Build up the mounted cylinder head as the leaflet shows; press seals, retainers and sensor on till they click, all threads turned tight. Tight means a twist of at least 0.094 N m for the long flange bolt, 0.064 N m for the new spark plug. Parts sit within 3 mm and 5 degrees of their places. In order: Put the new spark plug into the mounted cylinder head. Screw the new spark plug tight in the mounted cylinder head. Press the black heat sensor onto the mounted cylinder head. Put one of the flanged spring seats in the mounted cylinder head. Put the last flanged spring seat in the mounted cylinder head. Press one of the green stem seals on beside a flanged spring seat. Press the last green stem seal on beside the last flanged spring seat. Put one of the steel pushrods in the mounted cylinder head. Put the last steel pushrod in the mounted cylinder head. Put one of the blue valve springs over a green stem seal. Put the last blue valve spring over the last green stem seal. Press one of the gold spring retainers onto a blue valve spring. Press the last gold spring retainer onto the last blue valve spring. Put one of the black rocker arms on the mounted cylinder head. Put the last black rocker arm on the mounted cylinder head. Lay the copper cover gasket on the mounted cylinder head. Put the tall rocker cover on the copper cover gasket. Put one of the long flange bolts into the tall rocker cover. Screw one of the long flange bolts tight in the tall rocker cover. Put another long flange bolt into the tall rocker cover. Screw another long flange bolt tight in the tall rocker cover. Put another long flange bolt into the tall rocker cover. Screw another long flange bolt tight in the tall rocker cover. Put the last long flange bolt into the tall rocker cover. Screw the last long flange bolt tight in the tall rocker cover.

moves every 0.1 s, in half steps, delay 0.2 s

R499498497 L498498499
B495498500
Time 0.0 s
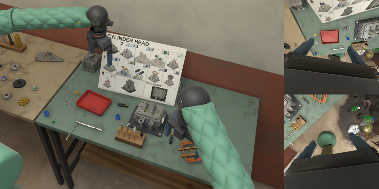C547 R543695377500600500572500431110e567662255 L465710501500600500572500431110e340673501

B483493500
B470487500
L494488487 B461483500
B462484500
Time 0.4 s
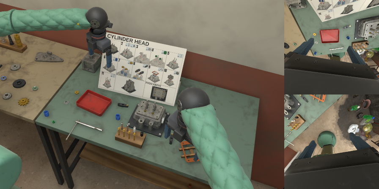C547 R541696372500600499572499431110e564662248 L463711496500600499572500431110e337673494

B470487500
B486494500
R506506517
hold
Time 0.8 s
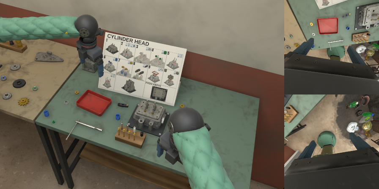C547 R535695356500600500572500431110e560662237 L457708480500600501572501431110e333673482

hold
hold
hold
hold
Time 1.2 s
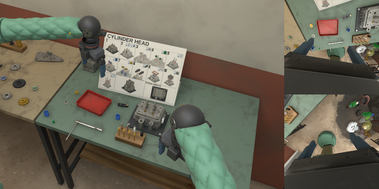C547 R536695359500600499572500431110e560662236 L458710483500600500572500431110e332673482

hold
hold
hold
hold
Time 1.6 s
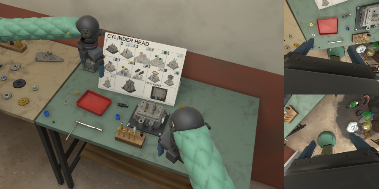C547 R536696359500600499572500431110e560662236 L458710482500600500572500431110e333673482

L498484493500498500500
L506478490500494500460
L524490477500484500460
L541512462500474500460
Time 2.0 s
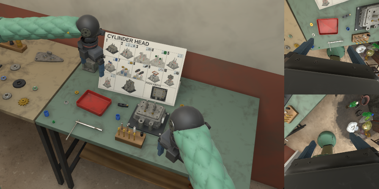C547 R536695358500600500572500431110e560662236 L458708482500600500574500432110e334672482

L557532447500464500460e563488503
L565546438500456500460e572486502
R499498497 L567550434501454498460e579488501
L569552433501452498479e584492501
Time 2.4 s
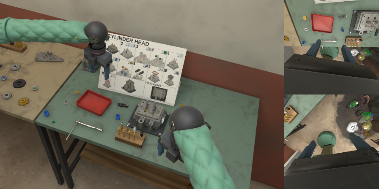C547 R536695359500600499572500431110e560662236 L470714472499600500588500452046e344669482

L569550435501452498500e587494498
L569550435500452500500e592494495
L569552433498452499500e595498494
L569552433499452497500e594496490
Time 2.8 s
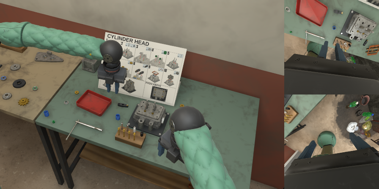C547 R536696358500600500572500431110e560662236 L485725458499600501599501486025e360666481

L569552435501452498500e596498486
L565552438500454500500e596502484
L553556448500462500500e584510488
L535558464501474498500e562520494
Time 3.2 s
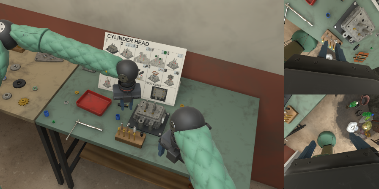C547 R536696358500600500572500431110e560662236 L500737444499600500598501520025e379664478

L518552481499486497500e540524501
L505538493499494497500
L499524497
L496514499
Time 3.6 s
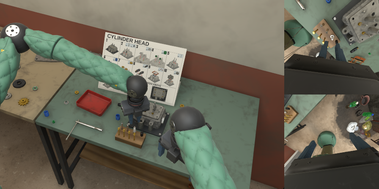C547 R536695358500600500572500431110e560662237 L505748439500600500594500533025e387667477

L498506499
hold
hold
L497496501
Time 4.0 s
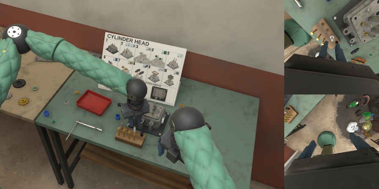C547 R536696358500600500572500431110e560662236 L505750439500600500594500533025e387668478

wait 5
L494496500
hold
hold
L498496499
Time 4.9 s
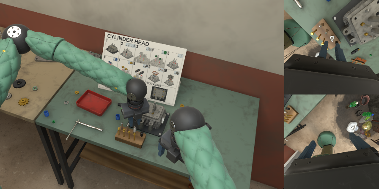C547 R536696358500600500572500431110e560662236 L505750439500600500594500533025e387668478

hold
L498498499
L497510501
L499522502
L499534504
L499538502
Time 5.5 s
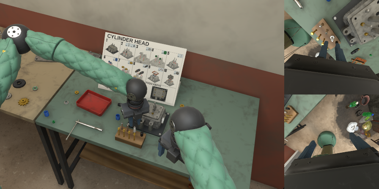C547 R536695358500600500572500431110e560662236 L505752439500600500595500533025e387669478

L497536501
L498532499
L498522499
L498514499e515510500
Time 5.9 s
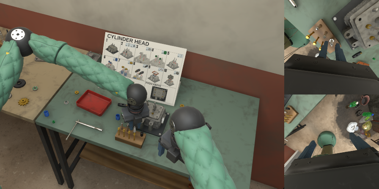C547 R536696358500600500572500431110e560662236 L505760440500600500595500533025e389674479

hold
hold
hold
L496498500500500500482
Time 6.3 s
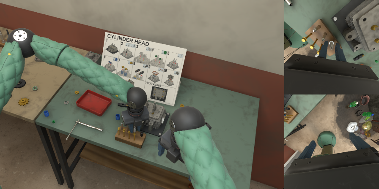C547 R536696358500600500572500431110e560662236 L505763440500600500595500533025e390674479

hold
hold
hold
hold
hold
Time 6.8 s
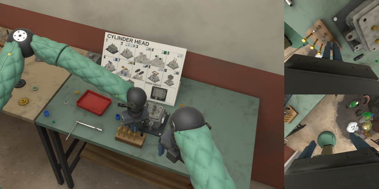C547 R536696358500600500572500431110e560662236 L505763440500600500595500533009e390674479

L498496499500500500497
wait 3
L497484501
L497468501
L498448499500498500500
L498438499500492500500
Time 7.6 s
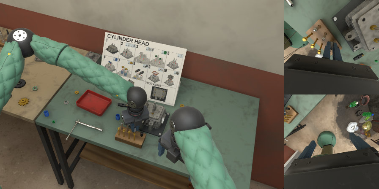C547 R536696358500600500572500431110e560662236 L505760440500600500595500533009e389673479

L500442504500472500500e503474488
L504456512500450500500e507476488
L509468516500426500500e512476485
L510478519500412500500e517476485
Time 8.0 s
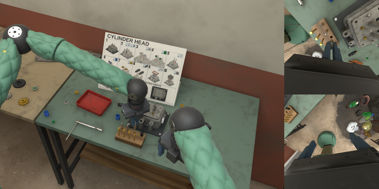C547 R536695358500600500572500431110e560662236 L506749441500600500586500551009e388666477

L509484521500406500500e517476485
L509486521501402498500e519476484
L510492519503402499500e522478483
L512494520500402500500e524480482
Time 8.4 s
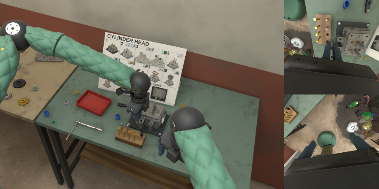C547 R536696358500600500572500431110e560662236 L509746445500600500535500594009e389660474

L511496521500400500500e524480482
L509500521500404500500e524480482
L508502518500410500500
L507508516500422500500
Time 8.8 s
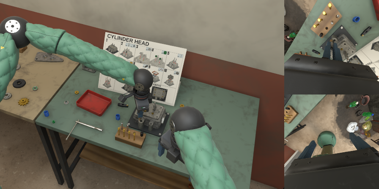C547 R536695358500600500572500431110e560662236 L512746450500600500465500594009e391653469

L504512512503442499500
L503516510503460499500
L500514504500478500500
L497510501
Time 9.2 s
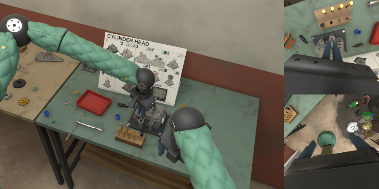C547 R536696358500600500572500431110e560662236 L513749452500600501427500569009e394651467

L496506500500498500500
hold
L498496499
hold
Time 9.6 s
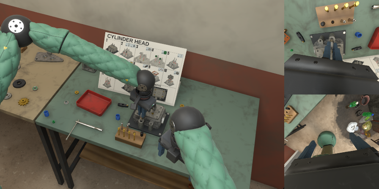C547 R536696358500600500572500431110e560662236 L513751453500600500424500565009e394651467

hold
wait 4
L496504500
L495512502
L495516502
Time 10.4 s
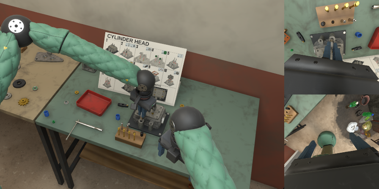C547 R536696358500600500572500431110e560662236 L513751452500600500425500566009e395652467

L497514501
L497512501
L496510499e517512500
Le515510500
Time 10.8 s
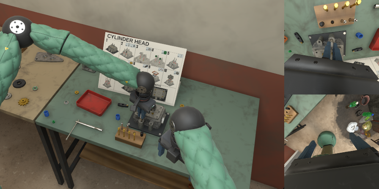C547 R536696358500600500572500431110e560662236 L513754453500600500425500566009e395653468

L497500501
hold
hold
L497500501500548500500
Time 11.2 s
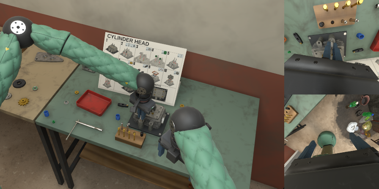C547 R536695358500600500572500431110e560662236 L513755453500600500425500566009e395653468

L498500499500596500500e504546523
L497500501500618500500
L498500499500618500500e503550525
L496500499500618500500
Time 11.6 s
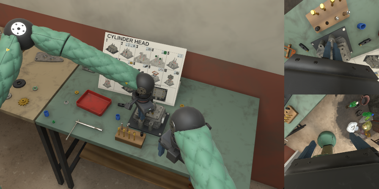C547 R536696358500600500572500431110e560662237 L513755453500600500469500595009e394659471

L496500499500618500500e505548521
L496500499498616499500
L496500499498614499500e504544517
L496500500500614500500
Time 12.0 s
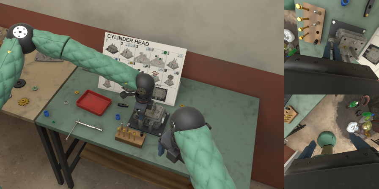C547 R536696358500600500572500431110e560662236 L513755453500600500551500586008e392667476

L496498500500618500500e508542514
L496498500498616499500
L496498500498614499500e508540512
L496498500500616500500
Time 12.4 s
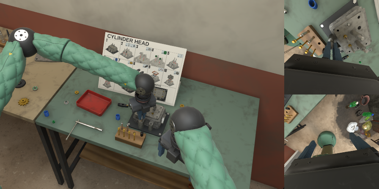C547 R536696358500600500572500431110e560662236 L513755452500600500598500520008e391674479

L496498500500616500500e510534508
L496498500500614500500
L496498500500616500500e510536508
L496498500500614500500
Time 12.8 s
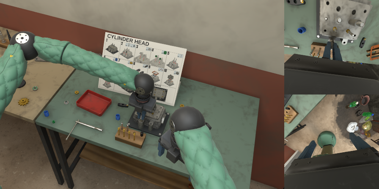C547 R536696358500600500572500431110e560662236 L513756452500600500580500439008e390679481

L496498500500616500500e509528506
L496498500500602500500
L496498500500560500500
L496498500500520500509
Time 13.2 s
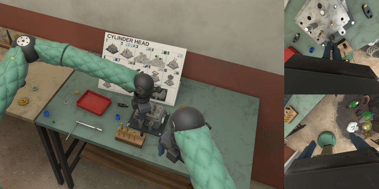C547 R536695358500600500572500431110e560662236 L513756453500600500512500401008e390684482

hold
hold
hold
L498496499500486500500
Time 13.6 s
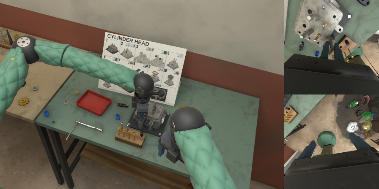C547 R536695358500600500572500431110e560662236 L512756453500600500503500400017e390685483

L500496500500446500500
L498498499500408500500e514488492
L498498499500388500500
L498496499500386500500e514480491
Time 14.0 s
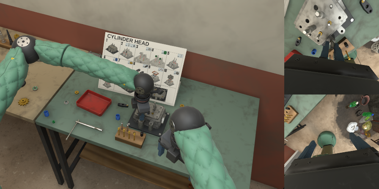C547 R536696358500600500572500431110e560662236 L512756453500600500538500407017e390683482

L498498499500384500500
L498496499500382500500e513480490
L497498501500384500500
L497496501500382500500e513480490
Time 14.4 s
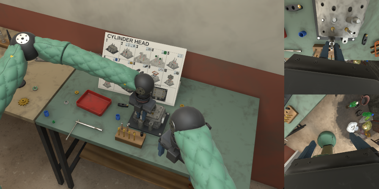C547 R536696358500600500572500431110e560662236 L513756453500600500594500466017e391678480

L498496499501382498500
L496496499501384498500e513478488
L496496499500384500500
L497496501500384500500e517474483
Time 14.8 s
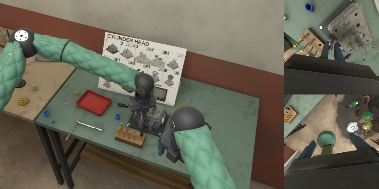C547 R536696358500600500572500431110e560662236 L513756453500600500587500549017e391672478

L498498499500384500500
L498496499500384500500e517472483
L497496501500384500500
L497496501501384498500e519470479
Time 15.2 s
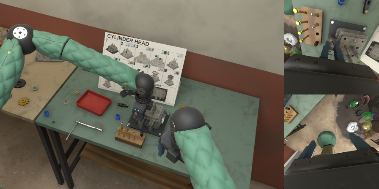C547 R536695358500600500572500431110e560662236 L513756453500600500521500598017e393664474

L496498499501386498500
L496496499500386500500e523468475
L498496499500384500500
L498496499500380500500
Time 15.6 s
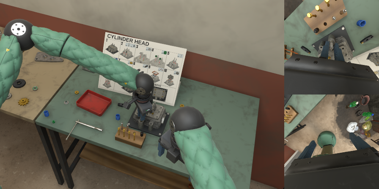C547 R536695358500600500572500431110e560662236 L513756453500600500441500581017e394656470

L496498500500380500500e529464469
L497498501500380500500
L497496501500378500500
L498496499500380500500e537460454
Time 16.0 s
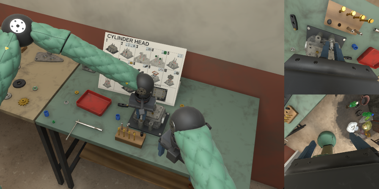C547 R536695358500600500572500431110e560662236 L513756453500600500400500505017e398646462

L498496499500378500500
L498496499500376500500
L496496500500394500500
L496496500500436500500
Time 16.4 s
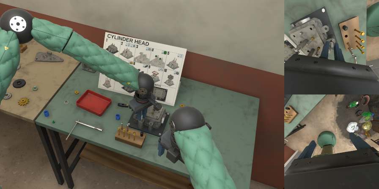C547 R536696358500600500572500431110e560662236 L513756453500600500433500426017e403635452

hold
L497500501500498500500
L497498501
L498498499500500500489
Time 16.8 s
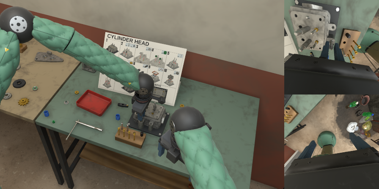C547 R536695358500600500572500431110e560662237 L513756453500600500456500410017e405632448

L496496499
hold
hold
hold
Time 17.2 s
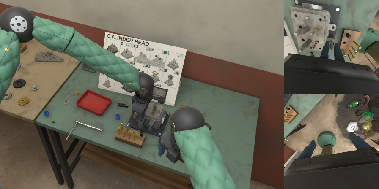C547 R536696358500600500572500431110e560662236 L513756453500600500456500410009e405632448

hold
L497498501500516500497
L497498501500560500500
L497498501500600500500
L497498501500620500500
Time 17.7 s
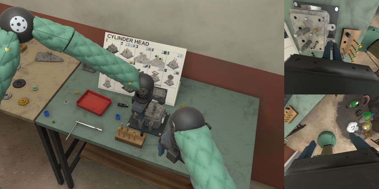C547 R536696358500600500572500431110e560662237 L513756453500600500441500419009e404634451

L497498501500620500500e488562551
L498498499500624500500
L498498499498622499500
L496498499498620499500e494562543
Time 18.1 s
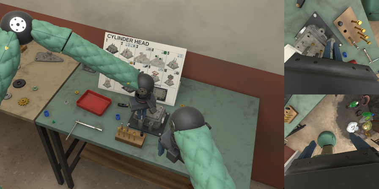C547 R536696358500600500572500431110e560662236 L513756453500600501400500495009e398645461

L496498500500622500500
L496498500500620500500
L496498500500618500500e501558530
L496498500500614500500
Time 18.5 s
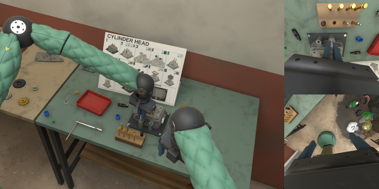C547 R536696358500600500572500431110e560662236 L513756453500600501433500574009e395655469

L496498500500616500500e506548522
L496498500500616500500
L496498500500618500500
L496498500500616500500e509544516
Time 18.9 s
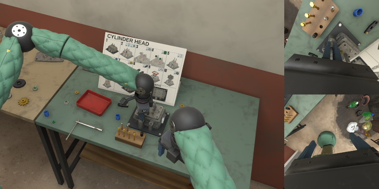C547 R536695358500600500572500431110e560662236 L513756453500600500511500599009e393664474

L496498500500618500500
L496498500500618500500
L496498500500614500500e510540513
L496498500500614500500
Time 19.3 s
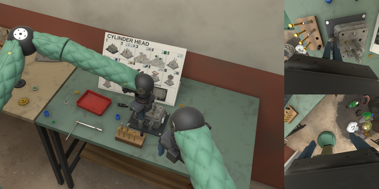C547 R536696358500600500572500431110e560662236 L513756453500600500582500557009e391672478

L496498500500616500500
L497498501500616500500e510536508
L497498501500616500500
L497498501500616500500e510532506
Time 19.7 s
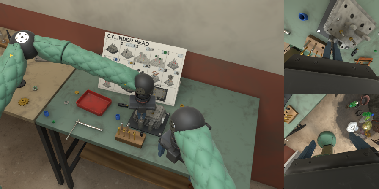C547 R536696358500600500572500431110e560662236 L513756453500600500597500477009e391678480

L496498500500616500500
L496498500500614500500e510530506
L497498501500614500500
L497498501500596500500
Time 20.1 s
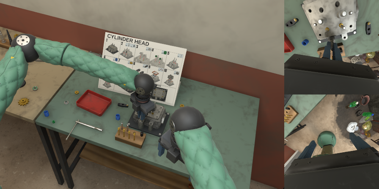C547 R536696358500600500572500431110e560662236 L513756453500600500547500412009e390683482

L497498501500556500500e511514500
L497496501500520500509
hold
hold
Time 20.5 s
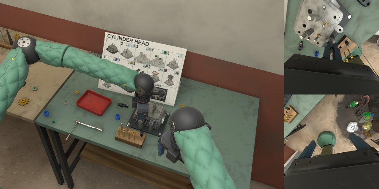C547 R536696358500600500572500431110e560662236 L513756453500600500503500400009e390685483

hold
L496498499500486500500
L497498497500446500500
L499498497500408500500
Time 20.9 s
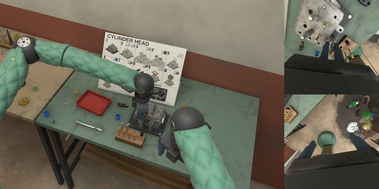C547 R536696358500600500572500431110e560662236 L513756453500600500507500400018e390685483

L498496499500390500500e512482492
L498496499500384500500
L496496499500382500500
L496498499500382500500e512484492
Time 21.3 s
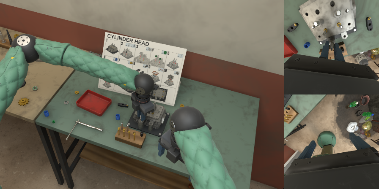C547 R536695358500600500572500431110e560662236 L513756453500600500572500430018e391681481

L497496501501384498500
L497496501500382500500e513478488
L497498501500384500500
L498496499500382500500e516476487
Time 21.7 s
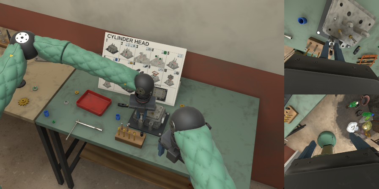C547 R536696358500600500572500431110e560662236 L513756453500600500600500508018e391676479

L496496499500384500500
L498496499500386500500
L498498499500382500500e517476485
L497496501501382498500
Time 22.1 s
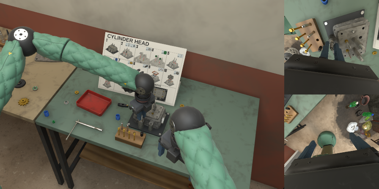C547 R536696358500600500572500431110e560662236 L513756453500600500560500580018e392669477

L496496500500382500500e519468479
L496496499500384500500
L498496499500386500500
L497498501500384500500e524470477
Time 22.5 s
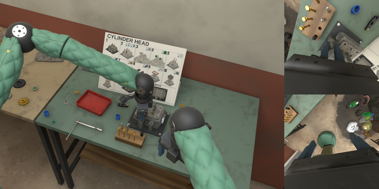C547 R536696358500600500572500431110e560662236 L513756453500600500479500598018e393661473

L497498501500382500500
L498496499502380501500
L496496499502380501500e528464468
L498496499500378500500
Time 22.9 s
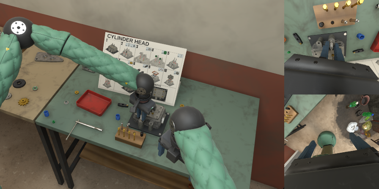C547 R536696358500600500572500431110e560662236 L513756453500600500412500548018e396652467

L497496501500380500500e532462461
L497496501500376500500
L496496499500376500500
L496498499500378500500
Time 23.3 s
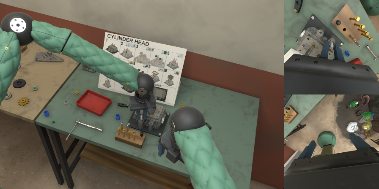C547 R536696358500600500572500431110e560662236 L513756453500600500407500462018e400642459

L497496501500394500500e541466450
L497496501500436500500
hold
hold
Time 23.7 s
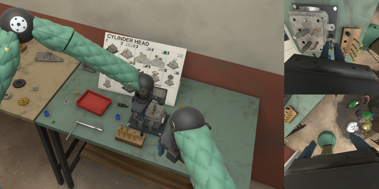C547 R536696358500600500572500431110e560662237 L513756453500600500455500411018e405633449

L497498501500500500489
hold
hold
hold
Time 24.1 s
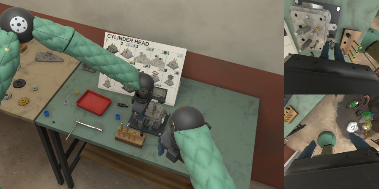C547 R536696358500600500572500431110e560662237 L513756453500600500457500410010e405633448

L498496499500502500500
L498496499500536500500
L498496499500584500497
L498496499498614499500
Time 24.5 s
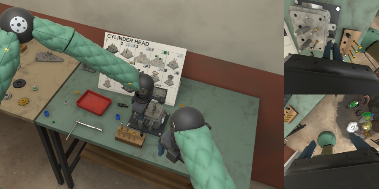C547 R536696358500600500572500431110e560662237 L513756453500600500448500415009e404634450

L498496499498622499500
L498496499498624499500
L498496499498622499500e492564548
L496496499498622499500
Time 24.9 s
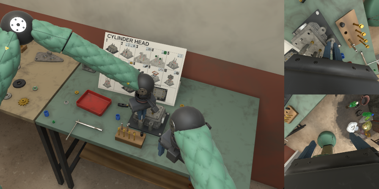C547 R536695358500600500572500431110e560662236 L513756453500600500401500483008e399645461

L496496499498622499500
L496496499498620499500e497560535
L496496499498618499500
L496496499500616500500
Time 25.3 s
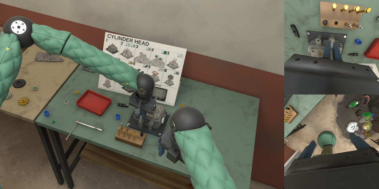C547 R536696358500600500572500431110e560662236 L513756453500600500425500566008e395655469

L496496499500616500500e504550523
L496496500498614499500
L496496500500616500500e505546519
L496496500500618500500
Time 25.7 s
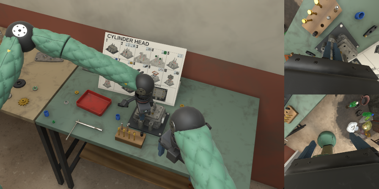C547 R536696358500600500572500431110e560662236 L513756453500600500499500600008e393664474

L496496500500616500500e507542516
L496496500500614500500
L496496500500616500500
L495496502500618500500e508540512
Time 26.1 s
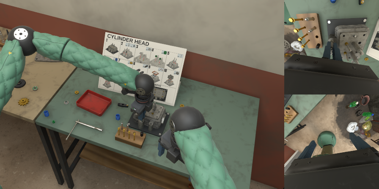C547 R536696358500600500572500431110e560662236 L513756452500600500575500566008e392671478

L495496502500616500500
L495496502500616500500e510534508
L497496503500618500500
L497496501500616500500e510534508
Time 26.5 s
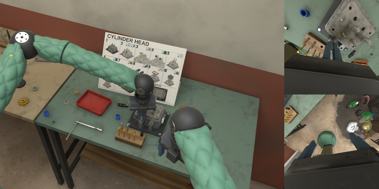C547 R536696358500600500572500431110e560662236 L513756452500600500599500487008e391678480

L497496501500616500500
L497496501500616500500e511526504
L497496501500616500500
L497496501500610500500
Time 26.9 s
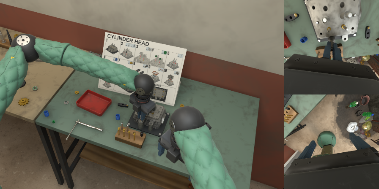C547 R536696358500600500572500431110e560662236 L513756453500600500556500417008e390683482

L497496501500580500500
L497496501500536500509
Le510500497
hold
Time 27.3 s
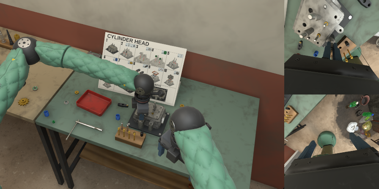C547 R536695358500600500572500431110e560662236 L513756453500600500503500400008e390687483

hold
L498500499500498500500
L498498499500466500500
L496498499500424500500
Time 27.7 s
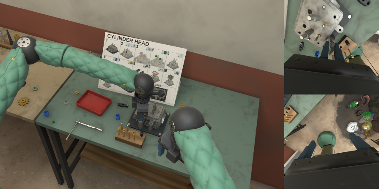C547 R536696358500600500572500431110e560662236 L513756453500600500503500400017e390686483

L496496499500396500500e511488494
L498498499500386500500
L498496499500386500500e514482491
L496498499500382500500
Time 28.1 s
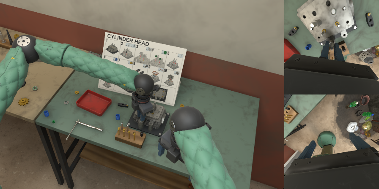C547 R536696358500600500572500431110e560662236 L513756453500600500564500423017e391682482

L497496501501382498500e513480490
L497496501501384498500
L497496501500384500500e513480490
L496496499498382499500
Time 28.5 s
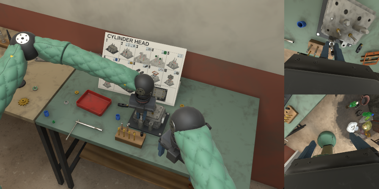C547 R536696358500600500572500431110e560662236 L513756453500600501600500497017e391677480

L498496499500382500500e516476487
L498498499500386500500
L498496499500384500500e517474485
L496496500500382500500
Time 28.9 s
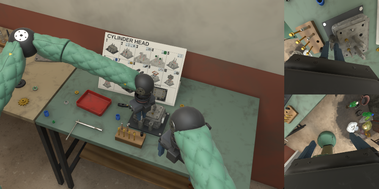C547 R536696358500600500572500431110e560662236 L513756453500600500568500573017e392671477

L497496501500386500500
L497498501500386500500e518474481
L498496499500382500500
L496496499502384501500
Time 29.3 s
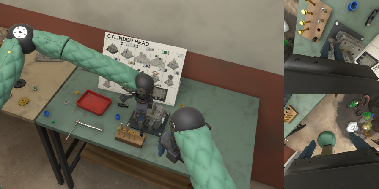C547 R536696358500600500572500431110e560662236 L513756453500600500489500599017e393663474

L496496499502382501500e522466476
L498496499501386498500
L498496499501384498500e526464472
L497498501500382500500
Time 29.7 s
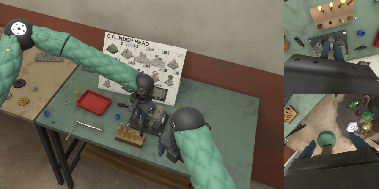C547 R536695358500600500572500431110e560662236 L513756453500600500419500558017e395655469

L498496499500380500500e532462463
L496498499500378500500
L496496500500376500500
L496496500500376500500e538460453
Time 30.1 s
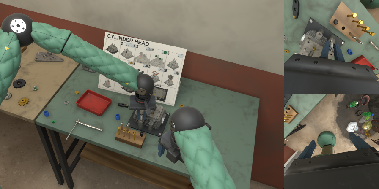C547 R536696358500600500572500431110e560662236 L513756453500600500403500475017e399645461

L498496499500378500500
L498496499500408500500
L497496501500456500500
hold
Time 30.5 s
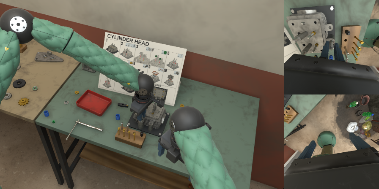C547 R536695358500600500572500431110e560662236 L513756453500600500452500412017e404635451

hold
L497498501500500500489
hold
hold
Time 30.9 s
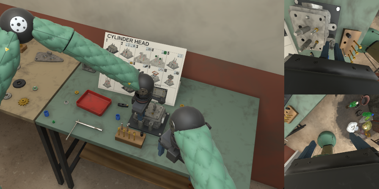C547 R536696359500600499572500431110e560662237 L513756453500600500456500410017e404634450

hold
hold
L498496499500532500497
L498496499500580500500
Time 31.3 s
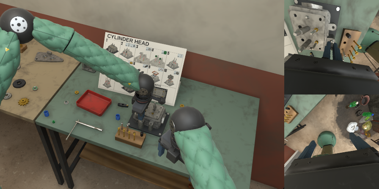C547 R536695358500600500572500431110e560662237 L513756453500600500456500410009e404634450

L498496499498610499500
L498496499498620499500e487562555
L498496499498622499500
L498496499498624499500
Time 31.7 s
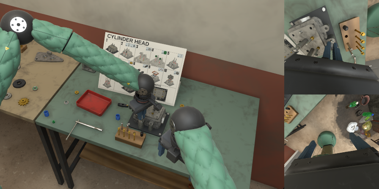C547 R536695358500600500572500431110e560662236 L513756453500600501409500459009e400643459

L496496499498622499500e492564542
L496496499498618499500
L496496499500616500500
L496496499500614500500e502554529
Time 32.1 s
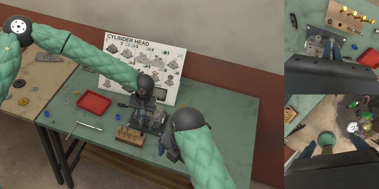C547 R536696358500600500572500431110e560662236 L513756453500600500411500545008e395653468

L496496499498616499500
L496496499498618499500e504550523
L496496500500616500500
L496496500500616500500
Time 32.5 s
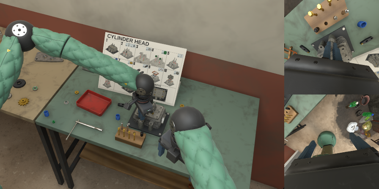C547 R536696358500600500572500431110e560662236 L513756453500600500475500597008e393662473

L496496500500616500500e506546517
L496496500500614500500
L496496500500616500500e508540514
L496496500500614500500
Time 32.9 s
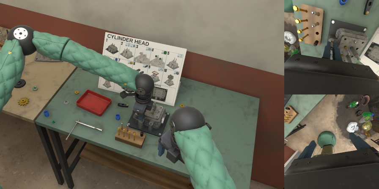C547 R536696358500600500572500431110e560662236 L513756453500600500556500583008e392670477

L496496500500614500500e508538512
L496496500500616500500
L496496500500618500500e510534508
L497496503500614500500
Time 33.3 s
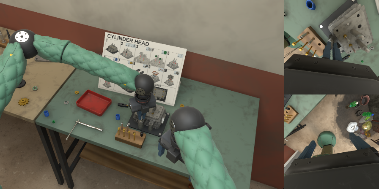C547 R536695358500600500572500431110e560662236 L513756452500600500599500512008e391677480

L497496501500614500500e510532506
L497496501500616500500
L497496501500614500500e510530506
L497496501500612500500
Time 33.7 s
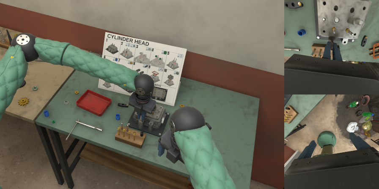C547 R536695358500600500572500431110e560662236 L513756453500600500575500434008e390682482

L497496501500612500500e509524504
L497496501500590500500
L497496501500550500500
L497496501500514500509
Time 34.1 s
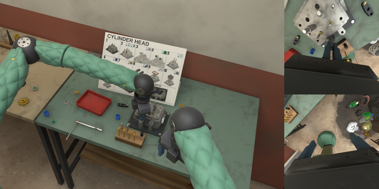C547 R536696358500600500572500431110e560662236 L513756453500600500509500400008e390686483

hold
hold
hold
L496498499500478500500
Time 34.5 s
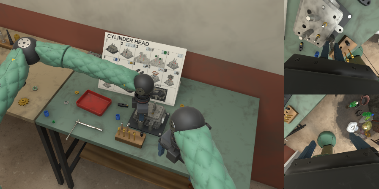C547 R536695358500600500572500431110e560662236 L513756453500600500503500400017e390686483

L496498499500436500500
L498498499500402500500e514486492
L498498499500388500500
L498496499500388500500
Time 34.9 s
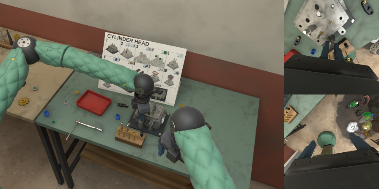C547 R536696358500600500572500431110e560662236 L513756453500600500541500409017e390684482

L496496499500388500500e512484492
L498498499500386500500
L498496499500388500500
L497496501500388500500e512484492
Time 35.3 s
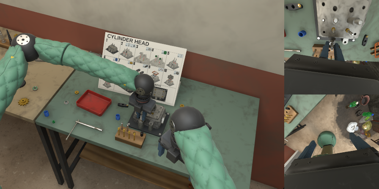C547 R536696358500600500572500431110e560662236 L513756453500600500595500468017e391679481

L496496500501386498500
L496496499501384498500e513476488
L498498499500384500500
L498496499500384500500e517476485
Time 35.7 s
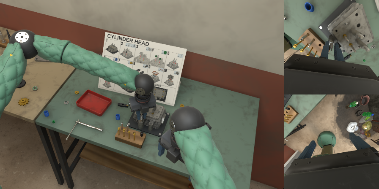C547 R536696358500600500572500431110e560662236 L513756453500600500587500548017e391674479

L498498499500384500500
L498496499500382500500e517472483
L497496501500384500500
L496496500500382500500
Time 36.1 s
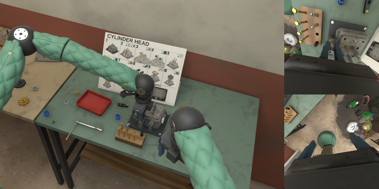C547 R536696358500600500572500431110e560662236 L513757453500600500522500598017e393667476

L496498499500382500500e521472480
L498496499500386500500
L497496501502382501500
L497498501500382500500e524466473
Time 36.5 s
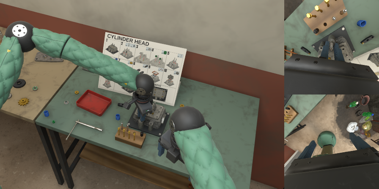C547 R536695358500600500572500431110e560662236 L513756453500600500441500581017e394659472

L498496499500382500500
L498494499502382501500
L496496499502378501500
L496498500500378500500e532460461
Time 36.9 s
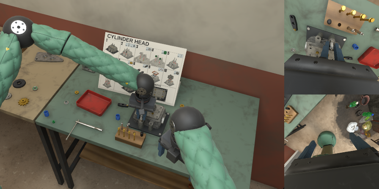C547 R536696358500600500572500431110e560662236 L513756453500600500400500507017e397650465

L496498500500386500500
L497496501500428500500
L498496499500472500500
hold
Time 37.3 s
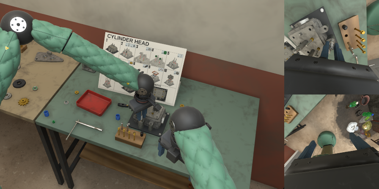C547 R536696358500600500572500431110e560662236 L513756453500600500423500437017e401640457

hold
L496498500501502498489
hold
L498496499500500500500
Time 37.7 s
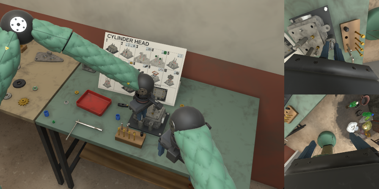C547 R536696358500600500572500431110e560662237 L513756453500600500424500435017e400640457

hold
L498496499500508500500
L498498499500550500497
L498498499500594500500
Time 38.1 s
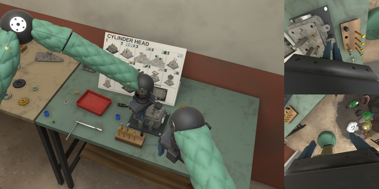C547 R536695358500600500572500431110e560662236 L513756453500600500423500437008e400640457

L498496499500618500500
L496496499500624500500e494562543
L497496497498620499500
L497496497498620499500e498558533
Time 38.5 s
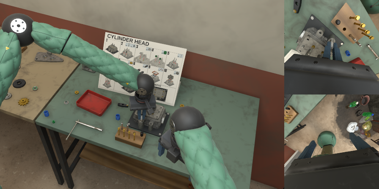C547 R536696358500600500572500431110e560662236 L513756453500600501400500507008e397650465

L496496499500618500500
L496496499500616500500
L494496498498618499500e502554527
L494496498498618499500
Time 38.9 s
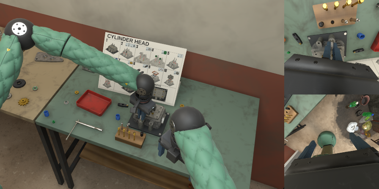C547 R536696358500600500572500431110e560662236 L513756453500600501441499580008e394659472

L494496500500620500500
L494496500500616500500e506546517
L494496500500616500500
L494496500500618500500e507542516
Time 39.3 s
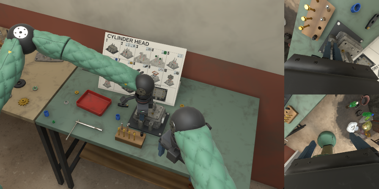C547 R536696358500600500572500431110e560662236 L513757453500600500521500598008e392667476

L495496502500616500500
L495496502500618500500e508540512
L495496502500616500500
L495496502500616500500e507536509
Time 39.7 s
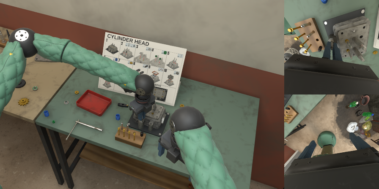C547 R536696358500600500572500431110e560662236 L513757452500600500588500548008e391674479

L495496502500616500500
L497496503500616500500e510534508
L497496503500616500500
L497496503500614500504e510530506
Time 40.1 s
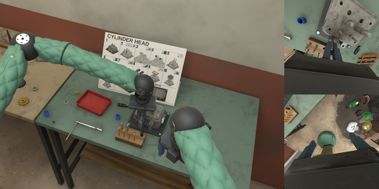C547 R536695358500600500572500431110e560662236 L513757452500600500594500466009e391680481

L496496500500612500500
L496496500500612500500e511530504
L496496500500610500500
L496498500500576500500
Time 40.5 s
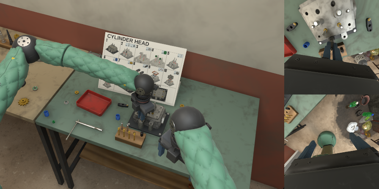C547 R536696358500600500572500431110e560662236 L513757453500600500539500408009e390685483

L496498500500534500510
L497498501500508500508
hold
hold
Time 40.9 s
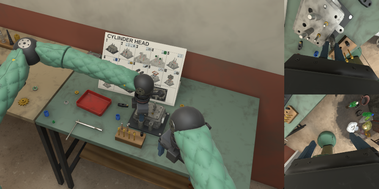C547 R536695358500600500572500431110e560662236 L513757453500600500506500400019e390688483

hold
hold
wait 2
L498482499e508494497
L496464499500498500509e509488495
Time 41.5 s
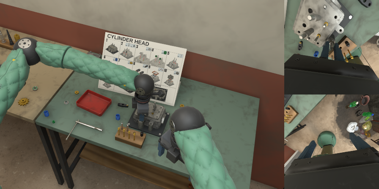C547 R536696358500600500572500431110e560662236 L513757453500600500506500400017e390688483

L497442490500492500500e507478492
L498436478500482500500e513476490
L500450451500460500500e523472485
L502480428500442500500e533476483
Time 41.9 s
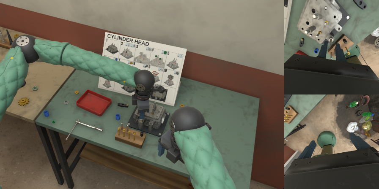C547 R536695358500600500572500431110e560662236 L513747451500600500513500401026e390682482

L503516432500448500500e533494487
L500540455500462500500e527514496
L498550478498480499500e521526502
L497544492e516524502
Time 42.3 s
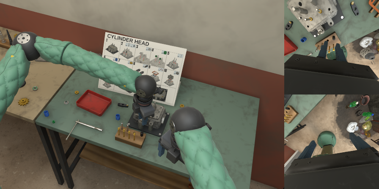C547 R536696358500600500572500431110e560662236 L514748438500600501546501411026e395678479

L496528500e512520503
L496514499e513516501
Le511514500
L498500499
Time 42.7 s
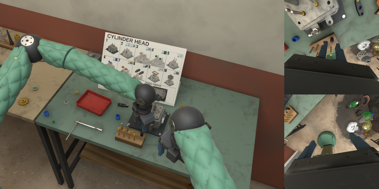C547 R536695358500600500572500431110e560662236 L514756437500600500549500413026e396681480

L497498501
hold
hold
hold
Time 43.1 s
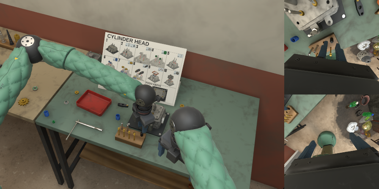C547 R536695358500600500572500431110e560662236 L514756437500600500549500413026e396682480

hold
L498506499
L496516499
L496524499
L498528499
L498528499
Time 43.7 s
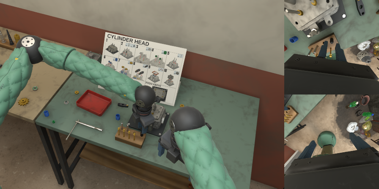C547 R536696358500600500572500431110e560662236 L513759437500600500549500413026e396683480

L496526499
L496518499
L497510501
hold
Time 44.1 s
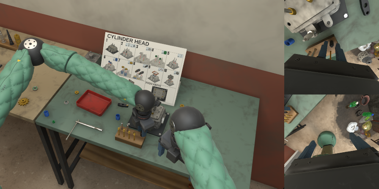C547 R536696358500600500572500431110e560662236 L513765437500600500549500413026e397686481

hold
L498496499502500501482
hold
hold
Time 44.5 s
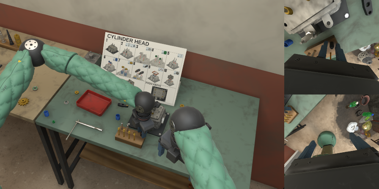C547 R536696358500600500572500431110e560662236 L514766437500600500549500413026e397687481

L496498500
hold
hold
hold
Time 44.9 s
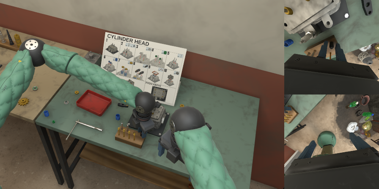C547 R536696358500600500572500431110e560662236 L514766437500600501549501413017e397686481

hold
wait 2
L498486499
L498470499
L498442499e500480496
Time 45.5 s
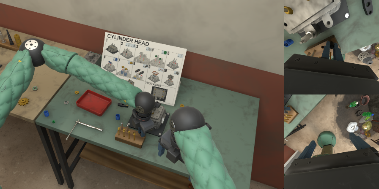C547 R536696358500600500572500431110e560662236 L513766437499600501549501413013e397686481

L497422501500498500500e501470492
L504414506498492499500e502466490
L512426518500482500500
L532446538500460500500
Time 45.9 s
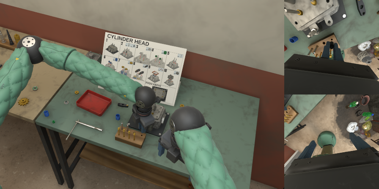C547 R536695358500600500572500431110e560662236 L514753437500600501550501413013e396679479

L544476552500444500500
L539508548500450500500
L527530534501464498500e531514493
L512536518501480498500e523516496
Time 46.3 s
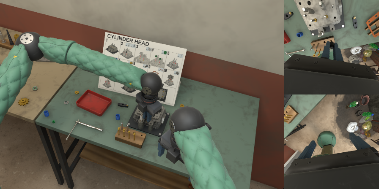C547 R536696358500600500572500431110e560662236 L521745445499600500574500432013e400677477

L502530505e517522500
L497522501
L497514501
L498504499
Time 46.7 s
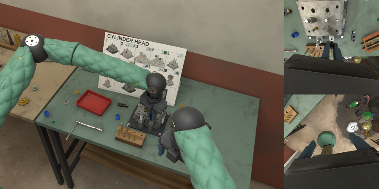C547 R536695358500600500572500431110e560662236 L524752449500600500581500442013e402679477

hold
hold
hold
hold
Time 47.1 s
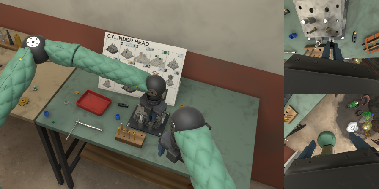C547 R536696358500600500572500431110e560662236 L524754449500600500581500442013e402680477

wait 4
L497504501
L497510501
L497514501
L496512499
L496514499
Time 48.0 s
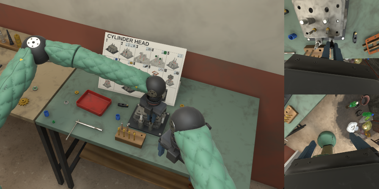C547 R536696358500600500572500431110e560662236 L524756449500600500581500442013e402681477

L498514499
L497518501
L497516501
L497518501
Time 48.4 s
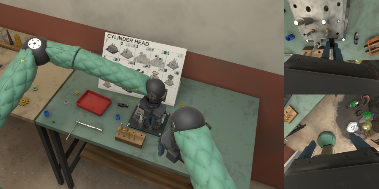C547 R536695358500600500572500431110e560662236 L524759449500600500581500442013e402682478

L497520501
hold
hold
L497510501
L496502500
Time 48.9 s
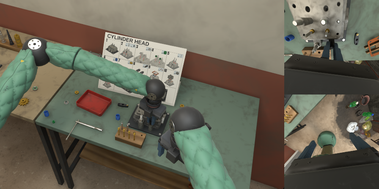C547 R536696358500600500572500431110e560662237 L524759449500600500581500442013e403683478

L496498500
L496494500
L497492501
hold
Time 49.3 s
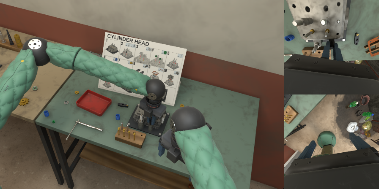C547 R536696358500600500572500431110e560662237 L524759449500600500581500442013e402683478

hold
hold
L497492501501500498512
hold
hold
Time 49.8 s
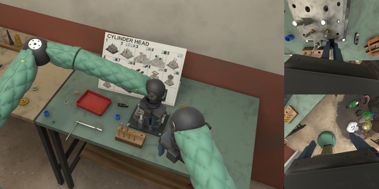C547 R536695358500600500572500431110e560662236 L524759449500600500581500442013e402683478

hold
L496498499
hold
hold
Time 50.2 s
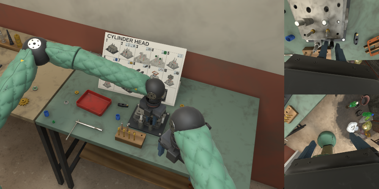C547 R536695358500600500572500431110e560662236 L524759449500600500581500442025e402683478

hold
L498484499
L498466499e512488492
L498442499
L502430501500500500497
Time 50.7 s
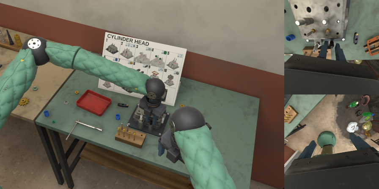C547 R536696358500600500572500431110e560662236 L524756449500600500581500442025e402681477

L518442509
L540468520
L563500531
L580524538e584534473
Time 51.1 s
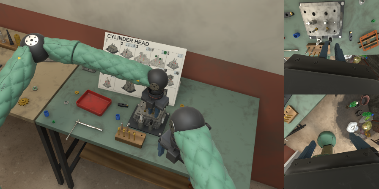C547 R536695358500600500572500431110e560662236 L529745451500600500581500442022e404677475

L589534541e596538464
L591534542
L592532545
L588534543
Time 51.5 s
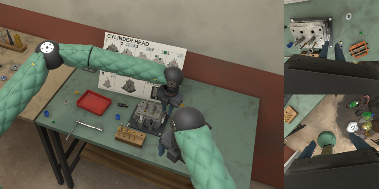C547 R536696358500600500572500431110e560662236 L547751459499600499581500442022e421683469

L574540536
L558548527
L534546518
L512536509
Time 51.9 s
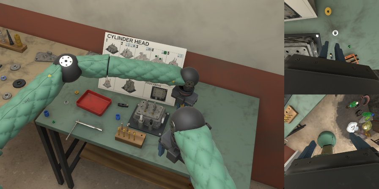C547 R536696358500600500572500431110e560662237 L563760467499600499581500442022e437693461

L501524503
L497514501
hold
hold
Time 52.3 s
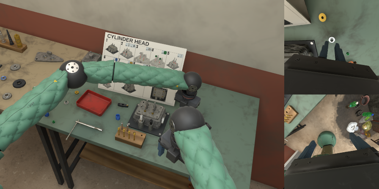C547 R536695358500600500572500431110e560662236 L566767468500600500581500442022e439697460

hold
hold
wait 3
L496510499
L496522499
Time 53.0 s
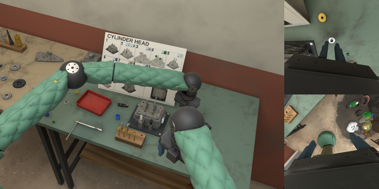C547 R536696358500600500572500431110e560662236 L566767468500600500581500442022e439697460

L498530499
L497530501
L498524499
L497512501e520516486
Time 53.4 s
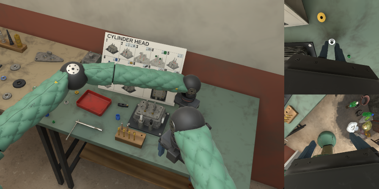C547 R536696358500600500572500431110e560662237 L566772468500600500581500442022e439700460

L496502499
hold
hold
L497496501500500500487
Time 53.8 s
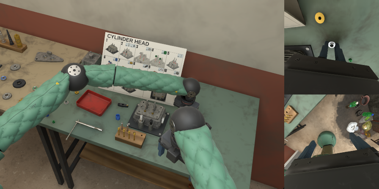C547 R536695358500600500572500431110e560662236 L566775468500600500581500442022e439700460

hold
hold
hold
hold
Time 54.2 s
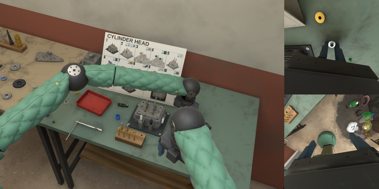C547 R536696358500600500572500431110e560662236 L566775468500600500581500442013e439700460

L498496499500500500495
hold
hold
L496498500
hold
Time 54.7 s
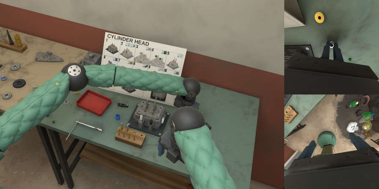C547 R536696358500600500572500431110e560662236 L566775468500600500581500442013e440700460

hold
L498484499
L498470499
L496444499
L492424499
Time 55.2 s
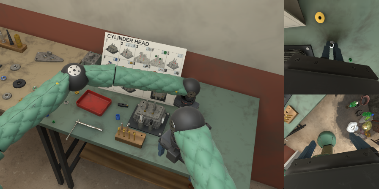C547 R536696358500600500572500431110e560662236 L566773468500600500581500442013e439699460

L478410496500496500500
L458412492500492500500
L436422488500488500500
L420434486500486500500
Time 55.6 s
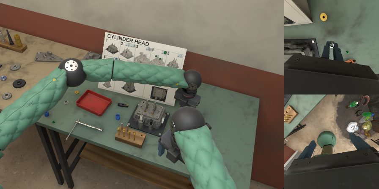C547 R536696358500600500572500431110e560662237 L563758467500600500582500443013e434690462

L412438485500484500500e434458530
L410442484497484501500e433460528
L410448482497484501500
L409458481499482502500
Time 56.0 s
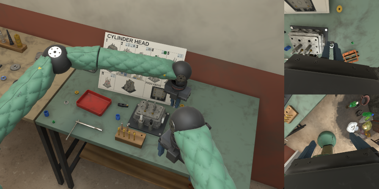C547 R536695358500600500572500431110e560662236 L547745464501600501588500452013e417679470

L418480485499484502500
L436504488499488502500
L460522493
L480526496500496500500
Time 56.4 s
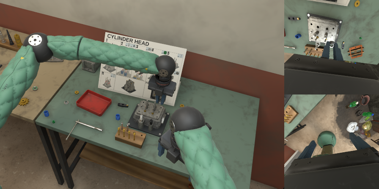C547 R536695358500600500572500431110e560662236 L530739461500600501593500462013e402674475

L490522498
L494512498
L496504499
hold
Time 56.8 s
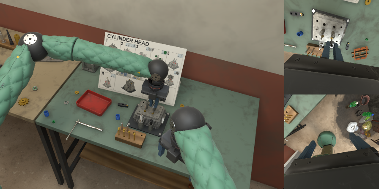C547 R536696358500600500572500431110e560662236 L526744460500600501594500465013e400676476

hold
hold
hold
hold
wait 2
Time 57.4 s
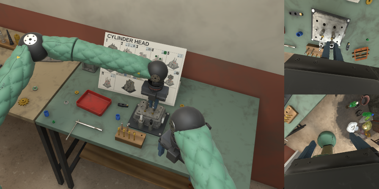C547 R536696358500600500572500431110e560662236 L526744460500600501594500465013e400676477

hold
L497504501497500501500
L499512502
L499520502497500501500e518518498
L498524499e513516499
L496528499
L496532499
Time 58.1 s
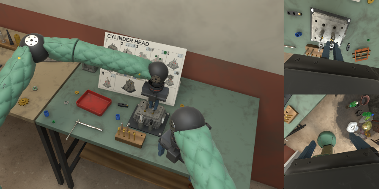C547 R536696358500600500572500431110e560662236 L526748460499600499594501465013e401678477

L497530501
L497522501
L497516501
L496512499
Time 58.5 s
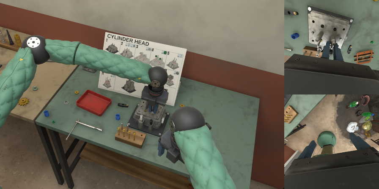C547 R536695358500600500572500431110e560662236 L526755460499600499594501465013e402681477

hold
hold
L497500501500500500510
hold
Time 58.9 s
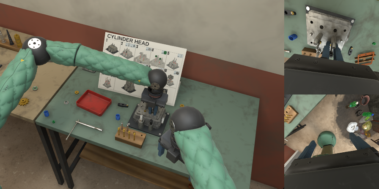C547 R536695358500600500572500431110e560662236 L526757460499600499594500465013e402682478

hold
hold
hold
hold
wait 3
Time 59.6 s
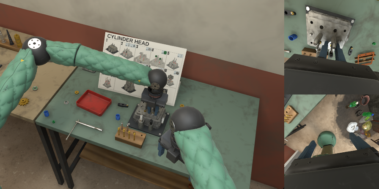C547 R536696358500600500572500431110e560662236 L526757460499600499594500465023e402682478

hold
L498486499
L498466499
L496434499e506478491
L491412501e500468489
L474418505e484472496
L450442513e465486508
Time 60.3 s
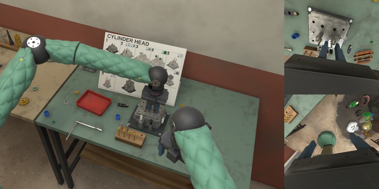C547 R536696358500600500572500431110e560662236 L526748460499600499594501465023e401676477

L422470523e439496519
L398494529e414506527
L387512531500500500500e405514527
L388516529e406520526
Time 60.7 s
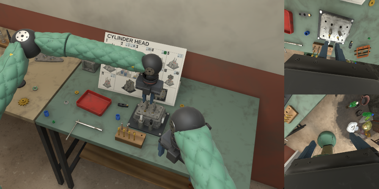C547 R536696358500600500572500431110e560662237 L514738464499600499594500465023e385673480

L390520530e403522522
L392524529500500500500e407524517
L390526530e404528514
L390524530e406530510
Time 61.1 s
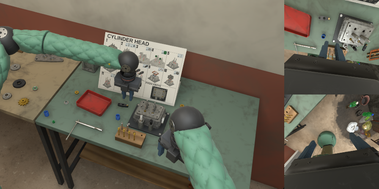C547 R536695358500600500572500431110e560662236 L491742470500600499594500465023e362676485

L391522530e405530506
L390524530e402534503
L390524530e402534498
L390524530e402536494
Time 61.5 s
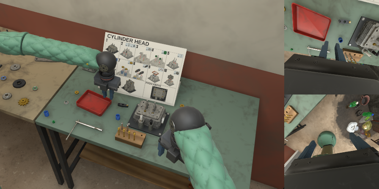C547 R536695358500600500572500431110e560662236 L468748477500600500594500465023e339682486

L391524530502500501500e404536488
L390524530e403540484
L390524528e403542479
L393524527e411542476
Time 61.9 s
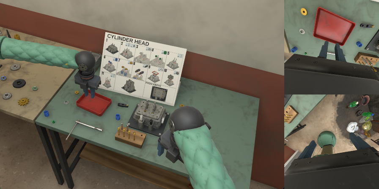C547 R536695358500600500572500431110e560662236 L445754483500600500594500465023e316690483

L402526526e418540474
L416528523e434536476
L442532516
L470532505
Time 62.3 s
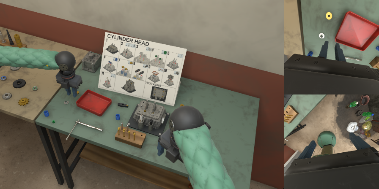C547 R536695359500600500572500431110e560662236 L423760489500600500594500465023e296699477

L489526500
L496516499
hold
hold
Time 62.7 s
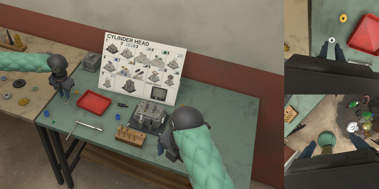C547 R536695359500600499572500431110e560662236 L417766491500600500594500465023e292702475

hold
hold
hold
hold
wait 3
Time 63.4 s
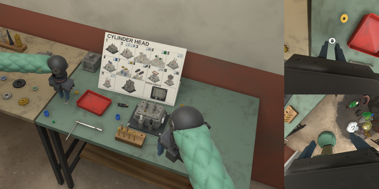C547 R536695359500600499572500431110e560662237 L417767491500600500594500465023e292702475

L502496494
hold
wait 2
L501510496
L501522496
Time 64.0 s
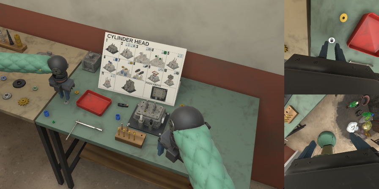C547 R536695359500600499572500431110e560662236 L418767491500600500594500465023e292702475

L501530496
L501530496
L501522496
L501512498
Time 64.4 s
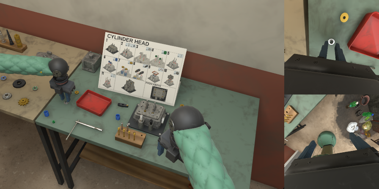C547 R536695359500600499572500431110e560662236 L418772490500600500594500465023e293704476

hold
L499498497
L499496497500500500486
hold
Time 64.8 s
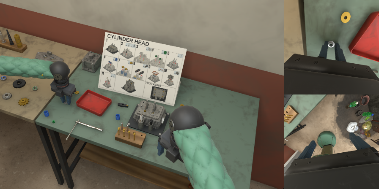C547 R536695359500600499572500431110e560662236 L418775490500600500594500465023e293704476

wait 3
L501498498500500500495
hold
hold
L499484497
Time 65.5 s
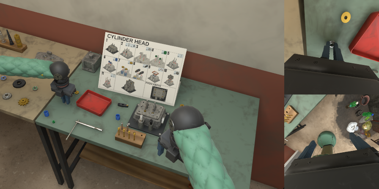C547 R536695359500600499572500431110e560662236 L418775490500600500594500465013e294704476

L501468496e507486503
L507444494e514474503
L518428492
L546432486
L578450477
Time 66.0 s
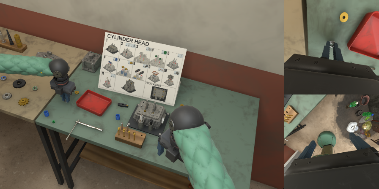C547 R536695359500600499572500431110e560662236 L419767490500600500594500465013e294700476

L597466471
L602470471e608458532
L604470470e614456527
L605468468e615460524
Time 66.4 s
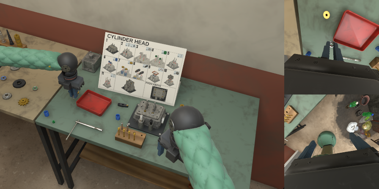C547 R536696359500600499572500431110e560662237 L435758486499600500594501465013e312692482

L602472469e613468519
L604472470e617468514
L604472470
L604470470
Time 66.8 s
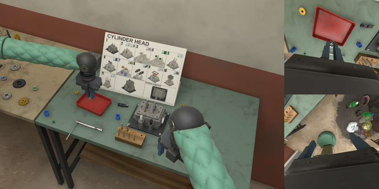C547 R536695359500600499572500431110e560662236 L457752480499600500594501465013e335684486

L604472470
L604470470e618478495
L602470471e616478490
L602470471e611482486
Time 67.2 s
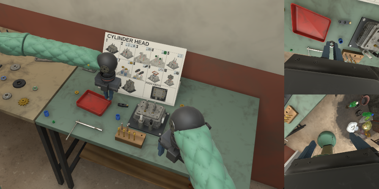C547 R536695358500600499572500431110e560662236 L480747474499600500594501465013e358679486

L602472471e614488483
L599474472e611492479
L591480476
L577490479
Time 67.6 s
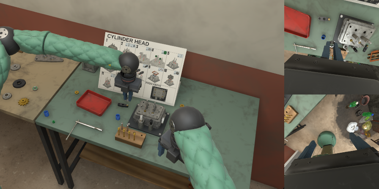C547 R536695358500600500572500431110e560662236 L502741468499600500594501465013e380674482

L553506486
L526518493
L507522498501500498500
L498514499
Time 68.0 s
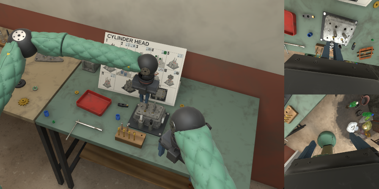C547 R536696358500600500572500431110e560662236 L517741464499600500594501465013e392675479

hold
L498498499
hold
hold
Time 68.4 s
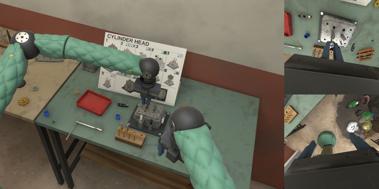C547 R536695358500600500572500431110e560662236 L518744464500600500594500465013e392676479

hold
hold
hold
hold
hold
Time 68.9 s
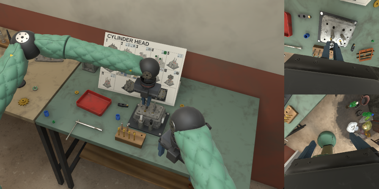C547 R536696358500600500572500431110e560662236 L518744464500600500594500465013e392676479

hold
hold
L496498500
L495498502
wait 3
L494504498
L495512496
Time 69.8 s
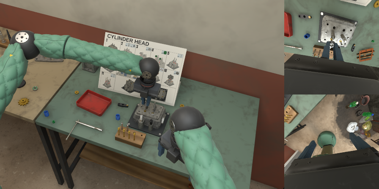C547 R536696358500600500572500431110e560662236 L517744464500600500594500465013e392676479

L494520498
L496524499e515514500
L497530501
L498532499
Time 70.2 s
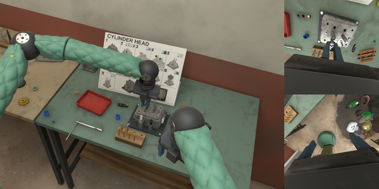C547 R536696358500600500572500431110e560662236 L517749463500600500594500465013e392678480

L496528499
L496522500
L497516501
L497512501
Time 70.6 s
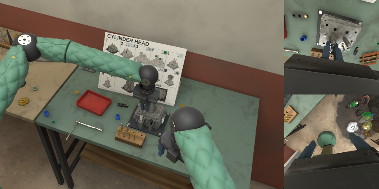C547 R536696358500600500572500431110e560662236 L517755464500600500594500465013e393680480

hold
hold
L496500499500500500510
hold
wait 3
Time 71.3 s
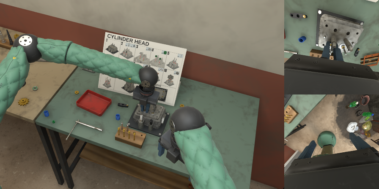C547 R536696358500600500572500431110e560662236 L517756464500600500594500465013e393681481

hold
hold
hold
L497486501
L497470501
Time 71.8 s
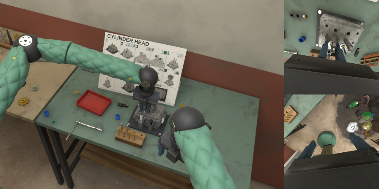C547 R536696358500600500572500431110e560662236 L517757463500600500594500465023e393681481

L498440499
L499422497e509470488
L511420494
L530436488
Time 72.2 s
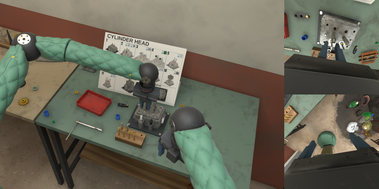C547 R536695358500600500572500431110e560662236 L517746464500600500594500465023e392677480

L559464480
L583490475
L593512470e605520462
L595524466e607522456
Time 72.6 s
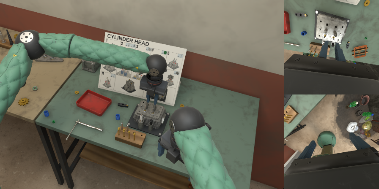C547 R536696358500600500572500431110e560662236 L529738460499600500593500465023e403674475

L590530467
L590538469
L588540472
L591544471
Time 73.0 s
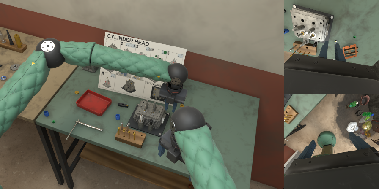C547 R536696358500600500572500431110e560662236 L549745453499600500594501465023e423678466

L592544469
L587546470
L570548476
L544550485e561548455
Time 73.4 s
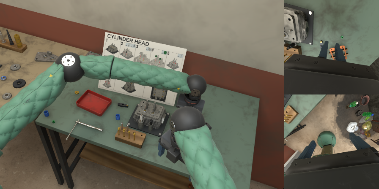C547 R536696358500600500572500431110e560662237 L569755447499600500594501465023e443687454

L524546494
L508534497
L500522500
L498514499
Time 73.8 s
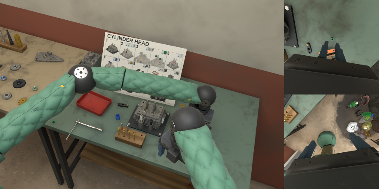C547 R536696358500600500572500431110e560661237 L576765445499600500594501465023e449693450

hold
hold
L496496499
hold
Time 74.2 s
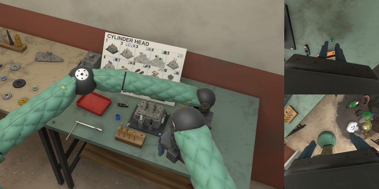C547 R536696358500600500572500431110e560661237 L576767445500600500593500465023e450694450

hold
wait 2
L497510501
L497522501
L497532501
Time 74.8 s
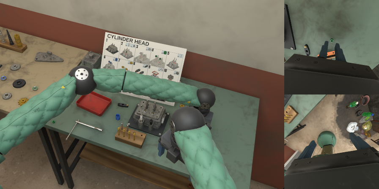C547 R536695358500600500572500431110e560661237 L576768445500600500594500465023e450695450

L497530501
L498524499
L496512499
L496504499
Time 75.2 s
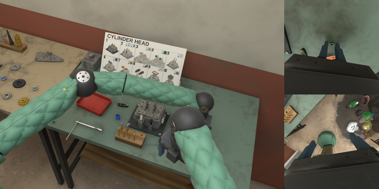C547 R536696358500600500572500431110e560661237 L576774445500600500594500465023e450699450

hold
L497498501501500498484
hold
hold
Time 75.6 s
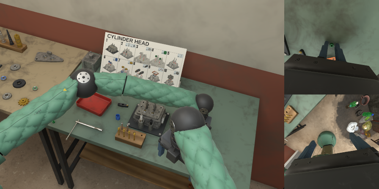C547 R536695358500600500572500431110e560661237 L576775445500600500593500465023e450699450

hold
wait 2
L496480499
L496462499
L493434502
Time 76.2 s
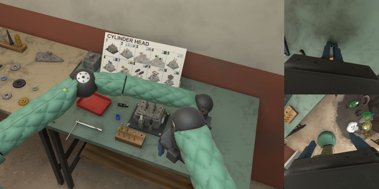C547 R536696358500600500572500431110e560661237 L576775445500600500593500465011e450699450

L483416504
L456410513e475458514
L427426521e450458534
L409434529e434464547
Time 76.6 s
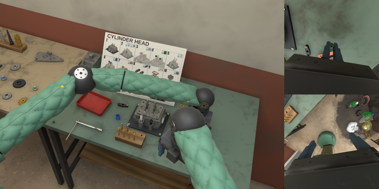C547 R536696358500600500572500431110e560662237 L574761445501600501594500465011e445690453

L400440532e426470551
L400448532e426474546
L398448531e420474544
L398448531e420478540
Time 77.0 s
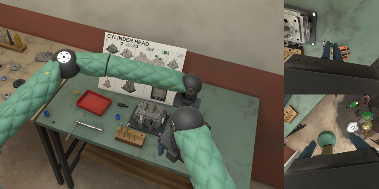C547 R536695358500600500572500431110e560662237 L555749451501600501594499465011e426679465

L398454531e419484537
L410472527e432494531
L425494522e449504525
L451516515
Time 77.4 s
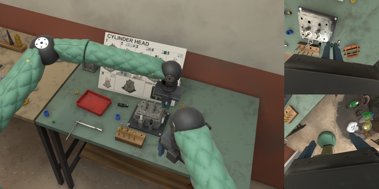C547 R536695358500600500572500431110e560662236 L535739458501600501593499464011e406674473

L474530507
L491526501499500502500
L496516500
hold
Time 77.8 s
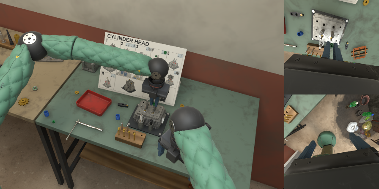C547 R536696358500600500572500431110e560662236 L526743461500600500594500465011e401676476

L496500500
hold
hold
hold
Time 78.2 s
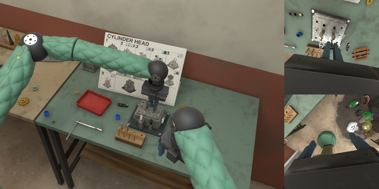C547 R536695358500600500572500431110e560662236 L526745461500600500594500465011e400676476

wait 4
L496504499
L499512497
L498520499
L498524499
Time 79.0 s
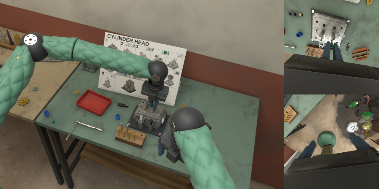C547 R536695358500600500572500431110e560662236 L526746460500600500594500465011e401677477

L496530499
L496532499
L497530501
L497522501e515516500
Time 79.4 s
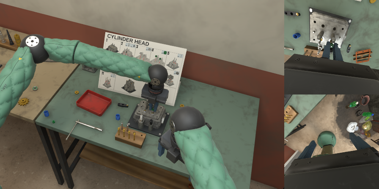C547 R536696358500600500572500431110e560662236 L526752460500600500594500465011e401680477

L496516499e513512499
L496518499
L496520499
L496518499
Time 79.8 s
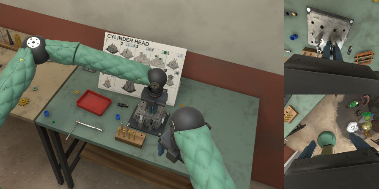C547 R536695358500600500572500431110e560662236 L526755460501600501594500465011e402681478

L498510499
L498502499
L496496499
L496492499
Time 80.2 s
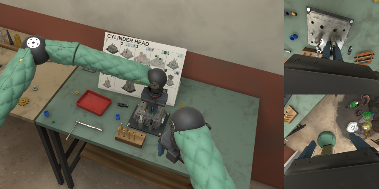C547 R536696358500600500572500431110e560662237 L526755460500600500594500465011e402681477

hold
hold
L498492499500500500510
L498492499500500500509
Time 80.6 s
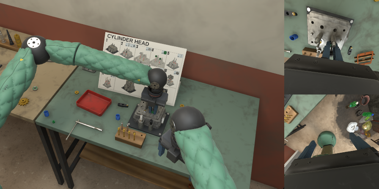C547 R536696358500600500572500431110e560662236 L526755460500600500594500465011e401681478

hold
L496498500
hold
hold
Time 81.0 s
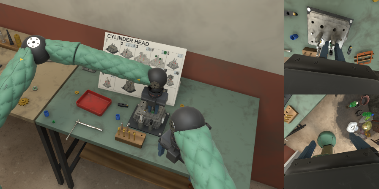C547 R536695358500600500572500431110e560662236 L526754460500600500594500465020e402680477

hold
hold
L498484499
L496466499
L496440499
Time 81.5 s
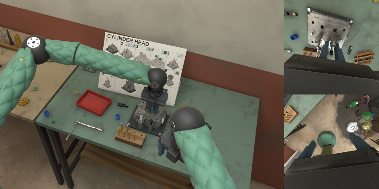C547 R536696358500600500572500431110e560662236 L526754460500600500594500465020e402680477

L491424501500500500504e502474490
L472428500e484472496
L447448499e463482507
L418478500e439498519
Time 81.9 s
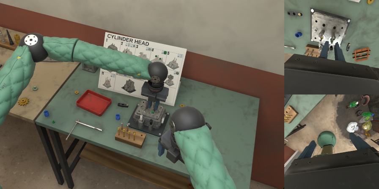C547 R536696358500600500572500431110e560662236 L525742460500600500594500465024e398674476

L401502500e422506523
L392512501e415510525
L391516498e411514523
L392520496e412520521
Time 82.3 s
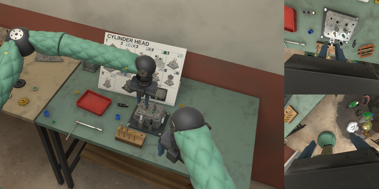C547 R536695358500600500572500431110e560662236 L508739460500600500594500465024e380672481

L392522496e409522518
L391520498e409520514
L389522499e406522510
L389522499e403524507
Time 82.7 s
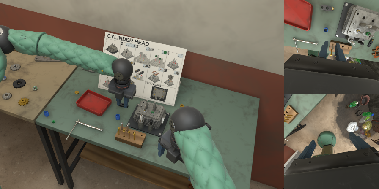C547 R536695358500600500572500431110e560662236 L486744460500600500593500465024e359675485

L389522499
L391520498
L391520498
L394520497500500500500e405534491
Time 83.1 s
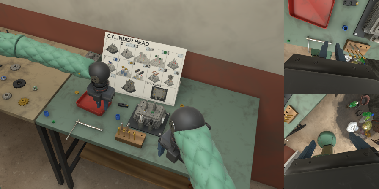C547 R536695358500600500572500431110e560662236 L462749460500600500593500465024e336681485

L389522497e399534484
L392522496
L394520497
L391520498
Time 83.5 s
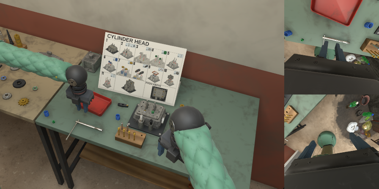C547 R536695358500600500572500431110e560662236 L440754459501600500594500465024e313689482

L396520498
L402526498
L419528498
L448530497
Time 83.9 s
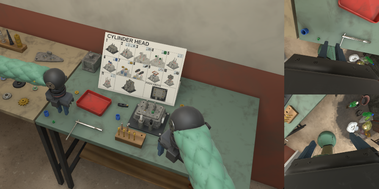C547 R536695359500600500572500431110e560662236 L418759459501600500594499465024e290701474

L475530497e486512492
L490524498
L498512499
L499504497
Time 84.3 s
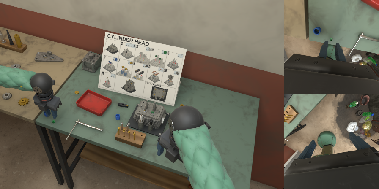C547 R536695359500600499572500431110e560662237 L408766459500600500593500464024e282706470

hold
hold
L501496498
hold
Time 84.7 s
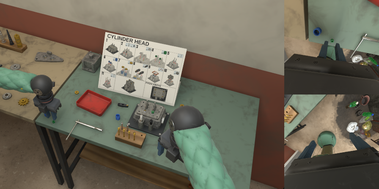C547 R536695359500600499572500431110e560662237 L407767459500600500594500465024e282706470

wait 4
L501496496
hold
L501498496
hold
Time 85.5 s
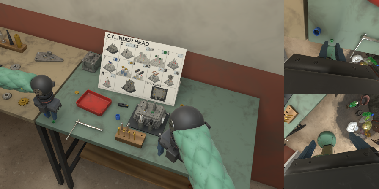C547 R536695359500600499572500431110e560662237 L408767459500600500594500465024e282706470

hold
L501510498
L501522498
L499530497
L499532497
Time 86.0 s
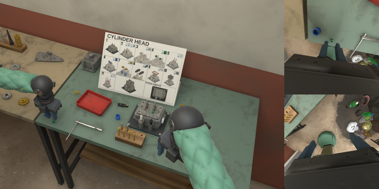C547 R536695359500600499572500431110e560662237 L408769459500600500594500465024e283706470

L501524498
L501514498
hold
hold
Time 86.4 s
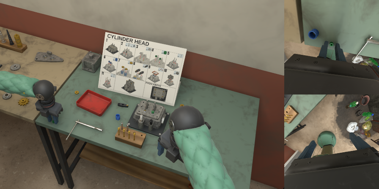C547 R536695359500600499572500431110e560662237 L408775459500600500594500465024e283708471

L499496497500500500483
hold
hold
hold
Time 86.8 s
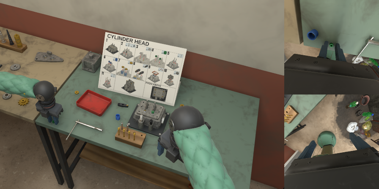C547 R536695359500600499572500431110e560662237 L408775459500600500594500465017e283708471

hold
hold
L499484497
L501466498
L509442499e517472507
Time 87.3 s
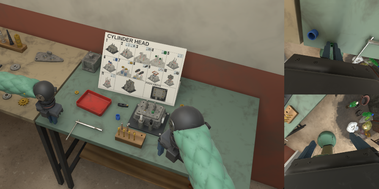C547 R536695359500600499572500431110e560662237 L408775459500600500594500465011e283708471

L524426499
L556434500
L585454501
L606466503
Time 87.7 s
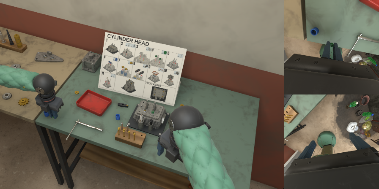C547 R536695358500600499572500431110e560662237 L414762459500600500594500465011e289701473

L613470503e625442543
L613470501e625446536
L611470501e624454529
L611472503e624460523
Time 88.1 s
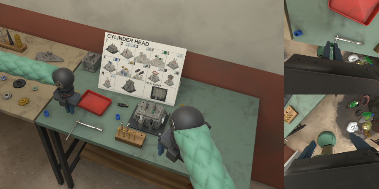C547 R536696359500600499572500431110e560662237 L437756460500600500594500465011e313689482

L613472503e626464517
L611472503e620472513
L613472503e622474507
L612472505e621478503
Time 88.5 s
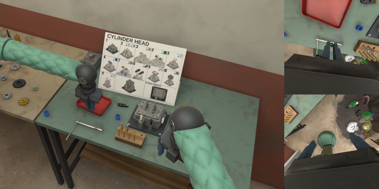C547 R536695359500600499572500431110e560662236 L460750461500600500594500465011e337681485

L610470504e617482498
L610470504e616484494
L610472504e618488488
L612472505e618492484
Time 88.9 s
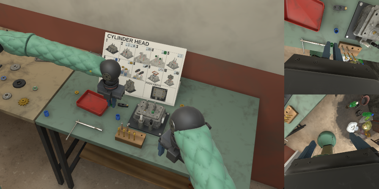C547 R536695358500600500572500431110e560662236 L484745462500600500594500465011e361676485

L612472505e617496481
L604476504e609500478
L590486505e596506480
L561506504
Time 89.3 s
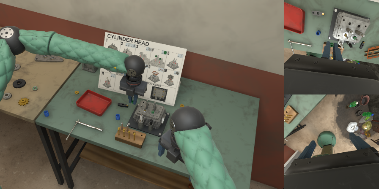C547 R536696358500600500572500431110e560662236 L508740463499600500594501465011e383673481

L531520504
L510522502
L499514502
hold
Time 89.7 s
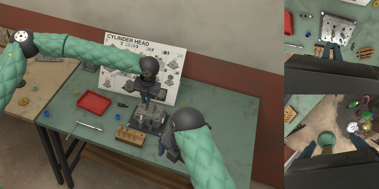C547 R536696358500600500572500431110e560662236 L518743464500600500594500465011e392675479

L496500499
hold
hold
hold
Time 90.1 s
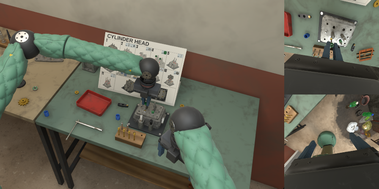C547 R536695358500600500572500431110e560662236 L518744463500600500594500465011e392675479

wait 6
L495498502
hold
hold
hold
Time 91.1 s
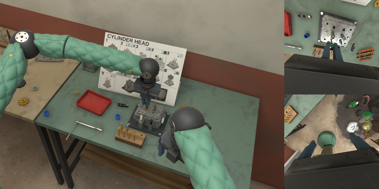C547 R536696358500600500572500431110e560662236 L517744464500600500594500465011e392676479

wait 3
L498502499
L496510499
L496514499
L498514499
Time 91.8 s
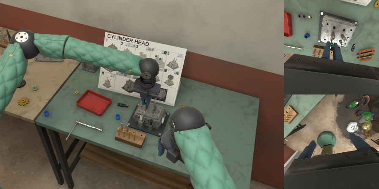C547 R536695358500600500572500431110e560662236 L517746464500600500594500465011e392676479

L498522499
L496530500
L497530501
L498526499e515516500
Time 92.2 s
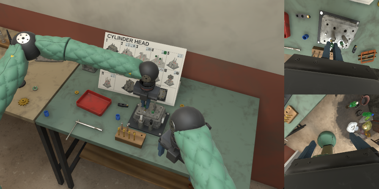C547 R536695358500600500572500431110e560662236 L517751464500600500594500465011e392679480

L496520499
L498516499
L498516499
L498518499
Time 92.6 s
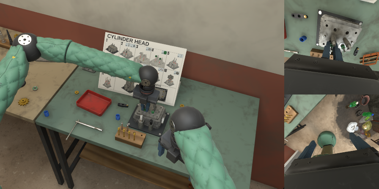C547 R536695358500600500572500431110e560662236 L517755464500600500594500465011e393680480

L498520499
L497516501
L497510501
L497502501
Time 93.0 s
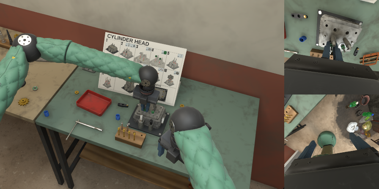C547 R536696358500600500572500431110e560662237 L517755464500600500594500465011e393680480

L497496501
L498492499
hold
hold
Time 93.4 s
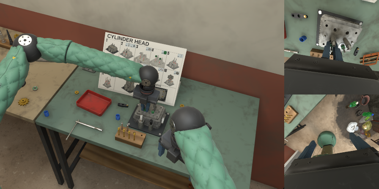C547 R536696358500600500572500431110e560662237 L517755464500600500594500465011e393680480

L498492499501500498510
L498492499500500500509
hold
hold
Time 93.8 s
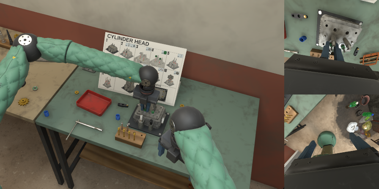C547 R536695358500600500572500431110e560662236 L517754464500600500594500465021e393680480

L496498500
hold
hold
hold
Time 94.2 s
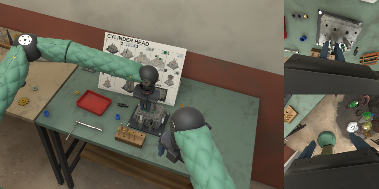C547 R536695358500600500572500431110e560662236 L517754464500600500594501465020e393680480

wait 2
L498484499
L498466499
L496440499501502498500
L491426494501506498500e501474492
L476438480500524500500e491480496
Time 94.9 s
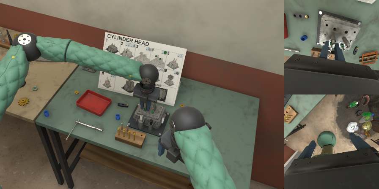C547 R536696358500600500572500431110e560662236 L517750464500600500593500464020e392677480

L460462461500546500500e481494503
L443494443500568500500e471514512
L430510432500584500500e466522517
L428524431499586502500e467528517
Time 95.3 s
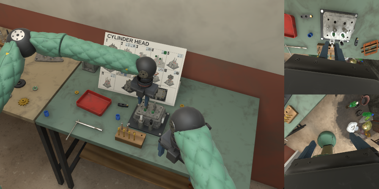C547 R536695358500600500572500431110e560662236 L512739458500600501583500444020e386674480

L438528439499574502500e477530515
L460534459497548501500e491530512
L478534479498526499500
L492526493500510500500
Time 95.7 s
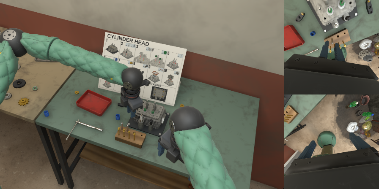C547 R536695358500600500572500431110e560662236 L499745444500600501540501408020e379678483

L494516498
L496506499
hold
hold
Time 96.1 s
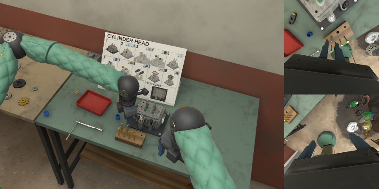C547 R536696358500600500572500431110e560662236 L497750443500600500533500406020e378680484

hold
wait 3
L497506501
L497516501
L497528501
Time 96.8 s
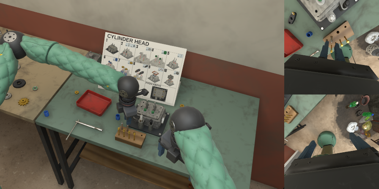C547 R536696358500600500572500431110e560662236 L497750443500600500533500406020e378681484

L498532499
L498532499
L498526499e513514501
L497518501
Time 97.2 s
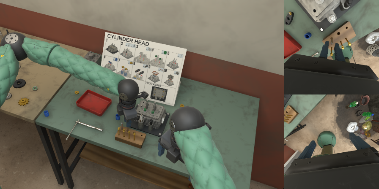C547 R536696358500600500572500431110e560662236 L497757443500600500533500406020e379684485

L496508499
L496502499
hold
L497498501498500499487
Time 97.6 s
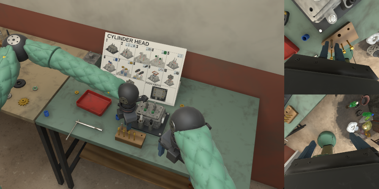C547 R536695358500600500572500431110e560662236 L497760443500600500533500406020e380685485

hold
L497498501500500500500
L498496499500500500497
hold
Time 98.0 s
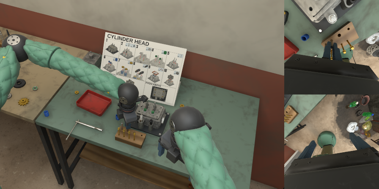C547 R536696358500600500572500431110e560662236 L497761443500600500533500406007e379685485

hold
hold
L497484501
L498466499
L498438499
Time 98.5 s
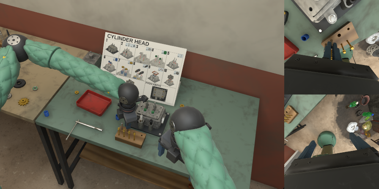C547 R536696358500600500572500431110e560662236 L497760443500600500533500406007e379685485

L497416501e502466490
L507404509500492500500
L519402516500482500500
L542418536500468500500
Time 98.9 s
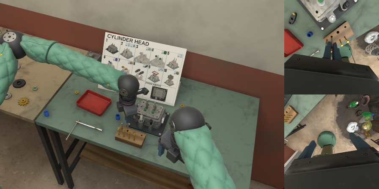C547 R536695358500600500572500431110e560662236 L498744444500600500535500406007e378678483

L561434554500452500500e551472479
L572448563500444500500e563474475
L573456565502440501500
L574466568502438501500
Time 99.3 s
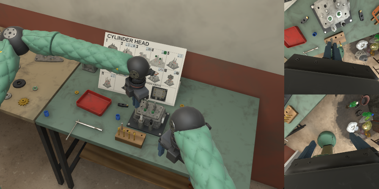C547 R536696358500600500572500431110e560662236 L510729454500600499562500422007e386671479

L575474566501440498500
L565496558501448498500e572506476
L549520545503460499500
L528542526503476499500
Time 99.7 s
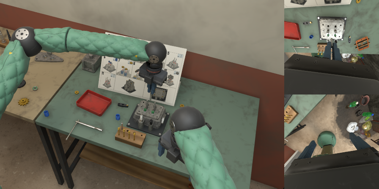C547 R536696358500600500572500431110e560662236 L526725467499600499589500454007e399669474

L510558513501488498500
L499556504
L496540500
L496526499
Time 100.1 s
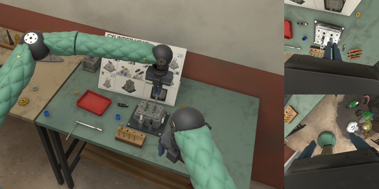C547 R536696358500600500572500431110e560662236 L530735471500600499594500465007e403674475

L498514499
L498504499
hold
hold
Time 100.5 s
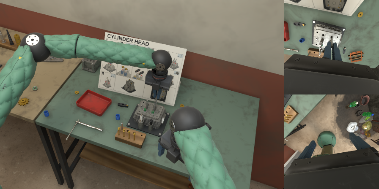C547 R536695358500600500572500431110e560662236 L530740471500600500594500465007e403676475

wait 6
L496504499
L496512499
L496516499
L497516501
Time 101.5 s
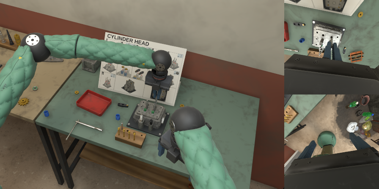C547 R536695358500600500572500431110e560662236 L530741471500600500594500465007e403676475

L498520499e518514498
L496524499
L496526499
L496528500
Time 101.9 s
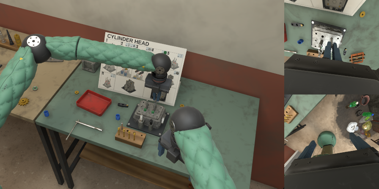C547 R536695358500600500572500431110e560662236 L530745471500600500594500465007e403678476

L497520501
L498512499
hold
hold
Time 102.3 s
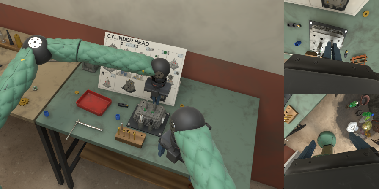C547 R536696358500600500572500431110e560662236 L530751471500600500594500465007e404680477

hold
hold
L497500501500500500510
hold
hold
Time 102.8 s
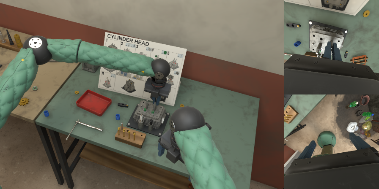C547 R536696358500600500572500431110e560662236 L530751471500600500594500465007e404680477

hold
L496496499
hold
hold
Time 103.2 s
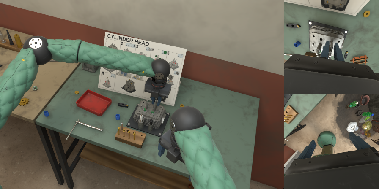C547 R536696358500600500572500431110e560662236 L530752471500600500594500465017e404680477

hold
L497482501
L496466499500500500504
L491442494
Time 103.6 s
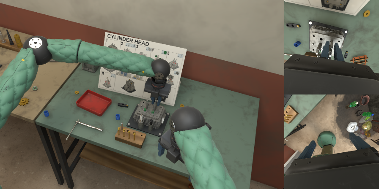C547 R536696358500600500572500431110e560662236 L530751471500600500594500465017e404680477

L481432488e497474492
L456444474e474474501
L431470458e455484510
L413492447e441496518
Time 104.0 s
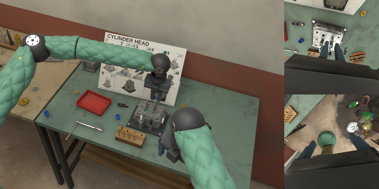C547 R536696358500600500572500431110e560662236 L528740469500600500594500465021e399673476

L405504441e435496518
L402514438e435500518
L404520439e440504515
L410524443e447510514
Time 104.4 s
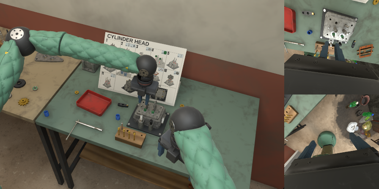C547 R536695358500600500572500431110e560662236 L510739458501600500594500465021e383671480

L424528453e459514512
L447534466
L471534482
L490528494
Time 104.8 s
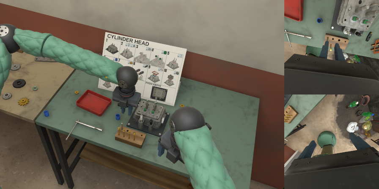C547 R536695358500600500572500431110e560662236 L493745447500600501594500465021e372672482

L496518499
hold
hold
hold
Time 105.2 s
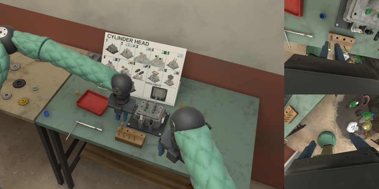C547 R536696358500600500572500431110e560662236 L491750445500600500594500465021e372674483

hold
hold
hold
hold
L496508499
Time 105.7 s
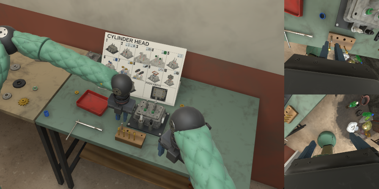C547 R536696358500600500572500431110e560662236 L491750445500600500594500465021e372674483

L496518500
L497528501
L497532501
L498532499e516514502
L496526499
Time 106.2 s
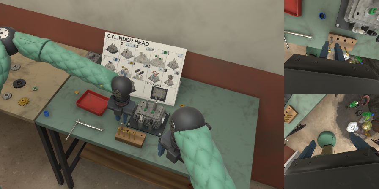C547 R536695358500600500572500431110e560662236 L491755445500600500594500465021e372677484

L496514499
L496510500
hold
hold
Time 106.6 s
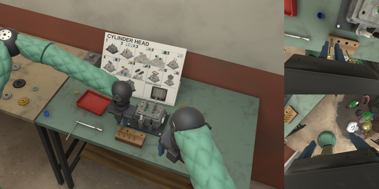C547 R536696358500600500572500431110e560662236 L491760445500600500594500465021e373678484

L498496499500500500486
hold
L498498499
hold
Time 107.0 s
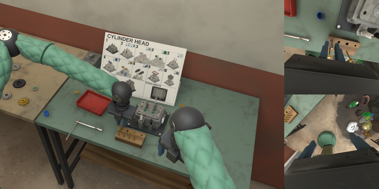C547 R536695358500600500572500431110e560662236 L491760445500600500594500465018e373678484

hold
L497498501500500500497
hold
hold
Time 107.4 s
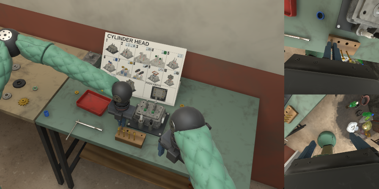C547 R536696358500600500572500431110e560662236 L491760445500600500594500465006e373678484

hold
L498486499501500498506
L498468499
L498440499
L501418503e502472490
L517412517e513470488
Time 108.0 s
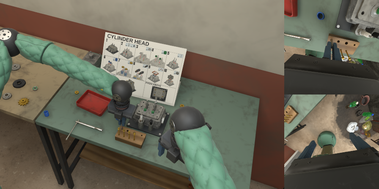C547 R536696358500600500572500431110e560662236 L491757446500600500594500465007e372676484

L536418535e529478488
L552428553e544486487
L562440561e555492487
L567444565500500500500e561496487
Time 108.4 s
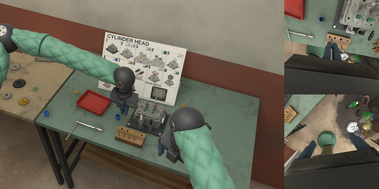C547 R536695358500600500572500431110e560662236 L496739450500600500594500465007e375670481

L565446564e563498486
L563450563e567500483
L561462558e569504484
L550490548
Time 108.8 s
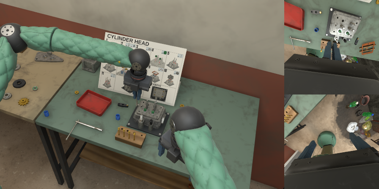C547 R536696358500600500572500431110e560662236 L511728464500600499594500465007e386667478

L536518535
L517546522
L505556510
L497552501
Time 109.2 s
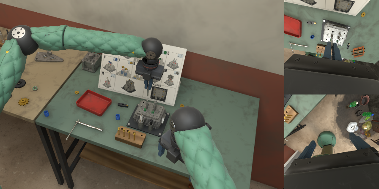C547 R536696358500600500572500431110e560662236 L521728473500600500594500465007e394671477

L496538499
L496524499e515516500
L498514499
hold
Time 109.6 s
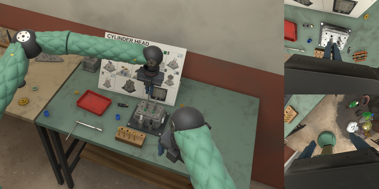C547 R536695358500600500572500431110e560662236 L521739474500600500594500465007e394674478

hold
L496498500
hold
hold
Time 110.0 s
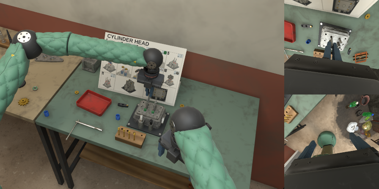C547 R536695358500600500572500431110e560662236 L521740474500600500594500465007e394675478

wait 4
L496504499
L496510499
L496516499
L497516501
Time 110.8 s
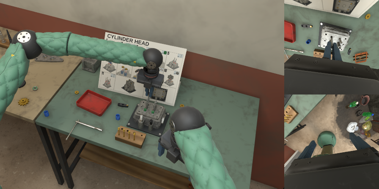C547 R536695358500600500572500431110e560662236 L521741474500600500594500465007e394675478

L497520501
L498524499
L498526499
L496526499
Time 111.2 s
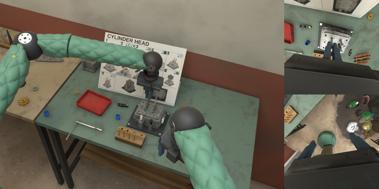C547 R536696358500600500572500431110e560662236 L521746474500600500594500465007e395678479

L496518500
L497510501
L498502499
hold
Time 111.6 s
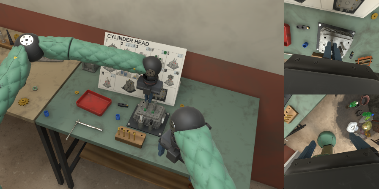C547 R536696358500600500572500431110e560662236 L521751474500600500594500465007e395680480

hold
hold
L498500499500500500510
hold
hold
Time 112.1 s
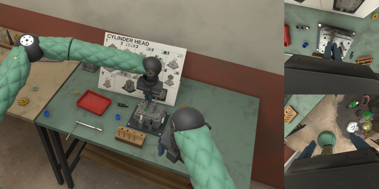C547 R536696358500600500572500431110e560662236 L521751474500600500594500465007e395680480

hold
hold
hold
hold
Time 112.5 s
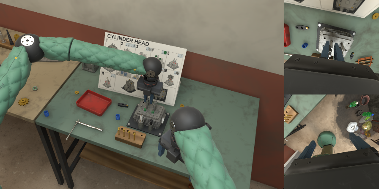C547 R536696358500600500572500431110e560662236 L521752474500600500594500465017e395680480

L496484500
L496470500
L494448500e507482492
L486438497500500500518e501476492
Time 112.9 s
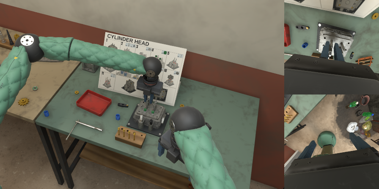C547 R536696358500600500572500431110e560662236 L521750474500600500594500465017e395679479

L465444491
L442464488
L420496484
L408520483
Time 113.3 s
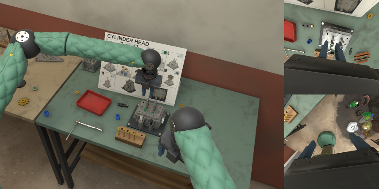C547 R536696358500600500572500431110e560662236 L517739473500600500594500465035e388673480

L402538481e427518521
L411546480e435520518
L417552481e442526516
L427558484e451532515
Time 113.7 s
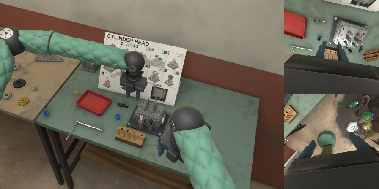C547 R536695358500600500572500431110e560662236 L498744469500600501594500465035e371675484

L449558488e471532512
L471556493e492530510
L488546497e506526507
L496534500e513522505
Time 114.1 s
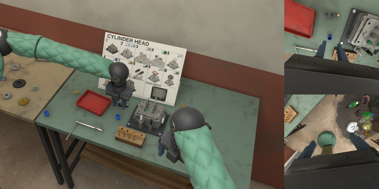C547 R536695358500600500572500431110e560662236 L485756466500600500594500465035e362680486

L498522499e514516503
L498512499
hold
hold
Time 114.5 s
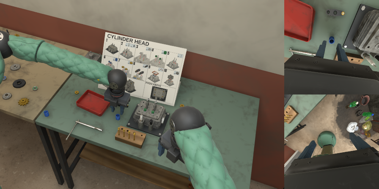C547 R536696358500600500572500431110e560662236 L485764466500600500594500465035e362683487

hold
hold
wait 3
L496510499
L496522499
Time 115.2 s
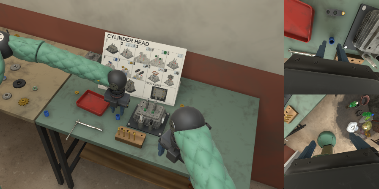C547 R536695358500600500572500431110e560662236 L485764466500600500594500465035e362683487

L498532499
L498532499
L498524499
L498514499
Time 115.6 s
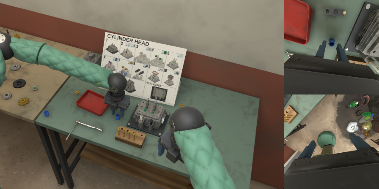C547 R536696358500600500572500431110e560662236 L485770466500600500594500465035e363686487

L498504499
hold
hold
L498498499500500500483
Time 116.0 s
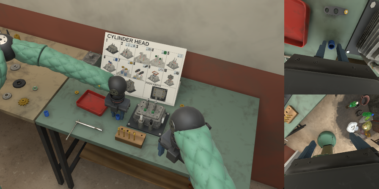C547 R536695358500600500572500431110e560662236 L485772466500600500594500465035e364687488

hold
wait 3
L496498500500500500496
hold
hold
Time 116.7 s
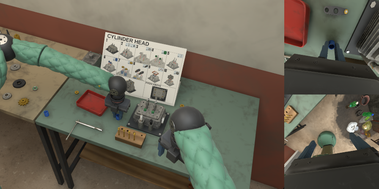C547 R536695358500600500572500431110e560662236 L485772466500600500594500465021e364687488

hold
L498482499
L498464499e508488497
L500434500e502476494
L505410498e506468491
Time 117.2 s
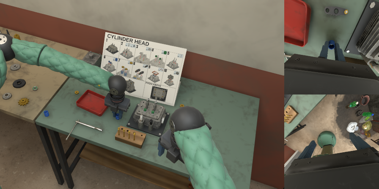C547 R536696358500600500572500431110e560662236 L485769466500600500594500465021e363686487

L530404495e530464488
L558412490e560466485
L581424486e585472482
L594432485e597476478
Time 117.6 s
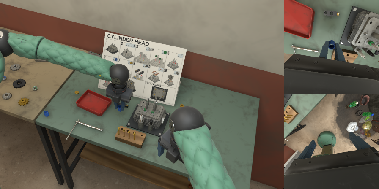C547 R536695358500600500572500431110e560662236 L491751465500600500594500465021e367677485

L598442485e603480474
L598446485e603486472
L594462485e602496471
L587482487e595506473
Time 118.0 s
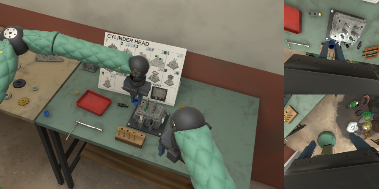C547 R536696358500600500572500431110e560662236 L512739462499600500594501465021e387672479

L562506490e572518481
L534520496e547522490
L508522501e524522499
L500514500e515516500
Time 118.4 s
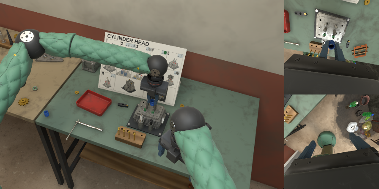C547 R536696358500600500572500431110e560662237 L526739460499600500594501465021e400672475

L496506499
hold
hold
hold
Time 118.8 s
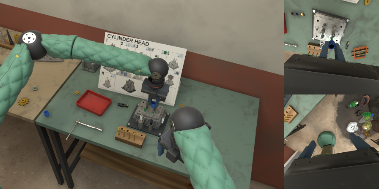C547 R536695358500600500572500431110e560662236 L526741460500600500594500465021e401673475

hold
hold
hold
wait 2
L498504499
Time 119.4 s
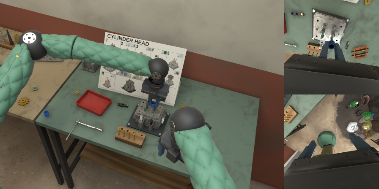C547 R536695358500600500572500431110e560662236 L526741460500600500594500465021e401673475

L498512499
L497518501
L497520501
L496528500
L496532500
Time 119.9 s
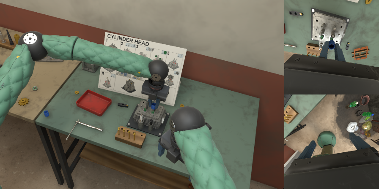C547 R536696358500600500572500431110e560662236 L526745460500600500594500465021e401675476

L497528501
L498520499
L496514499
L496510499
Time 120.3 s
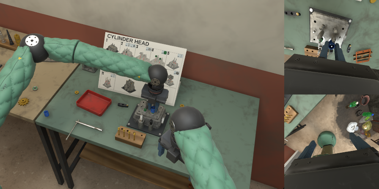C547 R536696358500600500572500431110e560662236 L526751460500600500594500465021e402678477

L498504499
hold
hold
hold
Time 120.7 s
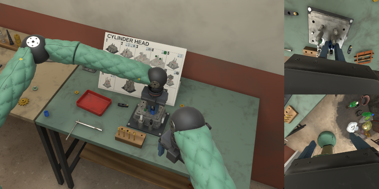C547 R536695358500600500572500431110e560662236 L526753460500600500594500465021e402679477

L497498501498500499510
L496498500498500499509
hold
L498498499
hold
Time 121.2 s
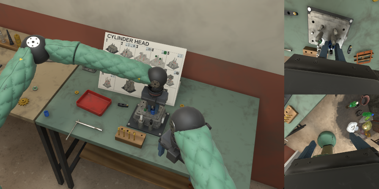C547 R536696358500600500572500431110e560662236 L526754460500600499594500465030e401680477

hold
hold
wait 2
L496482499e511494494
L496464500
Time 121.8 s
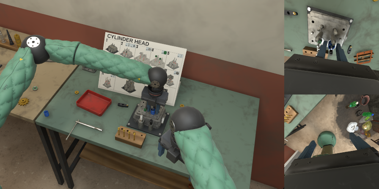C547 R536696358500600500572500431110e560662236 L526754460500600499594500465030e402680477

L494438500
L485426500501500498504
L461436502
L431458505500500500500
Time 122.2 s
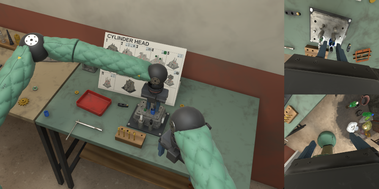C547 R536696358500600500572500431110e560662236 L526745460500600499594500465030e399674476

L405486508e427496521
L389500508e413502524
L385512509e407510524
L385516509
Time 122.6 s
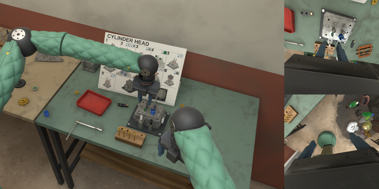C547 R536695358500600500572500431110e560662236 L510738461501600500594499465034e382671480

L383518508
L386518507
L383518508e401524511
L387518509e403522505
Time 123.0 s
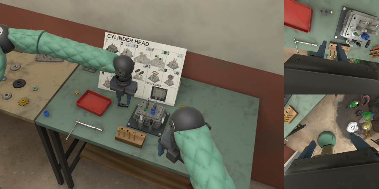C547 R536695358500600500572500431110e560662236 L486742463501600500594499465034e358675484

L383518508e399526501
L386518507e400530497
L385518509
L387518509
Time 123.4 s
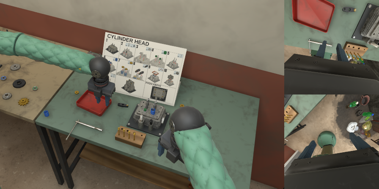C547 R536695358500600500572500431110e560662236 L462746465501600500594499465034e334680484

L388518507
L383518508e393544477
L386518507e393542471
L386518507
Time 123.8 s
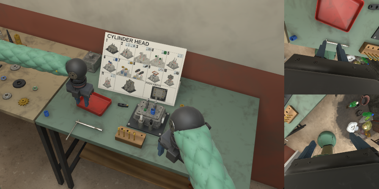C547 R536695358500600500572500431110e560662236 L439751467501600500594499465034e310689481

L388518506
L390518506
L398520507
L410522505
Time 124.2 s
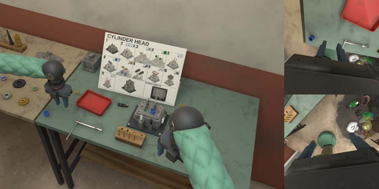C547 R536695358500600500572500431110e560662236 L415755468501600500594499465034e285701471

L439526502
L466530499
L487524499
L496516499
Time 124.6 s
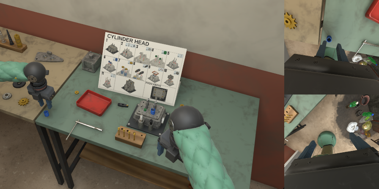C547 R536695359500600500572500431110e560662236 L398761470501600499594499465034e272711463

hold
hold
hold
hold
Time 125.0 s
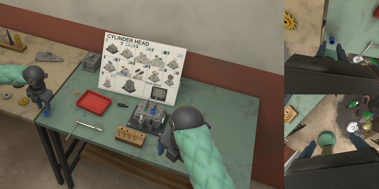C547 R536695359500600499572500431110e560662237 L397764470500600499594500465034e271712463

hold
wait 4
L502496494
hold
hold
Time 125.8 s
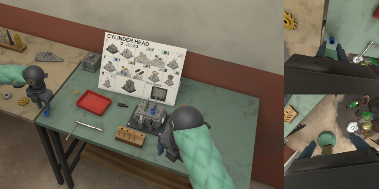C547 R536695359500600499572500431110e560662237 L397764470500600499594500465034e271712463

hold
L501510496
L501522496
L501530496
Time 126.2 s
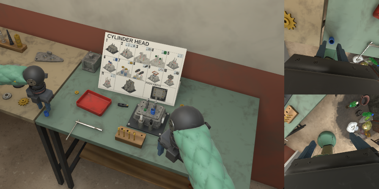C547 R536695359500600499572500431110e560662237 L398765469500600500594500465034e272712463

L501530496
L501524496502500501500
L500514496
hold
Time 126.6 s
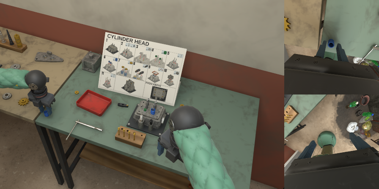C547 R536695359500600499572500431110e560662237 L398771469500600500594500465034e272713464

L499500497
hold
L501496498500500500484
L501496498
hold
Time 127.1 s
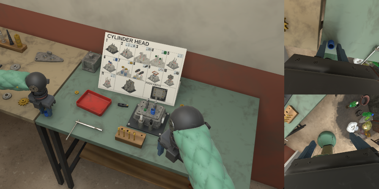C547 R536695359500600499572500431110e560662237 L398773469500600500594500465034e272713464

hold
hold
L499498497500500500496
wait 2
L499484497
L501466498
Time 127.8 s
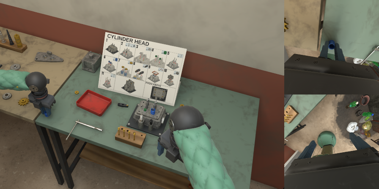C547 R536695359500600499572500431110e560662237 L398772469500600500594500465020e272713463

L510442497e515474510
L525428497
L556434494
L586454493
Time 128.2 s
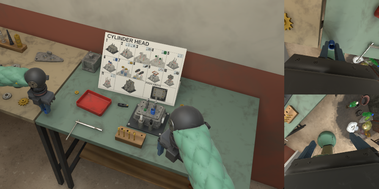C547 R536695359500600499572500431110e560662237 L400763469500600500594500465020e274709465

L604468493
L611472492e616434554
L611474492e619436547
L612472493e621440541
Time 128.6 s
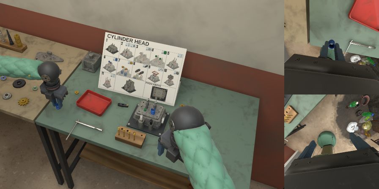C547 R536696359500600499572500431110e560662237 L420755468499600500594500465017e295696476

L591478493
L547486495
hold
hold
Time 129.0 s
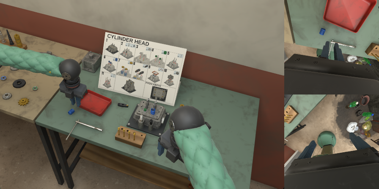C547 R536696359500600499572500431110e560662237 L438751467499600500594501465017e313687481

L493502502500504500517 B500500500
L491510507500508500500
L482522514500514500500
L471532519501520498500
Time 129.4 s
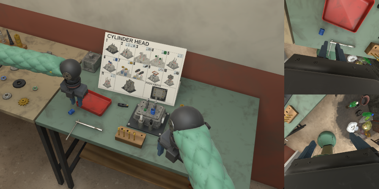C547 R536695359500600500572500431110e560662236 L437752468500600500593500462034e312688481

L467532519501522498500
L470528516500520500500
R499498497 L478522513500516500500
L486516509500512500500
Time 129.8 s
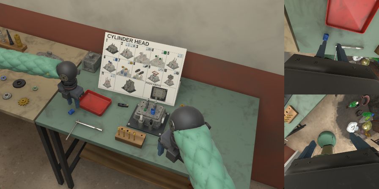C547 R536695359500600500572500431110e560662236 L431759472500600500586500449034e306694480

L491508505
L495502502502504501500
hold
L497498497
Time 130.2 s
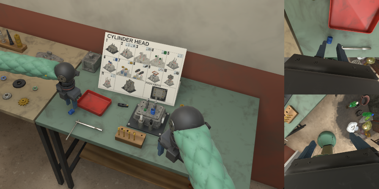C547 R536696359500600499572500431110e560662237 L429762474500600500583500444034e303696480

hold
hold
L501496498
hold
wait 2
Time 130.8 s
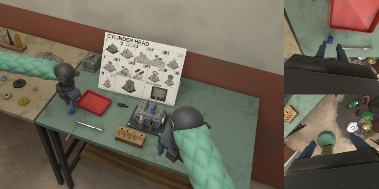C547 R536696359500600499572500431110e560662237 L429762474500600500583500444034e303696479

hold
hold
L498498499
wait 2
L498496499
hold
L499496497498500499500
L499498497495500502500
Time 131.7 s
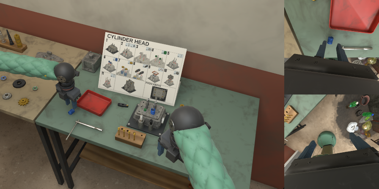C547 R536696359500600499572500431110e560662237 L429762474500600500583500444034e303696479

L497498497491500505500e519490505
L498496495485500511500
L496496494476500517500
L496498494470500521500
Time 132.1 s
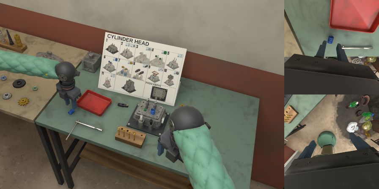C547 R536696359500600499572500431110e560662237 L428762474496600494583500444034e305695480

L493498495469500520500
L494498493468500522500
L494496493470500522500e552494516
L496496494470500522500e552496516
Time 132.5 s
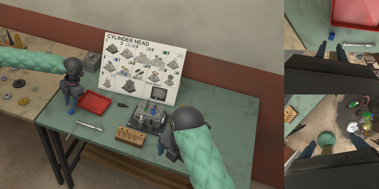C547 R536696359500600499572500431110e560662237 L427762473481594471583499444034e312695483

L495496496469500520500
L495498496470500521500
L495498496473500519500
L496502494479500515500e543502510
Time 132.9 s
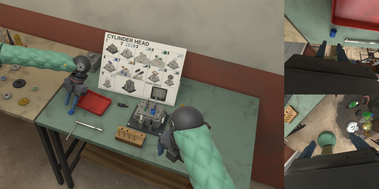C547 R536696359500600499572500431110e560662236 L426762472468581452583500444034e320695485

L497502497486500509500
L497506497491500507500
L499514497494500504500
L499526497
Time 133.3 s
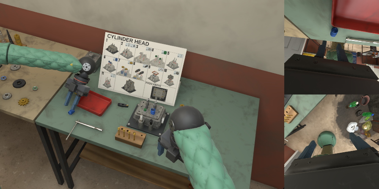C547 R536696359500600500572500431110e560662236 L426763472461572442583500444034e325695486

L498536499
L498532499
L499524497
L499516497
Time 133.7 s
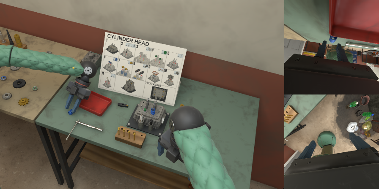C547 R536696359500600499572500431110e560662236 L426770472460570441583500444034e326699487

L499510497
hold
hold
L500498500500500500483
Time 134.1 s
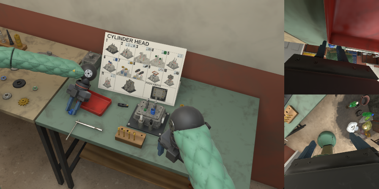C547 R536696359500600500572500431110e560662236 L426773472460571441583500444034e327700487

hold
L499498497
hold
hold
hold
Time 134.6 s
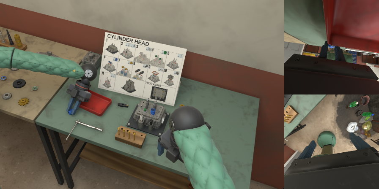C547 R536696359500600499572500431110e560662236 L426773472460571441583500444021e327700487

L498484499e514490501
L498474499
L501468498503500499500
L499474497503500497500
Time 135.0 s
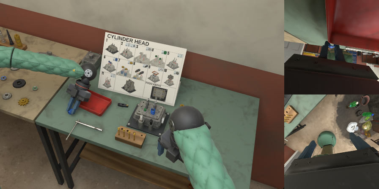C547 R536696359500600499572500431110e560662236 L426771472460571441583500444021e326698487

L499480497509500495500
L498488499515500489500
L500492500524500483500
L501496498529500481500
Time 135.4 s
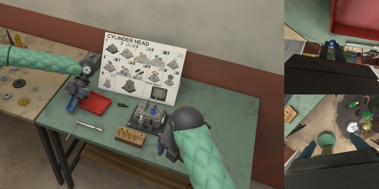C547 R536696359500600499572500431110e560662236 L426767472463576446583500444021e323697486

L501498498531500480500e473492492
L500500500532500478500
L502500501533500476500
L500500500532500478500
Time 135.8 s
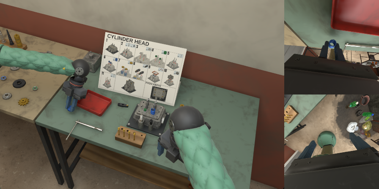C547 R536695359500600500572500431110e560662236 L426767472476590465583500444021e315696484

L502498501532500478500e468500489
L502498501532500478500
L502498501532500478500
L500498500530500478500
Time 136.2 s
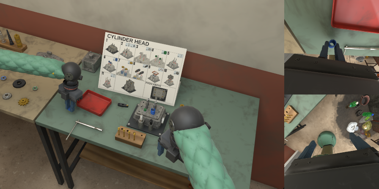C547 R536695359500600499572500431110e560662236 L426768473491599487583500444021e306696481

L500498500530500478500
L500496500533500476500
L502496501532500478500e472506489
L502496501532500478500
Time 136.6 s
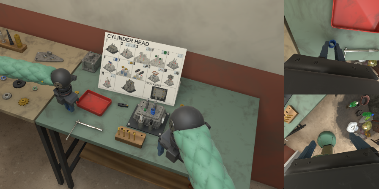C547 R536695359500600500572500431110e560662237 L427768473507599510583500444021e298699478

L502496501532500478500
L500496500532500478500
L498498499530500479500
L499500497526500482500
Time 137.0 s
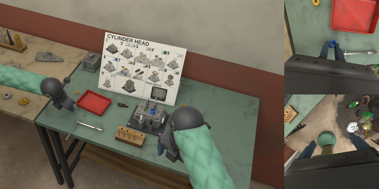C547 R536696359500600500572500431110e560662237 L427768474522592532583500444021e291702475

L501502498520500486500
L501502498514500491500
L501510498509500495500
L499516497503500497500
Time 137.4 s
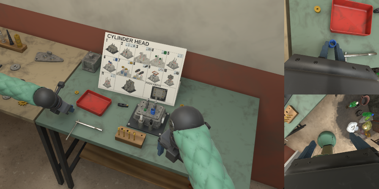C547 R536695359500600499572500431110e560662237 L427768474531583546583500444021e287706473

L499520497
L498518499
L500512500
L499508497
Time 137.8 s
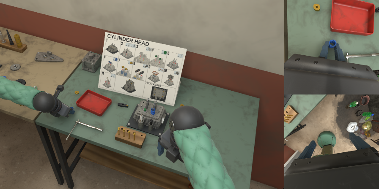C547 R536696359500600499572500431110e560662237 L427773474532582547583500443021e287708473

hold
L499500497502500501513
hold
L501500498500500500500
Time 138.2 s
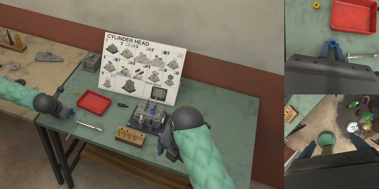C547 R536695359500600500572500431110e560662237 L427774474533582547583500443027e288708473

hold
L499494497
L495484491e502490501
L491474486
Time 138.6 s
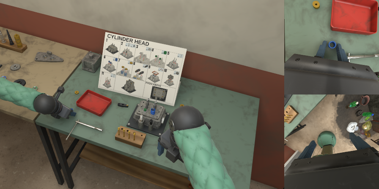C547 R536696359500600499572500431110e560662237 L427774474533582547583500443034e288708474

L489460483
L491454486
L495456491497500501500
L500466496494500504500
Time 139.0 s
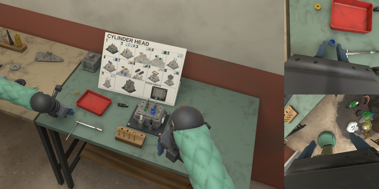C547 R536695359500600500572500431110e560662237 L425767471533582547583500444034e285707472

L502476501486500509500
L503486503479500515500
L505490504473500519500
L505492504470500521500e542468519
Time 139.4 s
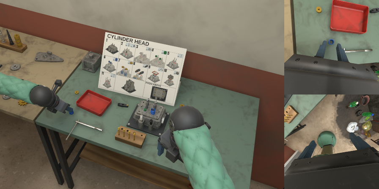C547 R536696359500600499572500431110e560662237 L425762471527588539582500443034e287704473

L505492504468500522500e546470520
L503492503468500522500e544472519
L503492503470500521500
L503492503474500518500
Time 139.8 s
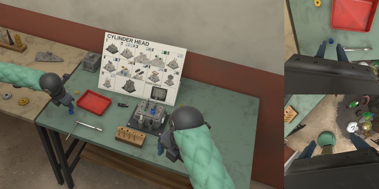C547 R536695359500600499572500431110e560662237 L426761473513598518582500443034e294698476

L501494503479500515500
L500494500485500511500
L501494498491500505500
L498496499495500502500
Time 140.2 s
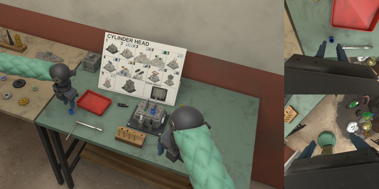C547 R536696359500600499572500431110e560662237 L427761473502600502583500443034e300696478

L498498499
hold
hold
hold
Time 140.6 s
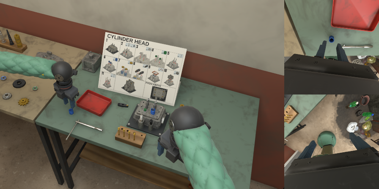C547 R536696359500600499572500431110e560662237 L427761474501600500582499443034e301696478

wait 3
L499506497
L499518497501500503500
L499532497
L499540497
L499536497e510506506
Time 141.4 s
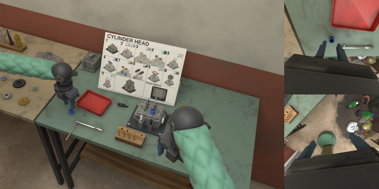C547 R536695359500600499572500431110e560662237 L427764474500600500582500443034e302697479

L499530497e509502506
L499518497
L499510497
L501502498
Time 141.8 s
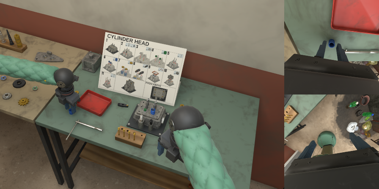C547 R536696359500600499572500431110e560662237 L427771473499600500583500444034e302698479

hold
hold
L499496497500500500484
hold
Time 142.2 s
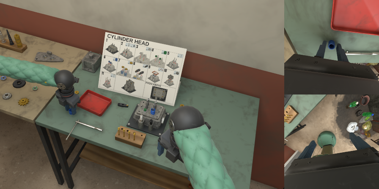C547 R536696359500600499572500431110e560662237 L427773473499600500582500443034e302698480

hold
L500496500
hold
L501496498501500498496
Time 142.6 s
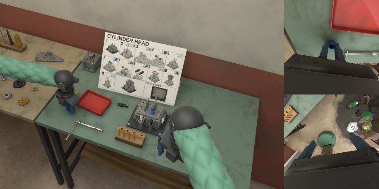C547 R536696359500600499572500431110e560662237 L427772473499600500582500443021e302698480

hold
L499498497500500500500
hold
L499496497
L499482497
L501466498
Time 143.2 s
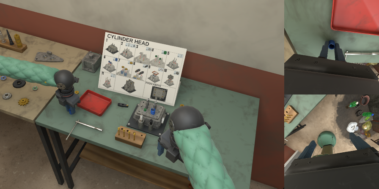C547 R536696359500600499572500431110e560662237 L427773473500600500582500443021e302698479

L507444498
L519428497500498500500e524470505
L546434492500496500500e557458514
L578448488500494500500e587454524
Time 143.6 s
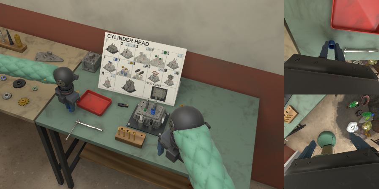C547 R536695359500600499572500431110e560662237 L428764473500600500583500444021e303695479

L598462487500492500500e612456527
L606466488500492500500e620456523
L606468486500492500500
L603468484501492498500
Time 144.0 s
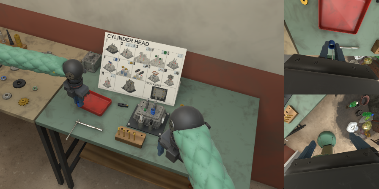C547 R536696359500600499572500431110e560662237 L445754472500600500585500448021e323685484

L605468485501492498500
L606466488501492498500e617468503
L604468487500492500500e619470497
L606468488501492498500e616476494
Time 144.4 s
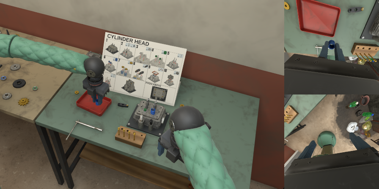C547 R536696359500600499572500431110e560662236 L467748469499600500588500453021e345678485

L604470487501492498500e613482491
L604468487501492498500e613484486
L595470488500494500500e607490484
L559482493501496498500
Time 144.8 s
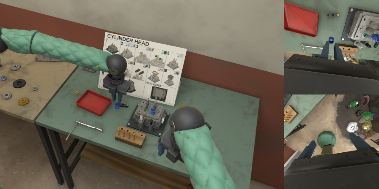C547 R536696358500600500572500431110e560662236 L490742466500600500591500458017e368672483

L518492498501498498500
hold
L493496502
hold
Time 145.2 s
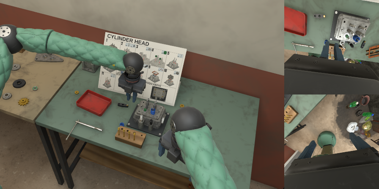C547 R536696358500600500572500431110e560662236 L501739465499600500592500461017e375671481

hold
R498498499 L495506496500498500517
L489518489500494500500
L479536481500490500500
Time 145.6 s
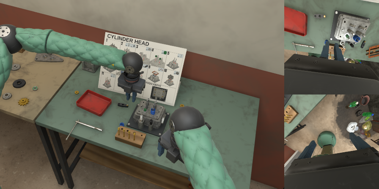C547 R536696358500600500572500431110e560662236 L501739465500600500592500461017e375672482

L474550473500488500500
L471560469500484500500
L472562468500484500500e500518506
L472560468501484498500
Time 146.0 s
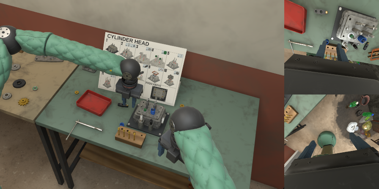C547 R536696358500600500572500431110e560662236 L497748461500600500595500468034e373675483

L475550471500486500500
L480538479500490500500
L486528486500494500500
L489516489500496500500
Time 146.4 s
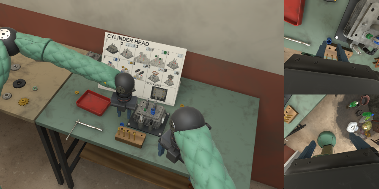C547 R536696358500600500572500431110e560662236 L492760455500600500598500478034e372678484

L491508494
L494502498500498500500
hold
L498498499
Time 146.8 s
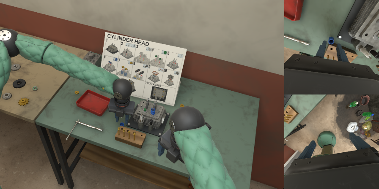C547 R536696358500600500572500431110e560662236 L490764453500600500598500481034e372679485

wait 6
L497498501
hold
hold
hold
L496508500
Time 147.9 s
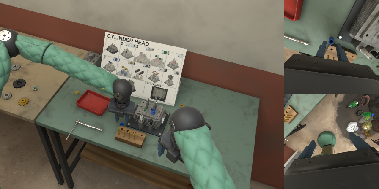C547 R536696358500600500572500431110e560662236 L491764453500600500598500481034e372679485

L495522502
L495530502
L497532501499500497500e514518503
L498524499e512514503
L496512499
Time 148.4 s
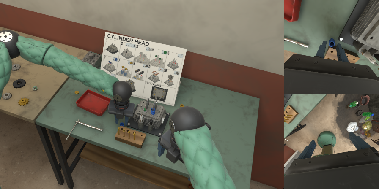C547 R536696358500600500572500431110e560662236 L490770453500600500598501481034e372681485

L496504499500500500500
hold
L498498499500500500483
hold
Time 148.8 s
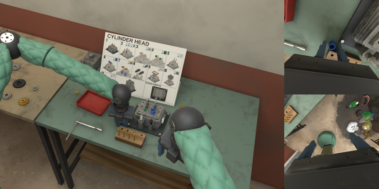C547 R536696358500600500572500431110e560662236 L490772453500600500598500481034e372682485

hold
hold
hold
hold
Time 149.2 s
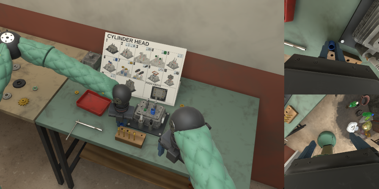C547 R536696358500600500572500431110e560662236 L490773453500600500598500481021e372682485

L498486499500500500495
L498470499
L497444501
L497420501
L504404501e500466489
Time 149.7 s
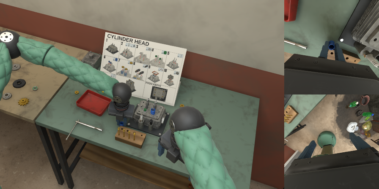C547 R536696358500600500572500431110e560662236 L490767453500600500598500481020e371680485

L513404505500502500500e512464485
L539416515500508500500e536474486
L563436527500514500500e559488487
L579446533500516500500e575492484
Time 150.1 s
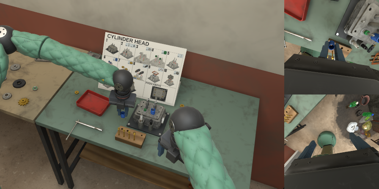C547 R536695358500600500572500431110e560662236 L494748455500600500598500479020e372672482

L584450533500514500500
L571462528500512500500
L559474525501512498500
L538494517501508498500
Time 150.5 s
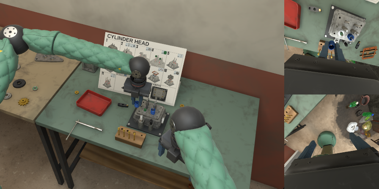C547 R536696358500600500572500431110e560662236 L511739461499600499595500469020e386670479

L520514510503504499500
L507520505
L500514500
hold
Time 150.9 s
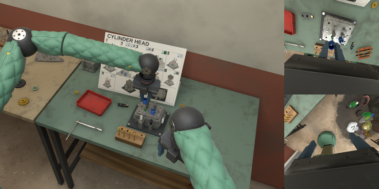C547 R536696358500600500572500431110e560662236 L517740464500600500594500465020e391672478

hold
L497496501
hold
hold
hold
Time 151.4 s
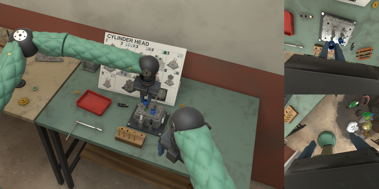C547 R536696358500600500572500431110e560662236 L517741464500600500594500465020e391673478

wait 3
L498504499497500501500
L498512499496500500500
L498520499
L496522499e514516501
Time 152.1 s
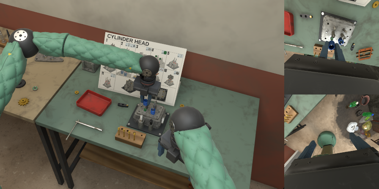C547 R536696358500600500572500431110e560662236 L517743464499600499594500465020e392674479

L496528499e517516500
L496532499e516522502
L498530499e516522502
L497524501
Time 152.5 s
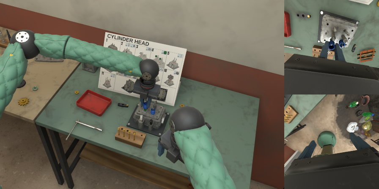C547 R536696358500600500572500431110e560662236 L517749464499600498594500465020e392676479

L497514501
L496512499
hold
hold
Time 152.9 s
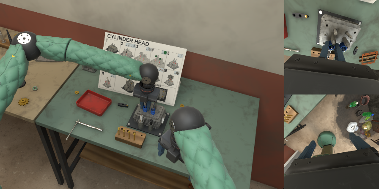C547 R536696358500600500572500431110e560662236 L517753464500600498594500465020e393678480

hold
L497498501498502499510
L497498501498500499509
L497498501500500500500
L498498499
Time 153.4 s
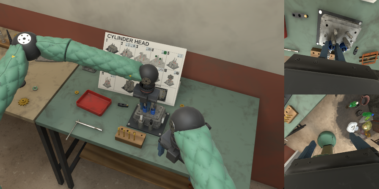C547 R536696358500600500572500431110e560662236 L517753464500600498593499464029e393678480

L496498499500500500500
hold
hold
L498496499
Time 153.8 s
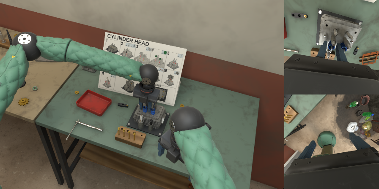C547 R536696358500600500572500431110e560662236 L517754464499600498594500465029e393678480

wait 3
L497484501
L497468501
L497444501
L504428501500496500505
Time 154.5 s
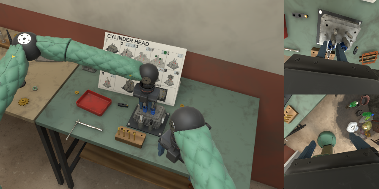C547 R536696358500600500572500431110e560662236 L517751464499600498594500465029e392677480

L523432511503486499500e533476481
L545452522503476499500e554484476
L569478533504466500500e578498471
L581492540507458498500
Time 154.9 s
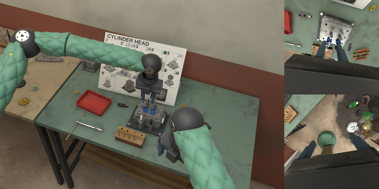C547 R536696358500600500572500431110e560662236 L522739466500600499596500474034e396672476

L572504535507462498500
L556508528505470498500
L554520527504470500500
L559532532506466500500
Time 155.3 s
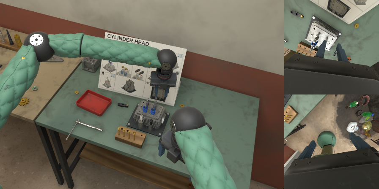C547 R536696359500600500572500431110e560662237 L538739473500600503600500500034e411672471

L570544534506462500500
L580550538506458500500e608554448
L579554540506458500500e616562440
L573554537508462501500
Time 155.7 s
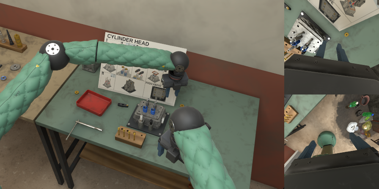C547 R536696358500600500572500431110e560662236 L553748481497600506596501527034e428679463

L554556527506470500500
L532558517504480500500
L513548510
L504538501503498499500
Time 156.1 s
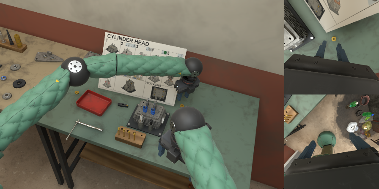C547 R536696358500600500572500431110e560661237 L565760487495600508588501548034e444690454

L497524501
L496514500
hold
hold
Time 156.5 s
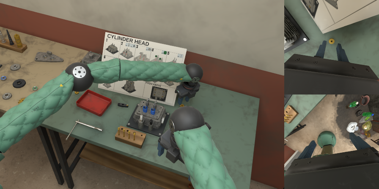C547 R536696358500600500572500431110e560661237 L566767487495599509587500549034e445694453

hold
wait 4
L496508499
L496520499
L496530500
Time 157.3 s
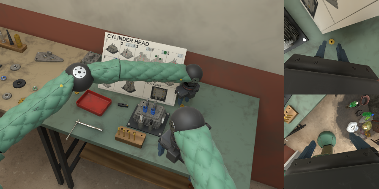C547 R536696358500600500572500431110e560662237 L566767487495599509587500549034e445694454

L497530501
L497522501
L498510499
L496502499
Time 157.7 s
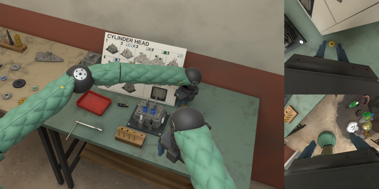C547 R536696358500600500572500431110e560662237 L566774487495599509587500549034e446698454

hold
hold
L496496500500500500479
hold
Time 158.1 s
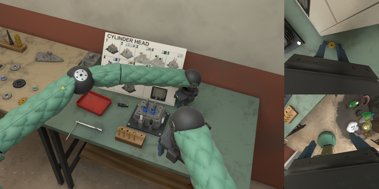C547 R536696358500600500572500431110e560662237 L566775487495599509587500549034e446698454

hold
hold
hold
hold
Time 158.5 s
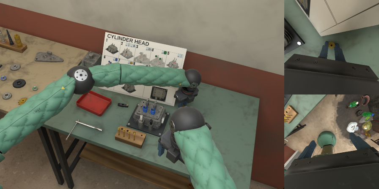C547 R536696358500600500572500431110e560662237 L566775487495599509587500549021e446698454

L496484499
L496468499500500500490
L496442499
L493422497500502500500
L475412486500512500500
L455416472500526500500e461448517
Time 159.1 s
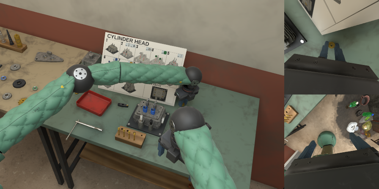C547 R536696358500600500572500431110e560662237 L566767487495599509587500549021e445693454

L436424460500538500500e441442530
L427434452498544499500e432450536
L422442448498546499500e428458536
L424446449497546501500
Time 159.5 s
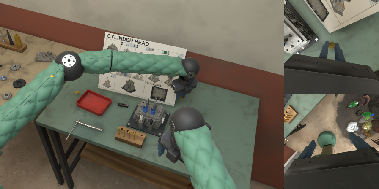C547 R536696358500600500572500431110e560662237 L557751481497599511596500530021e429678462

L425448449499546502500
L430456453499542502500
L435470457497538501500
L442486462497534501500
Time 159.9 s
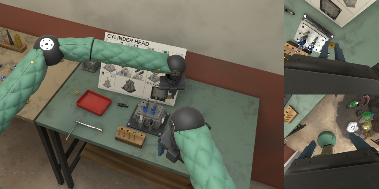C547 R536696358500600500572500431110e560662236 L541740471501599511600500497021e412669468

L444502463500534500500e463502518
L449512465500532500500e470506516
L465520475497522501500e484516513
L482526486497510501500
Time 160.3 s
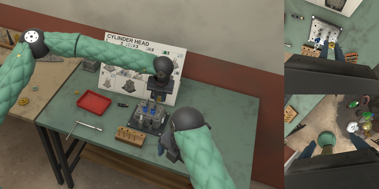C547 R536696358500600500572500431110e560662236 L530738463504599511596500472021e401667473

L491524496500504500500
L496514499
L496504499
hold
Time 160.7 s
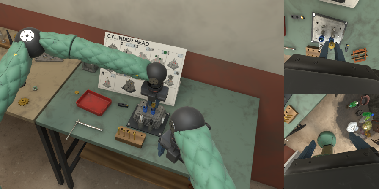C547 R536696358500600500572500431110e560662236 L526743460504599510594500465021e400669474

hold
hold
hold
hold
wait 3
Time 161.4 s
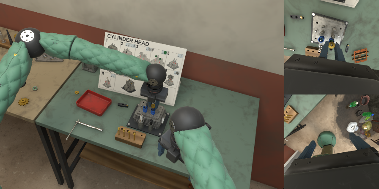C547 R536696358500600500572500431110e560662236 L526744460504599510594500465021e400669474

L497502501
L497508503
L497514501
L497514501
L498514499
L496514499
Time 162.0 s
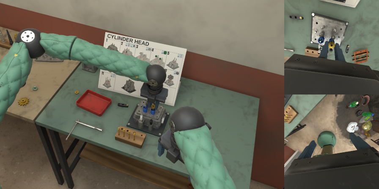C547 R536696358500600500572500431110e560662237 L526746460504599510594500465021e400671475

L496516499
L497514501
L497516501
L497518501
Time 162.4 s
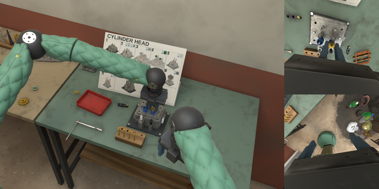C547 R536696358500600500572500431110e560662236 L526749460504599510594500465021e400672475

L496518500
L496516500
L496510500
L496502500
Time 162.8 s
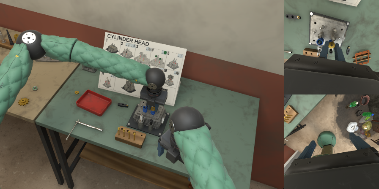C547 R536696358500600500572500431110e560662237 L526749460505599510593499465021e400673475

L496496500
L496492500
hold
hold
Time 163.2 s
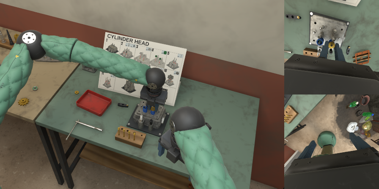C547 R536696359500600500572500431110e560662237 L526749460504599510593499464021e400673475

L497492501500500500510
L497492501500500500509
hold
L496496499
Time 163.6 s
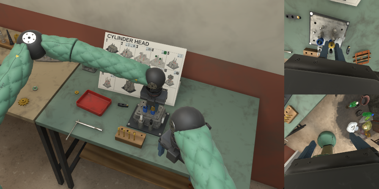C547 R536696358500600500572500431110e560662236 L526749461505599510593499464031e400673475

hold
hold
hold
L498482499e516496493
L496466500500500500505
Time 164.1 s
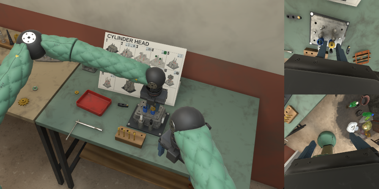C547 R536696358500600500572500431110e560662236 L526749461504599510593499464030e400672475

L485446505
L467444513
L440458528497500501500
L415482542e431504522
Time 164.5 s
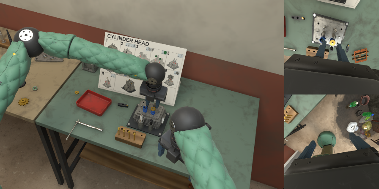C547 R536696358500600500572500431110e560662236 L523740462504599510593500464035e396668475

L397502548497500501500e416512527
L395510549497500501500e414520527
L395518549497500503500e413526526
L395524549497498503500e413532524
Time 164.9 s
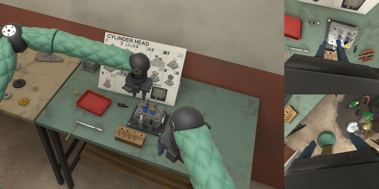C547 R536696359500600500572500431110e560662237 L505739471504600508593499464035e377669480

L397526548497500501500e413532520
L400526547497500501500e414532516
L396526547497500503500e416534512
L396526547497500503500e415532508
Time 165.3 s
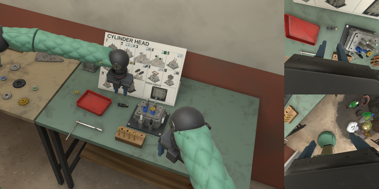C547 R536696358500600500572500431110e560662236 L483745481503600506594499465035e356674484

L397528550496500500500e412536504
L399526549e416536501
L397526548497500501500e417538498
L398526546497500503500e420538495
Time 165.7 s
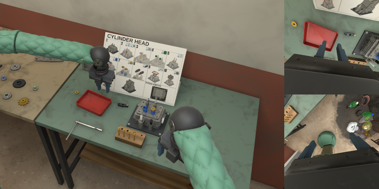C547 R536696359500600500572500431110e560662236 L462751492502600503594499465035e335681485

L397526548e422538491
L400526547497500501500e425534488
L407528541497500501500
L420532535
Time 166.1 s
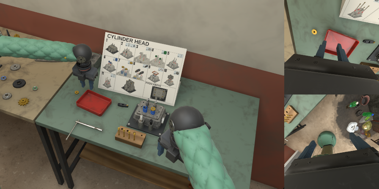C547 R536696359500600500572500431110e560662236 L441757502501600501593499464035e315688482

L448534523499500502500
L474532511
L490526503
L498516499
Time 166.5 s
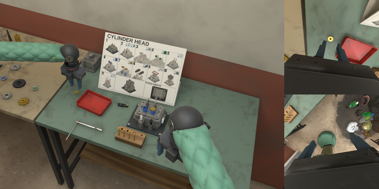C547 R536695359500600499572500431110e560662236 L429765508501600500593499464035e305695480

L499504497
hold
hold
hold
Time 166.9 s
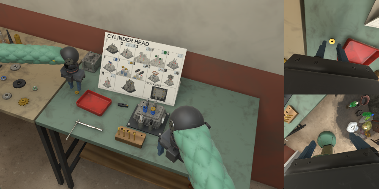C547 R536696359500600499572500431110e560662237 L428767508500600500593500465035e305696480

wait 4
L501496498
L504496495
hold
hold
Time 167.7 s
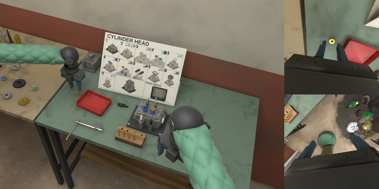C547 R536695359500600499572500431110e560662237 L428767508501600500594499465035e305696480

L499496497
hold
L499498497
L499508497
L499518497
L500526500
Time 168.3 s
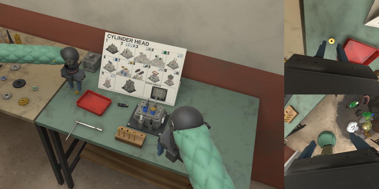C547 R536695359500600499572500431110e560662237 L429768507501600500593500464035e305696480

L500528500e519500507
L499522497
L499510497500500500500
L499504497
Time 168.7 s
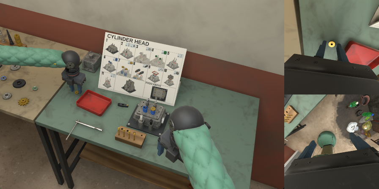C547 R536695359500600499572500431110e560662237 L429774508501600500593499465035e306696481

hold
hold
L499496497500500500479
hold
hold
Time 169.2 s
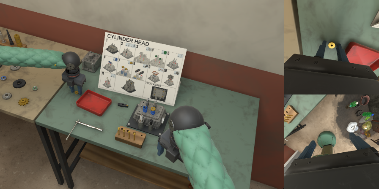C547 R536696359500600499572500431110e560662236 L428775508500600500594500465035e306697481

L501496498
hold
hold
L499496497502500501490
hold
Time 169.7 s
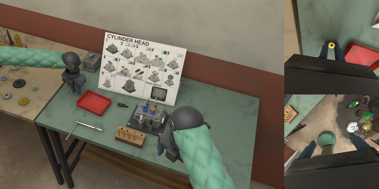C547 R536696359500600499572500431110e560662236 L429775508500600500594500465021e307697481

L499496497500500500500
hold
hold
L501484498
L501466496
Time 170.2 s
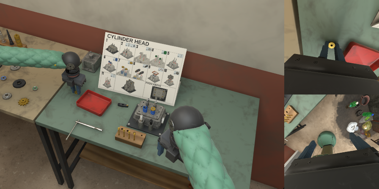C547 R536696359500600499572500431110e560662236 L428775508500600500594500465021e306697481

L507442494
L515428489
L541434477e546464509
L568448464
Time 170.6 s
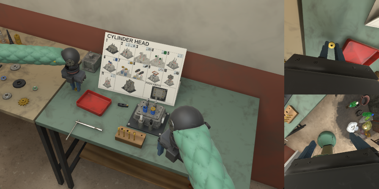C547 R536695359500600499572500431110e560662236 L430765507500600500594500465021e307694481

L586460456
L594464451
L594468451e601466516
L592470452e603466512
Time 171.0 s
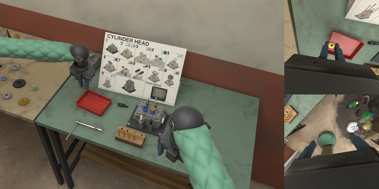C547 R536696359500600499572500431110e560662237 L447756499500600500594500465021e322687484

L595466449e606468509
L595466449e609472506
L594468451e604474502
L594470453e603480500
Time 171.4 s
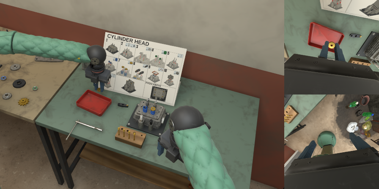C547 R536696359500600499572500431110e560662236 L467750489500600500594500465021e341679485

L594468451e607480495
L592468452e607480490
L594468451e608480487
L594468451e607484484
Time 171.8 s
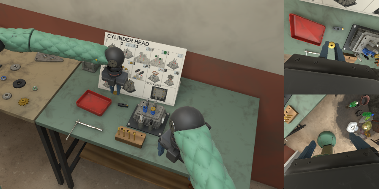C547 R536696359500600499572500431110e560662236 L487744479500600500594500465021e361673484

L592470452e606490481
L591474454e608494478
L581486459e597500478
L565500465e580508482
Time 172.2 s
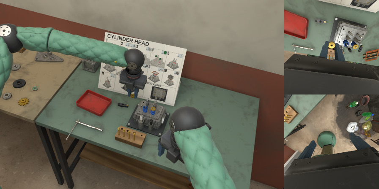C547 R536696358500600500572500431110e560662236 L507738469500600500594500465021e381669480

L538516479e558516490
L516524491
L503522497
L501514498
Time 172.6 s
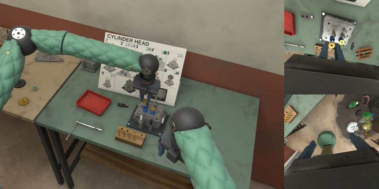C547 R536696358500600500572500431110e560662237 L517741464500600500594500465021e391670477

hold
L498500499
hold
hold
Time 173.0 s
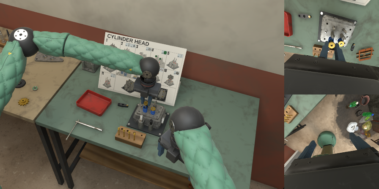C547 R536696358500600500572500431110e560662236 L518743463500600500594500465020e392671477

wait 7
L495498502
hold
hold
L496496499
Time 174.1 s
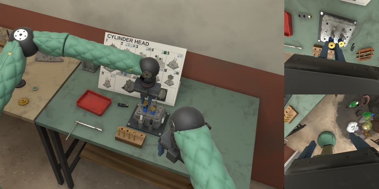C547 R536696358500600500572500431110e560662236 L517744464500600500594500465020e392671478

hold
L496498500
L496504500
L496510499
L497512497
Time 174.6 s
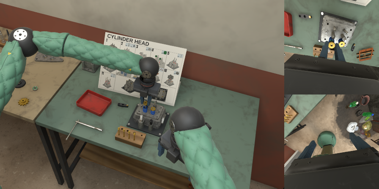C547 R536696358500600500572500431110e560662236 L517744464500600500594500465020e392672478

L498512499
L498514499
L498516499
L496516499
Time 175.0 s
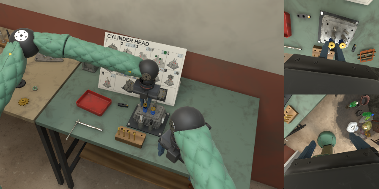C547 R536696358500600500572500431110e560662236 L517748464500600500594500465020e392673478

L496516500
L496514500
L496518500
hold
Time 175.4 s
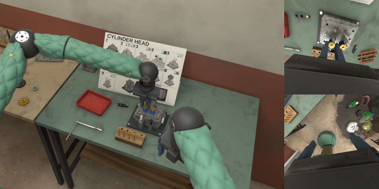C547 R536695358500600500572500431110e560662236 L517749464501600500594499465020e392674479

hold
L496510499
L496502499e514504497
L496496499
L496492499
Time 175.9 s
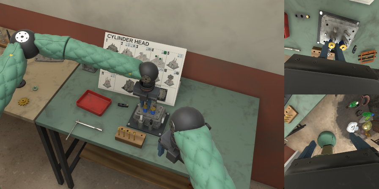C547 R536696358500600500572500431110e560662237 L517750464500600500594500465020e393674478

hold
hold
L496492500500500500510
L496492499498500499509
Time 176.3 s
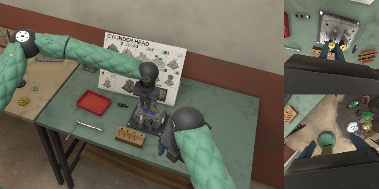C547 R536696358500600500572500431110e560662236 L517750464500600500594500465020e393673478

hold
hold
hold
hold
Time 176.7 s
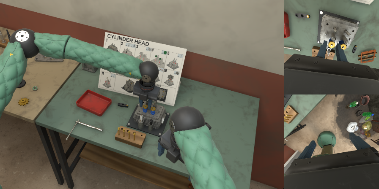C547 R536695358500600500572500431110e560662236 L517749463500600500594500465029e392673478

L497498501
hold
hold
hold
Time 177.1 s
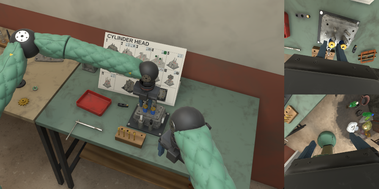C547 R536696358500600500572500431110e560662236 L517749464500600499594500465029e392674478

L498484499
L497468501500498500500
L491448505500486500500
L480442514500470500500
L466460527502446501500e478476496
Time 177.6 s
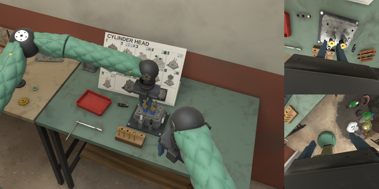C547 R536696358500600500572500431110e560662236 L517745464500600499594500466029e391671478

L453488537500422500500e470482501
L446512545500406500500e465492506
L442526548500398500500e462498509
L440540549500394500500e462502509
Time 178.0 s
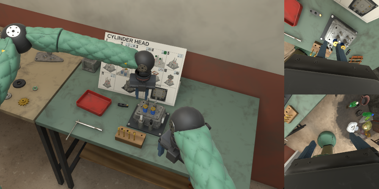C547 R536696358500600500572500431110e560662236 L510739470500600500599500511029e383666478

L441544548500398500500e467504508
L441550546500398500500e469506507
L444554545500402500500
L456558534500424500500
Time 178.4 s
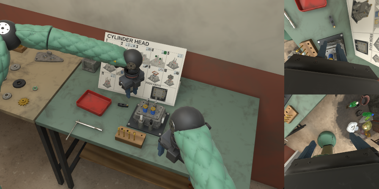C547 R536696358500600500572500431110e560662236 L498748480500600500565500576029e372665479

L472562521500452500500
L485556511502476501500
L494544504e515538512
L498528499e514542514
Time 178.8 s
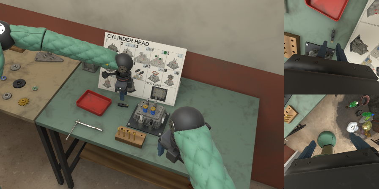C547 R536696358500600500572500431110e560662236 L490761487500600500522500598029e369668481

L498516499e510538513
Le510524508
L496500499
hold
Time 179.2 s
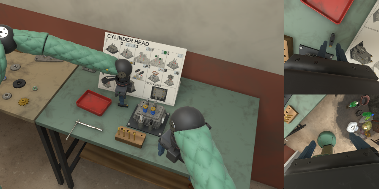C547 R536696358500600500572500431110e560662236 L490767487500600500520500598029e368674483

hold
hold
hold
hold
L499510502
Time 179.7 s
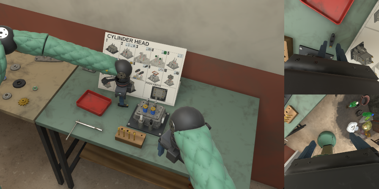C547 R536696358500600500572500431110e560662236 L490767487500600500521500598029e368674484

L499522502498500499500
L499532502
L499532502
L498524499
L496514499
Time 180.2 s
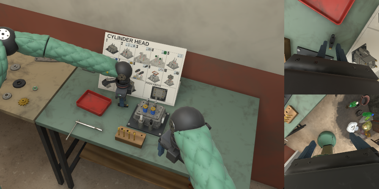C547 R536696358500600500572500431110e560662236 L490772487500600499521501598029e370678485

hold
hold
L498498499500500500483
hold
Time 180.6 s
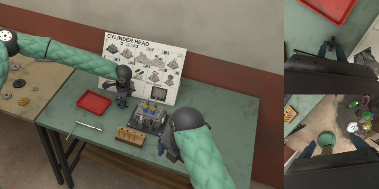C547 R536696358500600500572500431110e560662236 L490775487500600500521500598029e370679485

hold
hold
hold
L498496499
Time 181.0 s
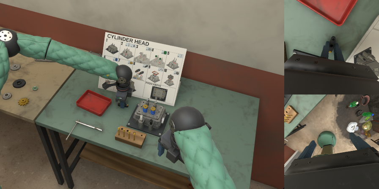C547 R536696358500600500572500431110e560662236 L490775487500600499521501598016e370679485

L498496499500500500496
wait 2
L497484501
L497466501
L498438499e503478493
L501416496501504498500e503468488
L515400489501524498500
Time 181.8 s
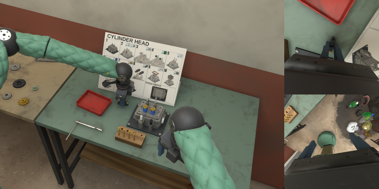C547 R536696359500600500572500431110e560662236 L490769487500600499521501598016e369676484

L534404479500548500500
L555412468499572502500
L569428461500590500500e574494486
L573440458500598500500e579500486
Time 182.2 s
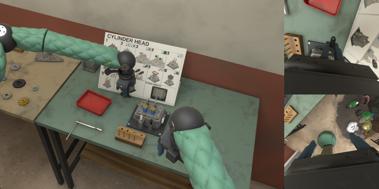C547 R536695358500600500572500431110e560662236 L498749483500600500551500586016e373670481

L573446456501600498500e581506486
L574456454501602498500e585516486
L570470459501598498500e583522485
L567486460500592500500e581528485
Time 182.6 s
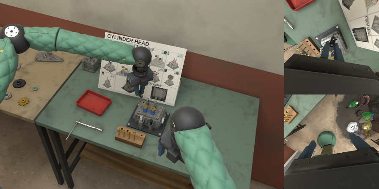C547 R536696358500600500572500431110e560662236 L514738474500600500595500531016e387669478

L559496465500582500500e575528484
L542508476501560498500e558528490
L526514482501540498500
L512514492501520498500
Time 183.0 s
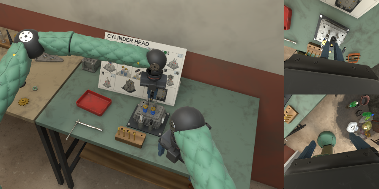C547 R536696358500600500572500431110e560662237 L526738467500600500596500474016e400673475

L501512496500508500500
hold
hold
L498496499
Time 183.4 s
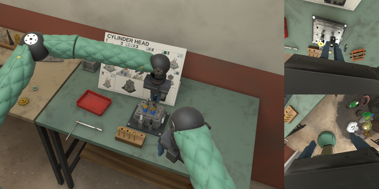C547 R536696358500600500572500431110e560662236 L528741466500600500593500464016e402675475

hold
hold
hold
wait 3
L496504500
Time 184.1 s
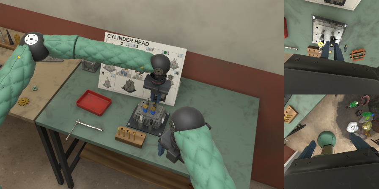C547 R536696358500600500572500431110e560662236 L528741466500600500594500465016e402675475

L496510500
L496514499
L496512499
L496514499
L496514500
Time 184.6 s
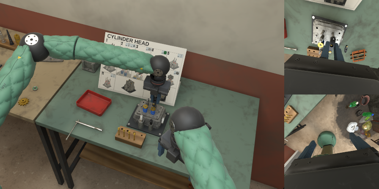C547 R536696358500600500572500431110e560662236 L528744466500600500594500465016e402676476

L497512501
L497508501
hold
hold
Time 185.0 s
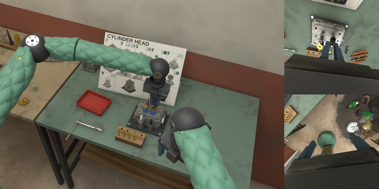C547 R536696358500600500572500431110e560662236 L528747466500600500594500465016e402678476

L498502499500500500510
L498502499500500500509
hold
hold
L496496500
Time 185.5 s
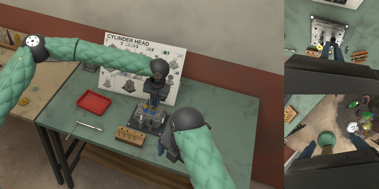C547 R536696358500600500572500431110e560662237 L528747466500600500594500465025e402678476

hold
hold
hold
hold
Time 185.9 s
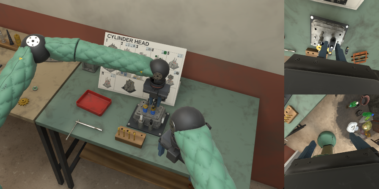C547 R536696358500600500572500431110e560662236 L528747466500600500594500465025e402678477

L498484499
L500468496500498500505
L506450485e521482485
L518448471500496500500
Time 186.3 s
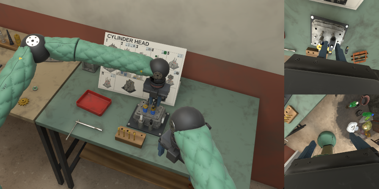C547 R536696358500600500572500431110e560662236 L528744466500600500594500465025e402677476

L536470446500492500500
L549504425500488500500
L553536420500486500500
L552552422501486498500e577522468
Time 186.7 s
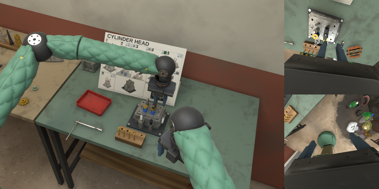C547 R536696358500600500572500431110e560662236 L536739455500600500595500470030e410673471

L547562428501488498500
L541566434498490499500
L526568455498492499500
L513566477
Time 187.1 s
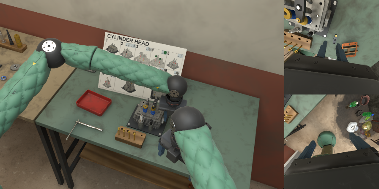C547 R536696358500600500572500431110e560662237 L546752440500600500598500479030e423677466

L503554493
L499540497e521528495
L496526499
L496514499
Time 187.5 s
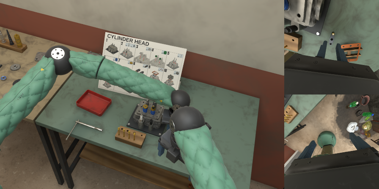C547 R536696359500600500572500431110e560662237 L548765437500600500598500481030e427683465

L497506501
hold
hold
hold
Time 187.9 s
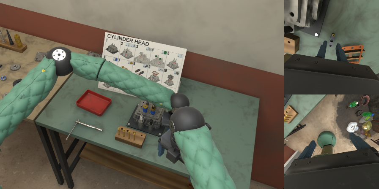C547 R536696358500600500572500431110e560662237 L548767437500600500598500481030e427684465

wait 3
L498508499
L498520499
L498530499
L497530501
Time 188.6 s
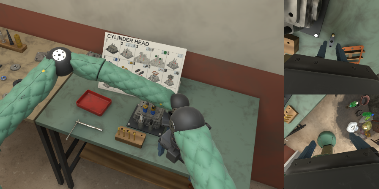C547 R536696358500600500572500431110e560662237 L549769437500600499598500481030e428685465

L496524500
L496514499
hold
hold
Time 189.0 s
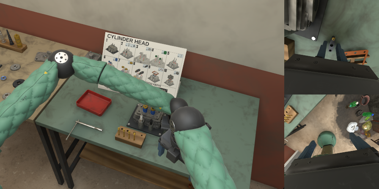C547 R536696358500600500572500431110e560662237 L548775437500600500598500481030e428688466

L498496499500498500482
hold
hold
hold
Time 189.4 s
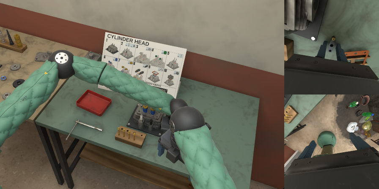C547 R536696358500600500572500431110e560662237 L549775437500600500598500482026e428688466

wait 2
L497496501501502498496
hold
L497496501500500500500
hold
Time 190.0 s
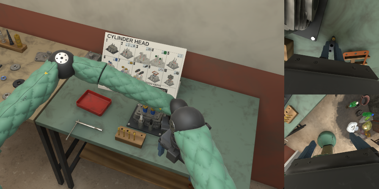C547 R536696358500600500572500431110e560662237 L549775437500600500598500481016e428688466

hold
hold
L496496499
hold
hold
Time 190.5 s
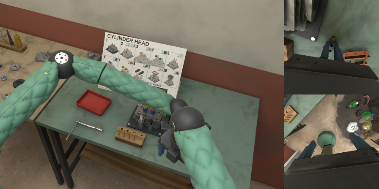C547 R536696358500600500572500431110e560662237 L549775437500600500598500481016e428688466

hold
L498484499
L498468499
L497438501
L495416502500496500500e502470490
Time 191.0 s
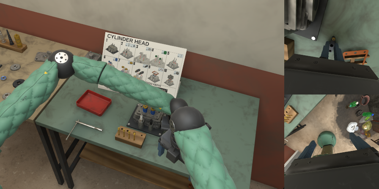C547 R536696358500600500572500431110e560662237 L549772437500600500598500481016e428687466

L488408508500478500500e495458490
L481410516500456500500
L473428526500432500500
L468444533500412500500
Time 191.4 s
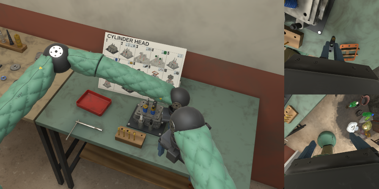C547 R536696358500600500572500431110e560662237 L547755438500600500600500497016e424677465

L464454537500404500500e477462498
L464454537500402500500e476458495
L465454534500404500500e478464496
L467458534499408502500e480470496
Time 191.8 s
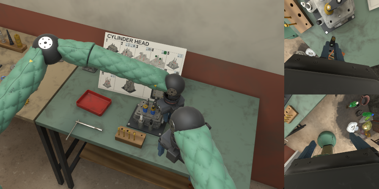C547 R536696359500600500572500431110e560662237 L540745446500600500580500560016e416667465

L471468530499426502500e489478496
L479476522500444500500
L483484515500458500500
L484488513500462500500
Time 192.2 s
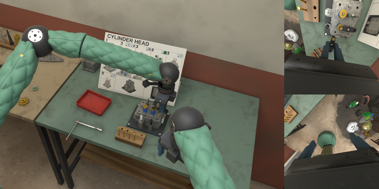C547 R536696358500600500572500431110e560662237 L535738452500600500536500593016e410659465

L480492518500450500500
L473496526500432500500e493486495
L468494533500416500500e490478492
L465494536500406500500
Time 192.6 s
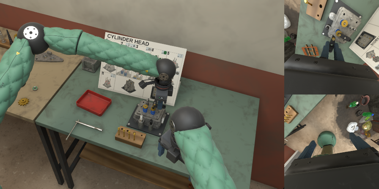C547 R536696358500600500572500431110e560662237 L531737456500600500499500600016e406655465

L464494537502402501500
L464496537502402501500
L467498534500412500500e487508510
L469504529500422500500e489520517
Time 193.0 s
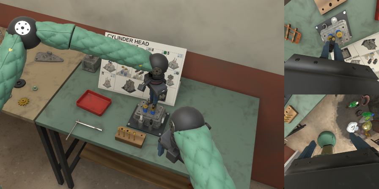C547 R536696358500600500572500431110e560662236 L524737464500600500434500575016e401649463

L476512523500440500500e495528519
L484514513500460500500e501534520
L490514509500478500500e509532516
L495510502
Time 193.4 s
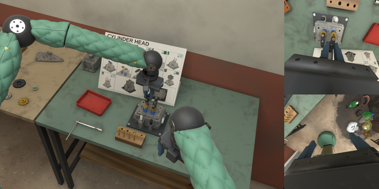C547 R536696358500600500572500431110e560662236 L520739469500600500408500539016e396652467

L498502499500498500500
hold
hold
hold
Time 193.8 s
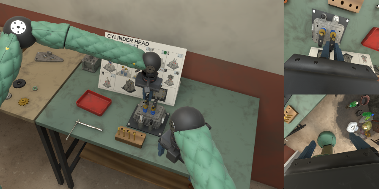C547 R536696358500600500572500431110e560662236 L519741469500600500406500535016e396653468

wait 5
L496502500
L497510501503500499500
L497514501
L498514499
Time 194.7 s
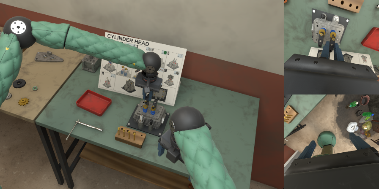C547 R536696358500600500572500431110e560662236 L519742469500600501406500535016e396653468

L496512499
L496512499
L496510500
L496508500
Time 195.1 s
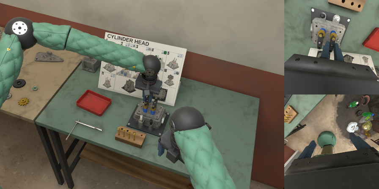C547 R536696358500600500572500431110e560662236 L519745469500600501406500535016e396655468

hold
hold
L498502499500500500510
L498502499500500500509
hold
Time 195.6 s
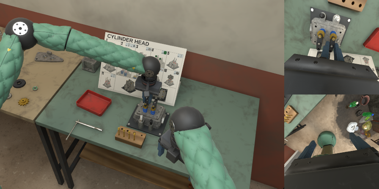C547 R536696358500600500572500431110e560662236 L519746469500600501406500535016e397655468

hold
hold
hold
hold
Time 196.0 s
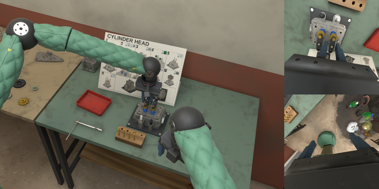C547 R536696358500600500572500431110e560662236 L519747469500600501406500535025e397655468

hold
L496484500
L499470497500498500540
L506454490500496500540
L520448478500494500540
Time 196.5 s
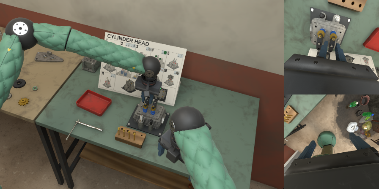C547 R536696358500600500572500431110e560662236 L519744469500600501406500535025e396654468

L540462458498488499540
L559482442498482499540e577498463
L571498429500478500526
L573504428500478500500
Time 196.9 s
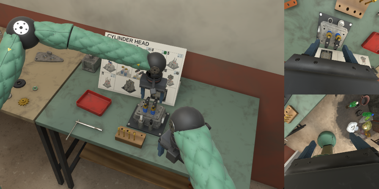C547 R536696358500600500572500431110e560662236 L528737461500600500404500527096e404651463

L573512423500478500500
L572520427500478500500
L568530430501478498500
L568536430499478497500
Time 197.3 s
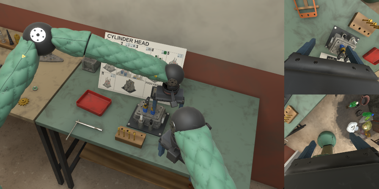C547 R536696358500600500572500431110e560662237 L544740446499600501401499511100e421651453

L568540432498480499500
L565544433500482500500e591542450
L565548433501480498500e590544445
L561546438501480498500e582548449
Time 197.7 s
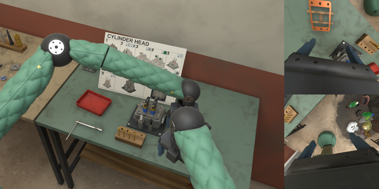C547 R536696358500600500572500431110e560662237 L559749431499600500400499496100e437656443

L548552450498486499500e572556459
L532550467499490497500
L515548484
L505536493
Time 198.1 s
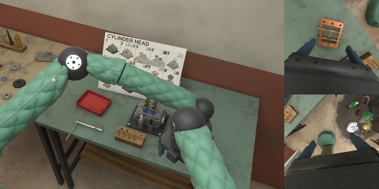C547 R536696358500600500572500431110e560661237 L570760421500600500401500485100e449663435

L498522499500500500500
L496512499
hold
hold
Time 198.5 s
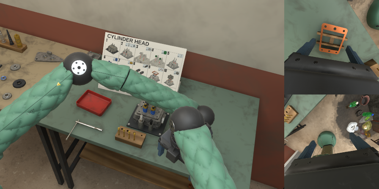C547 R536696358500600500572500431110e560661237 L571767420500600500401500484100e452666435

hold
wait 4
L496506500
L496516500
L497522501
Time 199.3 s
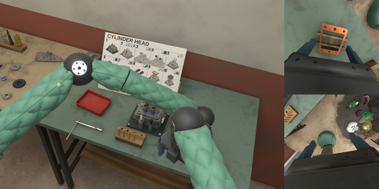C547 R536696358500600500572500431110e560661237 L571767420500600500401500484100e452666435

L497520501
L497516501
L496508499
L496502499
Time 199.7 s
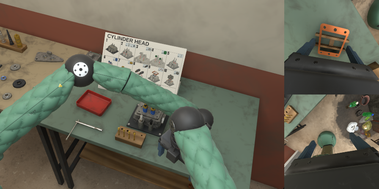C547 R536696358500600500572500431110e560661237 L570772420500600500401500484100e453669436

hold
L497496501500500500480
hold
hold
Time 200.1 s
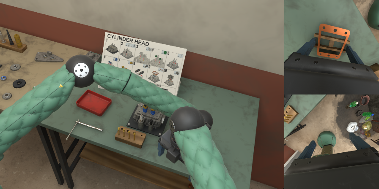C547 R536696358500600500572500431110e560661237 L570773420500600500401500484100e453669436

hold
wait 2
L496484499501500498496
L496466499
L492440503500504500500
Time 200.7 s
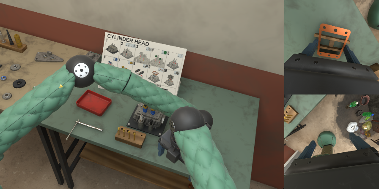C547 R536696358500600500572500431110e560661237 L570773420500600500401500484083e452669436

L485422511500516500500
L465418534500540500500
L447426554500564500500
L433436566500582500500
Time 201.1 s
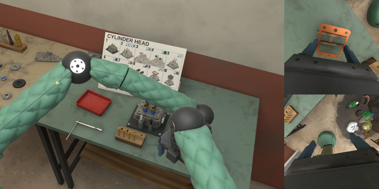C547 R536696358500600500572500431110e560661237 L569760421500600500400501492083e446662438

L428442568500588500500
L428446568500588500500e439506556
L431446567500588500500
L429450567500590500500
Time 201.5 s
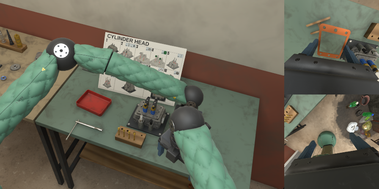C547 R536696359500600500572500431110e560662237 L555747435501600500413500550083e430659452

L424458573502594501500
L421472574501596503500
L421480576499598502500e435532552
L427490570500590500500e442532544
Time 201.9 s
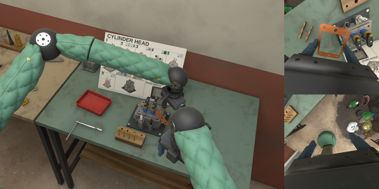C547 R536696358500600500572500431110e560662237 L540738450501600501463500593083e412662465

L435494561500580500500e449534538
L453508542500558500500e472534528
L473514526500536500500
L486518514500518500500
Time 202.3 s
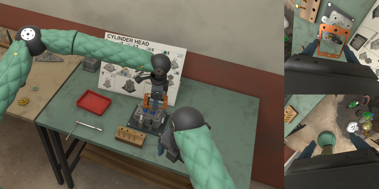C547 R536696358500600500572500431110e560662236 L526737464500600500524500597083e399666473

L492514503
L496504500
hold
hold
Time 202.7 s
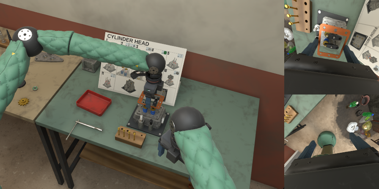C547 R536696358500600500572500431110e560662236 L524741467500600500535500594083e397669475

hold
hold
hold
hold
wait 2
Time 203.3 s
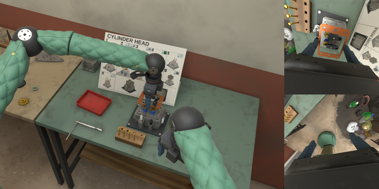C547 R536696358500600500572500431110e560662236 L524741467500600500535500594083e397669475

L498504499500502500500
L500512500
L500516500
L498518499
L498528499
L498538499
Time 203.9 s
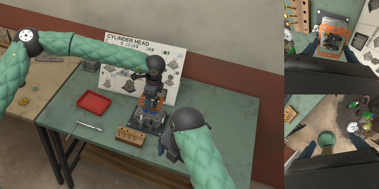C547 R536696358500600500572500431110e560662236 L524744467500600500536500593083e398670475

L498540499
L496536499
L496530499
L496522500
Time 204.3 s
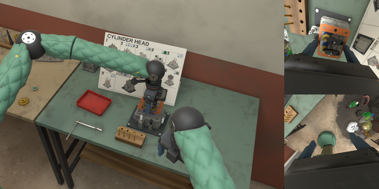C547 R536696358500600500572500431110e560662236 L524752467500600500536500593083e399674476

L497514501
L497510501
hold
hold
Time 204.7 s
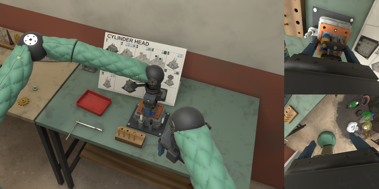C547 R536696358500600500572500431110e560662236 L524757467500600500536500593083e399677477

L498500499500500500511
hold
hold
hold
hold
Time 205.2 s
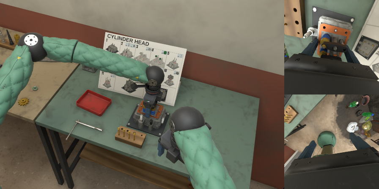C547 R536696358500600500572500431110e560662236 L524757467500600500536500593094e400677477

hold
L496480500e511496494
L496462500
L498432499
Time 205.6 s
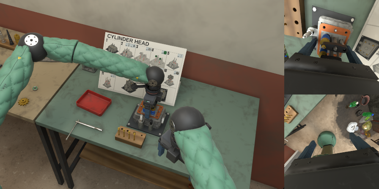C547 R536696358500600500572500431110e560662236 L524758467500600500536500593094e400676477

L496414500500500500460
L484416507500504500460
L468434515500506500460
L444464534500510500475e459496512
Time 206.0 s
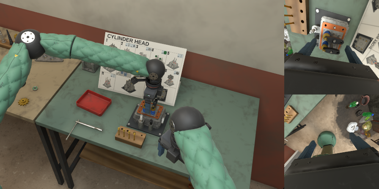C547 R536696358500600500572500431110e560662236 L524743467500600500536500593076e397670475

L423484549500516500500e438506521
L408500559500518500500e425516527
L401502562500520500500e418524528
L401502562500520500500e418524524
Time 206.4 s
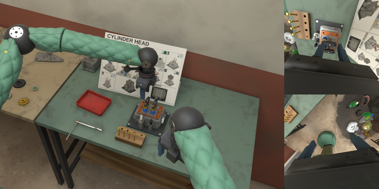C547 R536696358500600500572500431110e560662237 L511737475500600500544499590040e382669479

L401502562500520500500e419524520
L401502560499520502500e421524516
L401504560499522502500e421528514
L401506562500520500500e421528510
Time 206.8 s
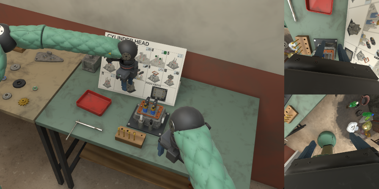C547 R536696358500600500572500431110e560662236 L491738488501600500557499582040e361672483

L400504564500520500500e420530507
L399504561500520500500e423530504
L401504562500520500500e428528502
L404504563500520500500e434528500
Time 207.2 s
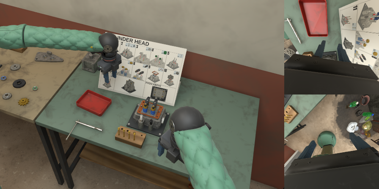C547 R536696358500600500572500431110e560662236 L470740501501600500569500572040e341678485

L410502570502522501500e442528499
L423504581501522503500e461526500
L437504594499522502500e482522502
L458506602500522500500e509516506
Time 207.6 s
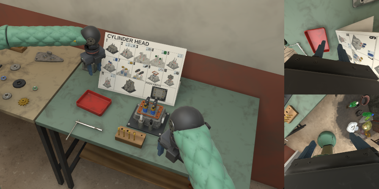C547 R536695359500600500572500431110e560662236 L451741516501600500579499561040e326683484

L477506609502522501500
L490504612502522501500
L499504611502520501500
L501504606502518501500
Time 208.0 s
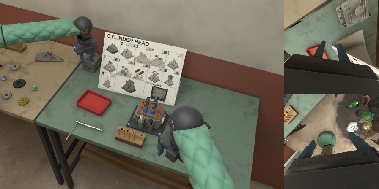C547 R536695359500600499572500431110e560662236 L443743538500600500588500547040e328686485

L502506593503516499500
L500514565503512499500e556512511
L501520537502508501500e545508507
L500520515502504501500
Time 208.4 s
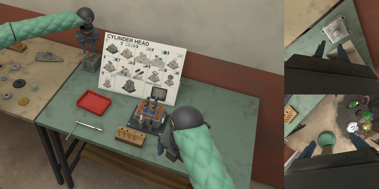C547 R536696359500600499572500431110e560662236 L442745560500600499593500536040e338689487

L501512503
L503502499
hold
hold
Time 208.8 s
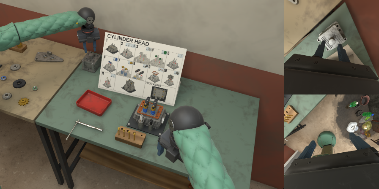C547 R536696359500600499572500431110e560662236 L443749563500600500594500533040e340689488

hold
L499496497
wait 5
L502494494
hold
hold
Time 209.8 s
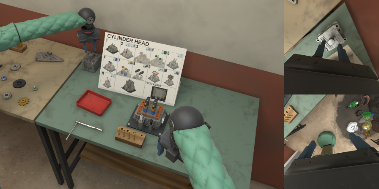C547 R536696359500600499572500431110e560662236 L443749563500600500594500533040e340689488

hold
L500508496
L500522494
L500532496
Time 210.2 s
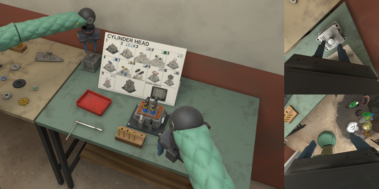C547 R536696359500600499572500431110e560662236 L443750563500600500594500533040e340690488

L499532497
L499524497
L501512498
hold
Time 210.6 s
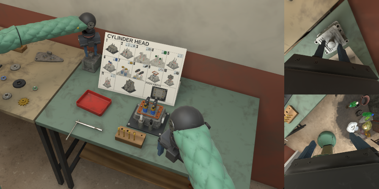C547 R536696359500600499572500431110e560662236 L443757563500600500594500533040e340692488

L500498496
L500496496500500500478
hold
hold
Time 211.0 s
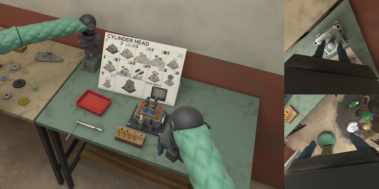C547 R536696359500600499572500431110e560662236 L443758563500600500594500533040e340693488

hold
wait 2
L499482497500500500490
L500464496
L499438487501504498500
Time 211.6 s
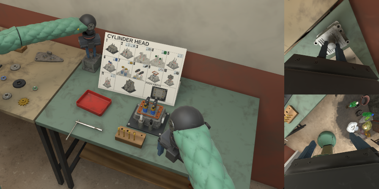C547 R536696359500600499572500431110e560662236 L443757563500600500594500533025e340693488

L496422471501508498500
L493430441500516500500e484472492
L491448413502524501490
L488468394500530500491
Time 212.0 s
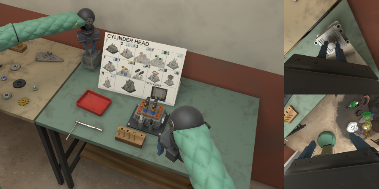C547 R536695359500600499572500431110e560662236 L443745557501600500596499527027e335688487

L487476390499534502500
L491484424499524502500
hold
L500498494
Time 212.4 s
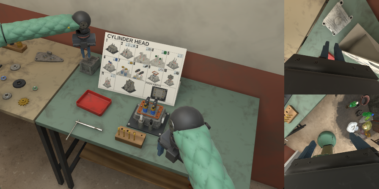C547 R536695359500600500572500431110e560662236 L441739537500600501600500507018e324686484

L501498498500500500523
L499498504500498500500
L497502514500494500500
L500514532500486500500
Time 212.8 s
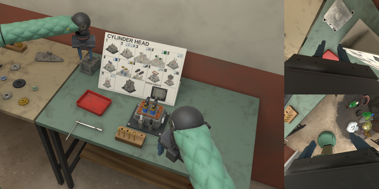C547 R536696359500600499572500431110e560662236 L441740537500600501600500507041e324687484

L502524550500480500500
L502530561500476500500
L503528563500476500500
L501522552500480500500
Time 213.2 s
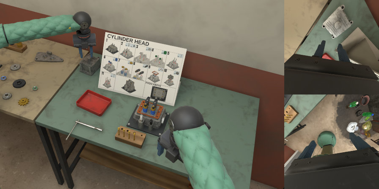C547 R536696359500600499572500431110e560662236 L441744547500600500598500520041e329688486

L500516539500484500500
L499508523501488498500
L499504513
L500500506502498501500
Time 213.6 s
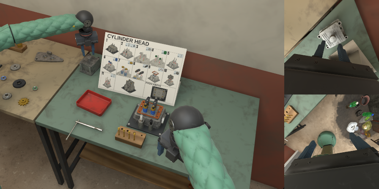C547 R536696359500600499572500431110e560662236 L441749556500600500595500532041e334690487

hold
hold
hold
hold
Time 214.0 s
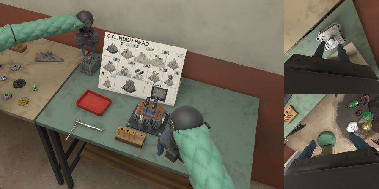C547 R536696359500600499572500431110e560662236 L441750557500600500595500533041e335691487

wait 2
L499506497
L499520497e519508505
L499528497e517510505
L500530496e517512505
L500524496500498500500
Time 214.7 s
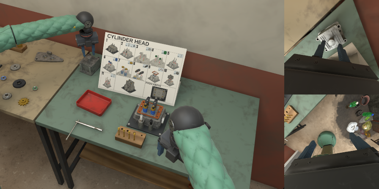C547 R536695359500600499572500431110e560662236 L441753557500600500595500533041e335691487

L499512497
L501502498
L499498497
hold
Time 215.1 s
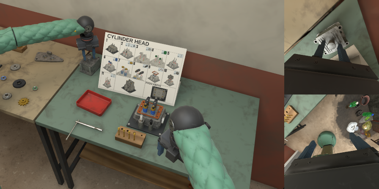C547 R536695359500600499572500431110e560662236 L441758557500600500594500533041e335693488

L499496497500500500477
hold
hold
hold
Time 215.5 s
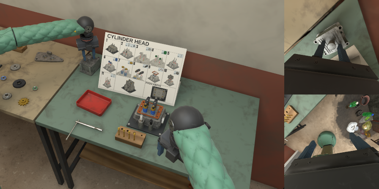C547 R536696359500600499572500431110e560662236 L441758557500600500594500533025e335693488

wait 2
L499482497500500500490
L500466496
L500440489501502498500
L499424476500506500500
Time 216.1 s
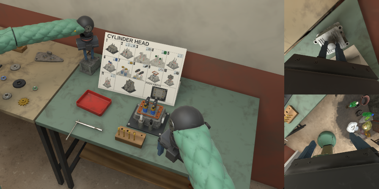C547 R536696359500600499572500431110e560662236 L441755557500600500594500533025e335692487

L496428445500516500500
L494448416500524500500e473482492
L492462400500528500500e465488491
L493466392500530500500e467494491
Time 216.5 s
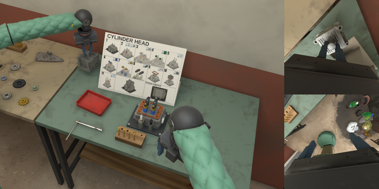C547 R536695359500600499572500431110e560662236 L440743547500600500597500523025e328688485

L494470390500532500500e471494491
L499468388500534500500
L513466391498534499500
L529466393498536499500
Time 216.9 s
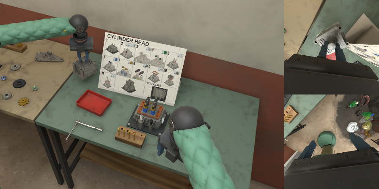C547 R536695359500600499572500431110e560662236 L439737525500600501600500501025e319686483

L551468404499538502500e543478506
L570470420499536502500e567470509
L587470431500534500500e586472512
L594474440500534500500e596476512
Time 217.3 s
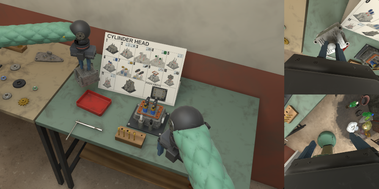C547 R536695359500600499572500431110e560662236 L449731505500600500597500475025e324682483

L597474445500532500500e602474508
L595472449500532500500e604476504
L594472451501532498500e604482502
L598472448501532498500e608484499
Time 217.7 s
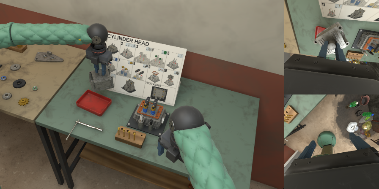C547 R536696359500600499572500431110e560662236 L469727494500600500588500453025e342677484

L598474448501530498500e609484496
L597474450500532500500e611486492
L594474451500532500500e612490488
L597478450500532500500e612494484
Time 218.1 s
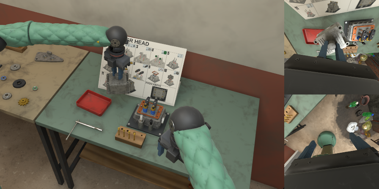C547 R536696359500600500572500431110e560662236 L490722484500600500575500433025e363672483

L598482448501532498500e613498480
L593484450501532498500e608500478
L587488454501530498500e604504476
L576494461501526498500e595508477
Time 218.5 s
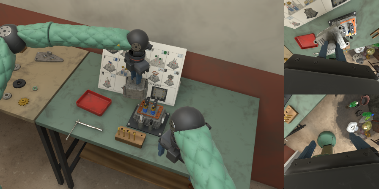C547 R536696358500600500572500431110e560662236 L511719473500600500557500418025e384670479

L551504473500518500500
L531512482500510500500
L511514494501504498500
L501510496
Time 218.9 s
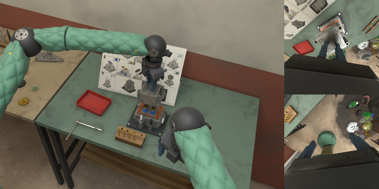C547 R536696358500600500572500431110e560662237 L523721467500600500545500411025e396671476

hold
hold
hold
hold
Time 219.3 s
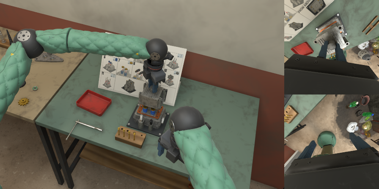C547 R536696358500600500572500431110e560662236 L524722466500600500544500410025e397672476

hold
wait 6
L495496502
hold
hold
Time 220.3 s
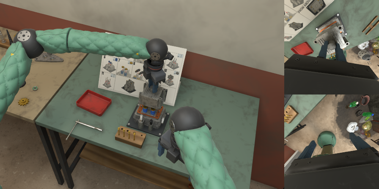C547 R536696358500600500572500431110e560662236 L524722466500600500544500410025e397672476

hold
L496502499
L494510500
L494514500
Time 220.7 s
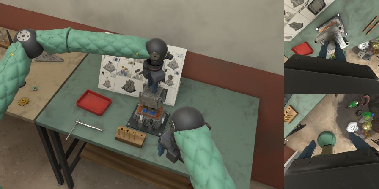C547 R536696358500600500572500431110e560662236 L524723467500600500544500410025e397672476

L496516500
L498526499
L498536499
L496538499e516522502
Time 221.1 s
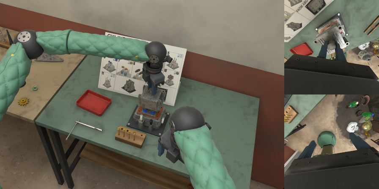C547 R536696358500600500572500431110e560662236 L523728467500600500544500410025e396675477

L496534499e514518501
L496526499
L496518500
L497512501
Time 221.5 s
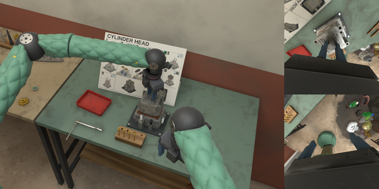C547 R536696358500600500572500431110e560662236 L524737467500600500544500410025e397678478

L497508501
hold
hold
L496502499500500500511
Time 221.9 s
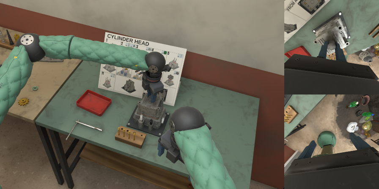C547 R536696358500600500572500431110e560662236 L524739467500600500544500410025e397679479

hold
hold
hold
L497496501
hold
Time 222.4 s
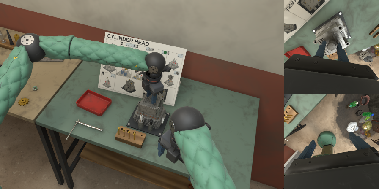C547 R536696358500600500572500431110e560662236 L523740467500600500544500410036e397679479

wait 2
L498484499
L496470499500498500482
L493456491500486500500
L488452482500470500500
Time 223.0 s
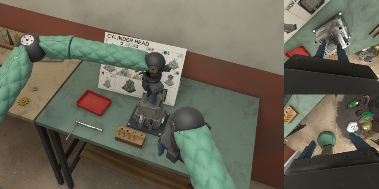C547 R536696358500600500572500431110e560662236 L524738467500600500544500410036e397678478

L482462469500446500500e502474490
L476478458500426500500e497472490
L474494456500420500500e497478492
L476498458498420499500e498484495
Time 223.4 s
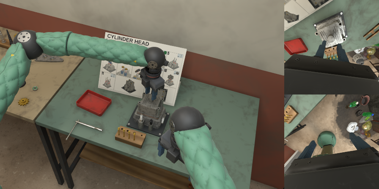C547 R536696358500600500572500431110e560662236 L521730462500600501568500427036e394671477

L476508458498420499500e500484494
L476512458498418499500e500484494
L473518453500412500500e501482492
L473520449500408500500e502480490
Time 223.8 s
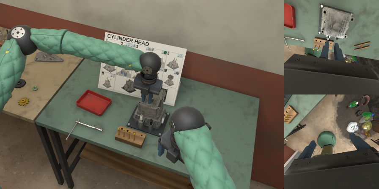C547 R536696358500600500572500431110e560662236 L517731453500600500597500478018e391666475

L472520446500406500500e503476488
L470522445498402499500e503474486
L469522447498402499500e506472485
L471524452500406500500e508476484
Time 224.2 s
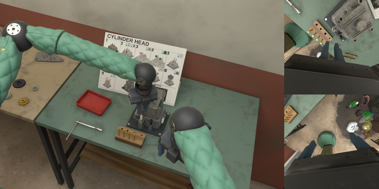C547 R536696358500600500572500431110e560662236 L511736442500600501590500544018e389659473

L476532456500418500500e514482486
L480542464500434500500e519492490
L487542478498460499500e520506497
L492534493498484499500
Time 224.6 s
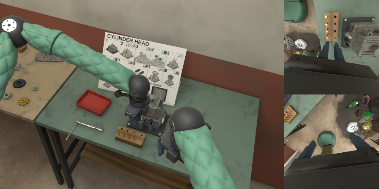C547 R536696358500600500572500431110e560662237 L506743432500600501546499589018e390653469

L496522499
L496512500
L496504499500500500500
hold
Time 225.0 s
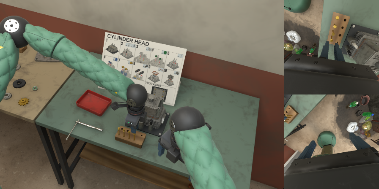C547 R536696359500600500572500431110e560662237 L505750431500600500535500594018e391655470

L498498499
hold
hold
hold
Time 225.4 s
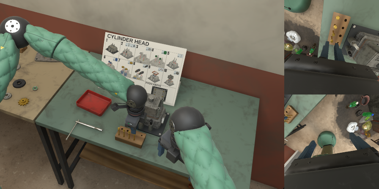C547 R536696358500600500572500431110e560662237 L505750430500600500535500594018e391655470

hold
L496504500
L496514500
L497520501
L498520499
L498514499
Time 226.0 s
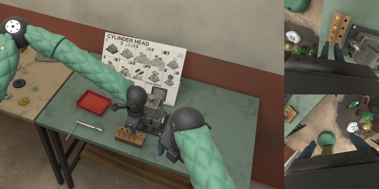C547 R536696358500600500572500431110e560662237 L505753431500600500535500594018e392656471

L498510499
hold
hold
L496496500500500500482
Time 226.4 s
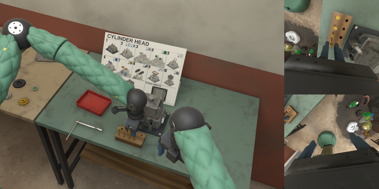C547 R536696358500600500572500431110e560662237 L505756431500600500535500594018e393657471

hold
hold
L498498499
hold
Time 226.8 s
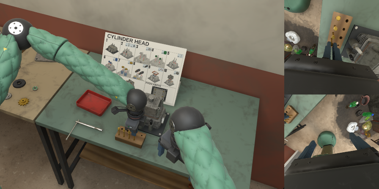C547 R536696358500600500572500431110e560662237 L505756431500600500535500594007e393657471

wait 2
L498484499
L498468499
L497440501e497480490
L497420501500496500500e493470484
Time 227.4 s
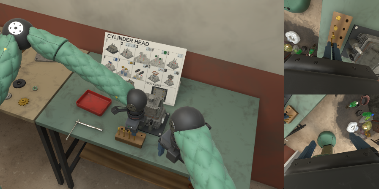C547 R536696358500600500572500431110e560662237 L505754431500600500535500594007e392656471

L505416509500474500500
L513430516500448500500
L523448524500422500500
L528460528500408500500e528462466
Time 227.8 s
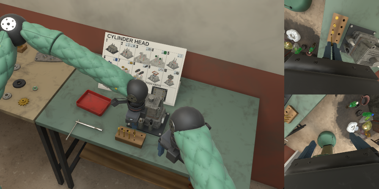C547 R536696358500600500572500431110e560662237 L506739432500600500523500597007e389649467

L530470529500402500500e534462462
L530470529502402501500e535466464
L529470531502400501500e538470463
L528470532501400498500e539472461
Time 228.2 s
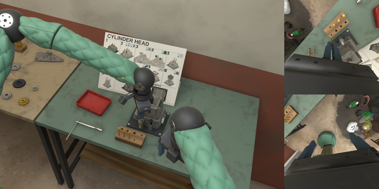C547 R536696358500600500572500431110e560662237 L513732437500600500458500591007e393639459

L529472531501402498500e535496482
L529470531500402500500e535512494
L529472531500402500500e536520501
L529472531500400500500e538514496
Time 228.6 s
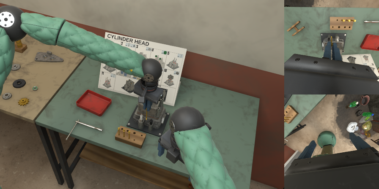C547 R536696358500600500572500431110e560662237 L519726444500600500408500540007e398635454

L529472531500400500500e537518498
L528472528502402501500e540514492
L526478527502408501500e537522499
L523482524500420500500e536516495
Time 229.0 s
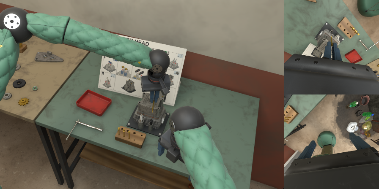C547 R536696358500600500572500431110e560662237 L526721451500600500405500469007e402636453

L516496519500438500500e533512492
L510504513501458498500e530508490
L504508506501478498500
L499508504500490500500
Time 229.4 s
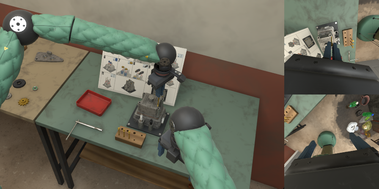C547 R536696358500600500572500431110e560662237 L531719455500600500433500426007e406637451

hold
hold
hold
hold
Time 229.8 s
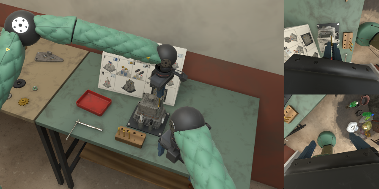C547 R536696358500600500572500431110e560662237 L532721456500600500439500421007e407637451

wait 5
L496506500
L496514500
L496520500
L496524500
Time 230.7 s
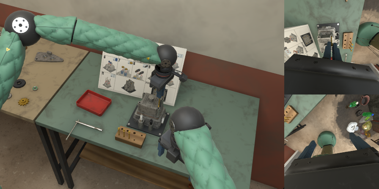C547 R536696358500600500572500431110e560662237 L531722456500600500439500421007e407637451

L496534499
L498542499
L497546501
L497544501
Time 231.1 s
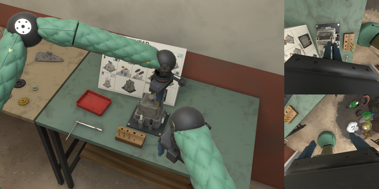C547 R536696358500600500572500431110e560662237 L531730456500600500439500421007e408640453

L496536500
L496526499
L496516499
L498510499
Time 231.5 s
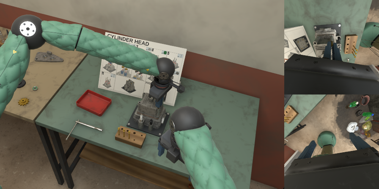C547 R536696358500600500572500431110e560662237 L531738456500600500439500421007e410643454

L497504501
hold
hold
L497500501501548498500
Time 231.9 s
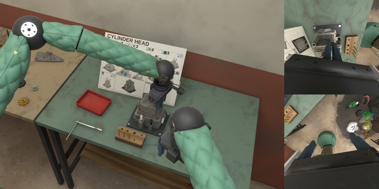C547 R536696358500600500572500431110e560662237 L531740456500600500439500421007e410644455

L497500501501596498500
L497500501500618500500e503556536
L497500501500618500500
L497500501500620500500
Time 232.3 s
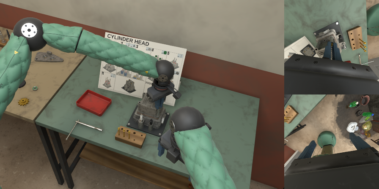C547 R536696358500600500572500431110e560662237 L531740456500600500406500465007e409650460

L497500501498620499500e506554528
L497500501498622499500
L497500501501618498500
L497500501501616498500
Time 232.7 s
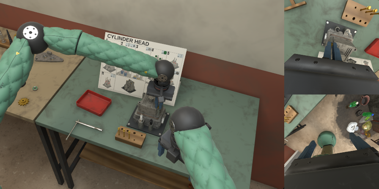C547 R536696358500600500572500431110e560662237 L531740456500600500413500549007e407658466

L497500501500614500500e511546517
L497500501500614500500
L497498501500614500500
L497498501498616499500e509544514
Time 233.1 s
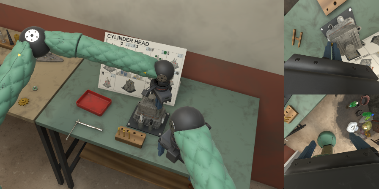C547 R536696358500600500572500431110e560662237 L531740456500600501478499597007e406666470

L497498501498618499500
L497498501500616500500
L497498501500612500500e512538509
L497498501500614500500
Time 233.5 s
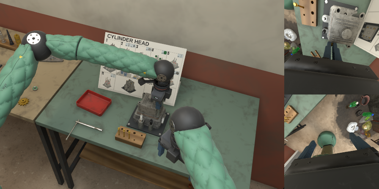C547 R536696358500600500572500431110e560662237 L531740456500600500558500581007e406673473

L497498501500614500500
L497498501498614499500e510536506
L497498501498614499500
L497498501500614500500
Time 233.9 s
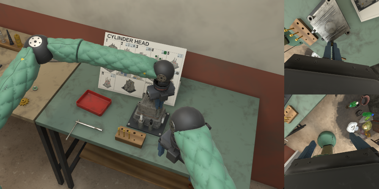C547 R536696358500600500572500431110e560662237 L531740456500600500599500512007e406679475

L497498501501614498500e514530503
L497498501501614498500
L497498501500612500500
L497498501500598500500e514526501
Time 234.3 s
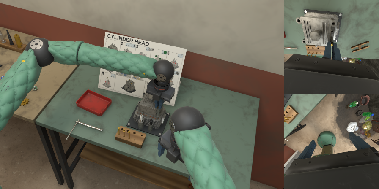C547 R536696358500600500572500431110e560662237 L531740456500600500575500434007e406683476

L497498501501558498500
L497498501500520500510
L497498501500502500509
hold
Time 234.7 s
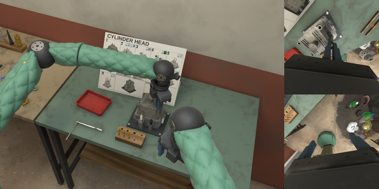C547 R536696358500600500572500431110e560662237 L531740456500600500538500407011e406686477

hold
L496496499500486500500
L496494499500444500500
L496494499500406500500
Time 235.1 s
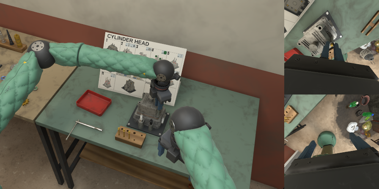C547 R536696358500600500572500431110e560662237 L531740456500600500541500409016e406686477

L496494500500390500500e510484491
L497494501500388500500
L498494499500388500500
L498496499500388500500e513484490
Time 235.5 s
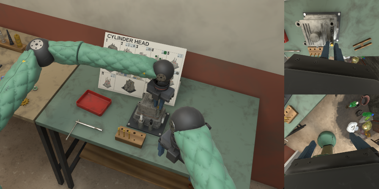C547 R536696358500600500572500431110e560662236 L531740456500600500592500462016e406681476

L496496499500384500500
L496496499500386500500
L496498499500386500500e513484488
L497496501500386500500
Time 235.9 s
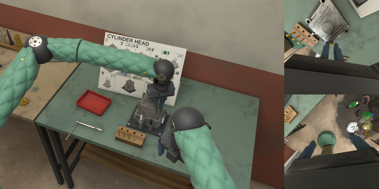C547 R536696358500600500572500431110e560662236 L531740456500600500591500542016e406677474

L497496501500386500500
L497496501500386500500e514480486
L498498499500386500500
L496496499502384501500
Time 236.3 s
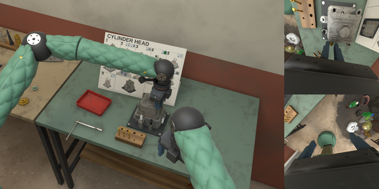C547 R536696358500600500572500431110e560662236 L531740456500600500531500595016e406671472

L496498499502388501500e514476482
L496496499500386500500
L497496501501384498500
L497496501500382500500e517474479
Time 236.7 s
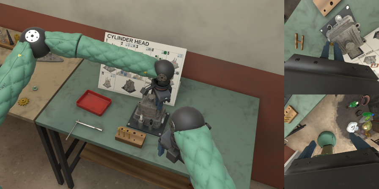C547 R536696358500600500572500431110e560662237 L531740456500600500451500587016e406664469

L497496501500384500500
L498496499500382500500
L496498499500380500500e522470470
L496496499500378500500
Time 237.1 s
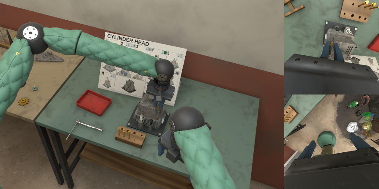C547 R536696358500600500572500431110e560662237 L531740456500600500402500519016e407656464

L496496500500380500500
L498498499500380500500
L497498501500402500500
L498498499500446500500
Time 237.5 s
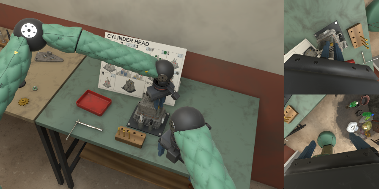C547 R536696358500600500572500431110e560662237 L531740456500600500422500437016e409647457

hold
hold
hold
L496498500500500500485
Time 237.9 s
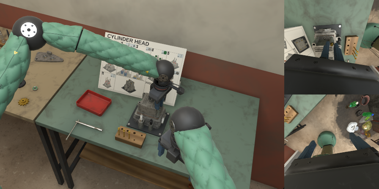C547 R536696358500600500572500431110e560662237 L531740456500600500439500421016e410645455

hold
hold
hold
L498496499500522500500
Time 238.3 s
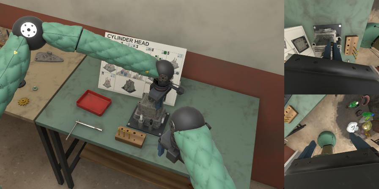C547 R536696358500600500572500431110e560662237 L531740456500600500439500420007e410645455

L498496499500568500500e509534521
L498496499501604498500
L498496499501616498500
L498496499500620500500
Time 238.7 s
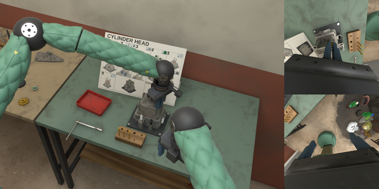C547 R536696358500600500572500431110e560662237 L531740456500600500412500452007e409649459

L498496499498620499500e506554528
L496496499498620499500
L496496499500620500500
L496496499500620500500
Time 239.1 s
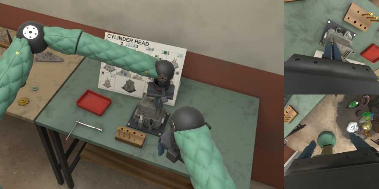C547 R536696358500600500572500431110e560662236 L531740456500600500407500537007e407657465

L496496499498616499500e510548519
L496496500498614499500
L496496500500614500500
L496496500500614500500e512544513
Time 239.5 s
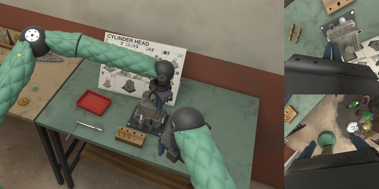C547 R536696358500600500572500431110e560662236 L532740456500600500466500594007e406665470

L496496500500612500500
L496496500500614500500e513538510
L496496500500612500500
L495496502500614500500e512536507
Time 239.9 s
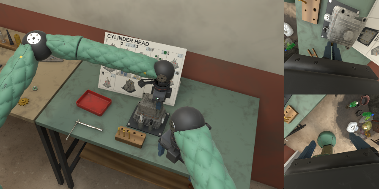C547 R536696358500600500572500431110e560662236 L532740456500600500547500588007e406672473

L495496502500614500500
L495496502500614500500
L497496503500612500500e513532505
L497496503500614500500
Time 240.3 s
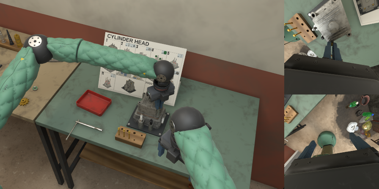C547 R536696358500600500572500431110e560662237 L531740455500600500597500524007e405679475

L497496503500614500500
L497496503500612500500e514528501
L497496503500614500500
L497496503500612500500
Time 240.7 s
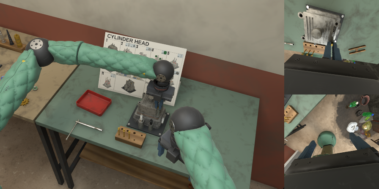C547 R536696358500600500572500431110e560662237 L531740456500600500583500444007e406683476

L497496503501584498500
L497496501501542498510
L497496501500510500509e515502495
hold
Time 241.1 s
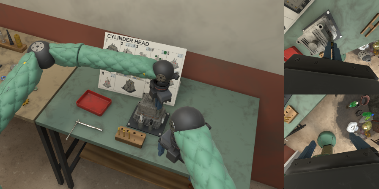C547 R536696358500600500572500431110e560662237 L531740456500600500538500408007e406687477

hold
hold
L498498499500472500500
L498496499500426500500
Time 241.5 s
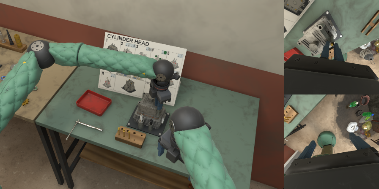C547 R536696358500600500572500431110e560662237 L531740456500600500538500408016e406686477

L497494501502396501500
L496494500502386501500e511482489
L496494499501386498500
L496496499501388498500
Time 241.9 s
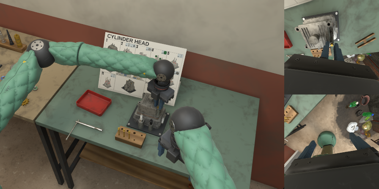C547 R536696358500600500572500431110e560662236 L531740456499600500587501450016e406682476

L498496499500386500500e513484490
L498498499498384499500
L498496499498384499500
L496498500500386500500e513482488
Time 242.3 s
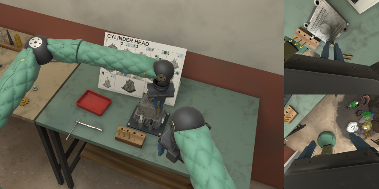C547 R536696358500600500572500431110e560662237 L531740456500600500595500530016e406677475

L498496499500386500500
L496496499500386500500
L496496500500388500500e514480486
L497496501500386500500
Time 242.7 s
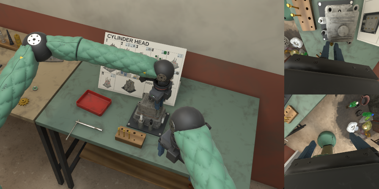C547 R536696358500600500572500431110e560662236 L531740456500600500542500591016e406672473

L497496501500386500500
L498498499500388500500e515478482
L496496499500386500500
L496496499502386501500
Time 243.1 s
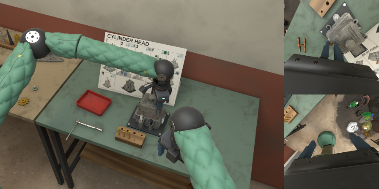C547 R536696358500600500572500431110e560662236 L531740456500600500460500592016e406665470

L496496500500382500500e520474478
L498496499500380500500
L497496501500382500500
L498498499500380500500
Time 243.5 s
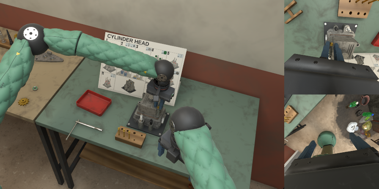C547 R536696358500600500572500431110e560662237 L531740456500600500405500531016e407657465

L497496501500378500500e523468468
L496498499500382500500
L496498499500384500500
L496498500500420500500
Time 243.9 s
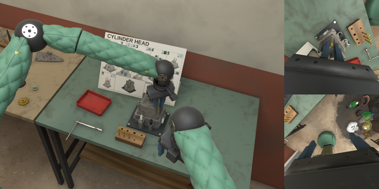C547 R536696358500600500572500431110e560662237 L531740456500600500415500447016e409649459

L497498501500464500500
hold
hold
L496496500500500500485
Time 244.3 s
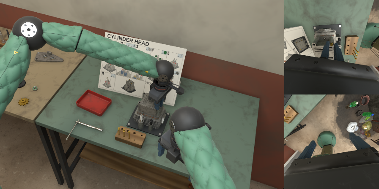C547 R536696358500600500572500431110e560662237 L531740456500600500439500420016e410645456

L496496499
hold
hold
L498498499500504500500
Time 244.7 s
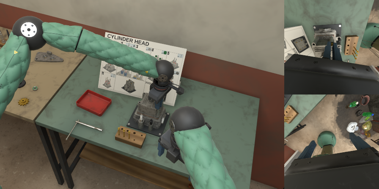C547 R536696358500600500572500431110e560662237 L531740456500600500440500420007e410645456

L498498499500540500500
L498498499500586500500e508542524
L498498499500614500500
L498498499498618499500
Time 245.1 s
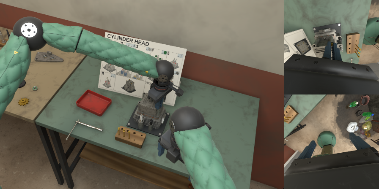C547 R536696358500600500572500431110e560662237 L531740456500600500419500442007e409648458

L498498499498618499500
L496498499499620497500e506554528
L496498499499620497500
L496498499500622500500
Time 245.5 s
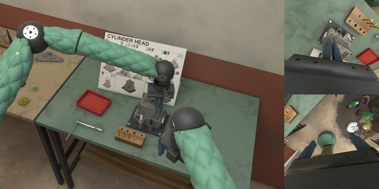C547 R536696358500600500572500431110e560662236 L531740456500600500403500524007e407657465

L496498499500620500500
L496498499498614499500e511546517
L496498500498614499500
L496498500500614500500
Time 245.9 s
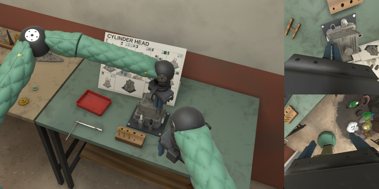C547 R536696358500600500572500431110e560662236 L532740456500600500455500589007e406665469

L496498500500614500500e512542513
L496498500500616500500
L496498500500614500500
L495498502500614500500e512540509
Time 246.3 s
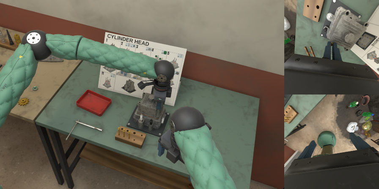C547 R536696358500600500572500431110e560662237 L532740456500600500536500593007e406672473

L495498502500614500500
L495498502500616500500
L495498502500614500500e513532505
L497498503500614500500
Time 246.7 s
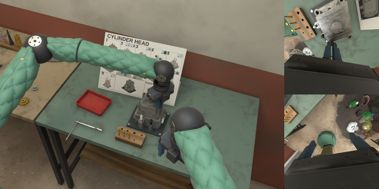C547 R536696358500600500572500431110e560662237 L531740455500600500593500536007e406678475

L497498503500614500500
L497498503500614500500e514532503
L497496503500616500500
L497498503500612500500
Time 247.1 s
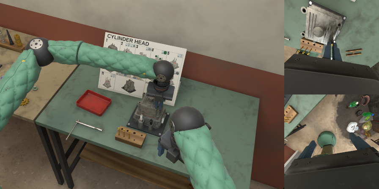C547 R536696358500600500572500431110e560662237 L531740455500600500589500455007e406683476

L497498503501604498500e514526501
L497498503501568498500
L497496501500526500510
L499496502500504500509
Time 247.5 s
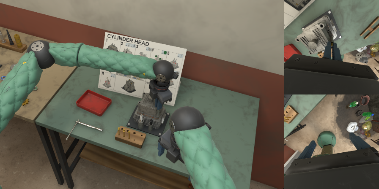C547 R536696358500600500572500431110e560662237 L531740456500600500540500408007e406686477

hold
L497498501
L496498499500492500500
L496496499500454500500
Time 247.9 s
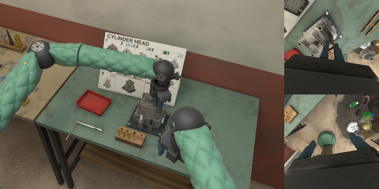C547 R536696359500600500572500431110e560662237 L531740456500600500538500408016e406686477

L496494499500412500500
L496494500502390501500e512486492
L497496501500386500500
L498494499500384500500e513482490
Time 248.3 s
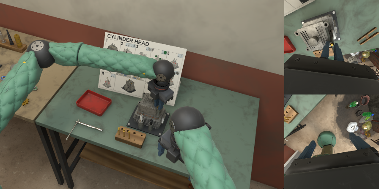C547 R536696358500600500572500431110e560662236 L531740456500600500579500439016e406684477

L496498499500386500500
L498496499500384500500
L498498499500384500500e511484489
L498496499500386500500
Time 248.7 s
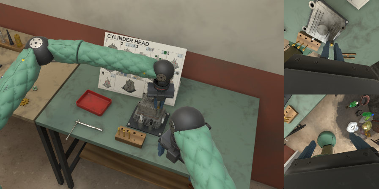C547 R536696358500600500572500431110e560662236 L531740456500600500598500518016e406679475

L496496499500386500500
L496496500501386498500e511480487
L496498500500384500500
L498494499500388500500
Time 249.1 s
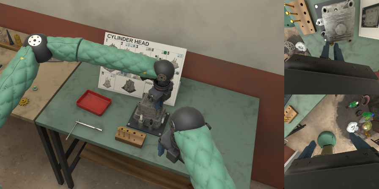C547 R536696358500600500572500431110e560662236 L531740456500600500553500585016e406673473

L497496501500388500500e517480485
L497496501500386500500
L496496499500386500500
L496498499500388500500e516476481
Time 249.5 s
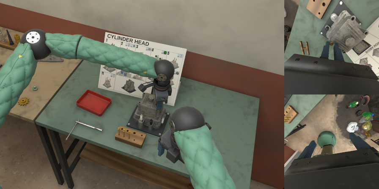C547 R536696358500600500572500431110e560662237 L531740456500600500472500596016e406667470

L498496499500382500500
L497496501500380500500
L496496500500380500500
L496496500500378500500e522468472
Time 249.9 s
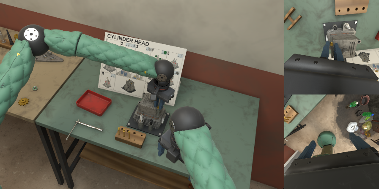C547 R536696358500600500572500431110e560662237 L531740456500600500410500544016e407660467

L498498499500382500500
L498496499500382500500
L496498499500382500500
L496500499500394500500e528472466
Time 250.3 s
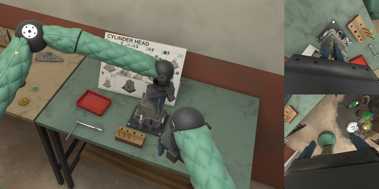C547 R536696358500600500572500431110e560662237 L531740456500600500409500459016e408651461

L497498501500438500500
hold
hold
hold
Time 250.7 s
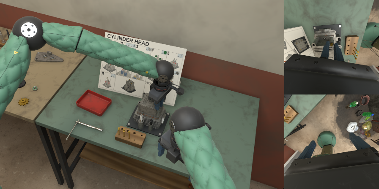C547 R536696358500600500572500431110e560662237 L531740456500600500440500420016e410645456

L496498500500500500485
hold
hold
L498496499
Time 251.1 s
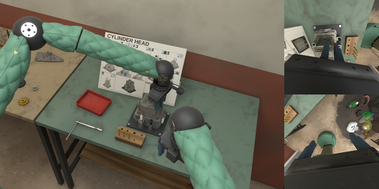C547 R536696358500600500572500431110e560662237 L531740456500600500439500420016e410645456

hold
hold
L498496499500516500500
L498496499500558500500
L498496499500598500500
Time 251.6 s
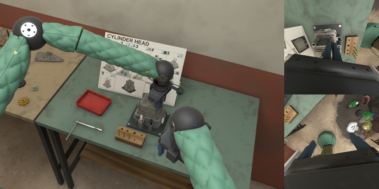C547 R536696358500600500572500431110e560662237 L531740456500600500439500421007e410646456

L498496499500616500500
L498496499498622499500e507556533
L498496499498620499500
L496496499498618499500
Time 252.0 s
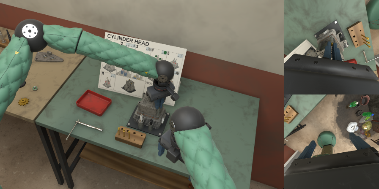C547 R536696358500600500572500431110e560662237 L531740456500600501402500480007e408654463

L496496499499618497500
L496496499498618499500e510548519
L496496499500618500500
L496496499500614500500
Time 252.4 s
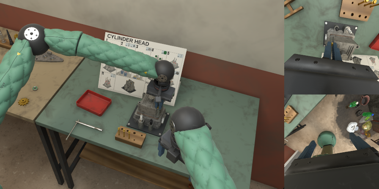C547 R536696358500600500572500431110e560662236 L532740456500600500421500562007e406663468

L496496500498612499500
L496496500498612499500e510540513
L496496500500612500500
L496496500500614500500
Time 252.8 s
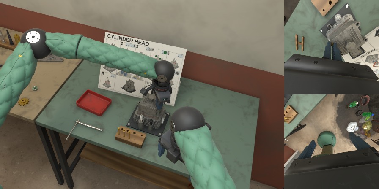C547 R536696358500600500572500431110e560662236 L532740456500600500493500600007e406670472

L496496500500612500500
L495496502500616500500e512536507
L495496502500612500500
L495496502500612500500
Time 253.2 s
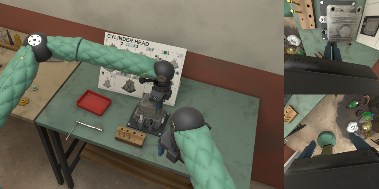C547 R536696358500600500572500431110e560662236 L532740456500600500569500572007e406676474

L495496502500614500500e513532505
L497496503500616500500
L497496503500612500500
L497496503500612500500e514528501
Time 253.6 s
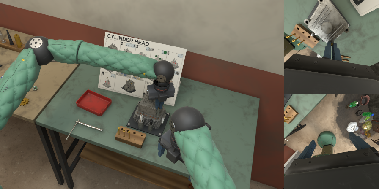C547 R536696358500600500572500431110e560662237 L531740455500600500600500497007e406681476

L497496503501614498500
L497496503501616498500
L497496503500590500500e515522500
L497496501500548500500
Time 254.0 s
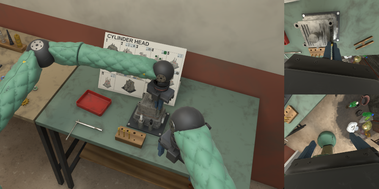C547 R536696358500600500572500431110e560662237 L531740456500600500565500424007e406686477

L499496502500516500510
L499496502501502498509
hold
hold
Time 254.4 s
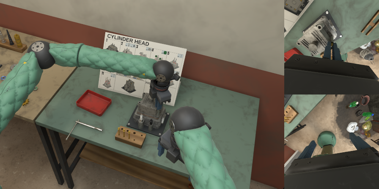C547 R536696358500600500572500431110e560662237 L531740456500600500538500407015e406687477

L496496499500478500500
L496496499500436500500
L496494499500402500500e512488492
L496496499499390502500
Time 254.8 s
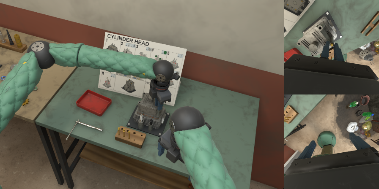C547 R536696358500600500572500431110e560662236 L531740456501600500549500413016e406686477

L497496501500388500500
L497496501500388500500e513486490
L497496501500388500500
L498496499500388500500
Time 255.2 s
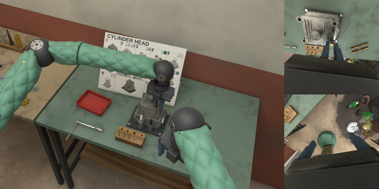C547 R536696358500600500572500431110e560662236 L531740456500600500596500473016e406681476

L496498499500388500500e513484490
L496498499500386500500
L496496499500384500500
L498496499500384500500e511482487
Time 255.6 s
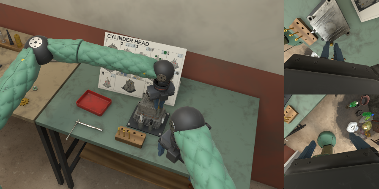C547 R536696358500600500572500431110e560662236 L531740456500600500585500552016e406676474

L497496501501384498500
L497496501501382498500
L496500500500382500500e515478484
L496498499500400500500
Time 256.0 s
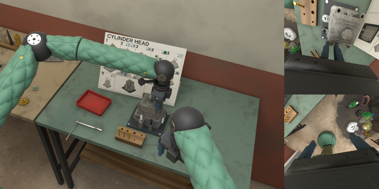C547 R536696358500600500572500431110e560662237 L531740456500600500517500598016e406671472

L498496499500444500500
hold
L497498501
hold
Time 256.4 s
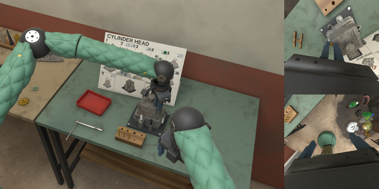C547 R536696358500600500572500431110e560662237 L531740456500600500462500592016e406667470

L496498499500500500485
hold
hold
hold
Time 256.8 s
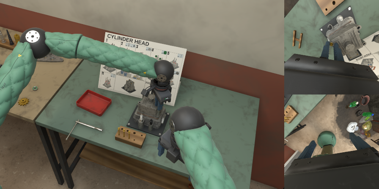C547 R536696358500600500572500431110e560662236 L531740456500600500462500592007e406667470

L497496501500518500500
L497496501500562500500
L497496501500600500500e509536510
L496496500501614498500
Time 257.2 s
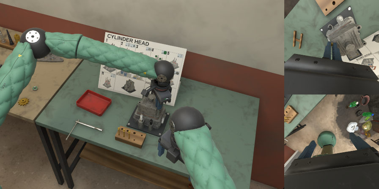C547 R536696358500600500572500431110e560662237 L531740456500600500471500596007e406668471

L496496500501616498500
L496496500500618500500e513540510
L497496501500618500500
L497496501500614500500e515534506
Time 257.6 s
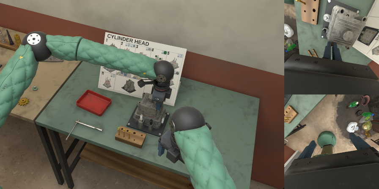C547 R536696358500600500572500431110e560662236 L531740456500600500551499586007e406675474

L497496501500614500500
L497496501500614500500
L497496501500612500500e514532503
L497496501500612500500
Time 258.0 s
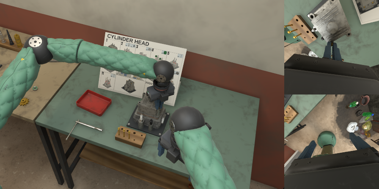C547 R536696358500600500572500431110e560662236 L531741456500600500598500520007e406680476

L497496501500610500500
L497496501500612500500e513524501
L497496501500612500500
L497496501500600500500
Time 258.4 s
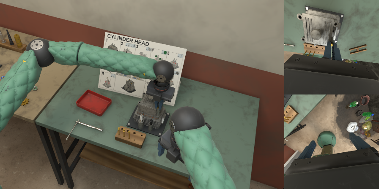C547 R536696358500600500572500431110e560662237 L531741456500600500582500443007e406685477

L497496501500558500500
L497496501500520500510
L497496501500502500509
hold
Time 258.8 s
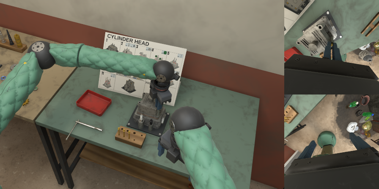C547 R536696358500600500572500431110e560662237 L531741456500600500538500408007e406687477

hold
L496498499500486500500
L496496499500446500500
L496494499501408498500e509488493
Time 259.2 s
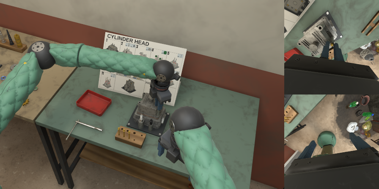C547 R536696358500600500572500431110e560662237 L531740456500600500539500408016e406687477

L498494499501392498500
L497496501500386500500
L498496499498388499500e514486491
L496498499500390500500
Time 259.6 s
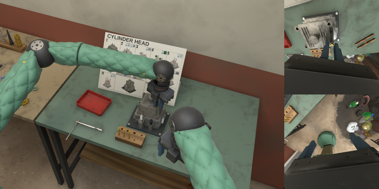C547 R536696358500600500572500431110e560662236 L531740456500600501587500451016e406683476

L496496499500390500500
L496496499500388500500e513486490
L497496501500386500500
L497496501500384500500
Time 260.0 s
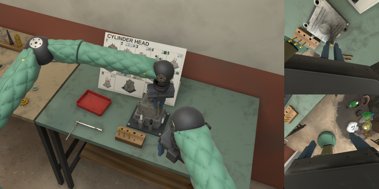C547 R536696358500600500572500431110e560662236 L531740456500600500596500529016e406678475

L498496499501382498500e511482487
L496498499500382500500
L496496499500384500500e515478484
L497498501500384500500
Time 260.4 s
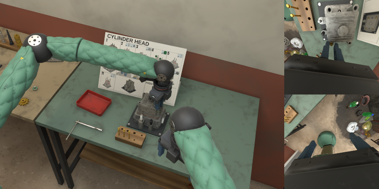C547 R536696358500600500572500431110e560662236 L531740456500600500541500591016e406672473

L497498501500394500500
L496500500500436500500
hold
hold
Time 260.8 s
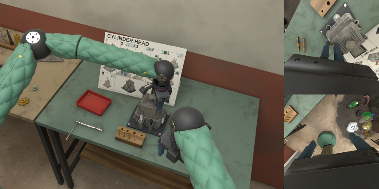C547 R536696358500600500572500431110e560662237 L531740456500600500465500594016e406668471

L498496499500500500485
hold
hold
hold
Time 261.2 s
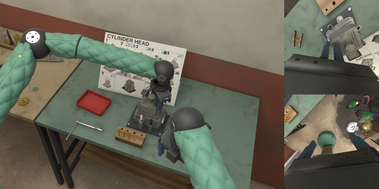C547 R536696358500600500572500431110e560662237 L531740456500600500461500592007e406668470

hold
L497498501501530498500e513512501
L497498501501576498500
L497498501501606498500
L497498501500614500500e511540511
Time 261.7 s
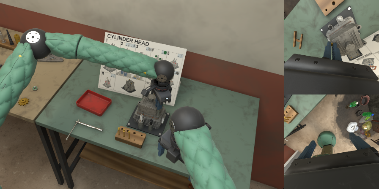C547 R536696358500600500572500431110e560662237 L531740456500600500476500597007e406669471

L497498501500612500500
L497498501500614500500
L497498501501618498500e512540509
L497498501499618497500
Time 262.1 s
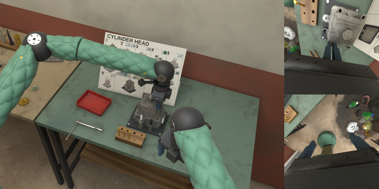C547 R536696358500600500572500431110e560662236 L531740456500600500555500584007e406675474

L497498501498618499500e513534505
L497498501500618500500
L497498501500616500500
L497498501501618498500e514530503
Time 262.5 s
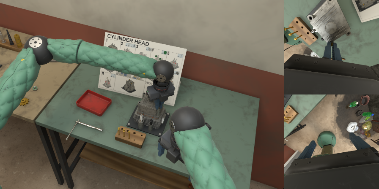C547 R536696358500600500572500431110e560662237 L531740456500600500599500515007e406680476

L497498501501610498500
L496498500501570498500
L496496500500528500510
L496496500500506500509
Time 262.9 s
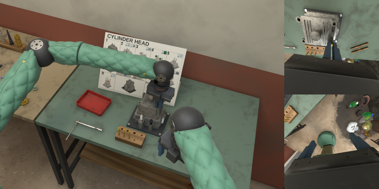C547 R536696358500600500572500431110e560662237 L531741456500600500581500441007e406684477

L496496500500502500500
hold
L498498499
hold
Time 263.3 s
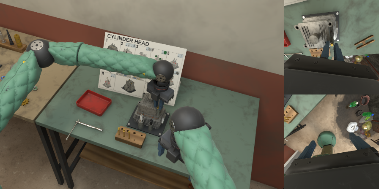C547 R536696358500600500572500431110e560662237 L531740456500600500577500436016e406685477

hold
L498498499500490500500
L498498499500484500484
L498498499500488500500
hold
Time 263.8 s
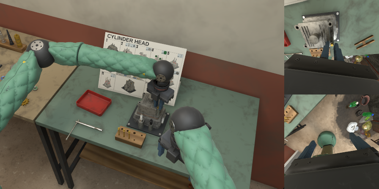C547 R536696358500600500572500431110e560662236 L531740456500600500580500440016e406684477

hold
L496498500500506500500
L496498500500544500500
L496498500500584500500
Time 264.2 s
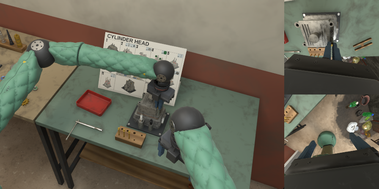C547 R536696358500600500572500431110e560662236 L532740456500600500582500442007e406684477

L496498500500604500500e513524501
L496498500500602500500
L496498500500566500500
L496498500500526500510
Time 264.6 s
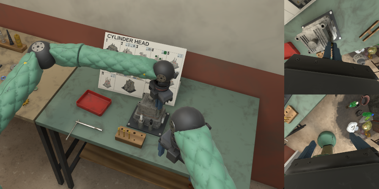C547 R536696358500600500572500431110e560662236 L532740456500600500536500407007e406688477

L497498501500504500509
hold
hold
L496498500
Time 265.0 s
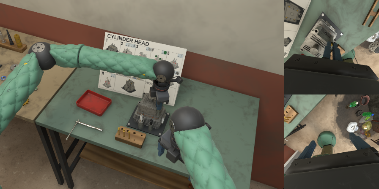C547 R536696358500600500572500431110e560662237 L531740456500600500517500401017e406688478

hold
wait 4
L496484499
L495472496501494498503
L487464490501476498500
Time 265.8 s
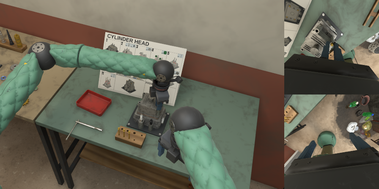C547 R536696358500600500572500431110e560662236 L531740456500600500517500402015e406688478

L477466487500454500500e495480496
L467476481500432500500e487480499
L461490474500416500500e484484502
L458502471498410499500e481486503
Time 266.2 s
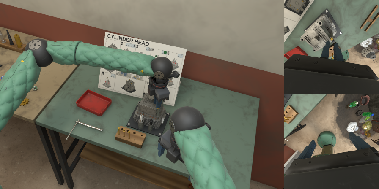C547 R536696358500600500572500431110e560662236 L527734453500600501547501412015e403683478

L458506471498406499500
L457510472500404500500
L458512471500404500500
L456512470498404499500e482486502
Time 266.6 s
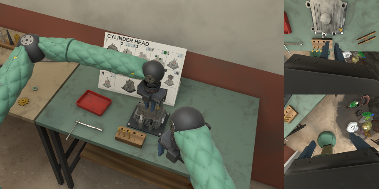C547 R536696358500600500572500431110e560662236 L519736447500600501592500461018e396679479

L456512470498404499500e480482501
L456510470498406499500e483484500
L456512470500404500500e483486500
L457514472499404502500e484484498
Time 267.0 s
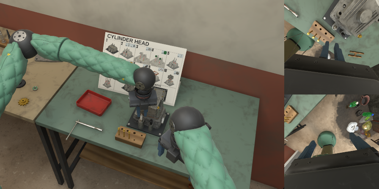C547 R536696358500600500572500431110e560662236 L510739441501600500596499530018e390674479

L458514471498406499500e486482497
L461522474498414499500e487488499
L468528479500430500500
L477534487499454502500
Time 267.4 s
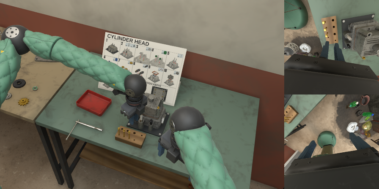C547 R536696358500600500572500431110e560662236 L502743435501600500556499583018e384669479

L488530493500474500500
L493522497
L494512498
L496504499500500500500
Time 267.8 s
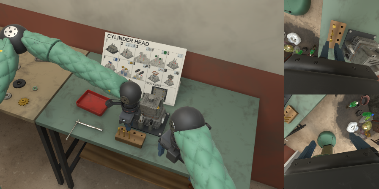C547 R536696358500600500572500431110e560662237 L499749433500600500535500594018e384670479

hold
hold
hold
L497498501
hold
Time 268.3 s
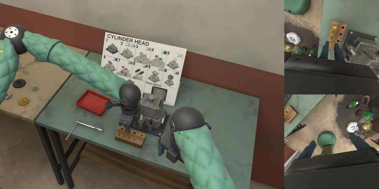C547 R536696358500600500572500431110e560662236 L499750433500600500535500594018e384670479

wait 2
L498504499
L500514500
L500520500
L498520499
L496516499
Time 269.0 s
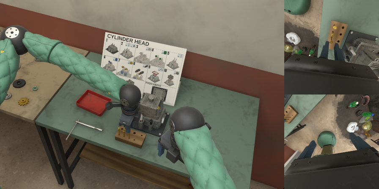C547 R536696358500600500572500431110e560662236 L499753433500600500535500594018e385672480

L496508499
L498502499
hold
L497498501498500499482
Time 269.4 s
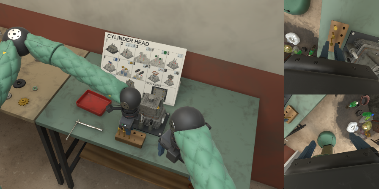C547 R536696358500600500572500431110e560662236 L499756433500600500535500594018e385673480

hold
hold
hold
hold
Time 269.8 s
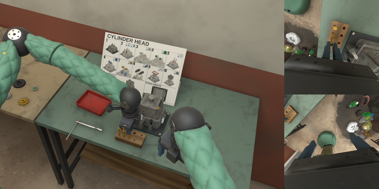C547 R536696358500600500572500431110e560662236 L499756433500600500535500594007e385673480

hold
L498484499e509494495
L498464499
L496434499
L497414503500494500500
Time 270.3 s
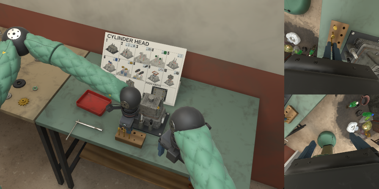C547 R536696358500600500572500431110e560662236 L500753433500600500535500594007e385671479

L502408516500472500500
L508418529500444500500e501458481
L513432544500418500500e504456480
L515448549502406501500e508462480
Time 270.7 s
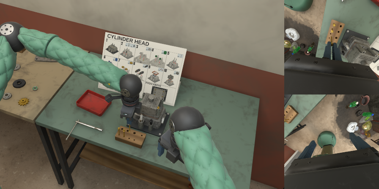C547 R536696358500600500572500431110e560662236 L501735436500600499515500599007e381663477

L517454554502400501500e512466481
L517456554500400500500e512468479
L517456554500398500500e515466478
L516462553500398500500e519472479
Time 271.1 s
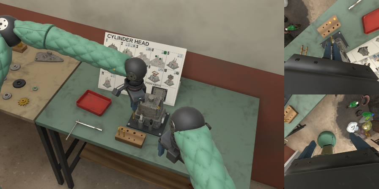C547 R536696358500600500572500431110e560662237 L505726447500600500446500584007e381654472

L516464553502398501500e521472478
L515470555502396501500e524474477
L516476552500400500500e528476477
L517480554501398498500
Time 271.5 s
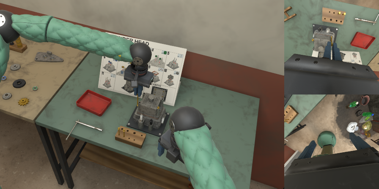C547 R536696358500600500572500431110e560662236 L509719458500600500403500526007e383646467

L517488554500398500500
L516492553500398500500
L515498549502406501500e536510497
L513502544502416501500e535520503
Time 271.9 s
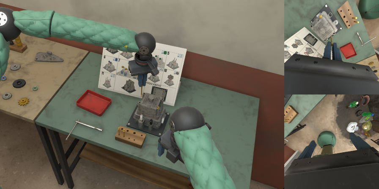C547 R536696358500600500572500431110e560662236 L513716470500600499411500454007e387641463

L508512533500436500500
L504514523501456498500
L500514511501476498500
L499510504500490500500
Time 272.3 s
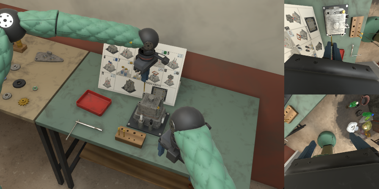C547 R536696359500600500572500431110e560662237 L516719477500600500444500417007e390643463

hold
hold
hold
hold
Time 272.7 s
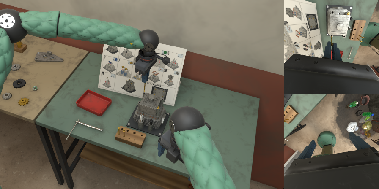C547 R536696358500600500572500431110e560662236 L516721478500600500447500415007e391643463

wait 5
L496504499
L496510499
L496514500
L496516500
L496524500
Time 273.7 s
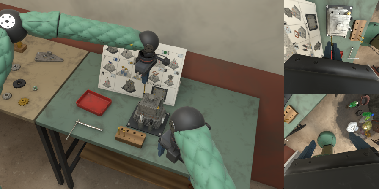C547 R536696358500600500572500431110e560662236 L516723478500600500447500415007e391644463

L497534501
L497540501
L498542499
L498538499
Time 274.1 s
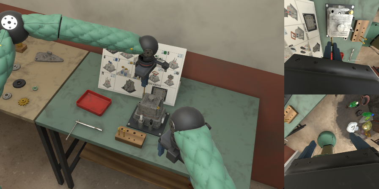C547 R536696358500600500572500431110e560662236 L516730478500600500447500415007e392647465

L496534499
L496526500
L497518501
L497512501
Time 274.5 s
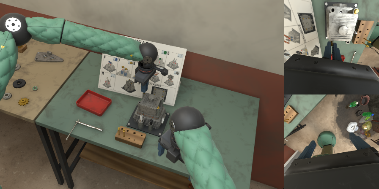C547 R536696358500600500572500431110e560662236 L516738478500600500447500415007e393649466

L498506499
L496502499
hold
hold
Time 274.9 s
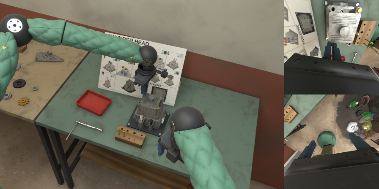C547 R536696358500600500572500431110e560662236 L516740478500600500447500415007e393650467

L498500499501548498500
L498500499501598498500
L498500499500618500500e505550526
L498500499500618500500
L498500499499618497500
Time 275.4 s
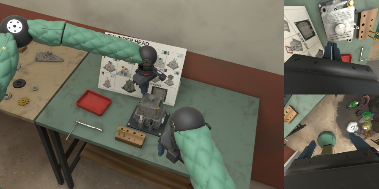C547 R536696358500600500572500431110e560662236 L516740478500600500416500446007e392656470

L498498499499616497500e506548522
L498498499500618500500
L498498499500614500500
L498498499499616497500e509542516
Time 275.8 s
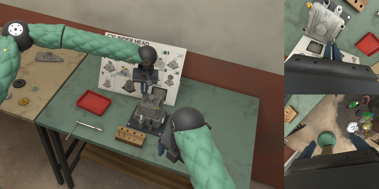C547 R536696358500600500572500431110e560662236 L516740478500600500404500527007e390663475

L496498499499614497500
L496498499501614498500
L496498499500612500500e513538511
L496498499500616500500
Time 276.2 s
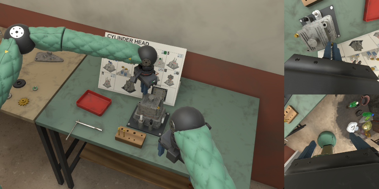C547 R536696358500600500572500431110e560662236 L516740478500600500456500590007e389670478

L496498499500614500500
L496498499500616500500e514534508
L496498499500614500500
L496498500500616500500
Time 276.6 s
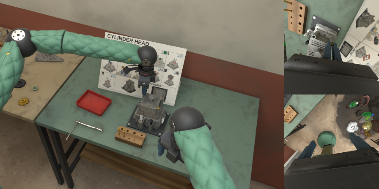C547 R536696358500600500572500431110e560662236 L516740478500600500538500593007e389675480

L496498500500614500500e512534507
L496498500500614500500
L497498501500614500500e514526503
L497498501500616500500
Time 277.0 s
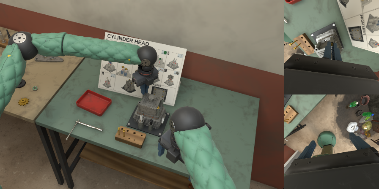C547 R536696358500600500572500431110e560662236 L516740478500600500594500535007e388681482

L497498501500614500500
L497498501500616500500e514526503
L497498501500614500500
L497498501500606500500
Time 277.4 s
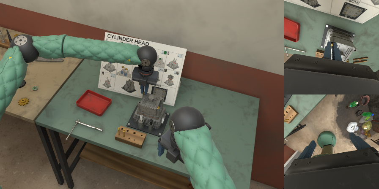C547 R536696358500600500572500431110e560662236 L516740478500600500588500453007e389685483

L497496501500568500500
L497496501500526500510
L498496499500504500509
hold
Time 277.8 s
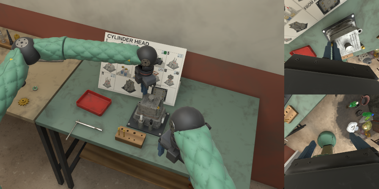C547 R536696358500600500572500431110e560662236 L516740478500600500545500411007e389688483

hold
L496498500500492500500
L496496500500454500500e510494495
L498494499500412500500
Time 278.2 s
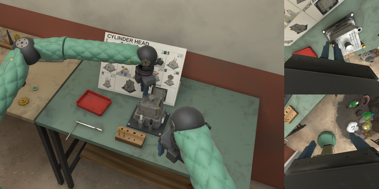C547 R536696358500600500572500431110e560662236 L516740478500600500545500411016e389687483

L498492499500392500500
L496496499500384500500e511488494
L496496500500386500500
L498496499500388500500
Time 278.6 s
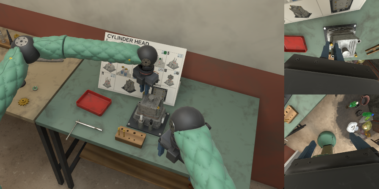C547 R536696358500600500572500431110e560662236 L516740478500600500589500455016e389683482

L497496501501386498500e514486492
L497496501500384500500
L496496499500388500500
L496498499500388500500e514484491
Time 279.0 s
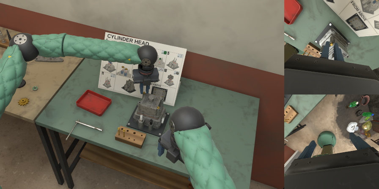C547 R536696358500600500572500431110e560662236 L516739478500600500593500536016e389679481

L498498499500386500500
L498496499500388500500
L498498499500388500500e514484491
L496496500500386500500
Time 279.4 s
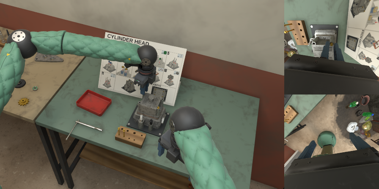C547 R536696358500600500572500431110e560662236 L516739478500600500537500593016e389674479

L496494500500384500500
L496498499500384500500e516480487
L498496499500386500500
L498496499500388500500
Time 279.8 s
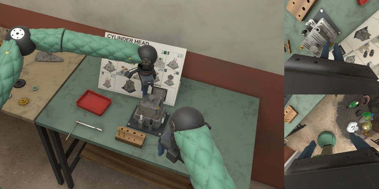C547 R536696358500600500572500431110e560662236 L516739478500600500456500590016e389668477

L497496501500388500500e519478484
L497498501500388500500
L496496499500388500500
L496498499500384500500e523472479
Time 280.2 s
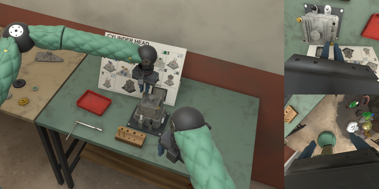C547 R536696358500600500572500431110e560662236 L516739478500600500404500529016e390662474

L497496501500384500500
L498498499500380500500
L496500500499386502500
L496500500499428502500
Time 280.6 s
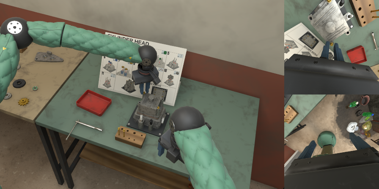C547 R536696358500600500572500431110e560662236 L516739478501600500415501447016e392654469

L498496499500474500500
hold
hold
L496498500500502500485
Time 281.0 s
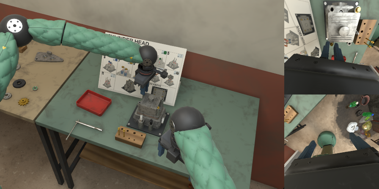C547 R536696358500600500572500431110e560662236 L516740478500600500446500416016e393651467

hold
L498496499
L498496499
L498496499501508498500
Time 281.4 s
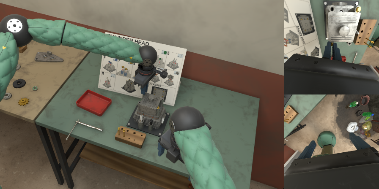C547 R536696358500600500572500431110e560662236 L516740478500600500445500416007e393651467

L498496499501548498500
L498496499500592500500e507540520
L498496499500614500500
L498496499501620498500
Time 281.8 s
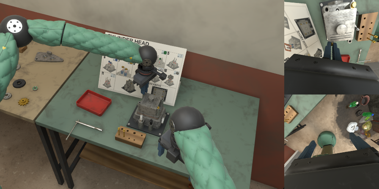C547 R536696358500600500572500431110e560662236 L516740478500600500421500439007e392654470

L498496499499616497500e506546522
L498496499498614499500
L498496499500612500500
L496496499501614498500
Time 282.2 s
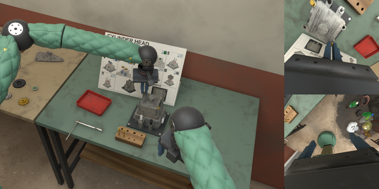C547 R536696358500600500572500431110e560662236 L516740478500600500402500520007e390662474

L496496499499612497500e509540514
L496496499500614500500
L496496499500614500500
L496496499500614500500e513538511
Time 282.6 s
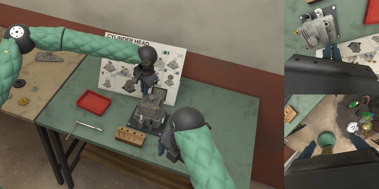C547 R536696358500600500572500431110e560662236 L516740478500600500449500586007e389668477

L496496499498614499500
L496496499498614499500e512534509
L496496500500614500500
L496496500500614500500
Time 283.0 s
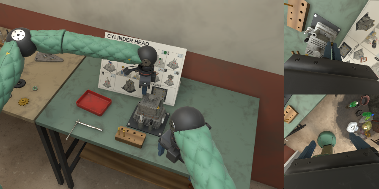C547 R536696358500600500572500431110e560662236 L516740478500600500529500596007e389674480

L496496500500612500500e515532506
L496496500500612500500
L497496501500612500500
L497496501500612500500e516526504
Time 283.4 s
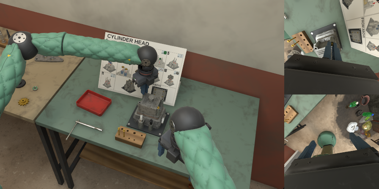C547 R536696358500600500572500431110e560662236 L516740478500600500591500542007e388680481

L497496501500612500500
L497496501500614500500
L497496501500614500500e512526503
L497496501500614500500
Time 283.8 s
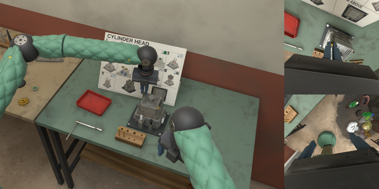C547 R536696358500600500572500431110e560662236 L516740478500600500593500462007e389684483

L497496501501608498500
L497496501501570498500
L497496501500526500510
L497496501500504500509
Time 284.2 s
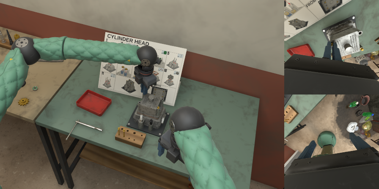C547 R536696358500600500572500431110e560662236 L516740478500600500547500412007e388688484

hold
hold
L498498499500492500500e512500496
L498496499500454500500e513492494
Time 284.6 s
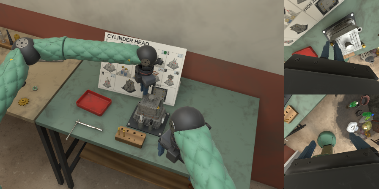C547 R536696358500600500572500431110e560662236 L516740478500600500545500411016e389688484

L498494499500412500500
L496494499500390500500
L496498499500384500500e511488494
L498498499500384500500
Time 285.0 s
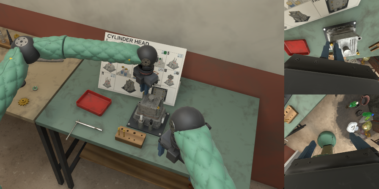C547 R536696358500600500572500431110e560662236 L516739478500600500584500445016e389685483

L498496499500388500500
L497496501500386500500e509488493
L496496500500386500500
L496496499500386500500
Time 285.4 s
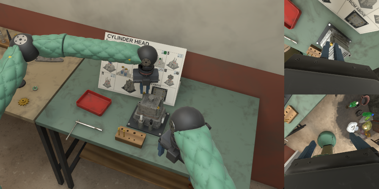C547 R536696358500600500572500431110e560662236 L516740478500600500597500525016e389681482

L498498499501386498500e514484491
L498498499501386498500
L496496499500386500500
L496496499500386500500e517482489
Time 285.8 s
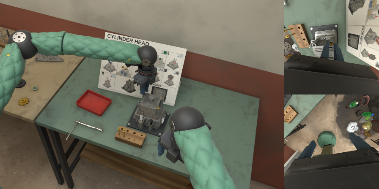C547 R536696358500600500572500431110e560662236 L516740478500600500546500589016e389676480

L497498501500386500500
L498494499500384500500
L496498500500384500500e518480488
L496496500500388500500
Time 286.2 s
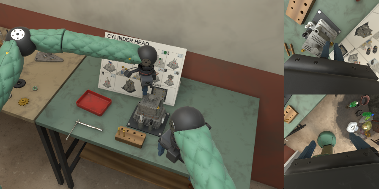C547 R536696358500600500572500431110e560662236 L516740478500600500465500594016e389671478

L498496499500388500500
L498496499500384500500e519478484
L497496501500386500500
L496496499500384500500
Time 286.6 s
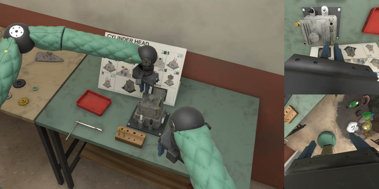C547 R536696358500600500572500431110e560662236 L516740478500600500408500539016e390664475

L496498500500386500500e523474481
L498498499500384500500
L498496499500382500500
L496500499500388500500
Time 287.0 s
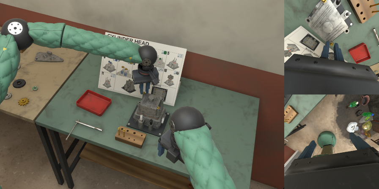C547 R536696358500600500572500431110e560662236 L516740478500600500410500456016e391656471

L497498501500428500500e524486483
hold
hold
hold
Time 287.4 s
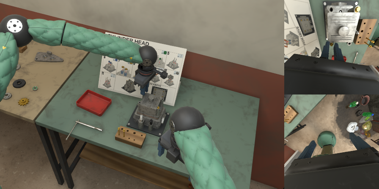C547 R536696358500600500572500431110e560662236 L516740478500600500446500416016e393651467

L496498500500500500485
hold
hold
hold
L498496499500508500500
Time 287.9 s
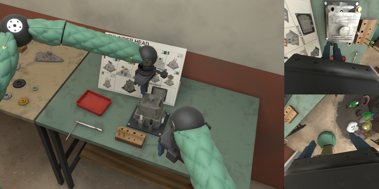C547 R536696358500600500572500431110e560662236 L516740478500600500445500416007e393651467

L498496499501548498500
L498498499501592498500
L498496499500616500500
L498496499500620500500e506548522
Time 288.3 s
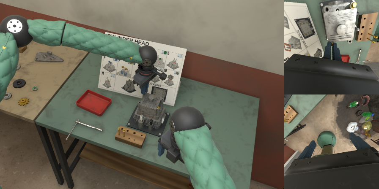C547 R536696358500600500572500431110e560662236 L516740478500600500421500438007e392655470

L498496499498618499500
L498496499498616499500
L498496499499614497500e508544518
L496496499499612497500
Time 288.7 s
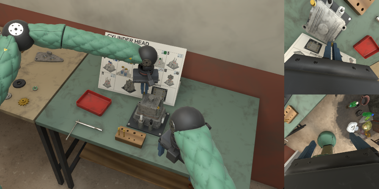C547 R536696358500600500572500431110e560662236 L516740478499600500402499520007e390663474

L496496499501612498500
L496496499501614498500e509540514
L496496499500614500500
L496496499500616500500
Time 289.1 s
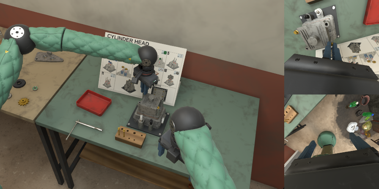C547 R536696358500600500572500431110e560662236 L516740478500600500448500586007e389669477

L496496499498614499500e513536510
L496496499498614499500
L496496500500612500500
L496496500500614500500e515530506
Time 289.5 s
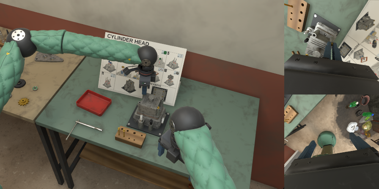C547 R536696358500600500572500431110e560662236 L516740478500600500529500596007e389675480

L496496500500612500500
L497496501500614500500
L497496501500616500500e515534506
L497496501500614500500
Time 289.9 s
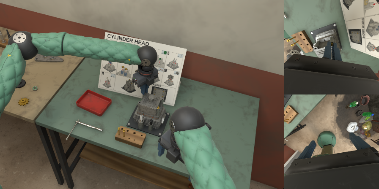C547 R536696358500600500572500431110e560662236 L516740478500600500590500543007e388680482

L497496501500614500500e512524503
L497496501500612500500
L497496501500612500500
L497496501501614498500e512522503
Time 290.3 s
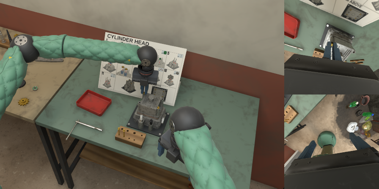C547 R536696358500600500572500431110e560662236 L516740478500600500593500462007e389684483

L497496501501606498500
L497496501500568500500
L497496501500524500510
L498496499500504500509
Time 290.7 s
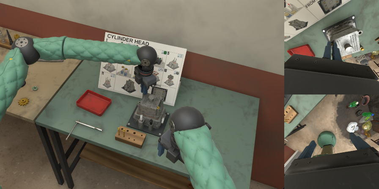C547 R536696358500600500572500431110e560662236 L516740478500600500546500411007e389687483

hold
L498498499
L497498501500492500500
L496496499500452500500
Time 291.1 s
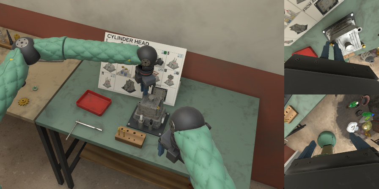C547 R536696358500600500572500431110e560662236 L516740478500600500545500411016e389687483

L496494499500412500500e510494495
L498494499500392500500
L497496501500384500500e509486493
L496498500500386500500
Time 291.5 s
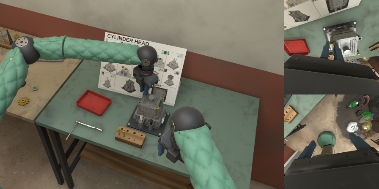C547 R536696358500600500572500431110e560662236 L516739478500600500584500446016e389685483

L496496500500386500500
L498496499500388500500e514486492
L498498499500386500500
L498496499500386500500
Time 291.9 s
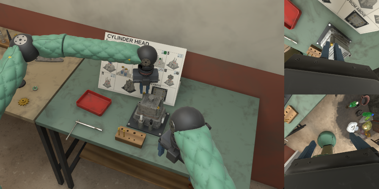C547 R536696358500600500572500431110e560662236 L516740478500600500597500525016e389681482

L496498499501386498500e512486492
L496498500501386498500
L496496499500384500500e517482489
L498496499500386500500
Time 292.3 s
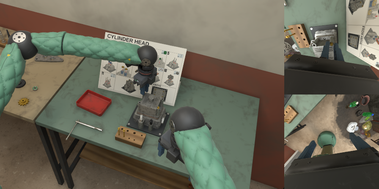C547 R536696358500600500572500431110e560662236 L516740478500600500546500589016e388676480

L498496499500386500500e518480488
L497496501500388500500
L497496501500386500500
L496498500500388500500e518480488
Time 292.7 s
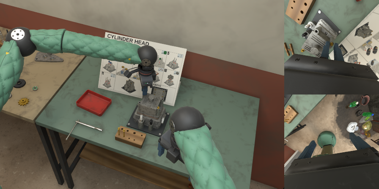C547 R536696358500600500572500431110e560662236 L516740478500600500465500594016e389670478

L496496499500386500500
L496496499500386500500
L498498499500386500500e519478484
L498498499500388500500
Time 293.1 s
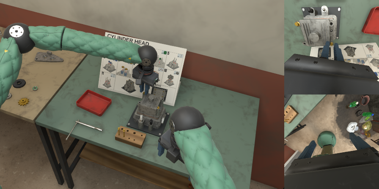C547 R536696358500600500572500431110e560662236 L516740478500600500407500537016e390664475

L497496501500384500500
L496496500500382500500e523474479
L497498501500378500500
L496498499500386500500
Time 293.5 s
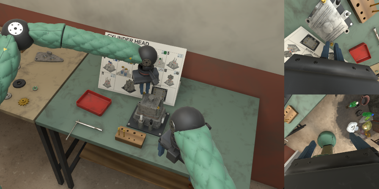C547 R536696358500600500572500431110e560662236 L516740478500600500410500457016e391657471

L496500499500428500500
L498498499500474500500
L497498501
hold
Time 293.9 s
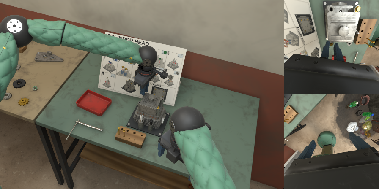C547 R536696358500600500572500431110e560662236 L516740478500600500445500416016e393652468

hold
hold
L498496499500500500485
hold
hold
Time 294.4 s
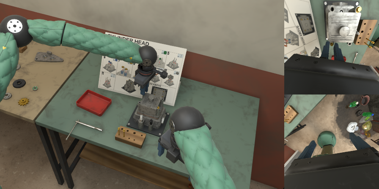C547 R536696358500600500572500431110e560662236 L516740478500600500445500416016e392652468

hold
L496498500500526500500
L496498500500572500500e509532514
L496498500501606498500
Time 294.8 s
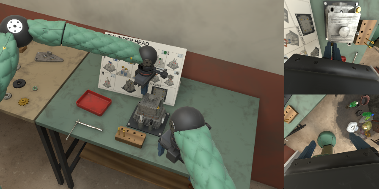C547 R536696358500600500572500431110e560662236 L516740478500600500440500420007e392653469

L497498501501618498500
L497498501500618500500e508548523
L497498501500614500500
L498498499500616500500
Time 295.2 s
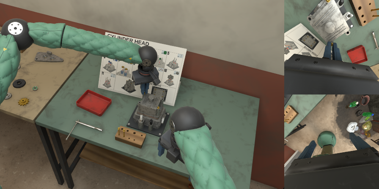C547 R536696358500600500572500431110e560662236 L516740478500600500401500488007e391660473

L497498501501614498500e509542516
L497498501499614497500
L497498501498614499500
L497498501500616500500e513538511
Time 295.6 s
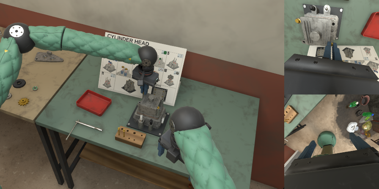C547 R536696358500600500572500431110e560662236 L516740478500600500424500566007e389667477

L498498499501614498500
L498498499501614498500
L498498499501612498500e512534509
L498498499498616499500
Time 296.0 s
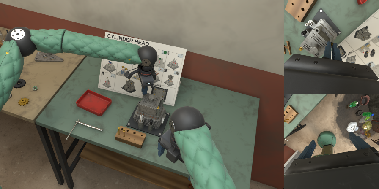C547 R536696358500600500572500431110e560662236 L516740478500600500497500600007e389673479

L498498499498614499500
L498498499499616497500e512532507
L498498499501614498500
L498498499501614498500
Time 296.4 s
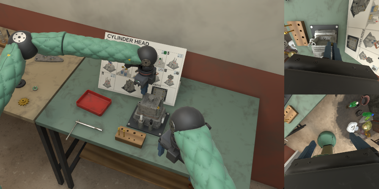C547 R536696358500600500572500431110e560662236 L516740478500600500573500569007e388678481

L498498499500614500500e513532505
L498498499500614500500
L498498499500616500500e514526503
L496498499500614500500
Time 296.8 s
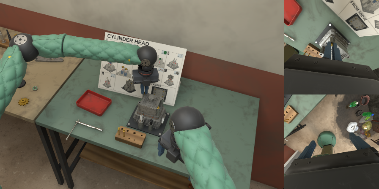C547 R536696358500600500572500431110e560662236 L516740478500600500600500493007e389683482

L496498499500614500500
L496498499500612500500e516526502
L496498499500588500500
L496498499500546500500
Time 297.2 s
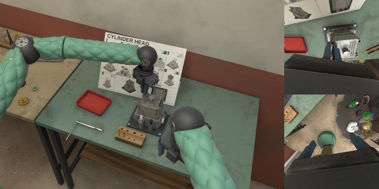C547 R536696358500600500572500431110e560662236 L516740478500600500562500421007e389687483

L496498499500512500510
L496498499500500500509
hold
hold
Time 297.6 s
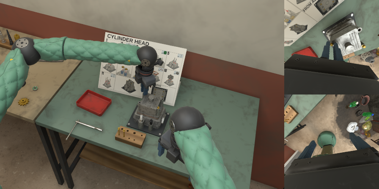C547 R536696358500600500572500431110e560662236 L516740478500600500545500411017e389688484

L497496501500476500500
L497494501498432499500e515494495
L498494499498400499500
L498494499500388500500
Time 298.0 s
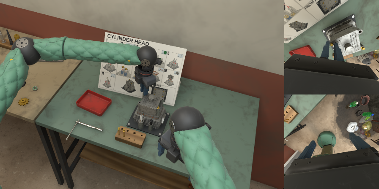C547 R536696358500600500572500431110e560662236 L516740478500600500563500422016e389687483

L496498500500388500500e513490494
L496496500500388500500
L496496500500390500500
L498496499500388500500e514488492
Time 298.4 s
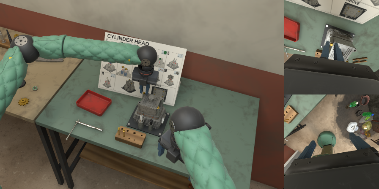C547 R536696358500600500572500431110e560662236 L516740478500600500600500492016e388683482

L498498499500388500500
L498496499500390500500e514484491
L498496499500386500500
L496496500500388500500
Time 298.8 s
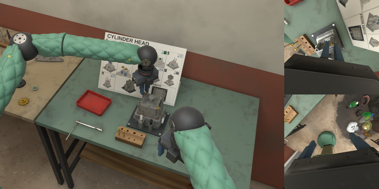C547 R536696358500600500572500431110e560662236 L516740478500600500574500568016e389679481

L496498499500390500500e514484491
L498498499500388500500
L498498499500386500500
L496498500500398500500e514486491
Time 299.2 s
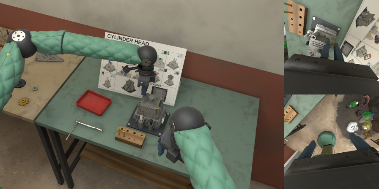C547 R536696358500600500572500431110e560662236 L516740478500600500501500600016e389673479

L496498500500440500500
hold
hold
L497498501501500498485
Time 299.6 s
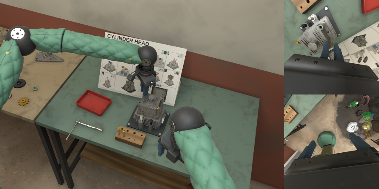C547 R536696358500600500572500431110e560662236 L516740478500600500455500589016e389670478

hold
hold
hold
L496496499500502500500
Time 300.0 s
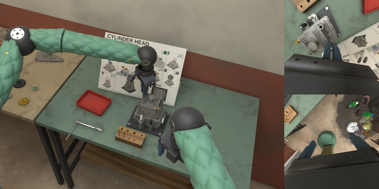C547 R536696358500600500572500431110e560662236 L516740478500600500455500589007e389670478

L496496499500534500500
L496496499500580500500e515526506
L496496499500606500500
L496496499500612500500
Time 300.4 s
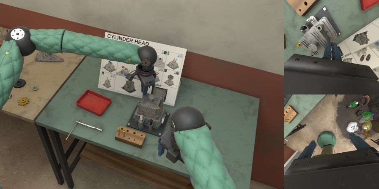C547 R536696358500600500572500431110e560662236 L516740478500600500481500598007e389672479

L496496499500612500500e512532507
L498496499500610500500
L498496499501612498500
L497496501501610498500e513528505
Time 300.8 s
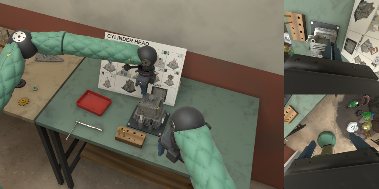C547 R536696358500600500572500431110e560662236 L516740478500600500559500581007e389678481

L496496500500612500500
L497496501500612500500
L497496501500614500500e514528503
L497496501500612500500
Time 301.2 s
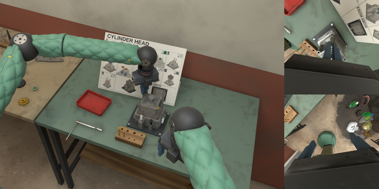C547 R536696358500600500572500431110e560662236 L516740478500600500599500513007e388682482

L497496501500612500500
L497496501501612498500e514524503
L497496501501612498500
L497496501500592500500
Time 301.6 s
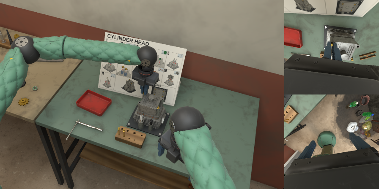C547 R536696358500600500572500431110e560662236 L516740478500600500578500437007e389686483

L497496501500548500500
L498496499500514500510
L498496499500502500509
hold
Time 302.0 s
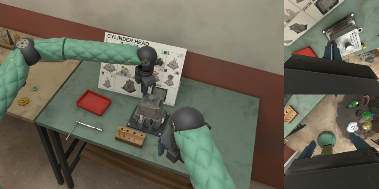C547 R536696358500600500572500431110e560662236 L516740478500600500545500411007e389688484

hold
L496498500500478500500
L496496500500436500500e510494495
L497494501500402500500
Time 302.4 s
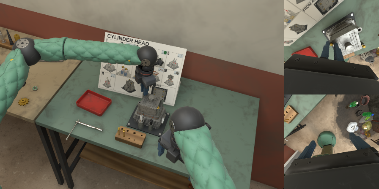C547 R536696358500600500572500431110e560662236 L516740478500600500550500413016e389688484

L498494499501388498500e511486494
L496496499500388500500
L496496499500390500500e511488494
L498498499500388500500
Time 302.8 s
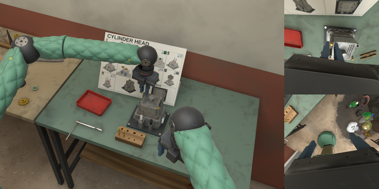C547 R536696358500600500572500431110e560662236 L516740478500600500596500470016e389684483

L497496501500388500500e512486492
L497498501500388500500
L496496499500388500500
L496496499500388500500e512484492
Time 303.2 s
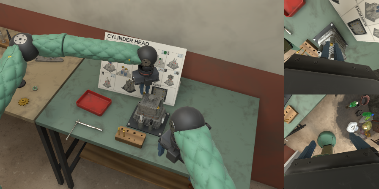C547 R536696358500600500572500431110e560662236 L516740478500600500587500550016e389680481

L497496501500388500500
L498496499500388500500
L498498499501386498500e514484491
L496500499500388500500
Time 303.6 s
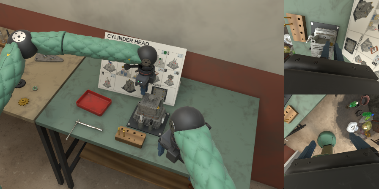C547 R536696358500600500572500431110e560662236 L516740478500600500523500597016e389675480

L496498499500394500500
L497498501500434500500
L497498501500478500500
hold
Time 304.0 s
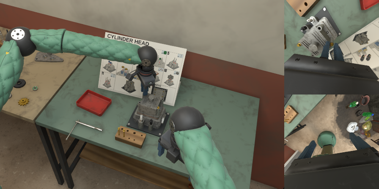C547 R536696358500600500572500431110e560662236 L516740478500600500456500590016e389671478

hold
L496496500500500500485
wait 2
L498498499
hold
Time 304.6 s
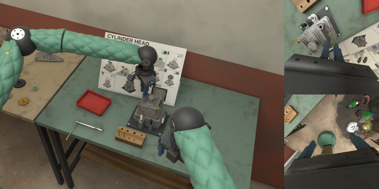C547 R536696358500600500572500431110e560662236 L516740478500600500455500589016e389671478

hold
hold
hold
L496496499501510498500
L496496499501550498500e512516503
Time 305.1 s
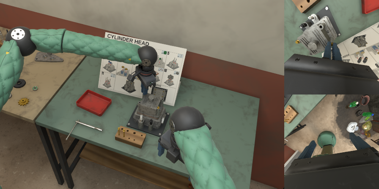C547 R536696358500600500572500431110e560662236 L516740478500600500455500589007e389671478

L496496499500592500500
L496496499500610500500e514532508
L496496499500612500500
L496496499500614500500
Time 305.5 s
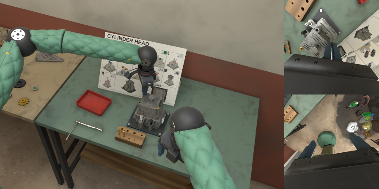C547 R536696358500600500572500431110e560662236 L516740478500600500498500600007e389674480

L496496500500616500500e512532507
L497496501498616499500
L497496501498618499500e513530505
L497496501501618498500
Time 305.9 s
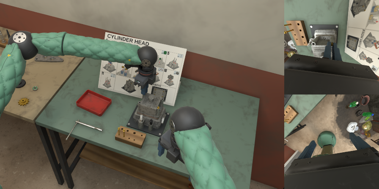C547 R536696358500600500572500431110e560662236 L516740478500600500572500570007e389679481

L497496501501614498500
L497496501500616500500e514526503
L496496499500616500500
L496496499501592498500
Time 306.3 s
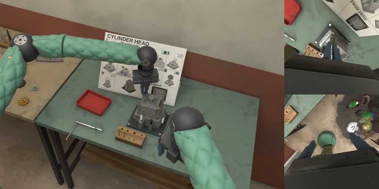C547 R536696358500600500572500431110e560662236 L516740478500600500600500494007e389684483

L496496499500548500500
L496496500500512500510
L496496499500502500509
hold
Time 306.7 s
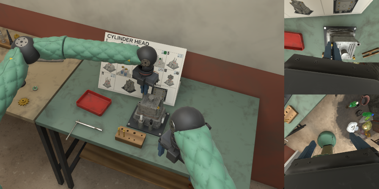C547 R536696358500600500572500431110e560662236 L516740478500600500583500445006e389686483

hold
L497500501500498500500
hold
hold
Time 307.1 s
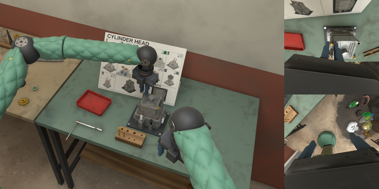C547 R536696358500600500572500431110e560662236 L516740478500600500583500444015e389686483

hold
L496484499
L493472495500496500503
L488464482500480500500e505482493
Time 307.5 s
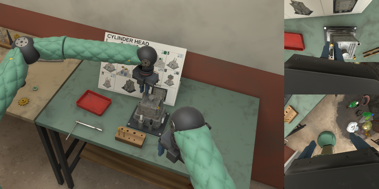C547 R536696358500600500572500431110e560662236 L516740478500600500583500445015e389686483

L481466467500460500500
L471476448500438500500
L464492434500420500500
L460502426500410500500e484480498
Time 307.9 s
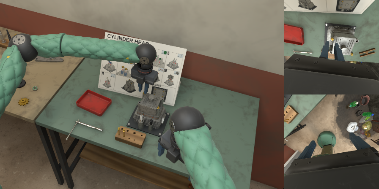C547 R536696358500600500572500431110e560662236 L513734473500600500593500463018e386681482

L457504423498406499500e484476496
L456508425498408499500e486480497
L457514423500408500500e489482496
L459520424500408500500e493482495
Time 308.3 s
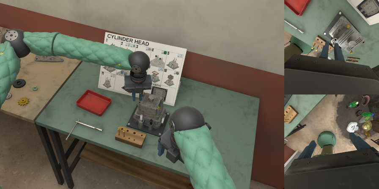C547 R536696358500600500572500431110e560662236 L505735458500600500597500526018e380675482

L459522424498408499500e496482494
L462530432497416501500
L468540445497432501500
L477544465498456499500
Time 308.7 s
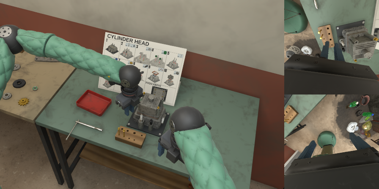C547 R536696358500600500572500431110e560662236 L497740441501600501560499580018e377670481

L488538482500478500500
L494528493500492500500
L496516499
L497506501
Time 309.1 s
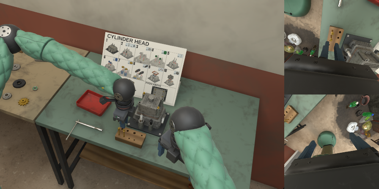C547 R536696358500600500572500431110e560662237 L493749435500600500535500594018e378672481

hold
hold
hold
hold
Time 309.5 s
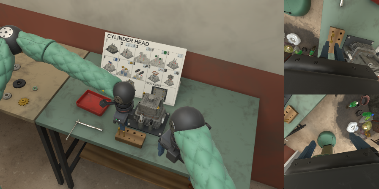C547 R536696358500600500572500431110e560662236 L493750435500600500535500594018e378672481

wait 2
L498504499
L498514499e513508501
L499520497
L499518497
L496516499
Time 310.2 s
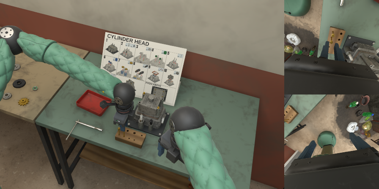C547 R536696358500600500572500431110e560662236 L494753435500600500535500594018e379673481

L496510500
hold
hold
L498498499500500500482
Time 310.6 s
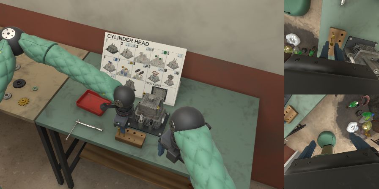C547 R536696358500600500572500431110e560662236 L494756435500600500535500594018e379674482

hold
hold
hold
hold
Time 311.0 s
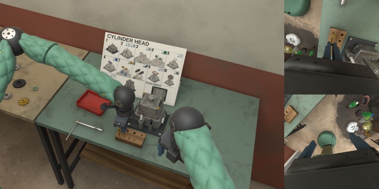C547 R536696358500600500572500431110e560662236 L494756435500600500535500594007e379674482

hold
L497484501
L497466501
L496438499
L498418499500494500500e498468488
L503416508500476500500e500462485
L506428517500452500500e501464486
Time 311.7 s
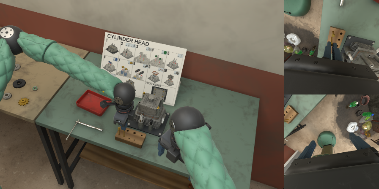C547 R536696358500600500572500431110e560662236 L494747435500600500535500594007e377669480

L511448526500426500500e508470486
L517460533500410500500e513468484
L518468535500402500500e515470482
L518468535500402500500e515470482
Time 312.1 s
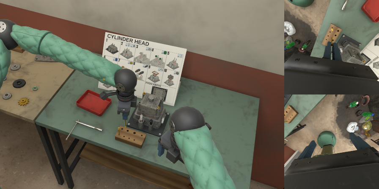C547 R536696358500600500572500431110e560662236 L496734439500600500494500600007e377661477

L518470537500400500500e518470481
L517472534500398500500e519468479
L517472534503400499500e521468478
L517472534502402501500e524470477
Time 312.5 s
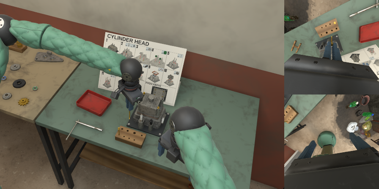C547 R536696358500600500572500431110e560662236 L500728447500600499430500571007e378653473

L518472535500402500500e527470476
L518472535500398500500e527470474
L518470535500400500500e528470472
L517474533500404500500
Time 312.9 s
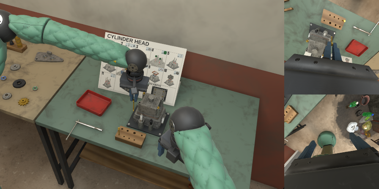C547 R536696358500600500572500431110e560662236 L505723454500600500400500506007e380645467

L515478532501410498500
L512484529503418499500
L508494523500438500500
L505504515500458500500
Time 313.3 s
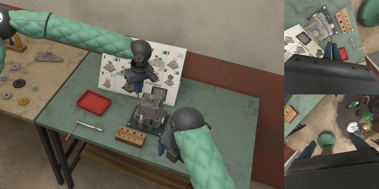C547 R536696358500600500572500431110e560662237 L509719461500600500419500441007e384638462

L502510507500478500500
L499508502500490500500
L497504501
hold
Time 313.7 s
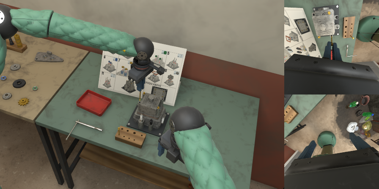C547 R536696358500600500572500431110e560662237 L511720464500600500438500422007e386638460

hold
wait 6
L496504500
L495510502
L495514502
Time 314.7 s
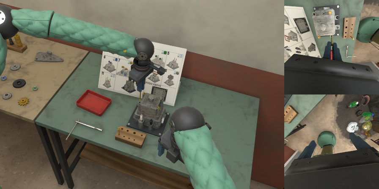C547 R536696358500600500572500431110e560662237 L511721464500600500438500421007e386638461

L496516500
L496526499
L496534499e523516507
L498540499
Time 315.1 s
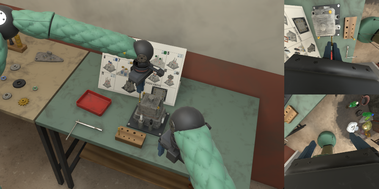C547 R536696358500600500572500431110e560662237 L510724464500600500438500421007e386639462

L498538499
L496538500
L496534500
L496528499
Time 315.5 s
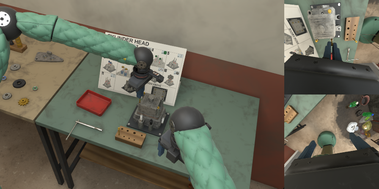C547 R536696358500600500572500431110e560662236 L510733464500600500438500421007e388642463

L498520499
L498512499
L498506499
L496502499
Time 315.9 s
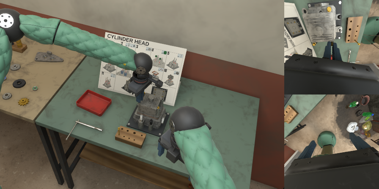C547 R536696358500600500572500431110e560662236 L510739464500600500438500421007e389644464

hold
hold
L497500501500548500500
L497500501500596500500
L497500501498618499500e502556533
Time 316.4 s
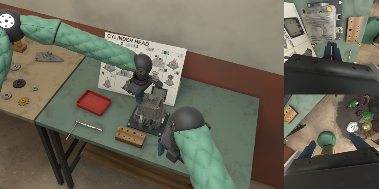C547 R536696358500600500572500431110e560662237 L510740464500600500436500423007e389645465

L498500499499622497500
L498500499501622498500
L498500499501622498500e507552526
L498500499500618500500
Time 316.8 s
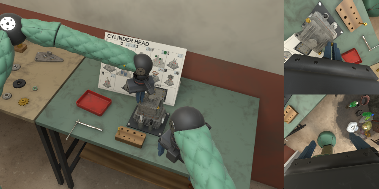C547 R536696358500600500572500431110e560662236 L510740464500600500400500497007e387655471

L496500499500618500500
L496500499499616497500e506548522
L496500500498616499500
L496500500500616500500
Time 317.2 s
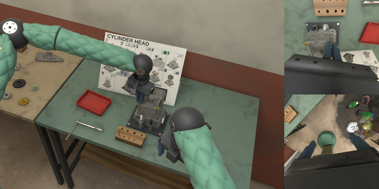C547 R536696358500600500572500431110e560662236 L510740464500600500432500573007e385663476

L496500500500614500500e509542514
L496500500500614500500
L496500500500616500500
L496500500500618500500e513538511
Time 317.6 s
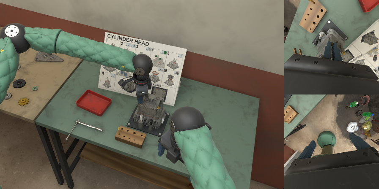C547 R536696358500600500572500431110e560662236 L511740464500600500508500600007e385669479

L496498500500616500500
L496498500500614500500
L496498500500614500500e512534509
L496498500500614500500
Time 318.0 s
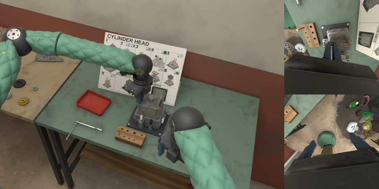C547 R536696358500600500572500431110e560662236 L510740464500600500580500560007e385676481

L496498500500614500500e510530506
L496498500500614500500
L497498501500614500500e513528505
L497498501500614500500
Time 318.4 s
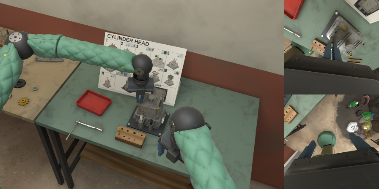C547 R536696358500600500572500431110e560662236 L510740464500600500598500482007e385681483

L497498501500614500500
L497498501500602500500e509526504
L497498501500564500500
L497498501500524500510
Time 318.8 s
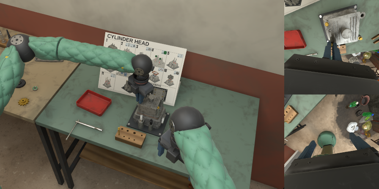C547 R536696358500600500572500431110e560662236 L510740464500600500553500415007e385685484

L497498501500502500509
hold
hold
L496496499501490498500
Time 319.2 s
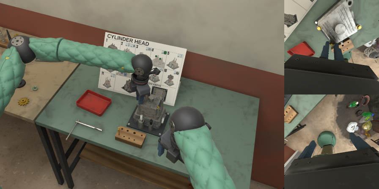C547 R536696358500600500572500431110e560662236 L510740464500600500537500407017e385686484

L496494499501450498500
L496494500500408500500e509488495
L497494501498390499500
L498494499498386499500e509482493
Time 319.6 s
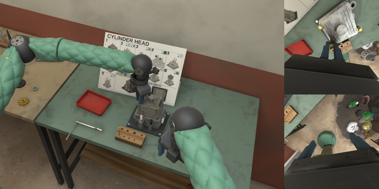C547 R536696358500600500572500431110e560662236 L510740464500600500558500418016e385684484

L498496499500384500500
L498496499500386500500
L498496499500386500500e512484492
L496498499500386500500
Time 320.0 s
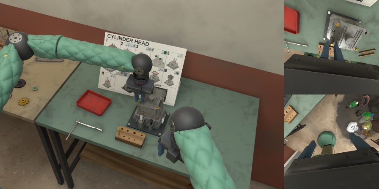C547 R536696358500600500572500431110e560662236 L510739464500600500599500487016e385679482

L496498499500386500500e513480490
L498498499500386500500
L498496499500386500500e513478490
L496496500500388500500
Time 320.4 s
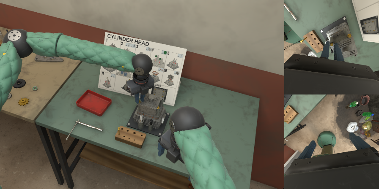C547 R536696358500600500572500431110e560662236 L510740464500600500576500565016e385674480

L496496500500388500500e511478489
L496498500500388500500
L497496501500386500500e514476486
L498496499500386500500
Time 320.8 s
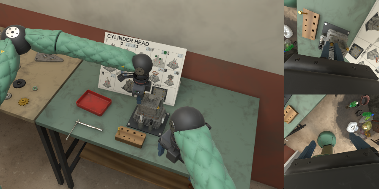C547 R536696358500600500572500431110e560662236 L510739464500600500504500600016e385668478

L498496499500384500500
L498498499500386500500e515472482
L497496501500384500500
L496496499500384500500
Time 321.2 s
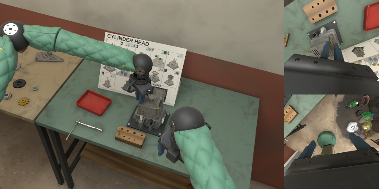C547 R536696358500600500572500431110e560662236 L510739464500600500428500570016e386661475

L496498499500384500500e521470478
L498496499500380500500
L498496499500380500500
L497498501500378500500e527464470
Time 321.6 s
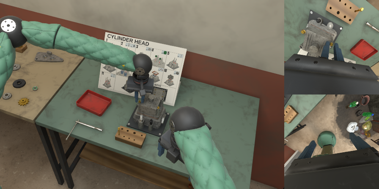C547 R536696358500600500572500431110e560662236 L510740464500600500400500493016e387652470

L496500500500394500500
L496498500500440500500
hold
L497498501
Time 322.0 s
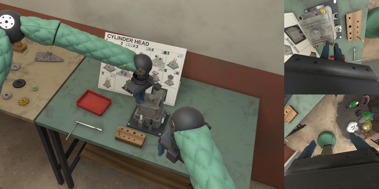C547 R536696358500600500572500431110e560662236 L510740464501600500435500424016e389644464

L498498499500500500500
hold
hold
L496496500500500500485
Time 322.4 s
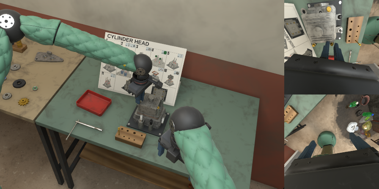C547 R536696359500600500572500431110e560662237 L510740464500600500438500421016e389644464

hold
hold
hold
L498498499500516500500
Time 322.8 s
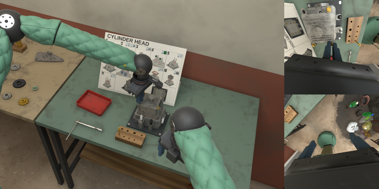C547 R536696358500600500572500431110e560662236 L510740464500600500438500421007e389644464

L498498499500558500500
L498498499500598500500
L496498500500616500500e503552531
L496498499498622499500
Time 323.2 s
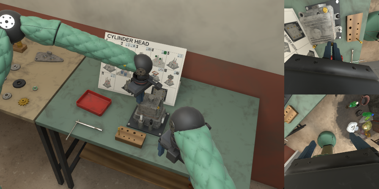C547 R536696358500600500572500431110e560662237 L510740464500600500420500441007e388649467

L496498499500622500500
L496498499501618498500e505550526
L496498499498618499500
L496498499498616499500
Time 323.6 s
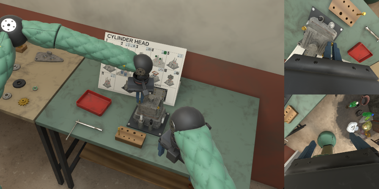C547 R536696358500600500572500431110e560662236 L510740464500600501403500524007e386658473

L496498499498614499500e508544518
L496498500500612500500
L496498500500612500500
L496498500500616500500e509542514
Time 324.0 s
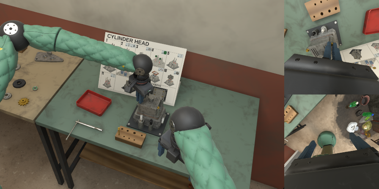C547 R536696358500600500572500431110e560662236 L510740464500600500453500588007e385665477

L496498500500614500500
L496498500500614500500
L496498500498614499500e511536511
L496498500498612499500
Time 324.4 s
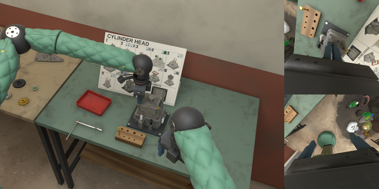C547 R536696358500600500572500431110e560662236 L510740464500600500535500594007e385672480

L496498500500612500500
L496498500500614500500e512532507
L496498500501612498500
L496498500501612498500
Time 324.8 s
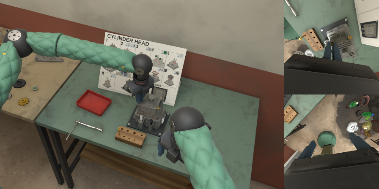C547 R536696358500600500572500431110e560662236 L510740464500600500593500538007e385678482

L496498500500614500500e510530506
L497498501500612500500
L497498501500614500500
L497498501500612500500e514526503
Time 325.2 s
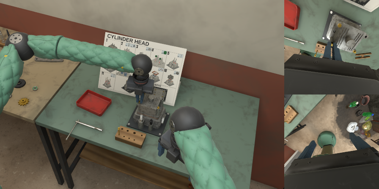C547 R536696358500600500572500431110e560662236 L510740464500600500590500457007e385683483

L497498501500596500500
L497498501500552500500
L497498501500516500510
L497498501500502500509
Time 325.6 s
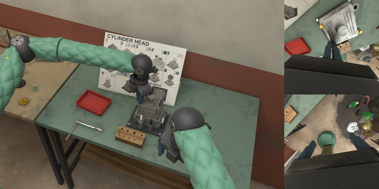C547 R536696358500600500572500431110e560662236 L510740464500600500539500408007e385686484

hold
hold
L496496499500482500500
L496494499500440500500
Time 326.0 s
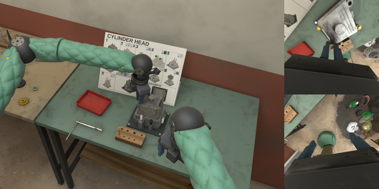C547 R536696358500600500572500431110e560662236 L510740464500600500537500407016e385686484

L496494499500402500500e509486495
L496496499500388500500
L498494499500388500500
L498496499500386500500e512484492
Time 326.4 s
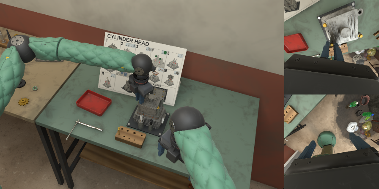C547 R536696358500600500572500431110e560662236 L510740464500600500576500435016e385683483

L497498501500384500500
L496498500500384500500e510480491
L496496499500384500500
L498494499500388500500
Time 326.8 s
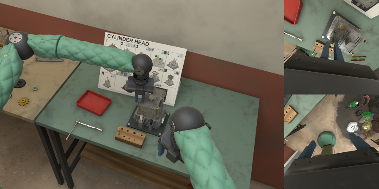C547 R536696358500600500572500431110e560662236 L510740464500600500599500513016e385678482

L498498499500386500500e514480491
L498498499500386500500
L496496499500386500500
L496498500500386500500e513480488
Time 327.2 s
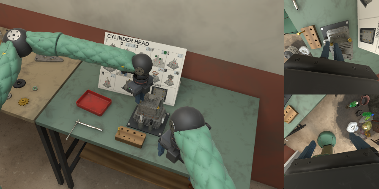C547 R536696358500600500572500431110e560662236 L510740464500600500558500582016e385672480

L497496501500388500500
L497496501500386500500
L496498499500388500500e517474485
L496496499500386500500
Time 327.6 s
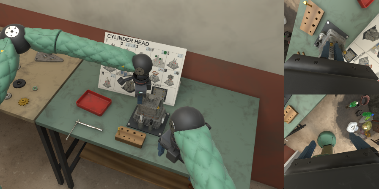C547 R536696358500600500572500431110e560662236 L510740464500600500479500598016e385667478

L498496499500386500500
L497498501500386500500e520472482
L497496501500384500500
L498494499500380500500
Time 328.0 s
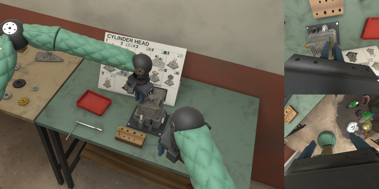C547 R536696358500600500572500431110e560662236 L510740464500600500414500550016e386659474

L496496499500380500500e523468475
L496498500500380500500
L497498501500382500500
L498500499500402500500e527472474
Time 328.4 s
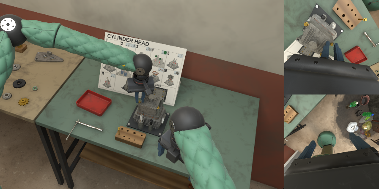C547 R536696358500600500572500431110e560662236 L510740464500600500406500467016e387650468

L498498499500448500500
hold
hold
hold
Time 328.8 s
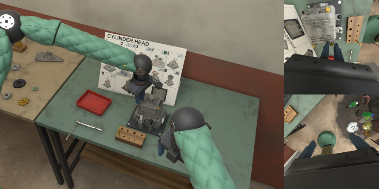C547 R536696358500600500572500431110e560662237 L510740464500600500438500422016e389645465

L496498500500500500500
L496498499500500500485
hold
hold
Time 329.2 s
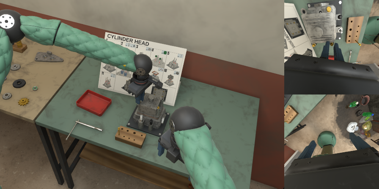C547 R536696358500600500572500431110e560662236 L510740464500600500438500422016e389645465

hold
L498498499500522500500
L498498499500568500500
L498498499500604500500
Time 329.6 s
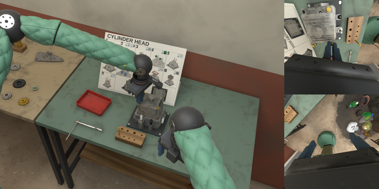C547 R536696358500600500572500431110e560662236 L510740464500600500434500425007e389645465

L496498499498618499500e503554531
L496498499498620499500
L496498499500620500500
L496498499500618500500e507552526
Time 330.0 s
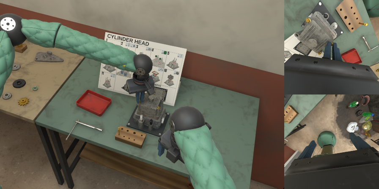C547 R536696358500600500572500431110e560662236 L510740464500600500400500496007e387654471

L496498499498618499500
L496498499498616499500e507546520
L496498499498616499500
L496498499501612498500
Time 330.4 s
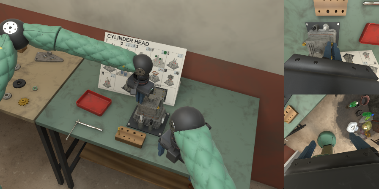C547 R536696358500600500572500431110e560662236 L510740464500600500432500573007e386662476

L496498500501612498500e509542514
L496498500498614499500
L496498500500616500500e510538513
L496498500500612500500
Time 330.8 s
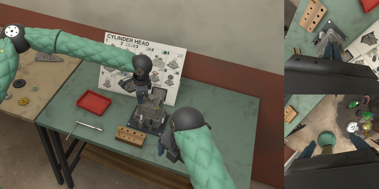C547 R536696358500600500572500431110e560662236 L510740464500600500508500600007e385670479

L496498500500612500500
L496498500500612500500e512534509
L496498500500614500500
L496498500500616500500
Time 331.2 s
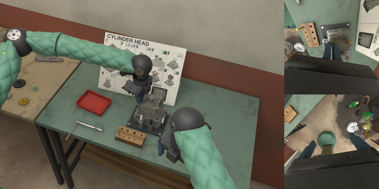C547 R536696358500600500572500431110e560662236 L510740464500600500578500562007e384675481

L496498500500614500500e515530506
L496498500500614500500
L497498501500614500500
L497498501500614500500e516528504
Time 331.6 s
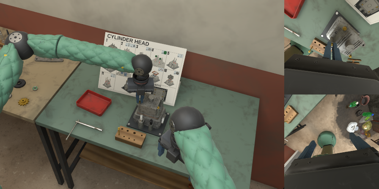C547 R536696358500600500572500431110e560662236 L510740464500600500599500484007e385681483

L497498501500612500500
L497498501500614500500
L497498501501588498500e512522503
L497498501501546498500
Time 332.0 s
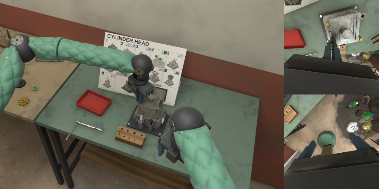C547 R536696358500600500572500431110e560662236 L510740464500600500555500416007e385686484

L497498501500512500510
L497498501500500500509
hold
hold
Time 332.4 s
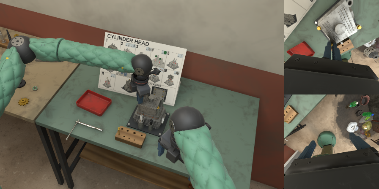C547 R536696358500600500572500431110e560662236 L510740464500600500536500407017e385686484

L496496499500476500500
L496494499500432500500
L496494499500400500500e511486494
L498494499500388500500
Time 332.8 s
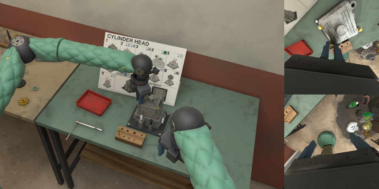C547 R536696358500600500572500431110e560662236 L510740464500600500557500418016e385685484

L498494499500386500500
L497496501500384500500e511484494
L496498500500388500500
L496496499500386500500e510480491
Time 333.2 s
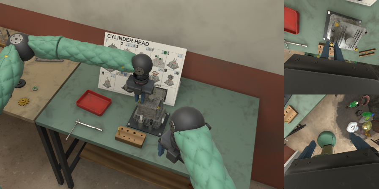C547 R536696358500600500572500431110e560662236 L510740464500600500599500486016e385681483

L496498499500386500500
L498496499500386500500
L498496499500386500500e513478490
L498498499500384500500
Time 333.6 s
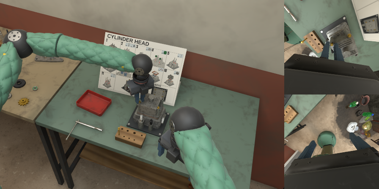C547 R536696358500600500572500431110e560662236 L510740464500600500578500563016e385676481

L497496501500386500500
L496498500500384500500e513480490
L496496500500388500500
L498496499500386500500e514474486
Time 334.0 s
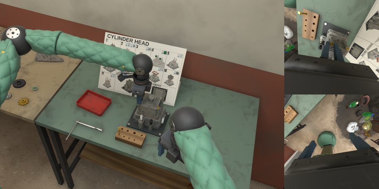C547 R536696358500600500572500431110e560662236 L510740464500600500505500600016e385670479

L498498499500388500500
L498496499500386500500
L496498499500386500500e518472481
L496496500500384500500
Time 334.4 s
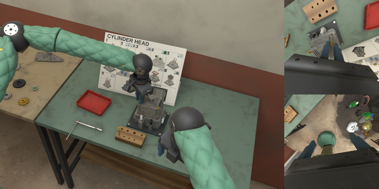C547 R536696358500600500572500431110e560662236 L510740464500600500430500571016e385663476

L496496500500382500500
L497496501500380500500e522468476
L498496499500382500500
L498498499500380500500
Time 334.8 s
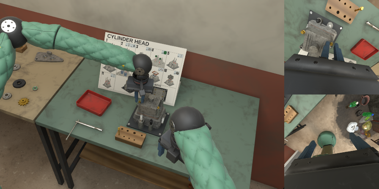C547 R536696358500600500572500431110e560662236 L510740464500600500400500495016e386655471

L498500499499380502500
L498498499499412502500
L496498500500458500500
L496498500
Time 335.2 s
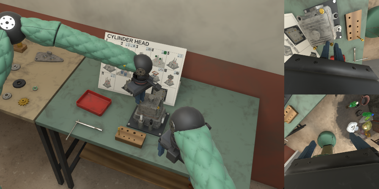C547 R536696358500600500572500431110e560662236 L511740464500600500434500425016e389647466

hold
L498496499500502500485
hold
hold
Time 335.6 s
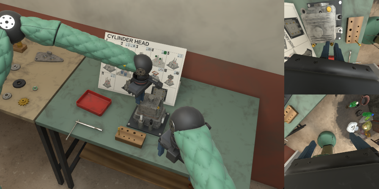C547 R536696358500600500572500431110e560662237 L510740464500600500438500422016e389646466

hold
hold
L498498499500530500500e512516507
L498498499501576498500
L498498499501608498500
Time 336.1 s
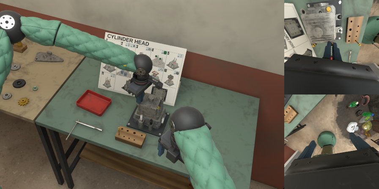C547 R536696358500600500572500431110e560662237 L510740464500600500436500423007e389647466

L496498499500618500500
L496498499498620499500e504552527
L496498499498622499500
L496498499498618499500
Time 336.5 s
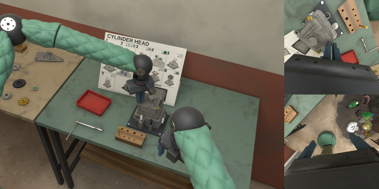C547 R536696359500600500572500431110e560662236 L510740464500600501401500489007e387655472

L496498499499616497500e506548522
L496498499498614499500
L496498499500612500500
L496498499500614500500e509542516
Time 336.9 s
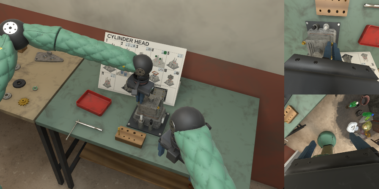C547 R536696358500600500572500431110e560662236 L510740464500600500427500568007e385663476

L496498500500616500500
L496498500498614499500
L496498500498614499500e510540513
L496498500500612500500
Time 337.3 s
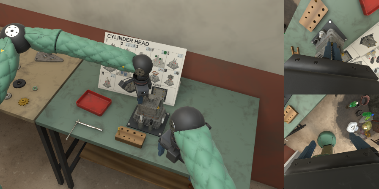C547 R536696358500600500572500431110e560662236 L510740464500600500502500600007e385671479

L496498500500614500500
L496498500500616500500e512534509
L496498500500614500500
L496498500500612500500
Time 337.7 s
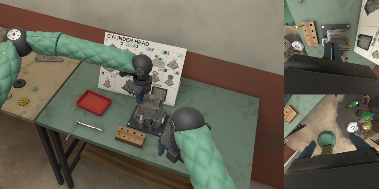C547 R536696358500600500572500431110e560662236 L510740464500600500575500566007e385676481

L496498500500616500500e512532507
L496498500500614500500
L497498501500614500500e513528505
L497498501500614500500
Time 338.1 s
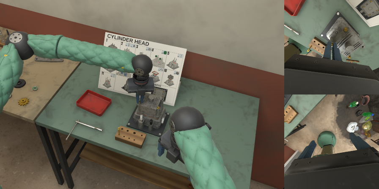C547 R536696358500600500572500431110e560662236 L510740464500600500599500489007e385681483

L497498501500616500500e511528504
L497498501500612500500
L497498501500578500500
L497498501500536500510
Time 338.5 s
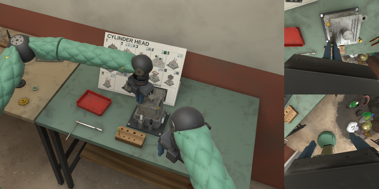C547 R536696358500600500572500431110e560662236 L510740464500600500559500419007e385686484

L497498501500508500509
hold
hold
hold
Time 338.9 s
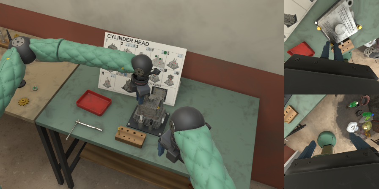C547 R536696358500600500572500431110e560662236 L510740464500600500537500407016e385687484

L496496499500468500500e512496496
L496494499500424500500
L496494499500398500500e509488495
L497496501500390500500
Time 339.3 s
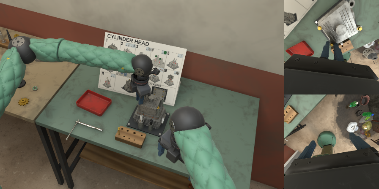C547 R536696358500600500572500431110e560662236 L510740464500600500551500414016e385685484

L497496501500390500500e509484493
L498496499501386498500
L496496499501386498500e509482493
L496496499500390500500
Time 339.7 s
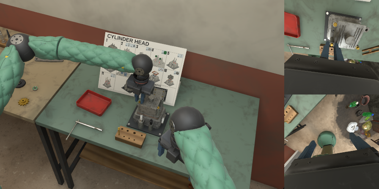C547 R536696358500600500572500431110e560662236 L510740464500600500597500478016e385681483

L498496499498388499500e512482492
L498498499498388499500
L497496501500390500500
L496498499500388500500e513480490
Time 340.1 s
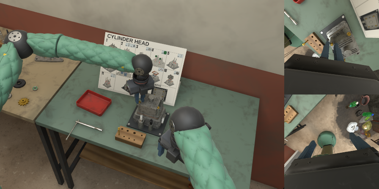C547 R536696358500600500572500431110e560662236 L510740464500600500583500556016e385675481

L496498499500382500500
L498496499500384500500
L497500501500384500500e516478487
L497500501500408500500
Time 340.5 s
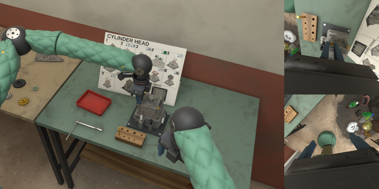C547 R536696358500600500572500431110e560662236 L510740464500600500515500599016e385670479

L496498500500452500500
hold
hold
hold
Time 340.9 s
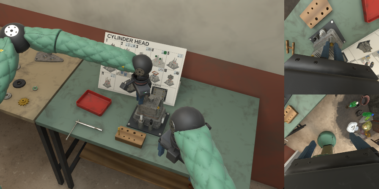C547 R536696358500600500572500431110e560662236 L510740464500600500463500593016e385667478

L498496499500500500485
hold
hold
hold
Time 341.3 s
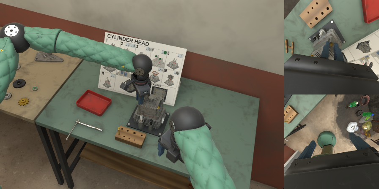C547 R536696358500600500572500431110e560662236 L510740464500600500463500593007e385667477

L497498501500526500500
L497498501501572498500
L497498501501606498500e511534511
L497498501501616498500
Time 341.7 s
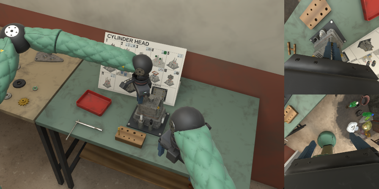C547 R536696358500600500572500431110e560662236 L510740464500600500485500599007e385669478

L497498501500616500500
L497498501500616500500e511536511
L497498501501612498500
L497498501501610498500
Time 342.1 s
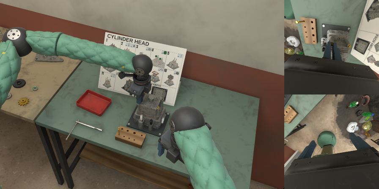C547 R536696358500600500572500431110e560662236 L510740464500600500564500577007e385675481

L496498500500612500500e512532507
L496498500500612500500
L496498499500614500500e513528505
L496498500500610500500
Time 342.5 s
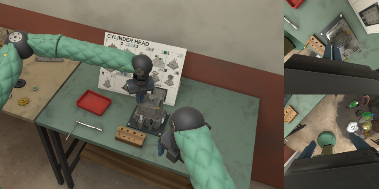C547 R536696358500600500572500431110e560662236 L510740464500600500600500505007e385680483

L496498500500612500500e516528504
L496498500500610500500
L496498500500612500500e511528504
L496498500500596500500
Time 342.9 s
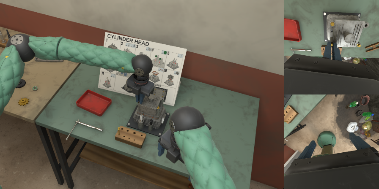C547 R536696358500600500572500431110e560662236 L510740464500600500573500432007e385685484

L496498500500550500500
L496498500500518500510
L496498500500502500509
hold
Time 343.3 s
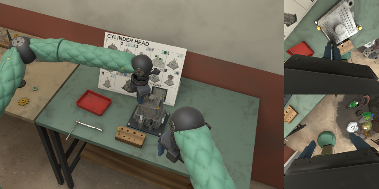C547 R536696358500600500572500431110e560662236 L510740464500600500536500407007e385687484

hold
L498496499500482500500
L498494499500442500500e510492495
L498494499500406500500
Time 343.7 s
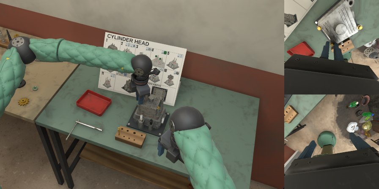C547 R536696358500600500572500431110e560662236 L510740464500600500541500409016e385687484

L496494499500390500500e509482493
L496496499500390500500
L497496501501386498500
L497498501500390500500e509484493
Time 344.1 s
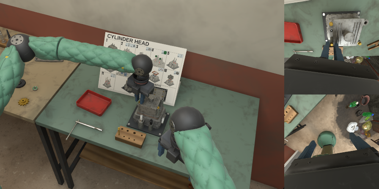C547 R536696358500600500572500431110e560662236 L510740464500600500592500460016e385682483

L497498501498390499500
L498496499500388500500
L496498499500388500500e512484492
L496496499500390500500
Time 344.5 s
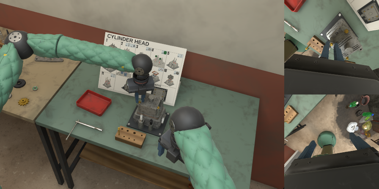C547 R536696358500600500572500431110e560662236 L510740464500600500592500540016e385678482

L498496499500390500500
L498498499500384500500e513478490
L498496499500384500500
L496498499500384500500
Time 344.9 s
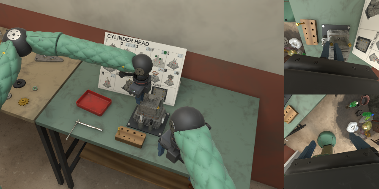C547 R536696358500600500572500431110e560662236 L510740464500600500533500594016e385672480

L496500500500396500500e513482488
L497498501501434498500
L498496499500476500500
L498498499500496500500
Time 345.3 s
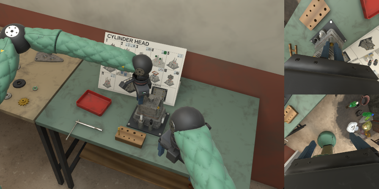C547 R536696358500600500572500431110e560662236 L510740464500600500465500594016e385667478

hold
L496498500
L496496500500500500485
hold
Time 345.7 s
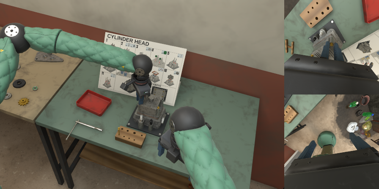C547 R536696358500600500572500431110e560662236 L510740464500600500463500593016e385667478

hold
hold
hold
L497498501500530500500
L497498501501576498500
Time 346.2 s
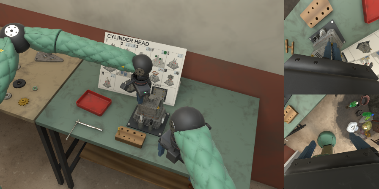C547 R536696358500600500572500431110e560662236 L510740464500600500463500593007e385667478

L497498501501606498500e511534511
L497498501501616498500
L497498501501614498500
L497498501500614500500e511536511
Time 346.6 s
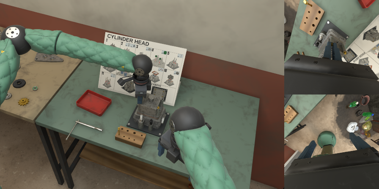C547 R536696358500600500572500431110e560662237 L510740464500600500518500598007e385672480

L497498501500612500500
L498498499501614498500e512530507
L498498499501616498500
L496498499500618500500
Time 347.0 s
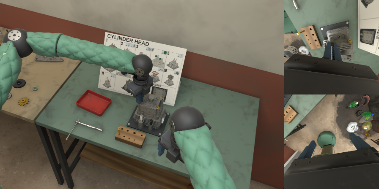C547 R536696358500600500572500431110e560662236 L510740464500600500585500553007e385678482

L496498500500614500500e510530506
L496498499500616500500
L496498499500610500500
L496498499500572500500
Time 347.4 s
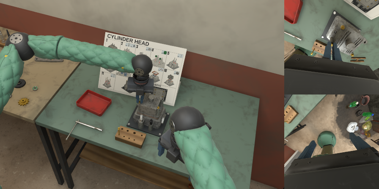C547 R536696358500600500572500431110e560662236 L510740464500600500596500473007e385682483

L496498500498528499510
L496498500500506500509
L496498500500500500500
hold
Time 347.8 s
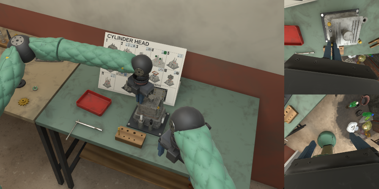C547 R536696358500600500572500431110e560662236 L510740464500600500576500435010e385685484

hold
hold
L498486499e510494495
L495472496500496500503
L486462486500488500500
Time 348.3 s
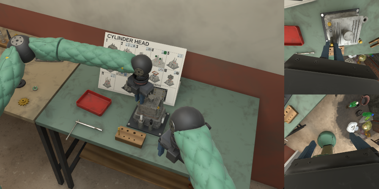C547 R536696358500600500572500431110e560662236 L510740464500600500577500436015e385684484

L473466475500478500500
L466480467500468500500
L460496459500460500500
L456512448500452500500
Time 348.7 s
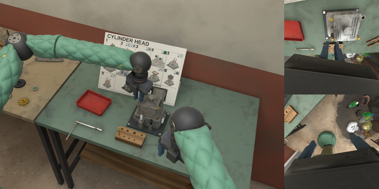C547 R536696358500600500572500431110e560662236 L507734460500600500583500445018e381680483

L448520441500446500500e478492502
L440526434500440500500e473492502
L437528430498436499500e476492501
L446536440497444501500e483504504
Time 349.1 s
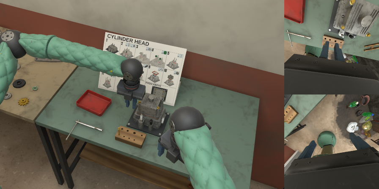C547 R536696358500600500572500431110e560662236 L498737449500600501598500478018e375678484

L461538457497460501500
L478540474500476500500
L489534489
L495522496500496500500
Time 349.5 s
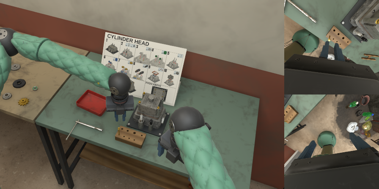C547 R536696358500600500572500431110e560662236 L488745438500600500599500514018e371678484

L496512499
hold
hold
hold
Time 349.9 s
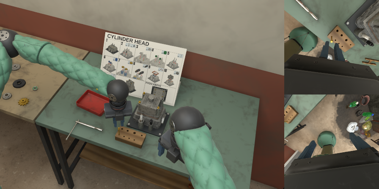C547 R536696358500600500572500431110e560662236 L488750437500600500599500517018e371680485

hold
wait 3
L497506501
L497514501
L497520501
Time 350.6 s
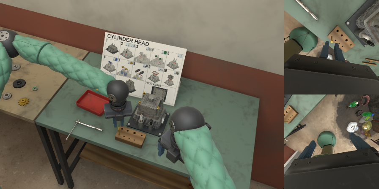C547 R536696358500600500572500431110e560662236 L488751437500600500599500517018e372680485

L498522499
L498518499
L498510499
hold
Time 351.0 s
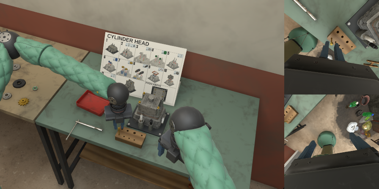C547 R536696358500600500572500431110e560662236 L488755437500600500599500517018e372683486

hold
L496496499498500499482
hold
L497498501500500500500
L497498501
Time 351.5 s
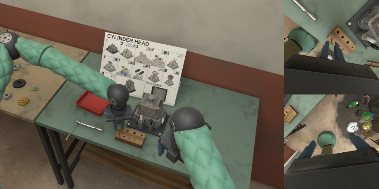C547 R536696358500600500572500431110e560662236 L488756437500600500599500517010e372683486

hold
hold
L496484499e505492498
L498466499
L498436499500498500500
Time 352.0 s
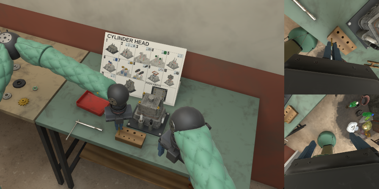C547 R536696358500600500572500431110e560662236 L488756437500600500599500517007e372682486

L501416503500490500500
L513414511500464500500e508460486
L525428518500436500500e520458482
L535444525500414500500e529462481
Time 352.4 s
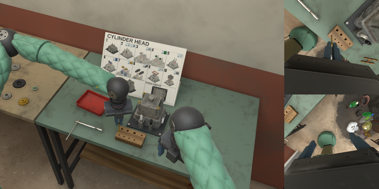C547 R536696358500600500572500431110e560662236 L488742438500600500597500522007e371675483

L539458526500404500500e535466482
L542462529500396500500e538466480
L540464529500398500500e538466479
L540462529500396500500e539466477
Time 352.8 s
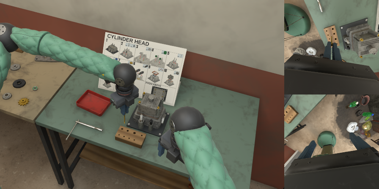C547 R536696358500600500572500431110e560662236 L496732443500600499565501576007e376666479

L540462529503398499500e542466476
L542462529503396499500e543466474
L540464529500398500500e543466472
L540464529500396500500
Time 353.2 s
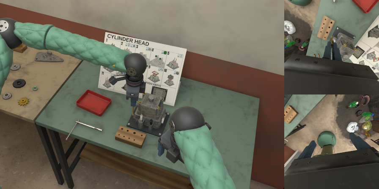C547 R536696358500600500572500431110e560662236 L506724449500600500495500600007e382657474

L540462529500398500500
L540464529500396500500
L540464531502396501500e551468464
L540470529502398501500e554470461
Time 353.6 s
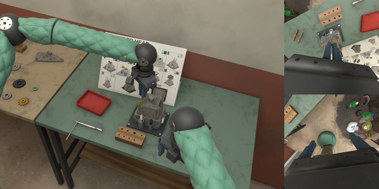C547 R536696358500600500572500431110e560662237 L515717455500600499427501569007e390650467

L541474527500398500500e558476462
L541486527500398500500e559486465
L540492531503396499500e561488464
L540498531502396501500e565494465
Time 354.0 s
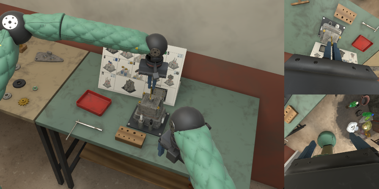C547 R536696358500600500572500431110e560662237 L524712461500600499400500501007e399642459

L540500529500398500500e564512478
L535510525501410498500e558532495
L526524521501428498500
L515532512500456500500
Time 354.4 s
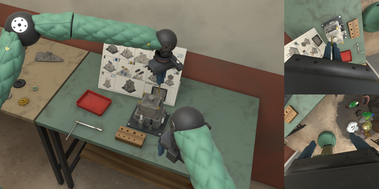C547 R536696358500600500572500431110e560662237 L533712467500600500426500433007e408642455

L505532504500478500500
L500528500
L498514499
L496506499
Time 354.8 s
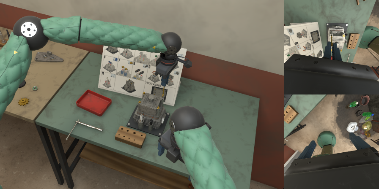C547 R536696358500600500572500431110e560662237 L537719470500600500448500415007e411644455

L496500500
hold
hold
hold
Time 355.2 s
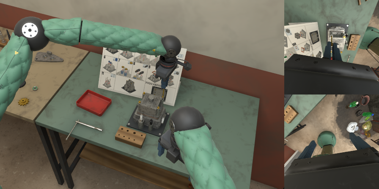C547 R536696358500600500572500431110e560662237 L537721470500600500448500415007e411645455

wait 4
L496504500
L496512500
L496518500
L496524500
L496534500
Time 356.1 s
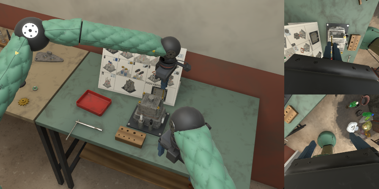C547 R536696358500600500572500431110e560662237 L537723470500600500448500415007e411646455

L496544499
L498548499
L498546499
L496536500
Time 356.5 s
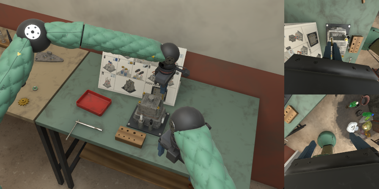C547 R536696358500600500572500431110e560662237 L537733470500600500448500415007e412649457

L496524500
L496516500
L498510499
L498504499
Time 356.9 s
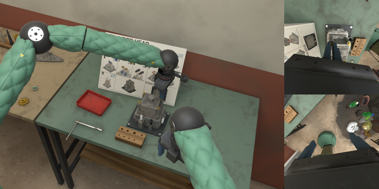C547 R536696358500600500572500431110e560662237 L537739470500600500448500415007e413652458

hold
hold
L498500499500548500500
L498500499500596500500
L498500499499618497500e507550526
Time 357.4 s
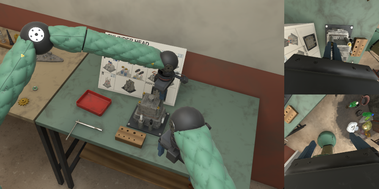C547 R536696358500600500572500431110e560662237 L537740470500600500437500422007e413653459

L498500499499620497500
L496500499501618498500
L496500499500620500500
L496498499500618500500
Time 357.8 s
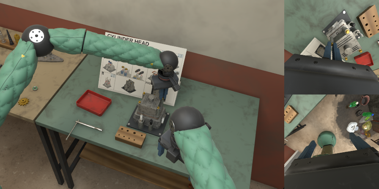C547 R536696358500600500572500431110e560662237 L537740470500600500400500495007e411661465

L496498499498614499500e511542515
L496498499498614499500
L496498499501616498500
L496498499501614498500
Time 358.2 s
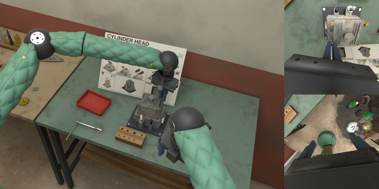C547 R536696358500600500572500431110e560662236 L537740470500600500430500572007e410667469

L496498499498616499500e513542510
L496498499498616499500
L496498499500614500500
L496498500500612500500e515536506
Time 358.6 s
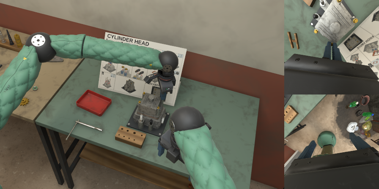C547 R536696358500600500572500431110e560662236 L537740470500600500507500600007e409673471

L496498500500612500500
L496498500500616500500
L496498500500616500500e516532504
L496498500500616500500
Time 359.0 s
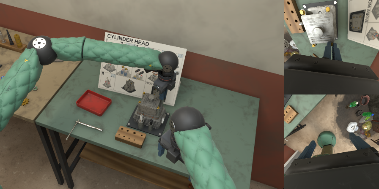C547 R536696358500600500572500431110e560662236 L537740470500600500578500563007e409679473

L496498500500612500500
L496496500500616500500
L496496500500614500500e515526500
L496496500498616499500
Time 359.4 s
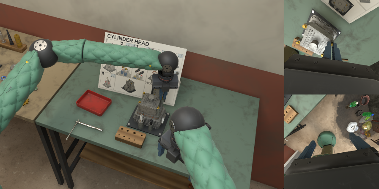C547 R536696358500600500572500431110e560662236 L537740470500600500599500484007e409684475

L497496501500614500500
L497496501501606498500e515524500
L497496501501568498500
L496496500500526500510
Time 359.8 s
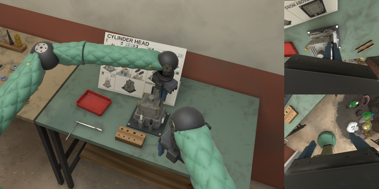C547 R536696358500600500572500431110e560662237 L537740470500600500556500417007e409687476

L496496500500504500509
hold
hold
hold
hold
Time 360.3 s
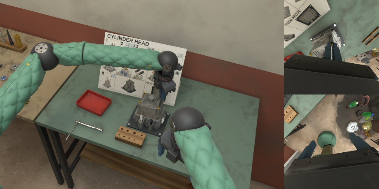C547 R536696358500600500572500431110e560662236 L537740470500600500546500411007e409687476

hold
L498498499
L498498499500492500500
L498496499500454500500
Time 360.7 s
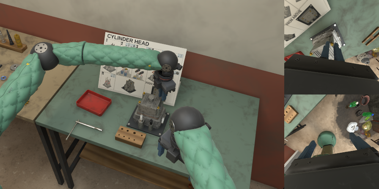C547 R536696358500600500572500431110e560662236 L536740470500600500546500411016e409687476

L498494499500412500500
L498494499500388500500e514488491
L496494499500386500500
L496494499500388500500
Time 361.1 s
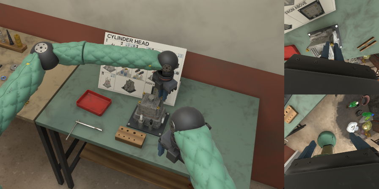C547 R536696358500600500572500431110e560662236 L537740470500600500579500438016e409685475

L498496499500386500500e515490489
L497498501500384500500
L498496499500386500500
L496496499500388500500e515488489
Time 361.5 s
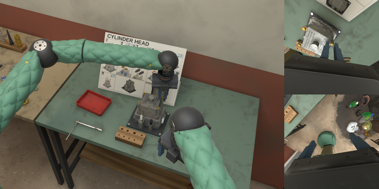C547 R536696358500600500572500431110e560662236 L537739470500600500599500516016e409681474

L496496499500386500500
L496496500500386500500
L497496501500386500500e516486487
L498498499500388500500
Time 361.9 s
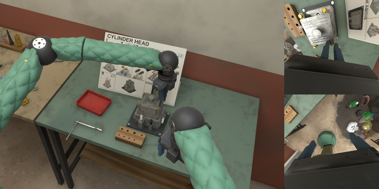C547 R536696358500600500572500431110e560662236 L537739470500600500554500584016e409676472

L498496499500388500500
L496496500500388500500e516484487
L496498500500386500500
L496496499500388500500
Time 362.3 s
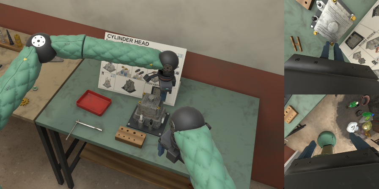C547 R536696358500600500572500431110e560662236 L537739470500600500475500597016e410671470

L498498499500388500500e521482480
L498496499500384500500
L498494499500386500500
L496496500500384500500
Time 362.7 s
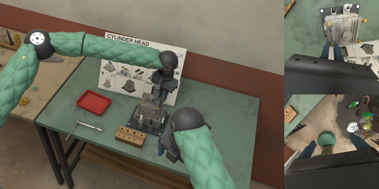C547 R536696358500600500572500431110e560662236 L537740470500600500411500546016e411664467

L496496500500382500500
L496498499499378502500e526474472
L498498499500380500500
L498498499500392500500
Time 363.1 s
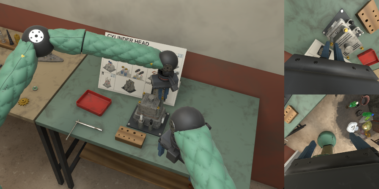C547 R536696358500600500572500431110e560662237 L537739470500600500407500463016e412657463

L497498501500436500500
L497498501500478500500
hold
hold
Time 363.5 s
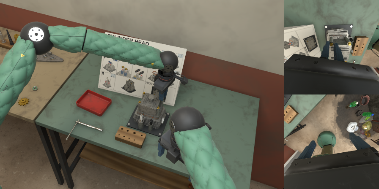C547 R536696358500600500572500431110e560662237 L537740470500600500446500416016e413652459

L496496499500500500485
L496496499
hold
hold
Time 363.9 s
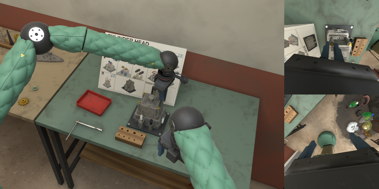C547 R536696358500600500572500431110e560662237 L537740470500600500446500416007e413652459

L496496499500512500500
L496496499500554500500
L496496499500596500500
L496496499500616500500
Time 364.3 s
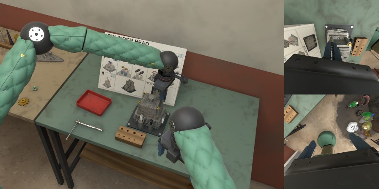C547 R536696358500600500572500431110e560662237 L537740470500600500440500420007e413654460

L496496499501620498500e509546521
L496496499501618498500
L496496499500618500500
L498496499500616500500
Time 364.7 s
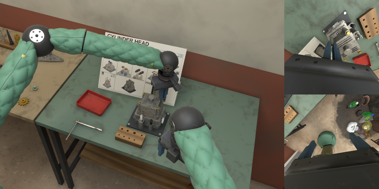C547 R536696358500600500572500431110e560662236 L537740470500600500400500491007e411661465

L498496499498614499500
L496496499498616499500e512542513
L496496499501614498500
L496496499501612498500
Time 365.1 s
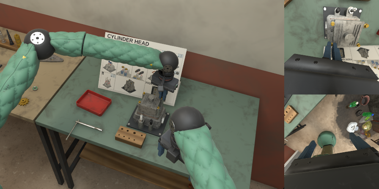C547 R536696358500600500572500431110e560662236 L537740470500600500427500569007e410668469

L496496499498612499500
L496496499498614499500e517538507
L498496499498614499500
L498496499500614500500
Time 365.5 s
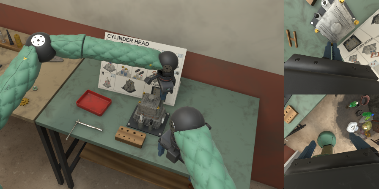C547 R536696358500600500572500431110e560662236 L537740470500600500501500600007e409674472

L496496499501614498500
L496496499499614497500e513532505
L496496499500612500500
L496496499500612500500
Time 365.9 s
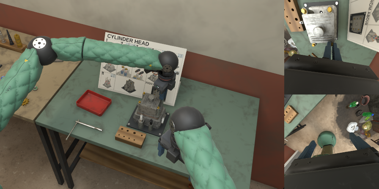C547 R536696358500600500572500431110e560662236 L537740470500600500575500566007e409679474

L496496499500616500500e516532502
L496496499500614500500
L496496499500614500500
L496496499500614500500e517528500
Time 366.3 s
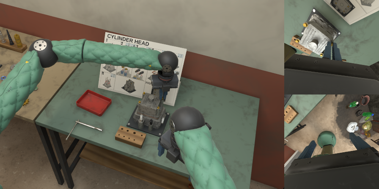C547 R536696358500600500572500431110e560662236 L537740470500600500599500490007e409684475

L496496499500614500500
L496496499500602500500
L496496499500560500500
L496496499500522500510
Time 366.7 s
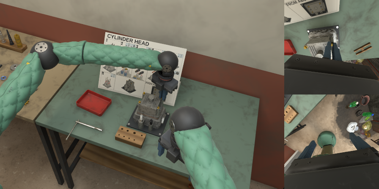C547 R536696358500600500572500431110e560662236 L537740470500600500560500420007e409688476

L496496499500502500509
hold
hold
L497498501498486499500
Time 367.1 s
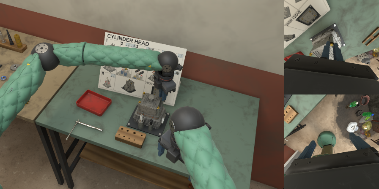C547 R536696358500600500572500431110e560662236 L537740470500600500545500411017e409688476

L497496501498444499500e514496492
L497494501500404500500
L498494499500390500500
L496498499500386500500
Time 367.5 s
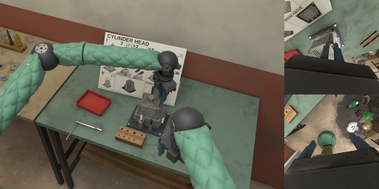C547 R536696359500600500572500431110e560662236 L537740470500600500567499426016e409686476

L496498500500386500500e514488491
L497496501500388500500
L498494499500386500500
L496498499498386499500e514492491
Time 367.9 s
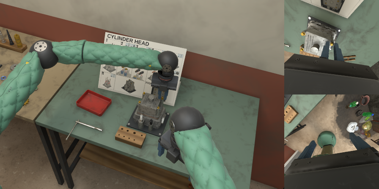C547 R536696358500600500572500431110e560662236 L537740470500600500600500499016e409682475

L496496499500386500500
L497496501500384500500
L498496499500384500500e518486488
L497496501500386500500
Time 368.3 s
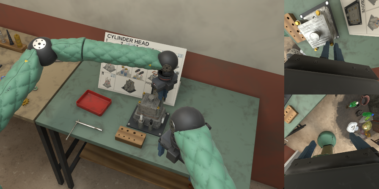C547 R536696358500600500572500431110e560662236 L537739470500600500568500573016e409678473

L496496499500388500500e517482485
L496498499500384500500
L496496499500388500500
L497498501500386500500e519484484
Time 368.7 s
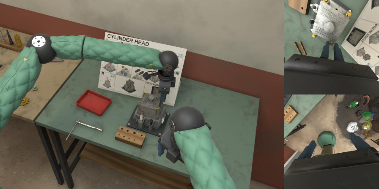C547 R536696358500600500572500431110e560662236 L537740470500600500491500600016e410672471

L497496501500386500500
L498494499500386500500
L496496499500384500500
L496496500500382500500e521478478
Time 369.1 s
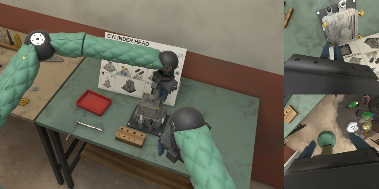C547 R536696358500600500572500431110e560662236 L537740470500600500421500561016e410666468

L496498500500384500500
L498496499500380500500
L498498499500380500500
L498498499500380500500e528476472
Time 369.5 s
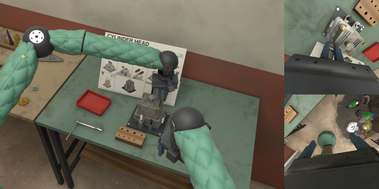C547 R536696358500600500572500431110e560662236 L537740470500600500402500480016e411659464

L496500500500396500500
L496496499500444500500
L496498500
hold
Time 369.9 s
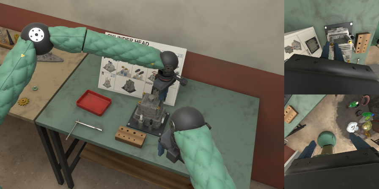C547 R536696358500600500572500431110e560662237 L537740470500600500444500417016e413653459

hold
L498496499500500500485
hold
L496496499
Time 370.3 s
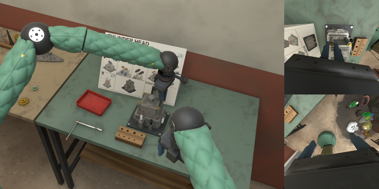C547 R536696359500600500572500431110e560662237 L537740470500600500446500416016e413653459

hold
L496496500500518500500
L496498500500562500500
L496498500501602498500
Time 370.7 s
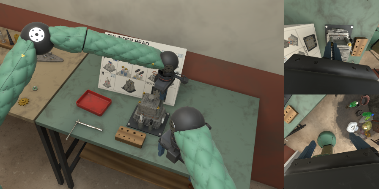C547 R536696358500600500572500431110e560662237 L537740470500600500445500416007e413653460

L496498500499618497500e508550524
L496496500498622499500
L496498500500620500500
L497498501501618498500
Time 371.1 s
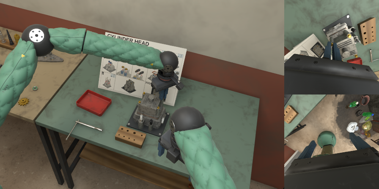C547 R536696358500600500572500431110e560662237 L537740470500600500404500474007e411660465

L497496501501618498500
L497496501501614498500e512540513
L497496501501614498500
L498496499501612498500
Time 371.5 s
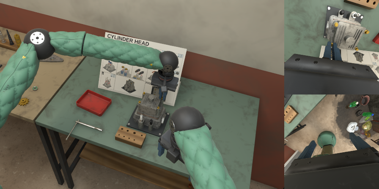C547 R536696358500600500572500431110e560662236 L537740470500600500417500556007e410668469

L498496499501614498500e513540510
L498496499499614497500
L498496499499616497500
L498496499499616497500e515536506
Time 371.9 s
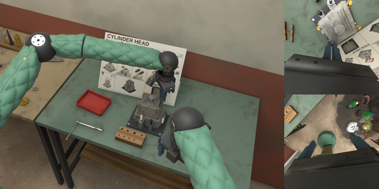C547 R536696359500600500572500431110e560662237 L537740470500600500484500599007e409673472

L498496499500612500500
L498496499500612500500
L498496499501612498500e516532504
L498496499499614497500
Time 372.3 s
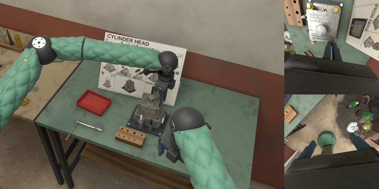C547 R536696358500600500572500431110e560662236 L537740470500600500563500578007e409679473

L496496499498614499500
L496496499500614500500e517526500
L496496499500614500500
L496496499500614500500
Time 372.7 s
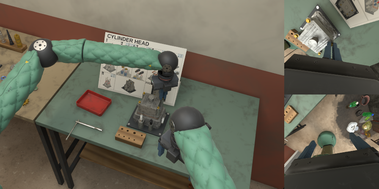C547 R536696358500600500572500431110e560662236 L537740470500600500600500506007e409683475

L496496499500612500500
L496496499500612500500e515526500
L496496499498594499500
L496496499498550499500
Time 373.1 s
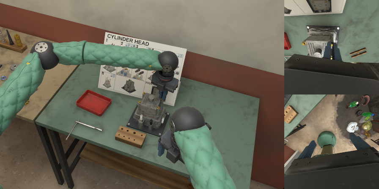C547 R536696358500600500572500431110e560662236 L537740470500600500572500430007e410687476

L496496499500516500510
L496496499500502500509
hold
L496498500
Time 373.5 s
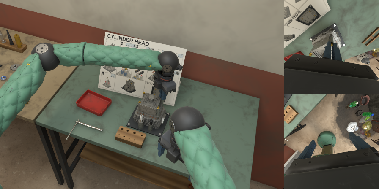C547 R536696358500600500572500431110e560662236 L537740470500600500545500411015e410688476

L497498501500478500500
L497496501500434500500
L498494499500400500500e513490490
L496494499500388500500
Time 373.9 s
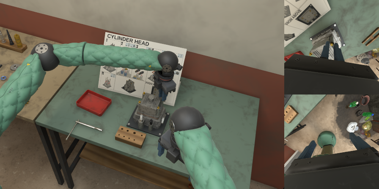C547 R536696358500600500572500431110e560662236 L537740470500600500556500417016e410688476

L496496499500386500500
L496496500500386500500e512490492
L497496501500384500500
L498496499500386500500
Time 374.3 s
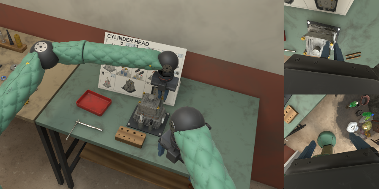C547 R536696358500600500572500431110e560662236 L537740470500600500598500483016e409683475

L496498499500384500500e514492491
L496496499500384500500
L498496499500386500500e516484487
L498498499500388500500
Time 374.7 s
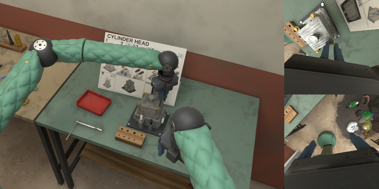C547 R536696358500600500572500431110e560662236 L537740470500600500579500562016e409679474

L497496501500384500500
L496498500500386500500e516486487
L496498500500384500500
L496494499500384500500
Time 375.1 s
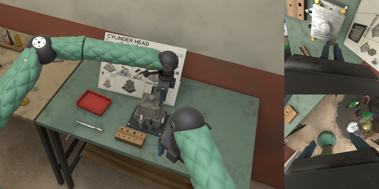C547 R536696358500600500572500431110e560662236 L537740470500600499508501600016e410674472

L498496499500386500500
L498496499500388500500e520480482
L497498501500388500500
L496496499500384500500
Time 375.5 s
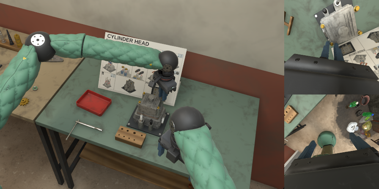C547 R536696358500600500572500431110e560662236 L537740470500600500432500573016e410668469

L496496499500382500500
L496496500499382502500e525476475
L497496501499380502500
L498496499500382500500
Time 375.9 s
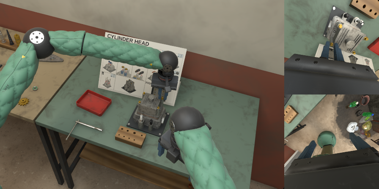C547 R536696358500600500572500431110e560662236 L537740470500600500400500497016e411661465

L498498499500380500500
L496500500500408500500
L496498500500452500500
hold
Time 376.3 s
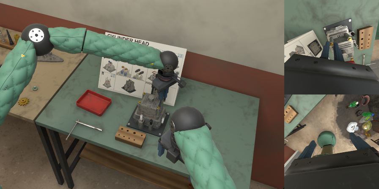C547 R536696358500600500572500431110e560662237 L537740470500600500436500423016e413654460

hold
hold
L498496499500500500485
hold
hold
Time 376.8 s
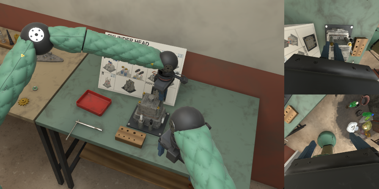C547 R536696358500600500572500431110e560662237 L537740470500600500446500416016e413654460

hold
L496498499500526500500
L496498499501574498500
L496498499501608498500e509544521
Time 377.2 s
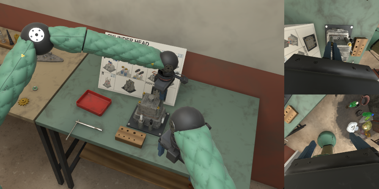C547 R536696358500600500572500431110e560662237 L537740470500600500445500416007e413654460

L496498499500618500500
L496498499500622500500
L496498499498620499500
L496498499498618499500e510548519
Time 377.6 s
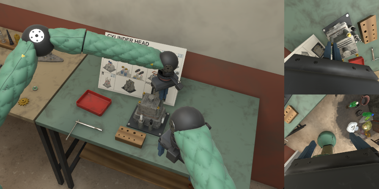C547 R536696358500600500572500431110e560662236 L537740470500600500403500477007e411661465

L496498499499616497500
L496498499499616497500
L496498499500614500500e513544511
L496498499500616500500
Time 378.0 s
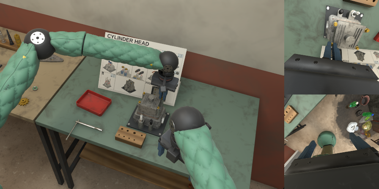C547 R536696358500600500572500431110e560662236 L537740470500600500419500558007e410668469

L496498499498616499500
L496498499498612499500e514536508
L496498499498614499500
L496498499500614500500
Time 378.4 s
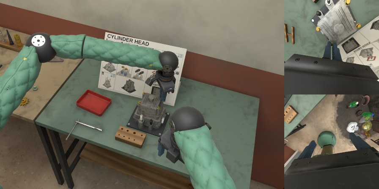C547 R536696358500600500572500431110e560662236 L537740470500600500489500599007e409674472

L496498499500612500500
L496498499498612499500e514532503
L496498499498614499500
L496498499500616500500
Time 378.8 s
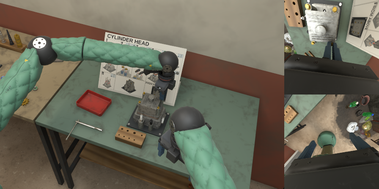C547 R536696358500600500572500431110e560662236 L537740470500600500565500576007e409679474

L496498499500614500500
L496498499498612499500e514528501
L496498499498614499500
L496498499500614500500
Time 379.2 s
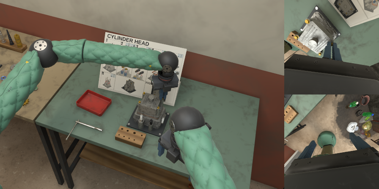C547 R536696358500600500572500431110e560662236 L537740470500600500600500502007e409684475

L496498499500614500500
L496498499500612500500e518526498
L496498499498584499500
L496498499498542499510
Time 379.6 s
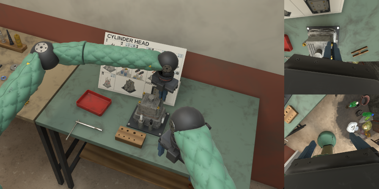C547 R536696358500600500572500431110e560662236 L537740470500600500569500428007e410687476

L496498499500510500509
hold
L497496501
L497496501
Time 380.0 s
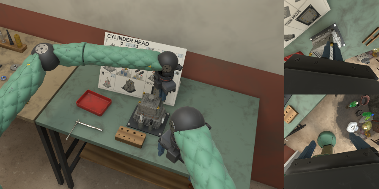C547 R536696358500600500572500431110e560662236 L537740469500600500546500411016e410688476

L497496501498472499500
L498494499498428499500
L496494500500398500500e512488492
L496496499500390500500
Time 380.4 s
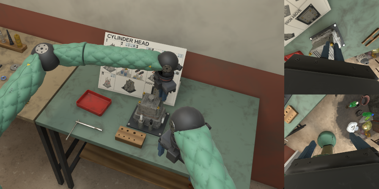C547 R536696358500600500572500431110e560662236 L537740470500600499559500419016e410688476

L496496499500388500500
L498498499500388500500
L497496501500388500500e515488489
L497496501500388500500
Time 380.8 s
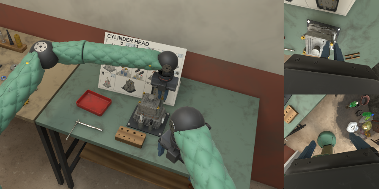C547 R536696358500600500572500431110e560662236 L537740470500600500599500485016e409684475

L496496499500390500500
L496496499500386500500e517488489
L498496499500388500500
L498496499500386500500
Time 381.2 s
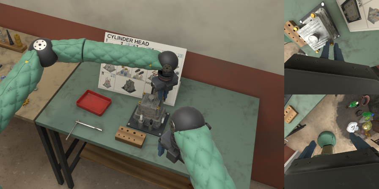C547 R536696358500600500572500431110e560662236 L537740470500600500579500562016e409679474

L498498499500384500500e516486487
L496498500500384500500
L496498500500382500500
L496498500500404500500
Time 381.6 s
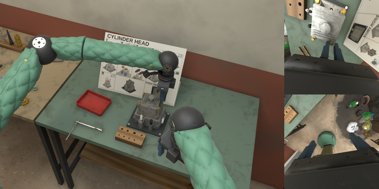C547 R536696358500600500572500431110e560662236 L537740470500600500507500600016e410674472

L498498499500450500500
hold
hold
hold
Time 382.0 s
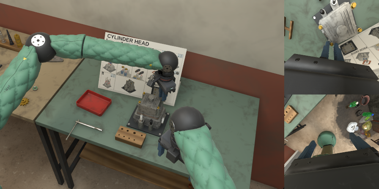C547 R536696358500600500572500431110e560662236 L537740470500600500454500589016e410672471

L496496500500500500485
hold
hold
hold
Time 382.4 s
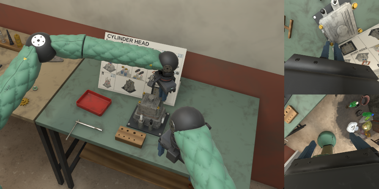C547 R536696358500600500572500431110e560662236 L537740470500600500454500589007e410672471

L496498499501522498500e513512499
L496498499501566498500
L496498499500602500500
L496498499500616500500e515536506
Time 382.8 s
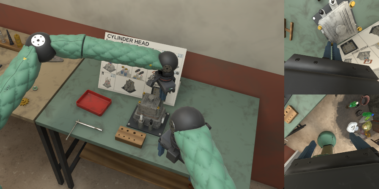C547 R536696358500600500572500431110e560662236 L537740470500600500473500596007e409673471

L498498499500616500500
L498498499500614500500
L496498499498610499500
L496498499498614499500e514532503
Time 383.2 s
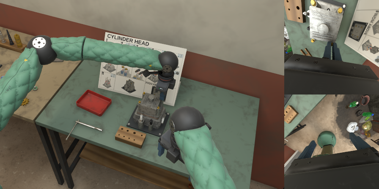C547 R536696358500600500572500431110e560662236 L537740470500600500553500585007e409678473

L496498499500610500500
L496498499500612500500
L496498499500614500500
L496498499498610499500e514526501
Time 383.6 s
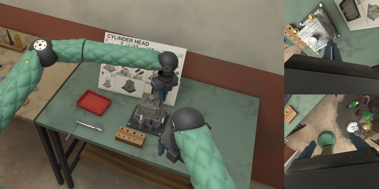C547 R536696358500600500572500431110e560662236 L537740470500600500598500518007e409683475

L496498499498610499500
L496498499500610500500
L496498499500612500500
L496498499500598500500e516522498
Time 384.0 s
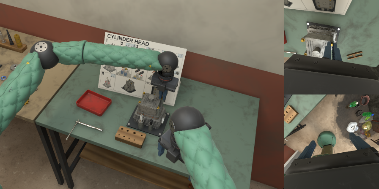C547 R536696358500600500572500431110e560662236 L537740470500600500580500441007e409686476

L496498499500560500500
L496498499498518499510
L496498499498502499509
hold
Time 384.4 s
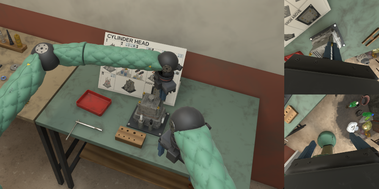C547 R536696358500600500572500431110e560662236 L537740470500600500546500411007e409688476

hold
L497496501500486500500
L497494501500446500500
L498494499500408500500
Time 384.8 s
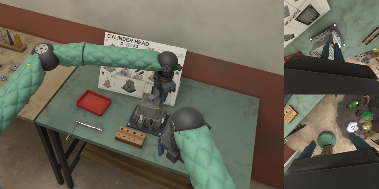C547 R536696358500600500572500431110e560662236 L537740470500600500549500413016e409688476

L496494499500392500500e514490491
L496496500500388500500
L496496500500388500500
L498496499500388500500e514490491
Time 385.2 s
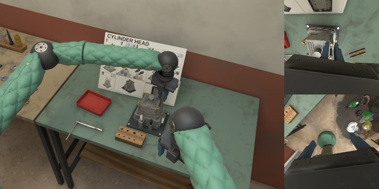C547 R536696358500600500572500431110e560662236 L537740470500600500595500468016e409685475

L498496499500388500500
L497496501500390500500
L496498499500388500500e515488489
L496496499500390500500
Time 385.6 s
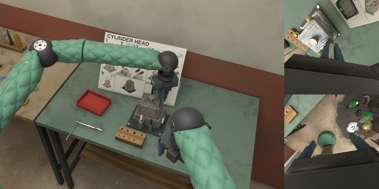C547 R536696358500600500572500431110e560662236 L537740470500600500588500547016e409681474

L498496499500388500500
L497498501500388500500
L498496499500388500500e516484487
L496498499500386500500
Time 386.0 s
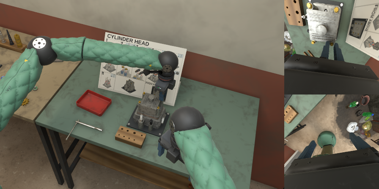C547 R536696358500600500572500431110e560662236 L537740470500600500526500596016e410677473

L496498499500390500500
L496500500500426500500
L497498501500472500500
L497498501
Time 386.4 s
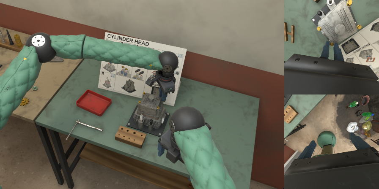C547 R536696358500600500572500431110e560662236 L537740470500600500456500590016e410672471

hold
L496496500500500500485
hold
hold
L498498499
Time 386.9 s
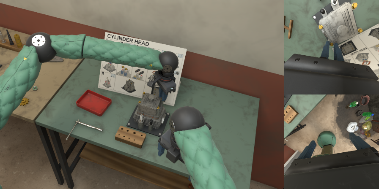C547 R536696358500600500572500431110e560662236 L537740470500600500454500589016e410672471

L498498499501506498500
L498498499501542498500e513516499
L498498499500584500500
L498498499500608500500
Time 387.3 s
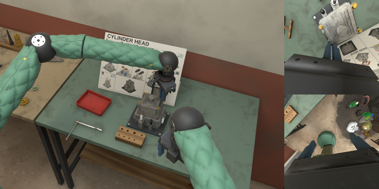C547 R536696358500600500572500431110e560662236 L537740470500600500458500591007e410672471

L498498499498616499500
L498498499498616499500e513534505
L498498499499616497500
L498498499499616497500
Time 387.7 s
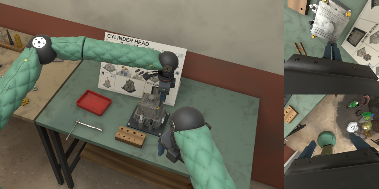C547 R536696358500600500572500431110e560662236 L537740470500600500533500594007e410677473

L496498499501616498500
L496498499500614500500e514530501
L496498499500616500500
L496498499500616500500
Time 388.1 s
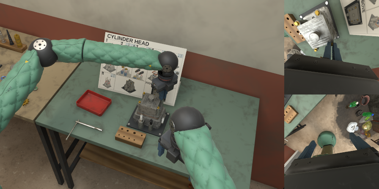C547 R536696358500600500572500431110e560662236 L537740470500600500592500538007e409682475

L496498499498616499500e514528501
L496498499498600499500
L496498500500558500500
L497508501500520500515
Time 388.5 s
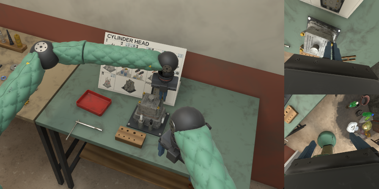C547 R536696358500600500572500431110e560662236 L537740469500600499591499459004e409685475

hold
hold
hold
hold
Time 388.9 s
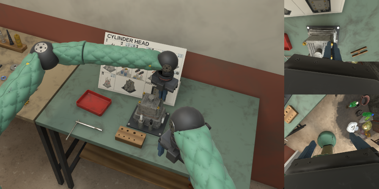C547 R536696358500600500572500431110e560662237 L537740470500600500583500444015e410686476

hold
L496484499
L496468499
L494442498
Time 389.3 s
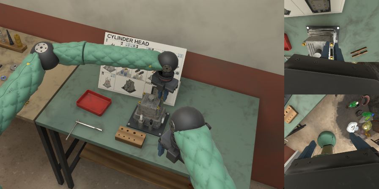C547 R536696358500600500572500431110e560662236 L537740470500600500583500445015e409686476

L491424494500500500540
L481410482500500500540
L471410469500500500540e494460489
L467416468500500500536
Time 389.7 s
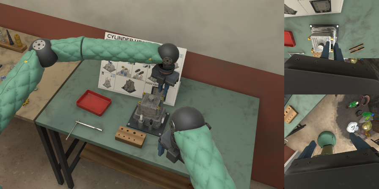C547 R536696358500600500572500431110e560662236 L535726468500600500583500445024e408680474

L469428471
L476450478
L484464485
L489478489
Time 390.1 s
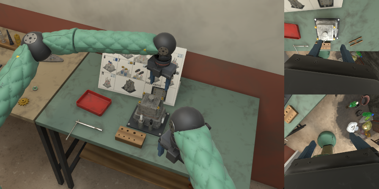C547 R536696358500600500572500431110e560662236 L529711462500600500583500445060e404672473

L492486493
L493490495
hold
hold
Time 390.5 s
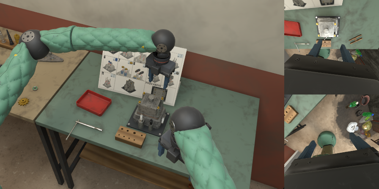C547 R536696358500600500572500431110e560662237 L528708460500600500583500445060e403670473

hold
hold
hold
hold
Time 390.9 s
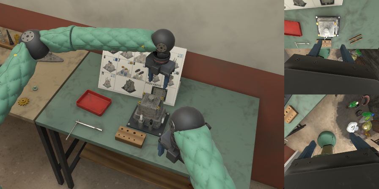C547 R536696358500600500572500431110e560662237 L528708460500600500583500445060e403670473

hold
hold
hold
hold
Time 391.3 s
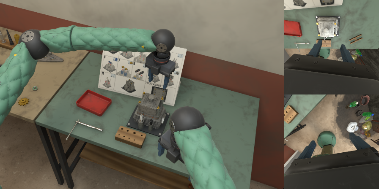C547 R536696358500600500572500431110e560662236 L528708460500600500583500445060e403670473

done
